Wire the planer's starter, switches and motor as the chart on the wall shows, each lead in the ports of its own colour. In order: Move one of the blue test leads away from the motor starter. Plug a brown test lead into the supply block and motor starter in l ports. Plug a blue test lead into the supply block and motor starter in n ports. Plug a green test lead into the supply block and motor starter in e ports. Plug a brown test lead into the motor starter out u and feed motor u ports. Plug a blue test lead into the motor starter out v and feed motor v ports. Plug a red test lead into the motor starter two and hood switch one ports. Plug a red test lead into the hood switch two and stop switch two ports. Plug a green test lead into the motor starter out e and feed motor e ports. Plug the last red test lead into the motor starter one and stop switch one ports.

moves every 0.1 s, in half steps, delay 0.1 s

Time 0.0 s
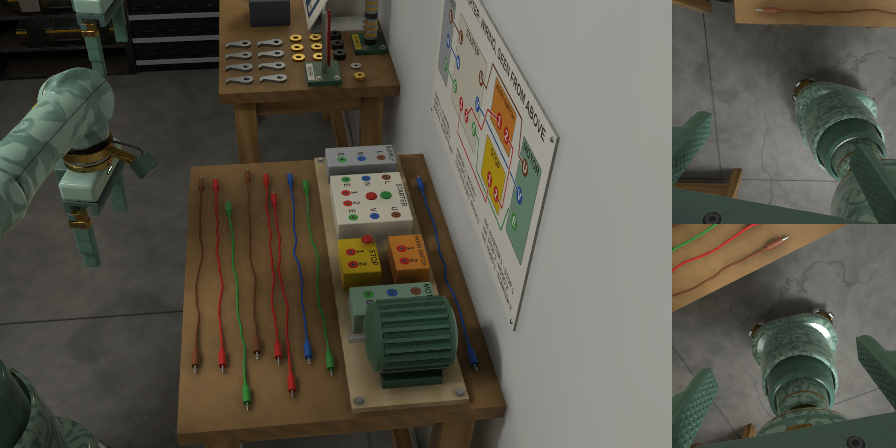C540 R420684461500600500490500401110e399629391 L402668560500600500490500401110e339607595

hold
B501501501
B504502503
R500500500 L500500500 B508504505
B512507508
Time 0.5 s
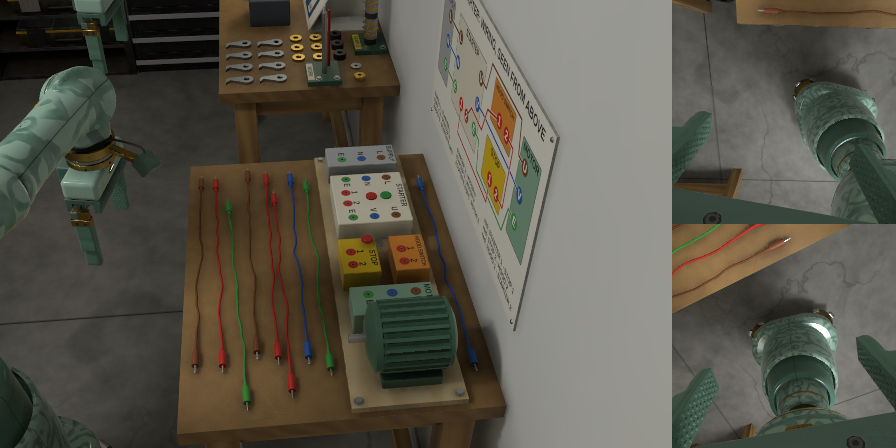C540 R421683462501600500490500400110e400629392 L402668561500600500490500400110e339607596

B515509510
B518510513
B521512515
B524513516
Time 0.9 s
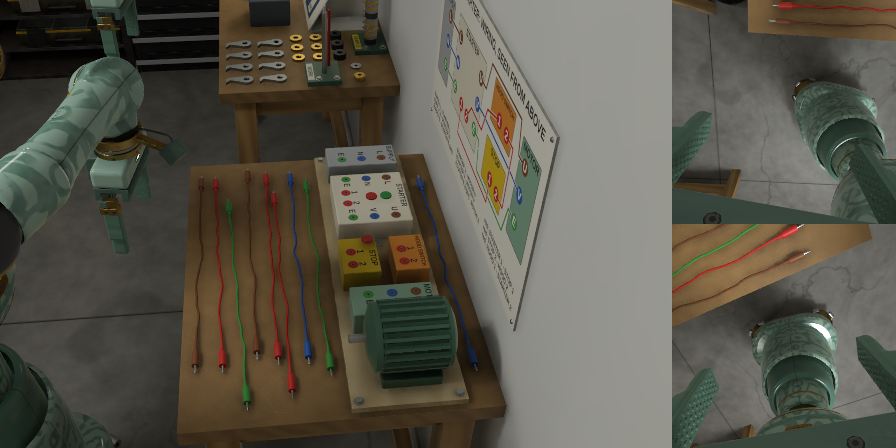C540 R429683469500600500494500400110e409629397 L407668567500600500494500400110e342607599

B526514517
B527516519
B528516519
B528516519
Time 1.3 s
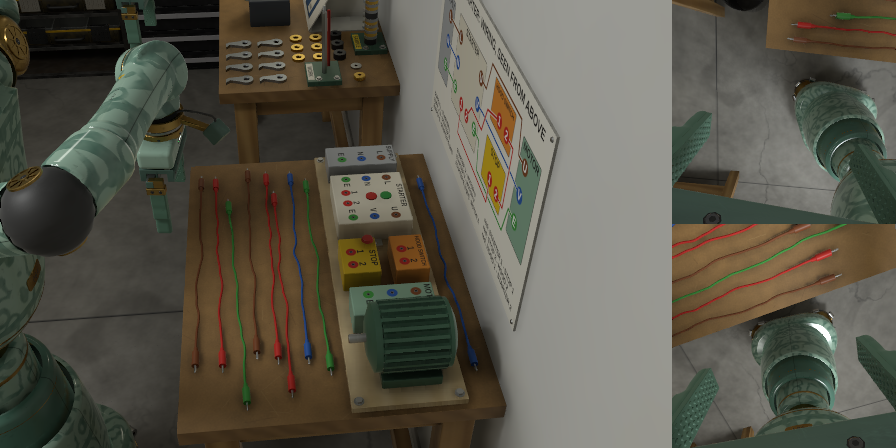C540 R441684480500600500499500400110e425629408 L414668577500600500499500400110e348607606

B527516519
B527515518
B525514517
B523513516
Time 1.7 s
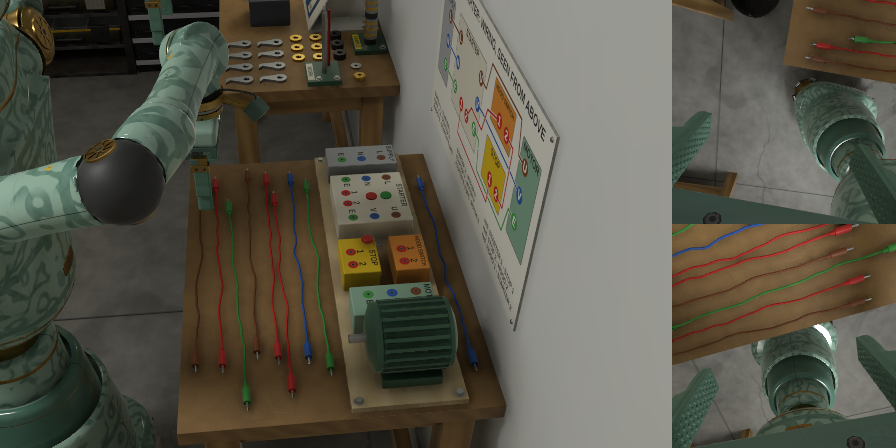C540 R453684493500600500505500400110e442629420 L421668588500600500505500400110e353607613

B521512514
B517510512
B514508510
B511506507
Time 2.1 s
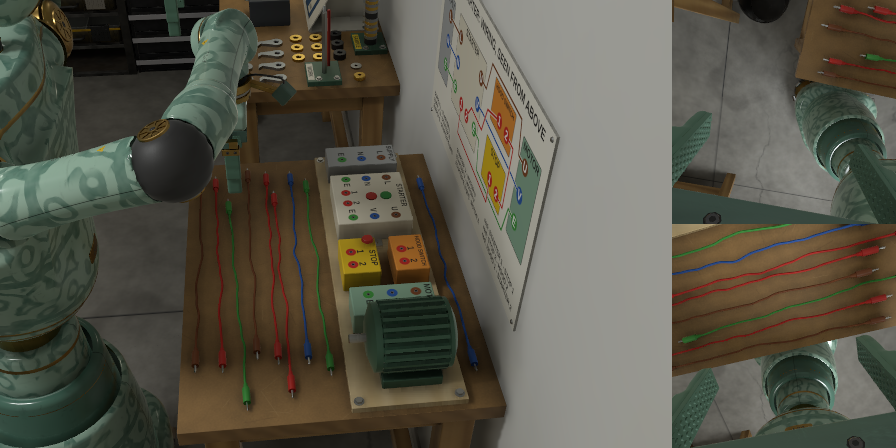C540 R462684503500600500509500400110e453629429 L425668597499600500509500400110e356607619

B507504504
hold
hold
hold
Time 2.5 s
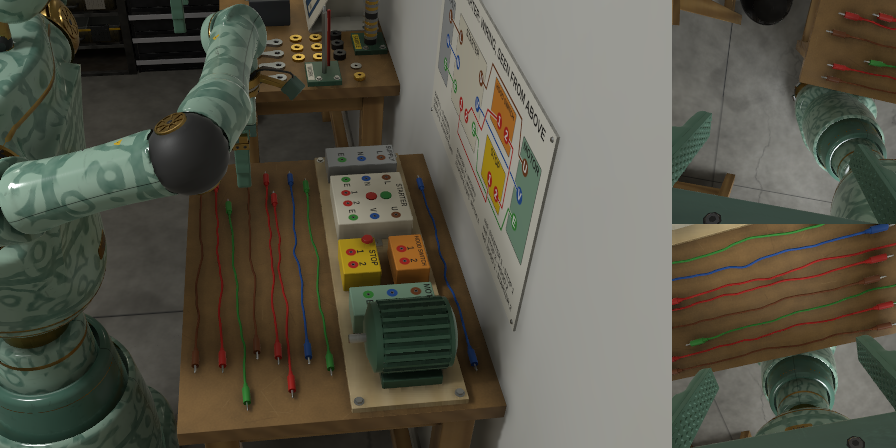C540 R464684505500600500510500400110e457629433 L426668599499600500510500400110e358607621

hold
L501500504498502498500
L502500510497504494500
L501498516495508493500
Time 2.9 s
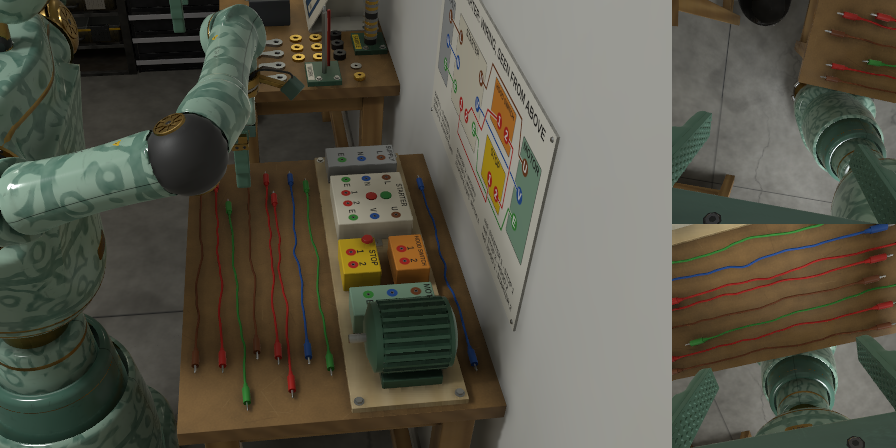C540 R464684505500600500510500400110e457629433 L426668599501600499509499400110e357607621

L502500522492512491500
L507504527491516487500
L512508528491522483500e485570539
L517512525490528481500e494584544
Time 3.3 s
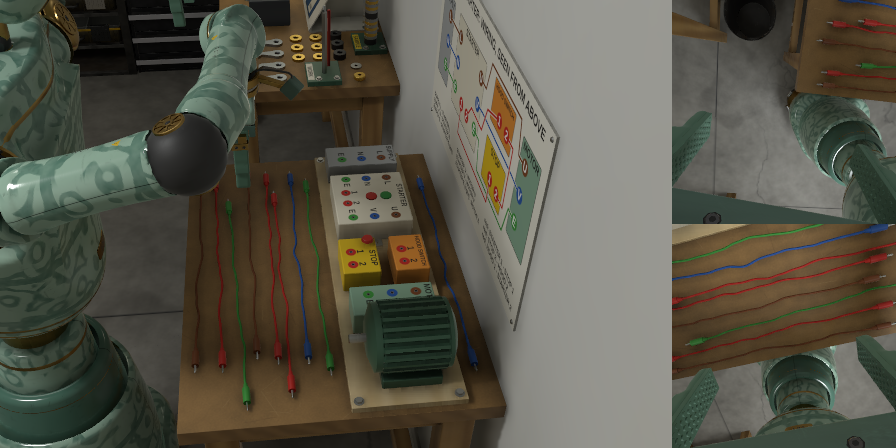C540 R464684505500600500510500400110e457629433 L428669604509599492498492400110e354616627

L525516522492532481500e506590544
L534520516494538481500e520592541
L544522508496544478500e538596538
L556522495498550478500e555594532
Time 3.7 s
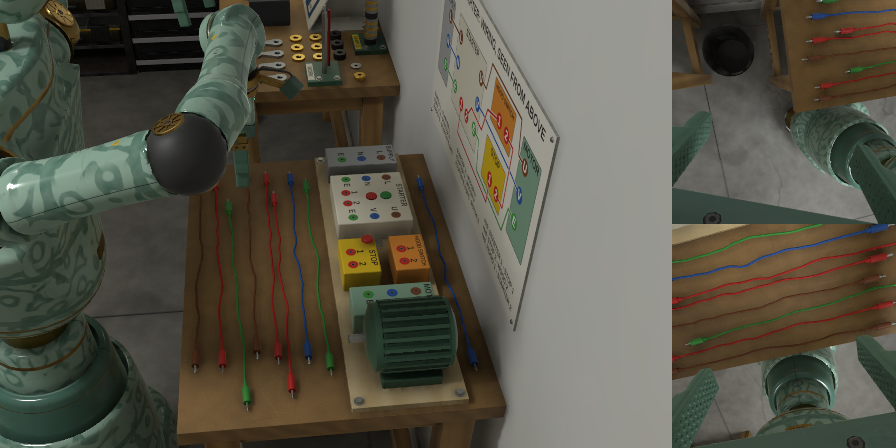C540 R464683505500600500510500400110e457629433 L434673608520596481469488406110e355635636

L568522481504558477500e579590528
L577520467508562480500e601580517
L582518452515566483500e617560506
L580518440520568486500e622538491
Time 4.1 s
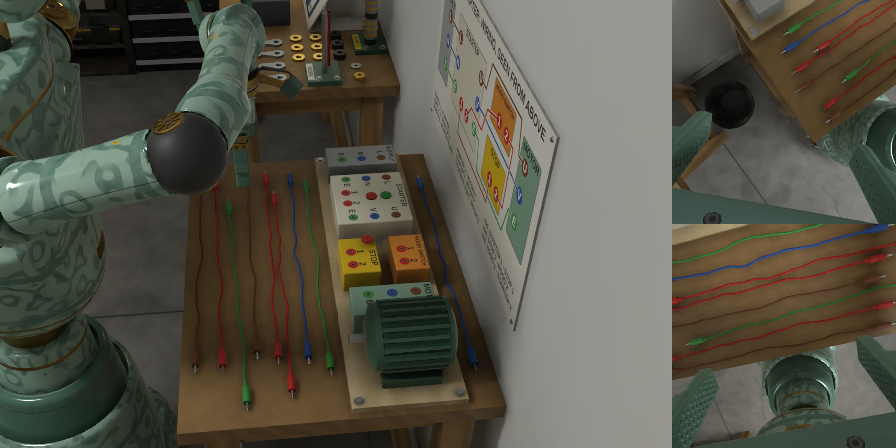C540 R464683505500600500510500400110e457629433 L450677603524593473430498429110e372655641

L578514430527570491500e630516477
L574514427534570496500e630498465
L567510426538568497500e624482454
L562504429542566498500e614472446
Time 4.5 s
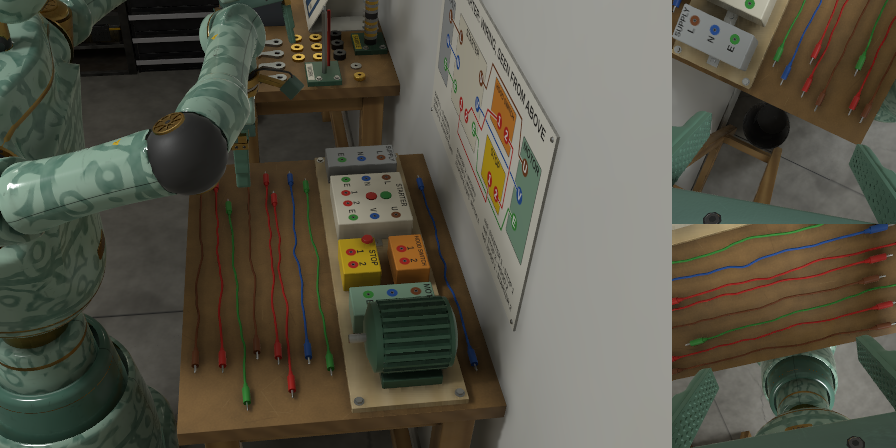C540 R464684505500600500510500400110e457629433 L467681588517597483404513477110e400659637

L555496435546560497500e599456440
L548490444548554497500e584450437
L542482453548548495500e568450438
L535478461544542496500e555450439
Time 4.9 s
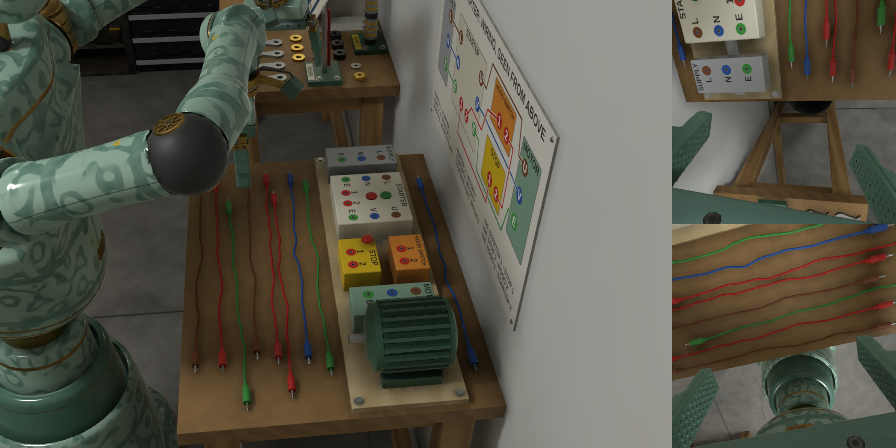C540 R464684505500600500510500400110e457629433 L478680575517598510404514526110e423650623

L531476470540536496500e541450445
L526476475536528497500
L519478482530520496500
L514482487522516498500
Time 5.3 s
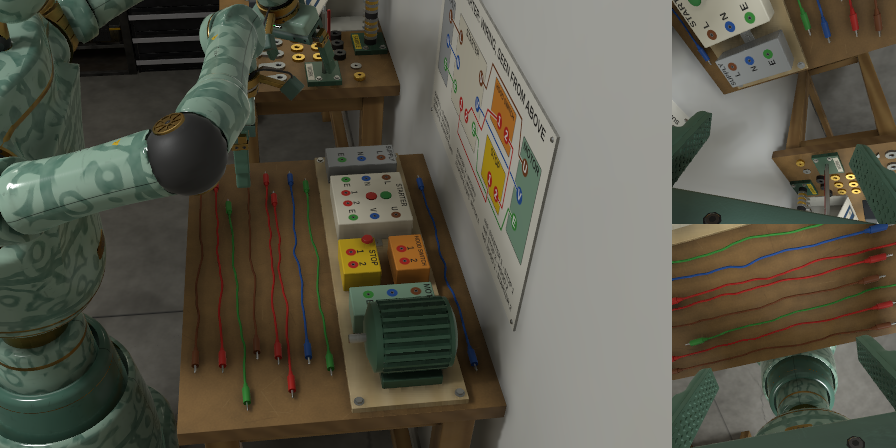C540 R464684505500600500510500400110e457629433 L485675568525591534415504552110e432640611

L509488492514510497500
hold
L498498500502500500500
hold
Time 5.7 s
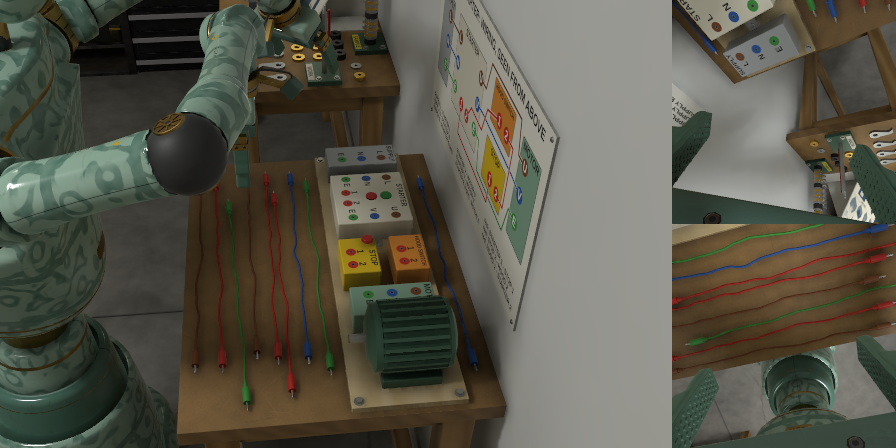C540 R464684505500600500510500400110e457629433 L487673567528587540418500557110e435637606

hold
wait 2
R496500501502502502500
R491502504505504505500
R485504507506506511500e501504494
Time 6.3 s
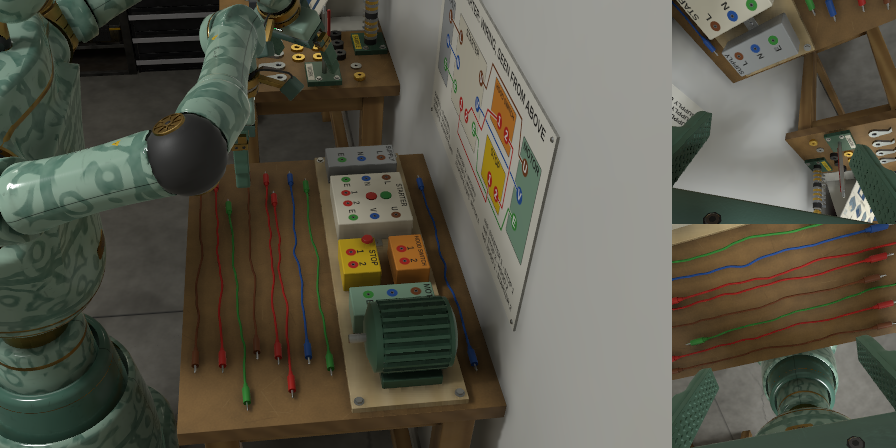C540 R463684505499600501509501400110e458630432 L487673567528587540418500557110e435637606

R481504510509510515500e500504490
R478502512511514516500e499504486
R472502515514516522500e501510485
R467498519517520525500e503516481
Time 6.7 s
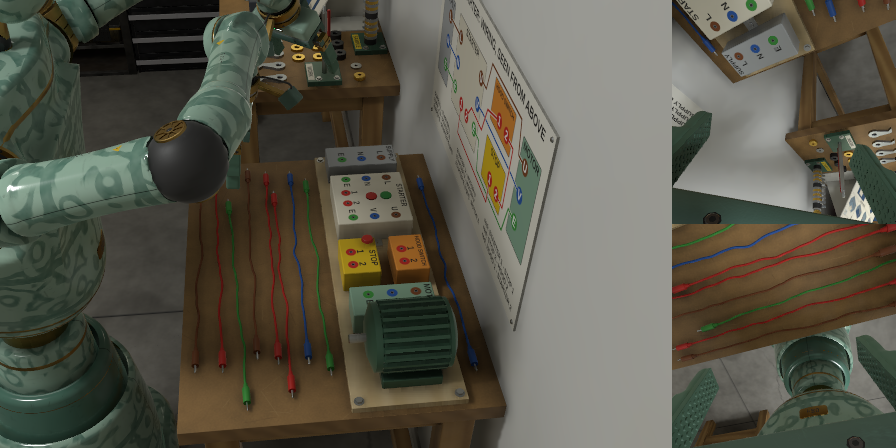C540 R460685507490599508501508400110e458631431 L487673567528587540418500557110e435637606

R464494523520524529500e502518479
R462492526521528535500e502518477 Le502500500
R463484529520532541500e502518477
R464476533521538547500e501522473
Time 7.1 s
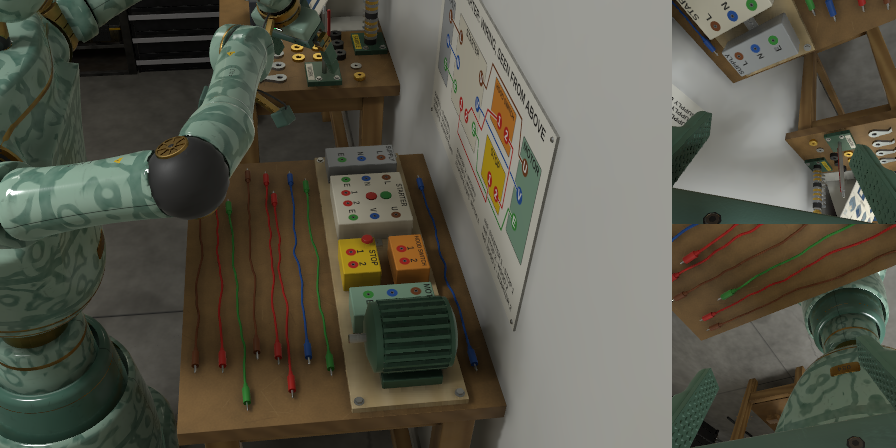C540 R452684512472593525481520404110e458634427 L487673567528587540418500557110e435637606

R466466537522542551500e500526469
R474458535521546557500e498524466
R485448538520552563500e498528468
R497440539519556570500e495528462
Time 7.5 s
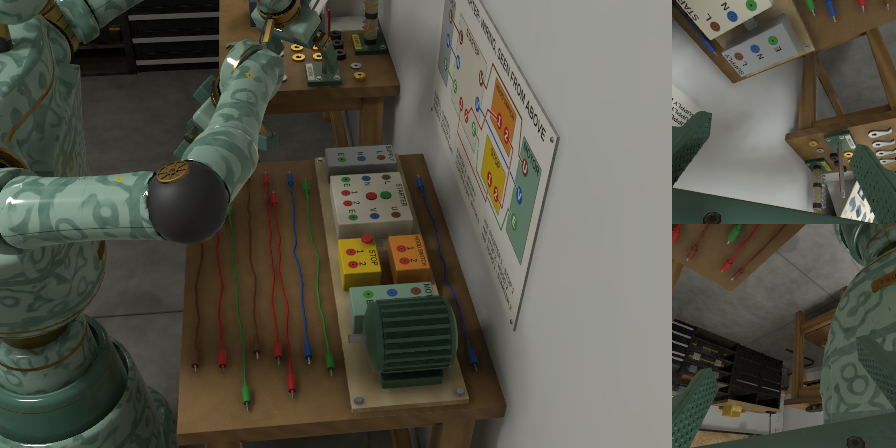C540 R446677520453572551445520419110e458638421 L487673567528587540418500557110e435637606

R515436536519558576500e496534466
R536432530515562581500e493534465
R555436522513564587500e491532463
R577438518513564589500e489528465
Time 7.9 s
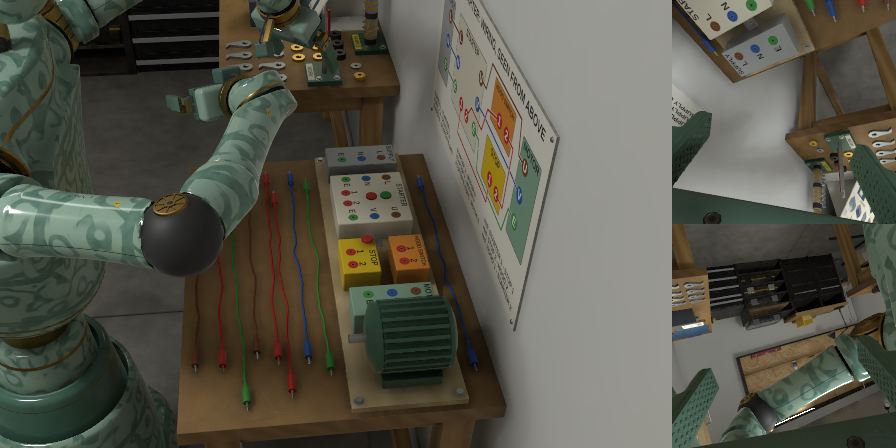C540 R449664528452535580413487453110e457644414 L487673567528587540418500557110e435637606

R599444518513566589500e490524471
R612450519513568579500e495516485
R610460524511564559500e502508502
R606464525508562543500e507498515
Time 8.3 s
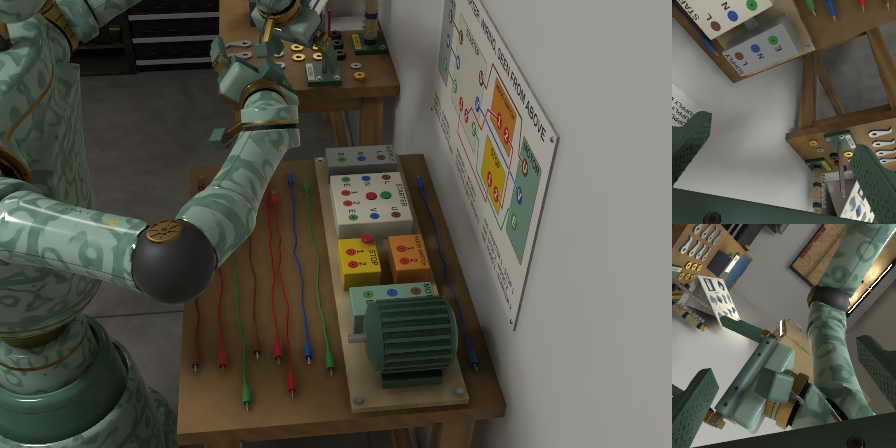C540 R469651532484504599425435491110e455648409 L487673567528587540418500557110e435637606

R599472520504560534500e508490523
R592484511500558531500e509490525
R588498502496558531500
R581514487490558532500e507484525
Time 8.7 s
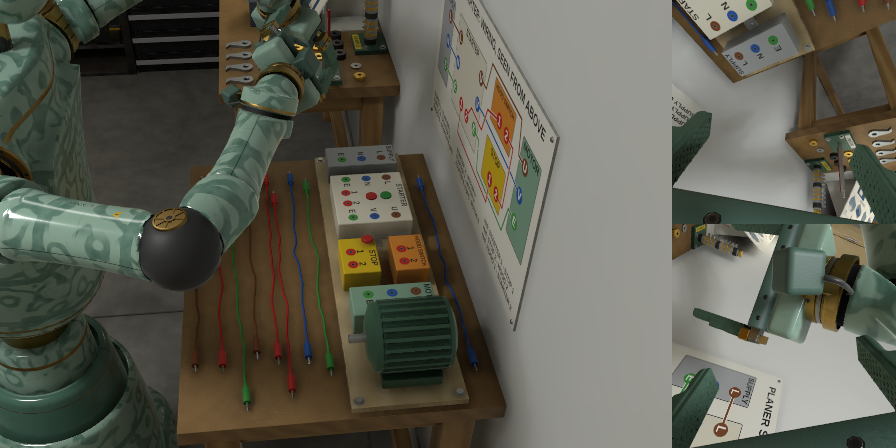C540 R491646536528502596449416517110e457646413 L487673567528587540418500557110e435637606

R576526469486558533500e503482518
R570540450480558536500e503486518
R562554429477558539500e502490512
R547562416475556539500e499486504
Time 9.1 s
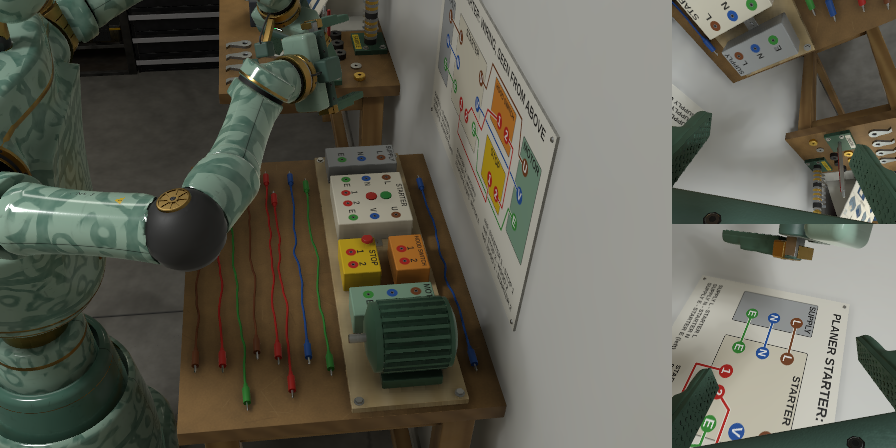C540 R508652529562523575485410540110e458643417 L487673567528587540418500557110e435637606

R531562409471552540500e499486506
R513558406467546539500e497482505
R498556407464540537500e499488504
R486546407464536533500e499488506
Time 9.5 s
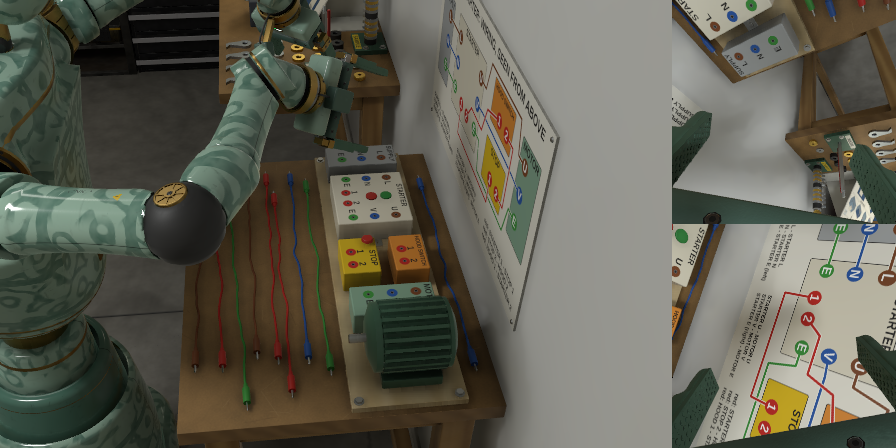C540 R515665510573555541529421555110e457641417 L487673567528587540418500557110e435637606

R477538413463530531500e499488504
R471524420465524529500e496482503
R465518425465520529500e499488506
R467508431466516525500e499488506
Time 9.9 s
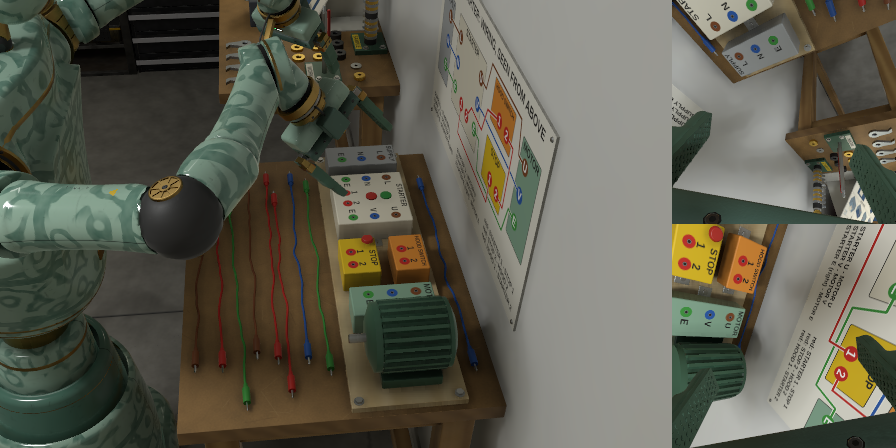C540 R511674491562578508559447561110e457639417 L487673567528587540418500557110e435637606

R468504439468510522500e499488506
R469498445469506520500e499488504
R473494452473504519500e501488504
R478490459477502517500e501494504
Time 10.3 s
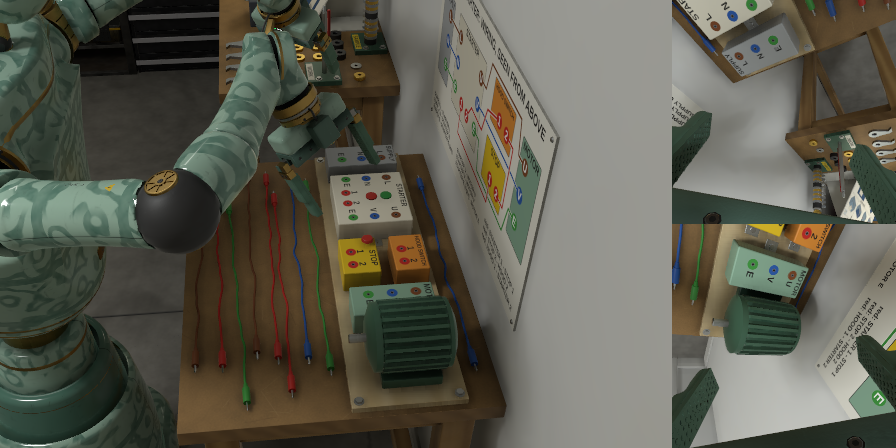C540 R504675477547587484571473565110e456637417 L487673567528587540418500557110e435637606

R481488465478500512500e501494504
R484490470481498510500e497492505
R488490478485498509500e498494502
R490490481487498509500e499492504
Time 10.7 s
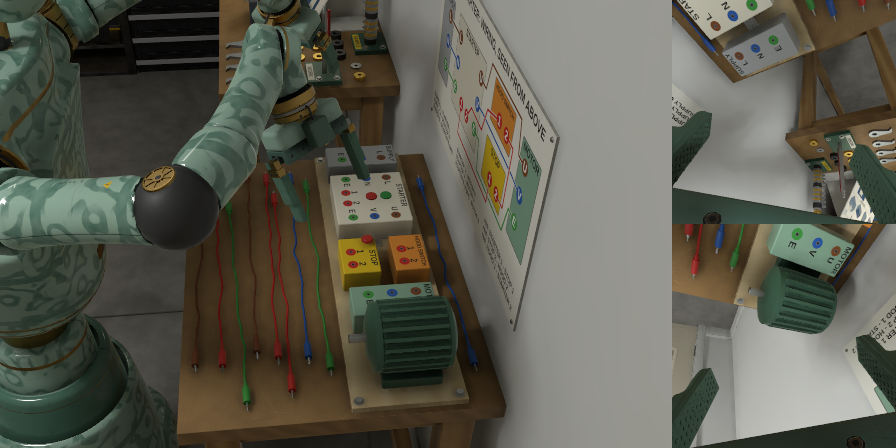C540 R499674469538588471573491568110e456636417 L487673567528587540418500557110e435637606

R493492487491498506500e499492504
R496494491494500503500e500500500
R497496494496500503500
hold
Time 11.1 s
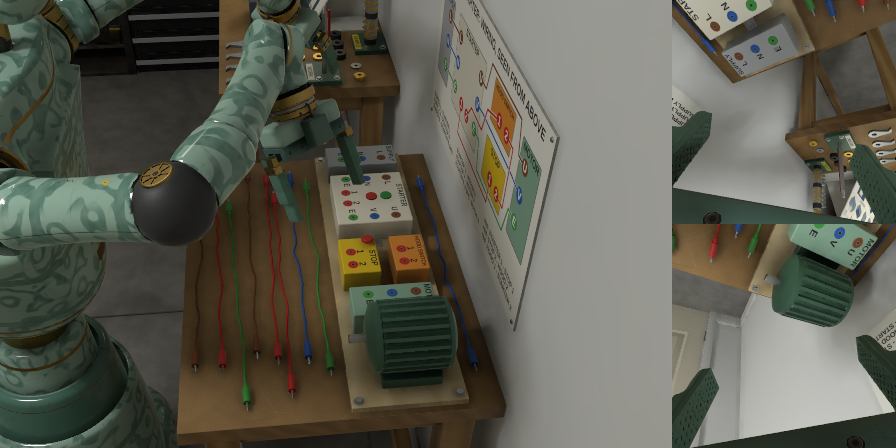C540 R498672466534587466572499569110e456635417 L487673567528587540418500557110e435637606

hold
hold
hold
R500506498e498496498 L500506498e496490501
R500518500e496494499 L500518500e496488501
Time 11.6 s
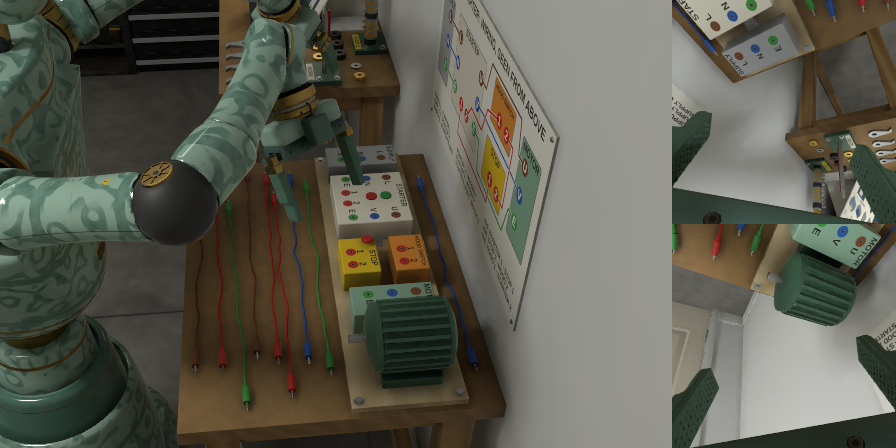C540 R498672466534587465572500569110e456635418 L487673567528587540418500557110e435637606

R500530500e498500498 L502530500e498502502
R502542500e502510500 L502542500e501514504
R502546500e504516499 L502546500e501516504
R498546500500500502500e504520499 L500544500e503520504
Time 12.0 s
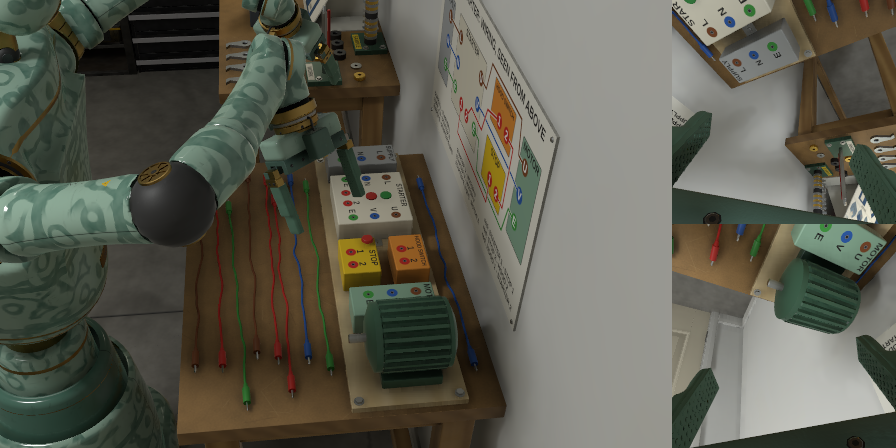C540 R498679466534587465572500569110e455635417 L487680567528587540418500557110e434637607

R498544500e506526499 L498544500498500502500e505526505
R500540500e506526499 L500540500e505528505
R500542500e508528499 L500542500e507528505
R498534500e506524499 L498534498e507524503
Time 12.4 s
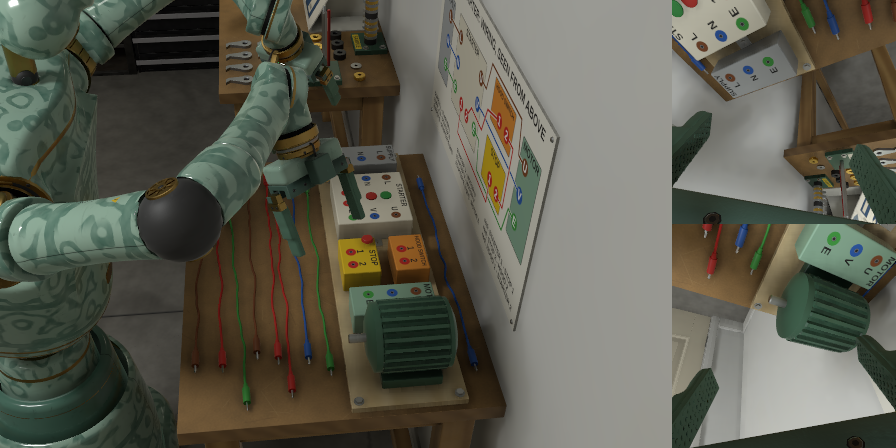C540 R498689466533588465572501569110e457641417 L488690567527588540418499557110e435643607

R498536500e506524499 L498536498e507524503
R498538498e506526499 L498538500e507526503
R500538500e506526499 L500538500e507526503
R498540500e506526501 L498540498e507528503
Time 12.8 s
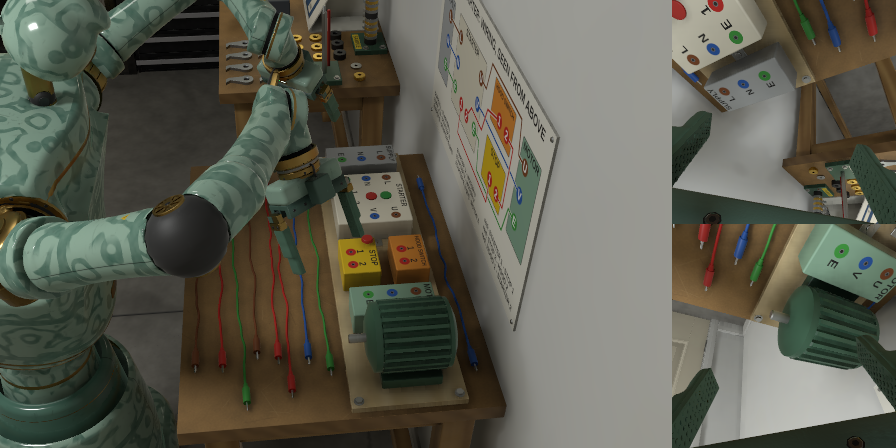C540 R498698466533588465572500569110e458646416 L487698567527588540418499557110e437648608

R496538501e506524499 L496538499e505526503
R496532499e504520499 L496532501500500498500e502520502
R496518499500500498500e498512500 L496518499e500512500
Re496500501 Le496502499
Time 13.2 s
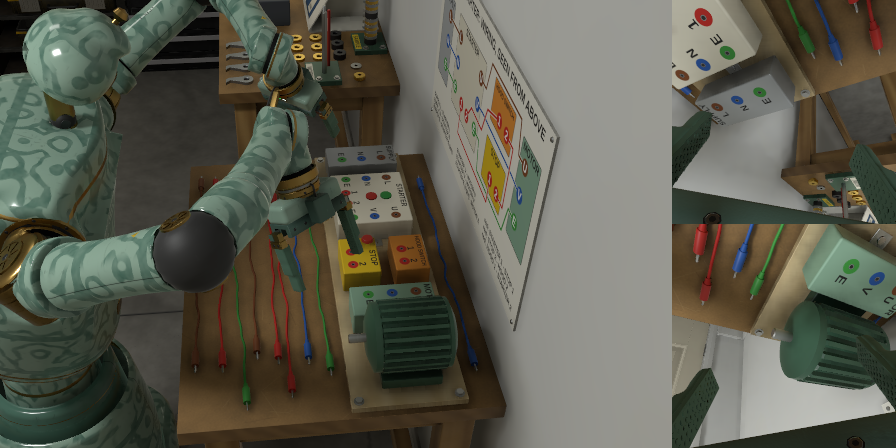C540 R498706466533588465572500569110e459651416 L487707567527588540418500557110e438654609

R496498499 L498498498
hold
R498502500
hold
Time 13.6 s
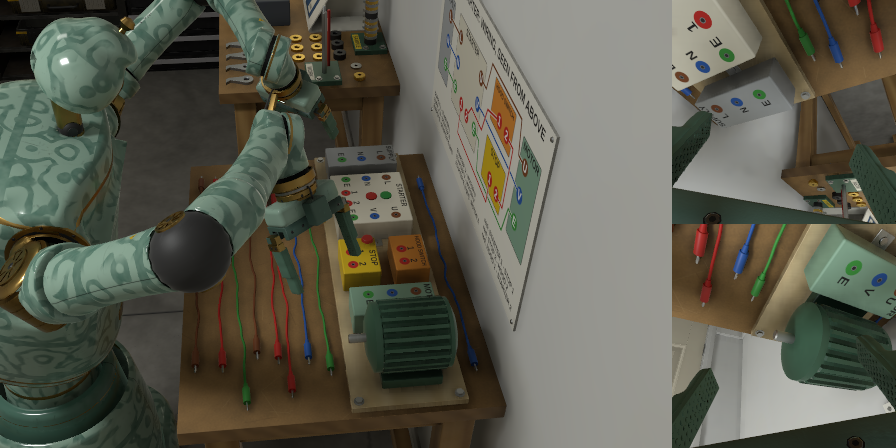C540 R497706466534587465572500569110e458651416 L487707567528588540418500557110e437654609

R502500502500500500492 L502500502502500500492
R517496503 L516502499
R538492507500500500469 L540506496500500500469
R570482515 L577510496
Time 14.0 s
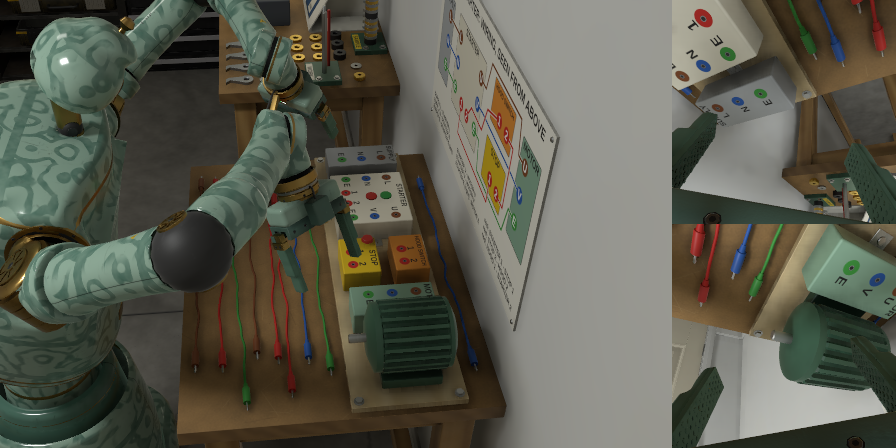C540 R499706466534587465572500569102e459652417 L488708567528587540418500557102e438654608

R597468520500498500473 L607510494500500500473
R610460522 L620510491
R614458523500500498497 L622510491500502498497
R614468523 L621520493
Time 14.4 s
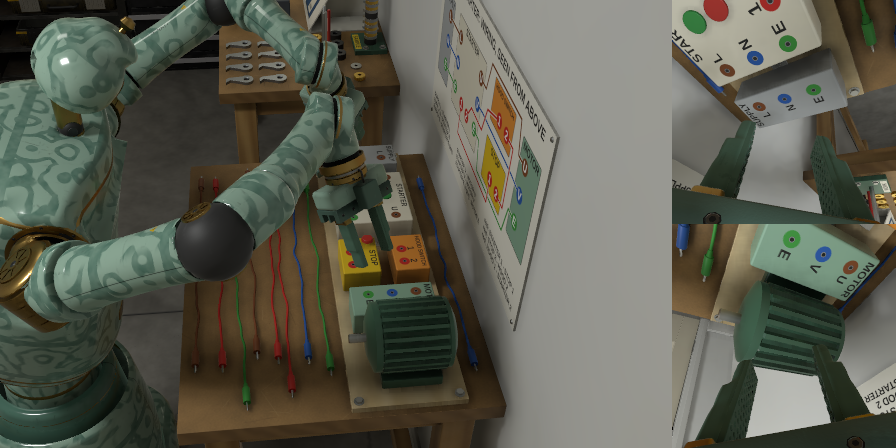C540 R518700470533588465572501570045e465655426 L509710565526588540418499557045e449661599

R608486522 L617536496
R593522517 L601560497501500496500
R576550512 L579578499
R550556507 L551572500
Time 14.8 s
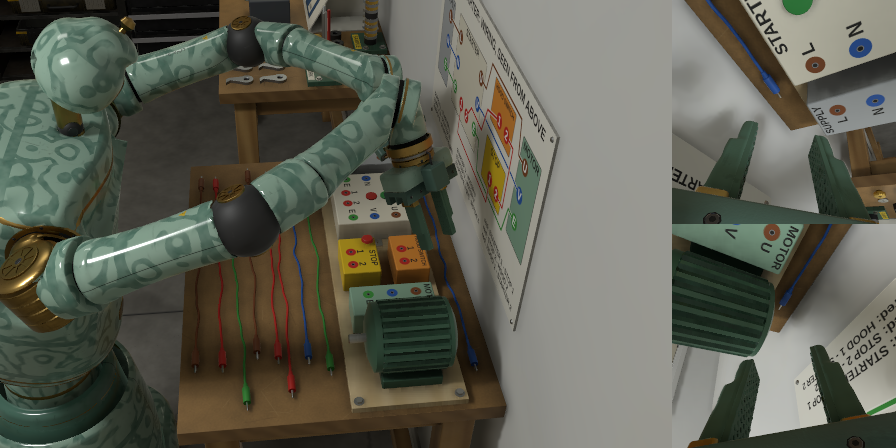C540 R542698474532588465572501569042e471664446 L534718563526588540418499557042e460674582

R525548505 L529554501502502498500
R509526502 L510526500
L502508498
hold
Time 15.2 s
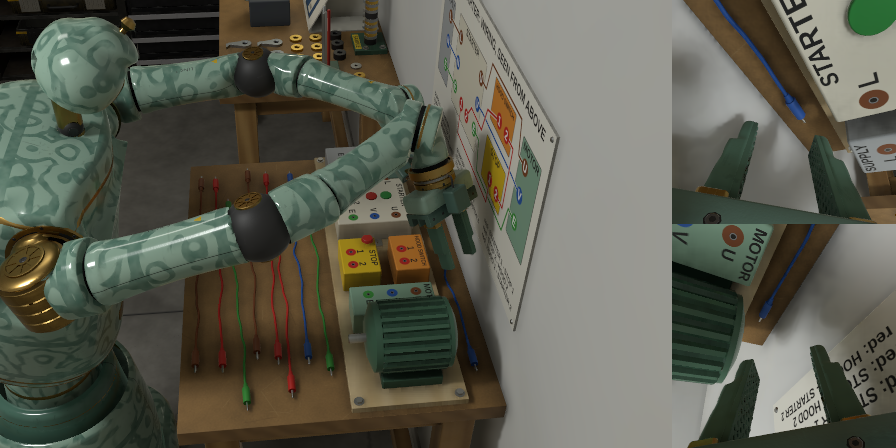C540 R549708475533587465572501569042e474672451 L542730563527587540418499557042e463683575

hold
L504510501500500498484
L511524504
L513544504
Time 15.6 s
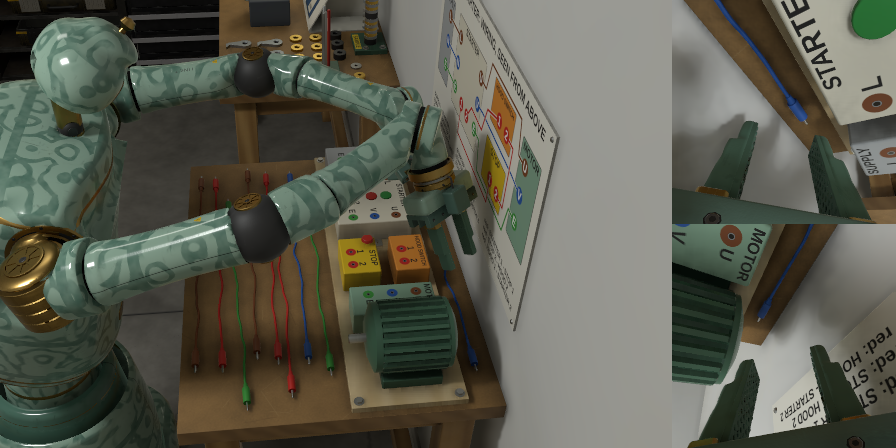C540 R549708475534587465572500569042e474672451 L543731563528587540418500557037e463684575

L513558502
L506548501
L502528500
L500514500
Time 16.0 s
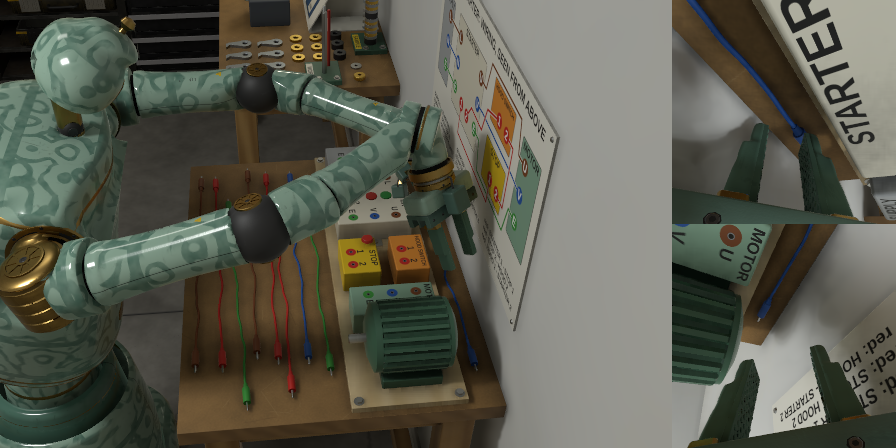C540 R549709475534587465572500569042e474672451 L545742564528587540418500557026e464691572

L498512500
L498512500
L498510500
L498508500
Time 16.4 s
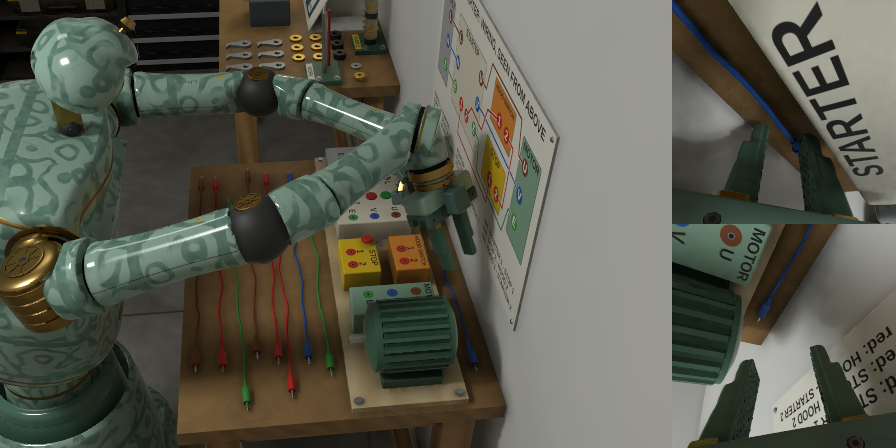C540 R549708475534587465572500569042e474672451 L545745564528587540418500557026e464692572

L500506500
hold
R500500500
hold
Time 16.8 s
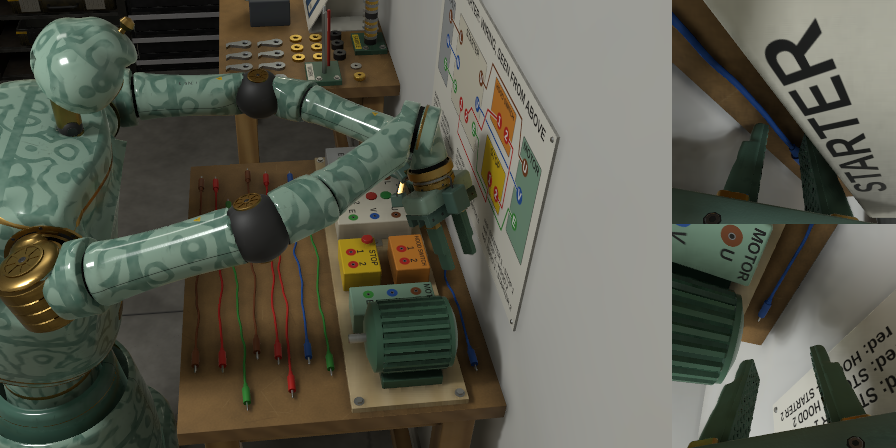C540 R549708475534587465572500569042e474672451 L545746564528587540418500557026e464693572

L500502500498498500474
hold
L500502500500500498500
hold
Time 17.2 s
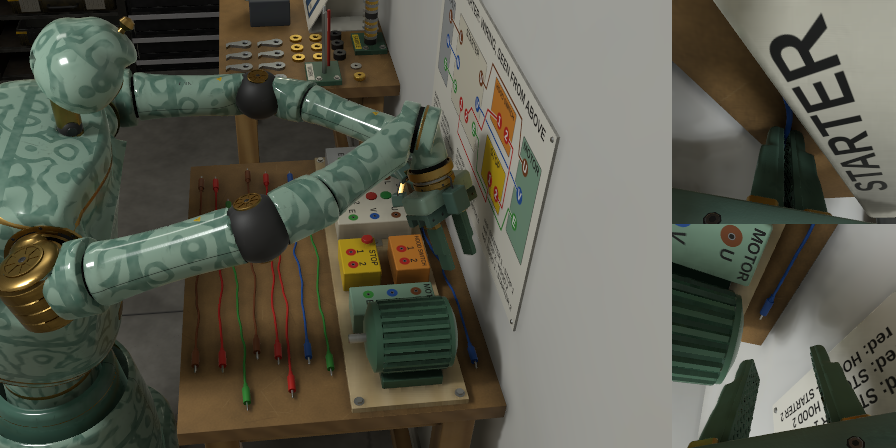C540 R549708475534587465572500569042e474672451 L545746564528587540418500557003e464693572

hold
hold
L498498502
R500500502 L499494506
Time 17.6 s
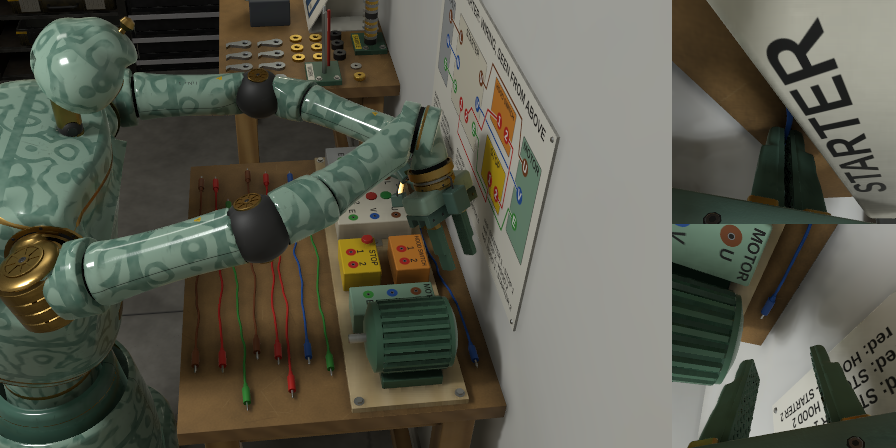C540 R549708475534587465572500569042e474672451 L545746564528587540418500557003e464693572

R501502508 L497488519
R501506516 L495484529e495484527
R502514522 L494486544
R505524526 L491492549
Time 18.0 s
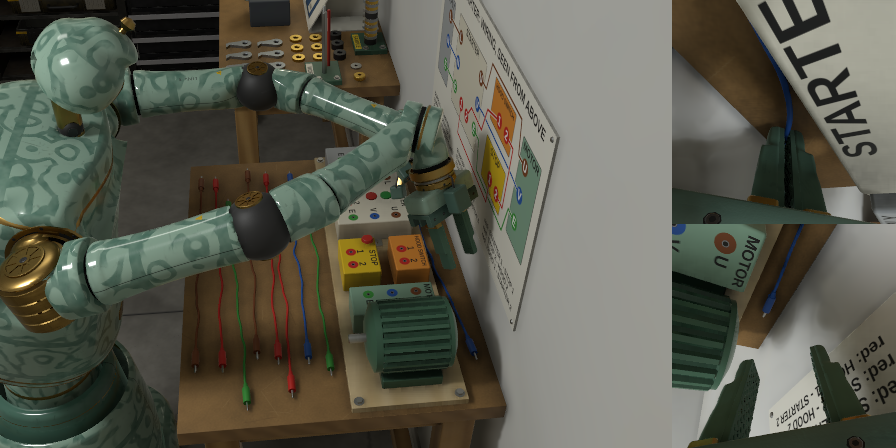C540 R550710478534587465572500569042e474673453 L545744569529587540418501557003e464691576

R504538522 L494494542
R501550514 L495494529
R499560506 L497496515
R498564502
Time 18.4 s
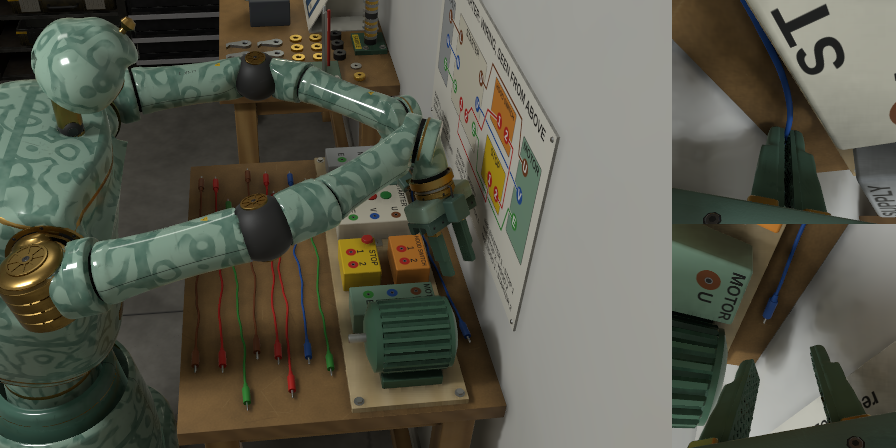C540 R551719482534587464572500569042e474678458 L544743577528587540418501557003e462690584

R498550500
R498532500
R498514500 L498498500
hold
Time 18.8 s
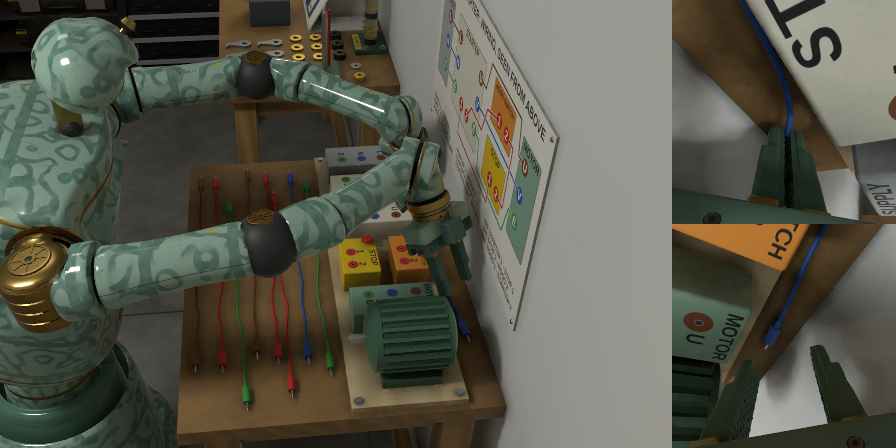C540 R551729482534587464572500569042e476683456 L544743577528587540418501557003e462690584

hold
hold
hold
hold
L498496500
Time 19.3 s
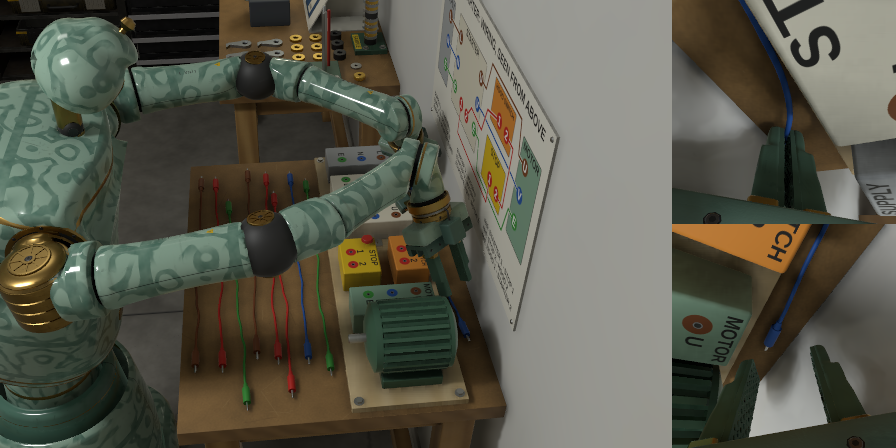C540 R551729482534587464572500569042e476683456 L544743577528587540418501557003e462690584

R498496500
hold
hold
hold
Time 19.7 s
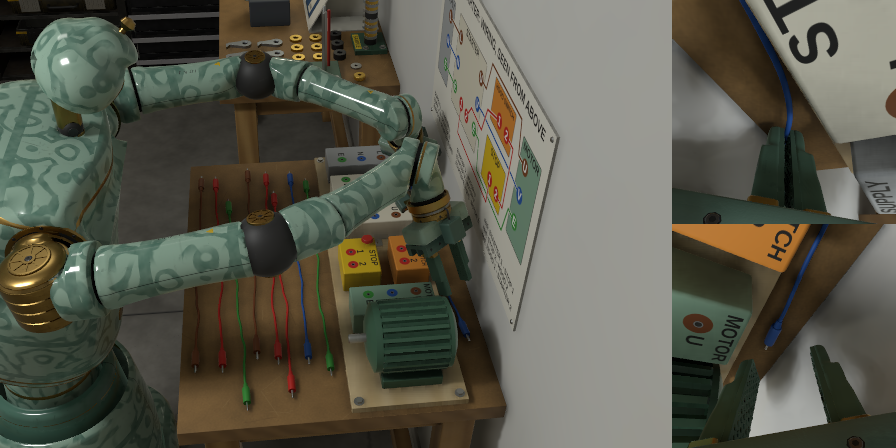C540 R551729482534587464572500569042e476683456 L544743578528587540418501557003e462690585

R504508501500502500477
R511522502
R513544502500502500500
R511560502502504500500
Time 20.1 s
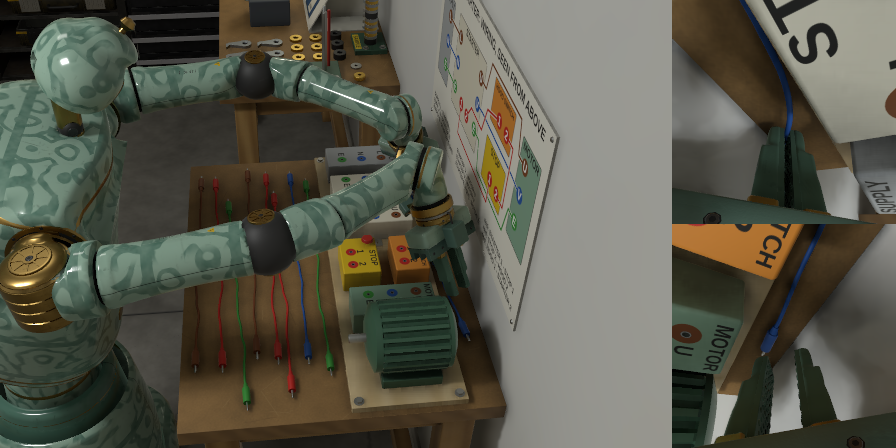C540 R552733482533587464573500569019e475685459 L544743578528587540418501557003e462690585

R506550501
R502532500
R498514500 L498498500
R498512500498500500500
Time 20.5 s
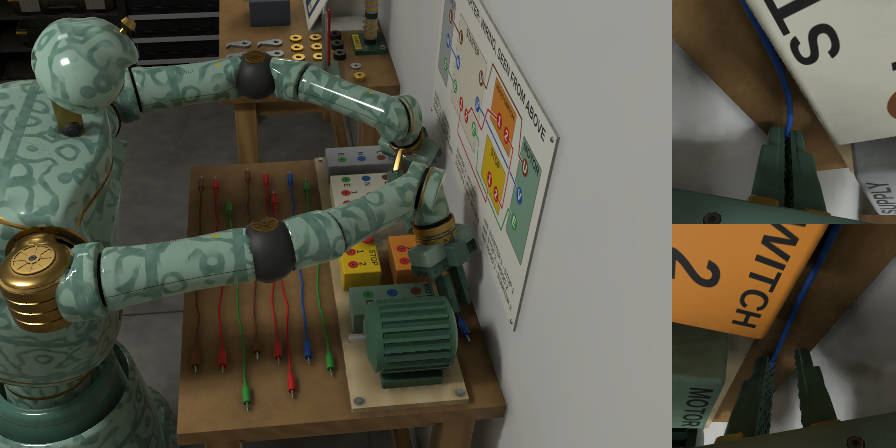C540 R554742482533587464574499567019e475692462 L544743577528587540418501557003e462690585

R498512500
R498510500
R498508498
R498506500
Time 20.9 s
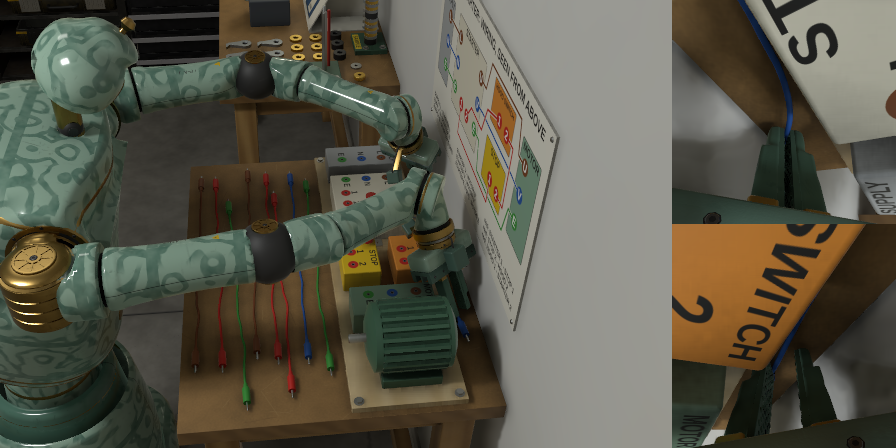C540 R554745483533587464574500568019e475693462 L544743578528587540418501557003e462690585

Re500494502
hold
hold
R498502500500500500481
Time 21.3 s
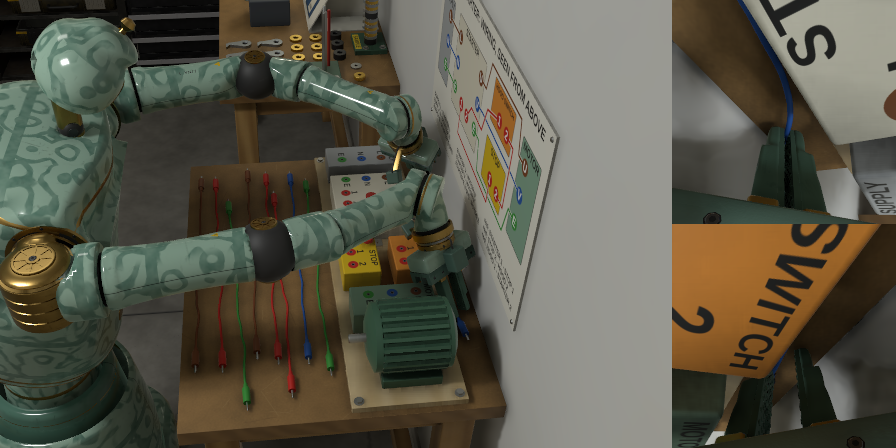C540 R554745483533587464574500567019e475692463 L544743577528587540418501557003e462690585

hold
hold
R500502498
hold
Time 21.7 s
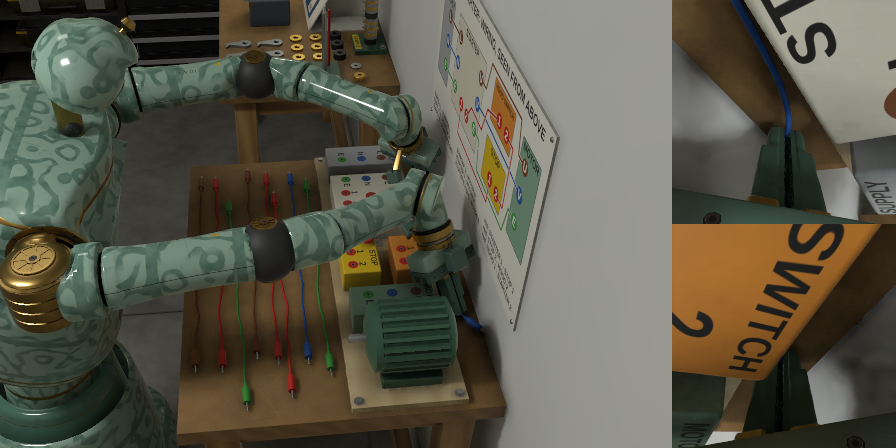C540 R554745483533587464574500567002e475692463 L544743578528587540418501557003e462690585

hold
R500492498 L498494500
R498482498 L498488500
R493460497 L494472499
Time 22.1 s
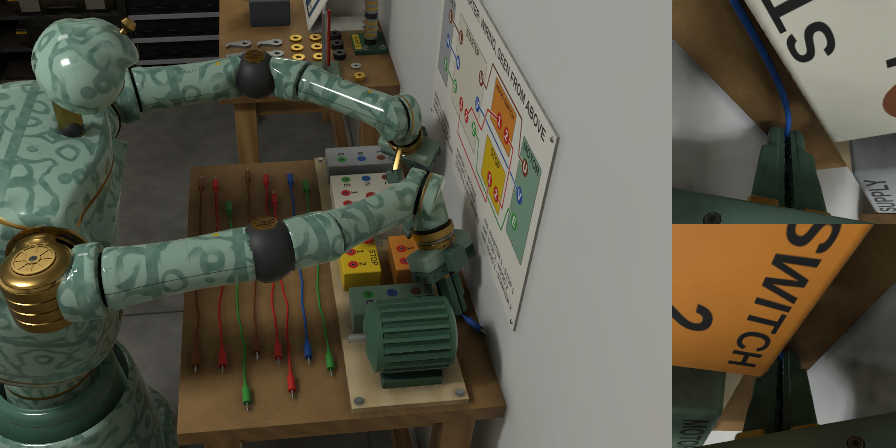C540 R554744483533587464574500567002e475692463 L544743578528587540418500557003e462690585

R487438498 L487454498
R481420496 L479434496
R473412495 L473420497e484450521
R468412494 L467416496500500500500e484444521
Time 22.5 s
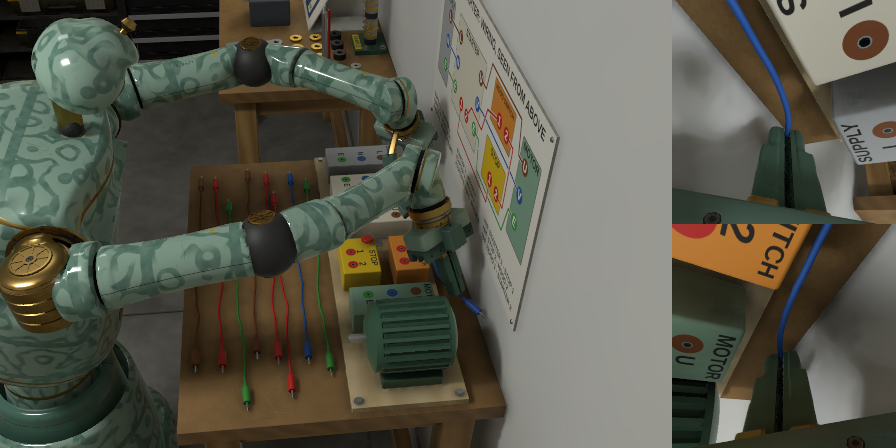C540 R551730482534587464574500568002e476685458 L541731577529587540418501557003e461685588

R467420496 L465420497
R471440497 L473440497
R481462497 L481462497
R489482498 L489482498
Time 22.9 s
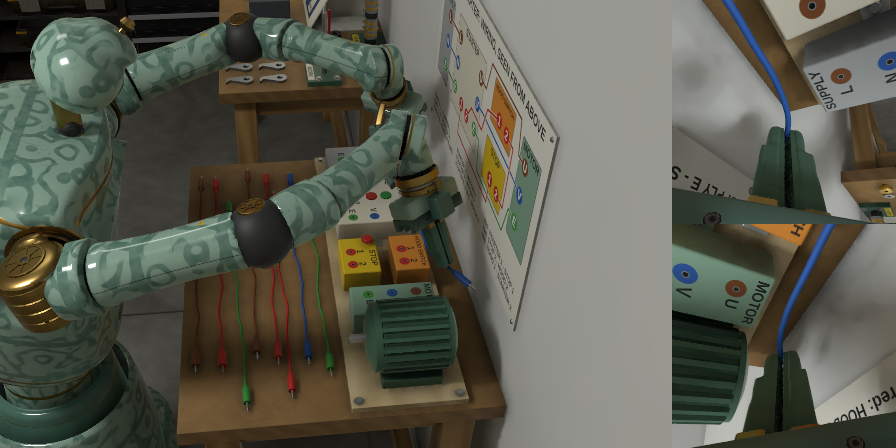C540 R544715482534587464574500568002e474674451 L534716577529587540418501557003e457675592

hold
hold
R500498500
hold
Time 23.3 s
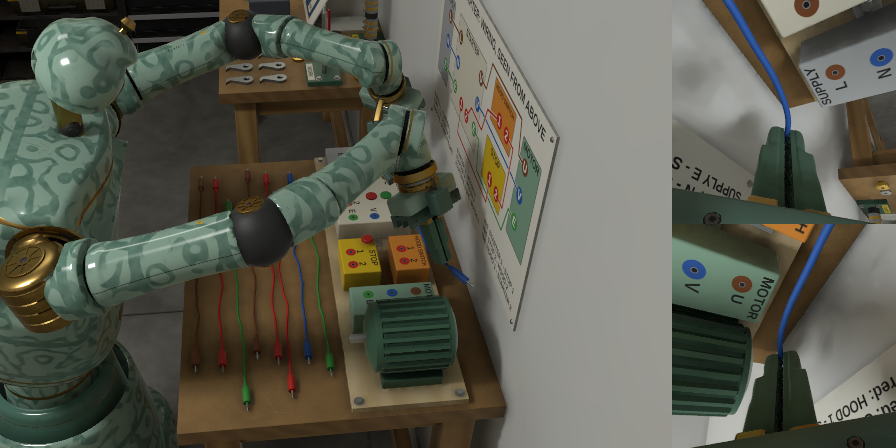C540 R544714481533587464574500567002e474673450 L534715576528587540418501557003e456673593

hold
R498490500e496496501 L498488500e498500500
R496472499e494492501 L496472499500500498500e495494497
R494454499502500498500e491488506 L494456499e493486493
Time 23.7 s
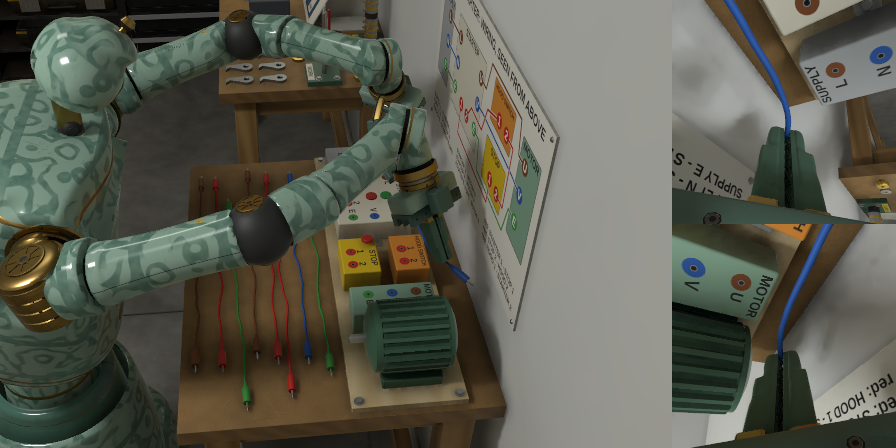C540 R544713482533587464574500568002e474673451 L534714577529587540418501557003e456673593

R496444499e487482515 L494446499e493480485
R498446498500500498500e484478523 L496448501e492476481
R498454500e483476526 L498454500e492474481
R500458500e481474528 L500458500e492472479
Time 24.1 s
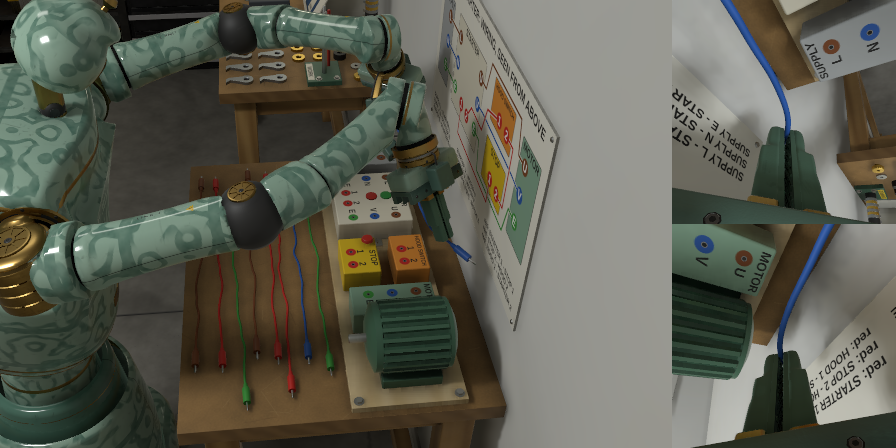C540 R543701481534587464574499567002e471669454 L533702576529587540418502557003e455669590

R500458500e480472532 L500460500e492474479
R500458500e478468535 L498460500e492474479
R500458502e474464544 L500460500e493476475
R502466502e468460555 L500468500e495480472
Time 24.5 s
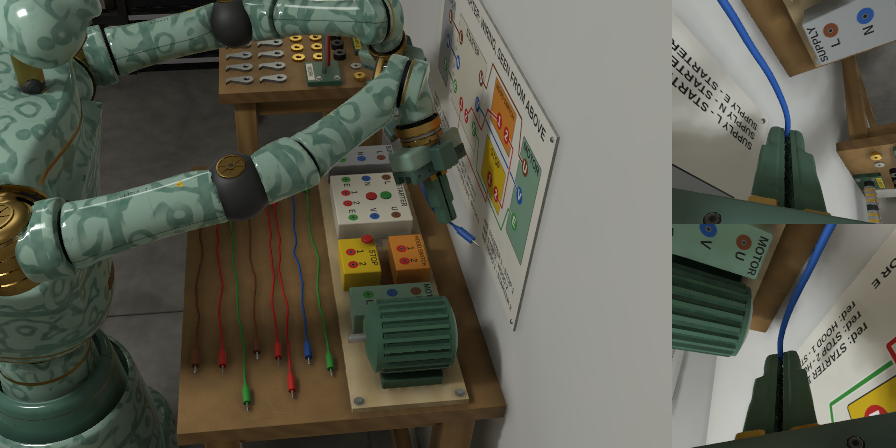C540 R543692481534587464574499567002e466662461 L533693576529587540418502557003e453663585

R502482500500500500500e465460564 L500482500502500502500e496490476
R502496500e476476545 L500496500e499504486
R502504502e492494520 Le501510496
L502500500
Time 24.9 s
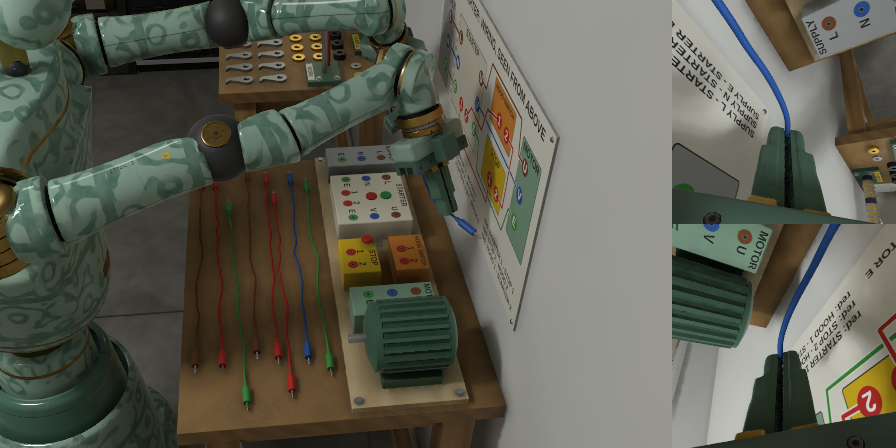C540 R543689481533588464574500567002e460655472 L533690577529587540418501557003e452660580

hold
hold
hold
R485502499500504502500e522530453 L485500499500496500500
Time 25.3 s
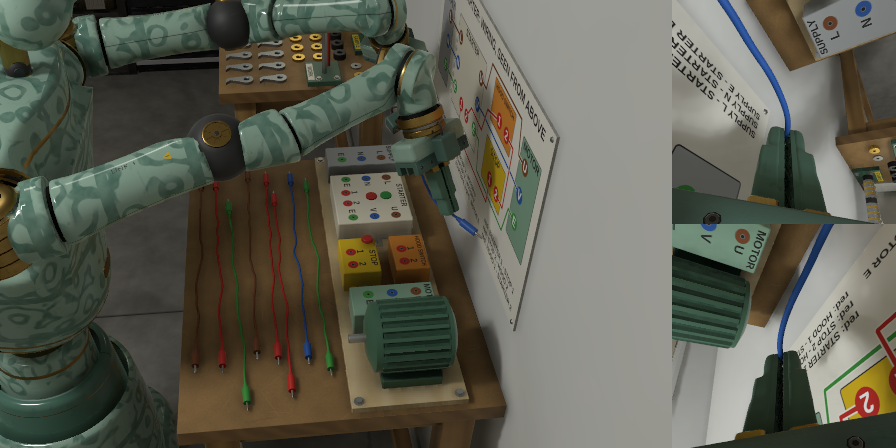C540 R544689481533587464574499567002e460655473 L533690576529587541418501557003e452661580

R471504495500508500500 L473502497500492500500
R459508487498510500500 L462506493500488500500
R439512481500516502500e518554435 L442512487498482500500
R423516480500522500500e515532420 L424520484498476502500
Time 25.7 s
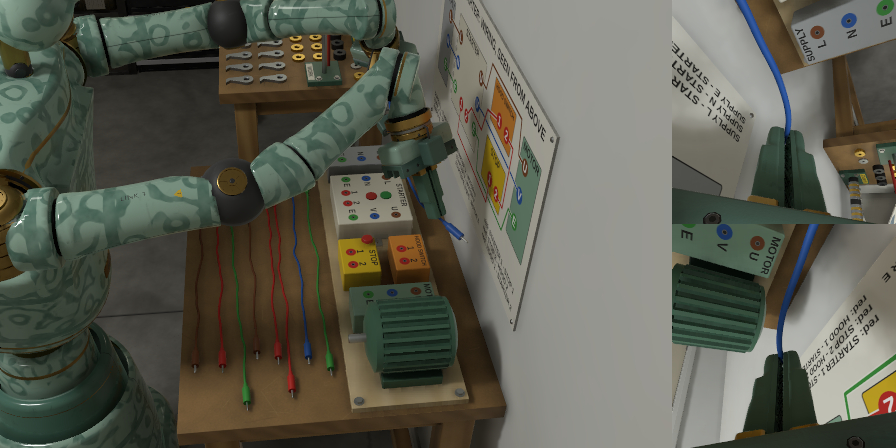C540 R537691480531587462578499563002e465664461 L527692575527587542414501551003e451663584

R412528474498526500500e510490402 L410530478500472502500
R400544466499528504500e501450398 L401540470500468502500e481464540
R392558457501532506500e493434408 L394552467499466504500e481454530
R389566454501534506500e485434423 L392562466497464505500
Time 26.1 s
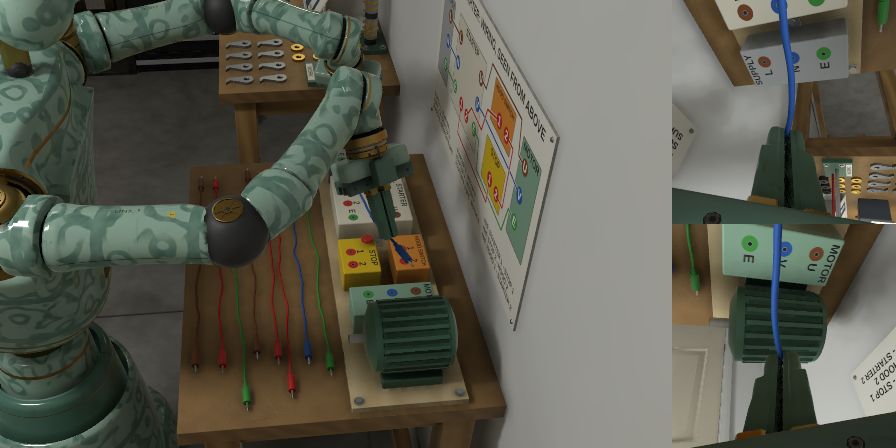C540 R518698475526586456588498548002e467664440 L508700570518586547405502532003e448661595

R394574455501532506500e487460441 L395572463497466505500
R400578456499532506500e491494453 L400578464499466504500
R403582459499530504500e492512459 L404580465499466504500
R405586463501528504500e493522463 L409584469499470504500
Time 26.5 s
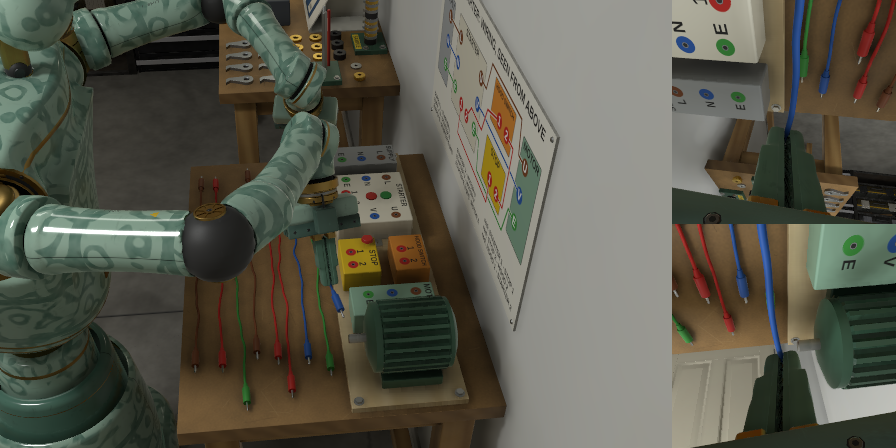C540 R494717464512587452597500524002e464657424 L483718562503587549400500505003e446658597

R410588468500524502500e496536468 L409588473500474502500
R417588473498518502500 L416590477500480502500
R431576481498512502500 L432578483500488502500
R451554489 L451556489
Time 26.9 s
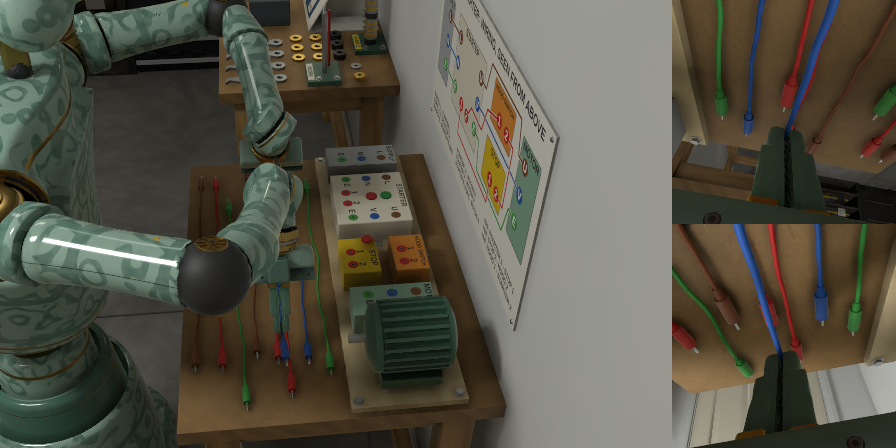C540 R478734459505587450599501511002e463663419 L467735558495587549400499491003e447663596

R470534493 L470534493498498500500
R487514496 L487514498
R496502499 L496504501
L498500500
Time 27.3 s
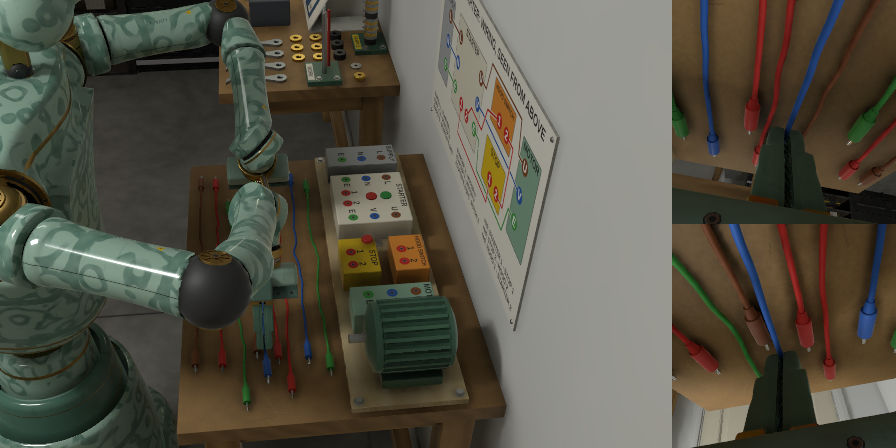C540 R473740458504587450600501510002e463668418 L462741556494587548401499489003e448668596

hold
hold
hold
hold
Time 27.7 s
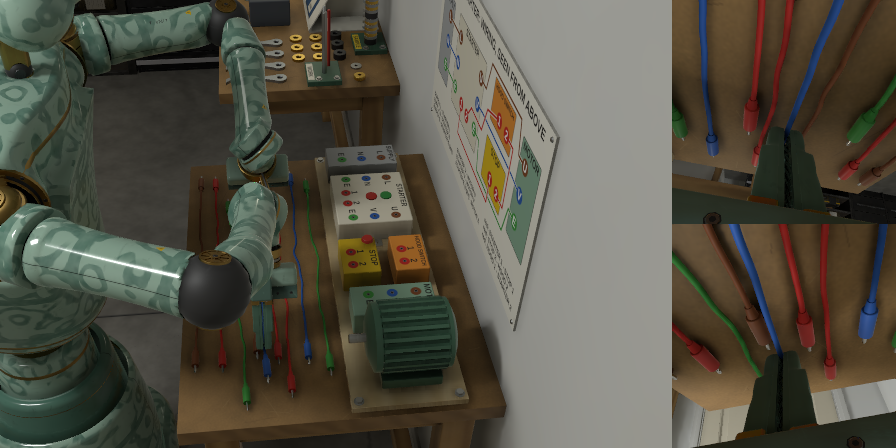C540 R473740458504587450600501510002e463668418 L462741556494587548401499489003e447668596

hold
hold
R502504498501504504500 L498506502
R504510497500506510500 L499512506502500500500
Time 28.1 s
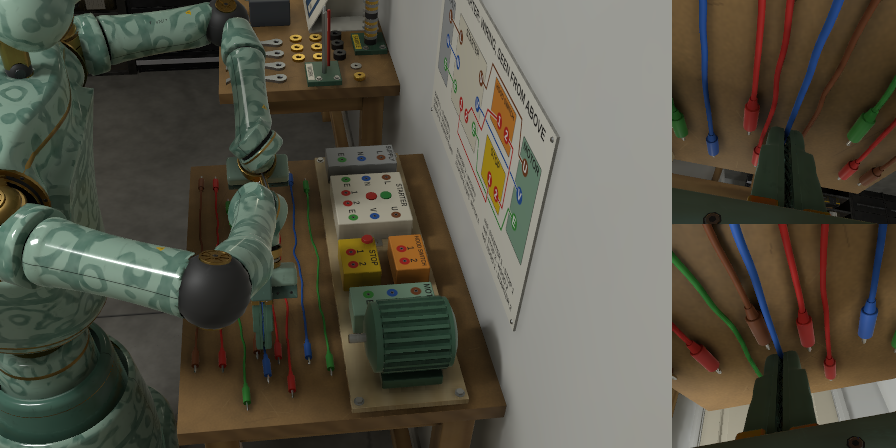C540 R473740458503587450600502509002e463668418 L462741556494587548401499489003e448668596

R505518495499508515500 L500518508502500502500
R505522493497508515500 L500522508
R503518493498506509500 L500518508
R501510494 L500512508504500499500
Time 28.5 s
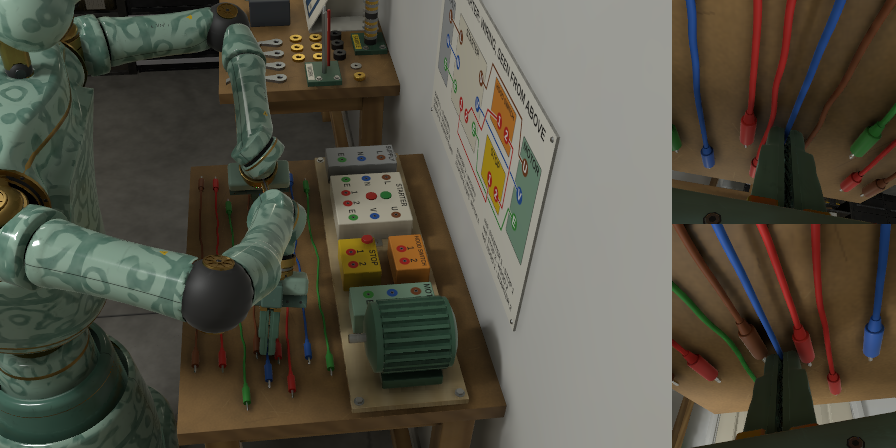C540 R474744458491587451599512503002e463671419 L462745557493587548401498489003e447671596

R500504492
hold
hold
hold
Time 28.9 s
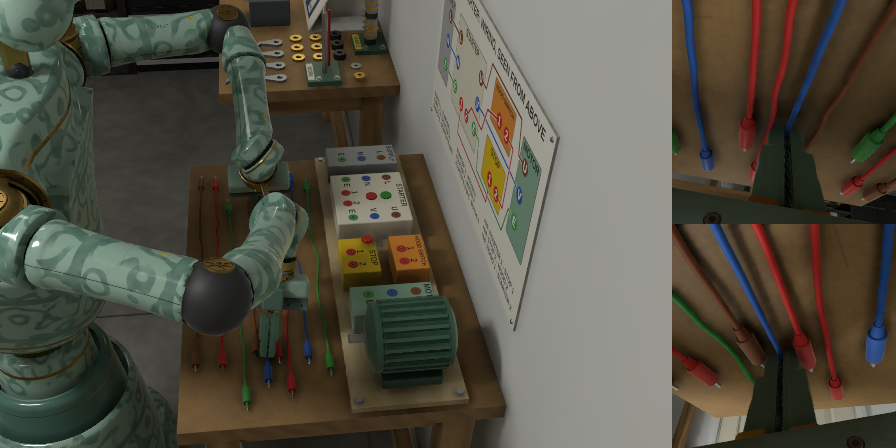C540 R474745458491587451599512503002e463672419 L462746557494587549401499489003e448672595

hold
hold
hold
hold
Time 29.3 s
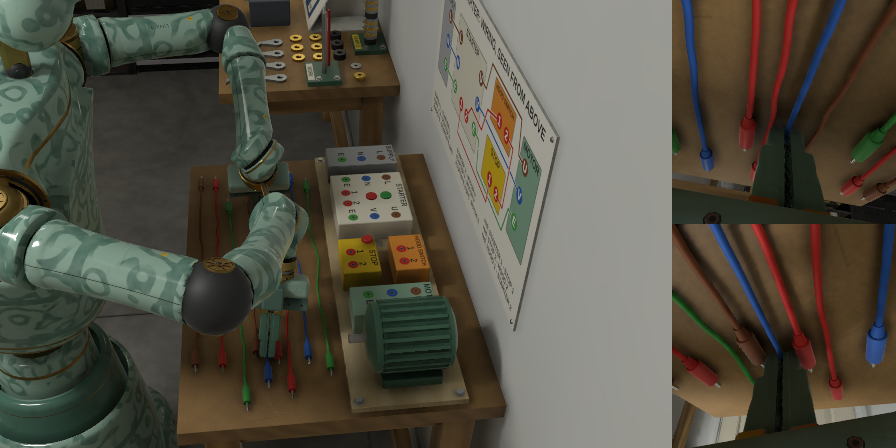C540 R474745458491587451599512503002e463672419 L462746557494587549401499489003e448672595

R503500493496500501510 L498504509502500502510
hold
hold
L501506504500500500500
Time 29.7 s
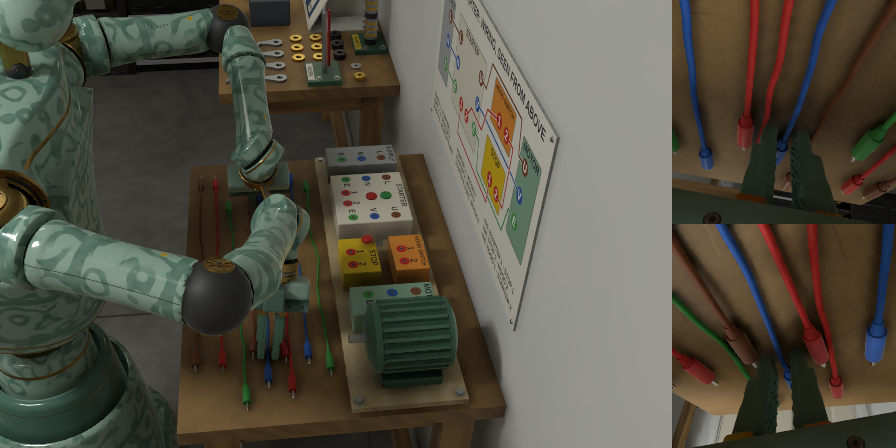C540 R474745457491586450599512503012e463672419 L462746557494587549401499489012e448672596

L501504504
R500494502 L501498504
R496486501500498498500 L497490507502500502500
R490472500497498496500 L489474508504500501500
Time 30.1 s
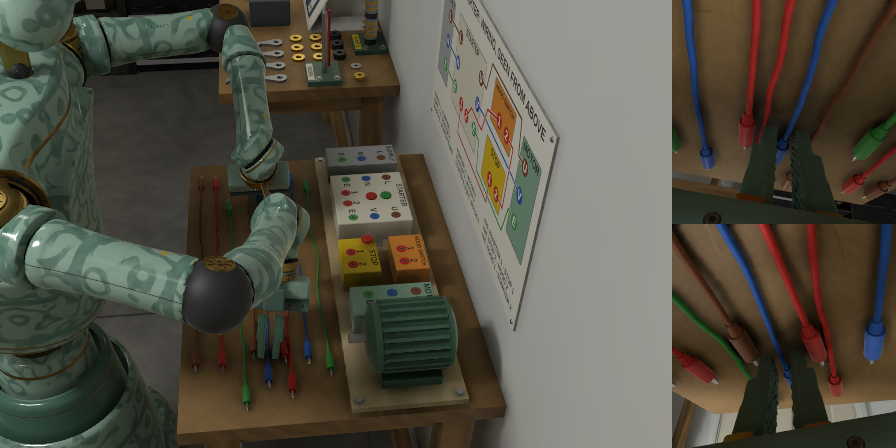C540 R474744457492586450599512503012e463671419 L462745558493587549401499490013e447671596

R475462499493498495508 L474458511508500500507
R457454500489496494500 L453450519512500500500
R437458500484494493525e504452530 L433454531516500501518
R420470499480494492500e506458544 L414466541521500502500e494454501
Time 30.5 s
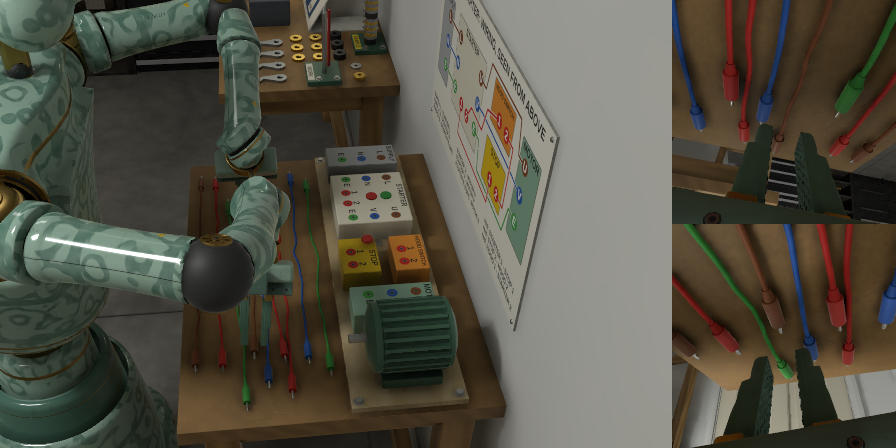C540 R467736457496583444600508505034e464664421 L455737562494583555401500490034e447663596

R414488498480494490511e509470559 L408486542521500502512e498474498
R418508497482496491500e511490569 L414508541521500504500e504494489
R432518497484496493500e509504568 L427520534519498503500
R455520498487496494500e508510553 L449524522513498502500
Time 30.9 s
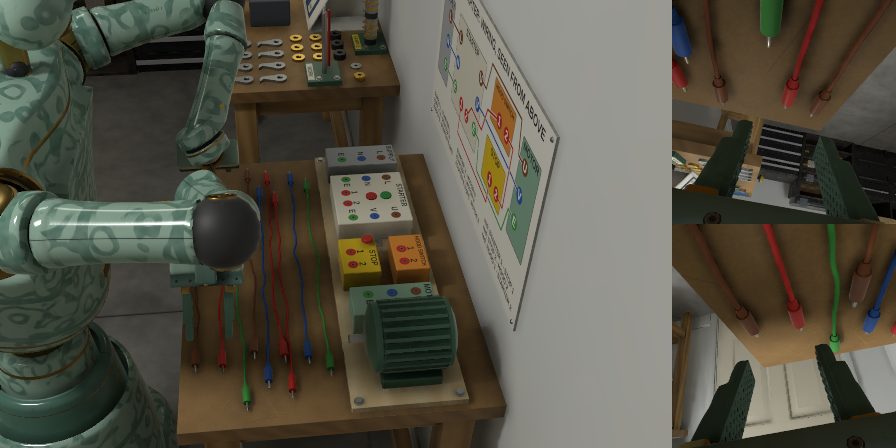C540 R450735457505574433600501509049e465657432 L437735571494574567400500490050e446657596

R475514499 L472518512509500502500
R488506500
hold
R498500500500500500500
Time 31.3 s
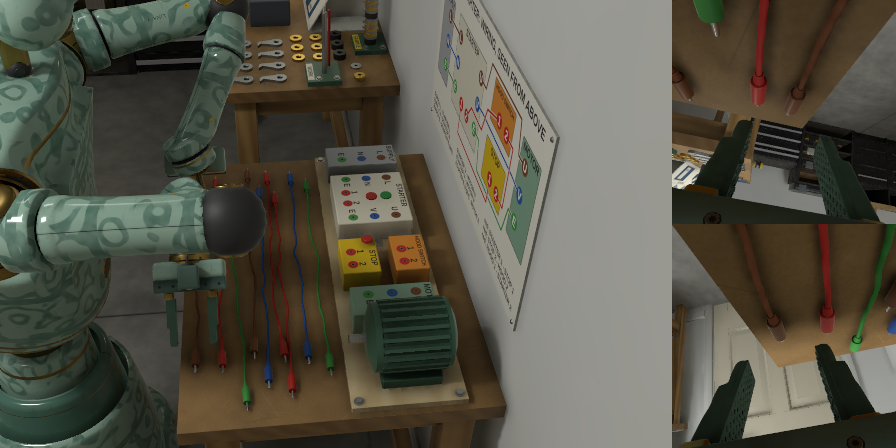C540 R445738457508571430599500510049e466659440 L432738573493570571400500490050e448660593

L498500500
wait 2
R500500500
R500502500
hold
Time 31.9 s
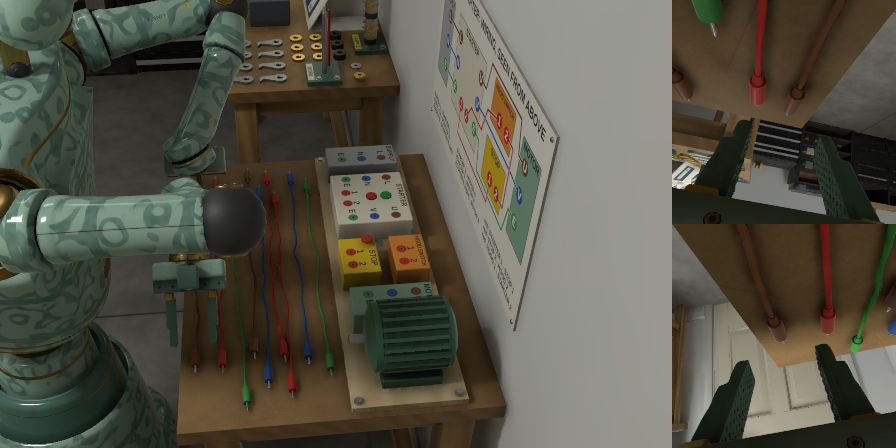C540 R445738457508571430599500511049e466659440 L431738573493570571401500490050e448660593

hold
hold
R498512500498502500469 L499510492498500500468
R496524501 L497522486
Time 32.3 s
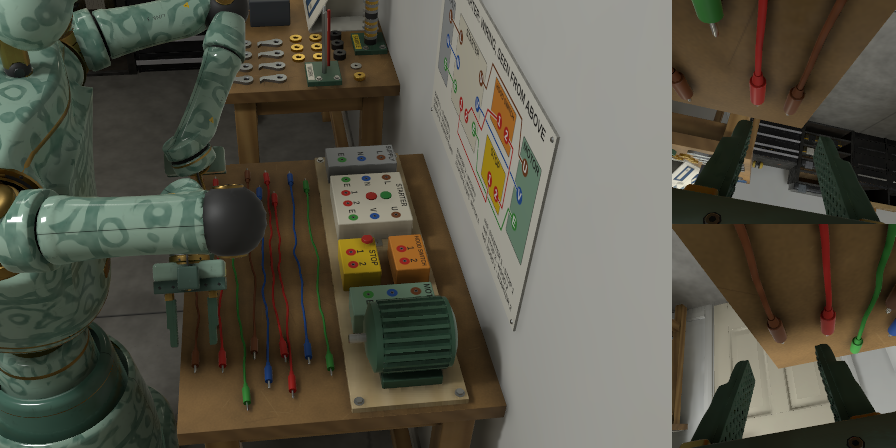C540 R445738457507571430599500510049e466660440 L431738573493570571401500490049e448660593

R498524500 L498526488
R500518498 L499522496500500498500
R498514498 L498518500
R498512500 L498514500
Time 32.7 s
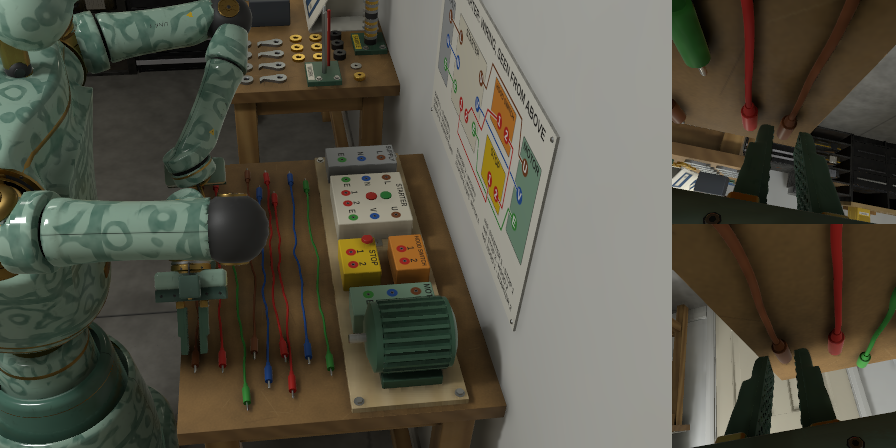C540 R445743457507570429600500510018e467664442 L431744571493571570401500490018e449664591

R500510500 L500510500
R500506500 L500506500
hold
hold
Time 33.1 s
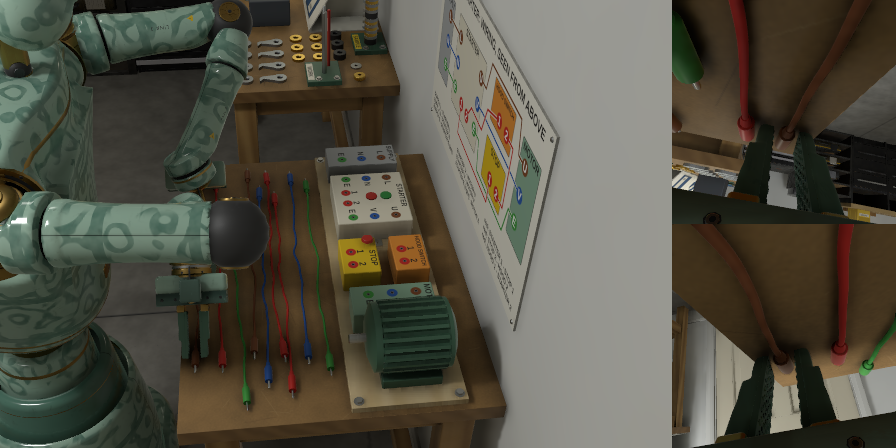C540 R445745457507570429600500510019e467666442 L431746571493571570401500490018e449666591

R500500500500500500482 L498502500500500500482
hold
hold
hold
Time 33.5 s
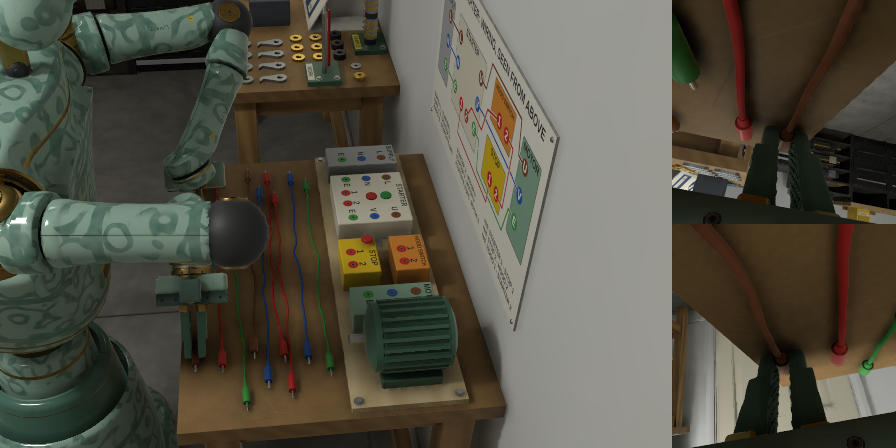C540 R445745457507570429600500510010e467666442 L431746571493571570401500490010e449666591

R498500500
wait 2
R500494500502500500500 L502496500498500498500
R500484502504502499500 L502486502495498497500
R508466509513506495500e498470468 L507466505488494492500
R515448515523512492500e494458446 L514448512479490488500
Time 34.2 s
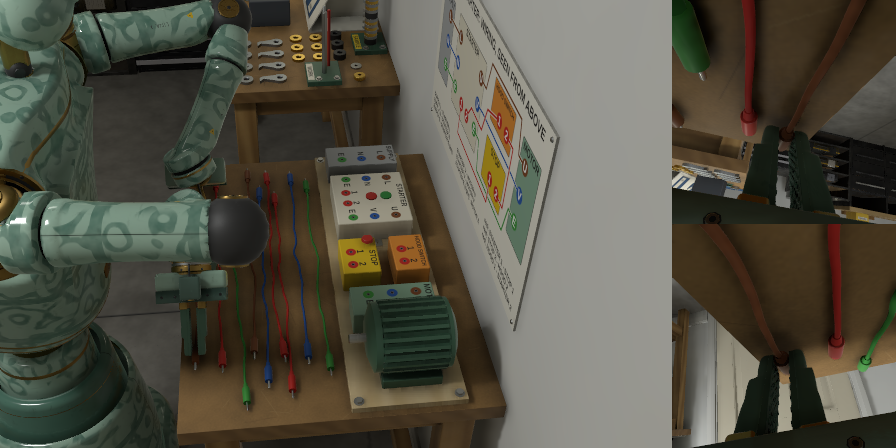C540 R445743457507572431600499509010e467664441 L432744571493573568401501489010e449665592

R530436529532518486500e488450437 L531434523470486481500
R545432544540522484500 L549430533463482477500
R561436562544522484500 L565438545461480475500e381494633
R575444573543524482500 L578444554459480475500e373518614
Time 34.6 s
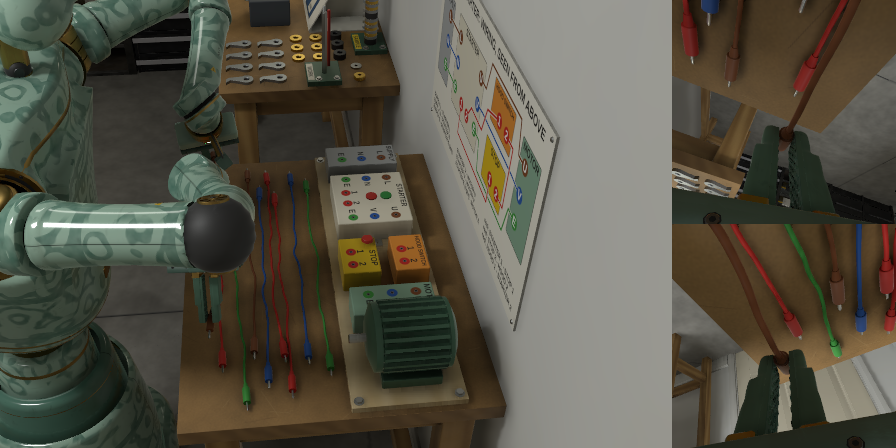C540 R453729465507587452599488493010e464655428 L440730576498588547404511476010e435655614

R579456583541522482500 L583454560461480475500
R582464590541520482500 L585462559463480475500
R581472596540520484500 L585472553467482476500
R580480599538518485500 L587480542469484477500
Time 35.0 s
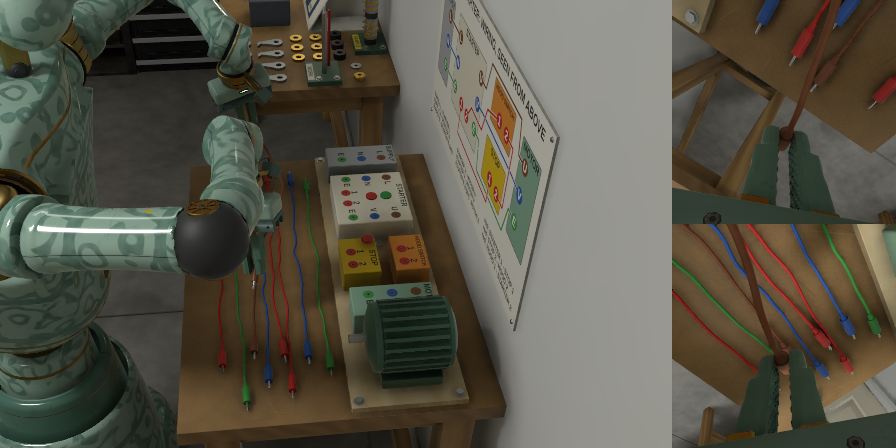C540 R471720484513597479594481472010e463653423 L458720588509598520411517457010e411660633

R578490599534516485500 L587488530470486481500
R577494603532514486500 L587492520472486481500
R573498604530514486500e512546553 L585496508474488481500
R571500605530514488500e509546559 L584498500474488483500
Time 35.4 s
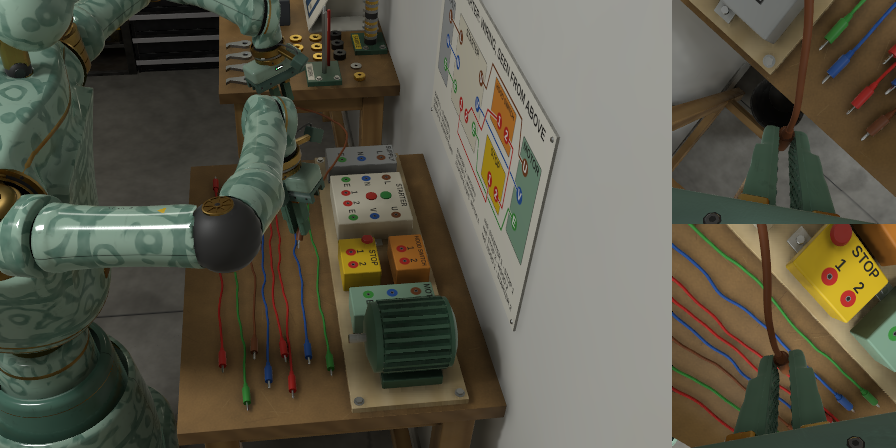C540 R488717505521598500588481456010e466658432 L477718594522598500419518444010e406664636

R569504607530514488500 L582502493474488483500
R568506609530514486500 L581504487474486483500
R566506610530514484500 L580504481472486483500
R566506610532514486500 L583506474472486481500
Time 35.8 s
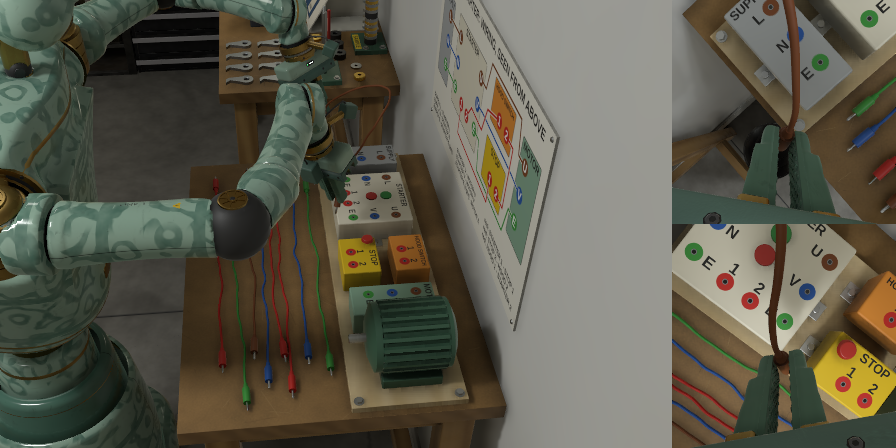C540 R504718528530594518581485443010e467667447 L495718592534593484427515433011e411667634

R567510607536516485500 L585510467470486479500e531520482
R566516601537518483500 L585514464467484478500
R562516588537518483500 L578516461467484478500
R555516575535518483500 L568516461468484480500
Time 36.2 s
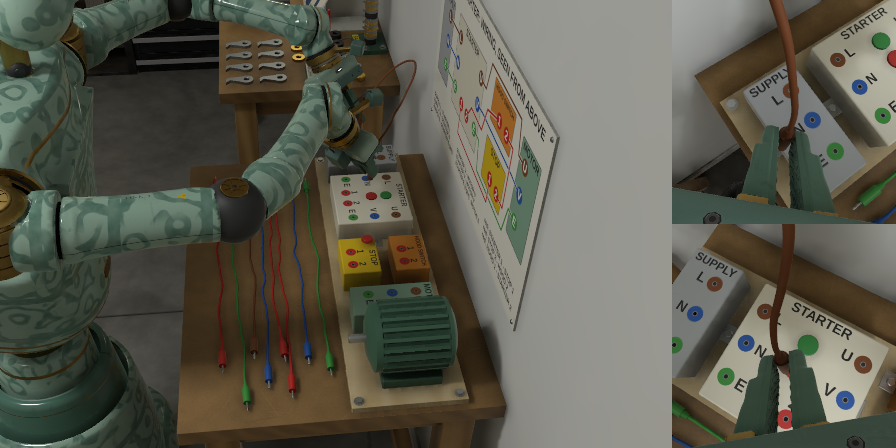C540 R519720550543583535571493430010e464675464 L514720585549581468437508423011e418671630

R538512552528514487500 L549512468474488483500
R520508531519508490500 L528510478484492489500
R509506515509504494500 L514504487491494494500
hold
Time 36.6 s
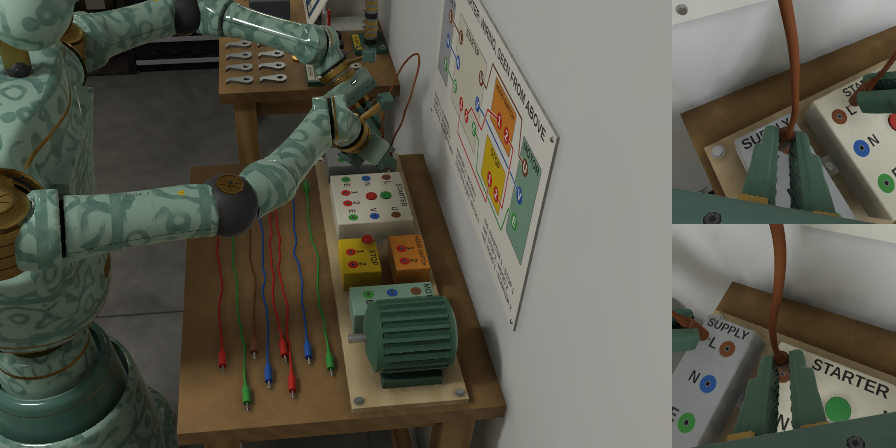C540 R527722560553572545565500424010e460680473 L523723580559570460444500417011e422678626

L499500496
hold
hold
L498500498
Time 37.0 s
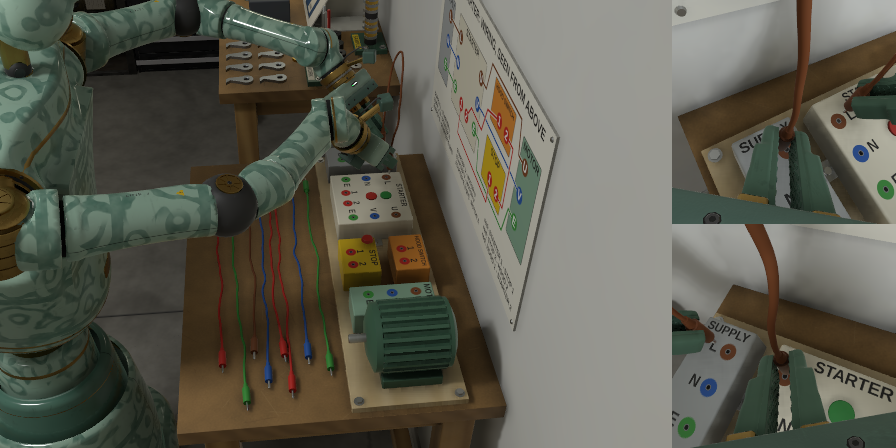C540 R527722560553572545564500423010e460680474 L523723580560569460444500417011e422678626

L498500498
L499500496
hold
hold
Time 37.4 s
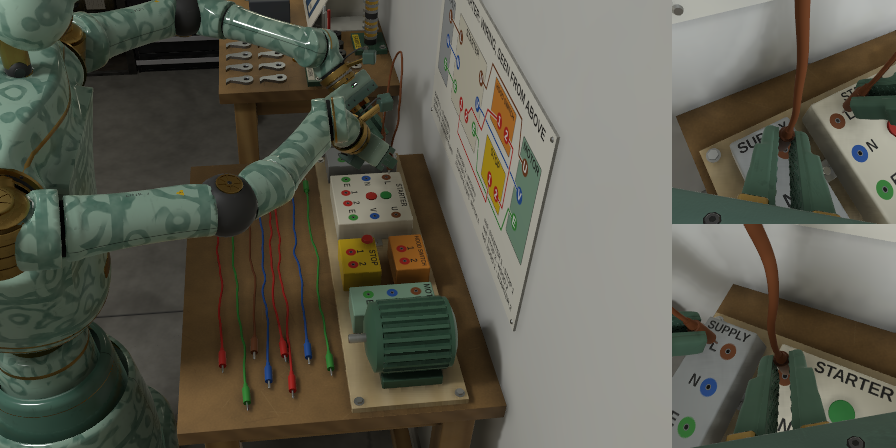C540 R527723560553572545564500423010e460680474 L523723579560569460444500417011e422678626

hold
hold
hold
R493502503502500498500 L497500496
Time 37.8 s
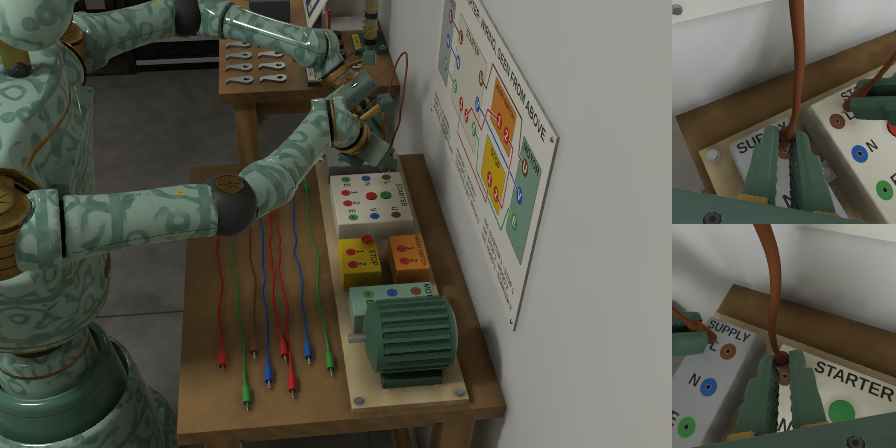C540 R527723560553572545564500423010e460680474 L523723579560569460444500417011e422678626

R489506506503500495500 L497502493
R493506503 L496506491
L498510490
R498504500 L499510494500502498500
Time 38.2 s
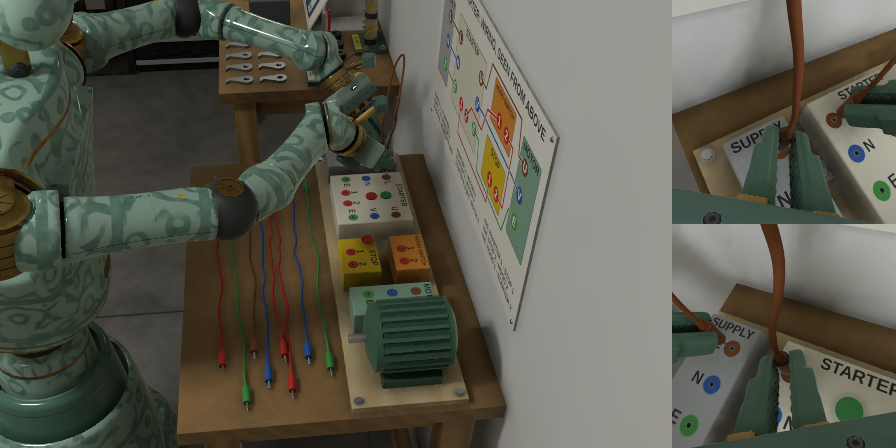C540 R526724561555570546564500423010e460682473 L523724578560569460444500417011e422679626

R498506500 L498508498
R498508500 L498508500
R500508498 L500508500
R500508498 L500508500
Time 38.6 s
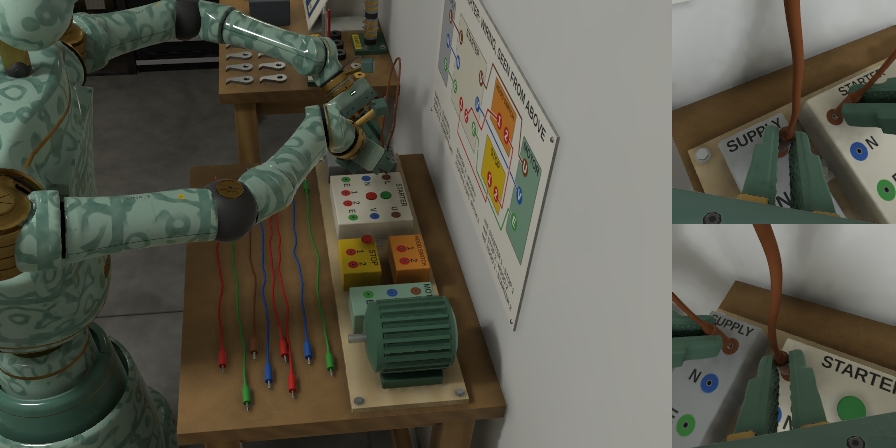C540 R526725561555570546564500423010e460682473 L523726577560568459443500418011e422680626

R498508500 L498508500
R498506500 L498508500
hold
hold
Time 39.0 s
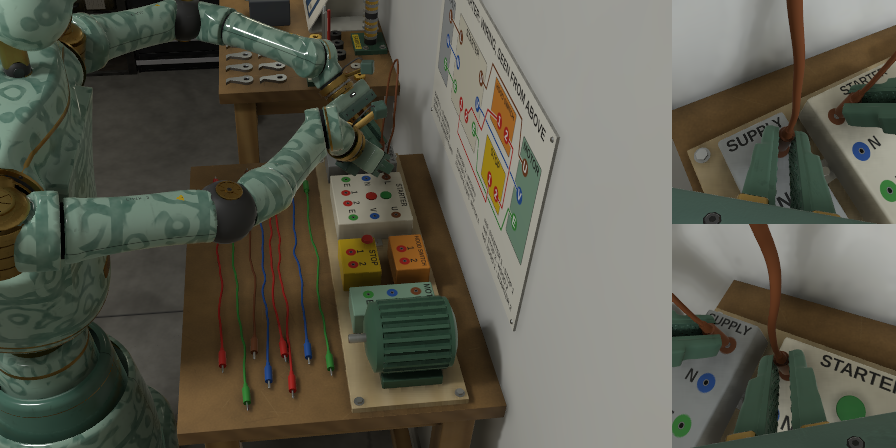C540 R526726561555570546564500423010e459683473 L523727577561568459444500417011e422681625

R498512500 L500512500
R498520500 L500520500502500502500
R498522500 L498522500
R498524500 L498526500
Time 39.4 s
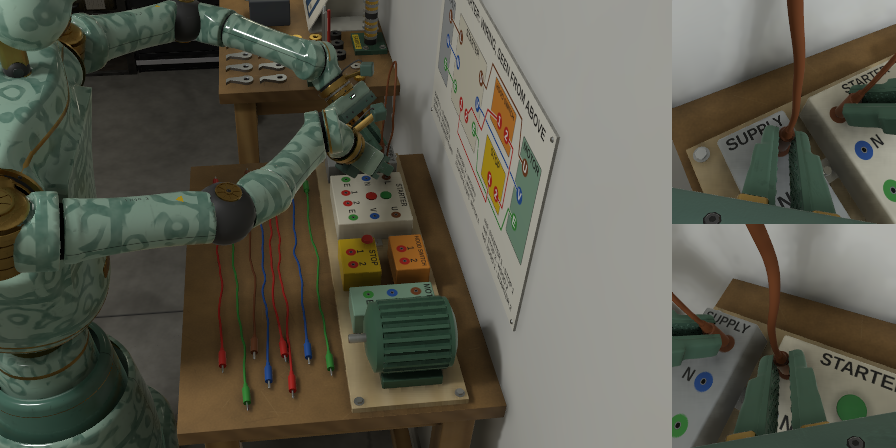C540 R526727561556569546564500423010e459684473 L523728577561568459444501417011e422681625

hold
L500520500501500506500
R498504500 L500506500
R498496500 L500498500
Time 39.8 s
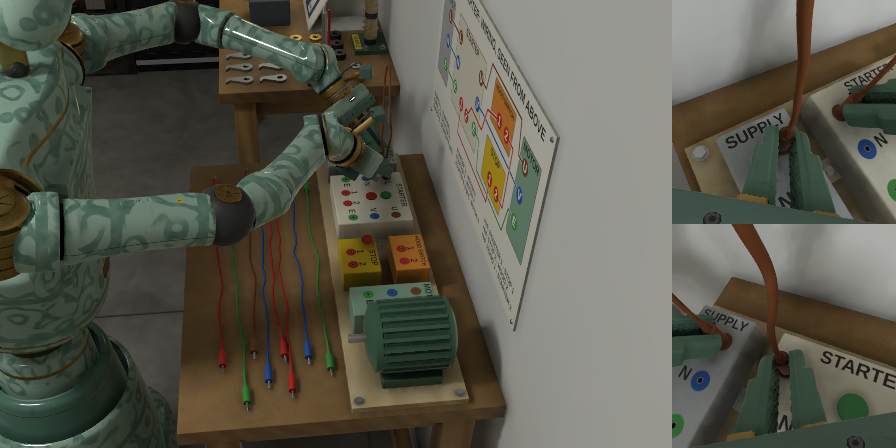C540 R526729561556569546564500423010e459685473 L523729577561568459444501417011e422682625

R498494500 L498496500
hold
hold
R498494500
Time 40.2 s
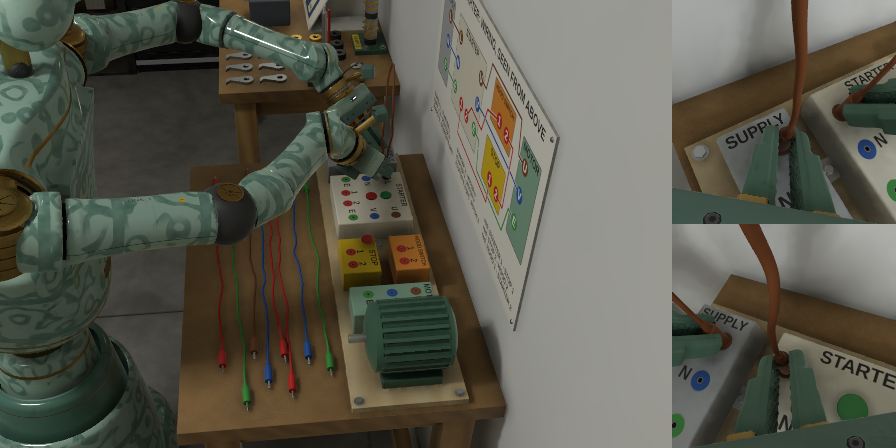C540 R526729561554570546564500423010e459684473 L523729577560569459444500417011e423681625

hold
hold
hold
R498494500502500498510 L498496500500500500510
R498494500502500498508 L498496500500500500508
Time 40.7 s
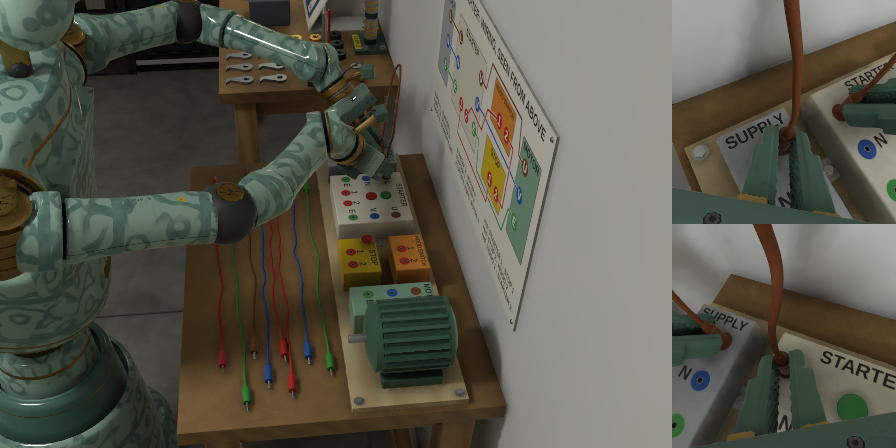C540 R526729561554571546564500423010e459684474 L523729577560569459444500417011e423681625

Re502492498
hold
R497502496 L496500501
R486500490498498500500 L485498505502500500500
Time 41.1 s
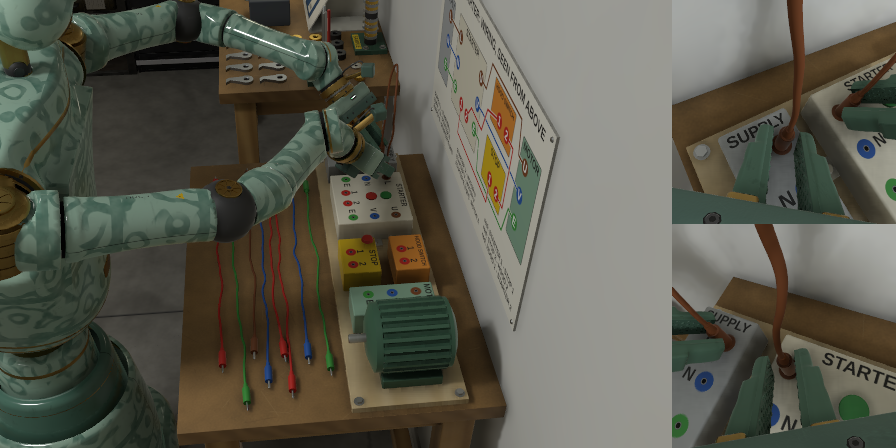C540 R526728561555570546564500423018e459683473 L523729577560569459444500417019e423681625

R470494483494498503500 L467494510504502501500
R445492470489494504500 L440492517511506506500
R421492458481490508500 L415492522519510513500
R402490445470486512500e519470450 L395492518526512517500e448462534
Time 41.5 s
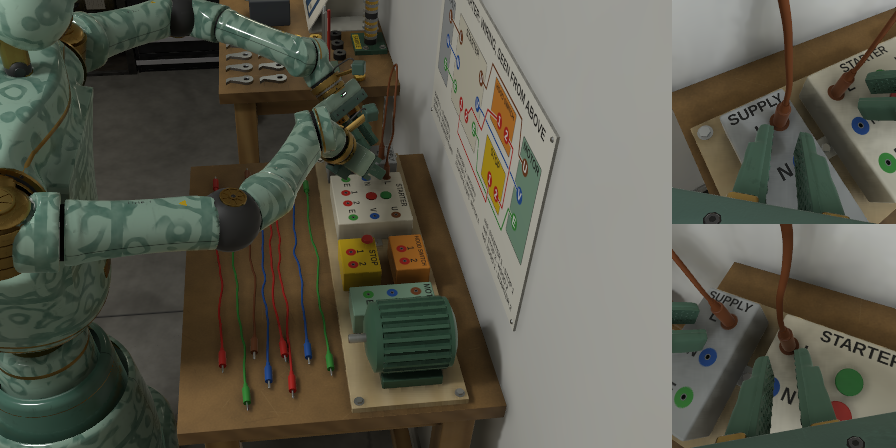C540 R519727557553573544566497425018e462683466 L516728580558572461442503418019e417679629

R394490435462482515500e516460456 L387490515532516520500
R399490419459480518500e514452457 L388488511537518523500
R413490405457480518500 L399490503537520525500
R426492390457478518500 L414490496538520527500
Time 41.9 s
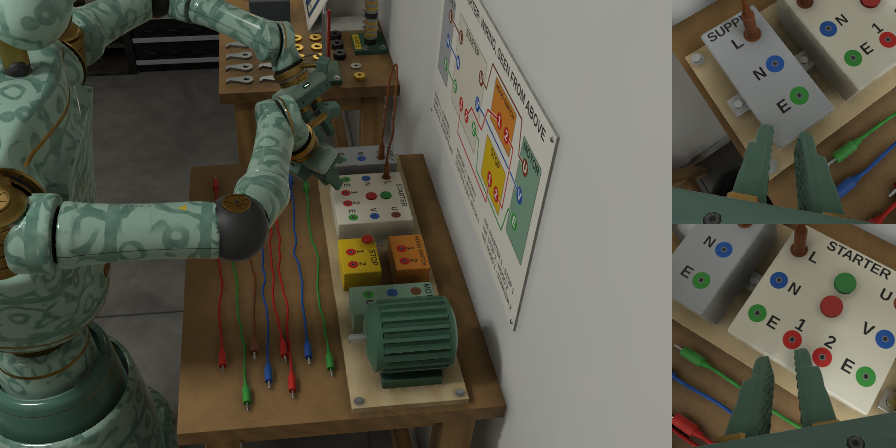C540 R498725544541586530575487436018e466675455 L493726584544586474433513427019e407671636

R441492381459480518500 L426492488537518525500
R454494374459480518500 L441494481537518523500
R463498371458480516500 L451496477535516524500
R473502367458482516500 L460500471535516524500
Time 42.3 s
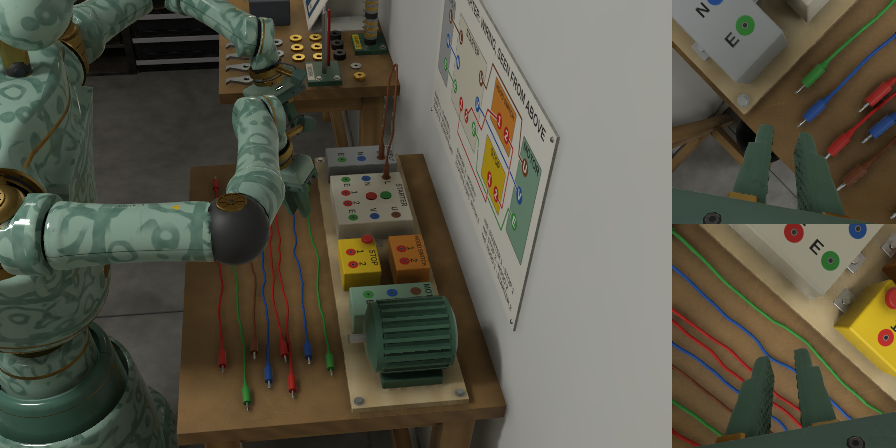C540 R484723519526596508586480453018e467665442 L476725582527596495421519441019e409667635

R480504365459482518510 L467502468537518523509
R485510366461482518500 L473508466537518523500
R487516368458482516512 L475516466537516523520
R485524370456480516500 L475524466537518523500
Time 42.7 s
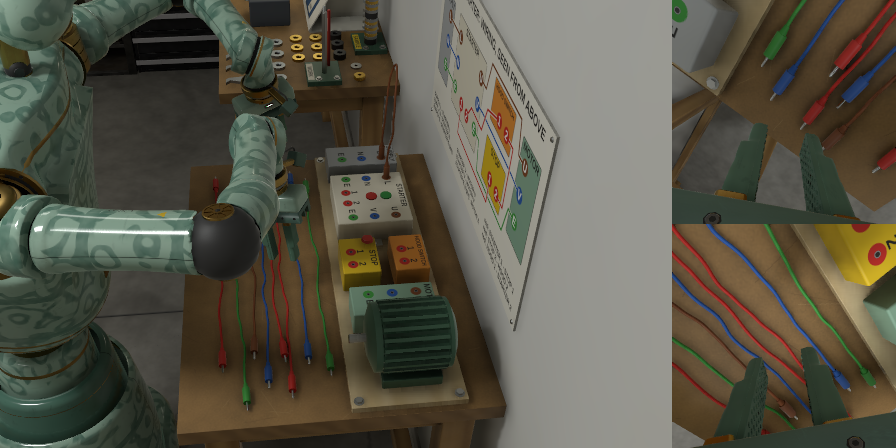C540 R479725490516597483594480472028e465659428 L469725576511598519411519457028e423662626

R486532372457480518508e491506461 L476530468537518523508
R487538380455478519500e495516472 L478534470539518525500
R490538394453478519500 L480534471542520527500
R493532418454480517500 L486530478539520525500
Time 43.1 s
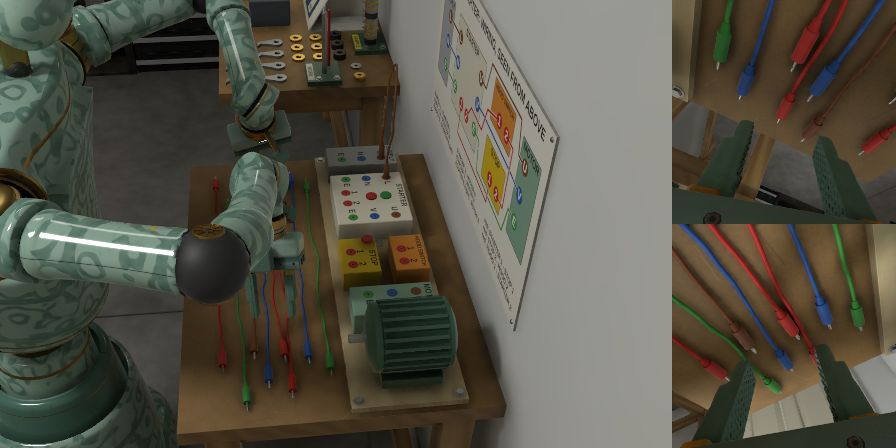C540 R476732463509589455599487492049e463660419 L464732569499589546404512474048e440659608

R493524442460480514500 L489524486535518522500
R496516466470484512500 L492516491525512516500
R499510484479490508500 L495510495516508509500
R499502494
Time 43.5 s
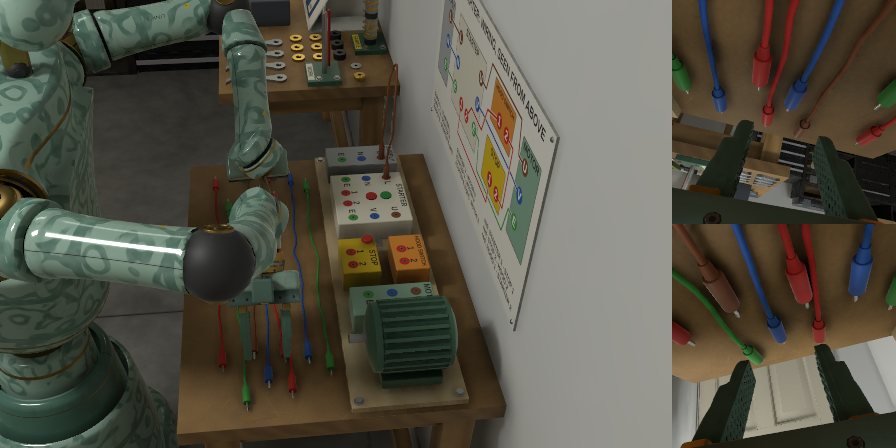C540 R475737449507574433600498509049e464662424 L461737566493573568401501489048e450659589

hold
L498498500500500500500
R500500500
R500504500500500500470 L499500496500500500461
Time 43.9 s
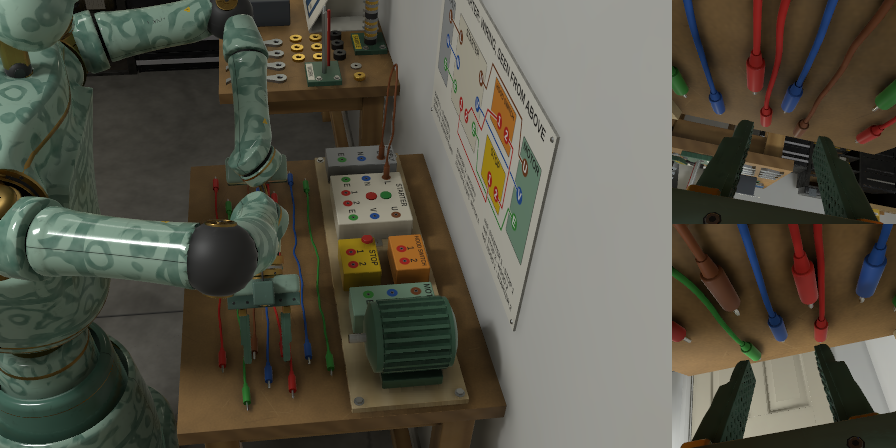C540 R475738449507571430599500510049e465662425 L461738566493571570400500491048e451660586

R498516502498502500500 L501504484500502500500
R499524504 L501506471
R498516502 L501512465500502500500
R498506500 L502518469500504500500
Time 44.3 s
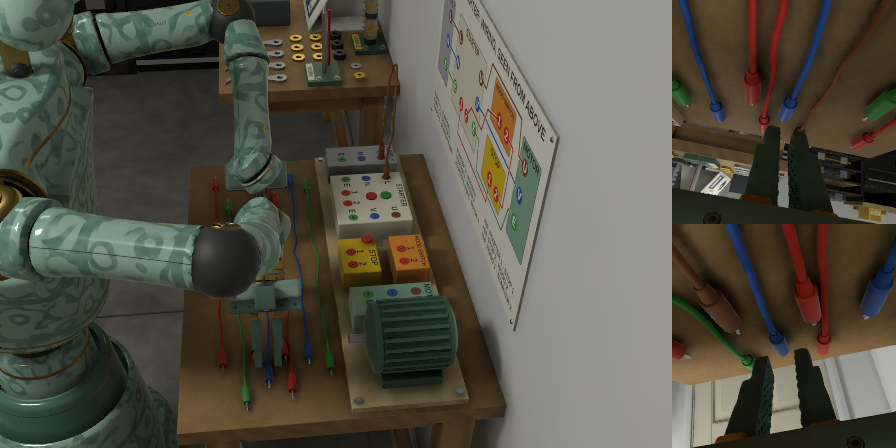C540 R475741449506570429600500509019e465664427 L462739562494571571400500491009e452660583

R498508500 L499520482
R498512500 L499520494
R498512500 L500518500
R500512500 L498514500
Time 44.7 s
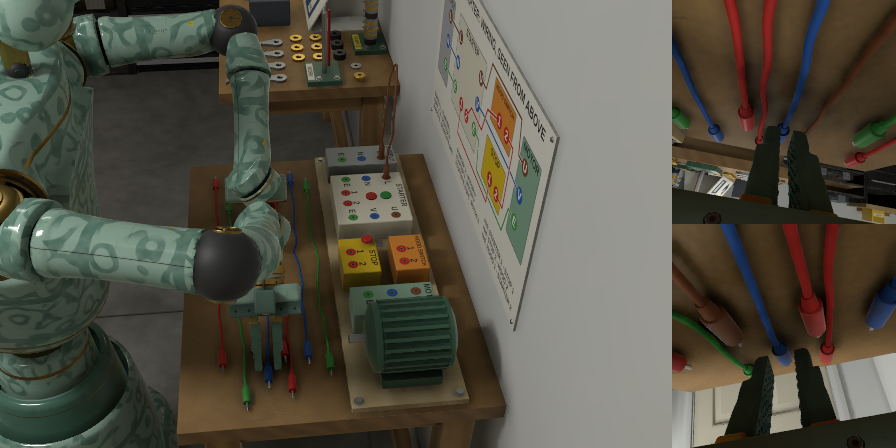C540 R475744449506571429600500509019e465666427 L462744558495571571400500493009e453664578

R500510500 L498510500
R500506500 L500506500500500500515
hold
hold
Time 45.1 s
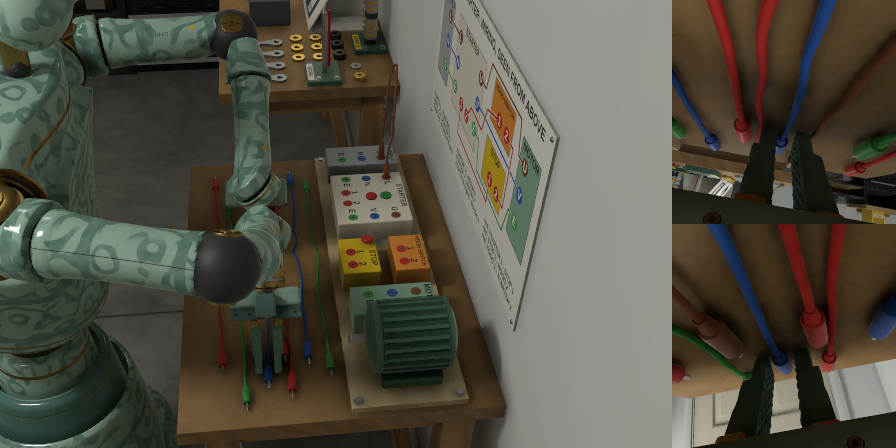C540 R475745449507570429600500509018e465668427 L462746558495571571400500493024e453666578

hold
L498500502
L498500511
L498500521
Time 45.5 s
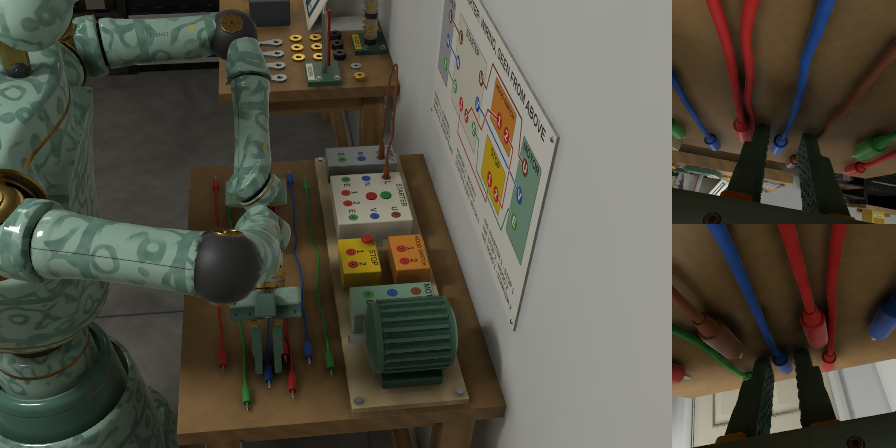C540 R475745449507570429600500509018e465668428 L461746558495571571400499493024e453666578

L499502527
L498502523
L499502516
L500502508502500500500
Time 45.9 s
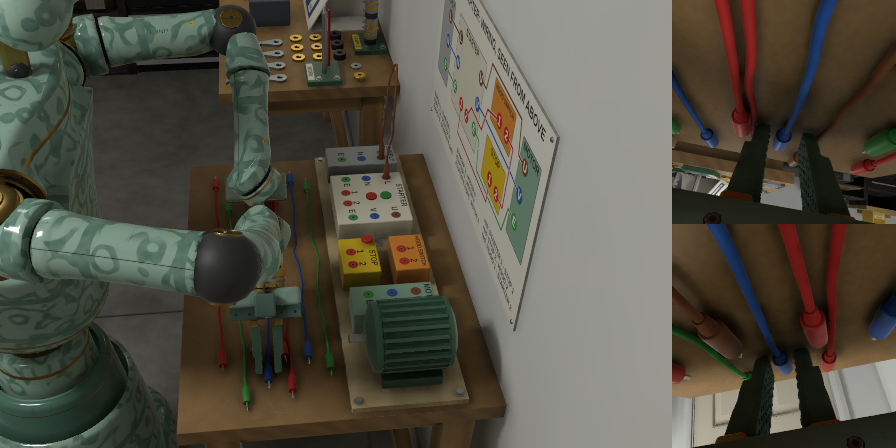C540 R475745449507570429600500509018e465668428 L461746563495571570400499493024e452666582

R498504498500500500482 L501502504502500500476
hold
hold
hold
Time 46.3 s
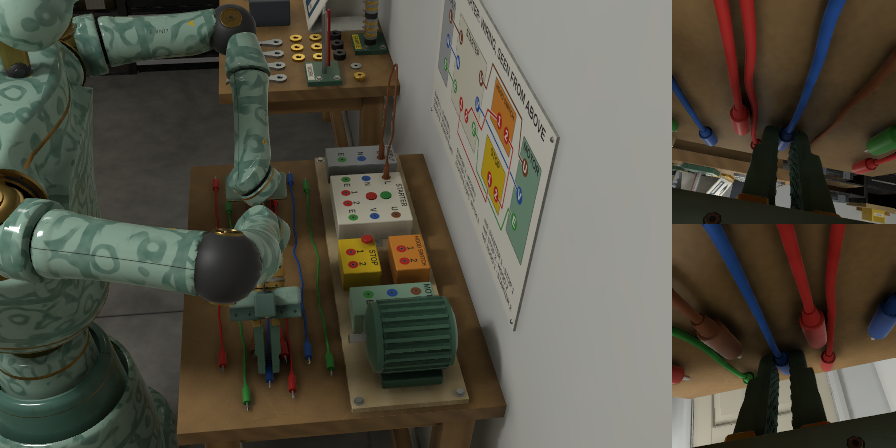C540 R475745449507570429600499509011e465668428 L461746563494570571400499493011e452666582

R498504500
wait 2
R498496500502500502500 L500494502498500498500
R498484502506502499500e497494482 L502484502495498495500
R500462508515508495500 L503462506486492490500
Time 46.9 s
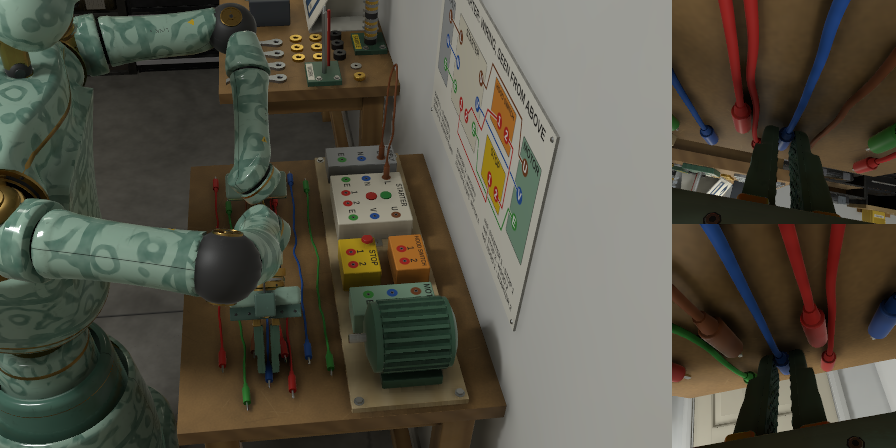C540 R475745449507571430600500509011e465667427 L461745564495571570400500493011e452665583

R501444518527512491500 L503442514477486484500e471462573
R507432537538518487500 L508430529465480478500
R511430557544522485500 L513430544461476475500
R517436576546522485500 L519438557458476473500
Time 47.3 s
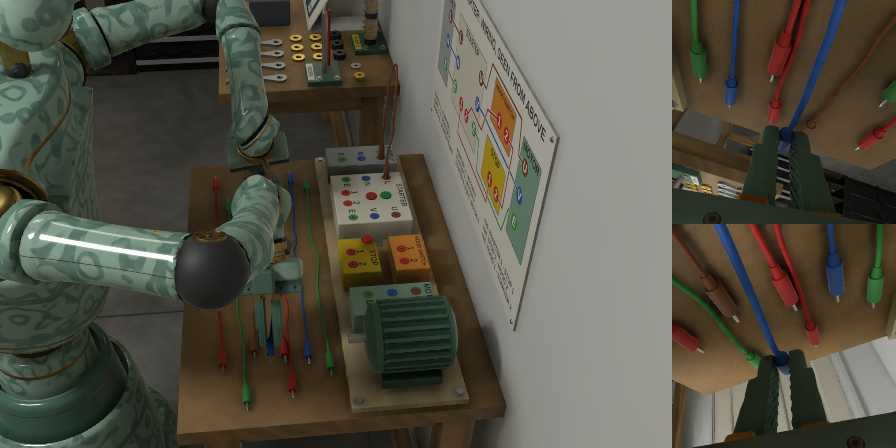C540 R476732456507585448600490497011e463661419 L463732568498585553403511480011e445658598

R520446592548520483500 L523446567458476473500
R523458608548520483500 L526456570458476473500
R524468618546520485500 L531466567460476473500
R530478625542518486500e516524540 L539476556465478474500
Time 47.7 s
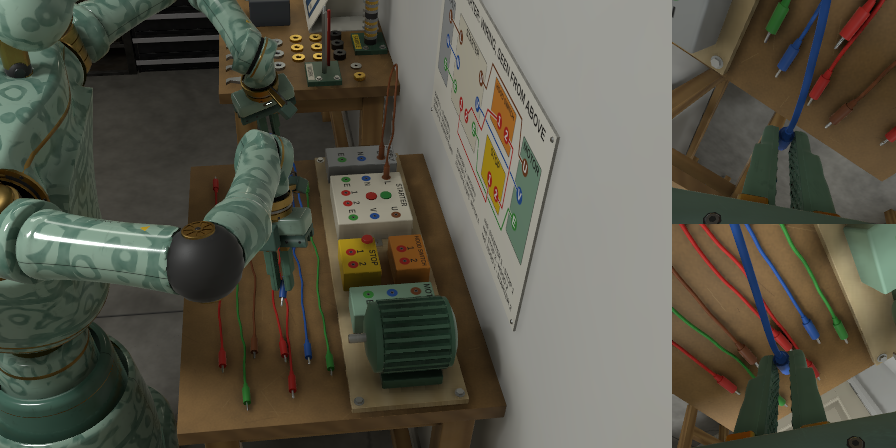C540 R481721477512597478596483477011e462656417 L468721582509597524411519458011e424657624

R536486625540518486500 L546486540467480478500
R540494623536516487500 L552492525470484479500
R544498624534514487500 L556496514472484481500
R544502624532512488500 L558500503474484481500
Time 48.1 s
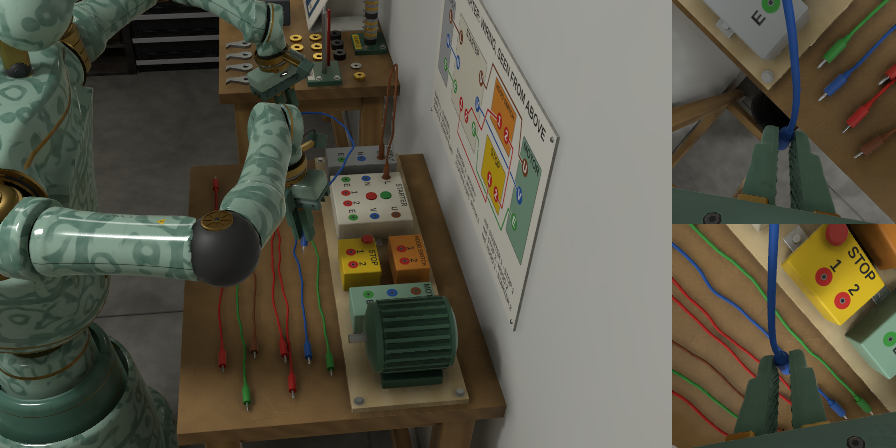C540 R489718504520598503590482460011e465661429 L479718590523597502422520440011e411663634

R546504622532512488500 L560502495474486481500
R548506621532514488500 L562502486474486481500
R549506621532514488500 L563504480472484481500
R551510620534514487500 L568508473470484479500
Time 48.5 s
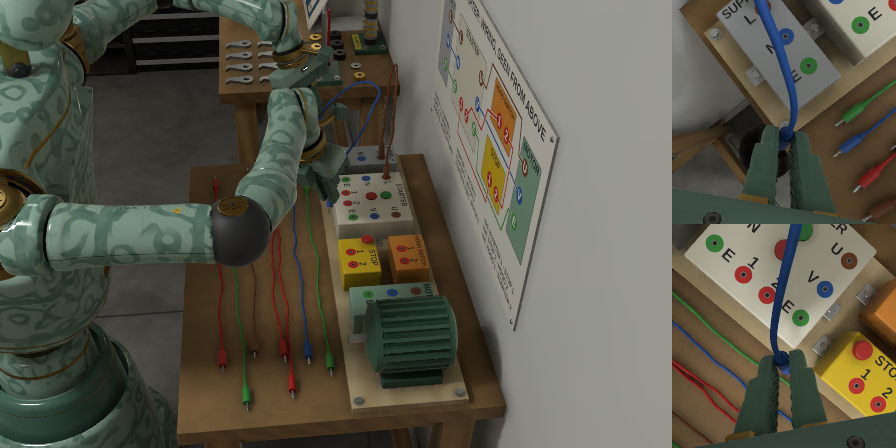C540 R500719530529593523584486447011e467668445 L493719588537592486432516428011e411666634

R552514614538516485500 L571512464469484477500
R552516602540516484500 L567516459467480478500
R547518587540516484500 L561518456465480478500
R534514561532514486500 L544514461472486481500
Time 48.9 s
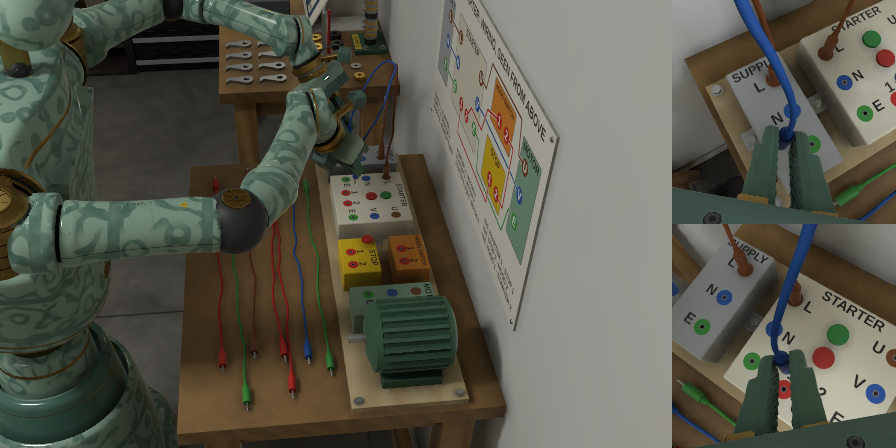C540 R512722553541581542576495435011e464677461 L508722581553580472445507417011e415672632

R519510535522510490500 L527510472481490485500
R509506515 L511504484
hold
hold
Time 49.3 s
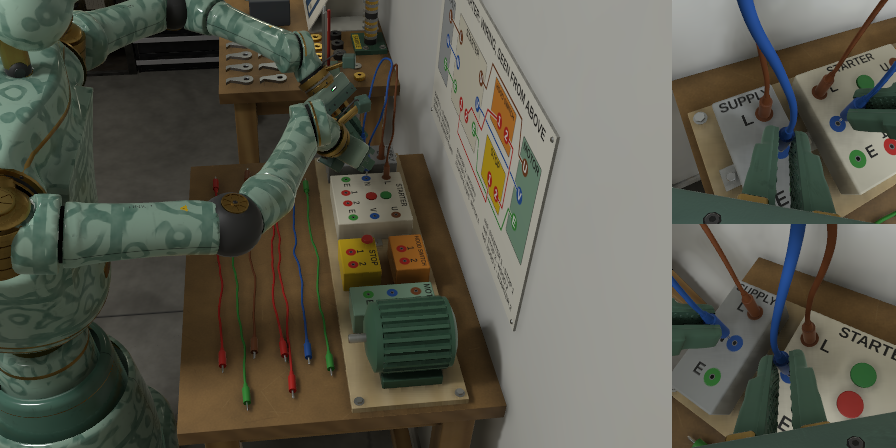C540 R516723560548572550572500430011e462683466 L513723577561572466451501413011e416677630

hold
hold
hold
hold
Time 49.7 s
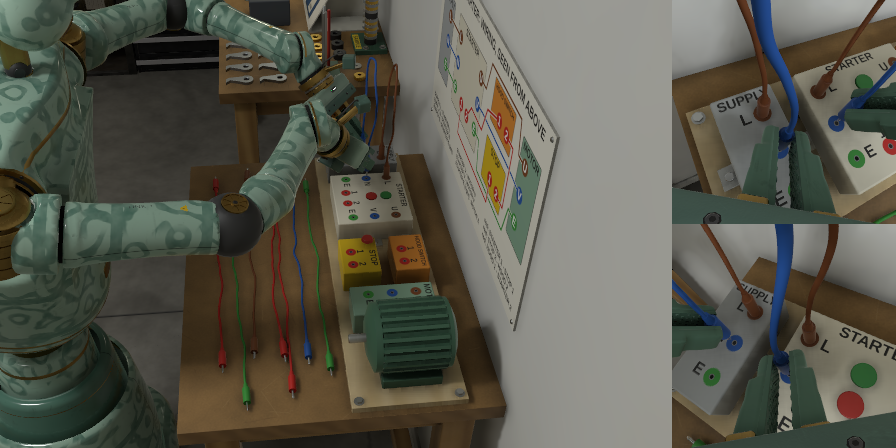C540 R516724560549572550572499430011e462683466 L513724576561572466450501413011e416677630

R496500501504500497500 L499502496498500498500
R496502499 L499506496495500497500
R498504498 L499508496
R500506498502500500500 L500508498
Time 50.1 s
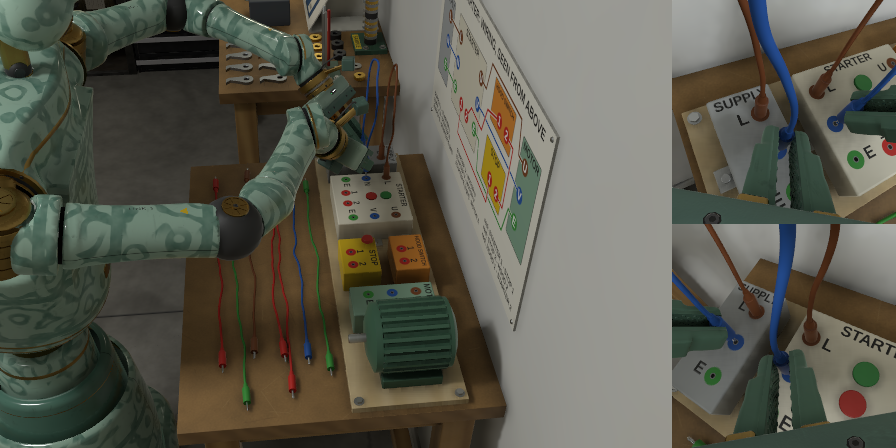C540 R516724560549571551572500430011e462684465 L513725576562570465451500413011e416677630

R500508498 L498510500
R500510498 L498510500
R498510500 L498512500
R498508500 L498514500
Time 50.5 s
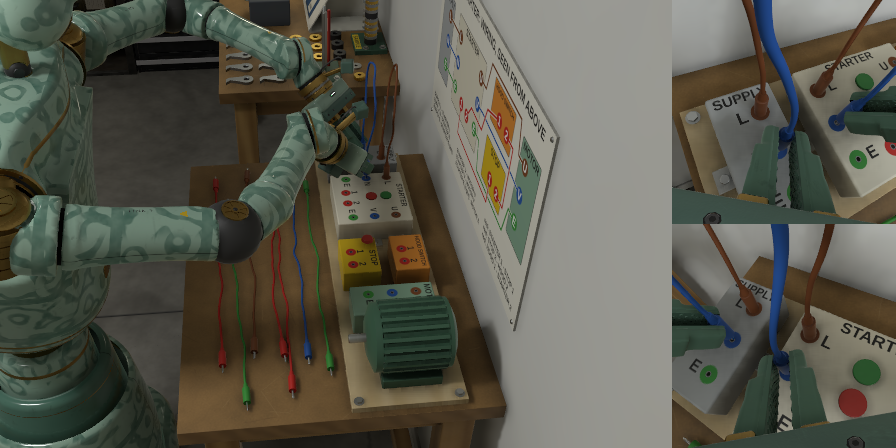C540 R516726560550570551572500430011e462685464 L513726576562570464451500413011e416678630

hold
R500506500 L500516498
hold
hold
L500504498500500502500
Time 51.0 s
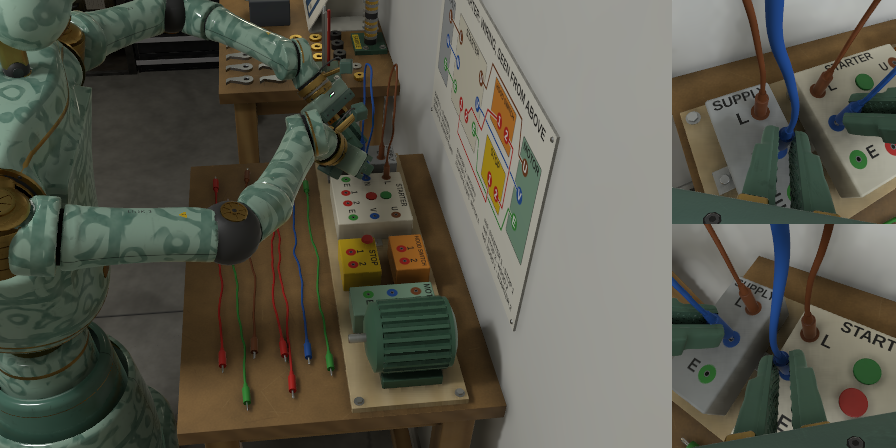C540 R516726560550570552572500430011e462686464 L513726576563569465451500413011e416679630

L498494498500500500500
L500490498500500502500
L498490500
L498498500
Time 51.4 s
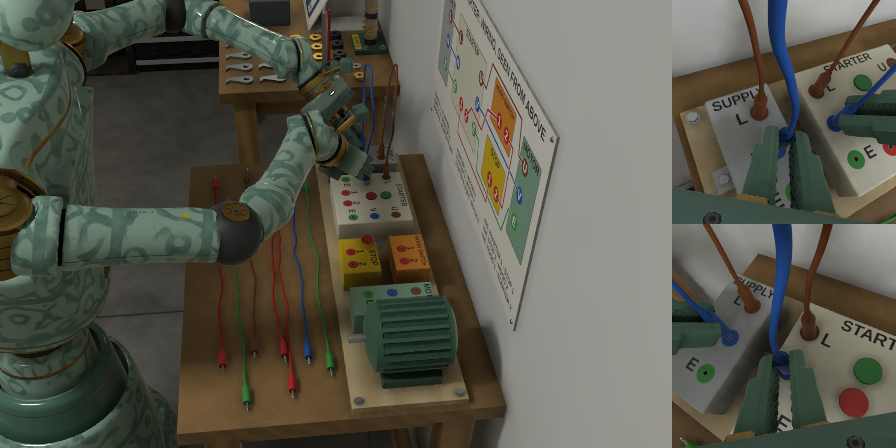C540 R516727560549570551572500431011e462686464 L513725576562570465451500413011e416678630

L500504500
L500508500
L498510500
L498510500
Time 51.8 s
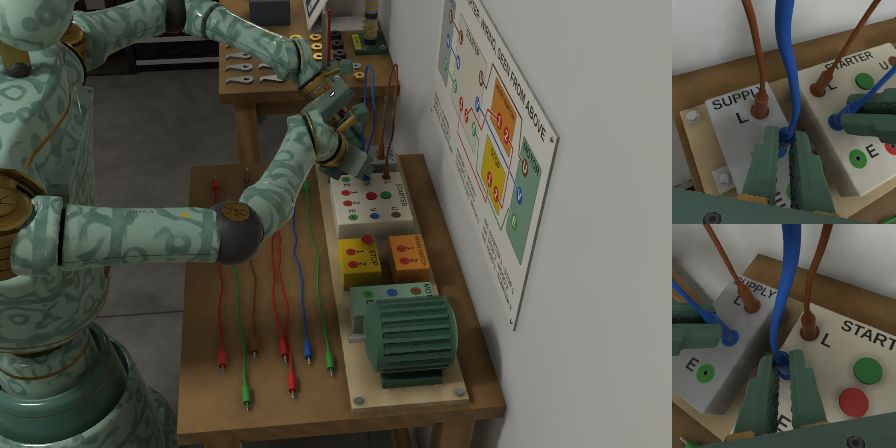C540 R516727560549570551572500430011e462686464 L513726576563570465451500413011e416678630

L498512498
hold
hold
R498506500 L500514498e506496497
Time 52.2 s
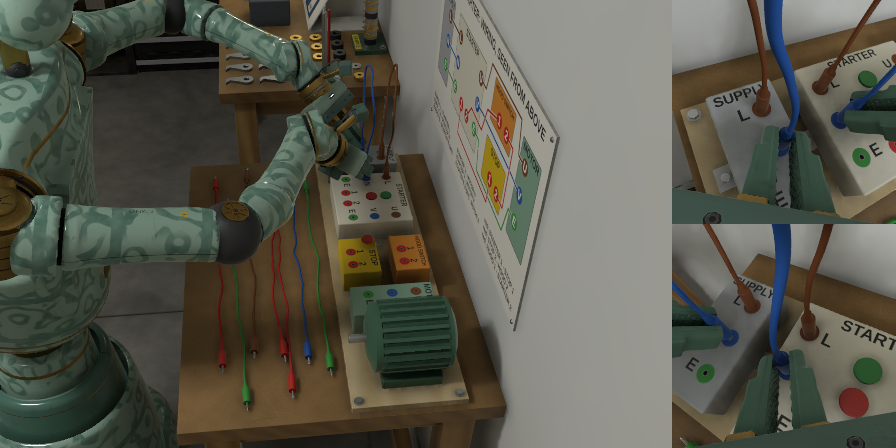C540 R516727560550570551572500430011e462686464 L513727576563569465451501413011e415679630

R498514500 L500520498e506500497
R498520500 L499522496
R500526502 L499526496
L500526498
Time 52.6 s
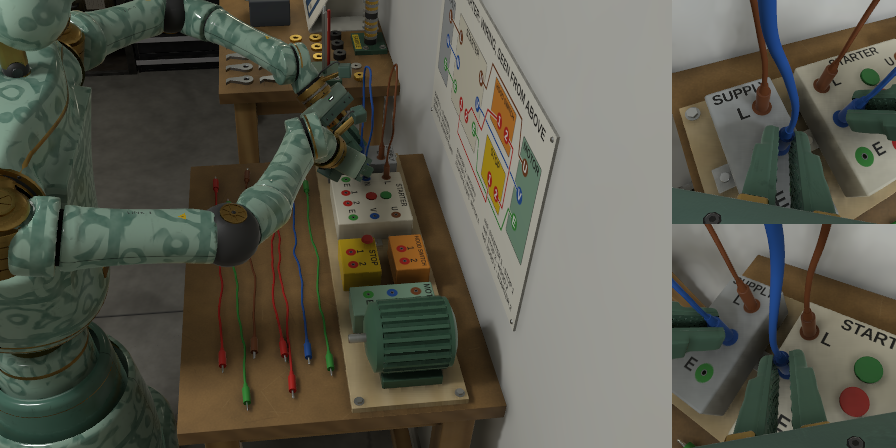C540 R516728560551569552572500430011e462687464 L513729576564568465451501413011e416679630

L500518498
R498506500 L500506498
R498498500 L499498496
R498496500
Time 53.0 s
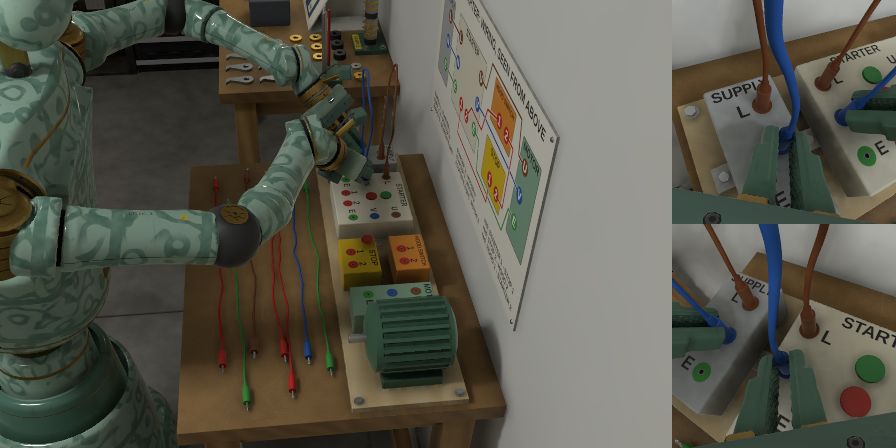C540 R516729560550570552572500430011e462687464 L513729576563569465451500413011e416679630

L498496498
hold
hold
hold
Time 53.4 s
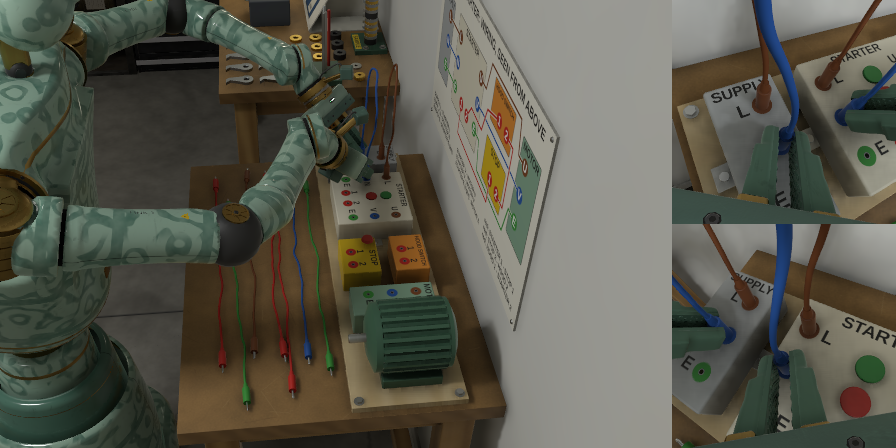C540 R516729560549570551572500430011e462687465 L513729576562570465451500413011e416679630

hold
hold
R498496500500500500510 L497496496500500500510
R498496500500500500508 L497496496500500500507
L498500500
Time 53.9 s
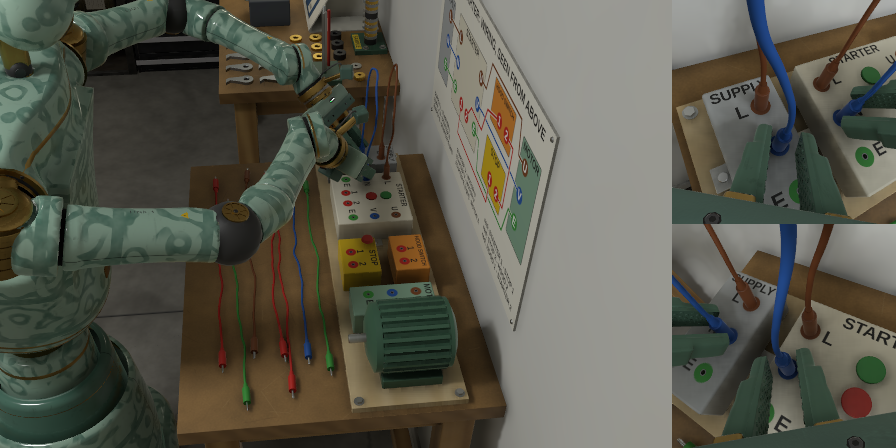C540 R516728560549571551572500430019e462686465 L513728576562570465451500413021e416679630

hold
R495500495 L494500503500502502500
R485496487498498500500e507492482 L483496507502502502500
R470494473490496502500 L464494513509504504500
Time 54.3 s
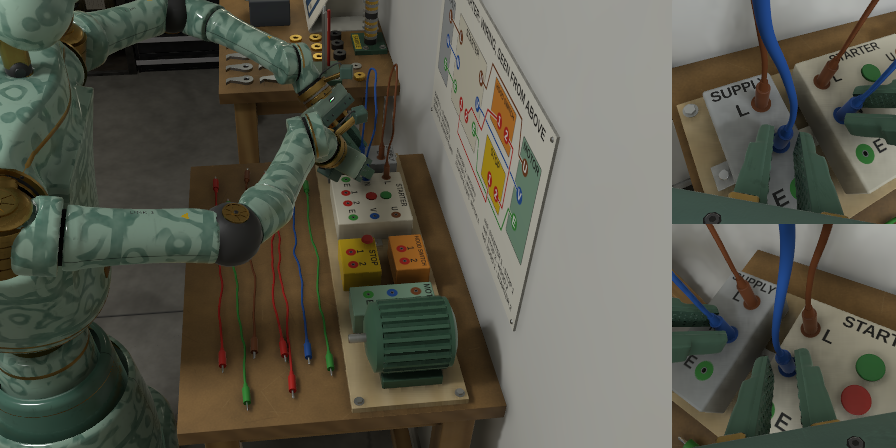C540 R515728560549571551572500431019e462686464 L512729576562570465450500413018e416679630

R452490460480490504500 L443492519518510509500
R439490446469484506500 L429490522529516515500
R436490433457480508500 L423488521538522519500
R439488416451478511500 L425488514543526524500
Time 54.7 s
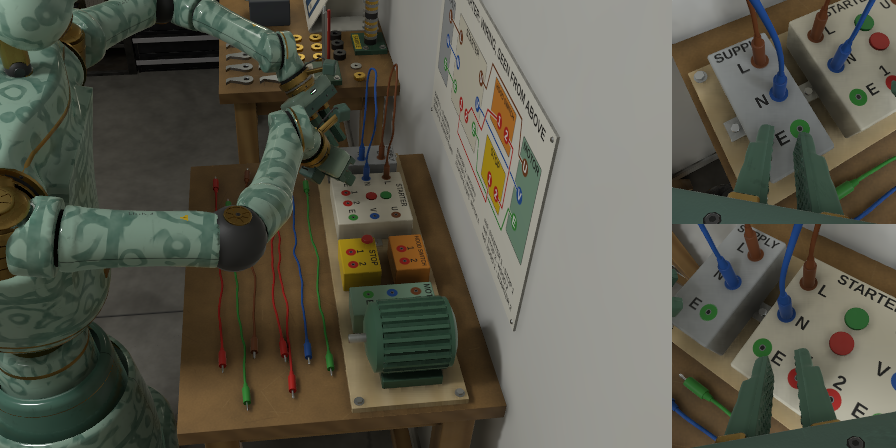C540 R503726548541582539579488440019e465680456 L497726581551582474440513421018e409673635

R450488398449476512500 L436488506546526526500
R463490383449476512500 L450490495545524524500
R477492370449476512500 L461492489543524524500
R488496364451478511500 L475494484543524524503
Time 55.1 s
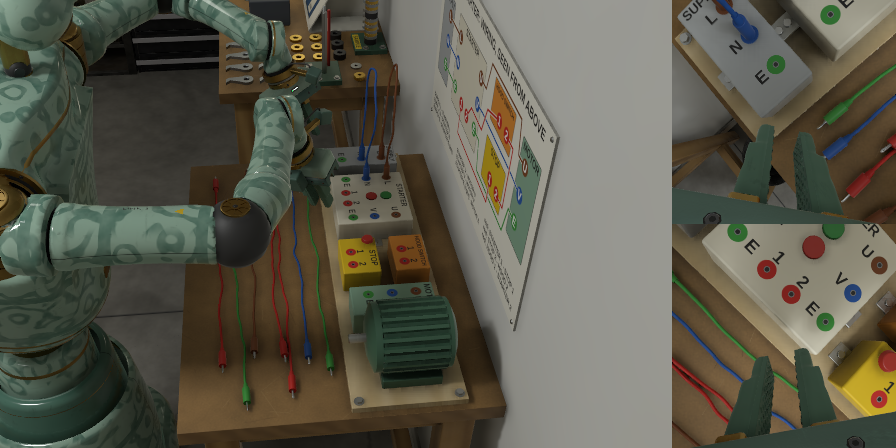C540 R494724527531594516588478458019e467672448 L487725582535593493426524437018e411669633

R498498362453478511500 L486496478543524522500e569466456
R506504360453478511508 L493502475543524522509
R511510364453480511500 L499510474541522523500
R513518363451480511516 L501518471541522521522
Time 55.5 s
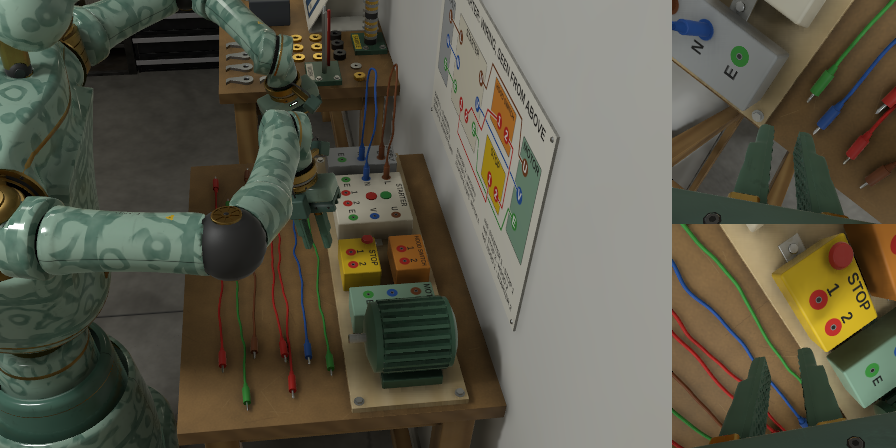C540 R494725498524596488595475482027e467665435 L484725577521596519412527460020e425663625

R511526368451478511500 L501526471541524521500
R513532375451478509509 L501532473543524522509
R513536386451478509500 L502536477545524522500
R510536404451478509500 L503536481543524522500
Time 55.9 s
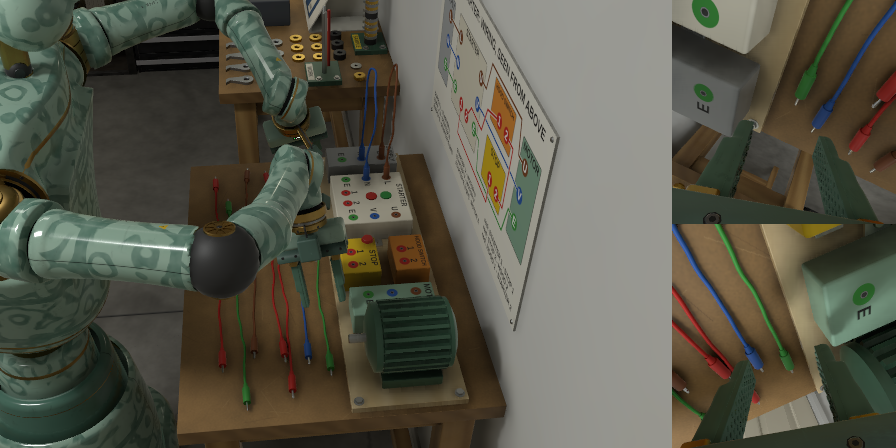C540 R497731470521589459598480506049e465663426 L484731572512588546403521485049e440661608

R509530427453478509500 L501530485541524521500
R505522452459480508500 L498522490534520516500
R501512475471486506500 L499512494525514512500
R500506490484494503500 L499506496514508508500
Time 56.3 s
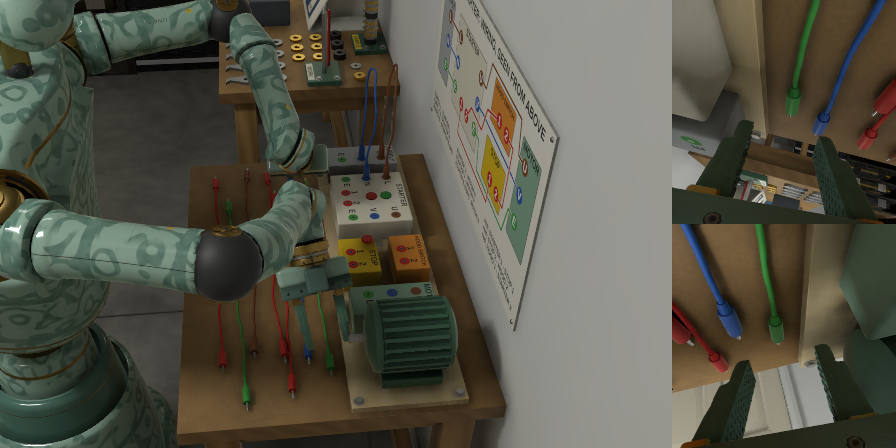C540 R498737456523574436596492525049e465666428 L485737569509574567400508505049e449664591

R500502498494498501500
hold
hold
hold
hold
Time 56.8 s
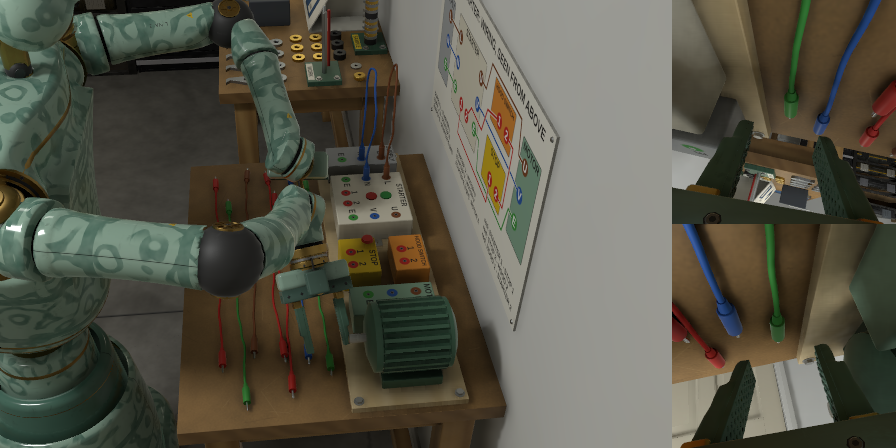C540 R498737455523571433596494527049e466667430 L485738569509571570400506507049e451664587

L498500502
hold
hold
hold
R500514500498498500475 L498512500502500500474
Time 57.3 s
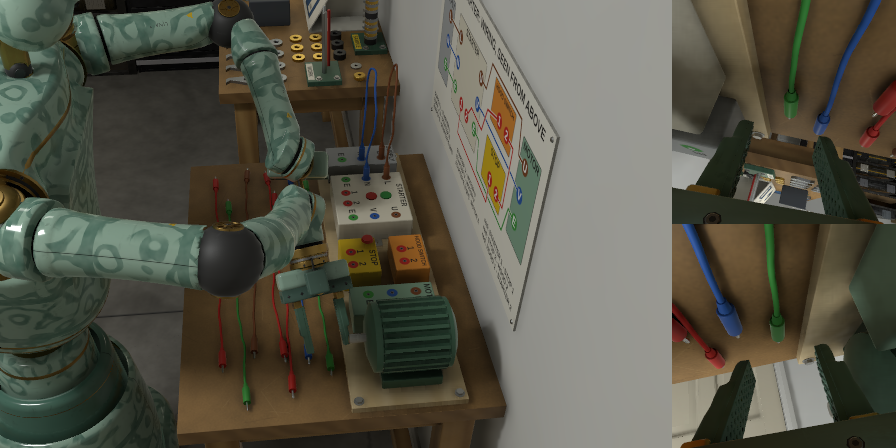C540 R499737455523571433596494527049e466667430 L485738569509571570400506507049e451664588

R500526500 L498526502
R500524500 L500526502
R500518500 L500518500
R500514500 L498514500
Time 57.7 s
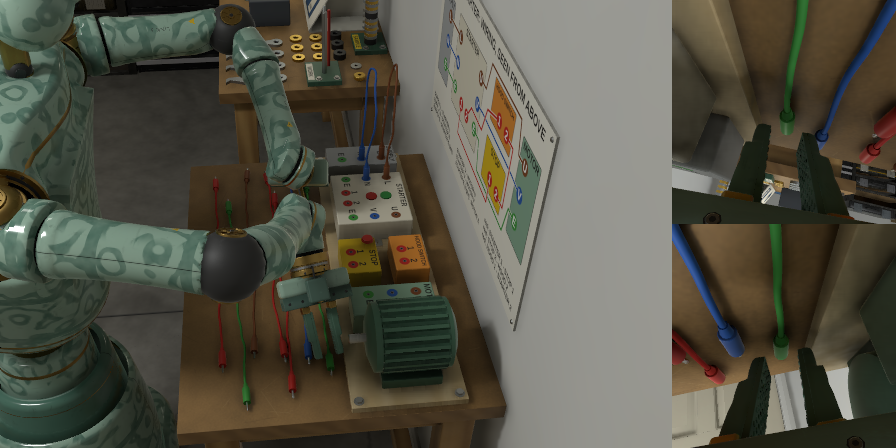C540 R499742455524570433596494528024e466670431 L485743569509570570400506507023e451668587

R498512500 L498512500
R498510500 L498510500
R498506500 L500506500
L500502500
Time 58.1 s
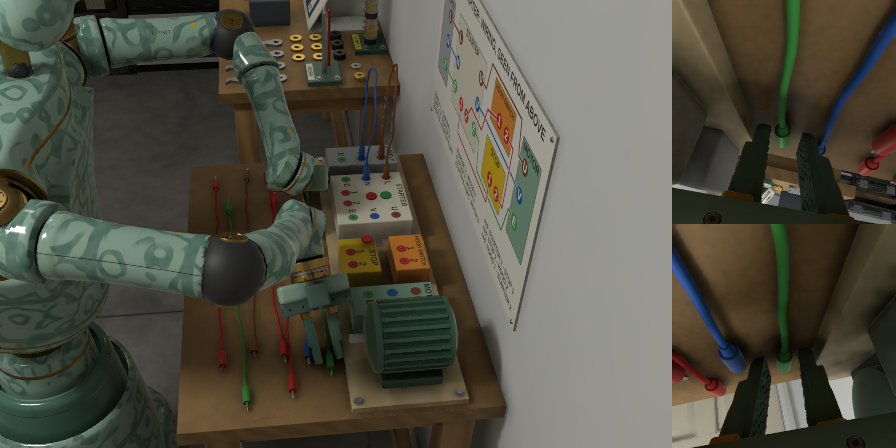C540 R499745455524570433596494528024e466672431 L485745569509571570400506507023e451670586

hold
R498502500500500500477 L500500500500500498477
hold
hold
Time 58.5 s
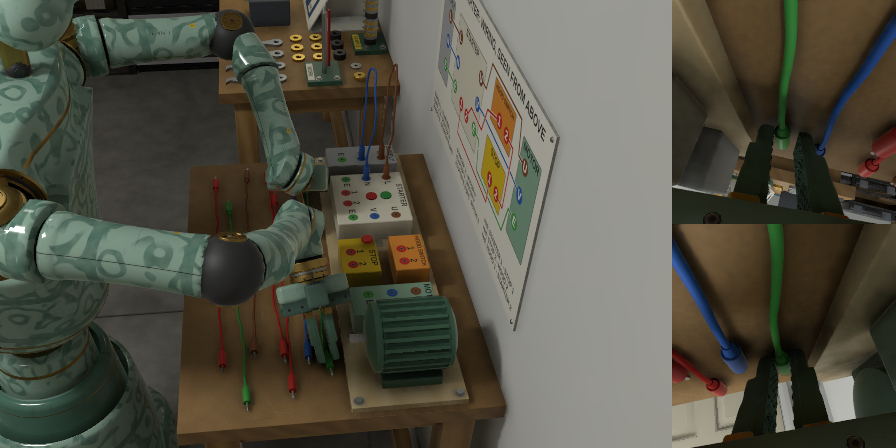C540 R498745455524570432596494528011e466673432 L485746569510570570400506507011e451670586

hold
hold
R500502500502500500500
hold
hold
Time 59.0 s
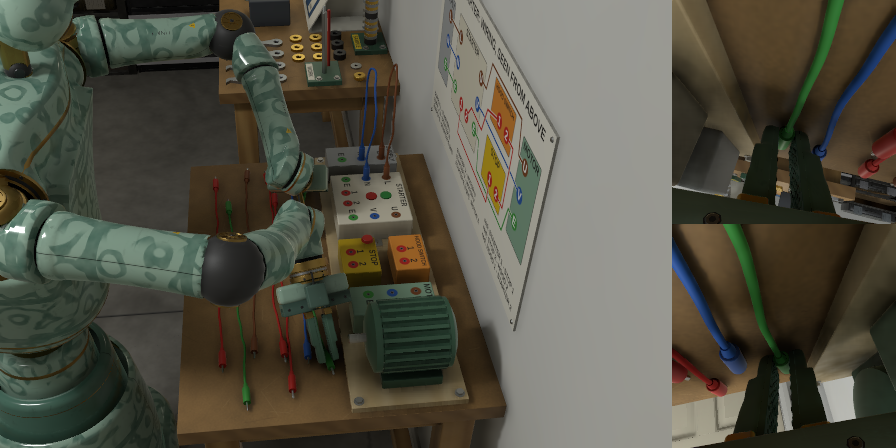C540 R498745455524570433596494528011e466673432 L485746569510571570400507507011e451670586

hold
R500494502502500500500 L498492500
R501482504506502499500 L498482502496498499500
R498462511516508497500 L498462509486492492500
R492444524528514495500 L494444520475486486500
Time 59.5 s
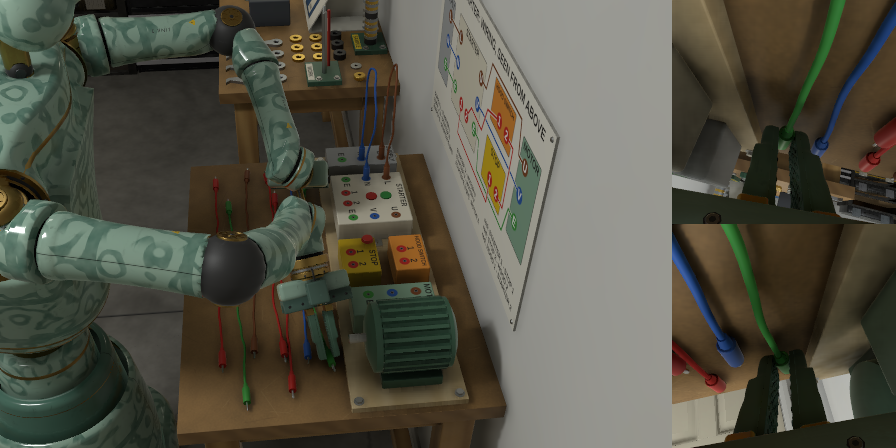C540 R499742456523572435596493526011e466671431 L485743570510572568400508506011e451669588

R489434547537520493500 L489434539464480482500
R487432572545524491500 L487432560457476480500
R485438594549526491500 L486438578455474478500
R484446607547524491500e501482514 L486446586455476478500
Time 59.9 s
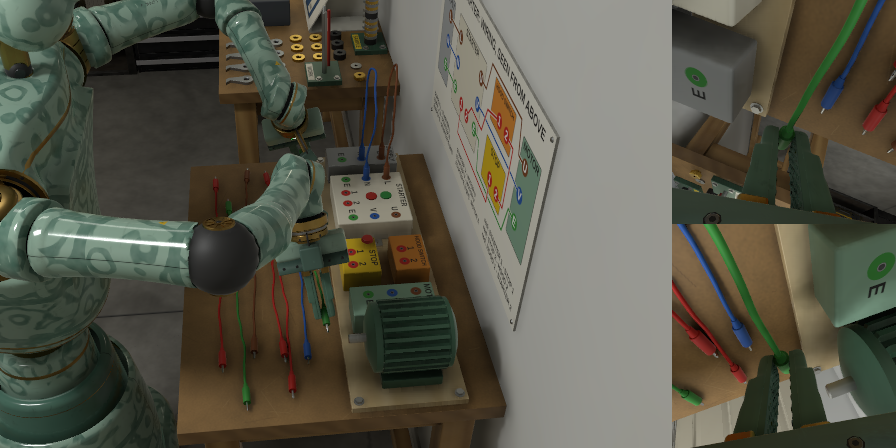C540 R497728468520587456598481507011e465662426 L483729580512587547403521486011e440659608

R482458618545522491500 L488456586457476478500
R482468628547524491500 L487466584459476477500
R484478629545522491500 L490478565462478481500
R484484629543520492500 L494484544464480480500
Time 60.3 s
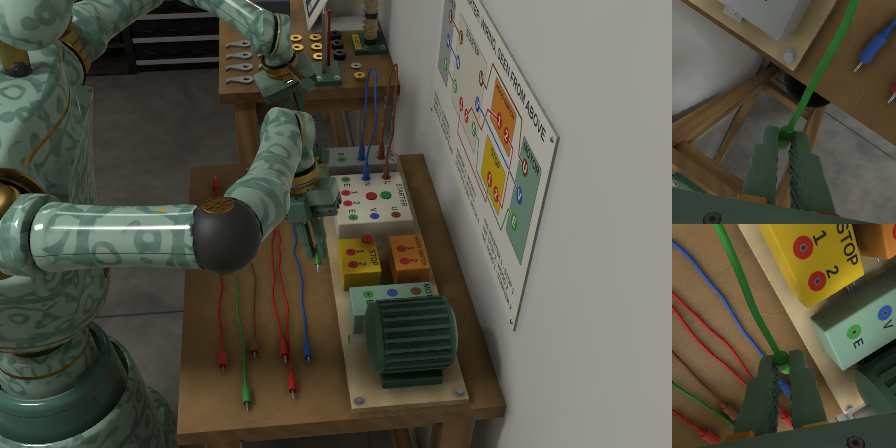C540 R493720495522596484595476482011e465659432 L480720598521596520412527461011e415661631

R488492629541520490500 L502490520466480480500
R493498632541520490500 L508494499464480480500
R505502631543520492500 L525500471461480479500
R518504627547522491500 L542504445459478479500
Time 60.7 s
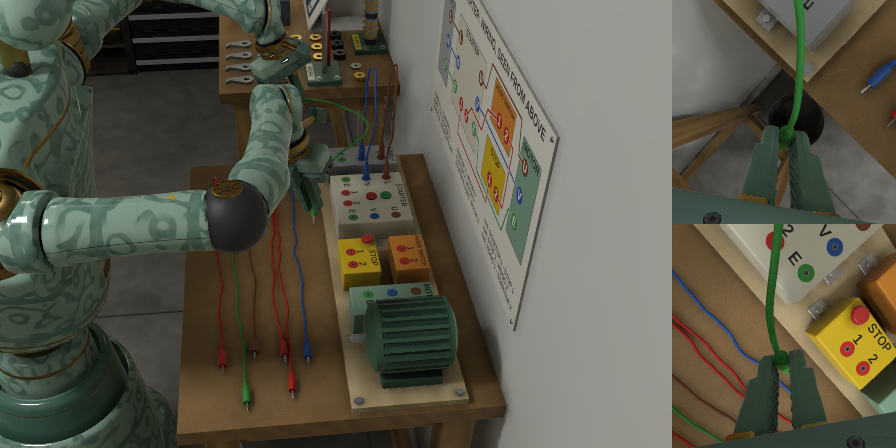C540 R492719527529595513588479458011e467663448 L483719599535593494425525438011e400665638

R533510622549524489500 L559508426457478478500
R544514614551524488500 L569512414455476476500
R545516599551522488500 L568516420455476476500
R540518580546522487500 L560518432459478477500
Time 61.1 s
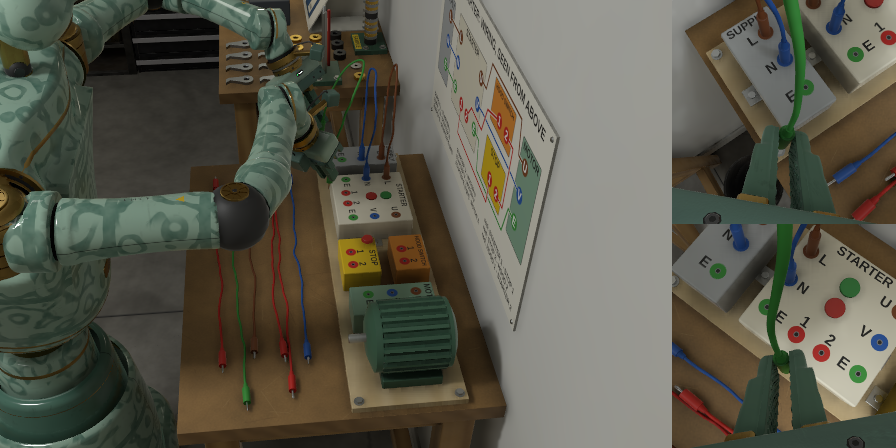C540 R500721548538585535579490440011e466672457 L495721584550583476439514422011e405668636

R529514554537518489500 L542512451470484481500
R516510530523510494500 L523508471479490488500
R507506513511504496500 L509504484
R503502504
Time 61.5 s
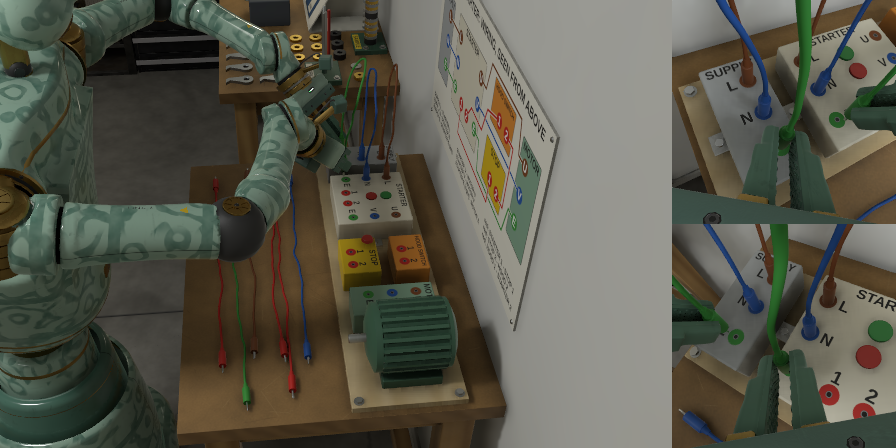C540 R505724559547573549572500430011e464681461 L503724575562571466449503414011e409674634

hold
R498500500500500500500 L498500498500500500500
hold
hold
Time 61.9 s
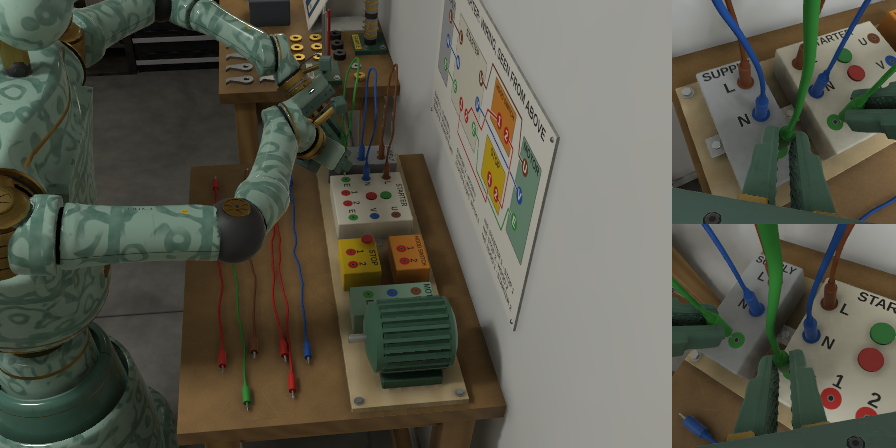C540 R505724559548572549572500430011e464682461 L503724575562571465449503414011e409674634

hold
hold
hold
R502502498500500498500 L500504500496500499500
R504504497499500496500 L502508500492500500500
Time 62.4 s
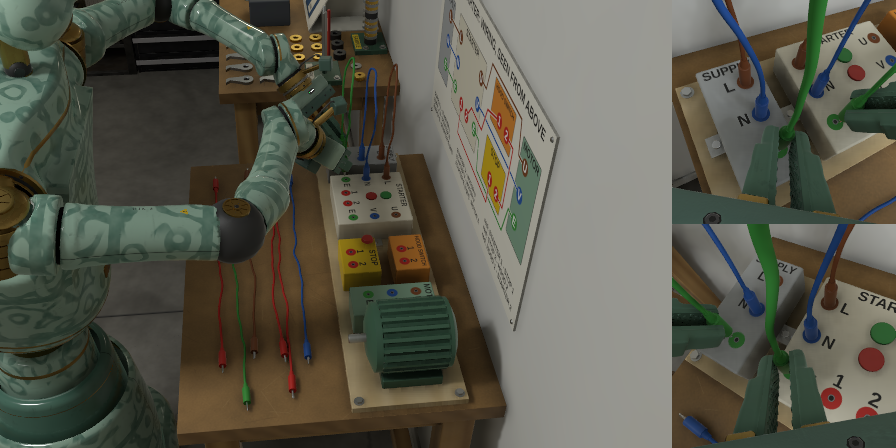C540 R505724559548573549572500430011e464682461 L503724575562571466449503414011e409674634

R502506500 L500510502
R500508500 L500508500
R500508500 L498508500
R500508500 L498508498
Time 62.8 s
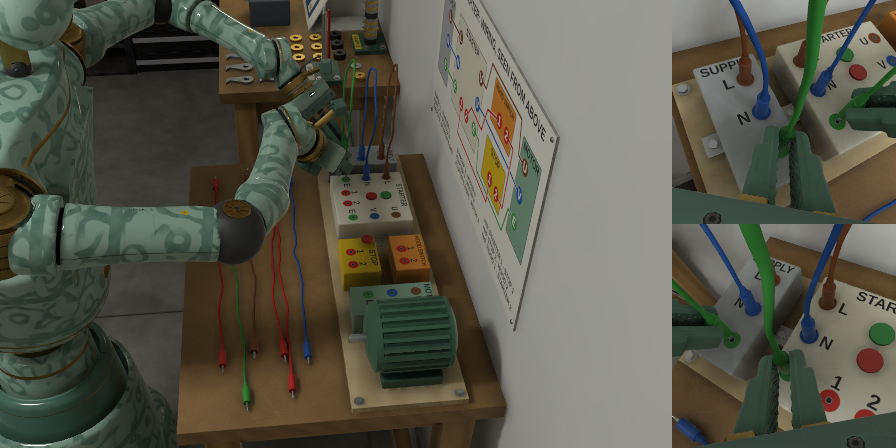C540 R506725559549572549572499430011e463683461 L503726575562569463449500414011e409675634

R498508500 L498508500
R500508500 L500510500
R500508500
hold
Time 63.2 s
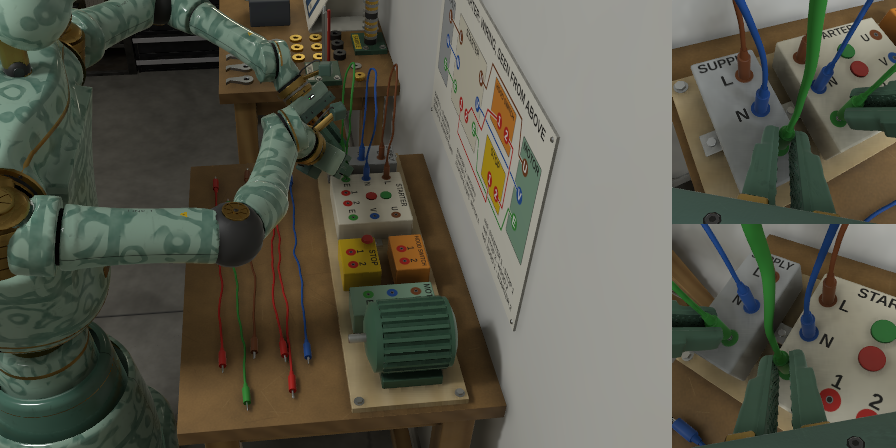C540 R506727559549572549572498430011e463684461 L503727575562569463449500414011e409676634

hold
R500504500
hold
R500506500 L502510500
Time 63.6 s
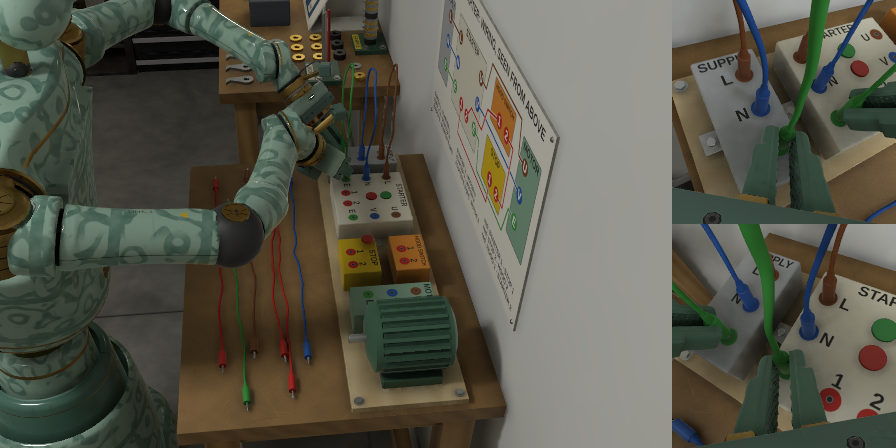C540 R506727559549572549572499430011e463684461 L503727575562569463449499414011e409676634

R500514500 L500516500
R500520500 L500520500
R500524500 L502526500
R500524500 L502526500
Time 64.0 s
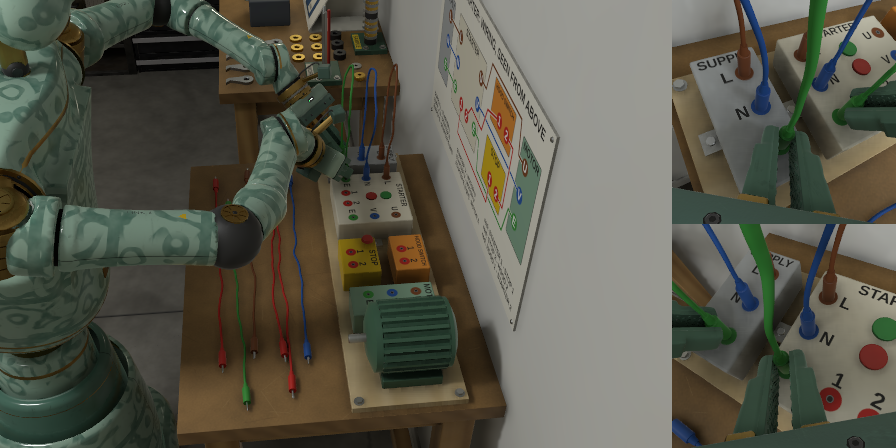C540 R506728559550571550572498430011e463685461 L503728575563568463449500414011e409677634

L502518500
R500508500 L500508500
R500500500 L500500500
R500496500 L500496500
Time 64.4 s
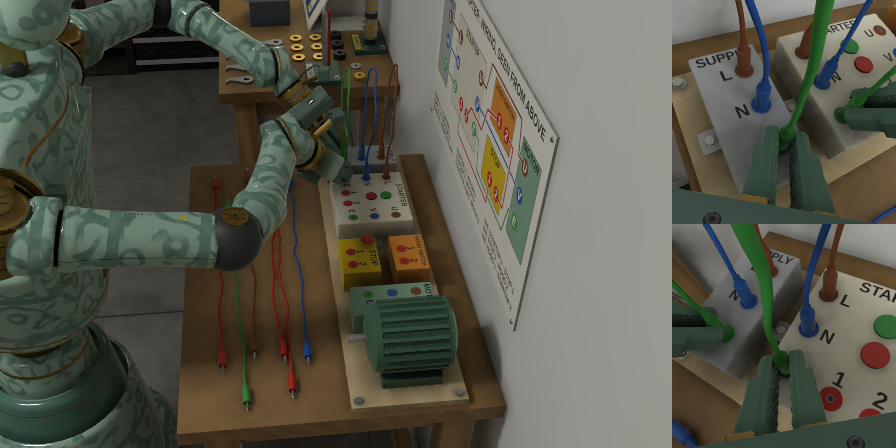C540 R506729559550571550572498430011e463686461 L503729575563568463449500414011e409677634

hold
hold
hold
hold
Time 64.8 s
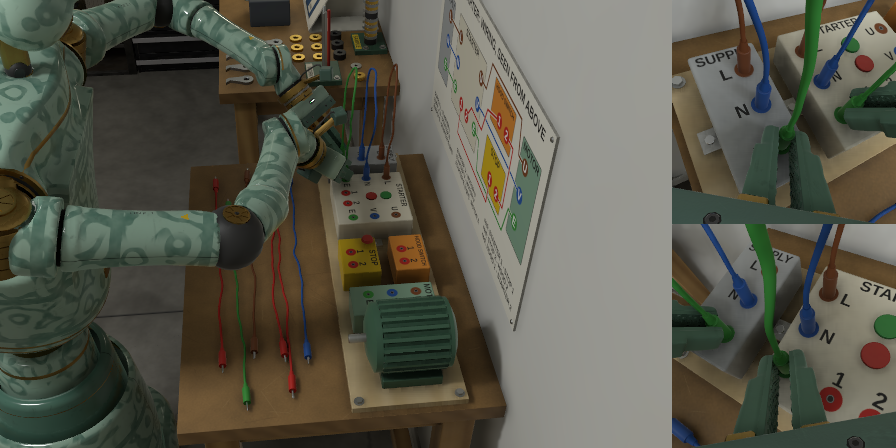C540 R506729559549572549572499430011e463685461 L503729575562569463449499414011e409677634

hold
hold
R498496498500500500510 L500496500500500500510
R498496498500500500508 L500496500500500500508
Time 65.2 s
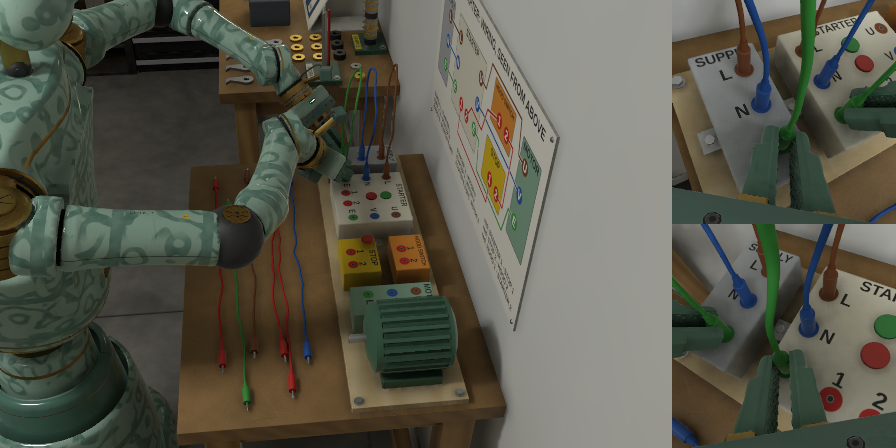C540 R506729559549572549572499430011e463685461 L503729575561570463449499414011e409677634

hold
hold
L496502501
R488498490498500500500 L485498507502500500500
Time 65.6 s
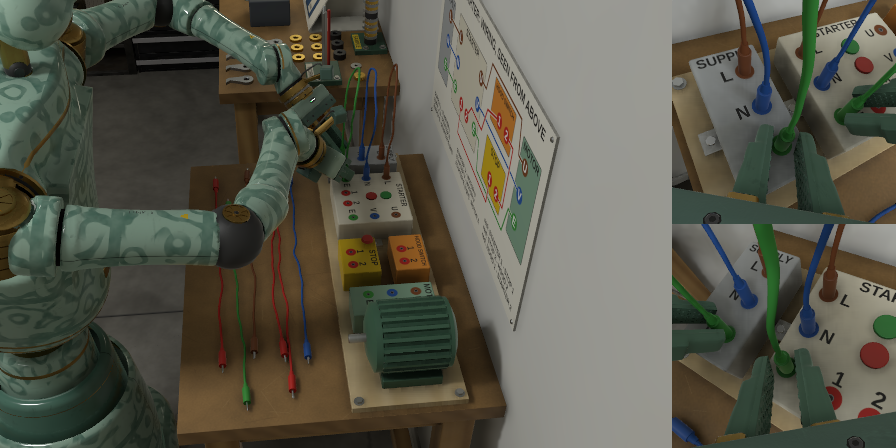C540 R506729559549572549572499430019e463685461 L503729575562569463449499414019e409677634

R473494477494498501500 L468494514507502503500
R452490462481492506500 L445492521518508511500
R433490448467484510500 L425490524528516519500
R428488432458480514500 L419488526537520525500
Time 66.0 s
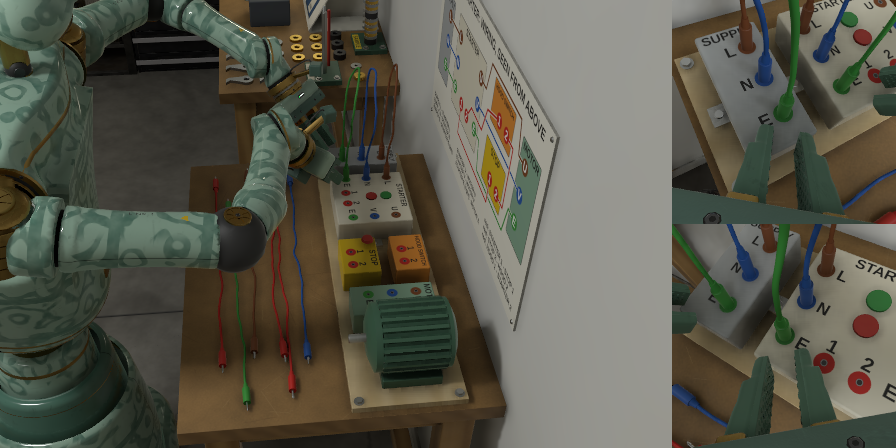C540 R498727553545578544575494434019e464683458 L494728579557576467445505416019e405675636

R436488419452478517500e511436482 L423488521542522531500e498466502
R446488400448478518500 L434488515545524532500
R454488385448478518500 L440488507545524532500
R460490373449478520500 L445492502544524530500
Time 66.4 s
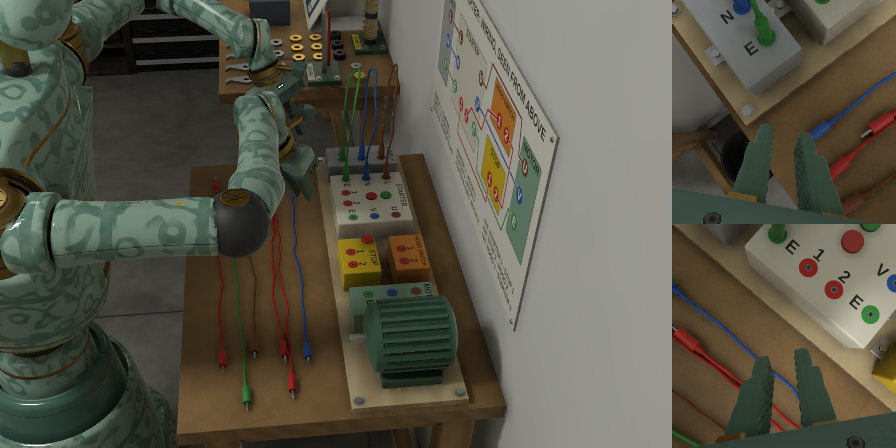C540 R485725534530593520585483451019e466671452 L479725583535593486430516430019e403668637

R465494368450480518504 L450496495542522531504
R468500362450480518500 L453502491544522530500
R471508361450480518513 L455506488544522528513
R472516363450478518500 L457516488542522529500
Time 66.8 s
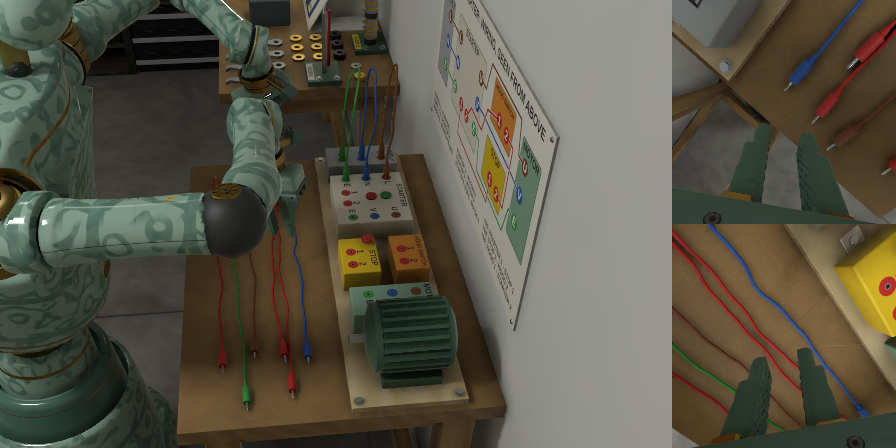C540 R478724505517598489594481471035e467660441 L468725583515598513416520449035e413663632

R471526369450478518512 L457526486542522531512
R472534377450480518500e498500480 L461534487544522530500
R476538384448480518500 L463538489546522530500
R480538406450478518500 L470538490544522528500
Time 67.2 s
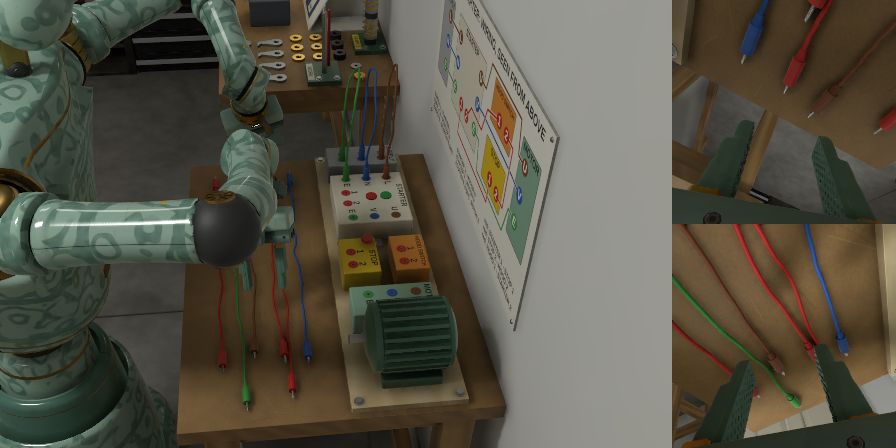C540 R472731478509590457599487493048e466657433 L459732580499590544405514470048e428659621

R485532432452480517500 L478534492542522527500
R490522457460484514500 L485524495533518522500
R496512478473488509503 L493512497523512516503
R496506491485494505500 L498506498512506508500
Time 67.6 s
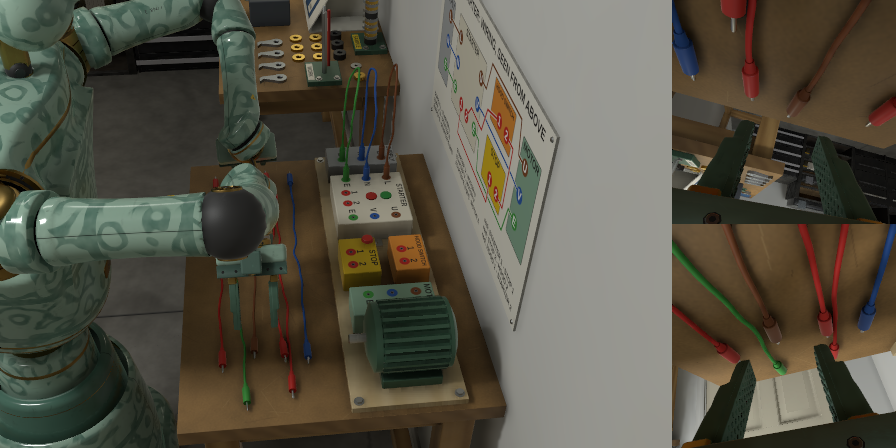C540 R469737465507574433600498509049e466659439 L455738579493573567401502487048e443660603

R497502496
L498500500500500500500
hold
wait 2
R497502507500502500461 L495508495500508500468
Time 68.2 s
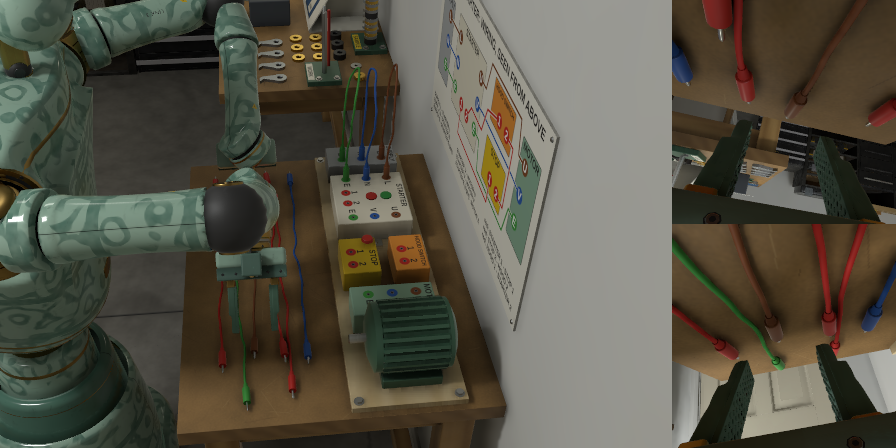C540 R469738464507571430599500511051e466660442 L455739579492571570401500489051e445660599

R495506515500504500500 L492518491500516500500
R493512518500504500500 L495514493500512502500
R493516518500504500500 L497506496
R496520509 L498508498
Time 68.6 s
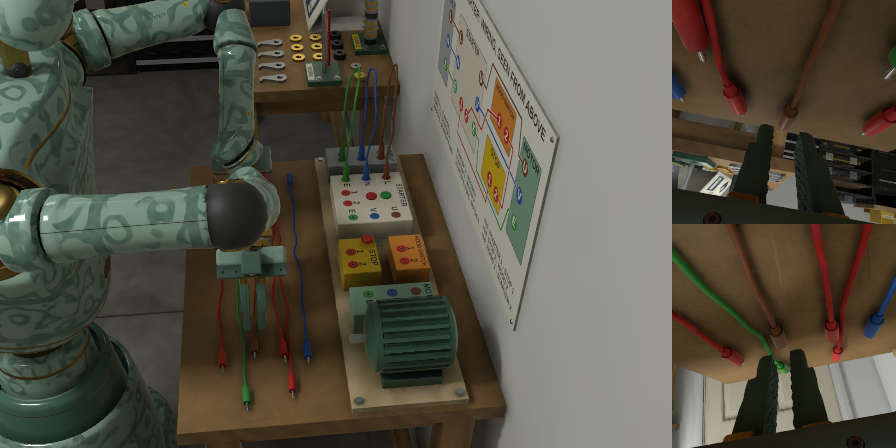C540 R468739466506571429600500508012e467661445 L454741578497571571400500496019e446662599

R498520502 L498516500
R500518500e501522496 L500518500
R498514500 L500514500
R498510498 L498510500
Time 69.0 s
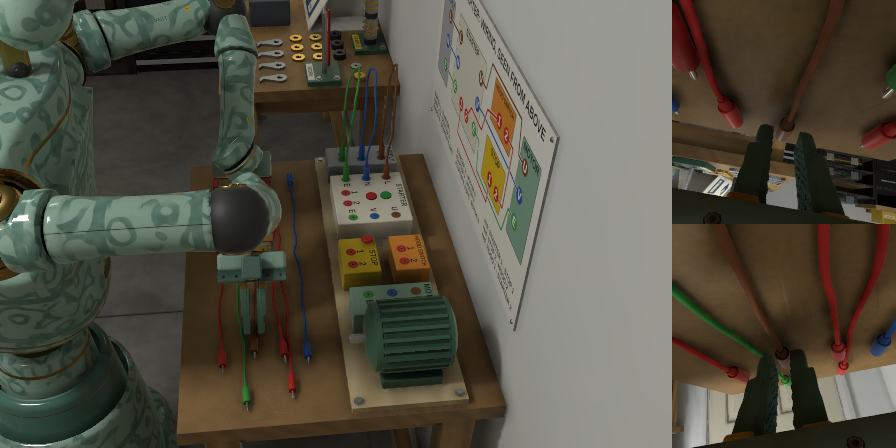C540 R468744468505571429600501507012e467666446 L454745578497571571400499496019e446665598

R500506500500500498512 L498506500
hold
R500502498 L500502500
R499500486
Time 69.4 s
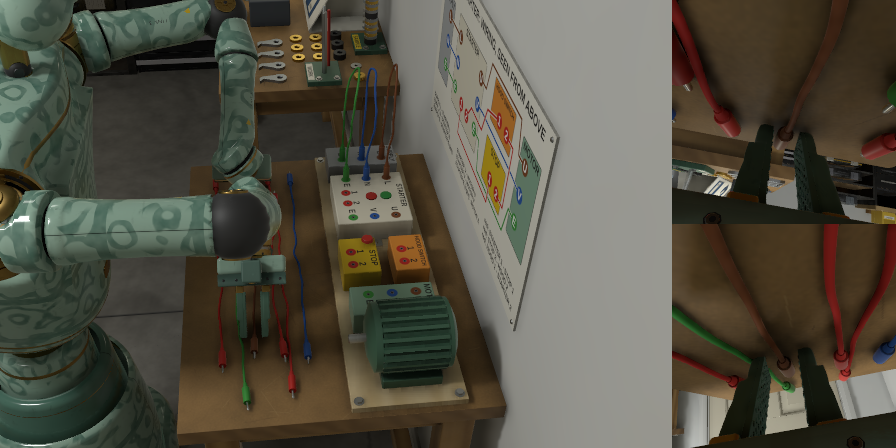C540 R468745468505570429600500507024e467667447 L454746578497571571400500496019e446666598

R501502473
R502502477
R500502490500502500476 L500502500500500498481
hold
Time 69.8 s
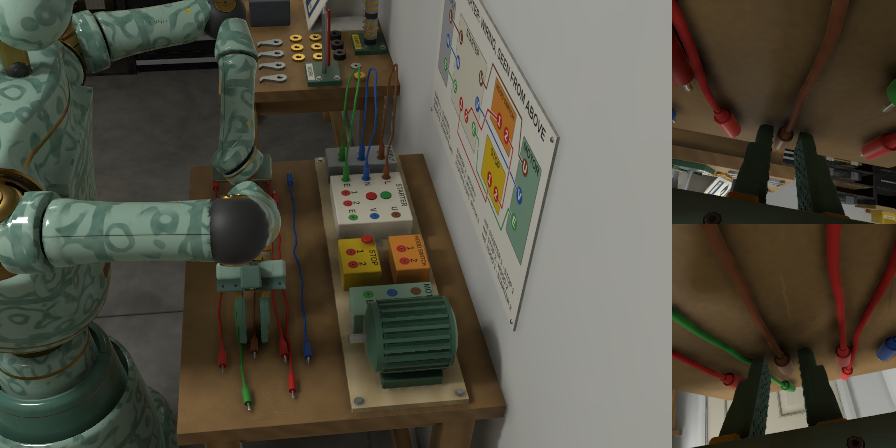C540 R468745464506571429600500507024e467666443 L454746578497570571400499496019e446666598

R500502498500500502500
hold
hold
hold
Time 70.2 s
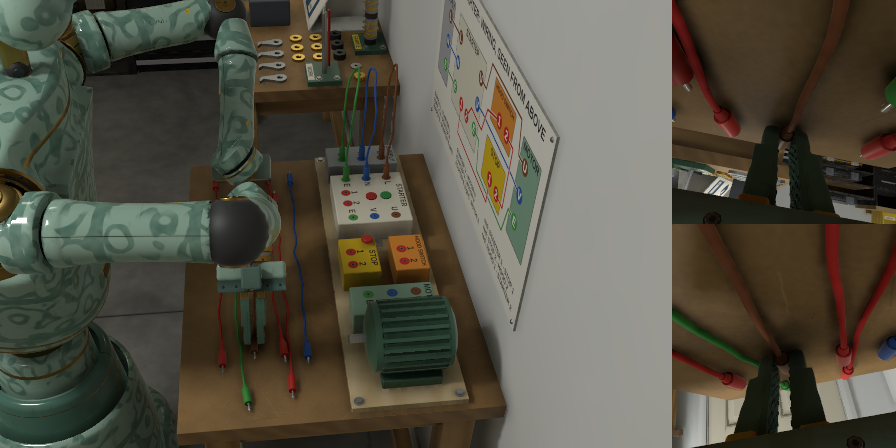C540 R468745464505571430600500507010e467666443 L454746578497570571400500496010e446666598

R500494498502502498500 L500494500498498498500
R500482498503504495500 L500484500495496495500
R502462500510512490500 L501462496490488488500
R504446499519522482500 L505444493482480481500
R509438494526528475500e488448439 L512438488477474474500
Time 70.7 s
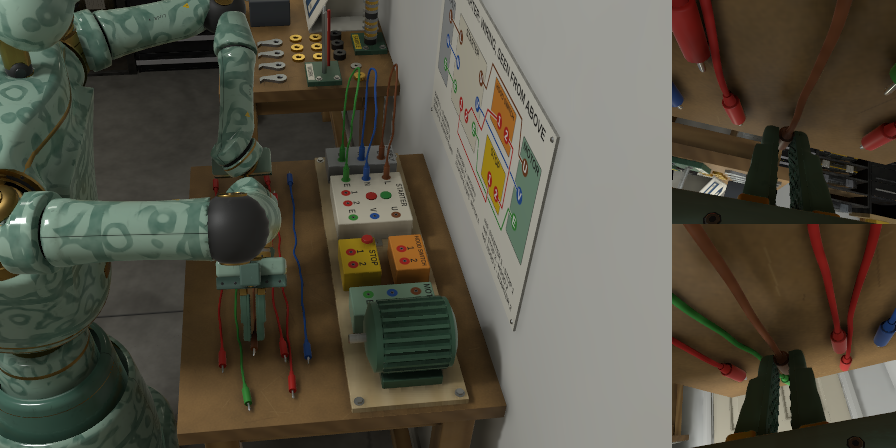C540 R468741464505573432600496502010e467662440 L454742577498574568400505492010e445662600

R517438491531532470500 L519438482473468466500
R524444487532536467500 L528442474471466465500
R530448486532536467500 L535448469469466465500
R536456487533534469500 L540456464469466467500
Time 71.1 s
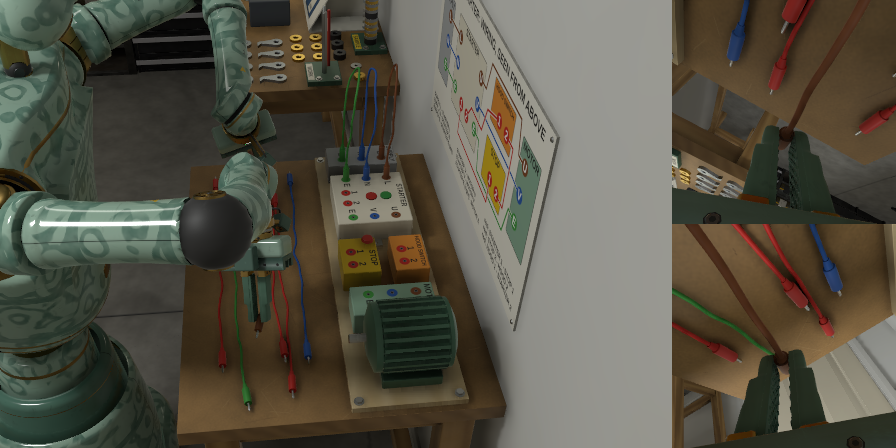C540 R473727462510587451592474472010e461649421 L459727572504587549410525464010e437651610

R537464489531534470500 L543464457471466467500
R537472493530534468500 L543472449471468465500e498500500
R536478499532534467500 L546476442471468465500e504508499
R541484511534536467500 L552484433469466465500e514510487
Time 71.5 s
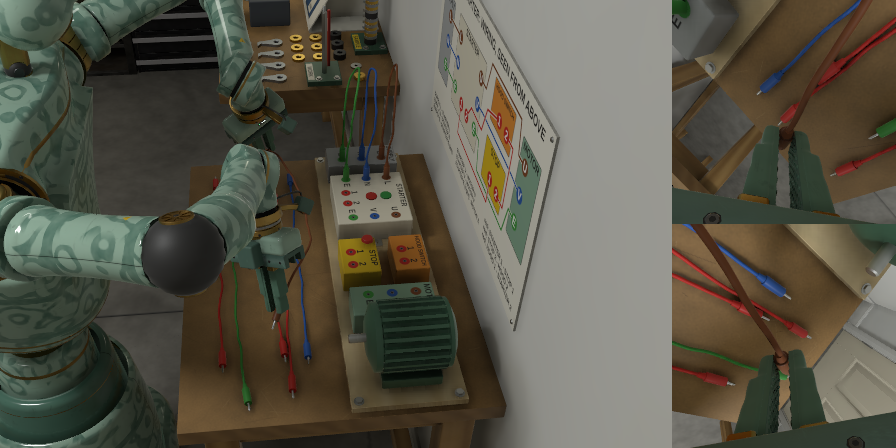C540 R480720460519592467576465446010e457648410 L467721564515593533428533440010e435649611

R547492524532534467500 L561492425469466465500
R564496535532534467500 L577496422471468465500
R576500545533532469500 L590502426471470465500
R589504552531530470500 L603504432471470465500
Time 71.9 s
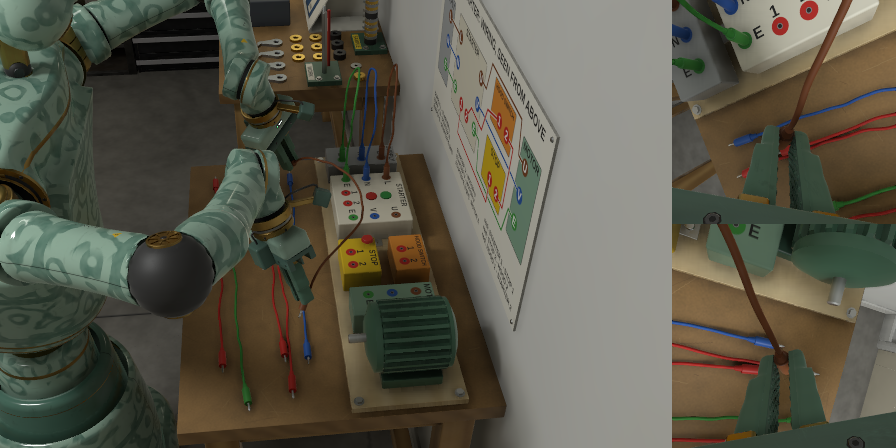C540 R491718464536592482549465420010e455650406 L481718548532593519455532417010e440651605

R600506554531530470500 L611506440471470465500
R606508555530532468500 L617510451473470464500
R608512553530532468500 L617514463473470464500
R600516544530530468500 L606516478471470465500
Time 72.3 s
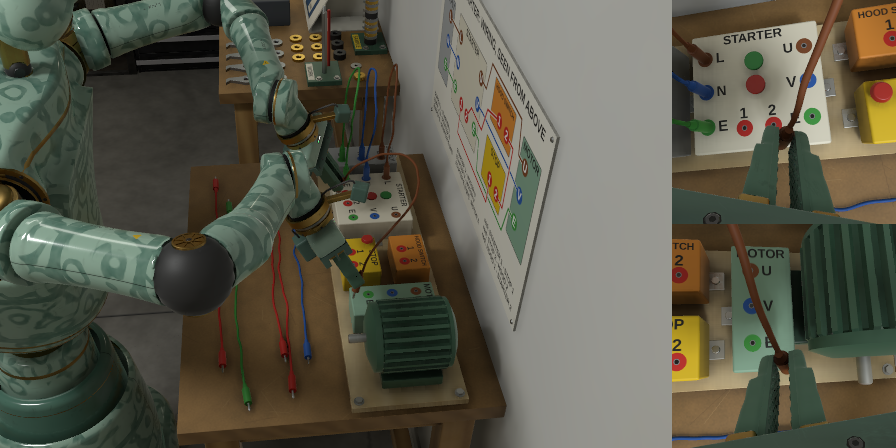C540 R512719475552585491521478405010e460657413 L505720535551585509484520403010e447659594

R588516532530530468500 L590518489473470466500
R561512521524522475500 L564514494481478473500
R537508511515514483500 L538510499486486482500
R515504505508508490500 L516504501494492491500
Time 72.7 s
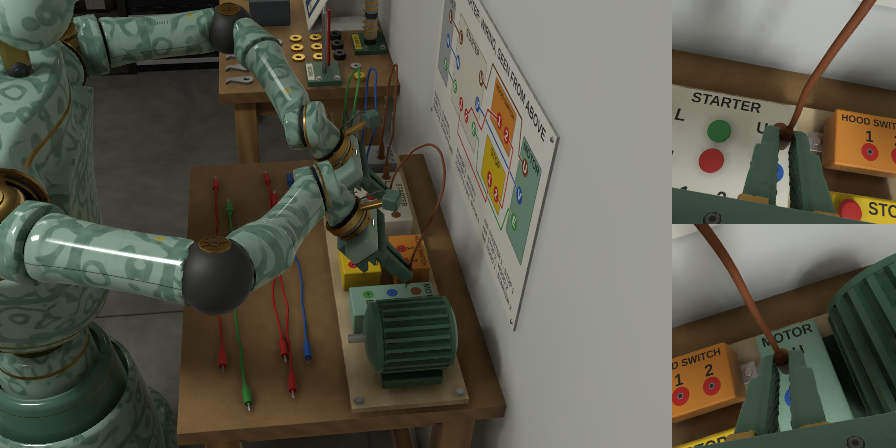C540 R532722482568573495496496400010e464666421 L525723531567574507507502400010e450669588

L502502502499498496500
R498500500
L498500500
hold
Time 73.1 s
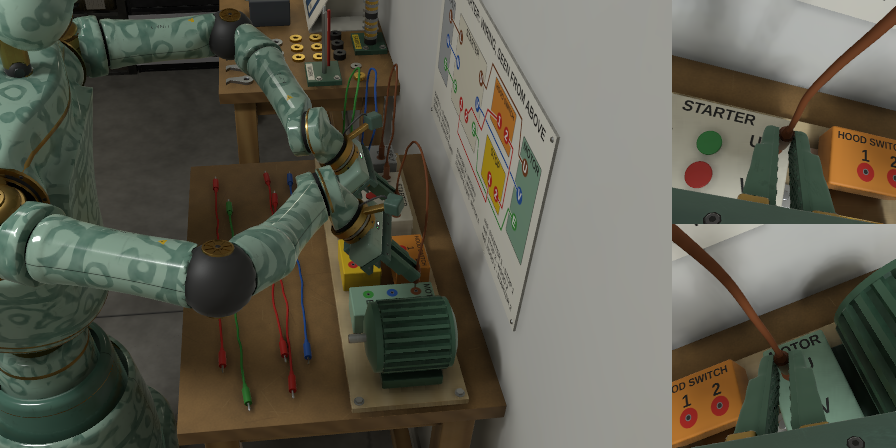C540 R534723483571570495493500400010e464667422 L527724531570571507511499401010e450670588

hold
R500502500498500498500 L501502504502500500500
R502504500497500496500 L503506506504500499500
R502506500 L503510504
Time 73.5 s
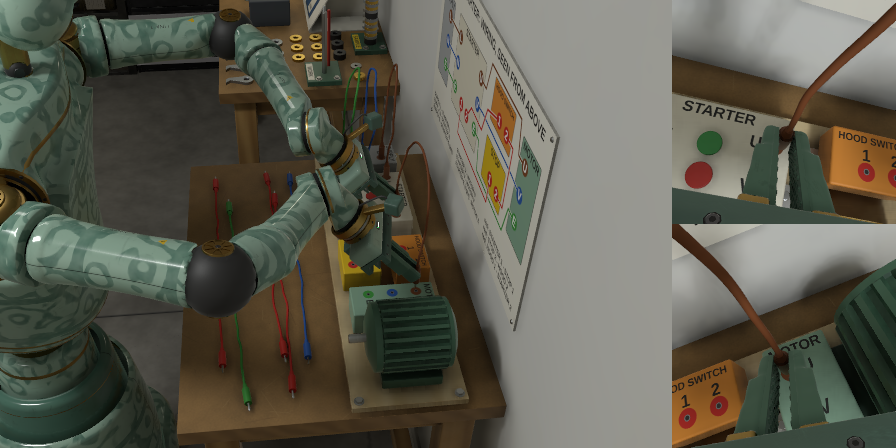C540 R534723482571570495493500400010e464668422 L527724531570571507511500401010e451671587

R500508500 L500508500
R500508500 L498508500
R500508500 L498508500
R498508500 L498508500
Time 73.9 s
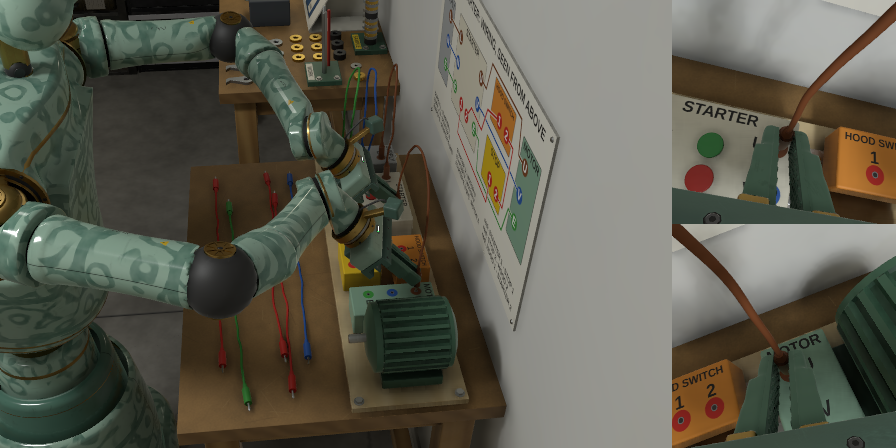C540 R534725482572569494493499400010e464669423 L528726532570571508511501401010e451672587

R498508500 L498508500
R498508500 L500508500500500500500
hold
hold
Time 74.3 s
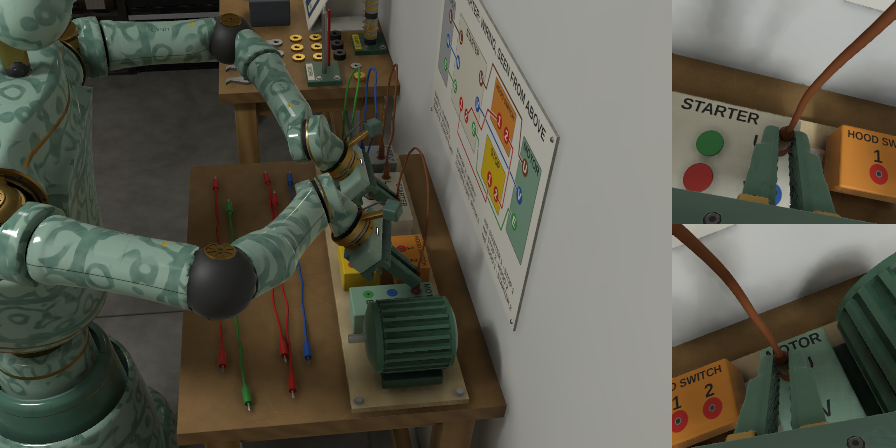C540 R534726483572569494493499400010e464670423 L528727532571570508511501401010e451673587

R498514500 L500512500
R498520500 L500520500
R500522500 L498520500
R500526500 L500526500e501506496
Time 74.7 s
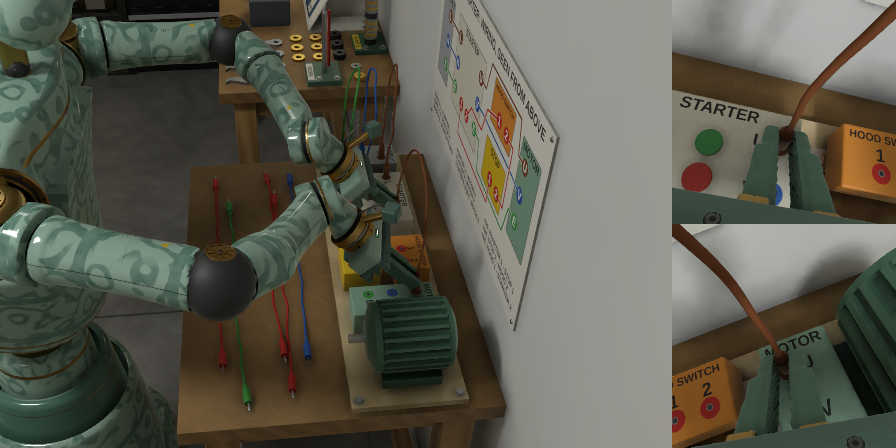C540 R534727483573568494493499400010e464670423 L528728532571570508511501401010e451674587

hold
L500516500
R500506500 L500506500
R500498500 L500498500
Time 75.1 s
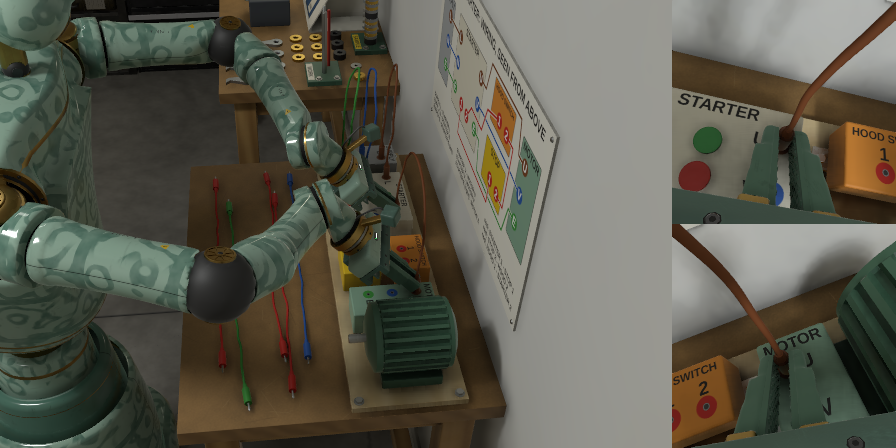C540 R534728482573568494493499400010e464671423 L528729532572569508511501401010e451674587

L500496500
R500496500
hold
hold
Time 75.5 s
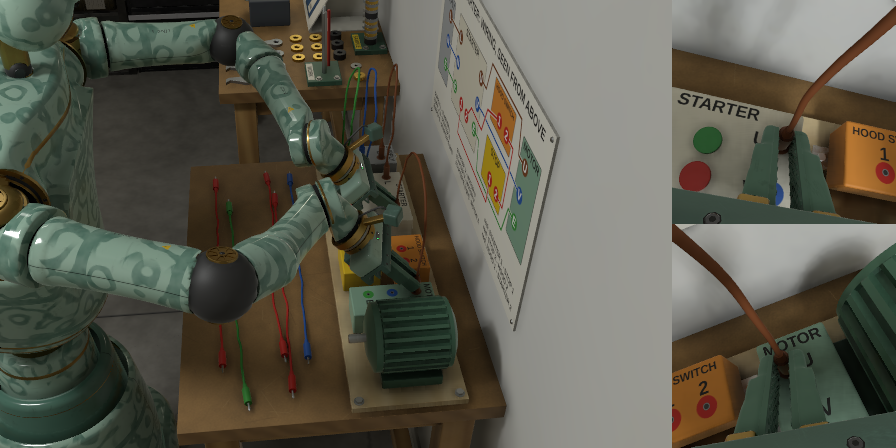C540 R534728482572570494493499400010e464671423 L528729532570571508511501401010e451673587

R498496500500500500510 L498496500500500498510
R498496500500500498508 L498496500500500498508
hold
hold
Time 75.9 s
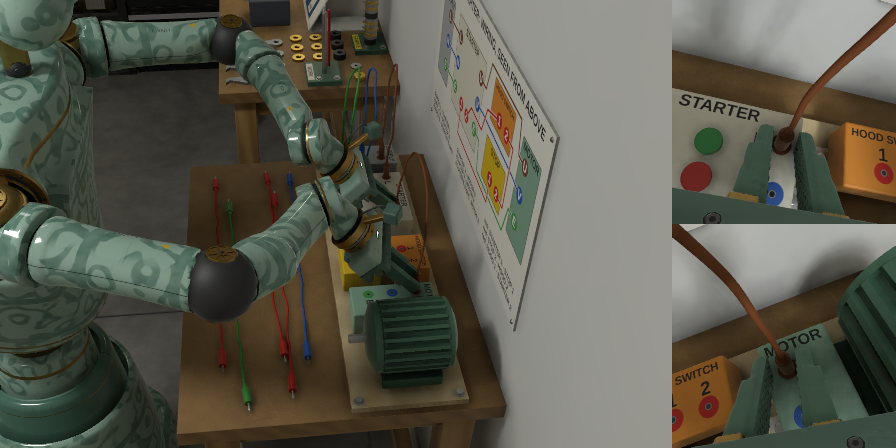C540 R534728483572569494493499400018e464671423 L528729532571570508511500401018e451673587

R492500500500498502500 L491500498502500502500
R476496501498496502500 L475496497503502504500
R449492500493492507500e498480488 L450492493505508507500
R416492500485484515500e494468481 L419492491513514516500
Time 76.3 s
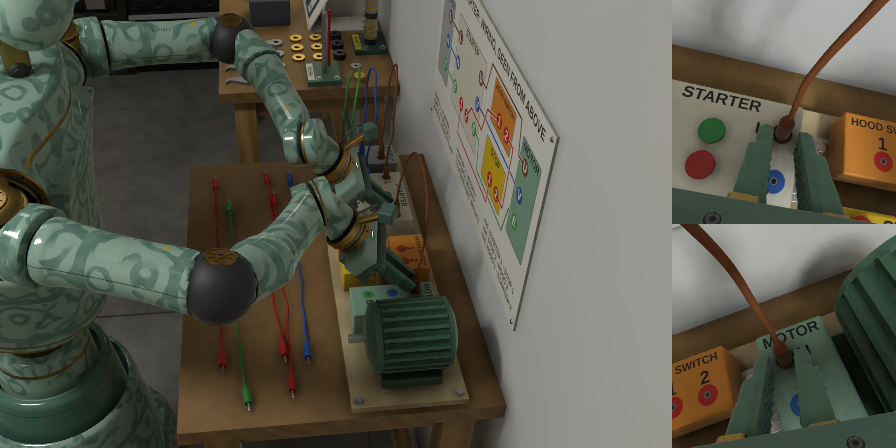C540 R531727483571570495495498400018e464670422 L524728531570571508509502400018e450673588

R396490497477476521500 L397492491519522525500
R387490495471470528500 L389490493524528532500e494454513
R393490492466468533500 L391490503527530536500
R404488488466466533500 L401490515529530537500
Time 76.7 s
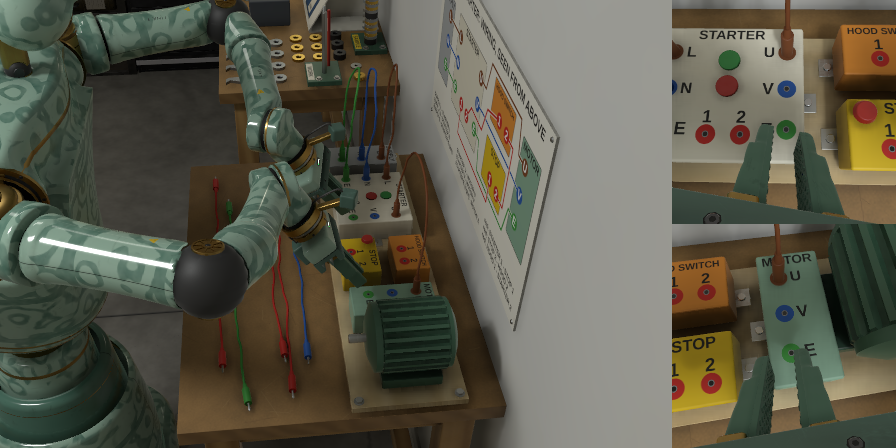C540 R508725482559580494516481403018e462663417 L502726530557582508489517402018e449665592

R417490481466466533500 L414490529529532537500
R434492476466466533500 L428490538528532538500
R450492475464466535500 L442494550530530539500
R466494472464466535500 L456496559529530537500
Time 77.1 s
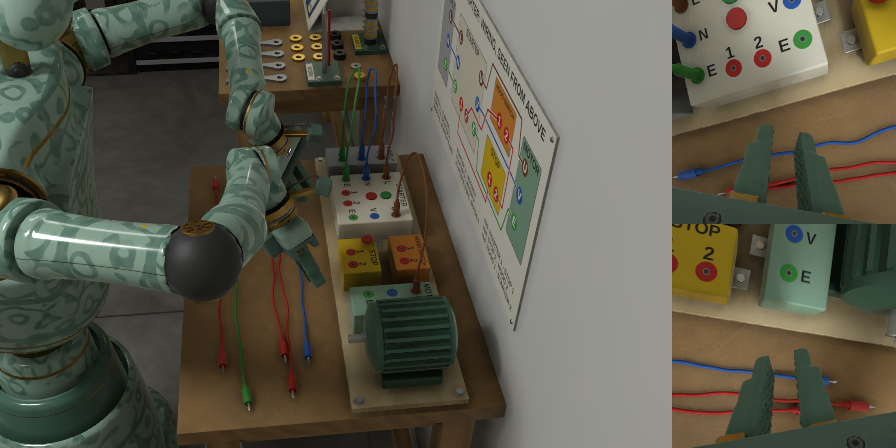C540 R492723478541590485546466418018e461655417 L485724537537592516461531413018e447657596

R478500470464466533503 L468500567529532537503
R490504469466466533500 L479504571529532537500
R498510468466466533510 L487508572529530537510
R502516467466466533500 L491516573529530537500
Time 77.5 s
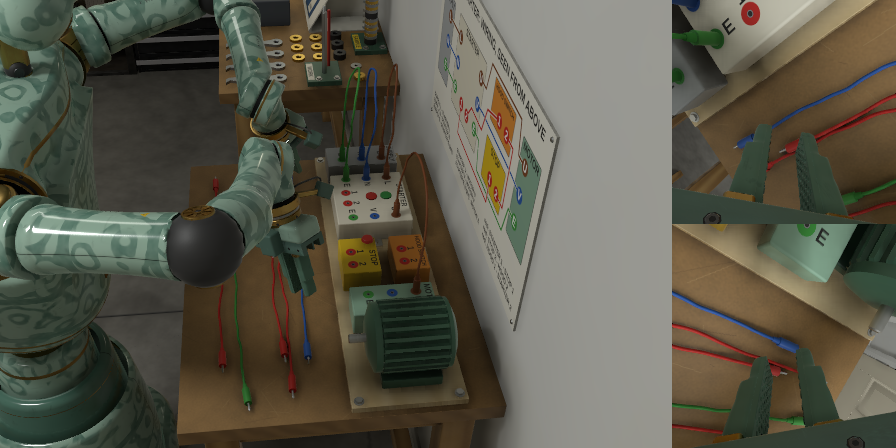C540 R488724471523592470574463444031e462652420 L479725552517594530433534434032e444654600

R504524469468466533512 L493524571529530537512
R505530473467466531500 L492530567529532535500
R503534475467466531506 L493532558527532536506
R502534477465466531500 L494534552529530535500
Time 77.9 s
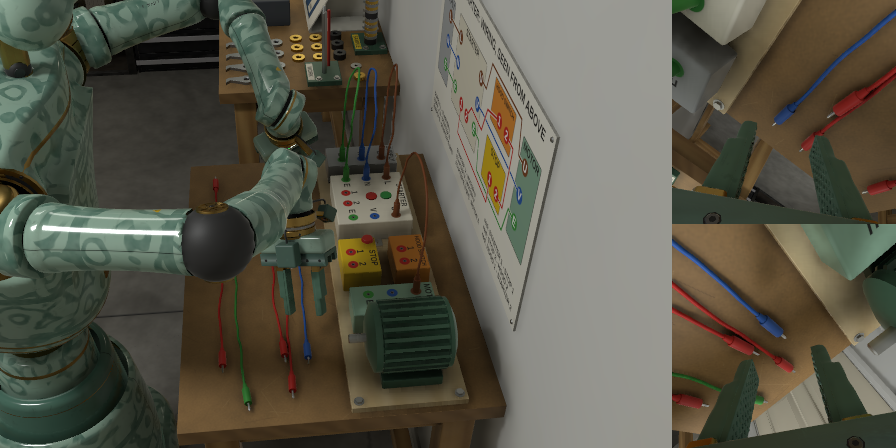C540 R489730465511587451593474474049e464656426 L477731567502588548412524459050e444657601

R503532481467466531500 L498530541529530533500
R501528485469466528500 L498526531527530534500
R500520492474472523500 L498518521522526528500
R499512496481482516500 L498512511516518517500
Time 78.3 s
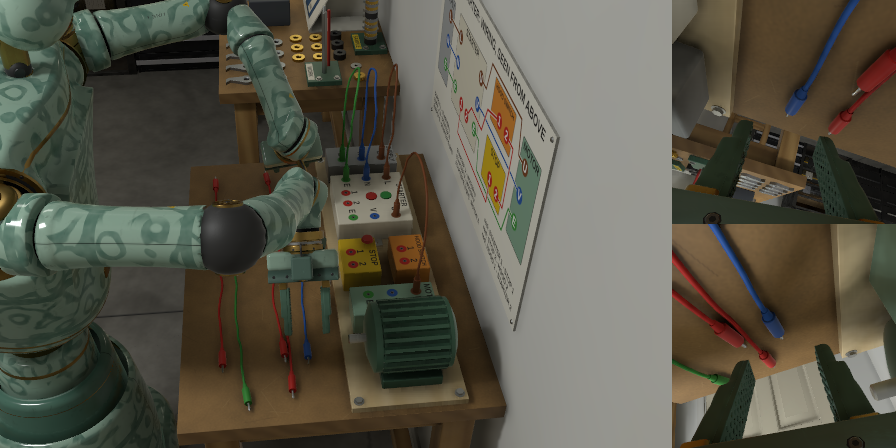C540 R490736461507575434600494503049e466662435 L477737575494575566402506484049e447662596

R500504498490490510500 L498506502510510508500
hold
hold
R498500500500500498500 L498498500500500500500
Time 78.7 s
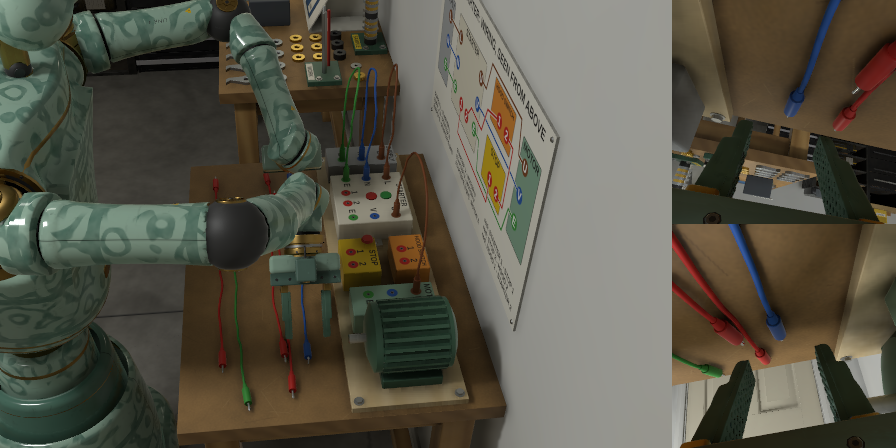C540 R490737461506571429600501510049e467664439 L477738576493571570400500490049e449664592

hold
hold
R498514500502500500469 L497512494500500500469
R496528503 L497522493e502524498
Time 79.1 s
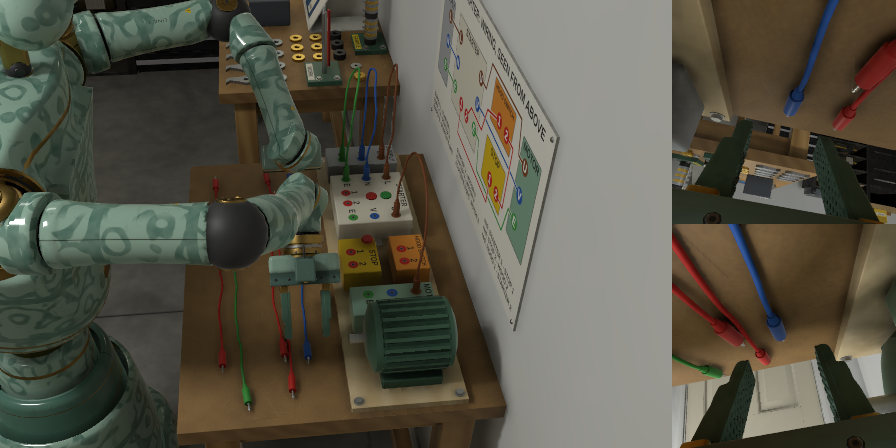C540 R490738461507571429599500510049e467664439 L477738576493571570400500490049e449664592

R498526500 L497526494
R498518500 L498522498
R498514500e500518498 L498516500
R498512500 L498514500
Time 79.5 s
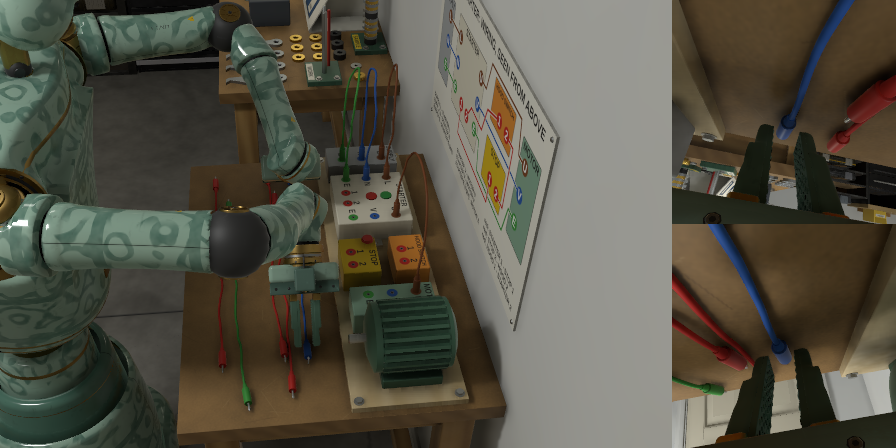C540 R490743461507571430600500510018e467668440 L476744575493571571400500490018e449669591

R500510500 L498512500
R500506500 L498506500
hold
R498502500 L500502500
R498502500500500500482 L500502500500500500482
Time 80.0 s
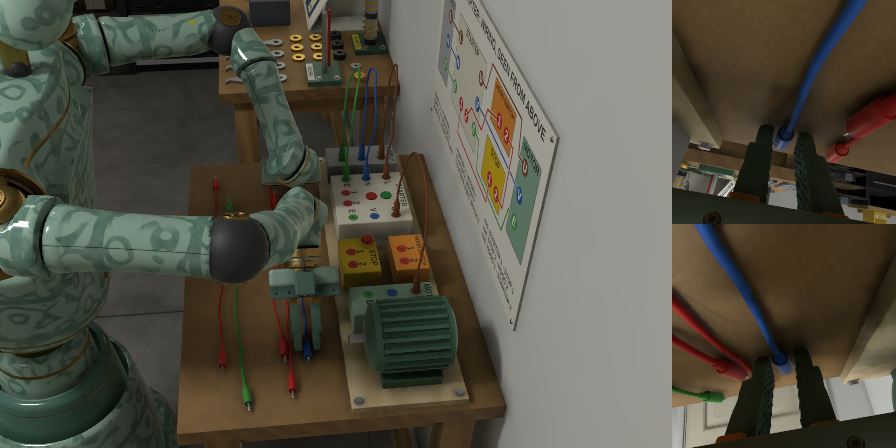C540 R490745461507571430599500510018e467671440 L476746575493571571400500490018e449670591

hold
hold
hold
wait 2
R498496500502500500500 L500496500498500498500
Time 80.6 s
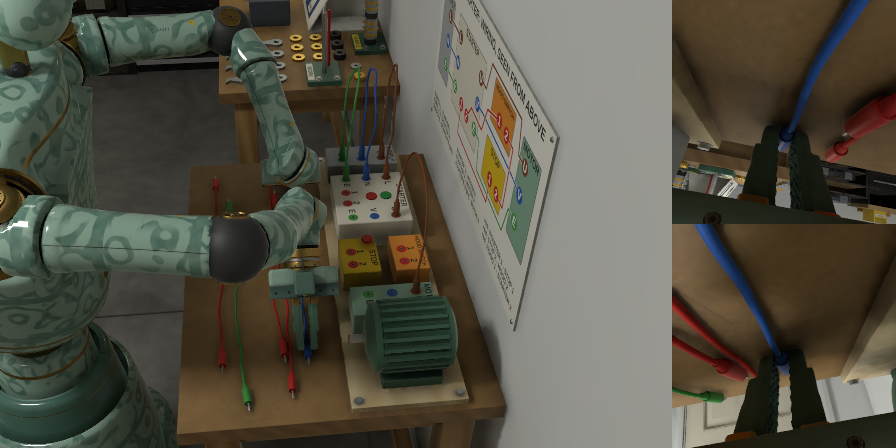C540 R490745461507571430599500510010e467671440 L476746575493570571400500490011e449670591

R498486500504502497500 L500486500495496497500
R498468500511510492500 L500468498492490489500
R496452499518516486500 L497452494486484482500
R493442497525524481500 L494442489479476475500
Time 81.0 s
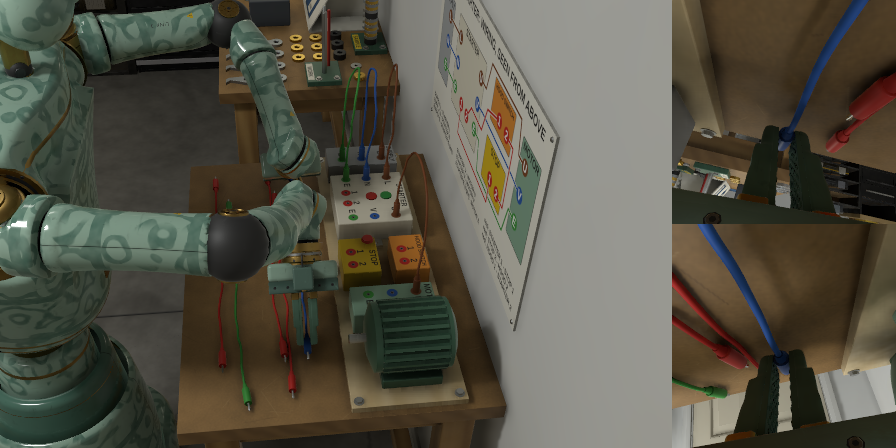C540 R490741461507574434600495505010e467668438 L476741575494574567401505486011e449667593

R493438495532530476500 L495438485474470470500
R495440493536532473500 L498440480473468466500
R497446493536532473500 L497446476473468464500
R499454492536532473500e474482430 L498454470471468465500
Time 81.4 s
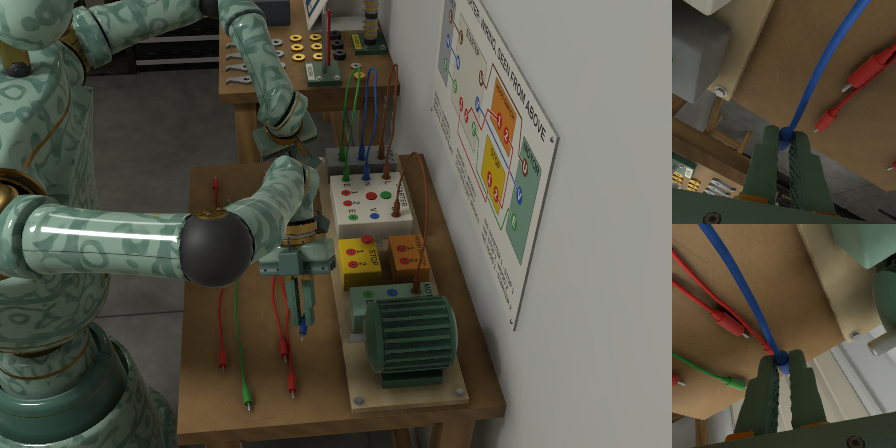C540 R488728460511587452595477480010e464656424 L476728571500587550410522462011e443657602

R499460494536532473500 L501462465471466465500
R504468497535534471500 L509470460471466465500
R511474502535534471500 L518476454471468465500
R524482510536532473500 L531482451471468465500
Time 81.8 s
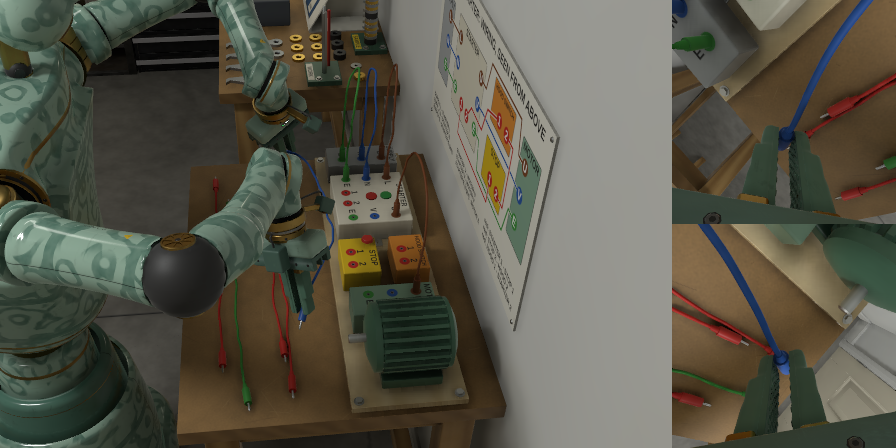C540 R489720459521594472580467451010e457653409 L477721563514594532431532435011e438652608

R538488519538532472500 L547488446471468463500e507516495
R552496529537532471500 L562496439471468463500
R562500535535532471500 L574500437471468463500
R571504543537532471500 L584504437471468463500
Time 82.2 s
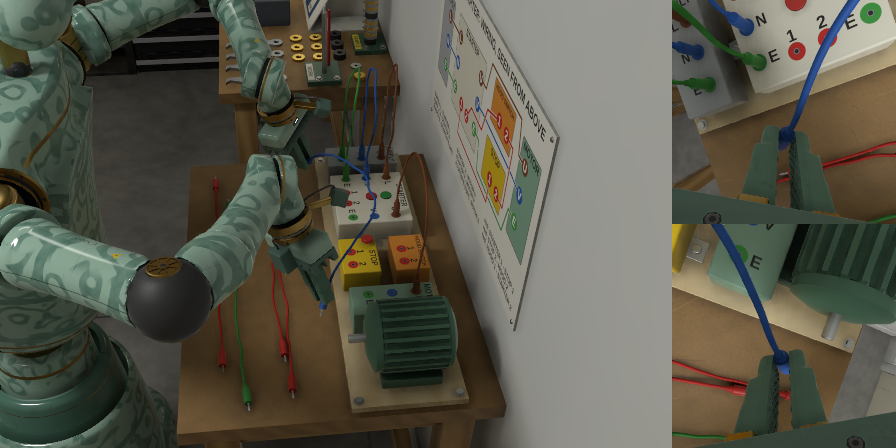C540 R498718464537592490557469424010e454656402 L488719551533593517459531414011e440654607

R574506549537532469500 L588506440471468463500
R573512549537532469500 L587510443471468463500
R568514548537530471500 L580514450472468462500
R557514544534528473500 L568516461475470464500
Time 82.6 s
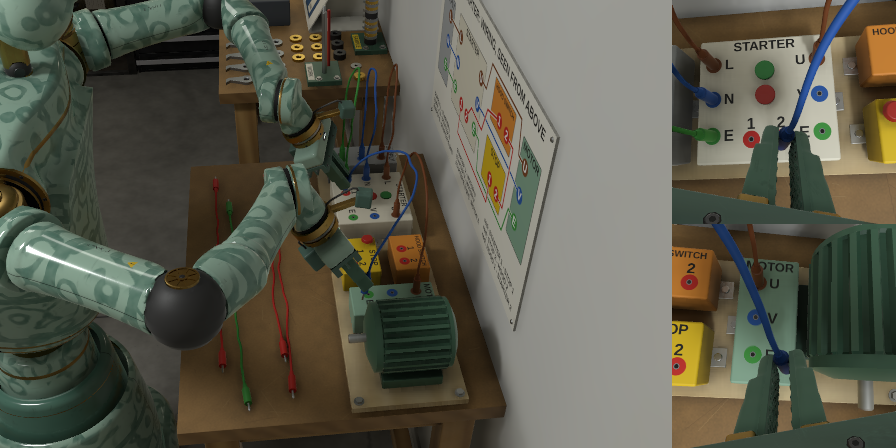C540 R517720475558581504527485405010e458665407 L509721536556582508493514401011e447663596

R546514538530526474500 L553516469478474468500
R530512527523520479500 L535512479483482475500
R516508517514512487500 L520506488489488484500
R505504507507504495500 L507502497495494493500
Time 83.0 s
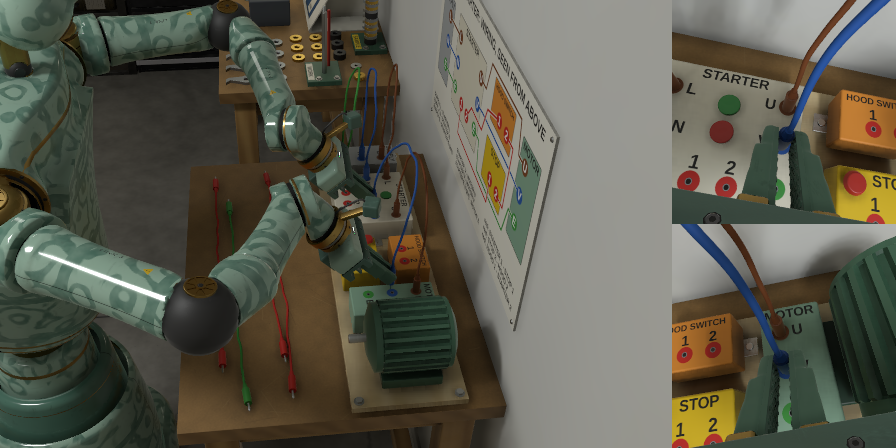C540 R524722481570571507511499401010e460672411 L518724531569572507510501400011e449669591

hold
hold
hold
L500500500
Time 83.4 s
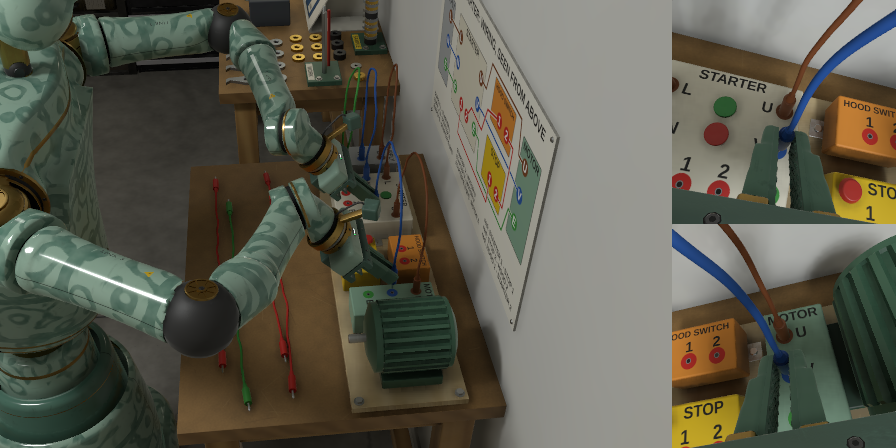C540 R524723481570571508511500401010e460672410 L518724531570571507510500401011e449669591

R500504500500500498500 L500502498502500498500
R500508500499500496500 L498506498503500495500
R498508500499500496500 L498508500
R498508500 L500508500
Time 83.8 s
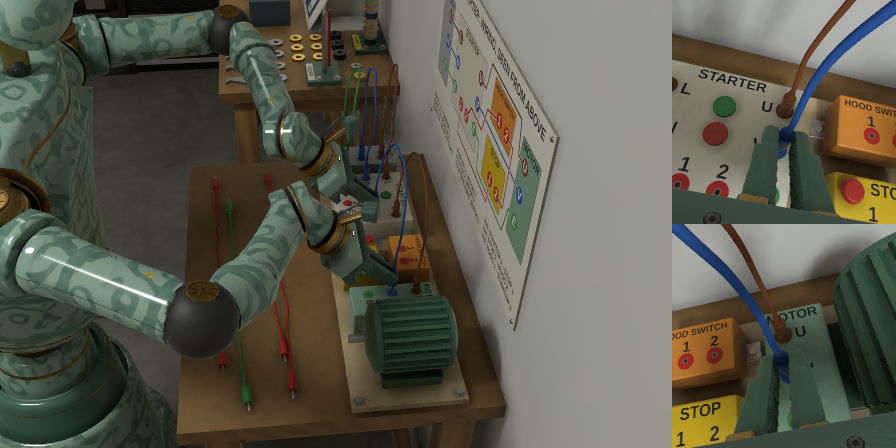C540 R524724481572569508511500401010e460673411 L518725531571570508510501401011e449670591

R498508500 L500508500
R500508500 L498508500
R500508500 L498508500
R500508500 L498512500
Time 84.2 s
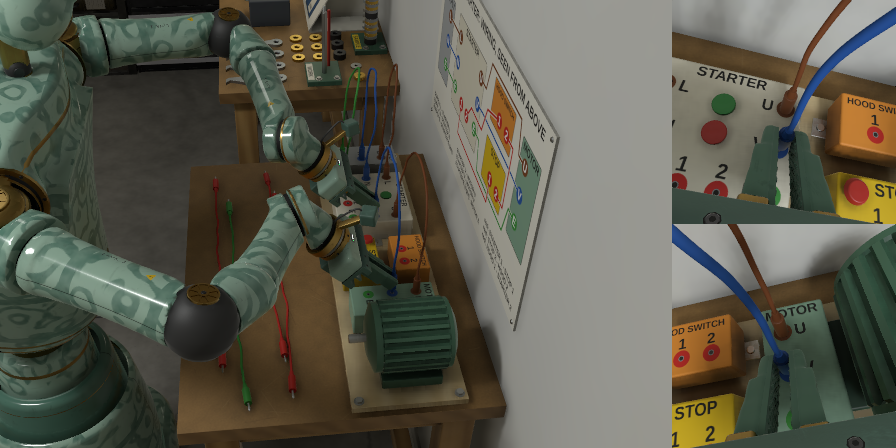C540 R524726481572569508511499401010e459675411 L518727531571570508510501401011e449671591

R500508500
hold
hold
R500512500 L500512500
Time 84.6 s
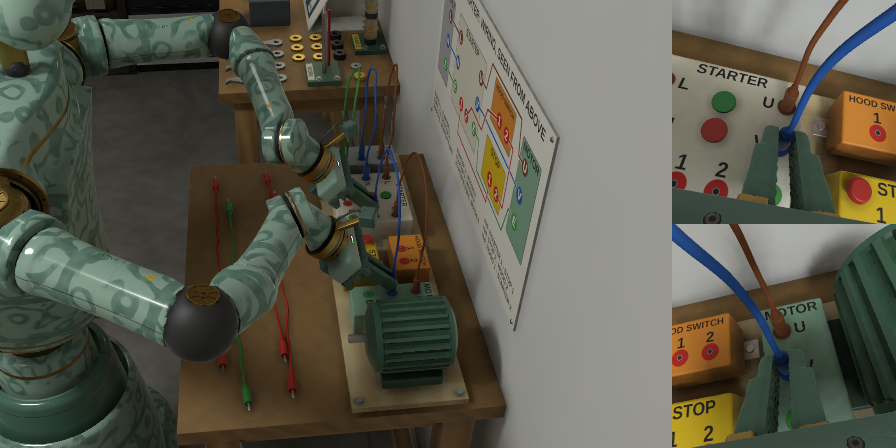C540 R524726481572569507511499401010e459675411 L518727531571569508510501401011e449672591

R500520500 L500520500
R500524500 L500522500
R500526500 L500526502
hold
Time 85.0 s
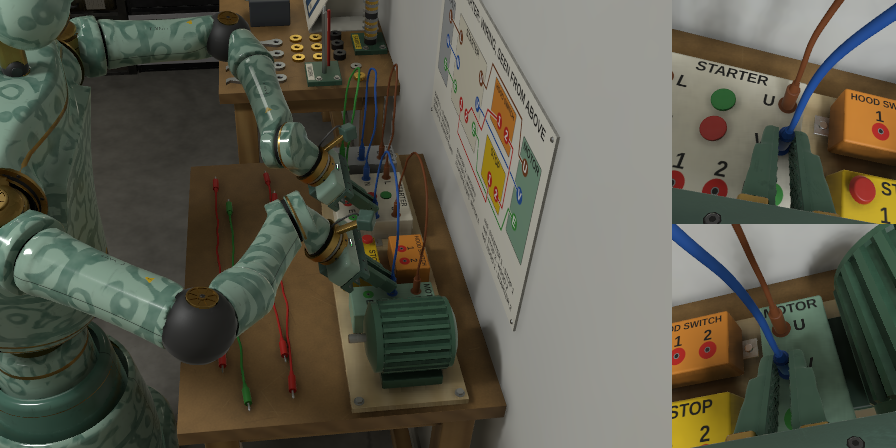C540 R524728481573567508511499401010e459676411 L518729531573568508510501401011e449673590

hold
R500506500 L500506500
R500498500 L500498500
R500496500 L500496500
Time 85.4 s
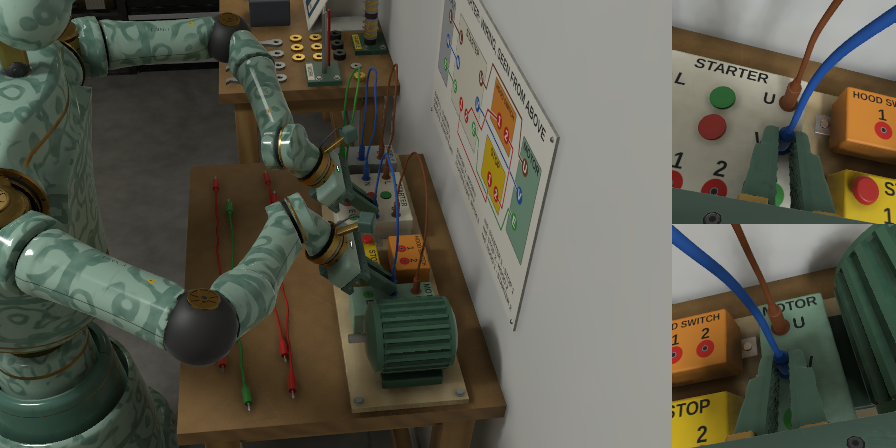C540 R524729481573568508511499401010e459677411 L518730531572569508510501401011e449674590

hold
hold
hold
R498496500500500498510 L500496500500500500510
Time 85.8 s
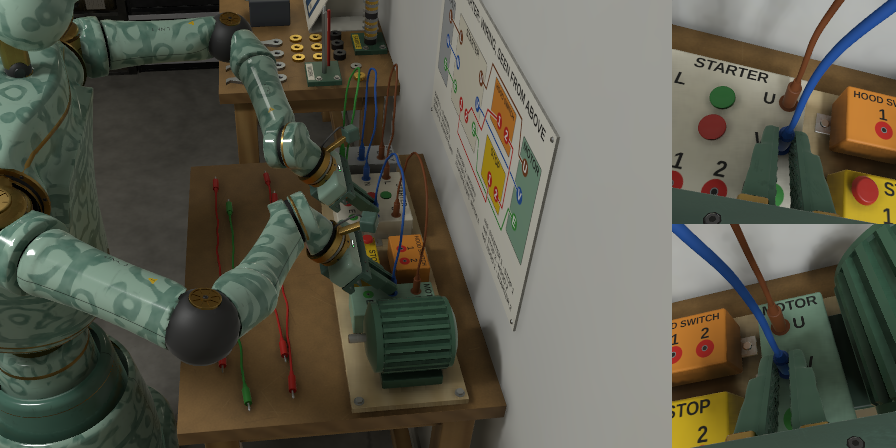C540 R524729481572569508511499401010e459677411 L518730531571570508510501401011e449673590

R498496500500500498508 L500496500500500500508
hold
R491500498500500502500 L490500500
R479498498498498502500e499488494 L477498498502502502500
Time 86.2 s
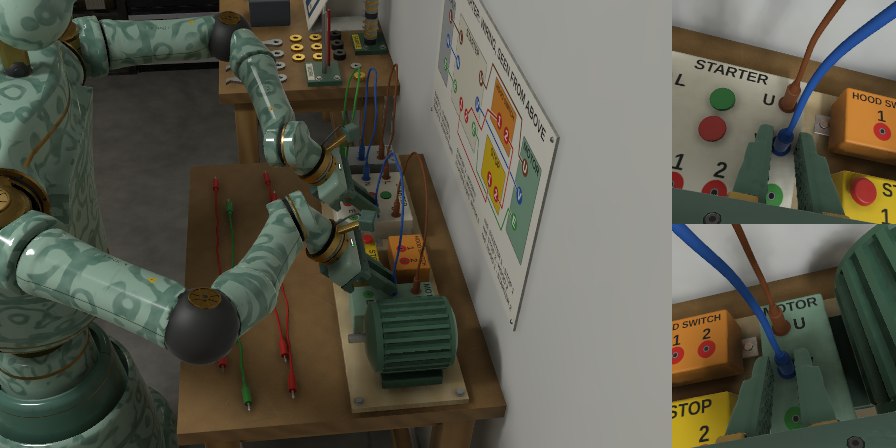C540 R524728481572569508511499401018e459676411 L518729531571570508510501401019e449673590

R456492496491492506500 L456494494508508509500e499480506
R433492490482486512500 L433492492511514516500e498470509
R418492487475480519500 L417490493519520523500
R412492486468474526500 L412490496524526532500
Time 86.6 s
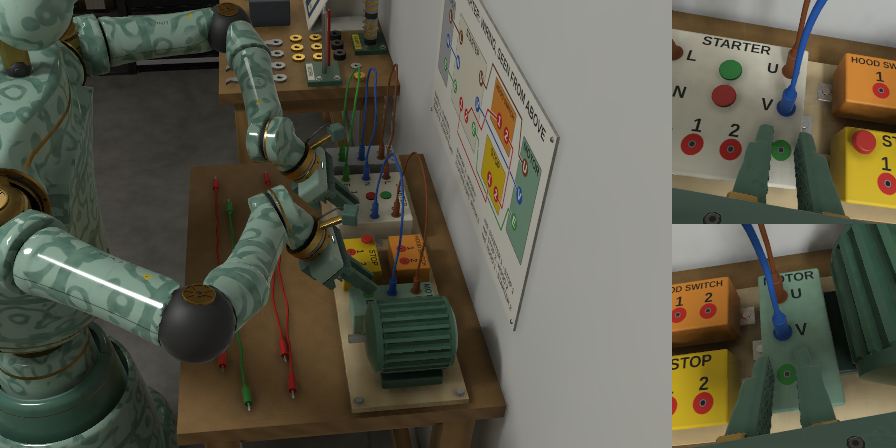C540 R513727480567574506519491402018e459673408 L507728530566575507502508400019e449670592

R415490484463468529500 L412492507528530538500
R425490480463468529500 L419490515528532538500
R428490477461468530500 L422490527528532539500
R432492476461468530500 L424490539530530539500
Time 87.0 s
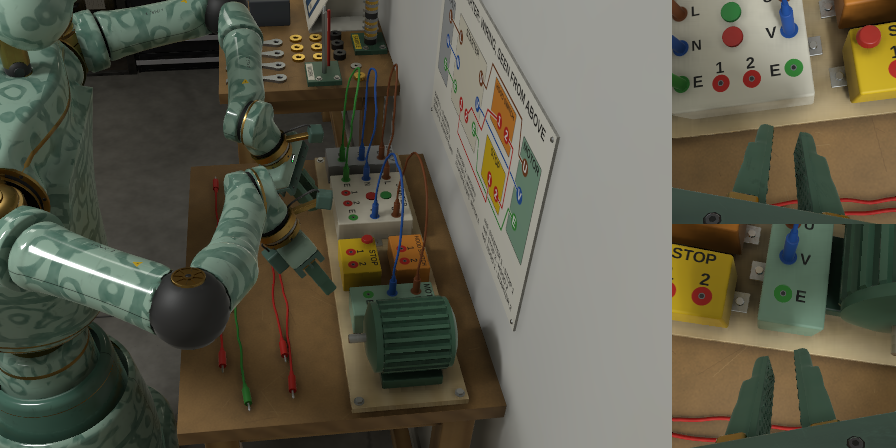C540 R496725476549587499544474414018e458664407 L489726532547588511475525406019e448661595

R436494474461468530500 L424494549529530537500
R435496470461468532504 L423496555528532538503
R435498470463468531500 L422500560528532539500
R437504467461468530510 L421504564530530539510
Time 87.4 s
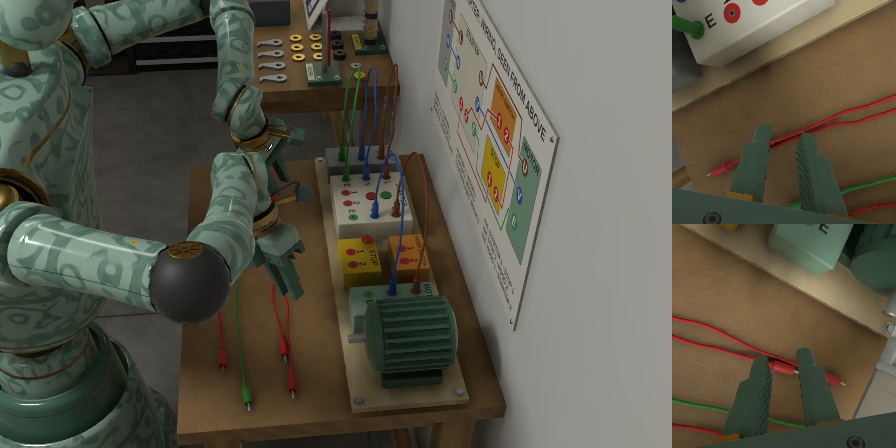C540 R482724471531593483570465437022e458657409 L472725544526594522447533422022e444655599

R439510467461468530500 L421510564529530537500
R439518467461468530512 L421518564530532539512
R439526469463468529500 L424526559530532539500
R441532470463468529506 L427532557529530537506
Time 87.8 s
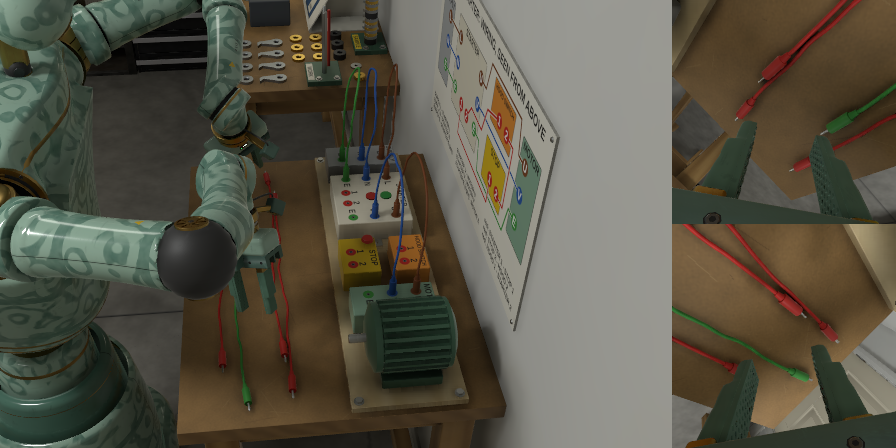C540 R469727464518591463589469466044e460653415 L455728558507592539422529445044e442652603

R448534473461468530500 L434534551529530537500
R455534476461468530500 L442534546530532539500
R466528482465470529500 L456530535529530537500e523526469
R477524488468472526500 L470524524527528534500
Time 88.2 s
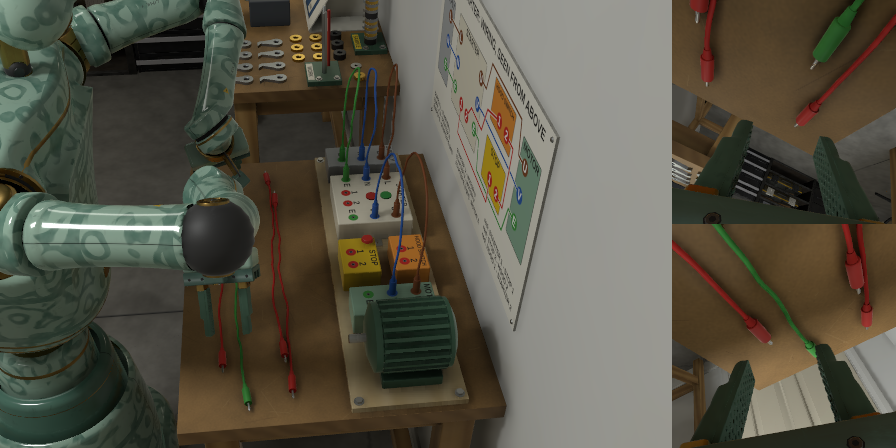C540 R458734458510581442599485496050e464655427 L442735568495581558405515471050e444655601

R486518492473478519500 L480518514519522527500
R493510497482484514500 L489510508514514518500
R496504499491490508500 L494504503508508509500
L498500500503504504500
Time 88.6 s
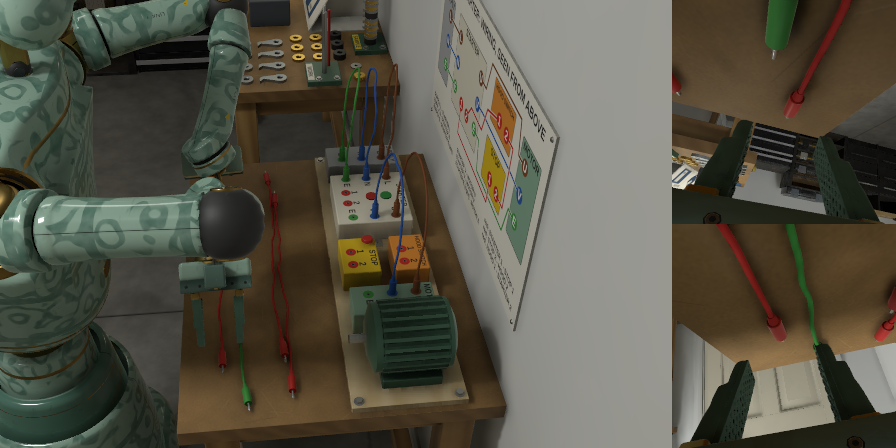C540 R456738457509571430599499512050e466658437 L439738572491571570401501486050e448659594

hold
hold
R500514500500500500468e502518500 L497514496500500500468
R500526500e504532497 L497526493
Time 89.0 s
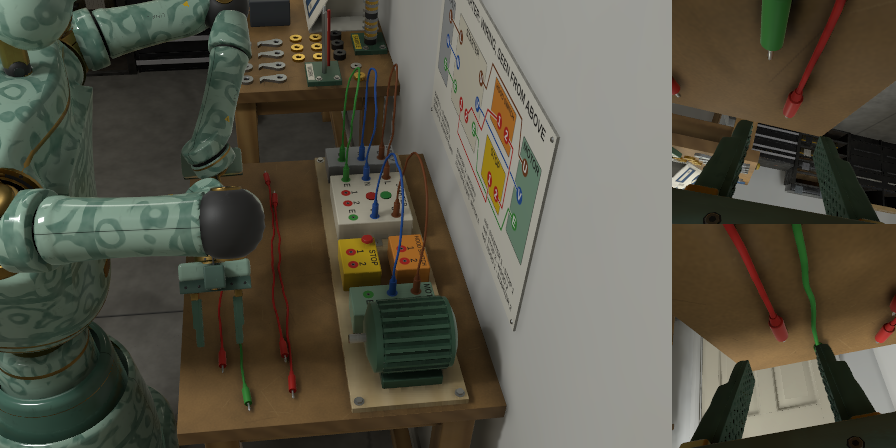C540 R456738457509571430599500513047e466659438 L439739571491571570401500487050e448659593

R500526498 L499524494
R500518500 L500516498
R498514500 L498514500
R498512500 L498514502
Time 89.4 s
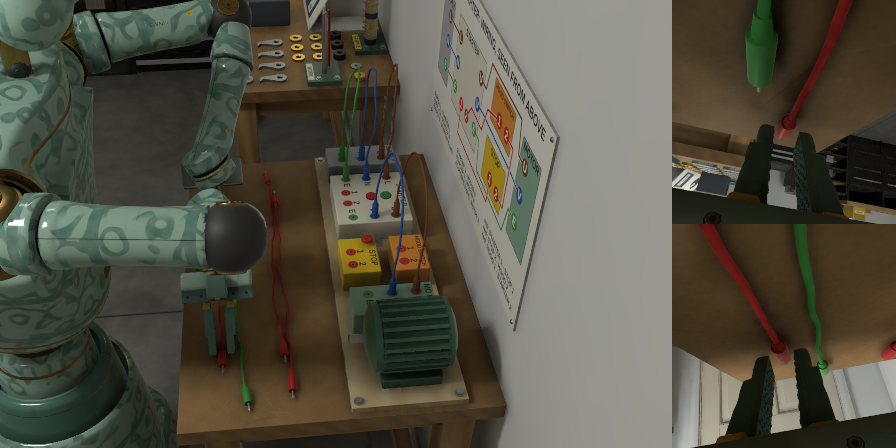C540 R456743457509570430599500513018e467664438 L439744570491571570401500487018e449664591

R500510500 L500510500
R500508500 L498506500
L498504500
L498502500
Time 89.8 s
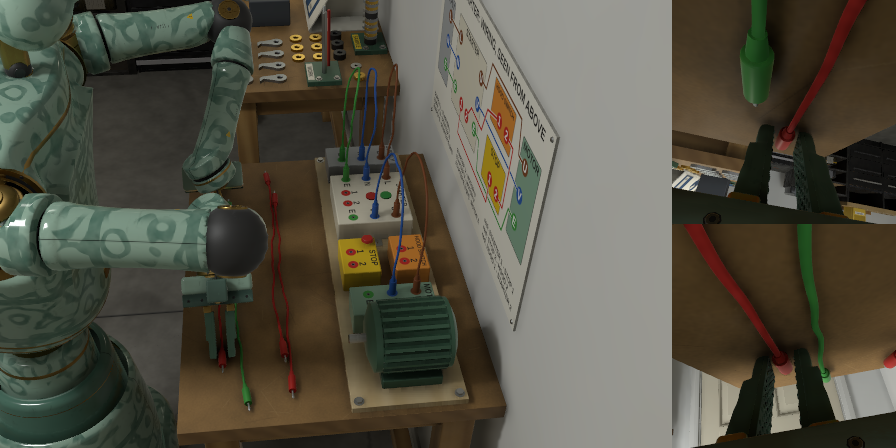C540 R456745457509570430599500513018e467666438 L439746571491571570401500487017e449666591

hold
R498500500500500500482 L498502500500500498483
hold
hold
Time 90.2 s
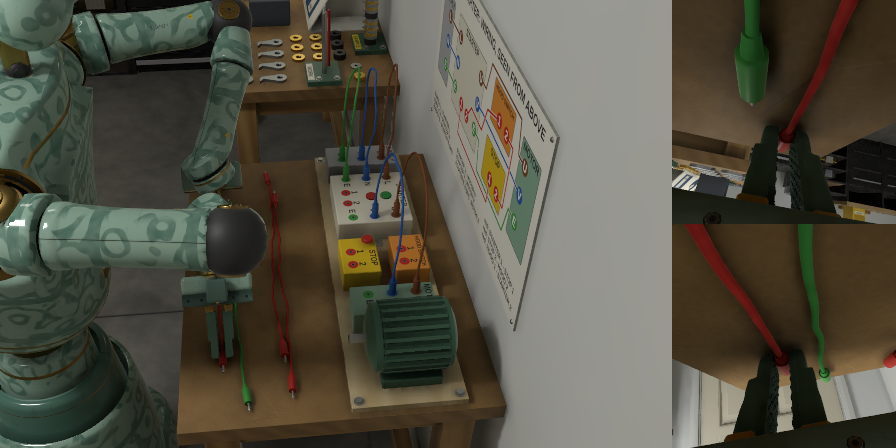C540 R456745457510570430599500513011e467666438 L438746571491570570401501487011e449666591

hold
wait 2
R500494500502502500500 L502496502498498498500
R500484500504504497500 L502486500497496496500
R504468501511510492500 L504468499492490489500
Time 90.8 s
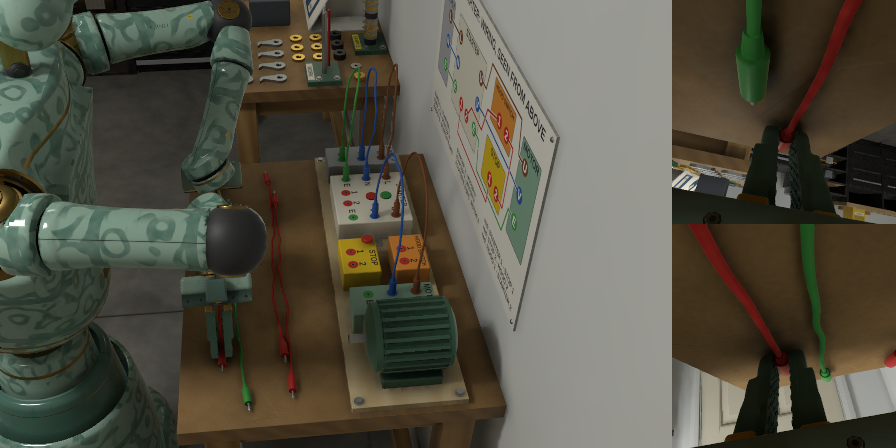C540 R456745457509571430599499513011e467666438 L439745571491571570401501487011e449665592

R507452503520516486500 L510452500486484480500e478460543
R518440507529524480500 L520440500478476472500
R531436512532530478500 L533438502473470466500
R542440516536532475500 L549440503471468465500
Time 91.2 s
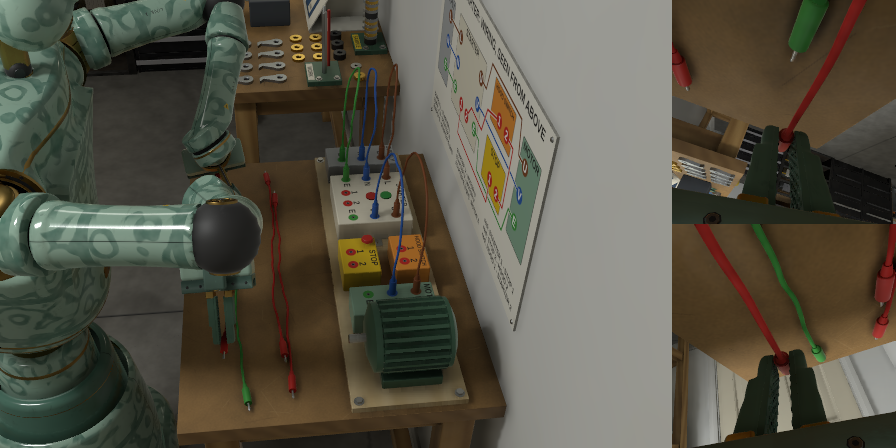C540 R458735458509579440599488500011e465657429 L441736571494579561404512474011e444657600

R550448519538532472500e475478433 L560448503473468464500
R557456524538532472500e478494439 L567456499472468462500
R562462529538532472500 L573462496472468461500
R562470539538532472500 L573470490471466463500
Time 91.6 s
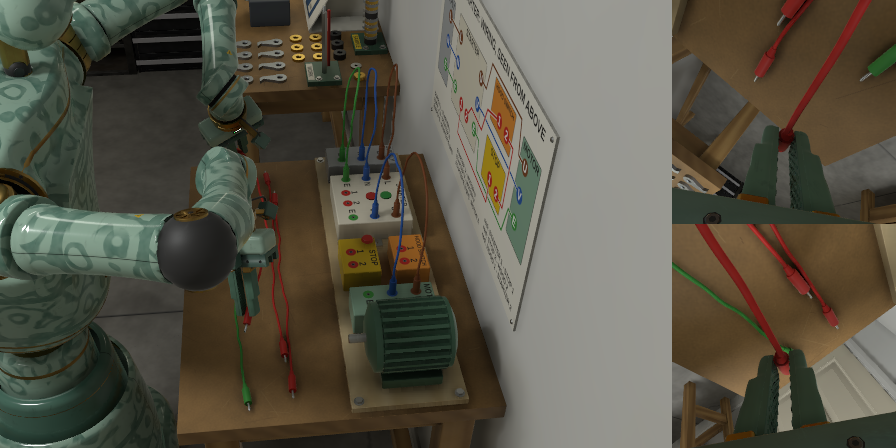C540 R469724462514591461592473471011e460651415 L454725570505591541419528448011e434651614

R560476550538530472500 L574476480471468463500
R561486564538530472500 L573484464472468461500
R564492577539532470500 L572490450472468461500
R571498586538530472500 L572496437471470463500
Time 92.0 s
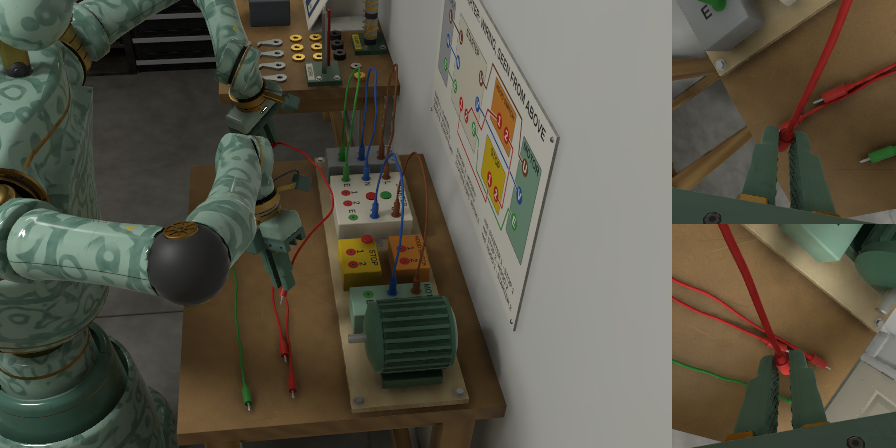C540 R483718473527595482575468442011e459652412 L470719566523594524445533423011e430652618

R581502593538528472500 L571502434471470465500e531526472
R589504593536528473500 L571504434473472464500e534532467
R594506588536528475500 L569506436473472464500
R599510579536528475500 L568510442473472464500
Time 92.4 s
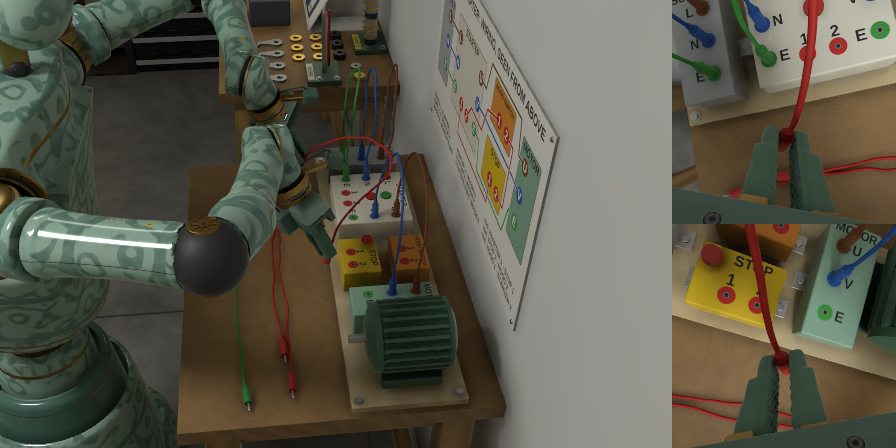C540 R500718492543590499552474419011e463658422 L486719552543589513473526407011e437657612

R598514567536526473500 L566514453473472464500
R591516550536526473500 L559516466475472464500
R576516534532524474500 L549516478476474468500
R553512522525518479500 L532512488481482475500
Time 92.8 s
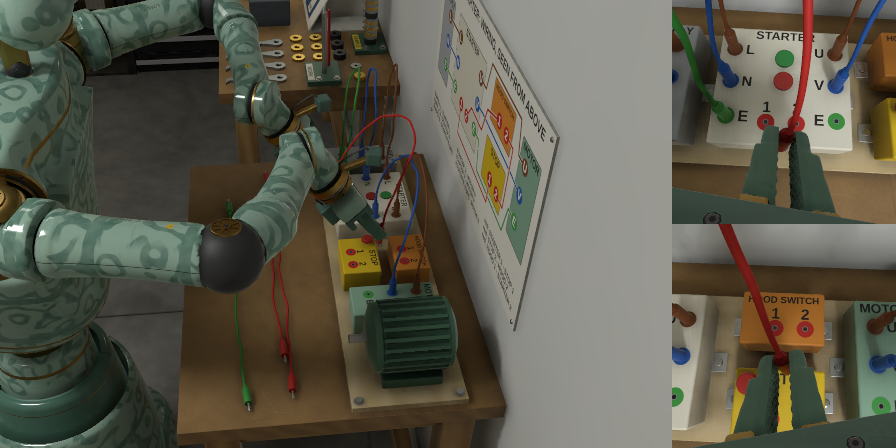C540 R522721505560579510529489405011e466668432 L501722542562578508500510401011e442665605

R531508512516512487500 L519508494489488484500
R511504506507506495500
R500502502 L500502498500498498500
L498502498500500498500
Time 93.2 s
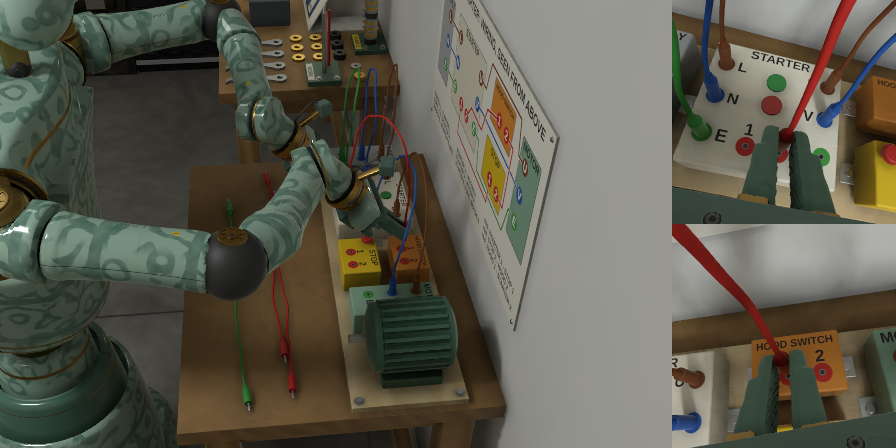C540 R531723508569571512519499402011e466673435 L506723541571570507510500401011e443670604

hold
hold
R496504501502500498500 L498502498
R494506501503500495500 L498506498
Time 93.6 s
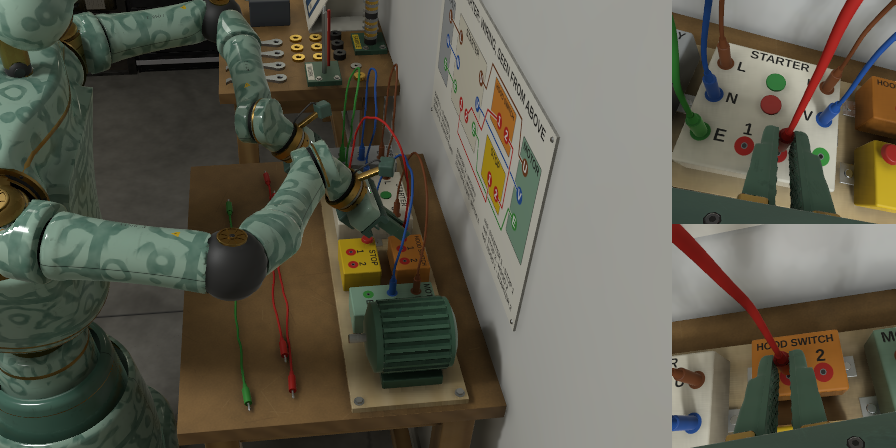C540 R531723508569571512519499402011e466673435 L506724541571570507510500401011e443670603

R496508501504500497500 L498508498
R498508502 L498508500
R500508500 L498508500
R498508500 L498510500
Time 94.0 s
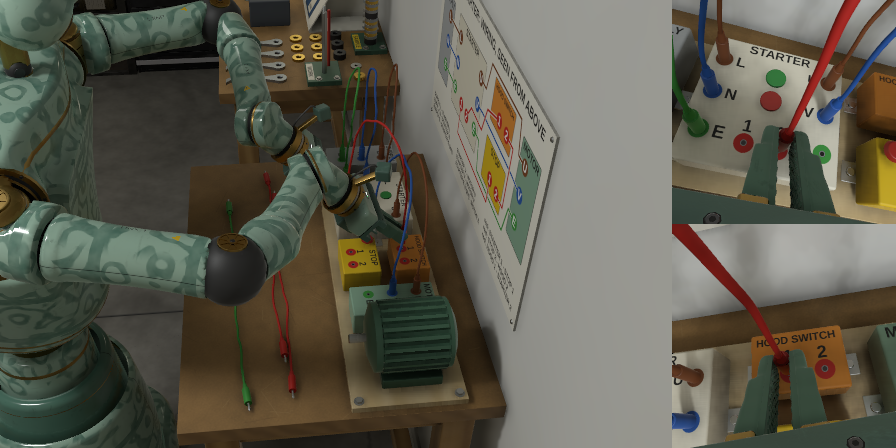C540 R530725509570570514519501402011e466675434 L506725540571570507510500401011e443671603

R498508500 L498510500
R500510500 L500508500
L500506500
hold
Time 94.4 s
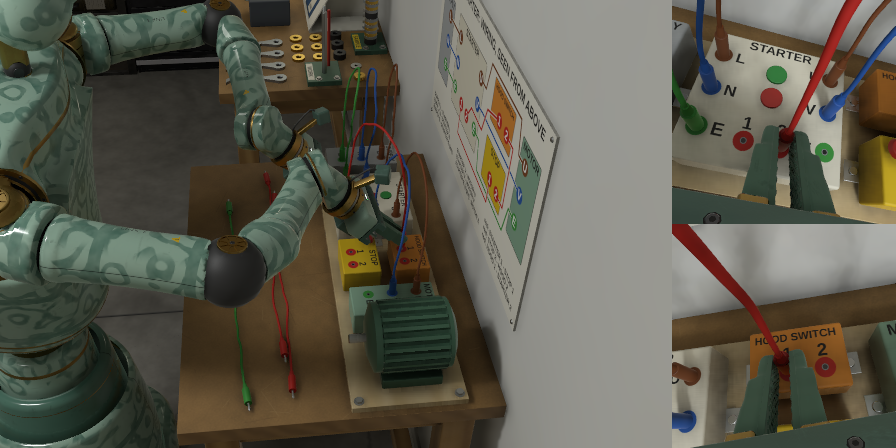C540 R530726509571569514519500402011e466676434 L506727540572569507510499401011e443672603

hold
R500514500 L498512500
R500520500 L498520500
R500522500 L500524502
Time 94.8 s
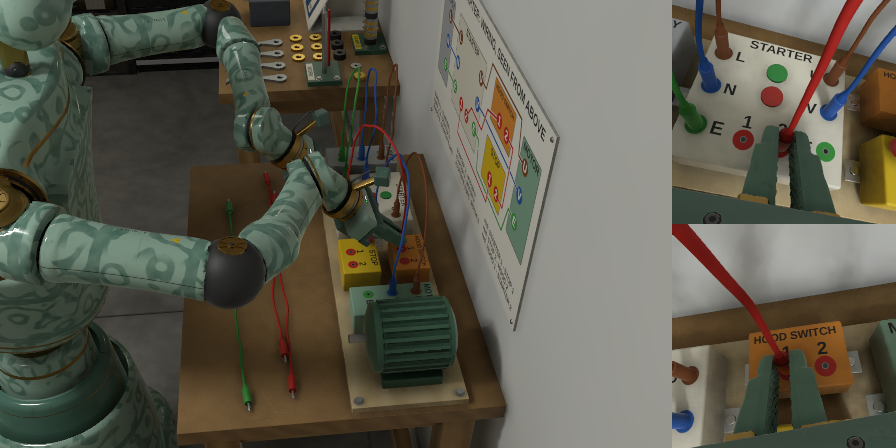C540 R530727509571569514519500402011e466677434 L506728540572569507510500401011e443673603

R500526500 L500524502
L500524502
hold
R500506500 L500506500
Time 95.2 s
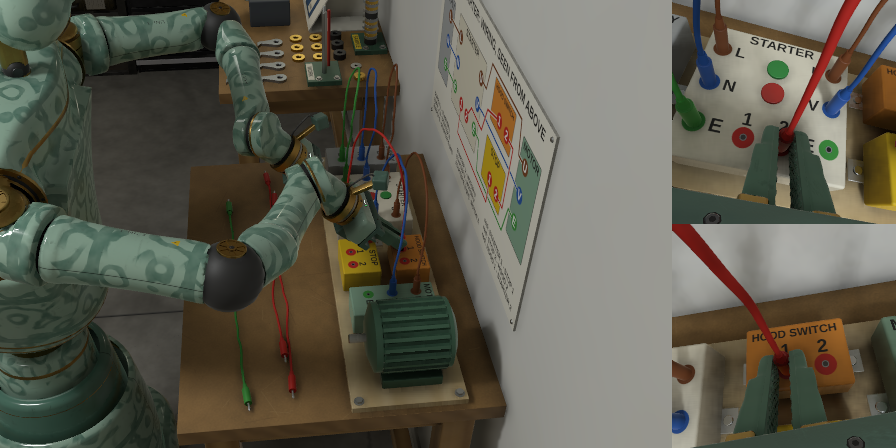C540 R530728509572568514519501402011e466678434 L506729540573568507510499401011e443675603

R500498500 L500498500
L498496500
R498496500
hold
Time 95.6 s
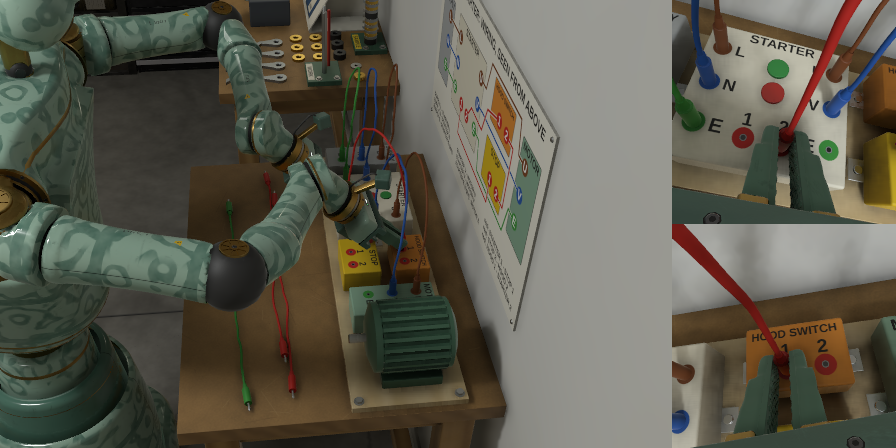C540 R530728509570570514519500402011e466678434 L506729540571570507510499401011e443674603

L498496500
R498496500500500500510 L498496500500500500510
R498496500500500500508 L498496500500500500508
hold
hold
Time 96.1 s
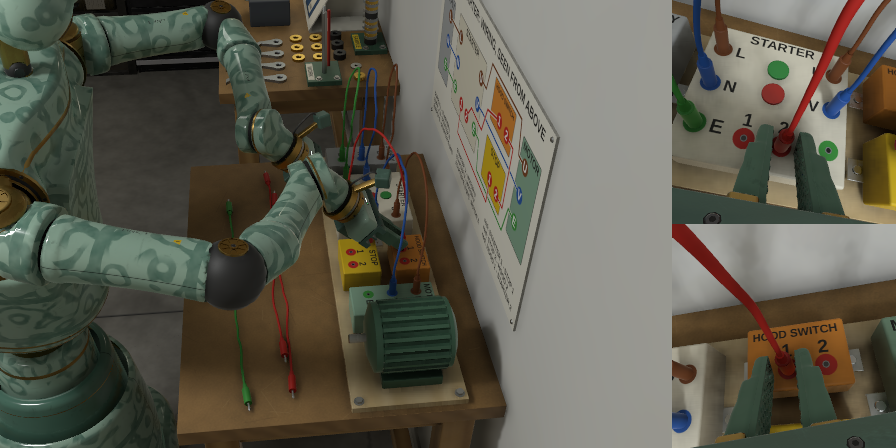C540 R530728509570570514519500402019e466677434 L506729540571570507510499401019e443674603

R498500498 L498500500
R485498497498498500500 L487498498502500502500e500490502
R468496494496496503500 L475496497503504504500e500486502
R441494489489492508500e500478480 L460492495508510511500
R417492483480484514500e500468478 L446492496516516519500
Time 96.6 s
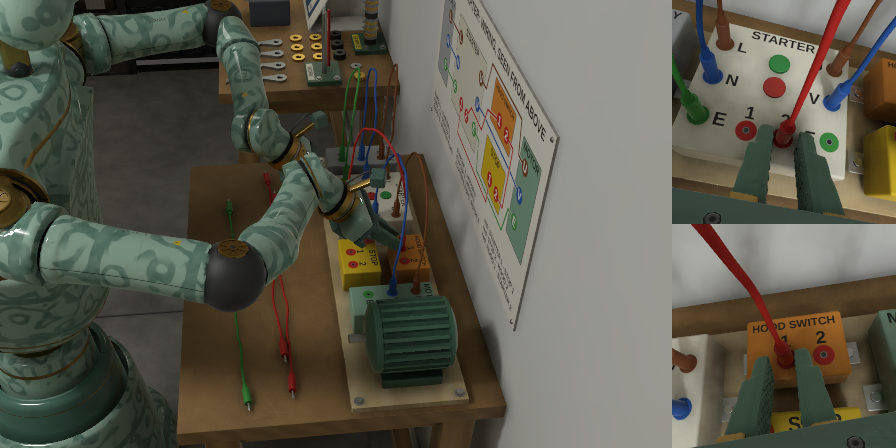C540 R527728508569571514520499402019e466677433 L503729540570571507509501400019e443672603

R400490478473478519500e498460478 L438490497521524526500
R395492471466474525500 L439490499524528532500
R400490466462470528500 L443488509527530536500
R413490460461470528500 L448490518529532537500
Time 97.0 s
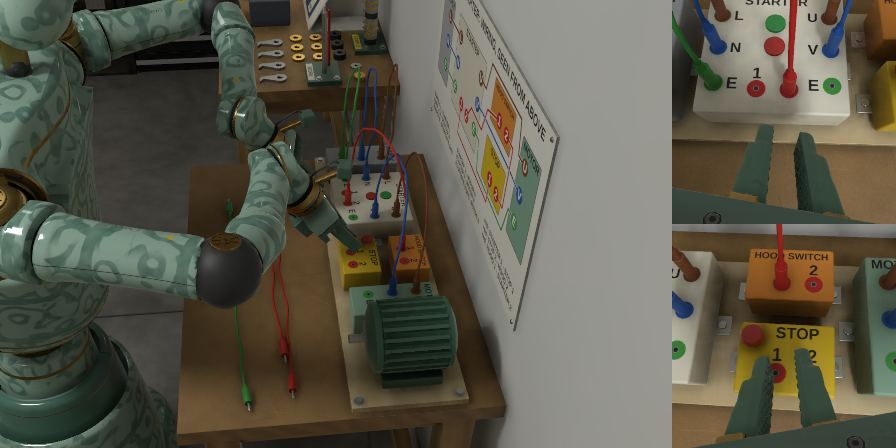C540 R506726504557581510536485408019e465669428 L491727540558581508491516402019e443665604

R426490453461470528500 L452490527530534539500
R437492447461470528500 L456490537530532539500
R448494443461468530500 L458492547530532539500
R460496438461468530503 L461496552529532537503
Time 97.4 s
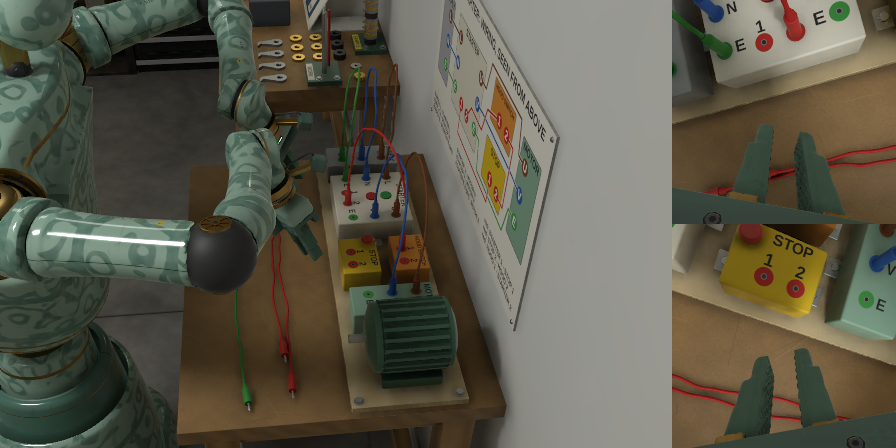C540 R490724494539592496560471425019e464660425 L480725546537592516462530413019e441657605

R470502439461470528500 L466502555529532537500
R478506437461470528510 L470506557529532537510
R482514438461470528500 L470514559529532537500
R484522440462470528512 L472520556529532537512
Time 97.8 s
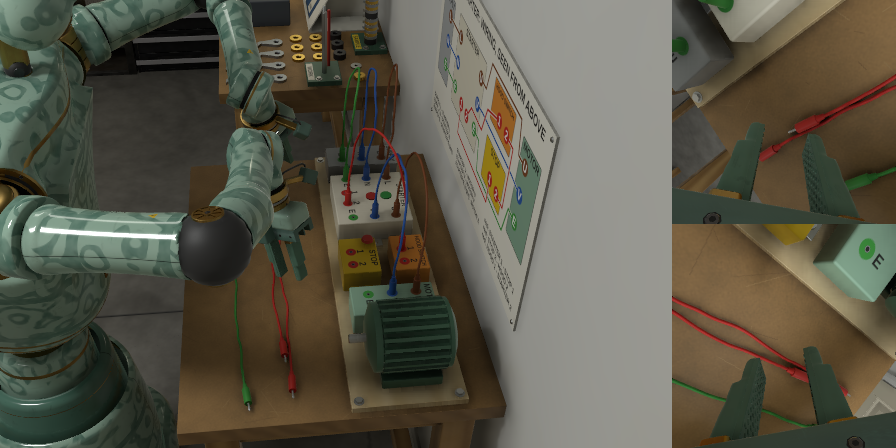C540 R483724481523595477581468451032e463656424 L473725558517594530433533433032e440654607

R485528444462470528500 L474526554530532539500
R486534446461470528506 L475532552532534539506
R487536454461470528500 L478534545531534537500
R491532463462470526500 L480532536529532535500e520526476
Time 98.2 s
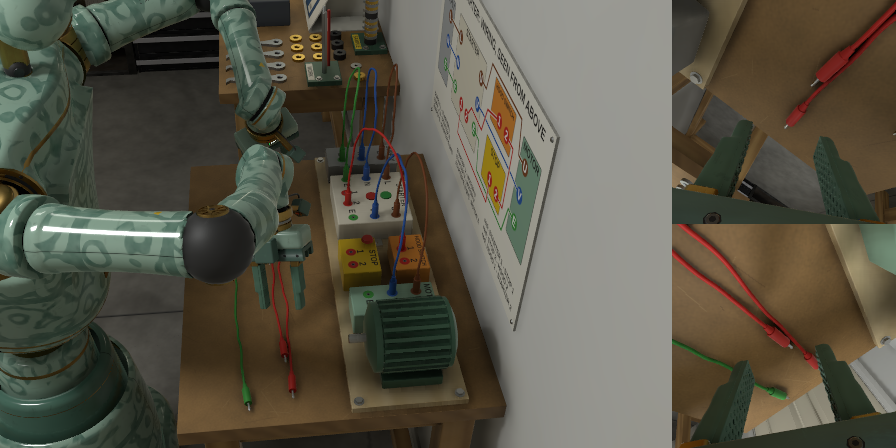C540 R480731468511588454595478480050e464657426 L467731570501588548412523459050e441656606

R492528471464472525500 L485528527527530534500
R494522479470474522500 L492522520524526530500
R498514488477480517500 L496514511518520521500
R499508494485488509500 L497506505513512514500
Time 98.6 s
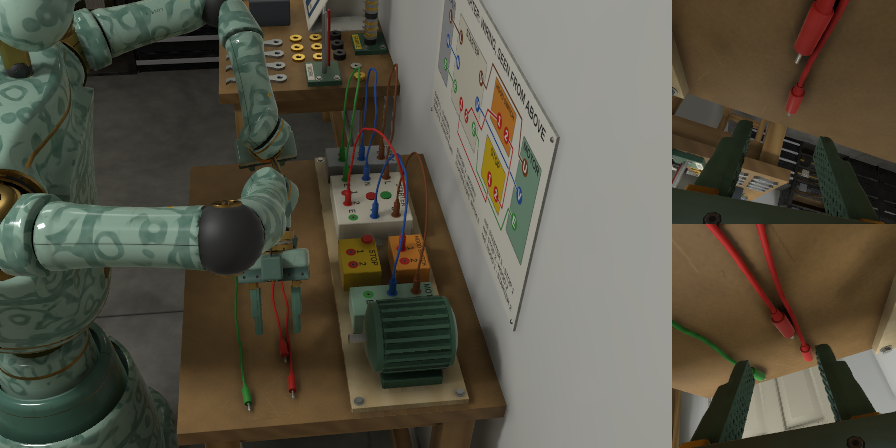C540 R478737462507575435600494505050e466661434 L465737577493575566401505484050e445661600

R498502498493494503500 L498502500
L498500500502502502500
hold
hold
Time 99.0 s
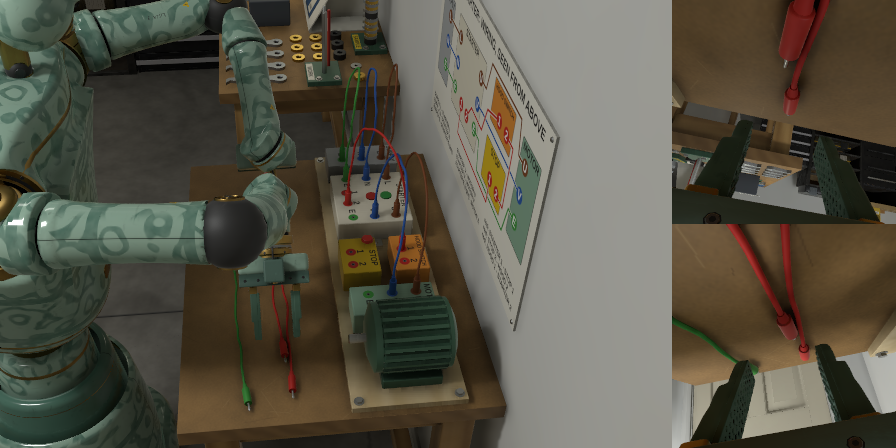C540 R478738461508571430599500511050e467662438 L464738577492570571401499490050e447662596

R502496491 L501512494498488498468
R506492480 L500524490498476498500
R513488463e495498462 L500526492500482498500
R517488450500500502500e492500447 L499522496
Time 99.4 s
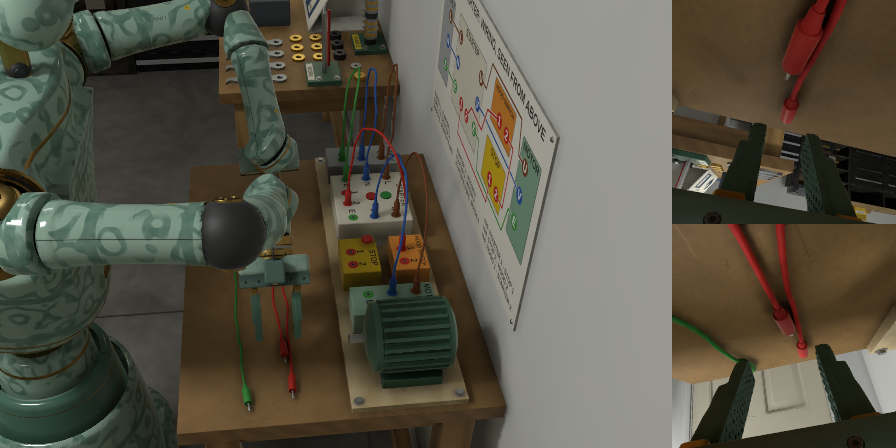C540 R479737459508571430599499510050e466662436 L465741576487571569402500481018e448663595

R518494446e491506445 L498518498
R519504448 L498514500
R515510461 L500510500
R508510476 L500506500
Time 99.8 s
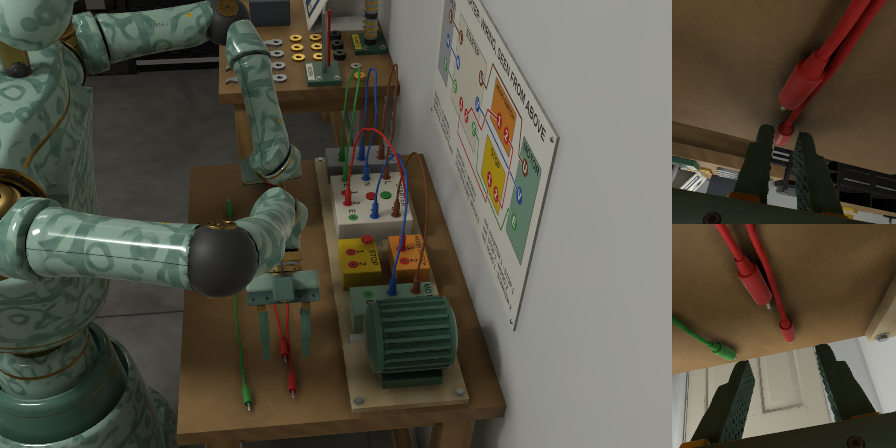C540 R483736448507571430599500510050e464663424 L465745576485571569402501479018e448667594

R502506489
hold
hold
L498502500500500500482
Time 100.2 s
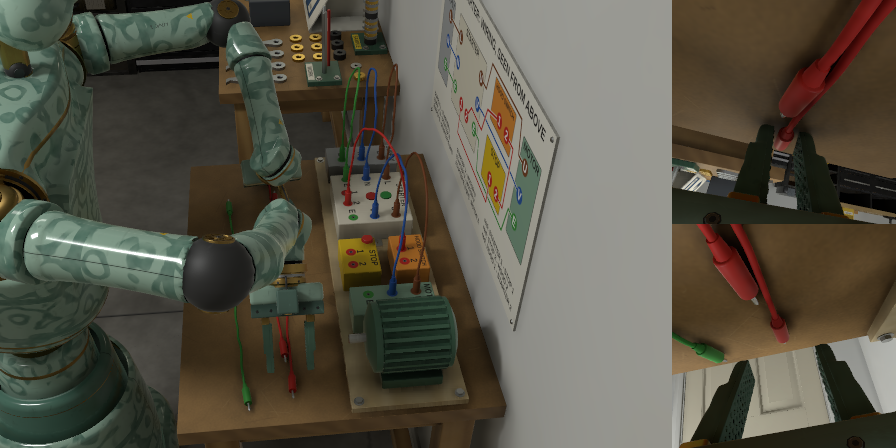C540 R484738444507571430599500510050e464665422 L465746576485571569402501479018e448667594

hold
hold
hold
hold
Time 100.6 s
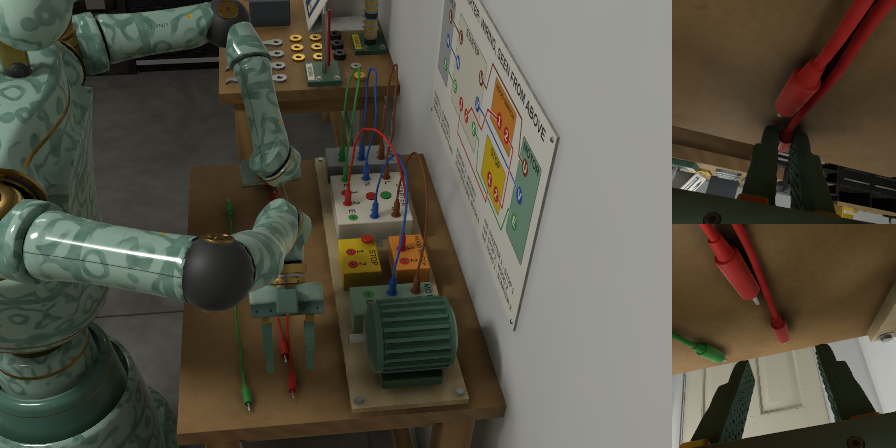C540 R484738445507571430599500510050e464665422 L464746576485571569402500479011e448667593

hold
L498498502
L496494501
L485490499500496500500
L475490495500494500500
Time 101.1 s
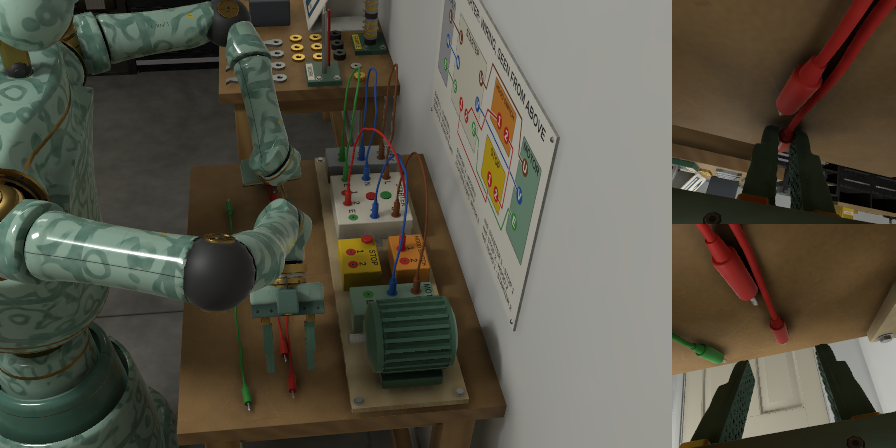C540 R484738445507571430599500510050e464665422 L464745576485571569402501479011e448667594

L468494494500494500500
L466498494500494500500
L470504493500494500500
L478508494500494500500
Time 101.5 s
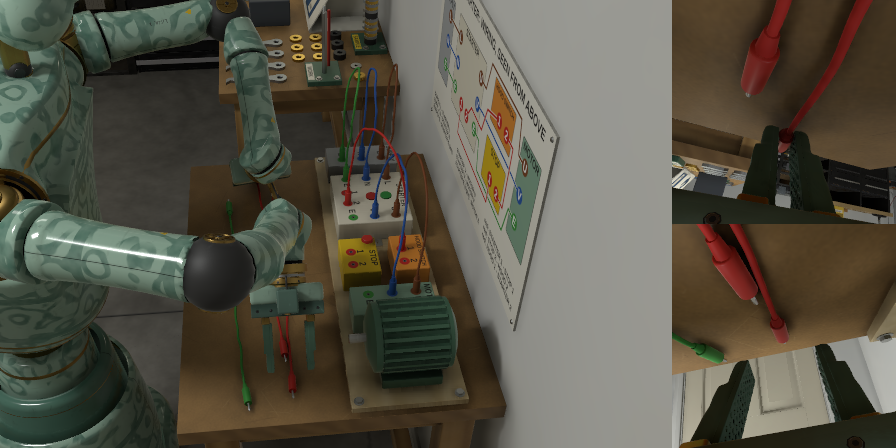C540 R484738445507571430599500510050e464665422 L458744575483571568403501474011e448664594

L487508496
L494506499
hold
hold
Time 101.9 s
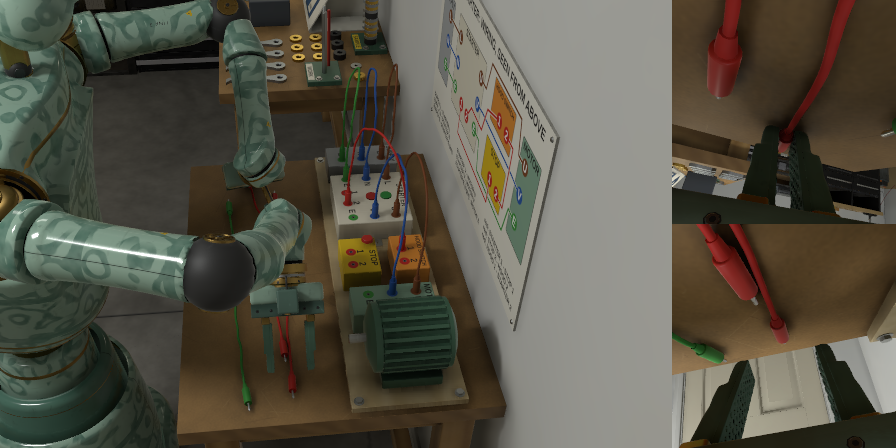C540 R484738445507571430599500510050e464665422 L455746574481571568404501472011e448665594

L498502500498500500510
L498502500498500500505e497508507
Le497508507
L500502502500500500500
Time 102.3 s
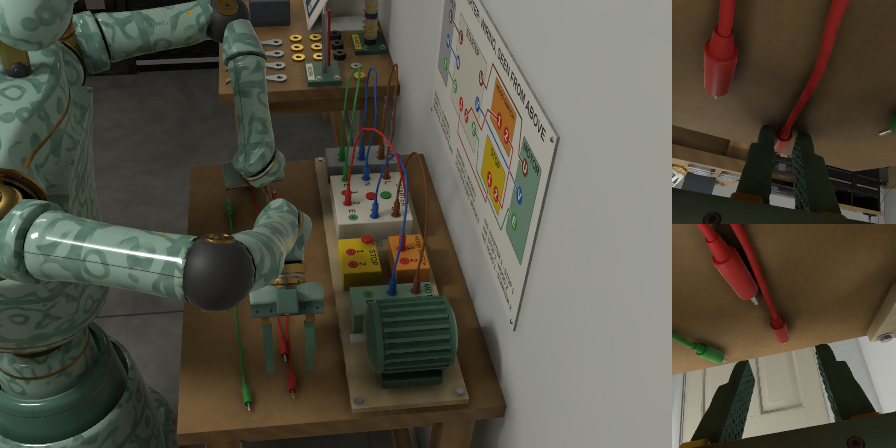C540 R484738445507571430599500510050e464665422 L455746574481571567404500472016e448666594

L500498502
L500494502
L505478495500502500504
L515458485500506500500
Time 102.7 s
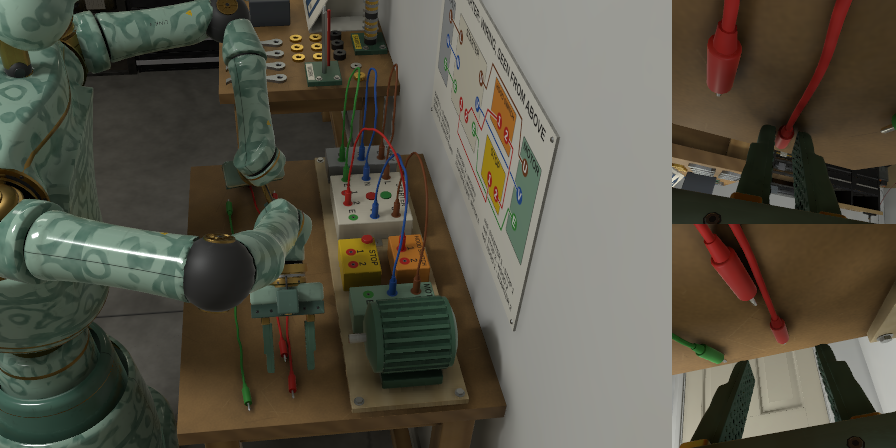C540 R484738445507571430599500510050e464665422 L455745574480571567404500472016e448665594

L532454467500512500526
L557464446500518500500
L562482441500520500506
L546504453500516500500
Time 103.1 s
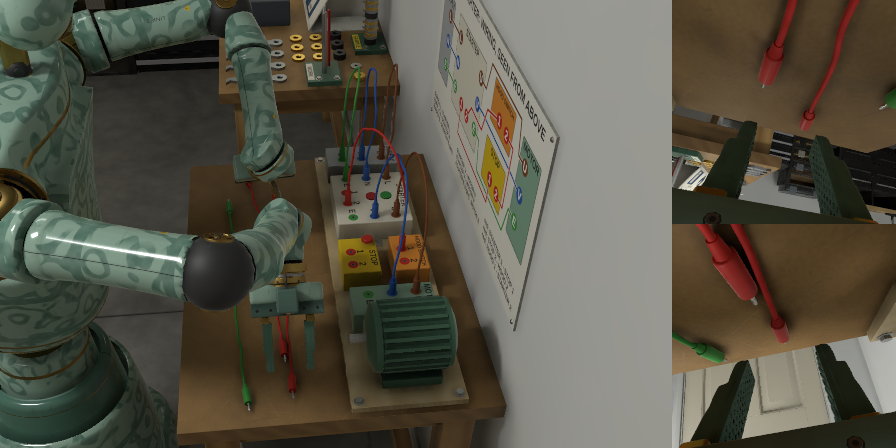C540 R484738445507571430599500510050e464664422 L466736564488571569401500484050e451660584

R498498500 L527512472500512498500e509524474
L512506490e503516493
hold
hold
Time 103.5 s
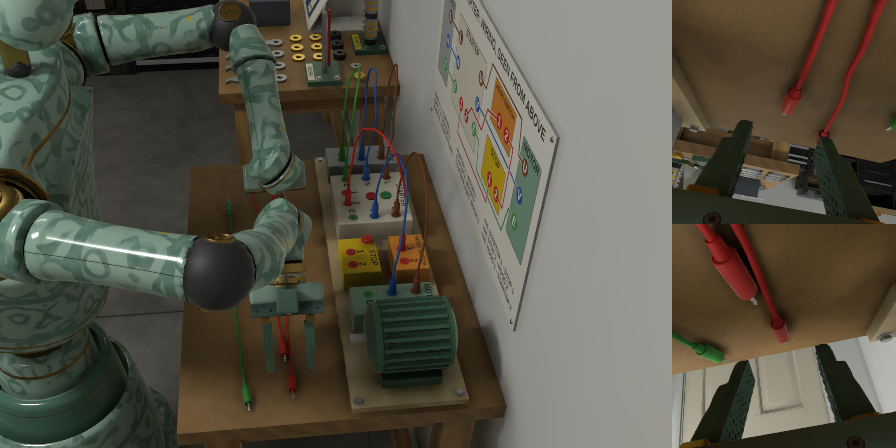C540 R484738445507571430599500511050e464664422 L470738560492571570401500489050e452663581

hold
R500512500500502500468 L499514496502502500468
R502524502498504500500 L499526492502504502500
R502524500 L499526492
R500518500 L500522498500502500500
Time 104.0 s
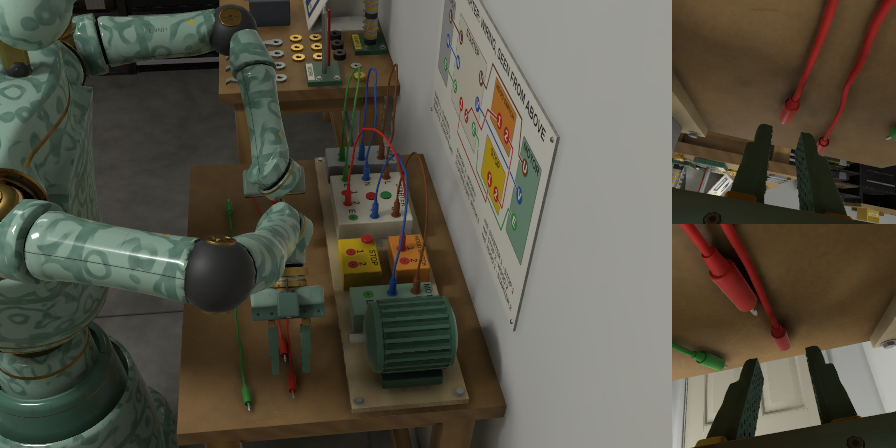C540 R484741445506571429600500509020e464667423 L469741559493571570400500490018e453665579

R498514500 L498518500
R498512500 L498514500
R498508500 L500510500
R498506500 L498508500
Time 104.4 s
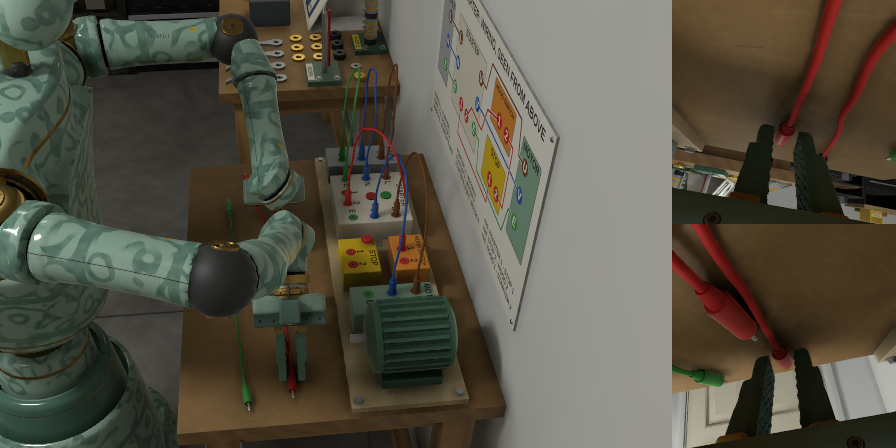C540 R484744445506570429600501509018e464669423 L470745559494571571400500491018e453669579

hold
hold
R500500500500500500482 L498504500500500500483
hold
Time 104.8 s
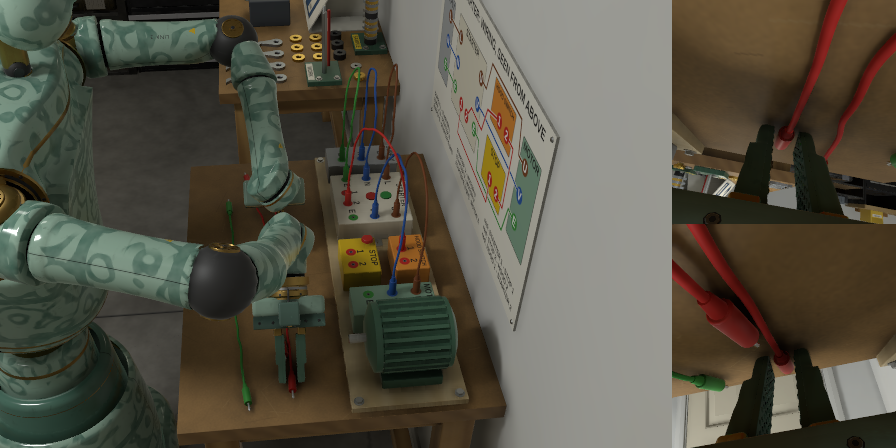C540 R484745445506570429600500509018e464670424 L470746559494570571400500492018e453669578

hold
hold
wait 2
R500494500502502498500 L500496500498498498500
R500484500505504495500 L500486498495496495500
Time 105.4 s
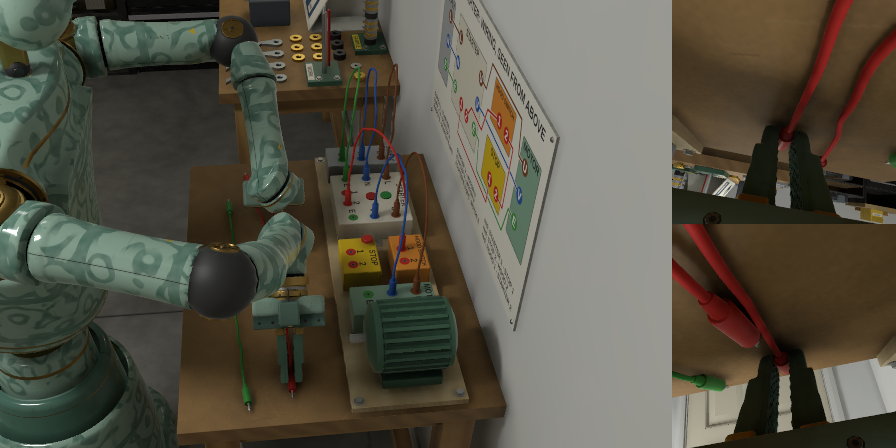C540 R484745445506570429600500509010e464670424 L469746559494570571400500492011e453669578

R499462496511510492500 L499466494490490488500
R497444493518516486500 L500450488484484483500
R495434487526524479500e473456432 L502440479477476476500e488454535
R496430480534532473500e461460414 L507436470472470469500e483454540
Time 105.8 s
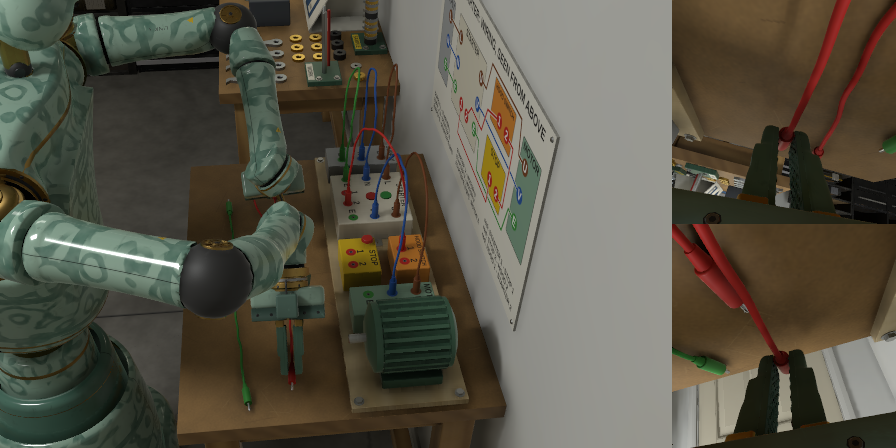C540 R484736444507577437600491499010e461661413 L470738557496577563402509482011e451660584

R497434474535534471500 L511440459469468467500e485460529
R498440470535534471500 L513448451469468465500
R500450467535534471500 L517456442469468465500
R500458469536534473500 L520462435469468465500
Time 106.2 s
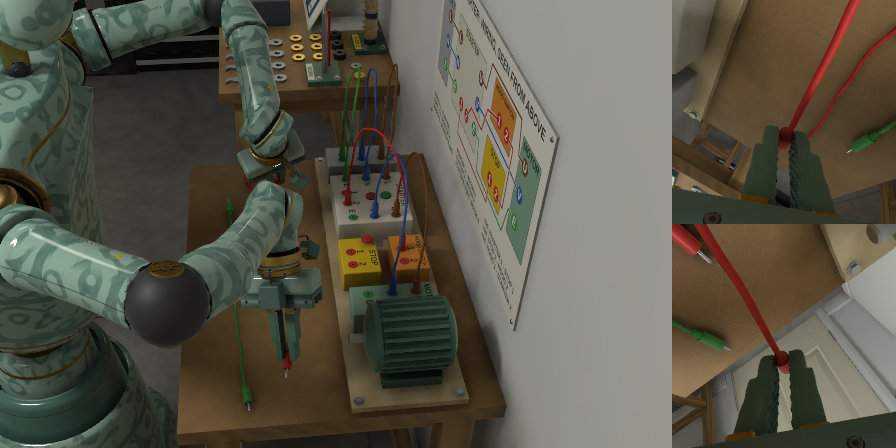C540 R484723439511588455593475473010e452656399 L472727549503589546412524458011e449654589

R500466480537534471500 L522470423469468465500
R499474496537534471500 L524476410469470465500
R497484517535532471500 L525486397469470465500e514502455
R497490537535532471500 L532492388469468463500e516508446
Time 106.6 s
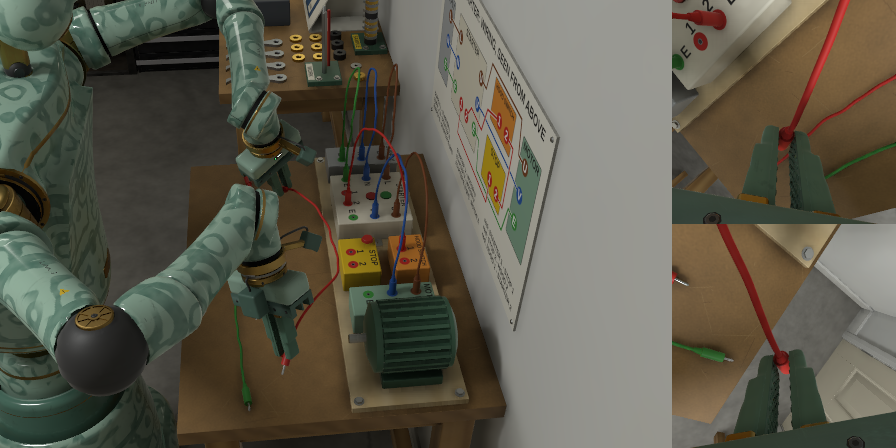C540 R484716435523594476575467443010e438657384 L476720532518595527433532433011e449650585

R500498555536532473500 L547498393469470465500
R504502564536532473500 L565502402469472465500
R510502565534530473500 L587504422471472467500
R516506560534528473500 L607508443471472467500
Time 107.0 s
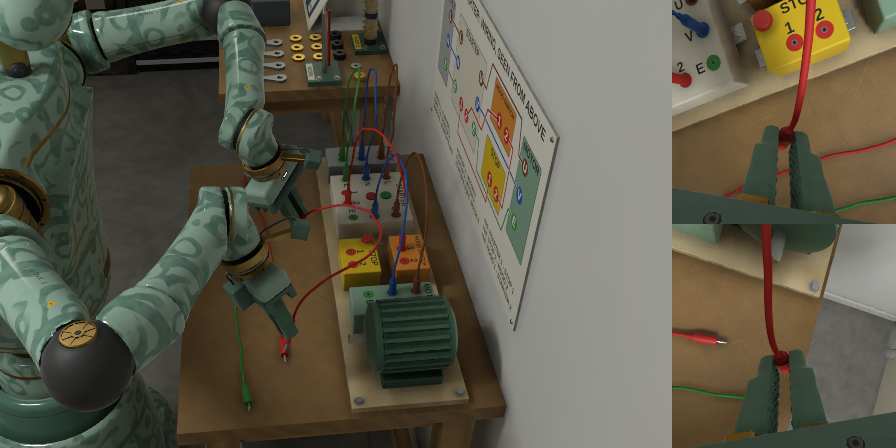C540 R484715445540592493551472419010e436659382 L487719509538592512460528413011e452652572

R521510545532526474500 L618510467471474467500
R524512532532526474500 L622514487473476466500
R525514522532528476500 L616516500476474468500
R523514514528526476500 L601516505476476470500
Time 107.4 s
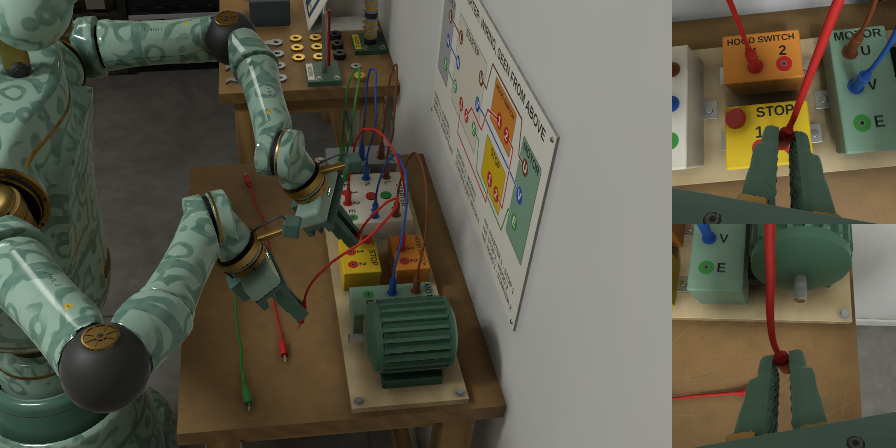C540 R489717455557582503527485405010e439664384 L511721500557582503484514402011e454662564

R516510507521518482500 L574512506481482475500
R509508504514512487500 L546508506489488484500
R502504502507506493500 L519502504
L505502503499500496500
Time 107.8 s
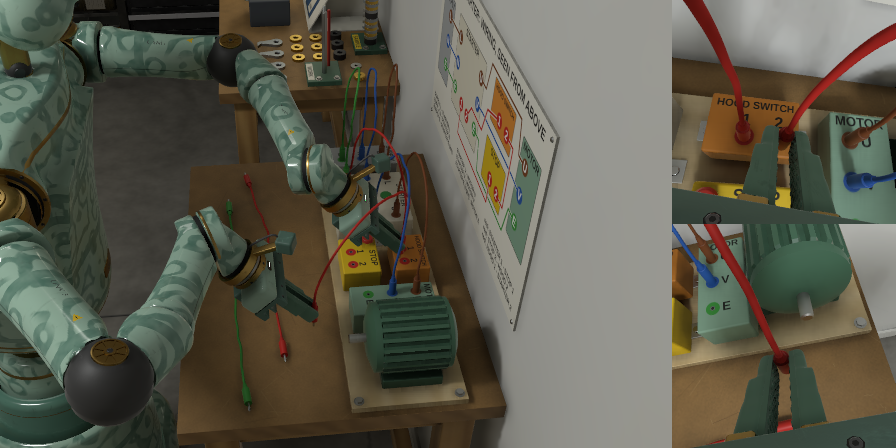C540 R493720457568573507511499401010e439669384 L528724500569572501500501400011e454670561

R500500500500500500500 L500500502500500498500
hold
hold
hold
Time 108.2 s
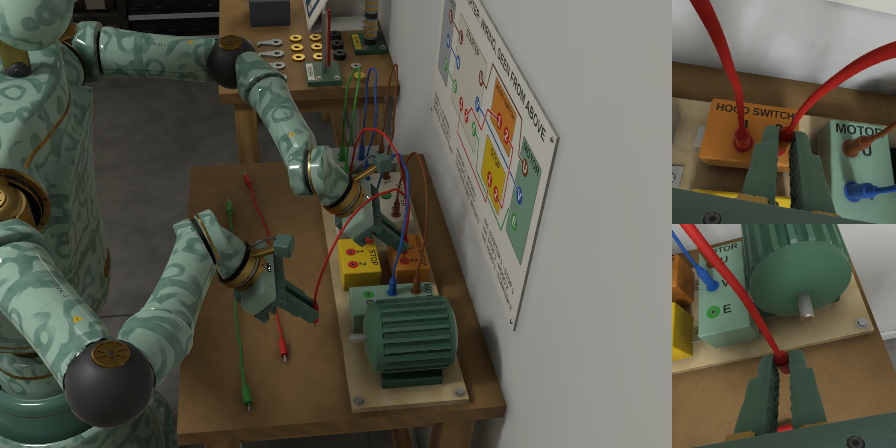C540 R493720457569572507510500401010e439669384 L529724500570571501501501400011e454670561

R498498500
hold
hold
L500500502
L502502502500500498500
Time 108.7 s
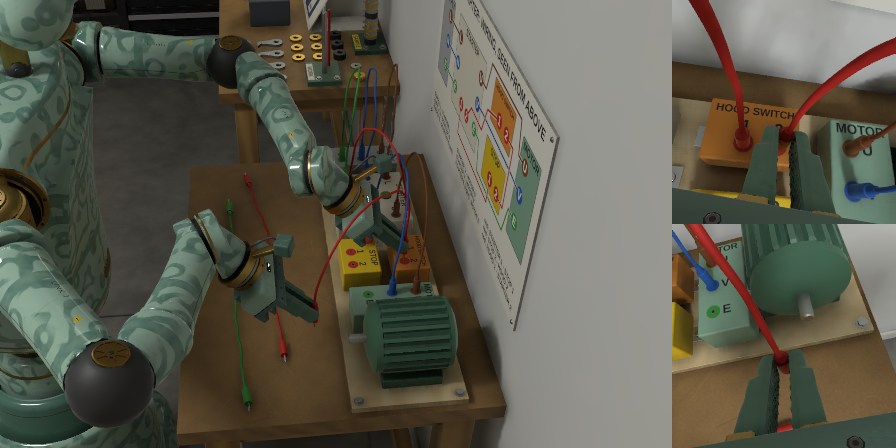C540 R493720457569572507511500401010e439669384 L529724500570571501501501400011e454670561

L502506502
L500508502
L500508500
L500508500
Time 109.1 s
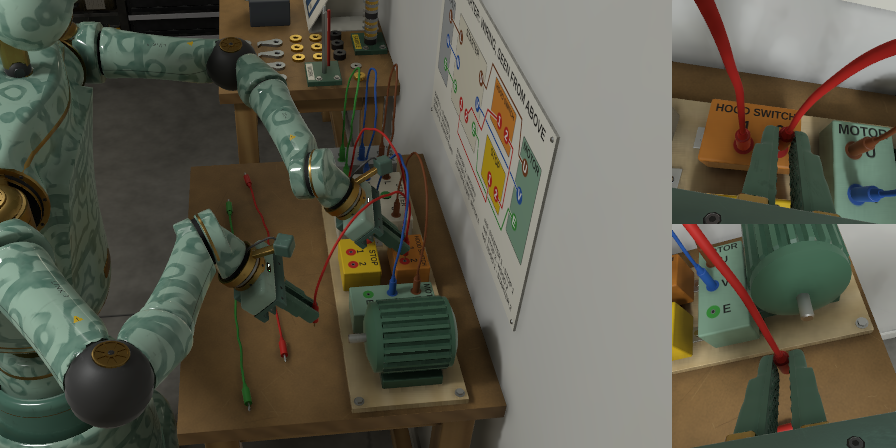C540 R493720457569572507511500401010e439669384 L530725501571571501501501400011e454671561

L498508500
L498508500
L498508500
hold
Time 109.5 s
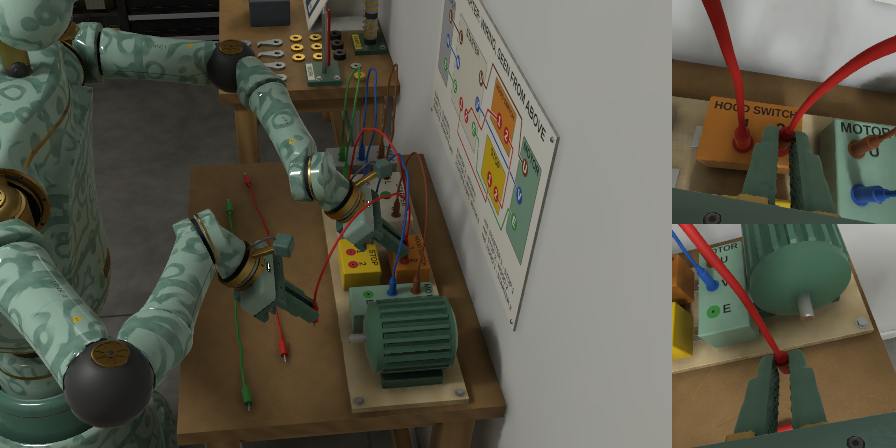C540 R493720457569572507511500401010e439669384 L530727501571570501501500400011e454672561

hold
L498506500
L498512500
L498516500
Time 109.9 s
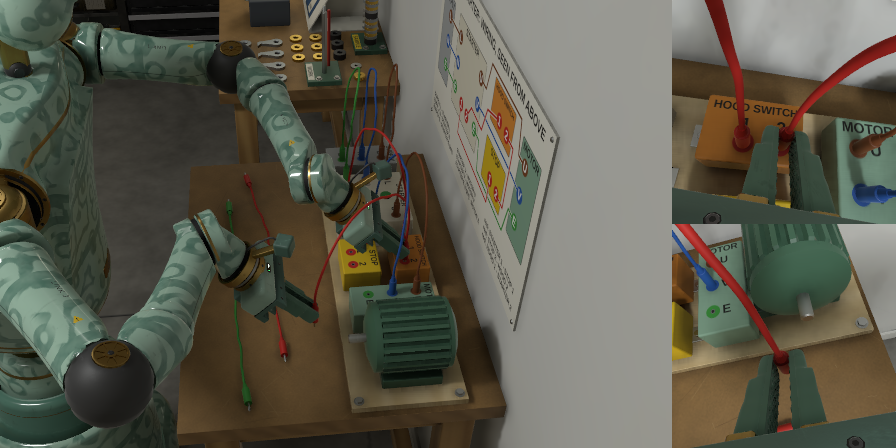C540 R493720457569572507511500401010e439669384 L530728501571570501501500400011e454673561

L498522500
L500526500
hold
hold
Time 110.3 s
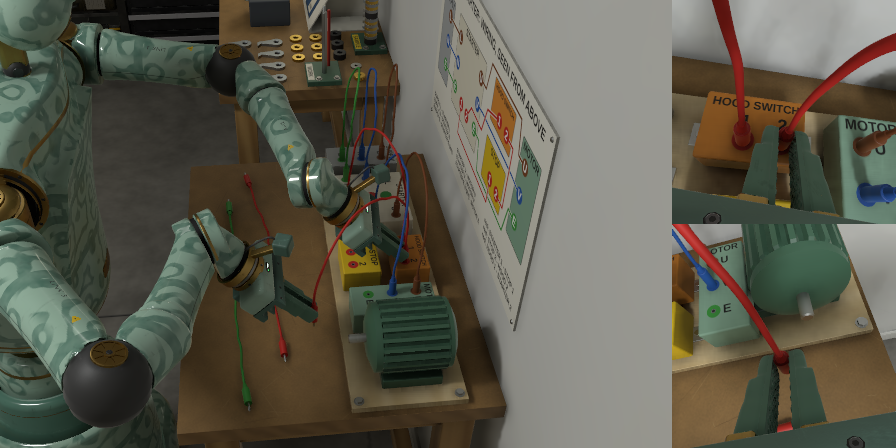C540 R492720457569572507511500401010e439669384 L530729500572569501501501400011e454674560

L498506500
L498498500
L498496500
hold
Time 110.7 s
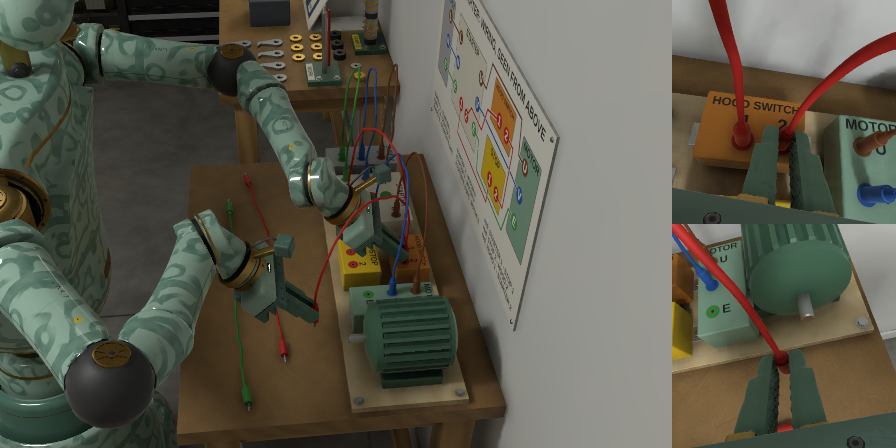C540 R493720457569572507511500401010e439669384 L530729501571570501501501400011e454674561

hold
hold
L498496500500500500510
L498496500500500500507
hold
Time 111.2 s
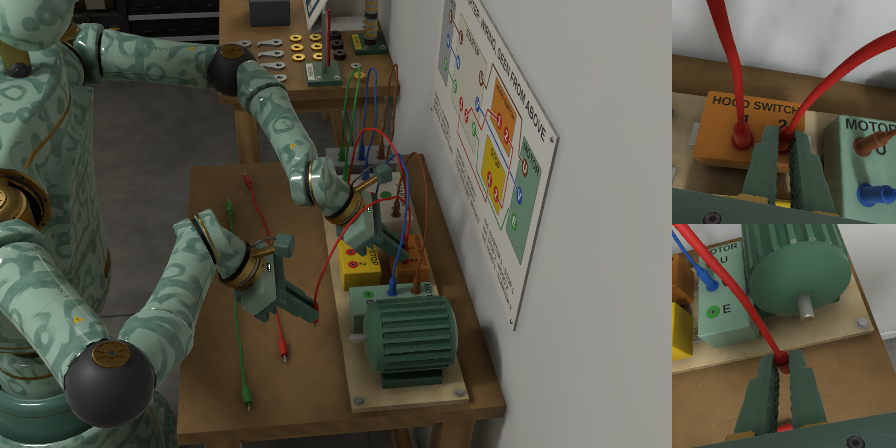C540 R493720457569572507511500401010e439669384 L530729501571571501500501400012e454674561

hold
L498500500
L486498501e501490506
L469494500
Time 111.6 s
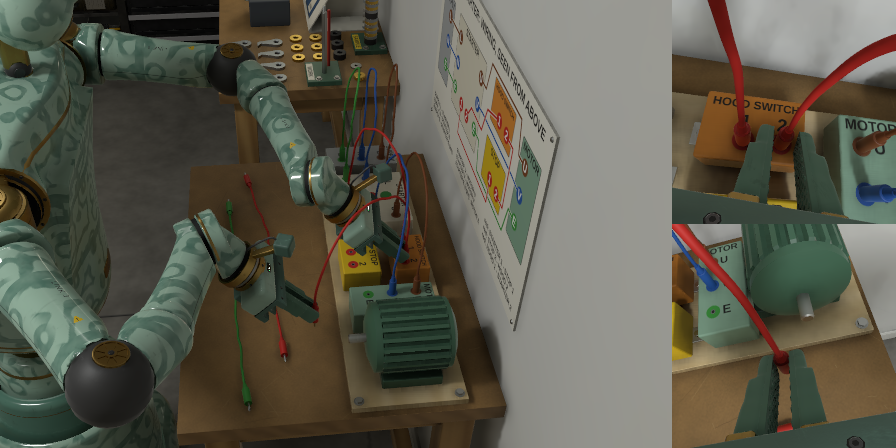C540 R493720457569572507511500401010e439669384 L529729501571571501501500400018e454674561

L445490500
L418490499
R500498512 L401488507e499476537
R499500529 L393488516e497472539
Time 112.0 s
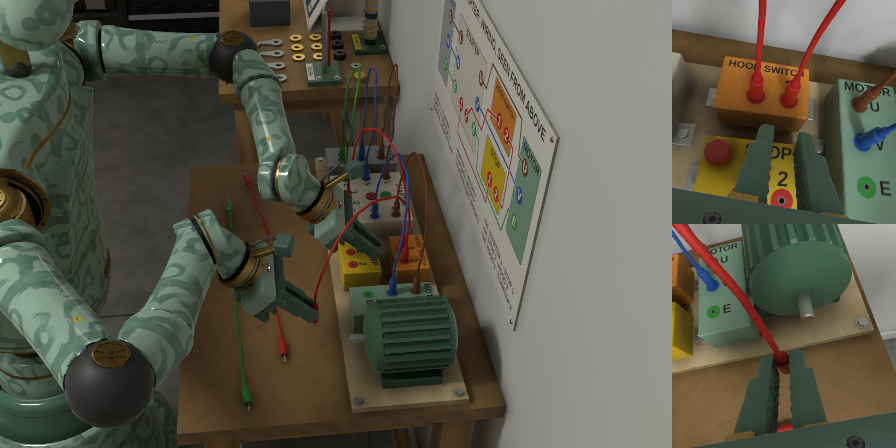C540 R493720458569572507511500401010e440669384 L512727501571571500500500400018e454669568

R502500555 L399488536e495474548
R504500577 L409488558500498502500e491474559
R509500588 L424488580e484474574
R511502590 L438484593e474476588
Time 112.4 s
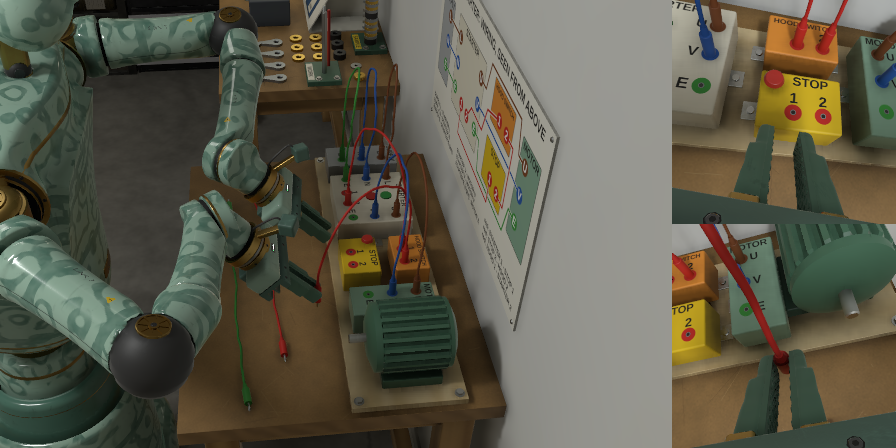C540 R494720471569572507510499401010e449669393 L494724511571571500501500400018e453665577

R516502586 L453484596500498500500e467482592
R525504587 L463486595e460486591
R537508576 L477490574500498502500
R547510566502500500500 L485494550
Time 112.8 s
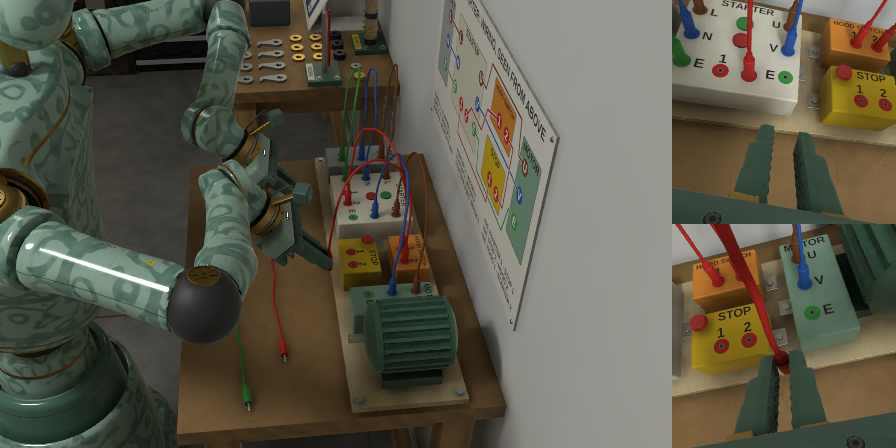C540 R499721490569572506510499401010e461669413 L485721531571571500501499400018e446660597

R545508544 L493496526
R537506523
R522504508
R508500500e501494504
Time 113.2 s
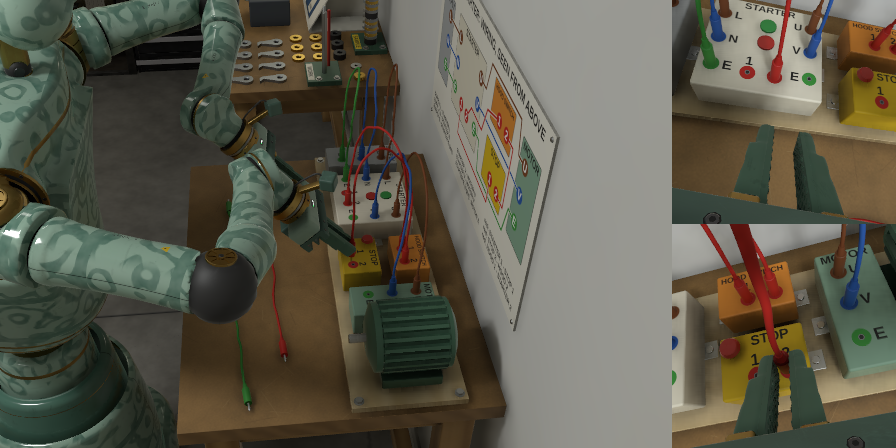C540 R508723498569572507510500400010e464672423 L484721536570571501502500400018e442660604

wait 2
L498500500
hold
R498500500
R498502500500500498500
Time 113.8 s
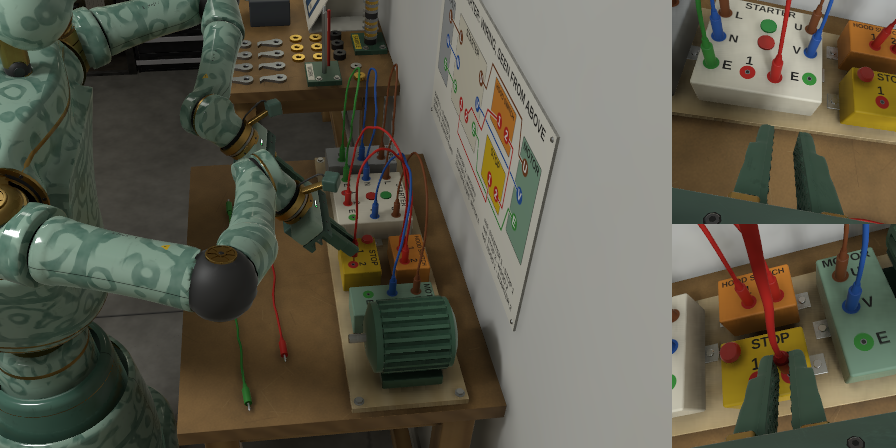C540 R509723498569572507510500401010e464671423 L484721536570571501502500400018e443660604

R498506498499500496500
R498508498
R498508498
R498508500
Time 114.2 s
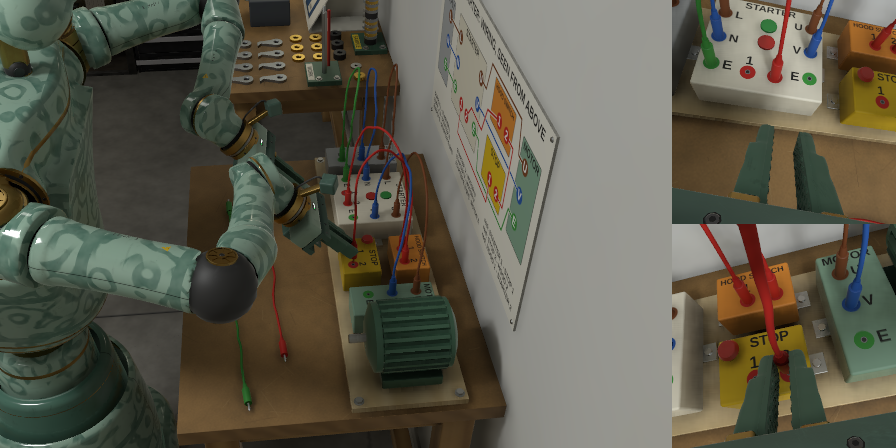C540 R509724498570571507510500401010e464672424 L484721536570571501502500400018e443660604

R498508500
R500508500
R500508498
hold
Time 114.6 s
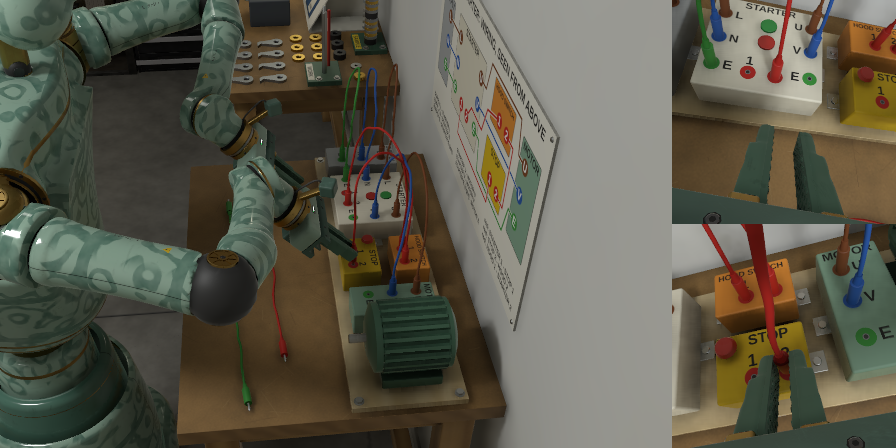C540 R508726498571571507510500401010e464673424 L484721536570571501502500400018e443660604

hold
R500512500
R500520500
R500522498
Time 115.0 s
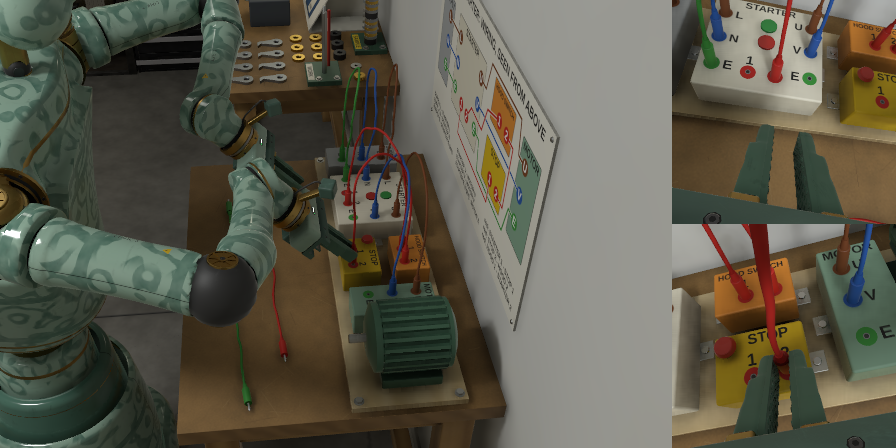C540 R508727498571570507510500401010e464674424 L483721536570571501502500400018e443660604

R500524498
R500524498
R500514498
R500506498
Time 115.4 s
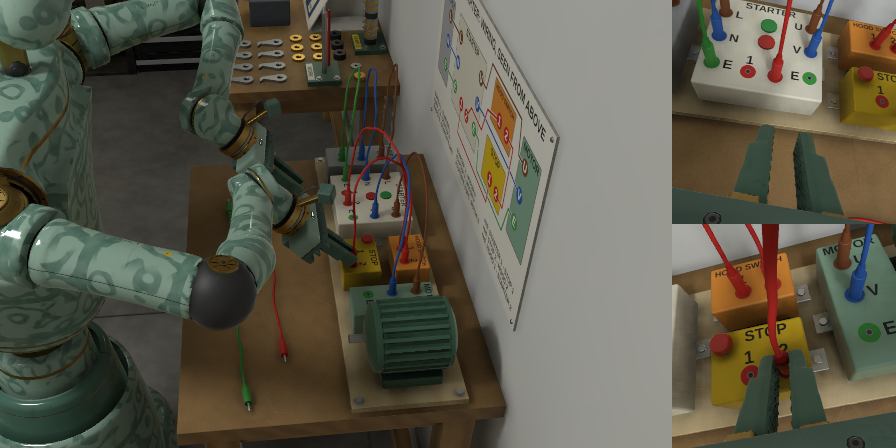C540 R509729498572569507510500401010e464675424 L483721536570571501502500400018e443660604

R500498498
R498496498
hold
hold
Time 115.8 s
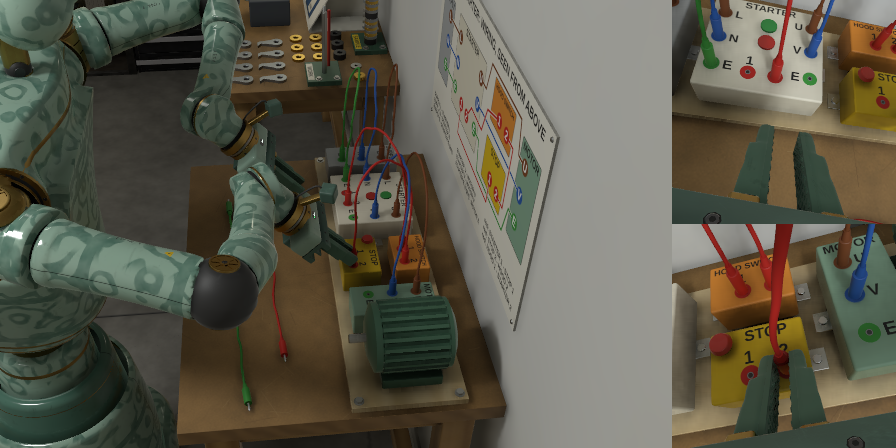C540 R509729498570571507510500401010e464675424 L484721536570571501502500400018e443660604

hold
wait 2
R498496498500500500510
R498496498500500500508
hold
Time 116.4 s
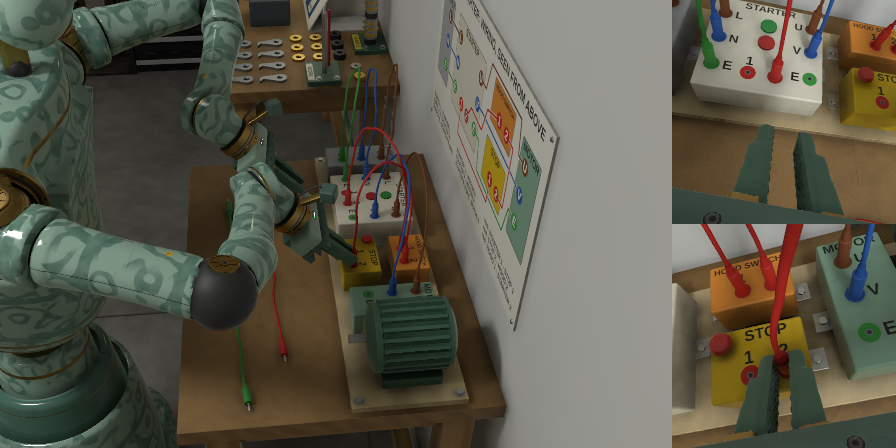C540 R509729498570571507510500401010e464675424 L484721536570571501502500400018e443660604

hold
hold
R492496500498500500500 L492498500
R482496499496498503500 L482496499502502502500
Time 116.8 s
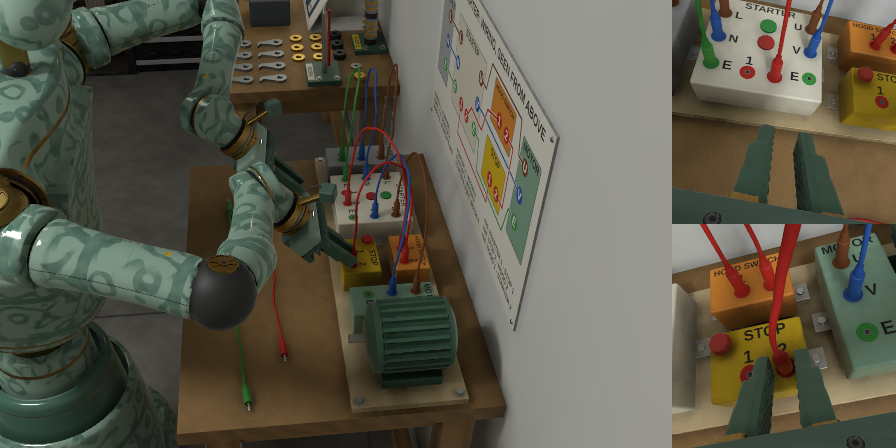C540 R508728498570571507510500401018e464675423 L483721536570571501502500400018e443660604

R467494496491492506500 L469494500508508509500
R452492493484486511500 L457492498511514516500
R447492488475478519500 L453490499519520525500
R448490483466470525500 L453490499524526532500
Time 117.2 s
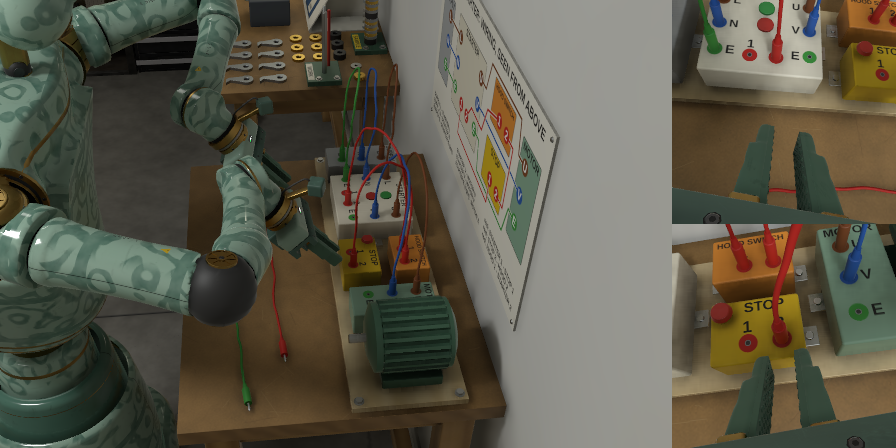C540 R500727497565576506519492402018e464672423 L476719536564577501494507400018e442657604

R452490474462468528500 L458490502527528534500
R459488465463468529500 L461488507529528535500
R462488452463468529500 L464488513529530535500
R464490440463466529500 L467490517529530535500
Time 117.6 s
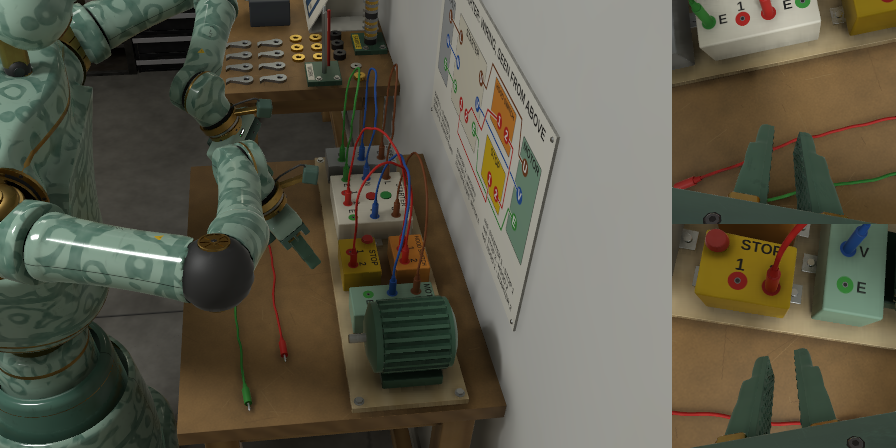C540 R490725491548588497545473415018e464664422 L467717537544590507469523408018e441649603

R464494429463466529500 L467494519529530535500
R465496421463466529504 L468496522529530537504
R464500415461466530500 L466502525529530537500
R463504413461468528510 L468508524529530535510
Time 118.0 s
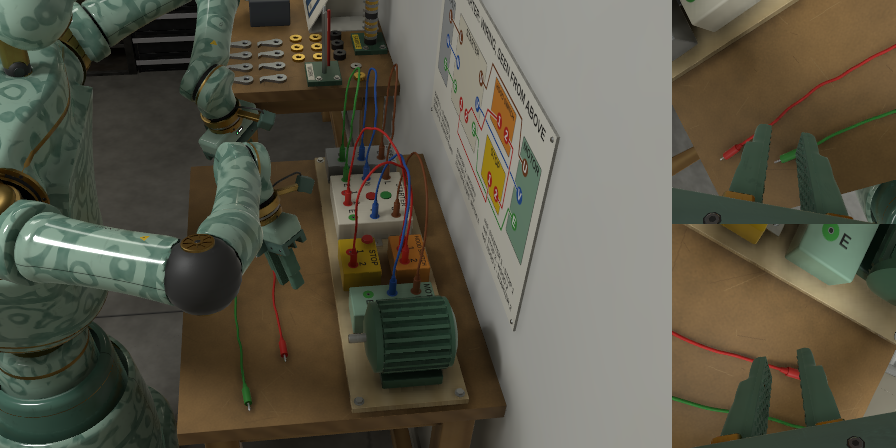C540 R483724475530594482571466438022e461659415 L460716542522595520443530424022e441644600

R463512413462468528500 L470520526529528535500
R463518413462468528511 L470530524529528535512
R464526417461468530500 L470542524529530533500
R465530423461468530506 L472550522529530533506
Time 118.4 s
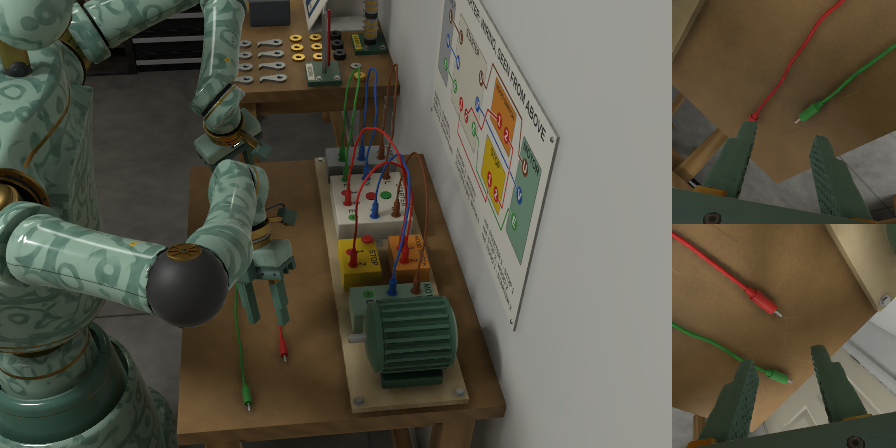C540 R474727456518591462590469468043e458657408 L454721547504592538420526446044e444644595

R469532433462466528500 L475554519529530535500
R474534440462466528500 L479552516529528533500e529546448
R479530453464470527500 L484546513526526532500e524544453
R486524468466472525500 L490538510524526530500e519540452
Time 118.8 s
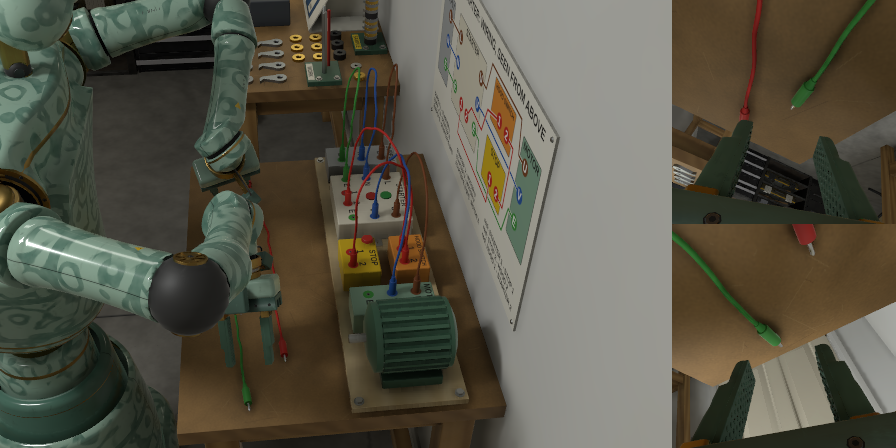C540 R468734442511581442599485498049e458660408 L449733552492581558406513470050e450652584

R492516481473476519500 L493526505519522523500
R496510489482484514500 L494516503513514514500
R497504496491492506500 L498506500507506507500
R498500500
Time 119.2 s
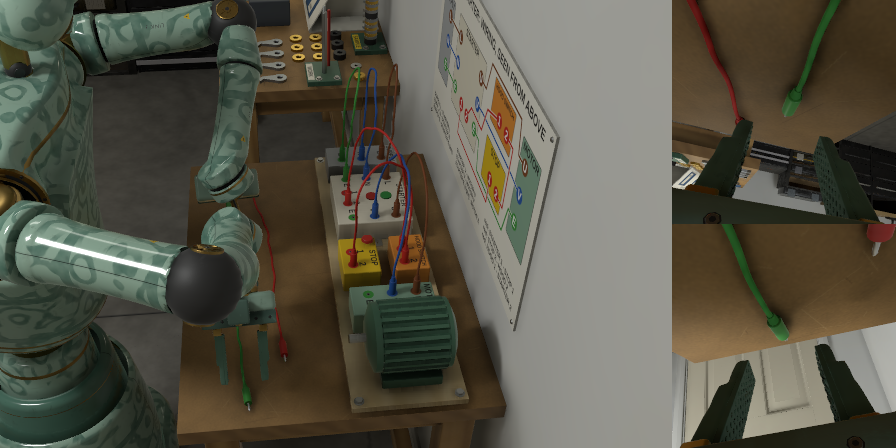C540 R467738438511571430599499515049e461662414 L448738553489571569401501484050e453659576

L498500500
R500498500500500500500 L498500500500500500500
R500500500500500500469 L500500500500500500469
R500510500500494500500 L500510498500502500500
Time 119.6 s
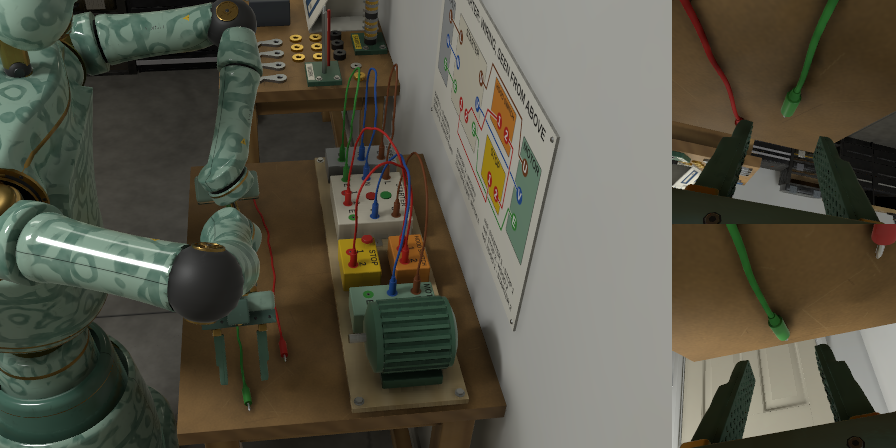C540 R467738439511571430599500515049e461662415 L448738553489571570401500484050e453659575

R500524500500486502500 L497524496
R500526500500488502500 L497526496
R500520500500494500500e499526494 L500520498
R498516500 L500514498
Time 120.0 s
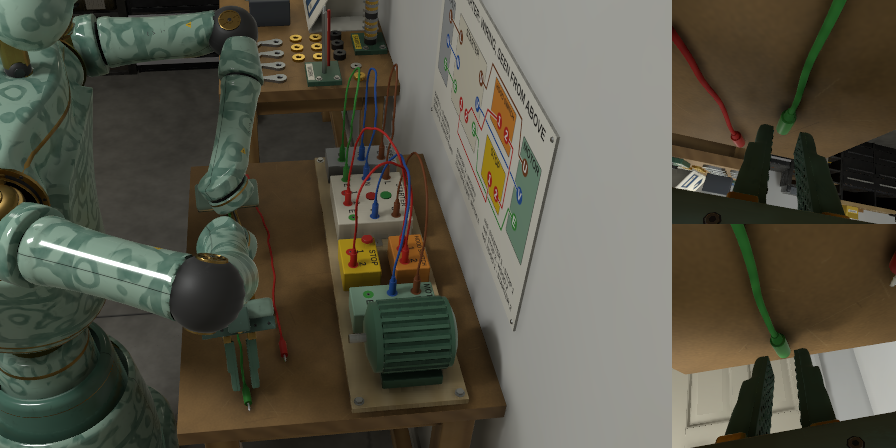C540 R467742438515571431597501522018e461666415 L447743552489571570401500485019e454662573

R498514500 L498512500
R498510500 L498510500
R498506500 L500508500
R500504500
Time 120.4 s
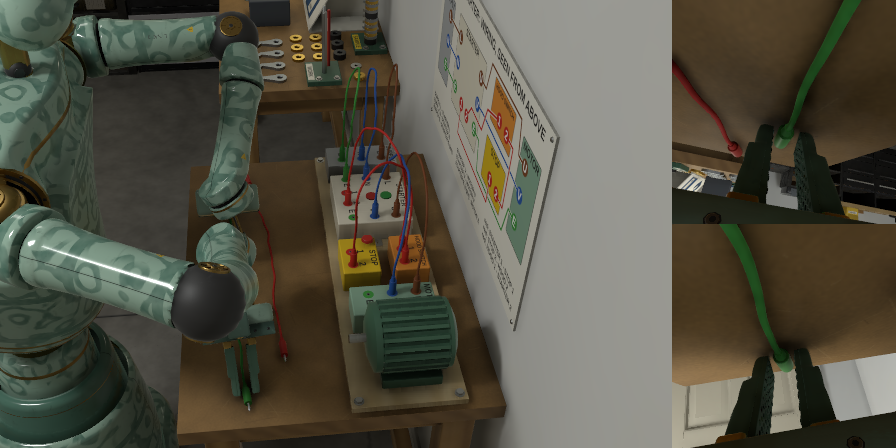C540 R467745439516571431597500523018e461669414 L447746552489571570401500485019e454665573

hold
L500502500
R500500498500500500482 L500502500500500500482
hold
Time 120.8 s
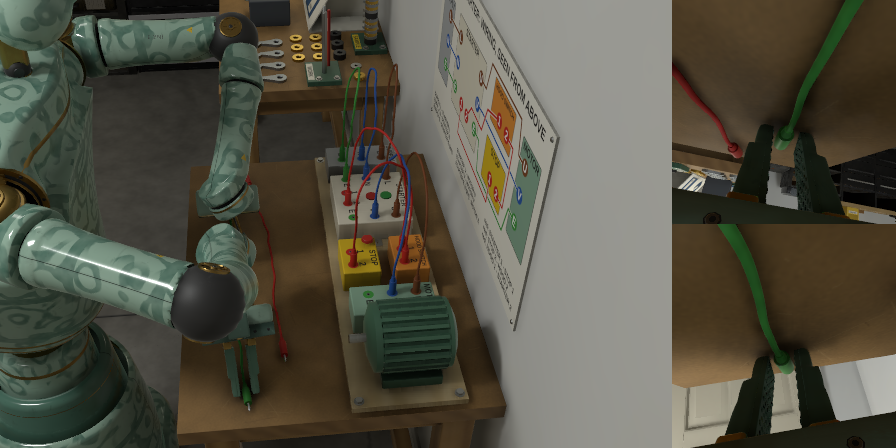C540 R467745439516570431597500523016e461670414 L447746552489571570401500485017e454665573

L502502500
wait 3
R500494500502502500500 L502494500498500498500
R500484502506504497500 L502484500497496494500
R503464504513510491500 L502466500491488485500
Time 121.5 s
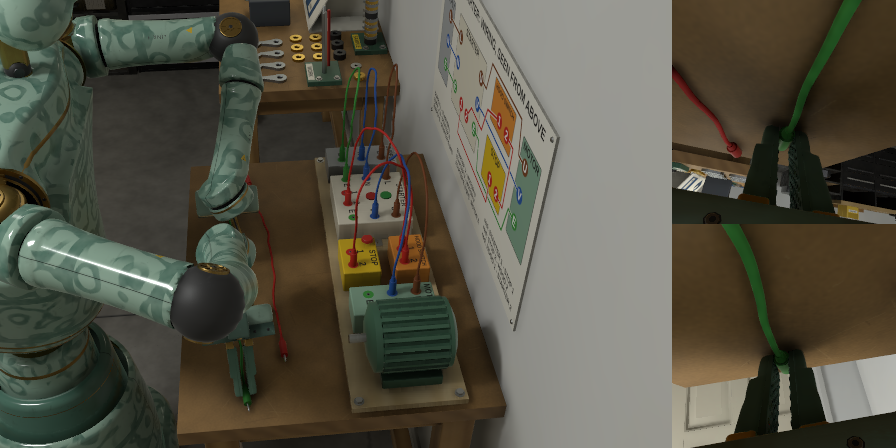C540 R467745438516571431597500522010e461670414 L447745552489571570401500485010e454665573

R505446503522518486500 L506448499487480476500e489452539
R511438506529526480500 L516438501482472469500
R518440511534532477500 L527440501479466465500
R527446515536532477500 L537444501479464463500
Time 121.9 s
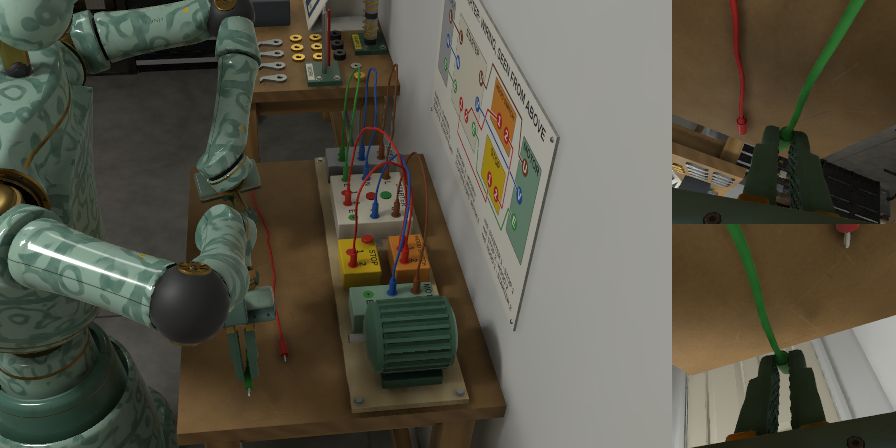C540 R469735439515579441599487509010e457662406 L450735552493579561406514470010e451655581

R534450518536532477500 L545448502478464459500
R538456519536532477500 L549458501478466459500
R541464525538532476500 L555464498478466461500
R542472531538532476500 L558470493476466462500
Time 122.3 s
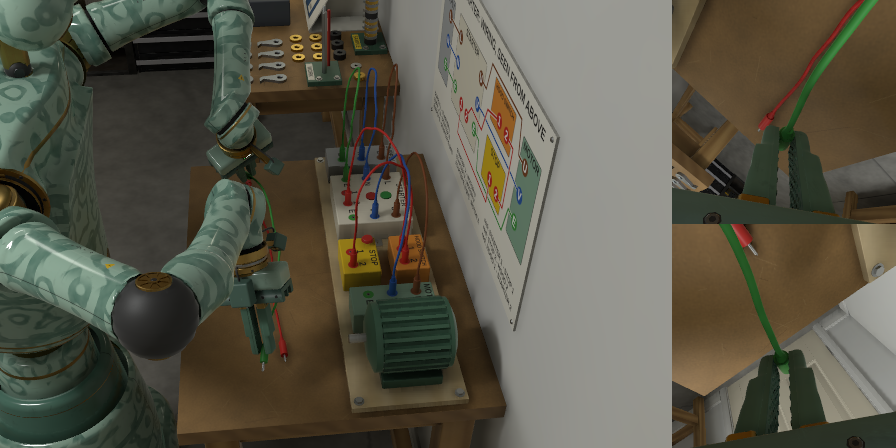C540 R476724443518590461593472479010e450657396 L459724552503589546424532443010e446645592

R540476537538532474500e490504488 L557476487476466460500e487500527
R538484548536532475500e499516496 L555484477478466459500
R538490558538532474500 L557490467478464459500
R543496563538532476500 L561496458476464460500
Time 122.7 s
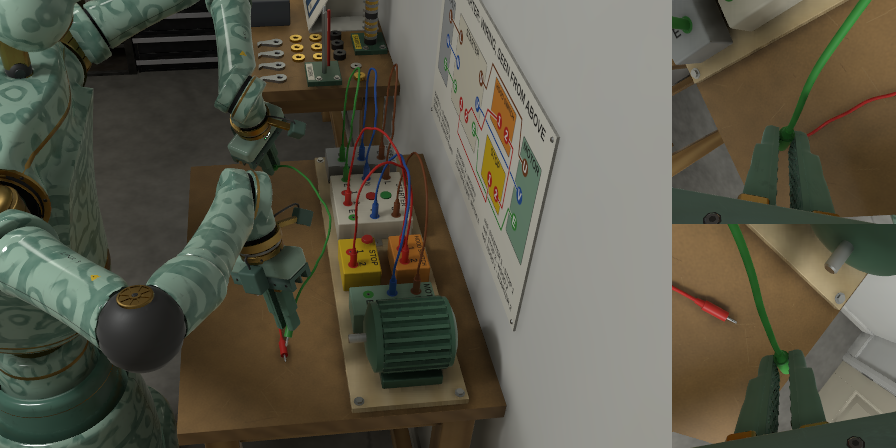C540 R485718452529594481578466448010e448659393 L471719549520592533453538420010e443644597

R546500571538532476500 L566500453476466460500
R553504575540532474500 L572504450478466459500
R558508570538530474500 L572508452478466459500
R561510564538530474500 L573510456476466460500
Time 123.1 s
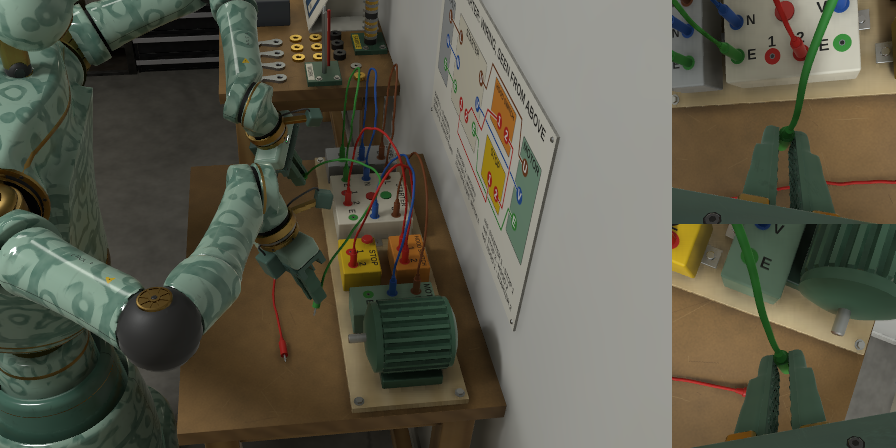C540 R495718466543590498556472422010e452663398 L486719539539588525488532406010e446645590

R560512556540532474500 L573512464476468460500
R555516542538530474500 L567516475478468459500
R548518529534528477500 L556518483480470461500
R534514518527522483500 L537512491486478470500
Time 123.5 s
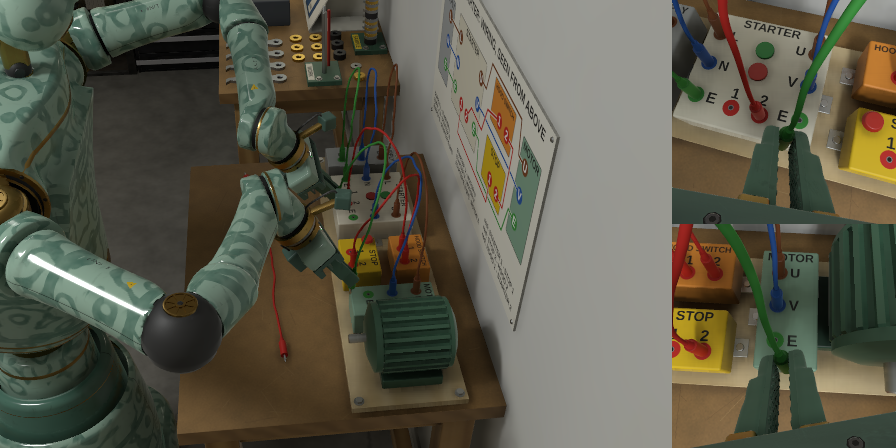C540 R509721478560579510531488406010e456671403 L502722531558578523521513403010e450651582

R518510509518514486500 L520508498490486481500
R507504505 L508504499494492491500
hold
R498500500500500500500
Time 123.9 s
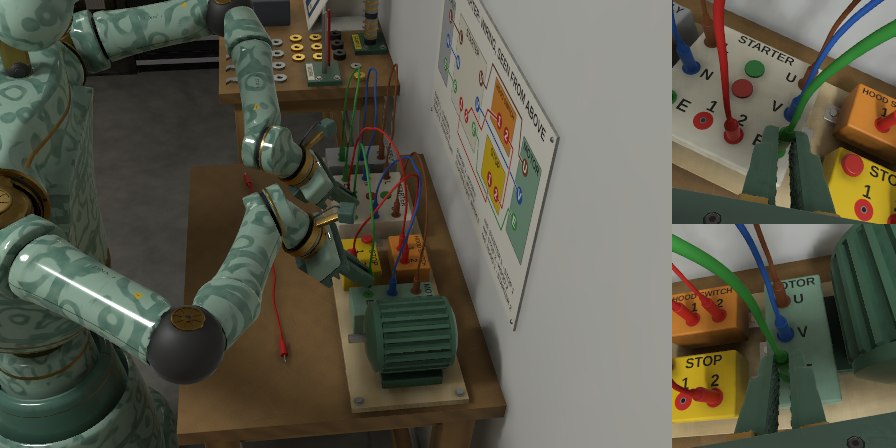C540 R514723480569571513519500402010e456677404 L508724530566571525534501406011e452655579

R498500500
L498500500
R498502500502500498500 L498502502502500498500
R498506500501500496500 L499506504
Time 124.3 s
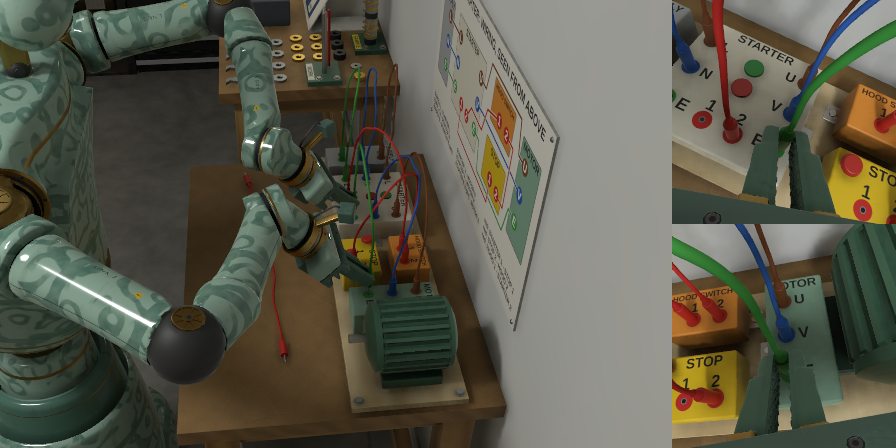C540 R514723480569571513519500402010e456677404 L508724530567570525534501406011e452655579

R498508500501500496500 L498508502
R498508500 L498508502
R498508500 L498508500
R500508500 L498510500
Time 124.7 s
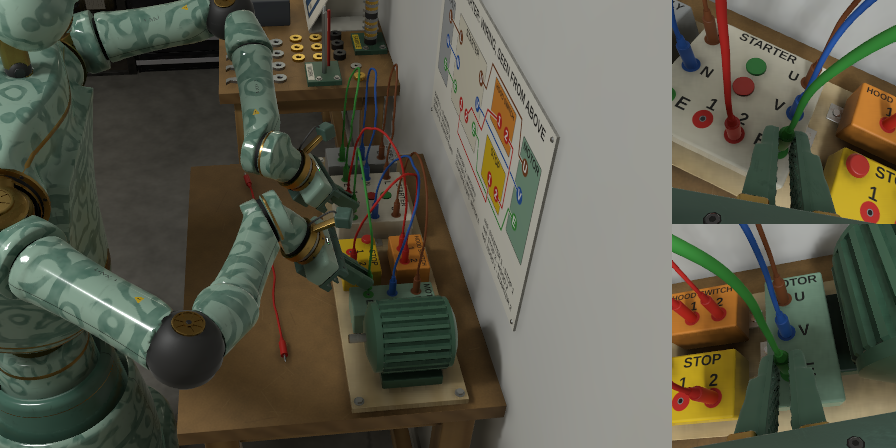C540 R514725480571569514519500402010e455679404 L508726530567570525534501406011e452656579

R500508500 L498510500
R498508500 L498508500
R498508500 L500508500
hold
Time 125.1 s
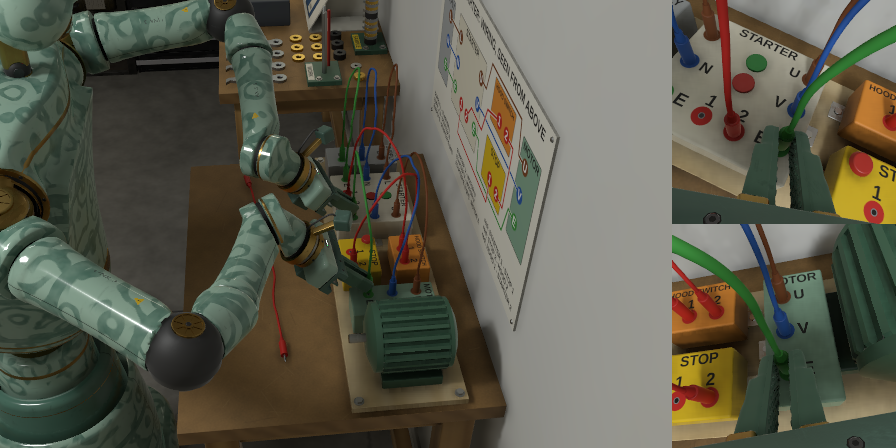C540 R514726480571569514519500402010e455680404 L508727530568569525534501406011e452657579

hold
hold
R500510500 L498508502
R500518500 L498516502
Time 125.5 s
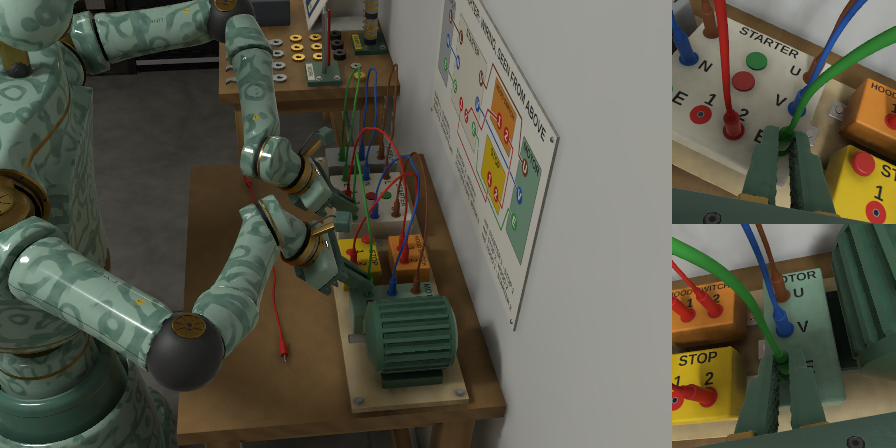C540 R514727480571569514519500402010e455680404 L508728530567569525534501406011e452658578

R500522500 L500522502
R500526500 L500526502
L500524502
hold
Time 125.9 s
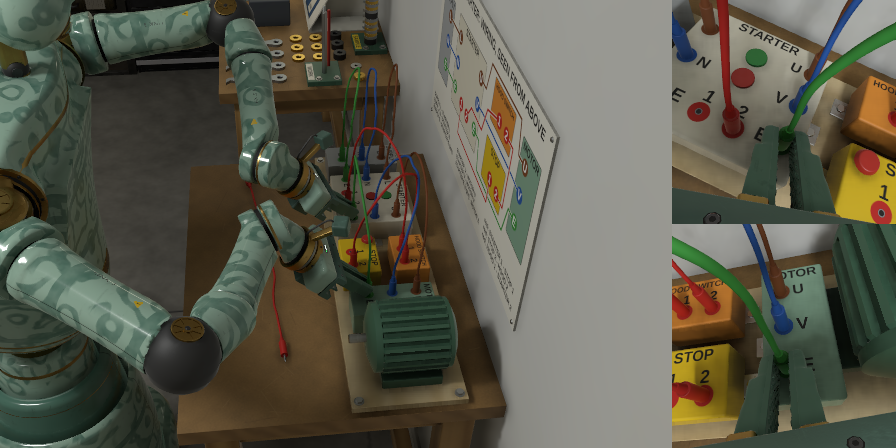C540 R514729480572568514519500402010e455681404 L508730530569568525534501406011e452659578

R500506500e503490504 L498506502
R500498500 L498498502
hold
R498496500 L498496500
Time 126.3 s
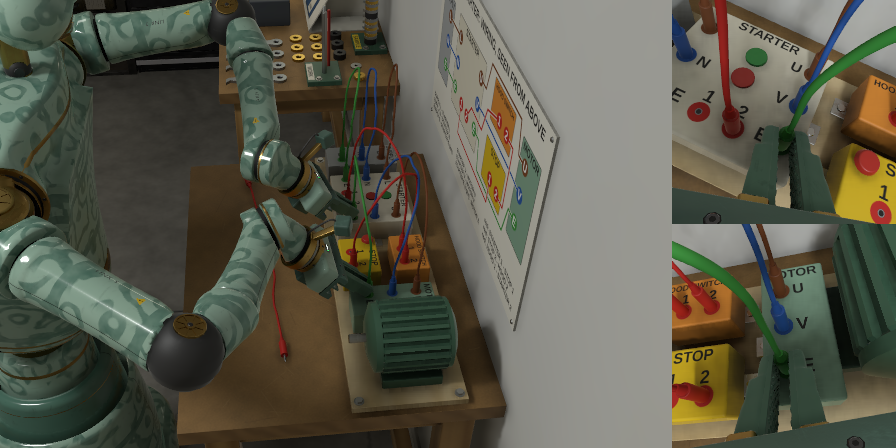C540 R514729480571569514519500402010e455680404 L508730530568569525534501406011e452659578

hold
hold
R498496500500500500510 L498496500502500500510
R498496500500500500508 L498496500502500500508
L498498500
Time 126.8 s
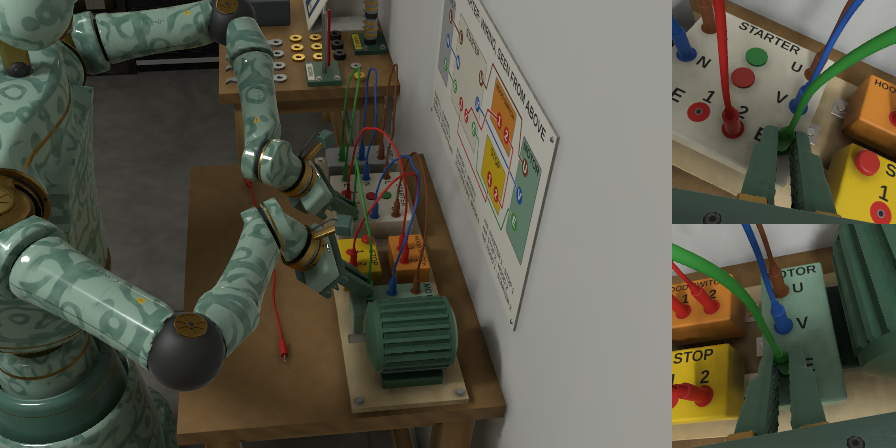C540 R514729480570570514519500402012e455680404 L508730530567569525534501406021e452659578

hold
R494500499 L493500497
R483498497496498501500 L483498495500502502500
R466494492491494506500 L466494490504508509500
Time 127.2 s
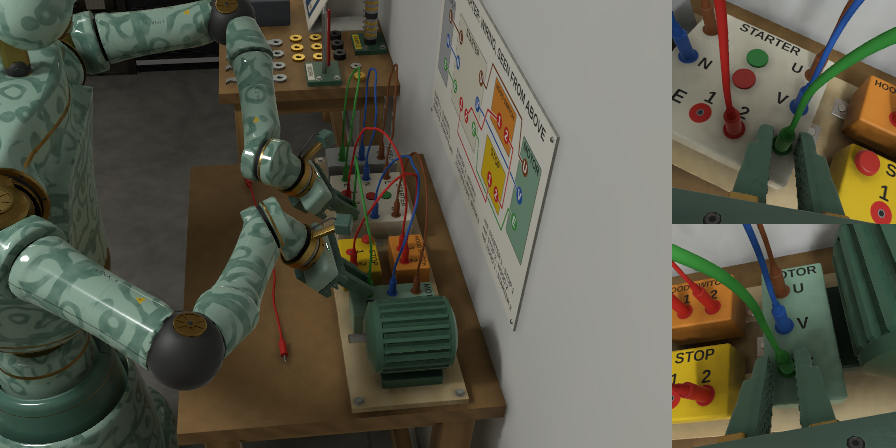C540 R514728480570570514519500402018e455680404 L507729530567569526534502406019e452658578

R449492489486488511500 L450492485510514519500
R441492489477480517500 L440490485513520526500
R437492488468474522500 L437490490517526535500
R440490487464472527500 L439490501520532541500
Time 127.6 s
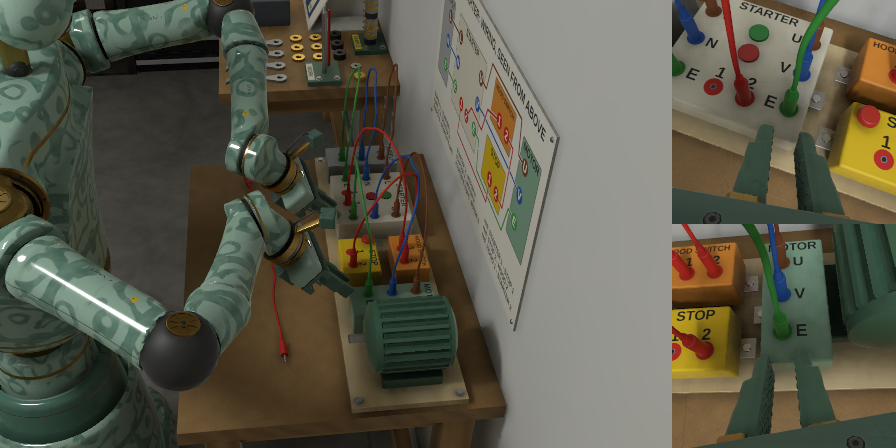C540 R504727478564576512528491404018e454676402 L498728527561576524524511403019e452655579

R448488483463470529500 L441490513520532543500
R454488482461468530500 L444490527520532543500
R460492481462470528500 L449490540520534543500
R465494478462470528500 L449492552520534543500
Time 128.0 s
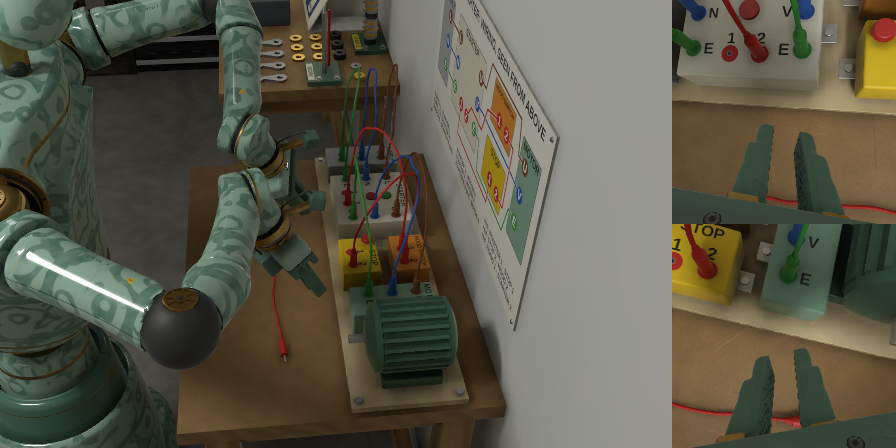C540 R493725475545589502552475418018e456667403 L485726530541588524494529405019e450650583

R471494477461470528500 L449496563520532543500
R475498476461470528504 L448500569520532543503
R479504477462470528500 L449504575520532543500
R481510477463470529510 L449510577523532545510e487512537
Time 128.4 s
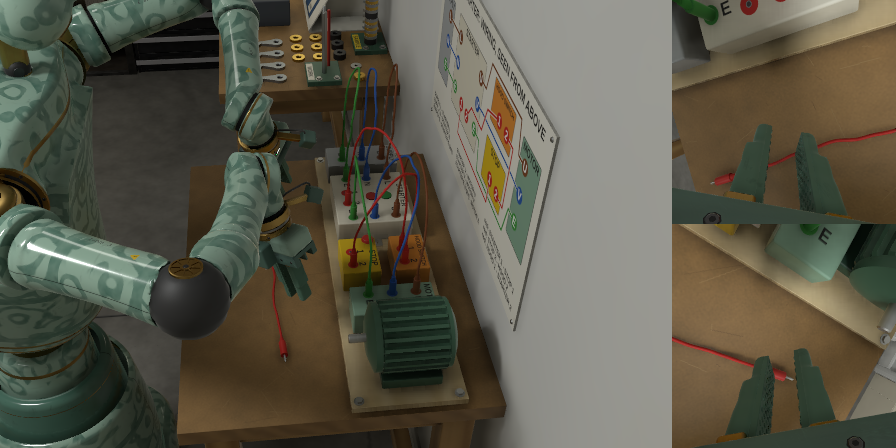C540 R486724470528595484574468441022e458661409 L474725543519593530460536415022e446648592

R482518479462470528500 L451516576522532543500
R484524479461470528512 L453524574523534545512
R486530480462470528500 L454530570522534543500
R486534482462470528506 L459534563522532543506
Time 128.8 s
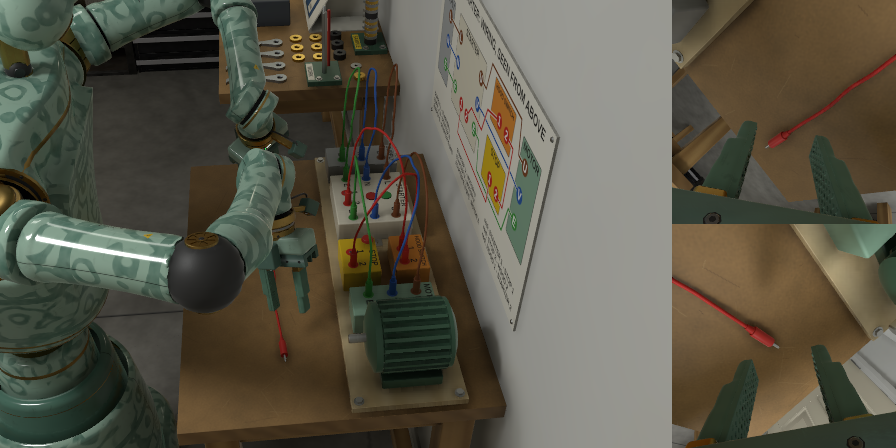C540 R482728466514591462591473469044e462659418 L464728560499590543430530435044e444651600

R487534484462470526500 L463534554522532543500
R491530487464470525500 L471530542520532541500
R494524491468472524500 L479524530519530537500
R495518495475478519500 L488518521516524532500
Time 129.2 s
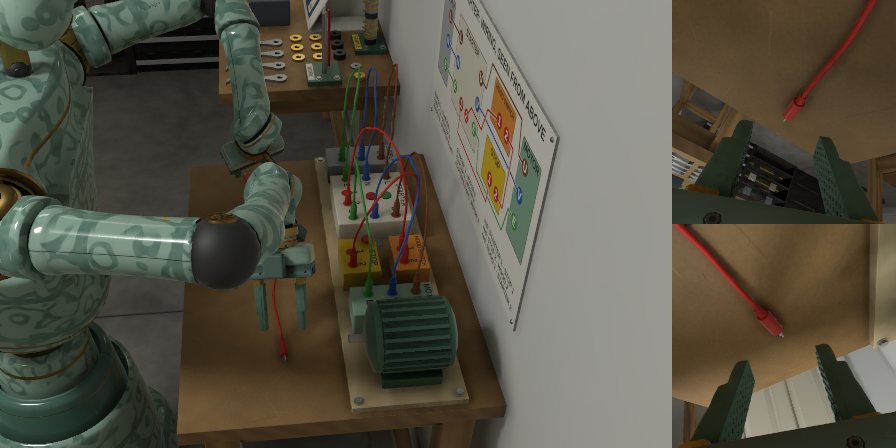C540 R480736462507578438600491499050e466663432 L456736572484578560408511461050e446657598

R498510498482486512500 L494510509510516522500
R498504500489492506500 L496504503506508511500
hold
R498500498
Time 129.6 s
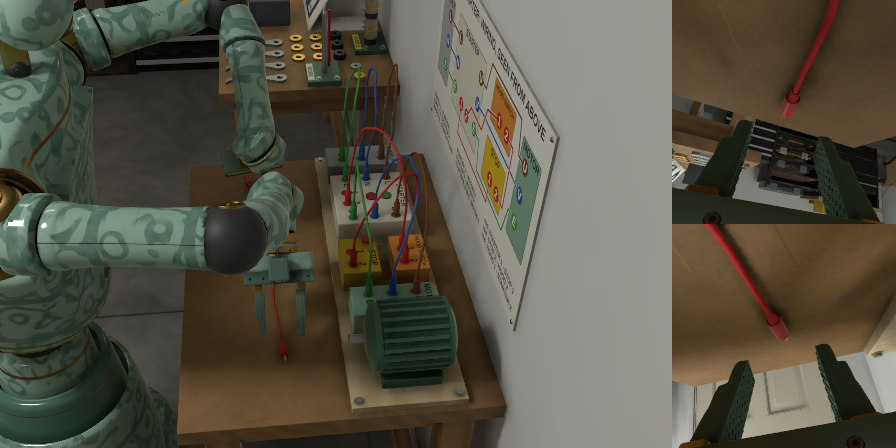C540 R480738461507571430600500509050e467664437 L455738574480571568404500472050e447659595

L500500500500500500500
hold
hold
R499510504500490500468 L498514500500500500469
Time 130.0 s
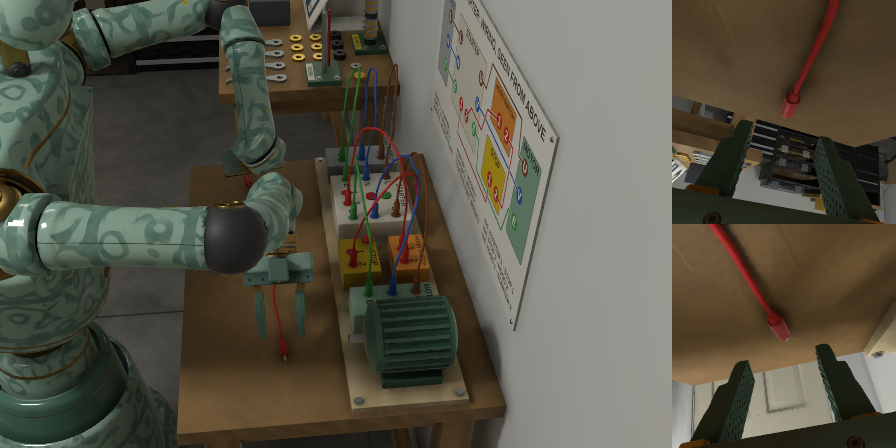C540 R480738461507571430600500510050e467664437 L455738574480571568404500472050e447659594

R500520508500482500500 L498526500500498500500
R501524506500488500500 L498526500
R500522502 L500518500e500522502
R500518500 L498514498
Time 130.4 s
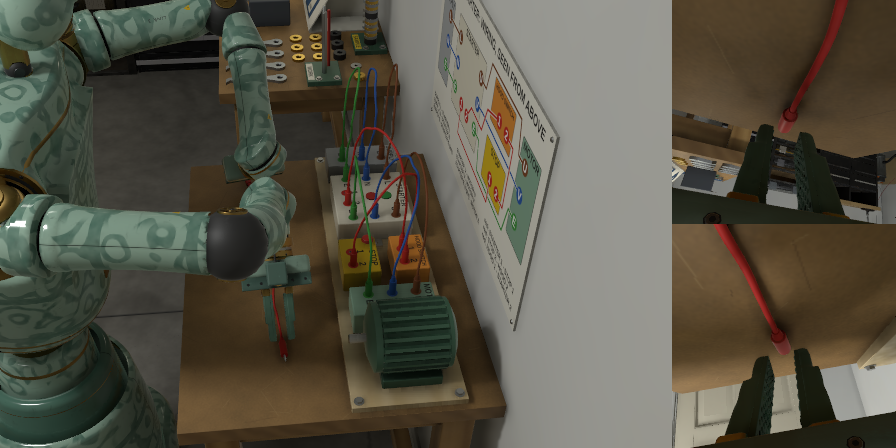C540 R480741462512571430598500518018e467668438 L455743575479570568404500471019e448663594

R498514500 L498512500
R498510500 L498510500
R500506500 L500508500
hold
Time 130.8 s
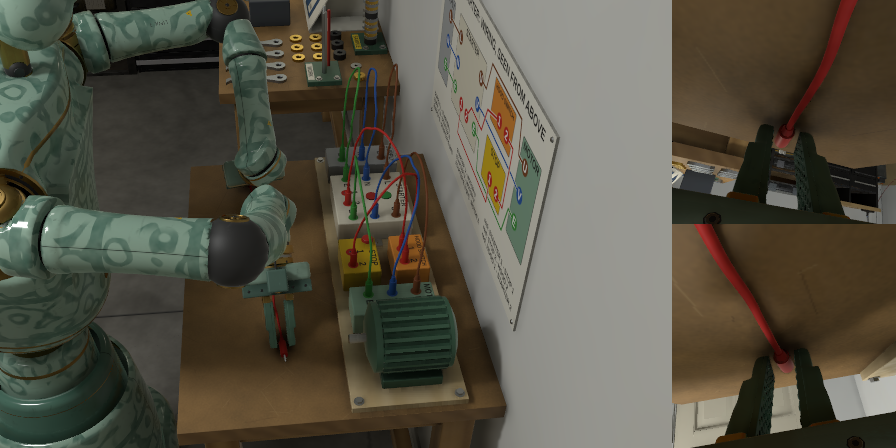C540 R480745462512571430598500518018e467671438 L455746575479570568404500471019e448666594

R498502500
hold
R498502500500500500482 L500502498500500498481
hold
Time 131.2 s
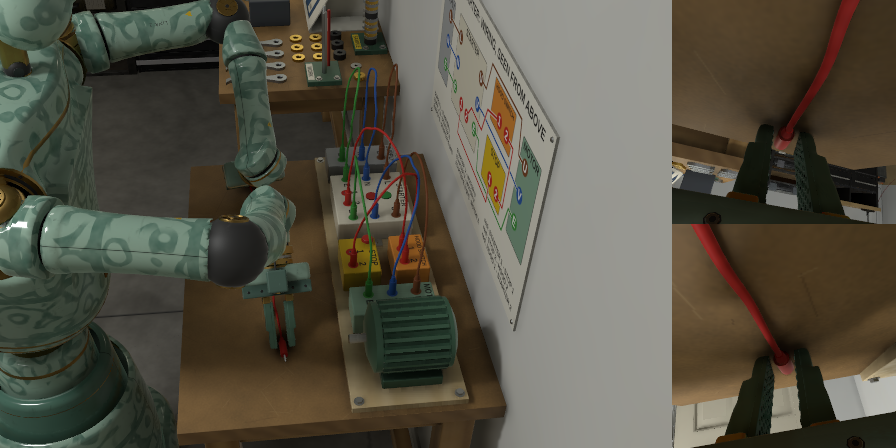C540 R480745462513571430598500518018e467671438 L455746575479570568404500471019e448666594

hold
hold
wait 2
R500494500502500502500 L502494500498498498500
R498482500506504499500 L502482500495496495500
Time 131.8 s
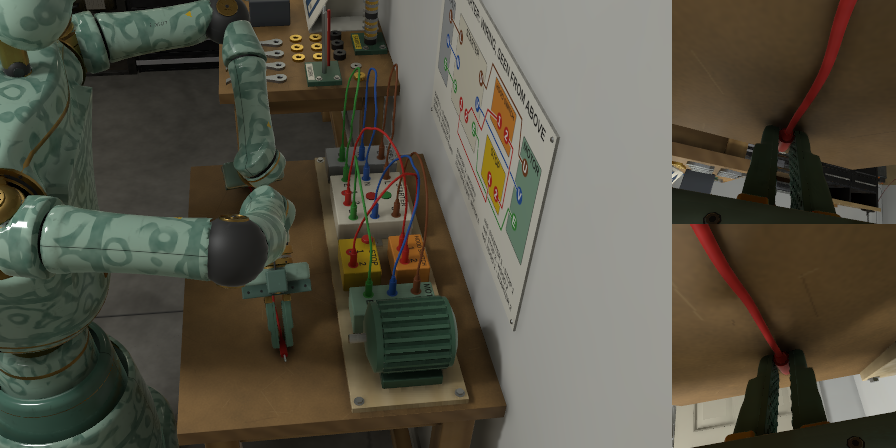C540 R480745463513570430598499518011e467671438 L454746574479570568404500471011e448666594

R498460502512514490500 L502462500491490487500
R498444502521524480500e495456464 L504446499486484478500
R499438506528530474500e491452455 L510440498478480472500
R503440507532534474500e489454453 L516442499476476468500
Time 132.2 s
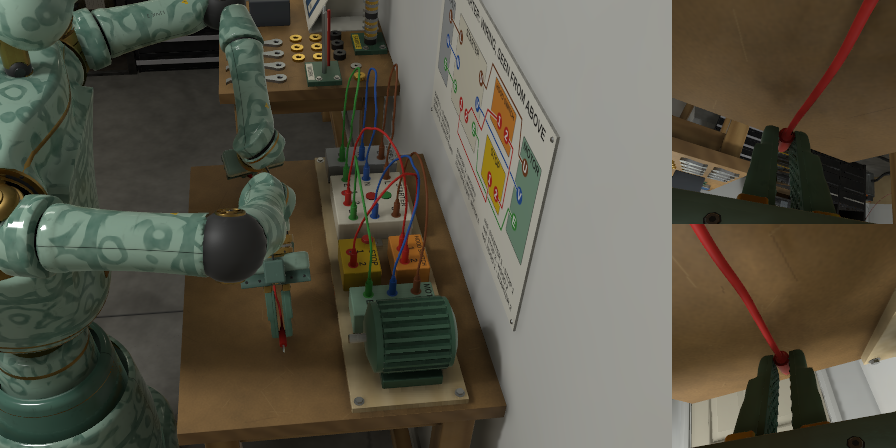C540 R480738463512576436599490508011e466664433 L455738574482577561407507464011e445659599

R507444513533536471500e487460456 L525448501477474466500
R509452517533536471500 L531454502478476468500
R512458518533536471500 L535458500476476468500
R510464522533536471500 L536464497475474466500
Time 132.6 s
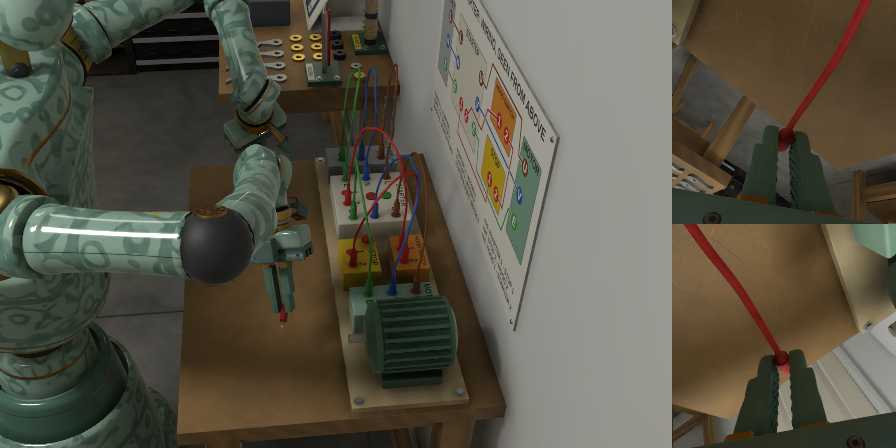C540 R481726466516587453593471477011e463655424 L461727574493590544419520446011e436652612

R510472531533536471500 L537472493475474464500
R511478539533536471500 L538478485475476464500
R511484549533536471500 L538484472475476466500
R513488559535536469500 L542490464475474466500
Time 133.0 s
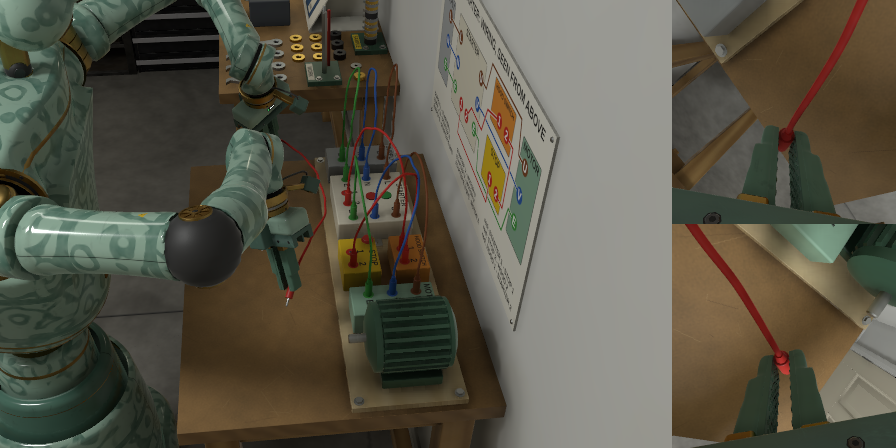C540 R484719472525592470574462445011e461651419 L469721572511596526437527427011e428652620

R521494569535534469500 L550496454477476466500
R531500576535534471500 L557500446475476464500
R539504578535534471500e515522544 L564502443475476464500
R545506577535534469500 L569506446475476464500
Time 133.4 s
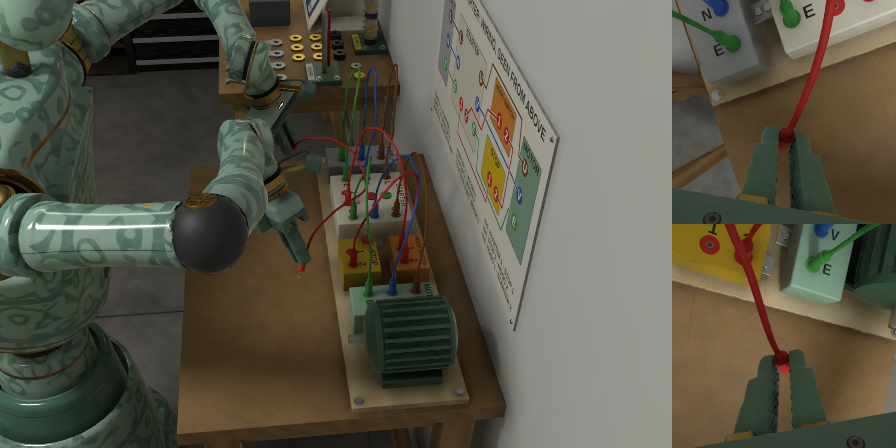C540 R489718487540590484546465418011e463651425 L480719562532594512460525412011e430655619

R550510570533536469500 L572508450475476464500
R552514559533536469500 L569512458475476464500
R549516546535534469500 L563516470475476464500
R544516528533530471500 L554516482477478466500
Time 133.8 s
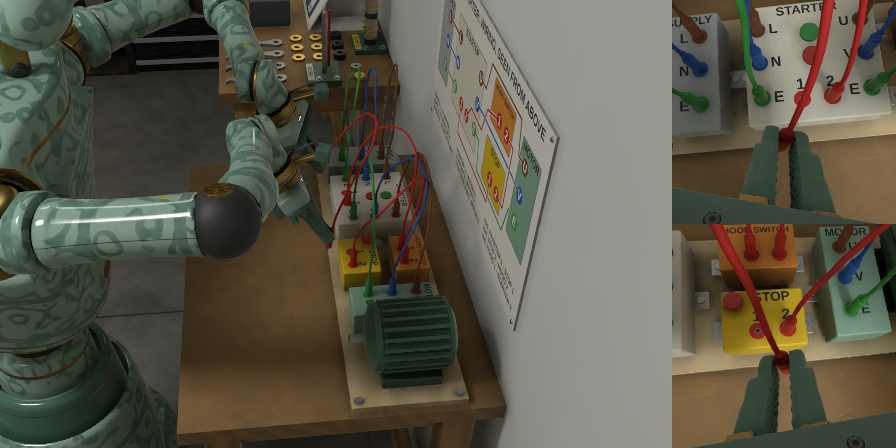C540 R500720502557582492514481403011e466657436 L495721551554584503484514402011e436662614

R534512516524526477500 L539514491483482473500
R520508508515518485500 L524510496488488482500
R509504502509508492500 L510504500494494491500
hold
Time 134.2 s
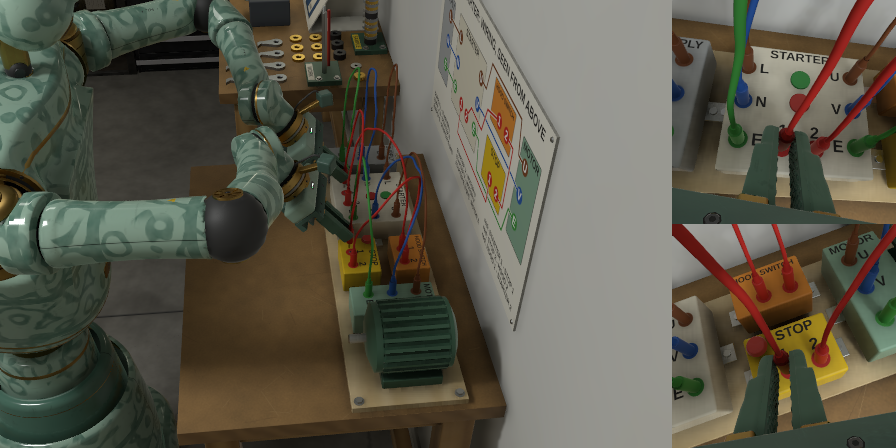C540 R507723507569572495493499400011e467662440 L505724549569573501499502400011e437670613

hold
L498500498
hold
hold
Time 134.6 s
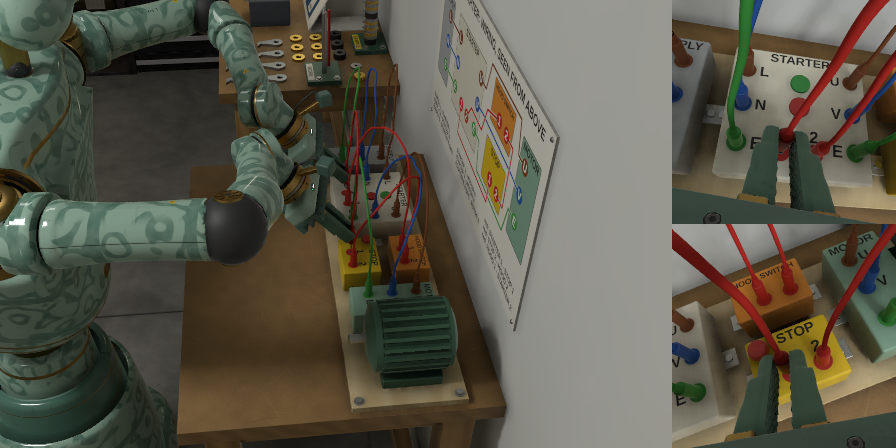C540 R508723507570571495493500400011e467662440 L505724549570572501500502400011e437670613

R498502498499500496500 L500502498498500498500
R498504498499500494500 L499504496497500496500
R498508498 L497506496499500496500
R500508498 L498508498500500498500
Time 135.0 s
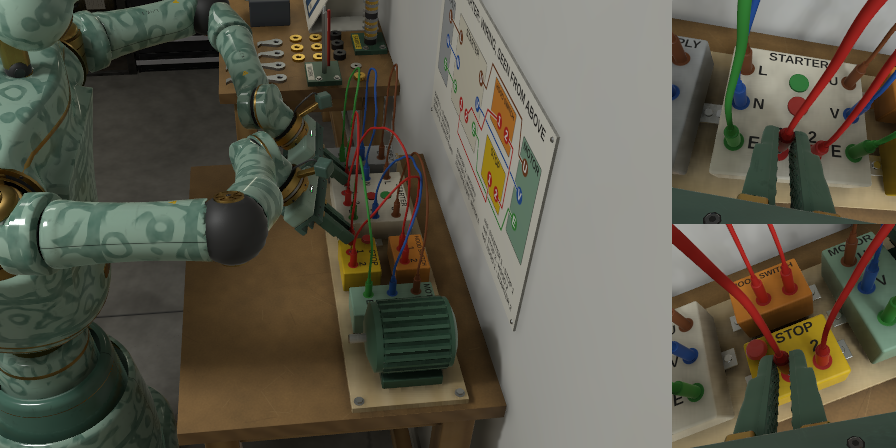C540 R508724506572570495493500400011e467663440 L505725548571571500500500400011e437672613

R500508500 L500510500
R500508500 L500510500
R498508500 L498508500
R500508498 L500508500
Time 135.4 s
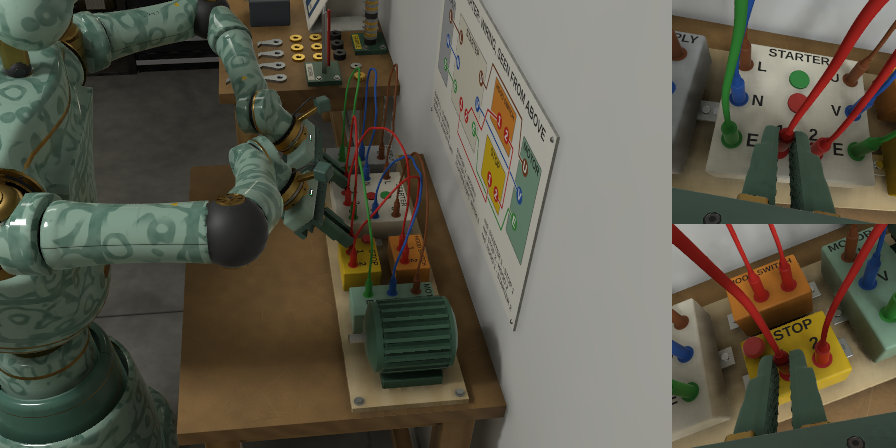C540 R508726506572569495493500400011e467665441 L505727548571570500500500400011e437673613

R500508498 L500508500
hold
hold
R500512500 L500512500
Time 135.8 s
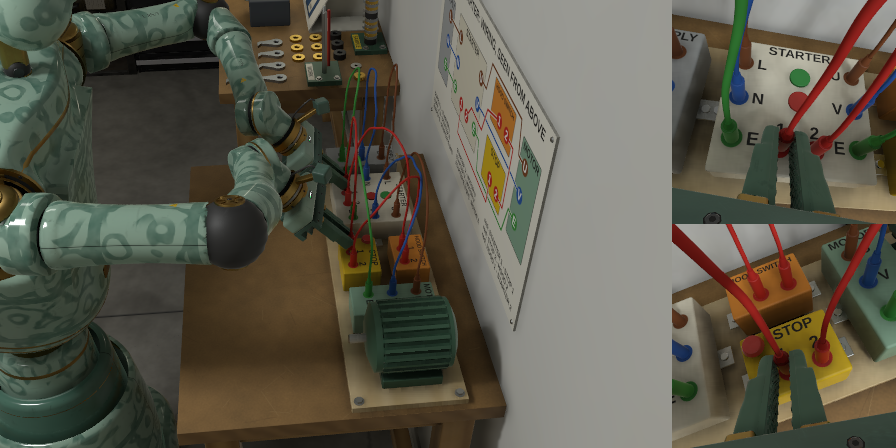C540 R508726506572569495493500400011e467665441 L505727548572570500500500400011e437673613

R500520500 L500520500
R500522498 L500522500
R500526498 L500526500
hold
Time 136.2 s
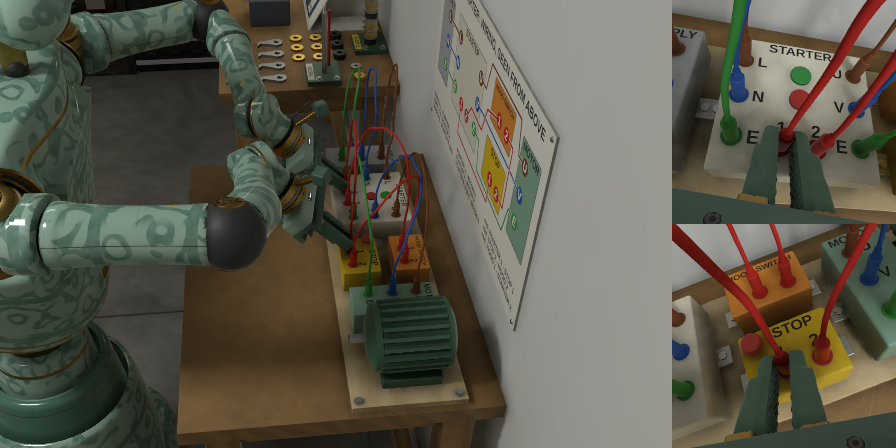C540 R507727506573568495493500400011e467666441 L505729548572569500500500400011e437675613

hold
R500506498 L500506500
R500498498 L500498500
R500496498499500504500 L500496500
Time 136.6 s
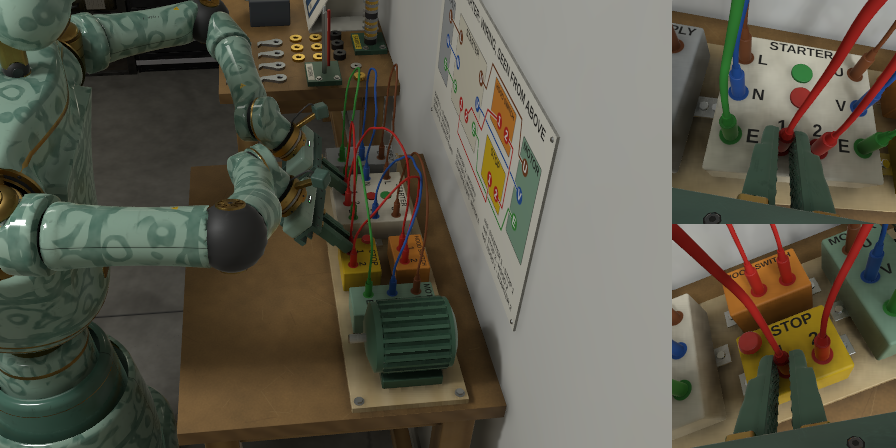C540 R508728506573568495493500400011e467667441 L505730548572569500500500400011e437675613

hold
hold
hold
R498496498500500500510 L498496500500500500510
R498496498500500500508 L498496500500500498507
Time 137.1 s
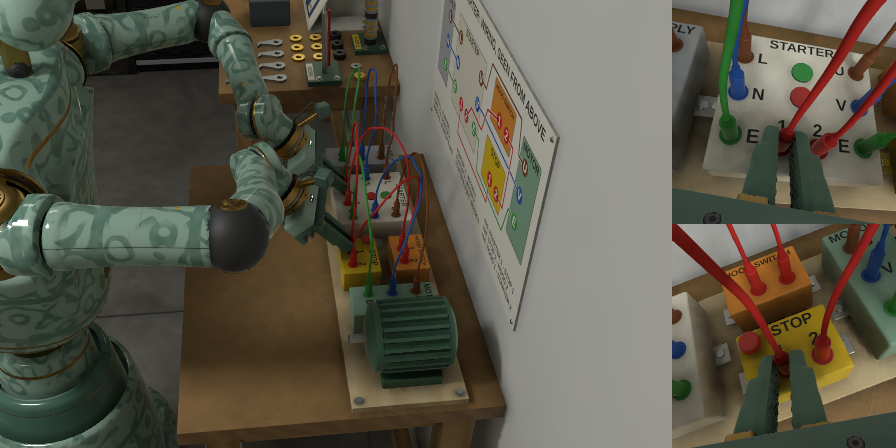C540 R508728506571570495493500400011e467666441 L505730548571571500500500400011e437675613

hold
hold
R494500501 L494500499
R484496501 L484498499
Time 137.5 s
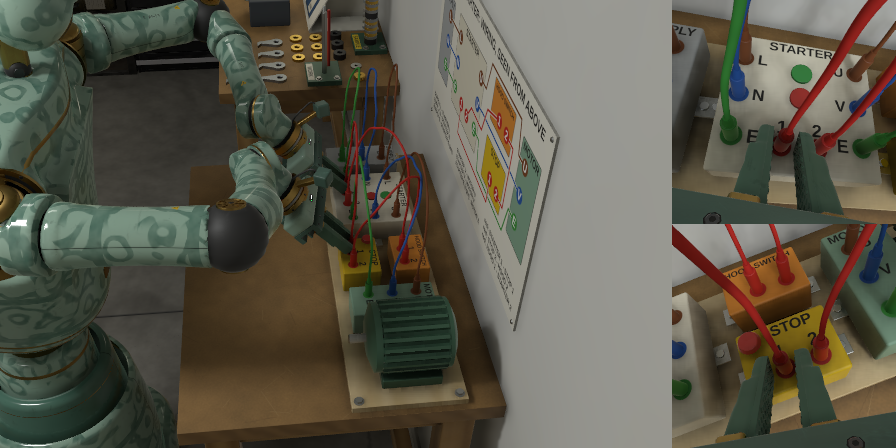C540 R508728506571570495493500400019e467666440 L505729548571570500500500400018e437675613

R466492502500500498507 L465492500500500500508
R445488502 L445488500
R433482499498498500514 L432482505500504500514
R427476493498492500500 L425476510502508502500e468482535
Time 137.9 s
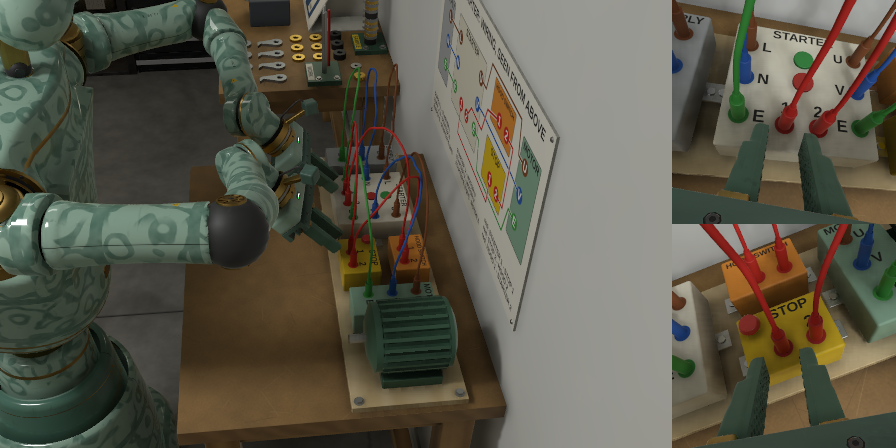C540 R501727507572569495493500400026e467665441 L498728548571570499499500400026e434675615

R430472487500486500515 L426472516502512502515e459478540
R437470479500484500500 L433472521500516500500e446484547
R451474479500484502505 L445476521500516500505e445486545
R467480486500488500500 L460480516500514500500
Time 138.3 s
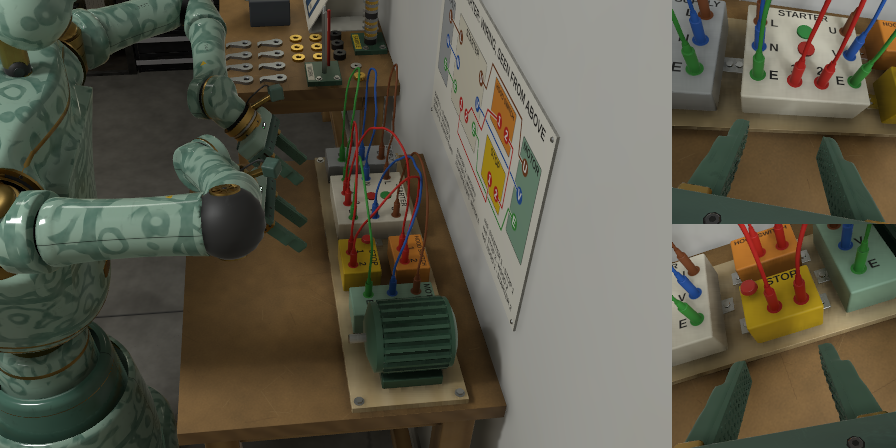C540 R486721504572569502503500400055e466659438 L482722552571570493491500400055e425671624

R480488492500494500500 L477488508
R491494496498498500500 L491496506
hold
L500500500
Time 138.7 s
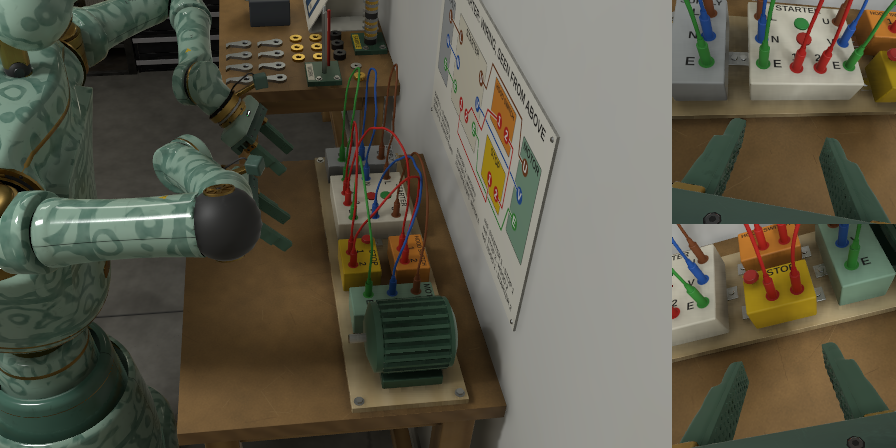C540 R481718502572569506509500400060e466656435 L476719554571570489484500401060e419670629

L500498498500502500500
hold
hold
hold
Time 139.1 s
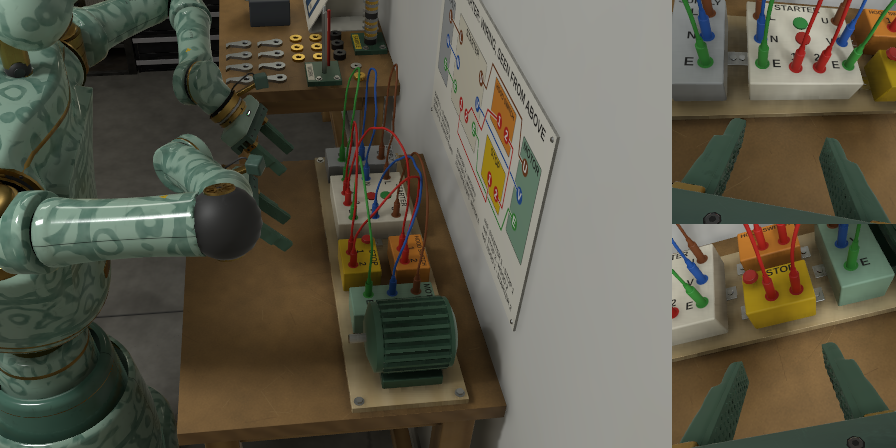C540 R481718502572570506509499400060e466656435 L476719554570570488484500401060e418670629

hold
hold
hold
hold
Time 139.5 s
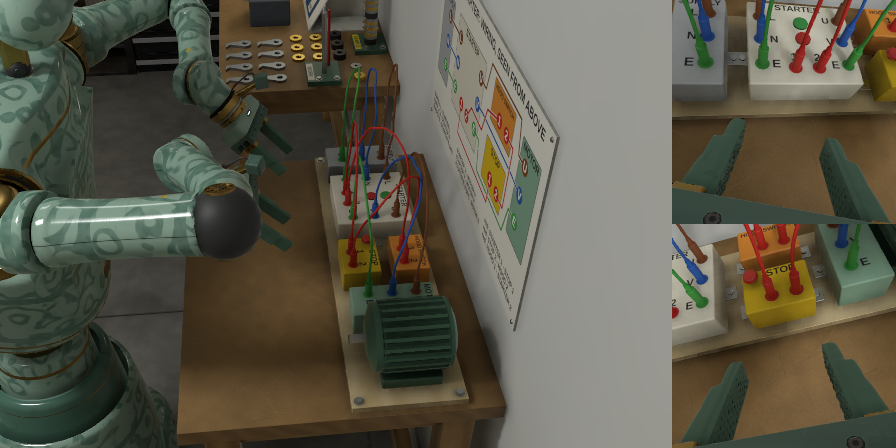C540 R481718502572570506509499400060e466656435 L477719554570570488484500401060e418670629

hold
hold
hold
hold
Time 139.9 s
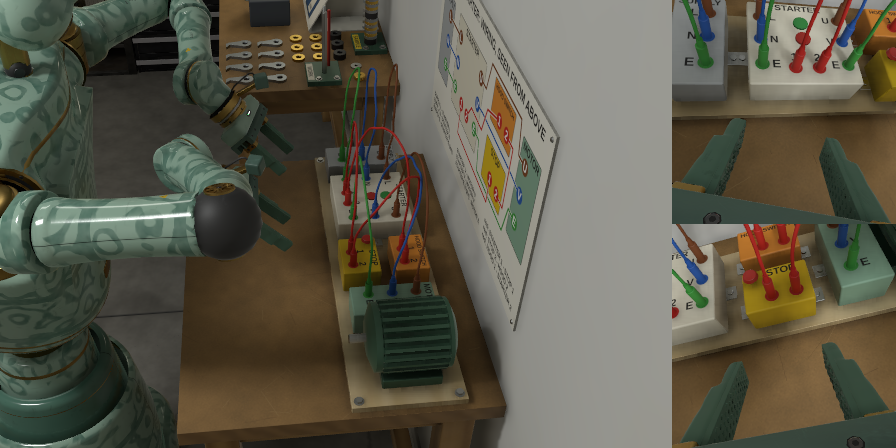C540 R481718502572570506509499400060e466656435 L477719554570570488484500401060e418670629

done
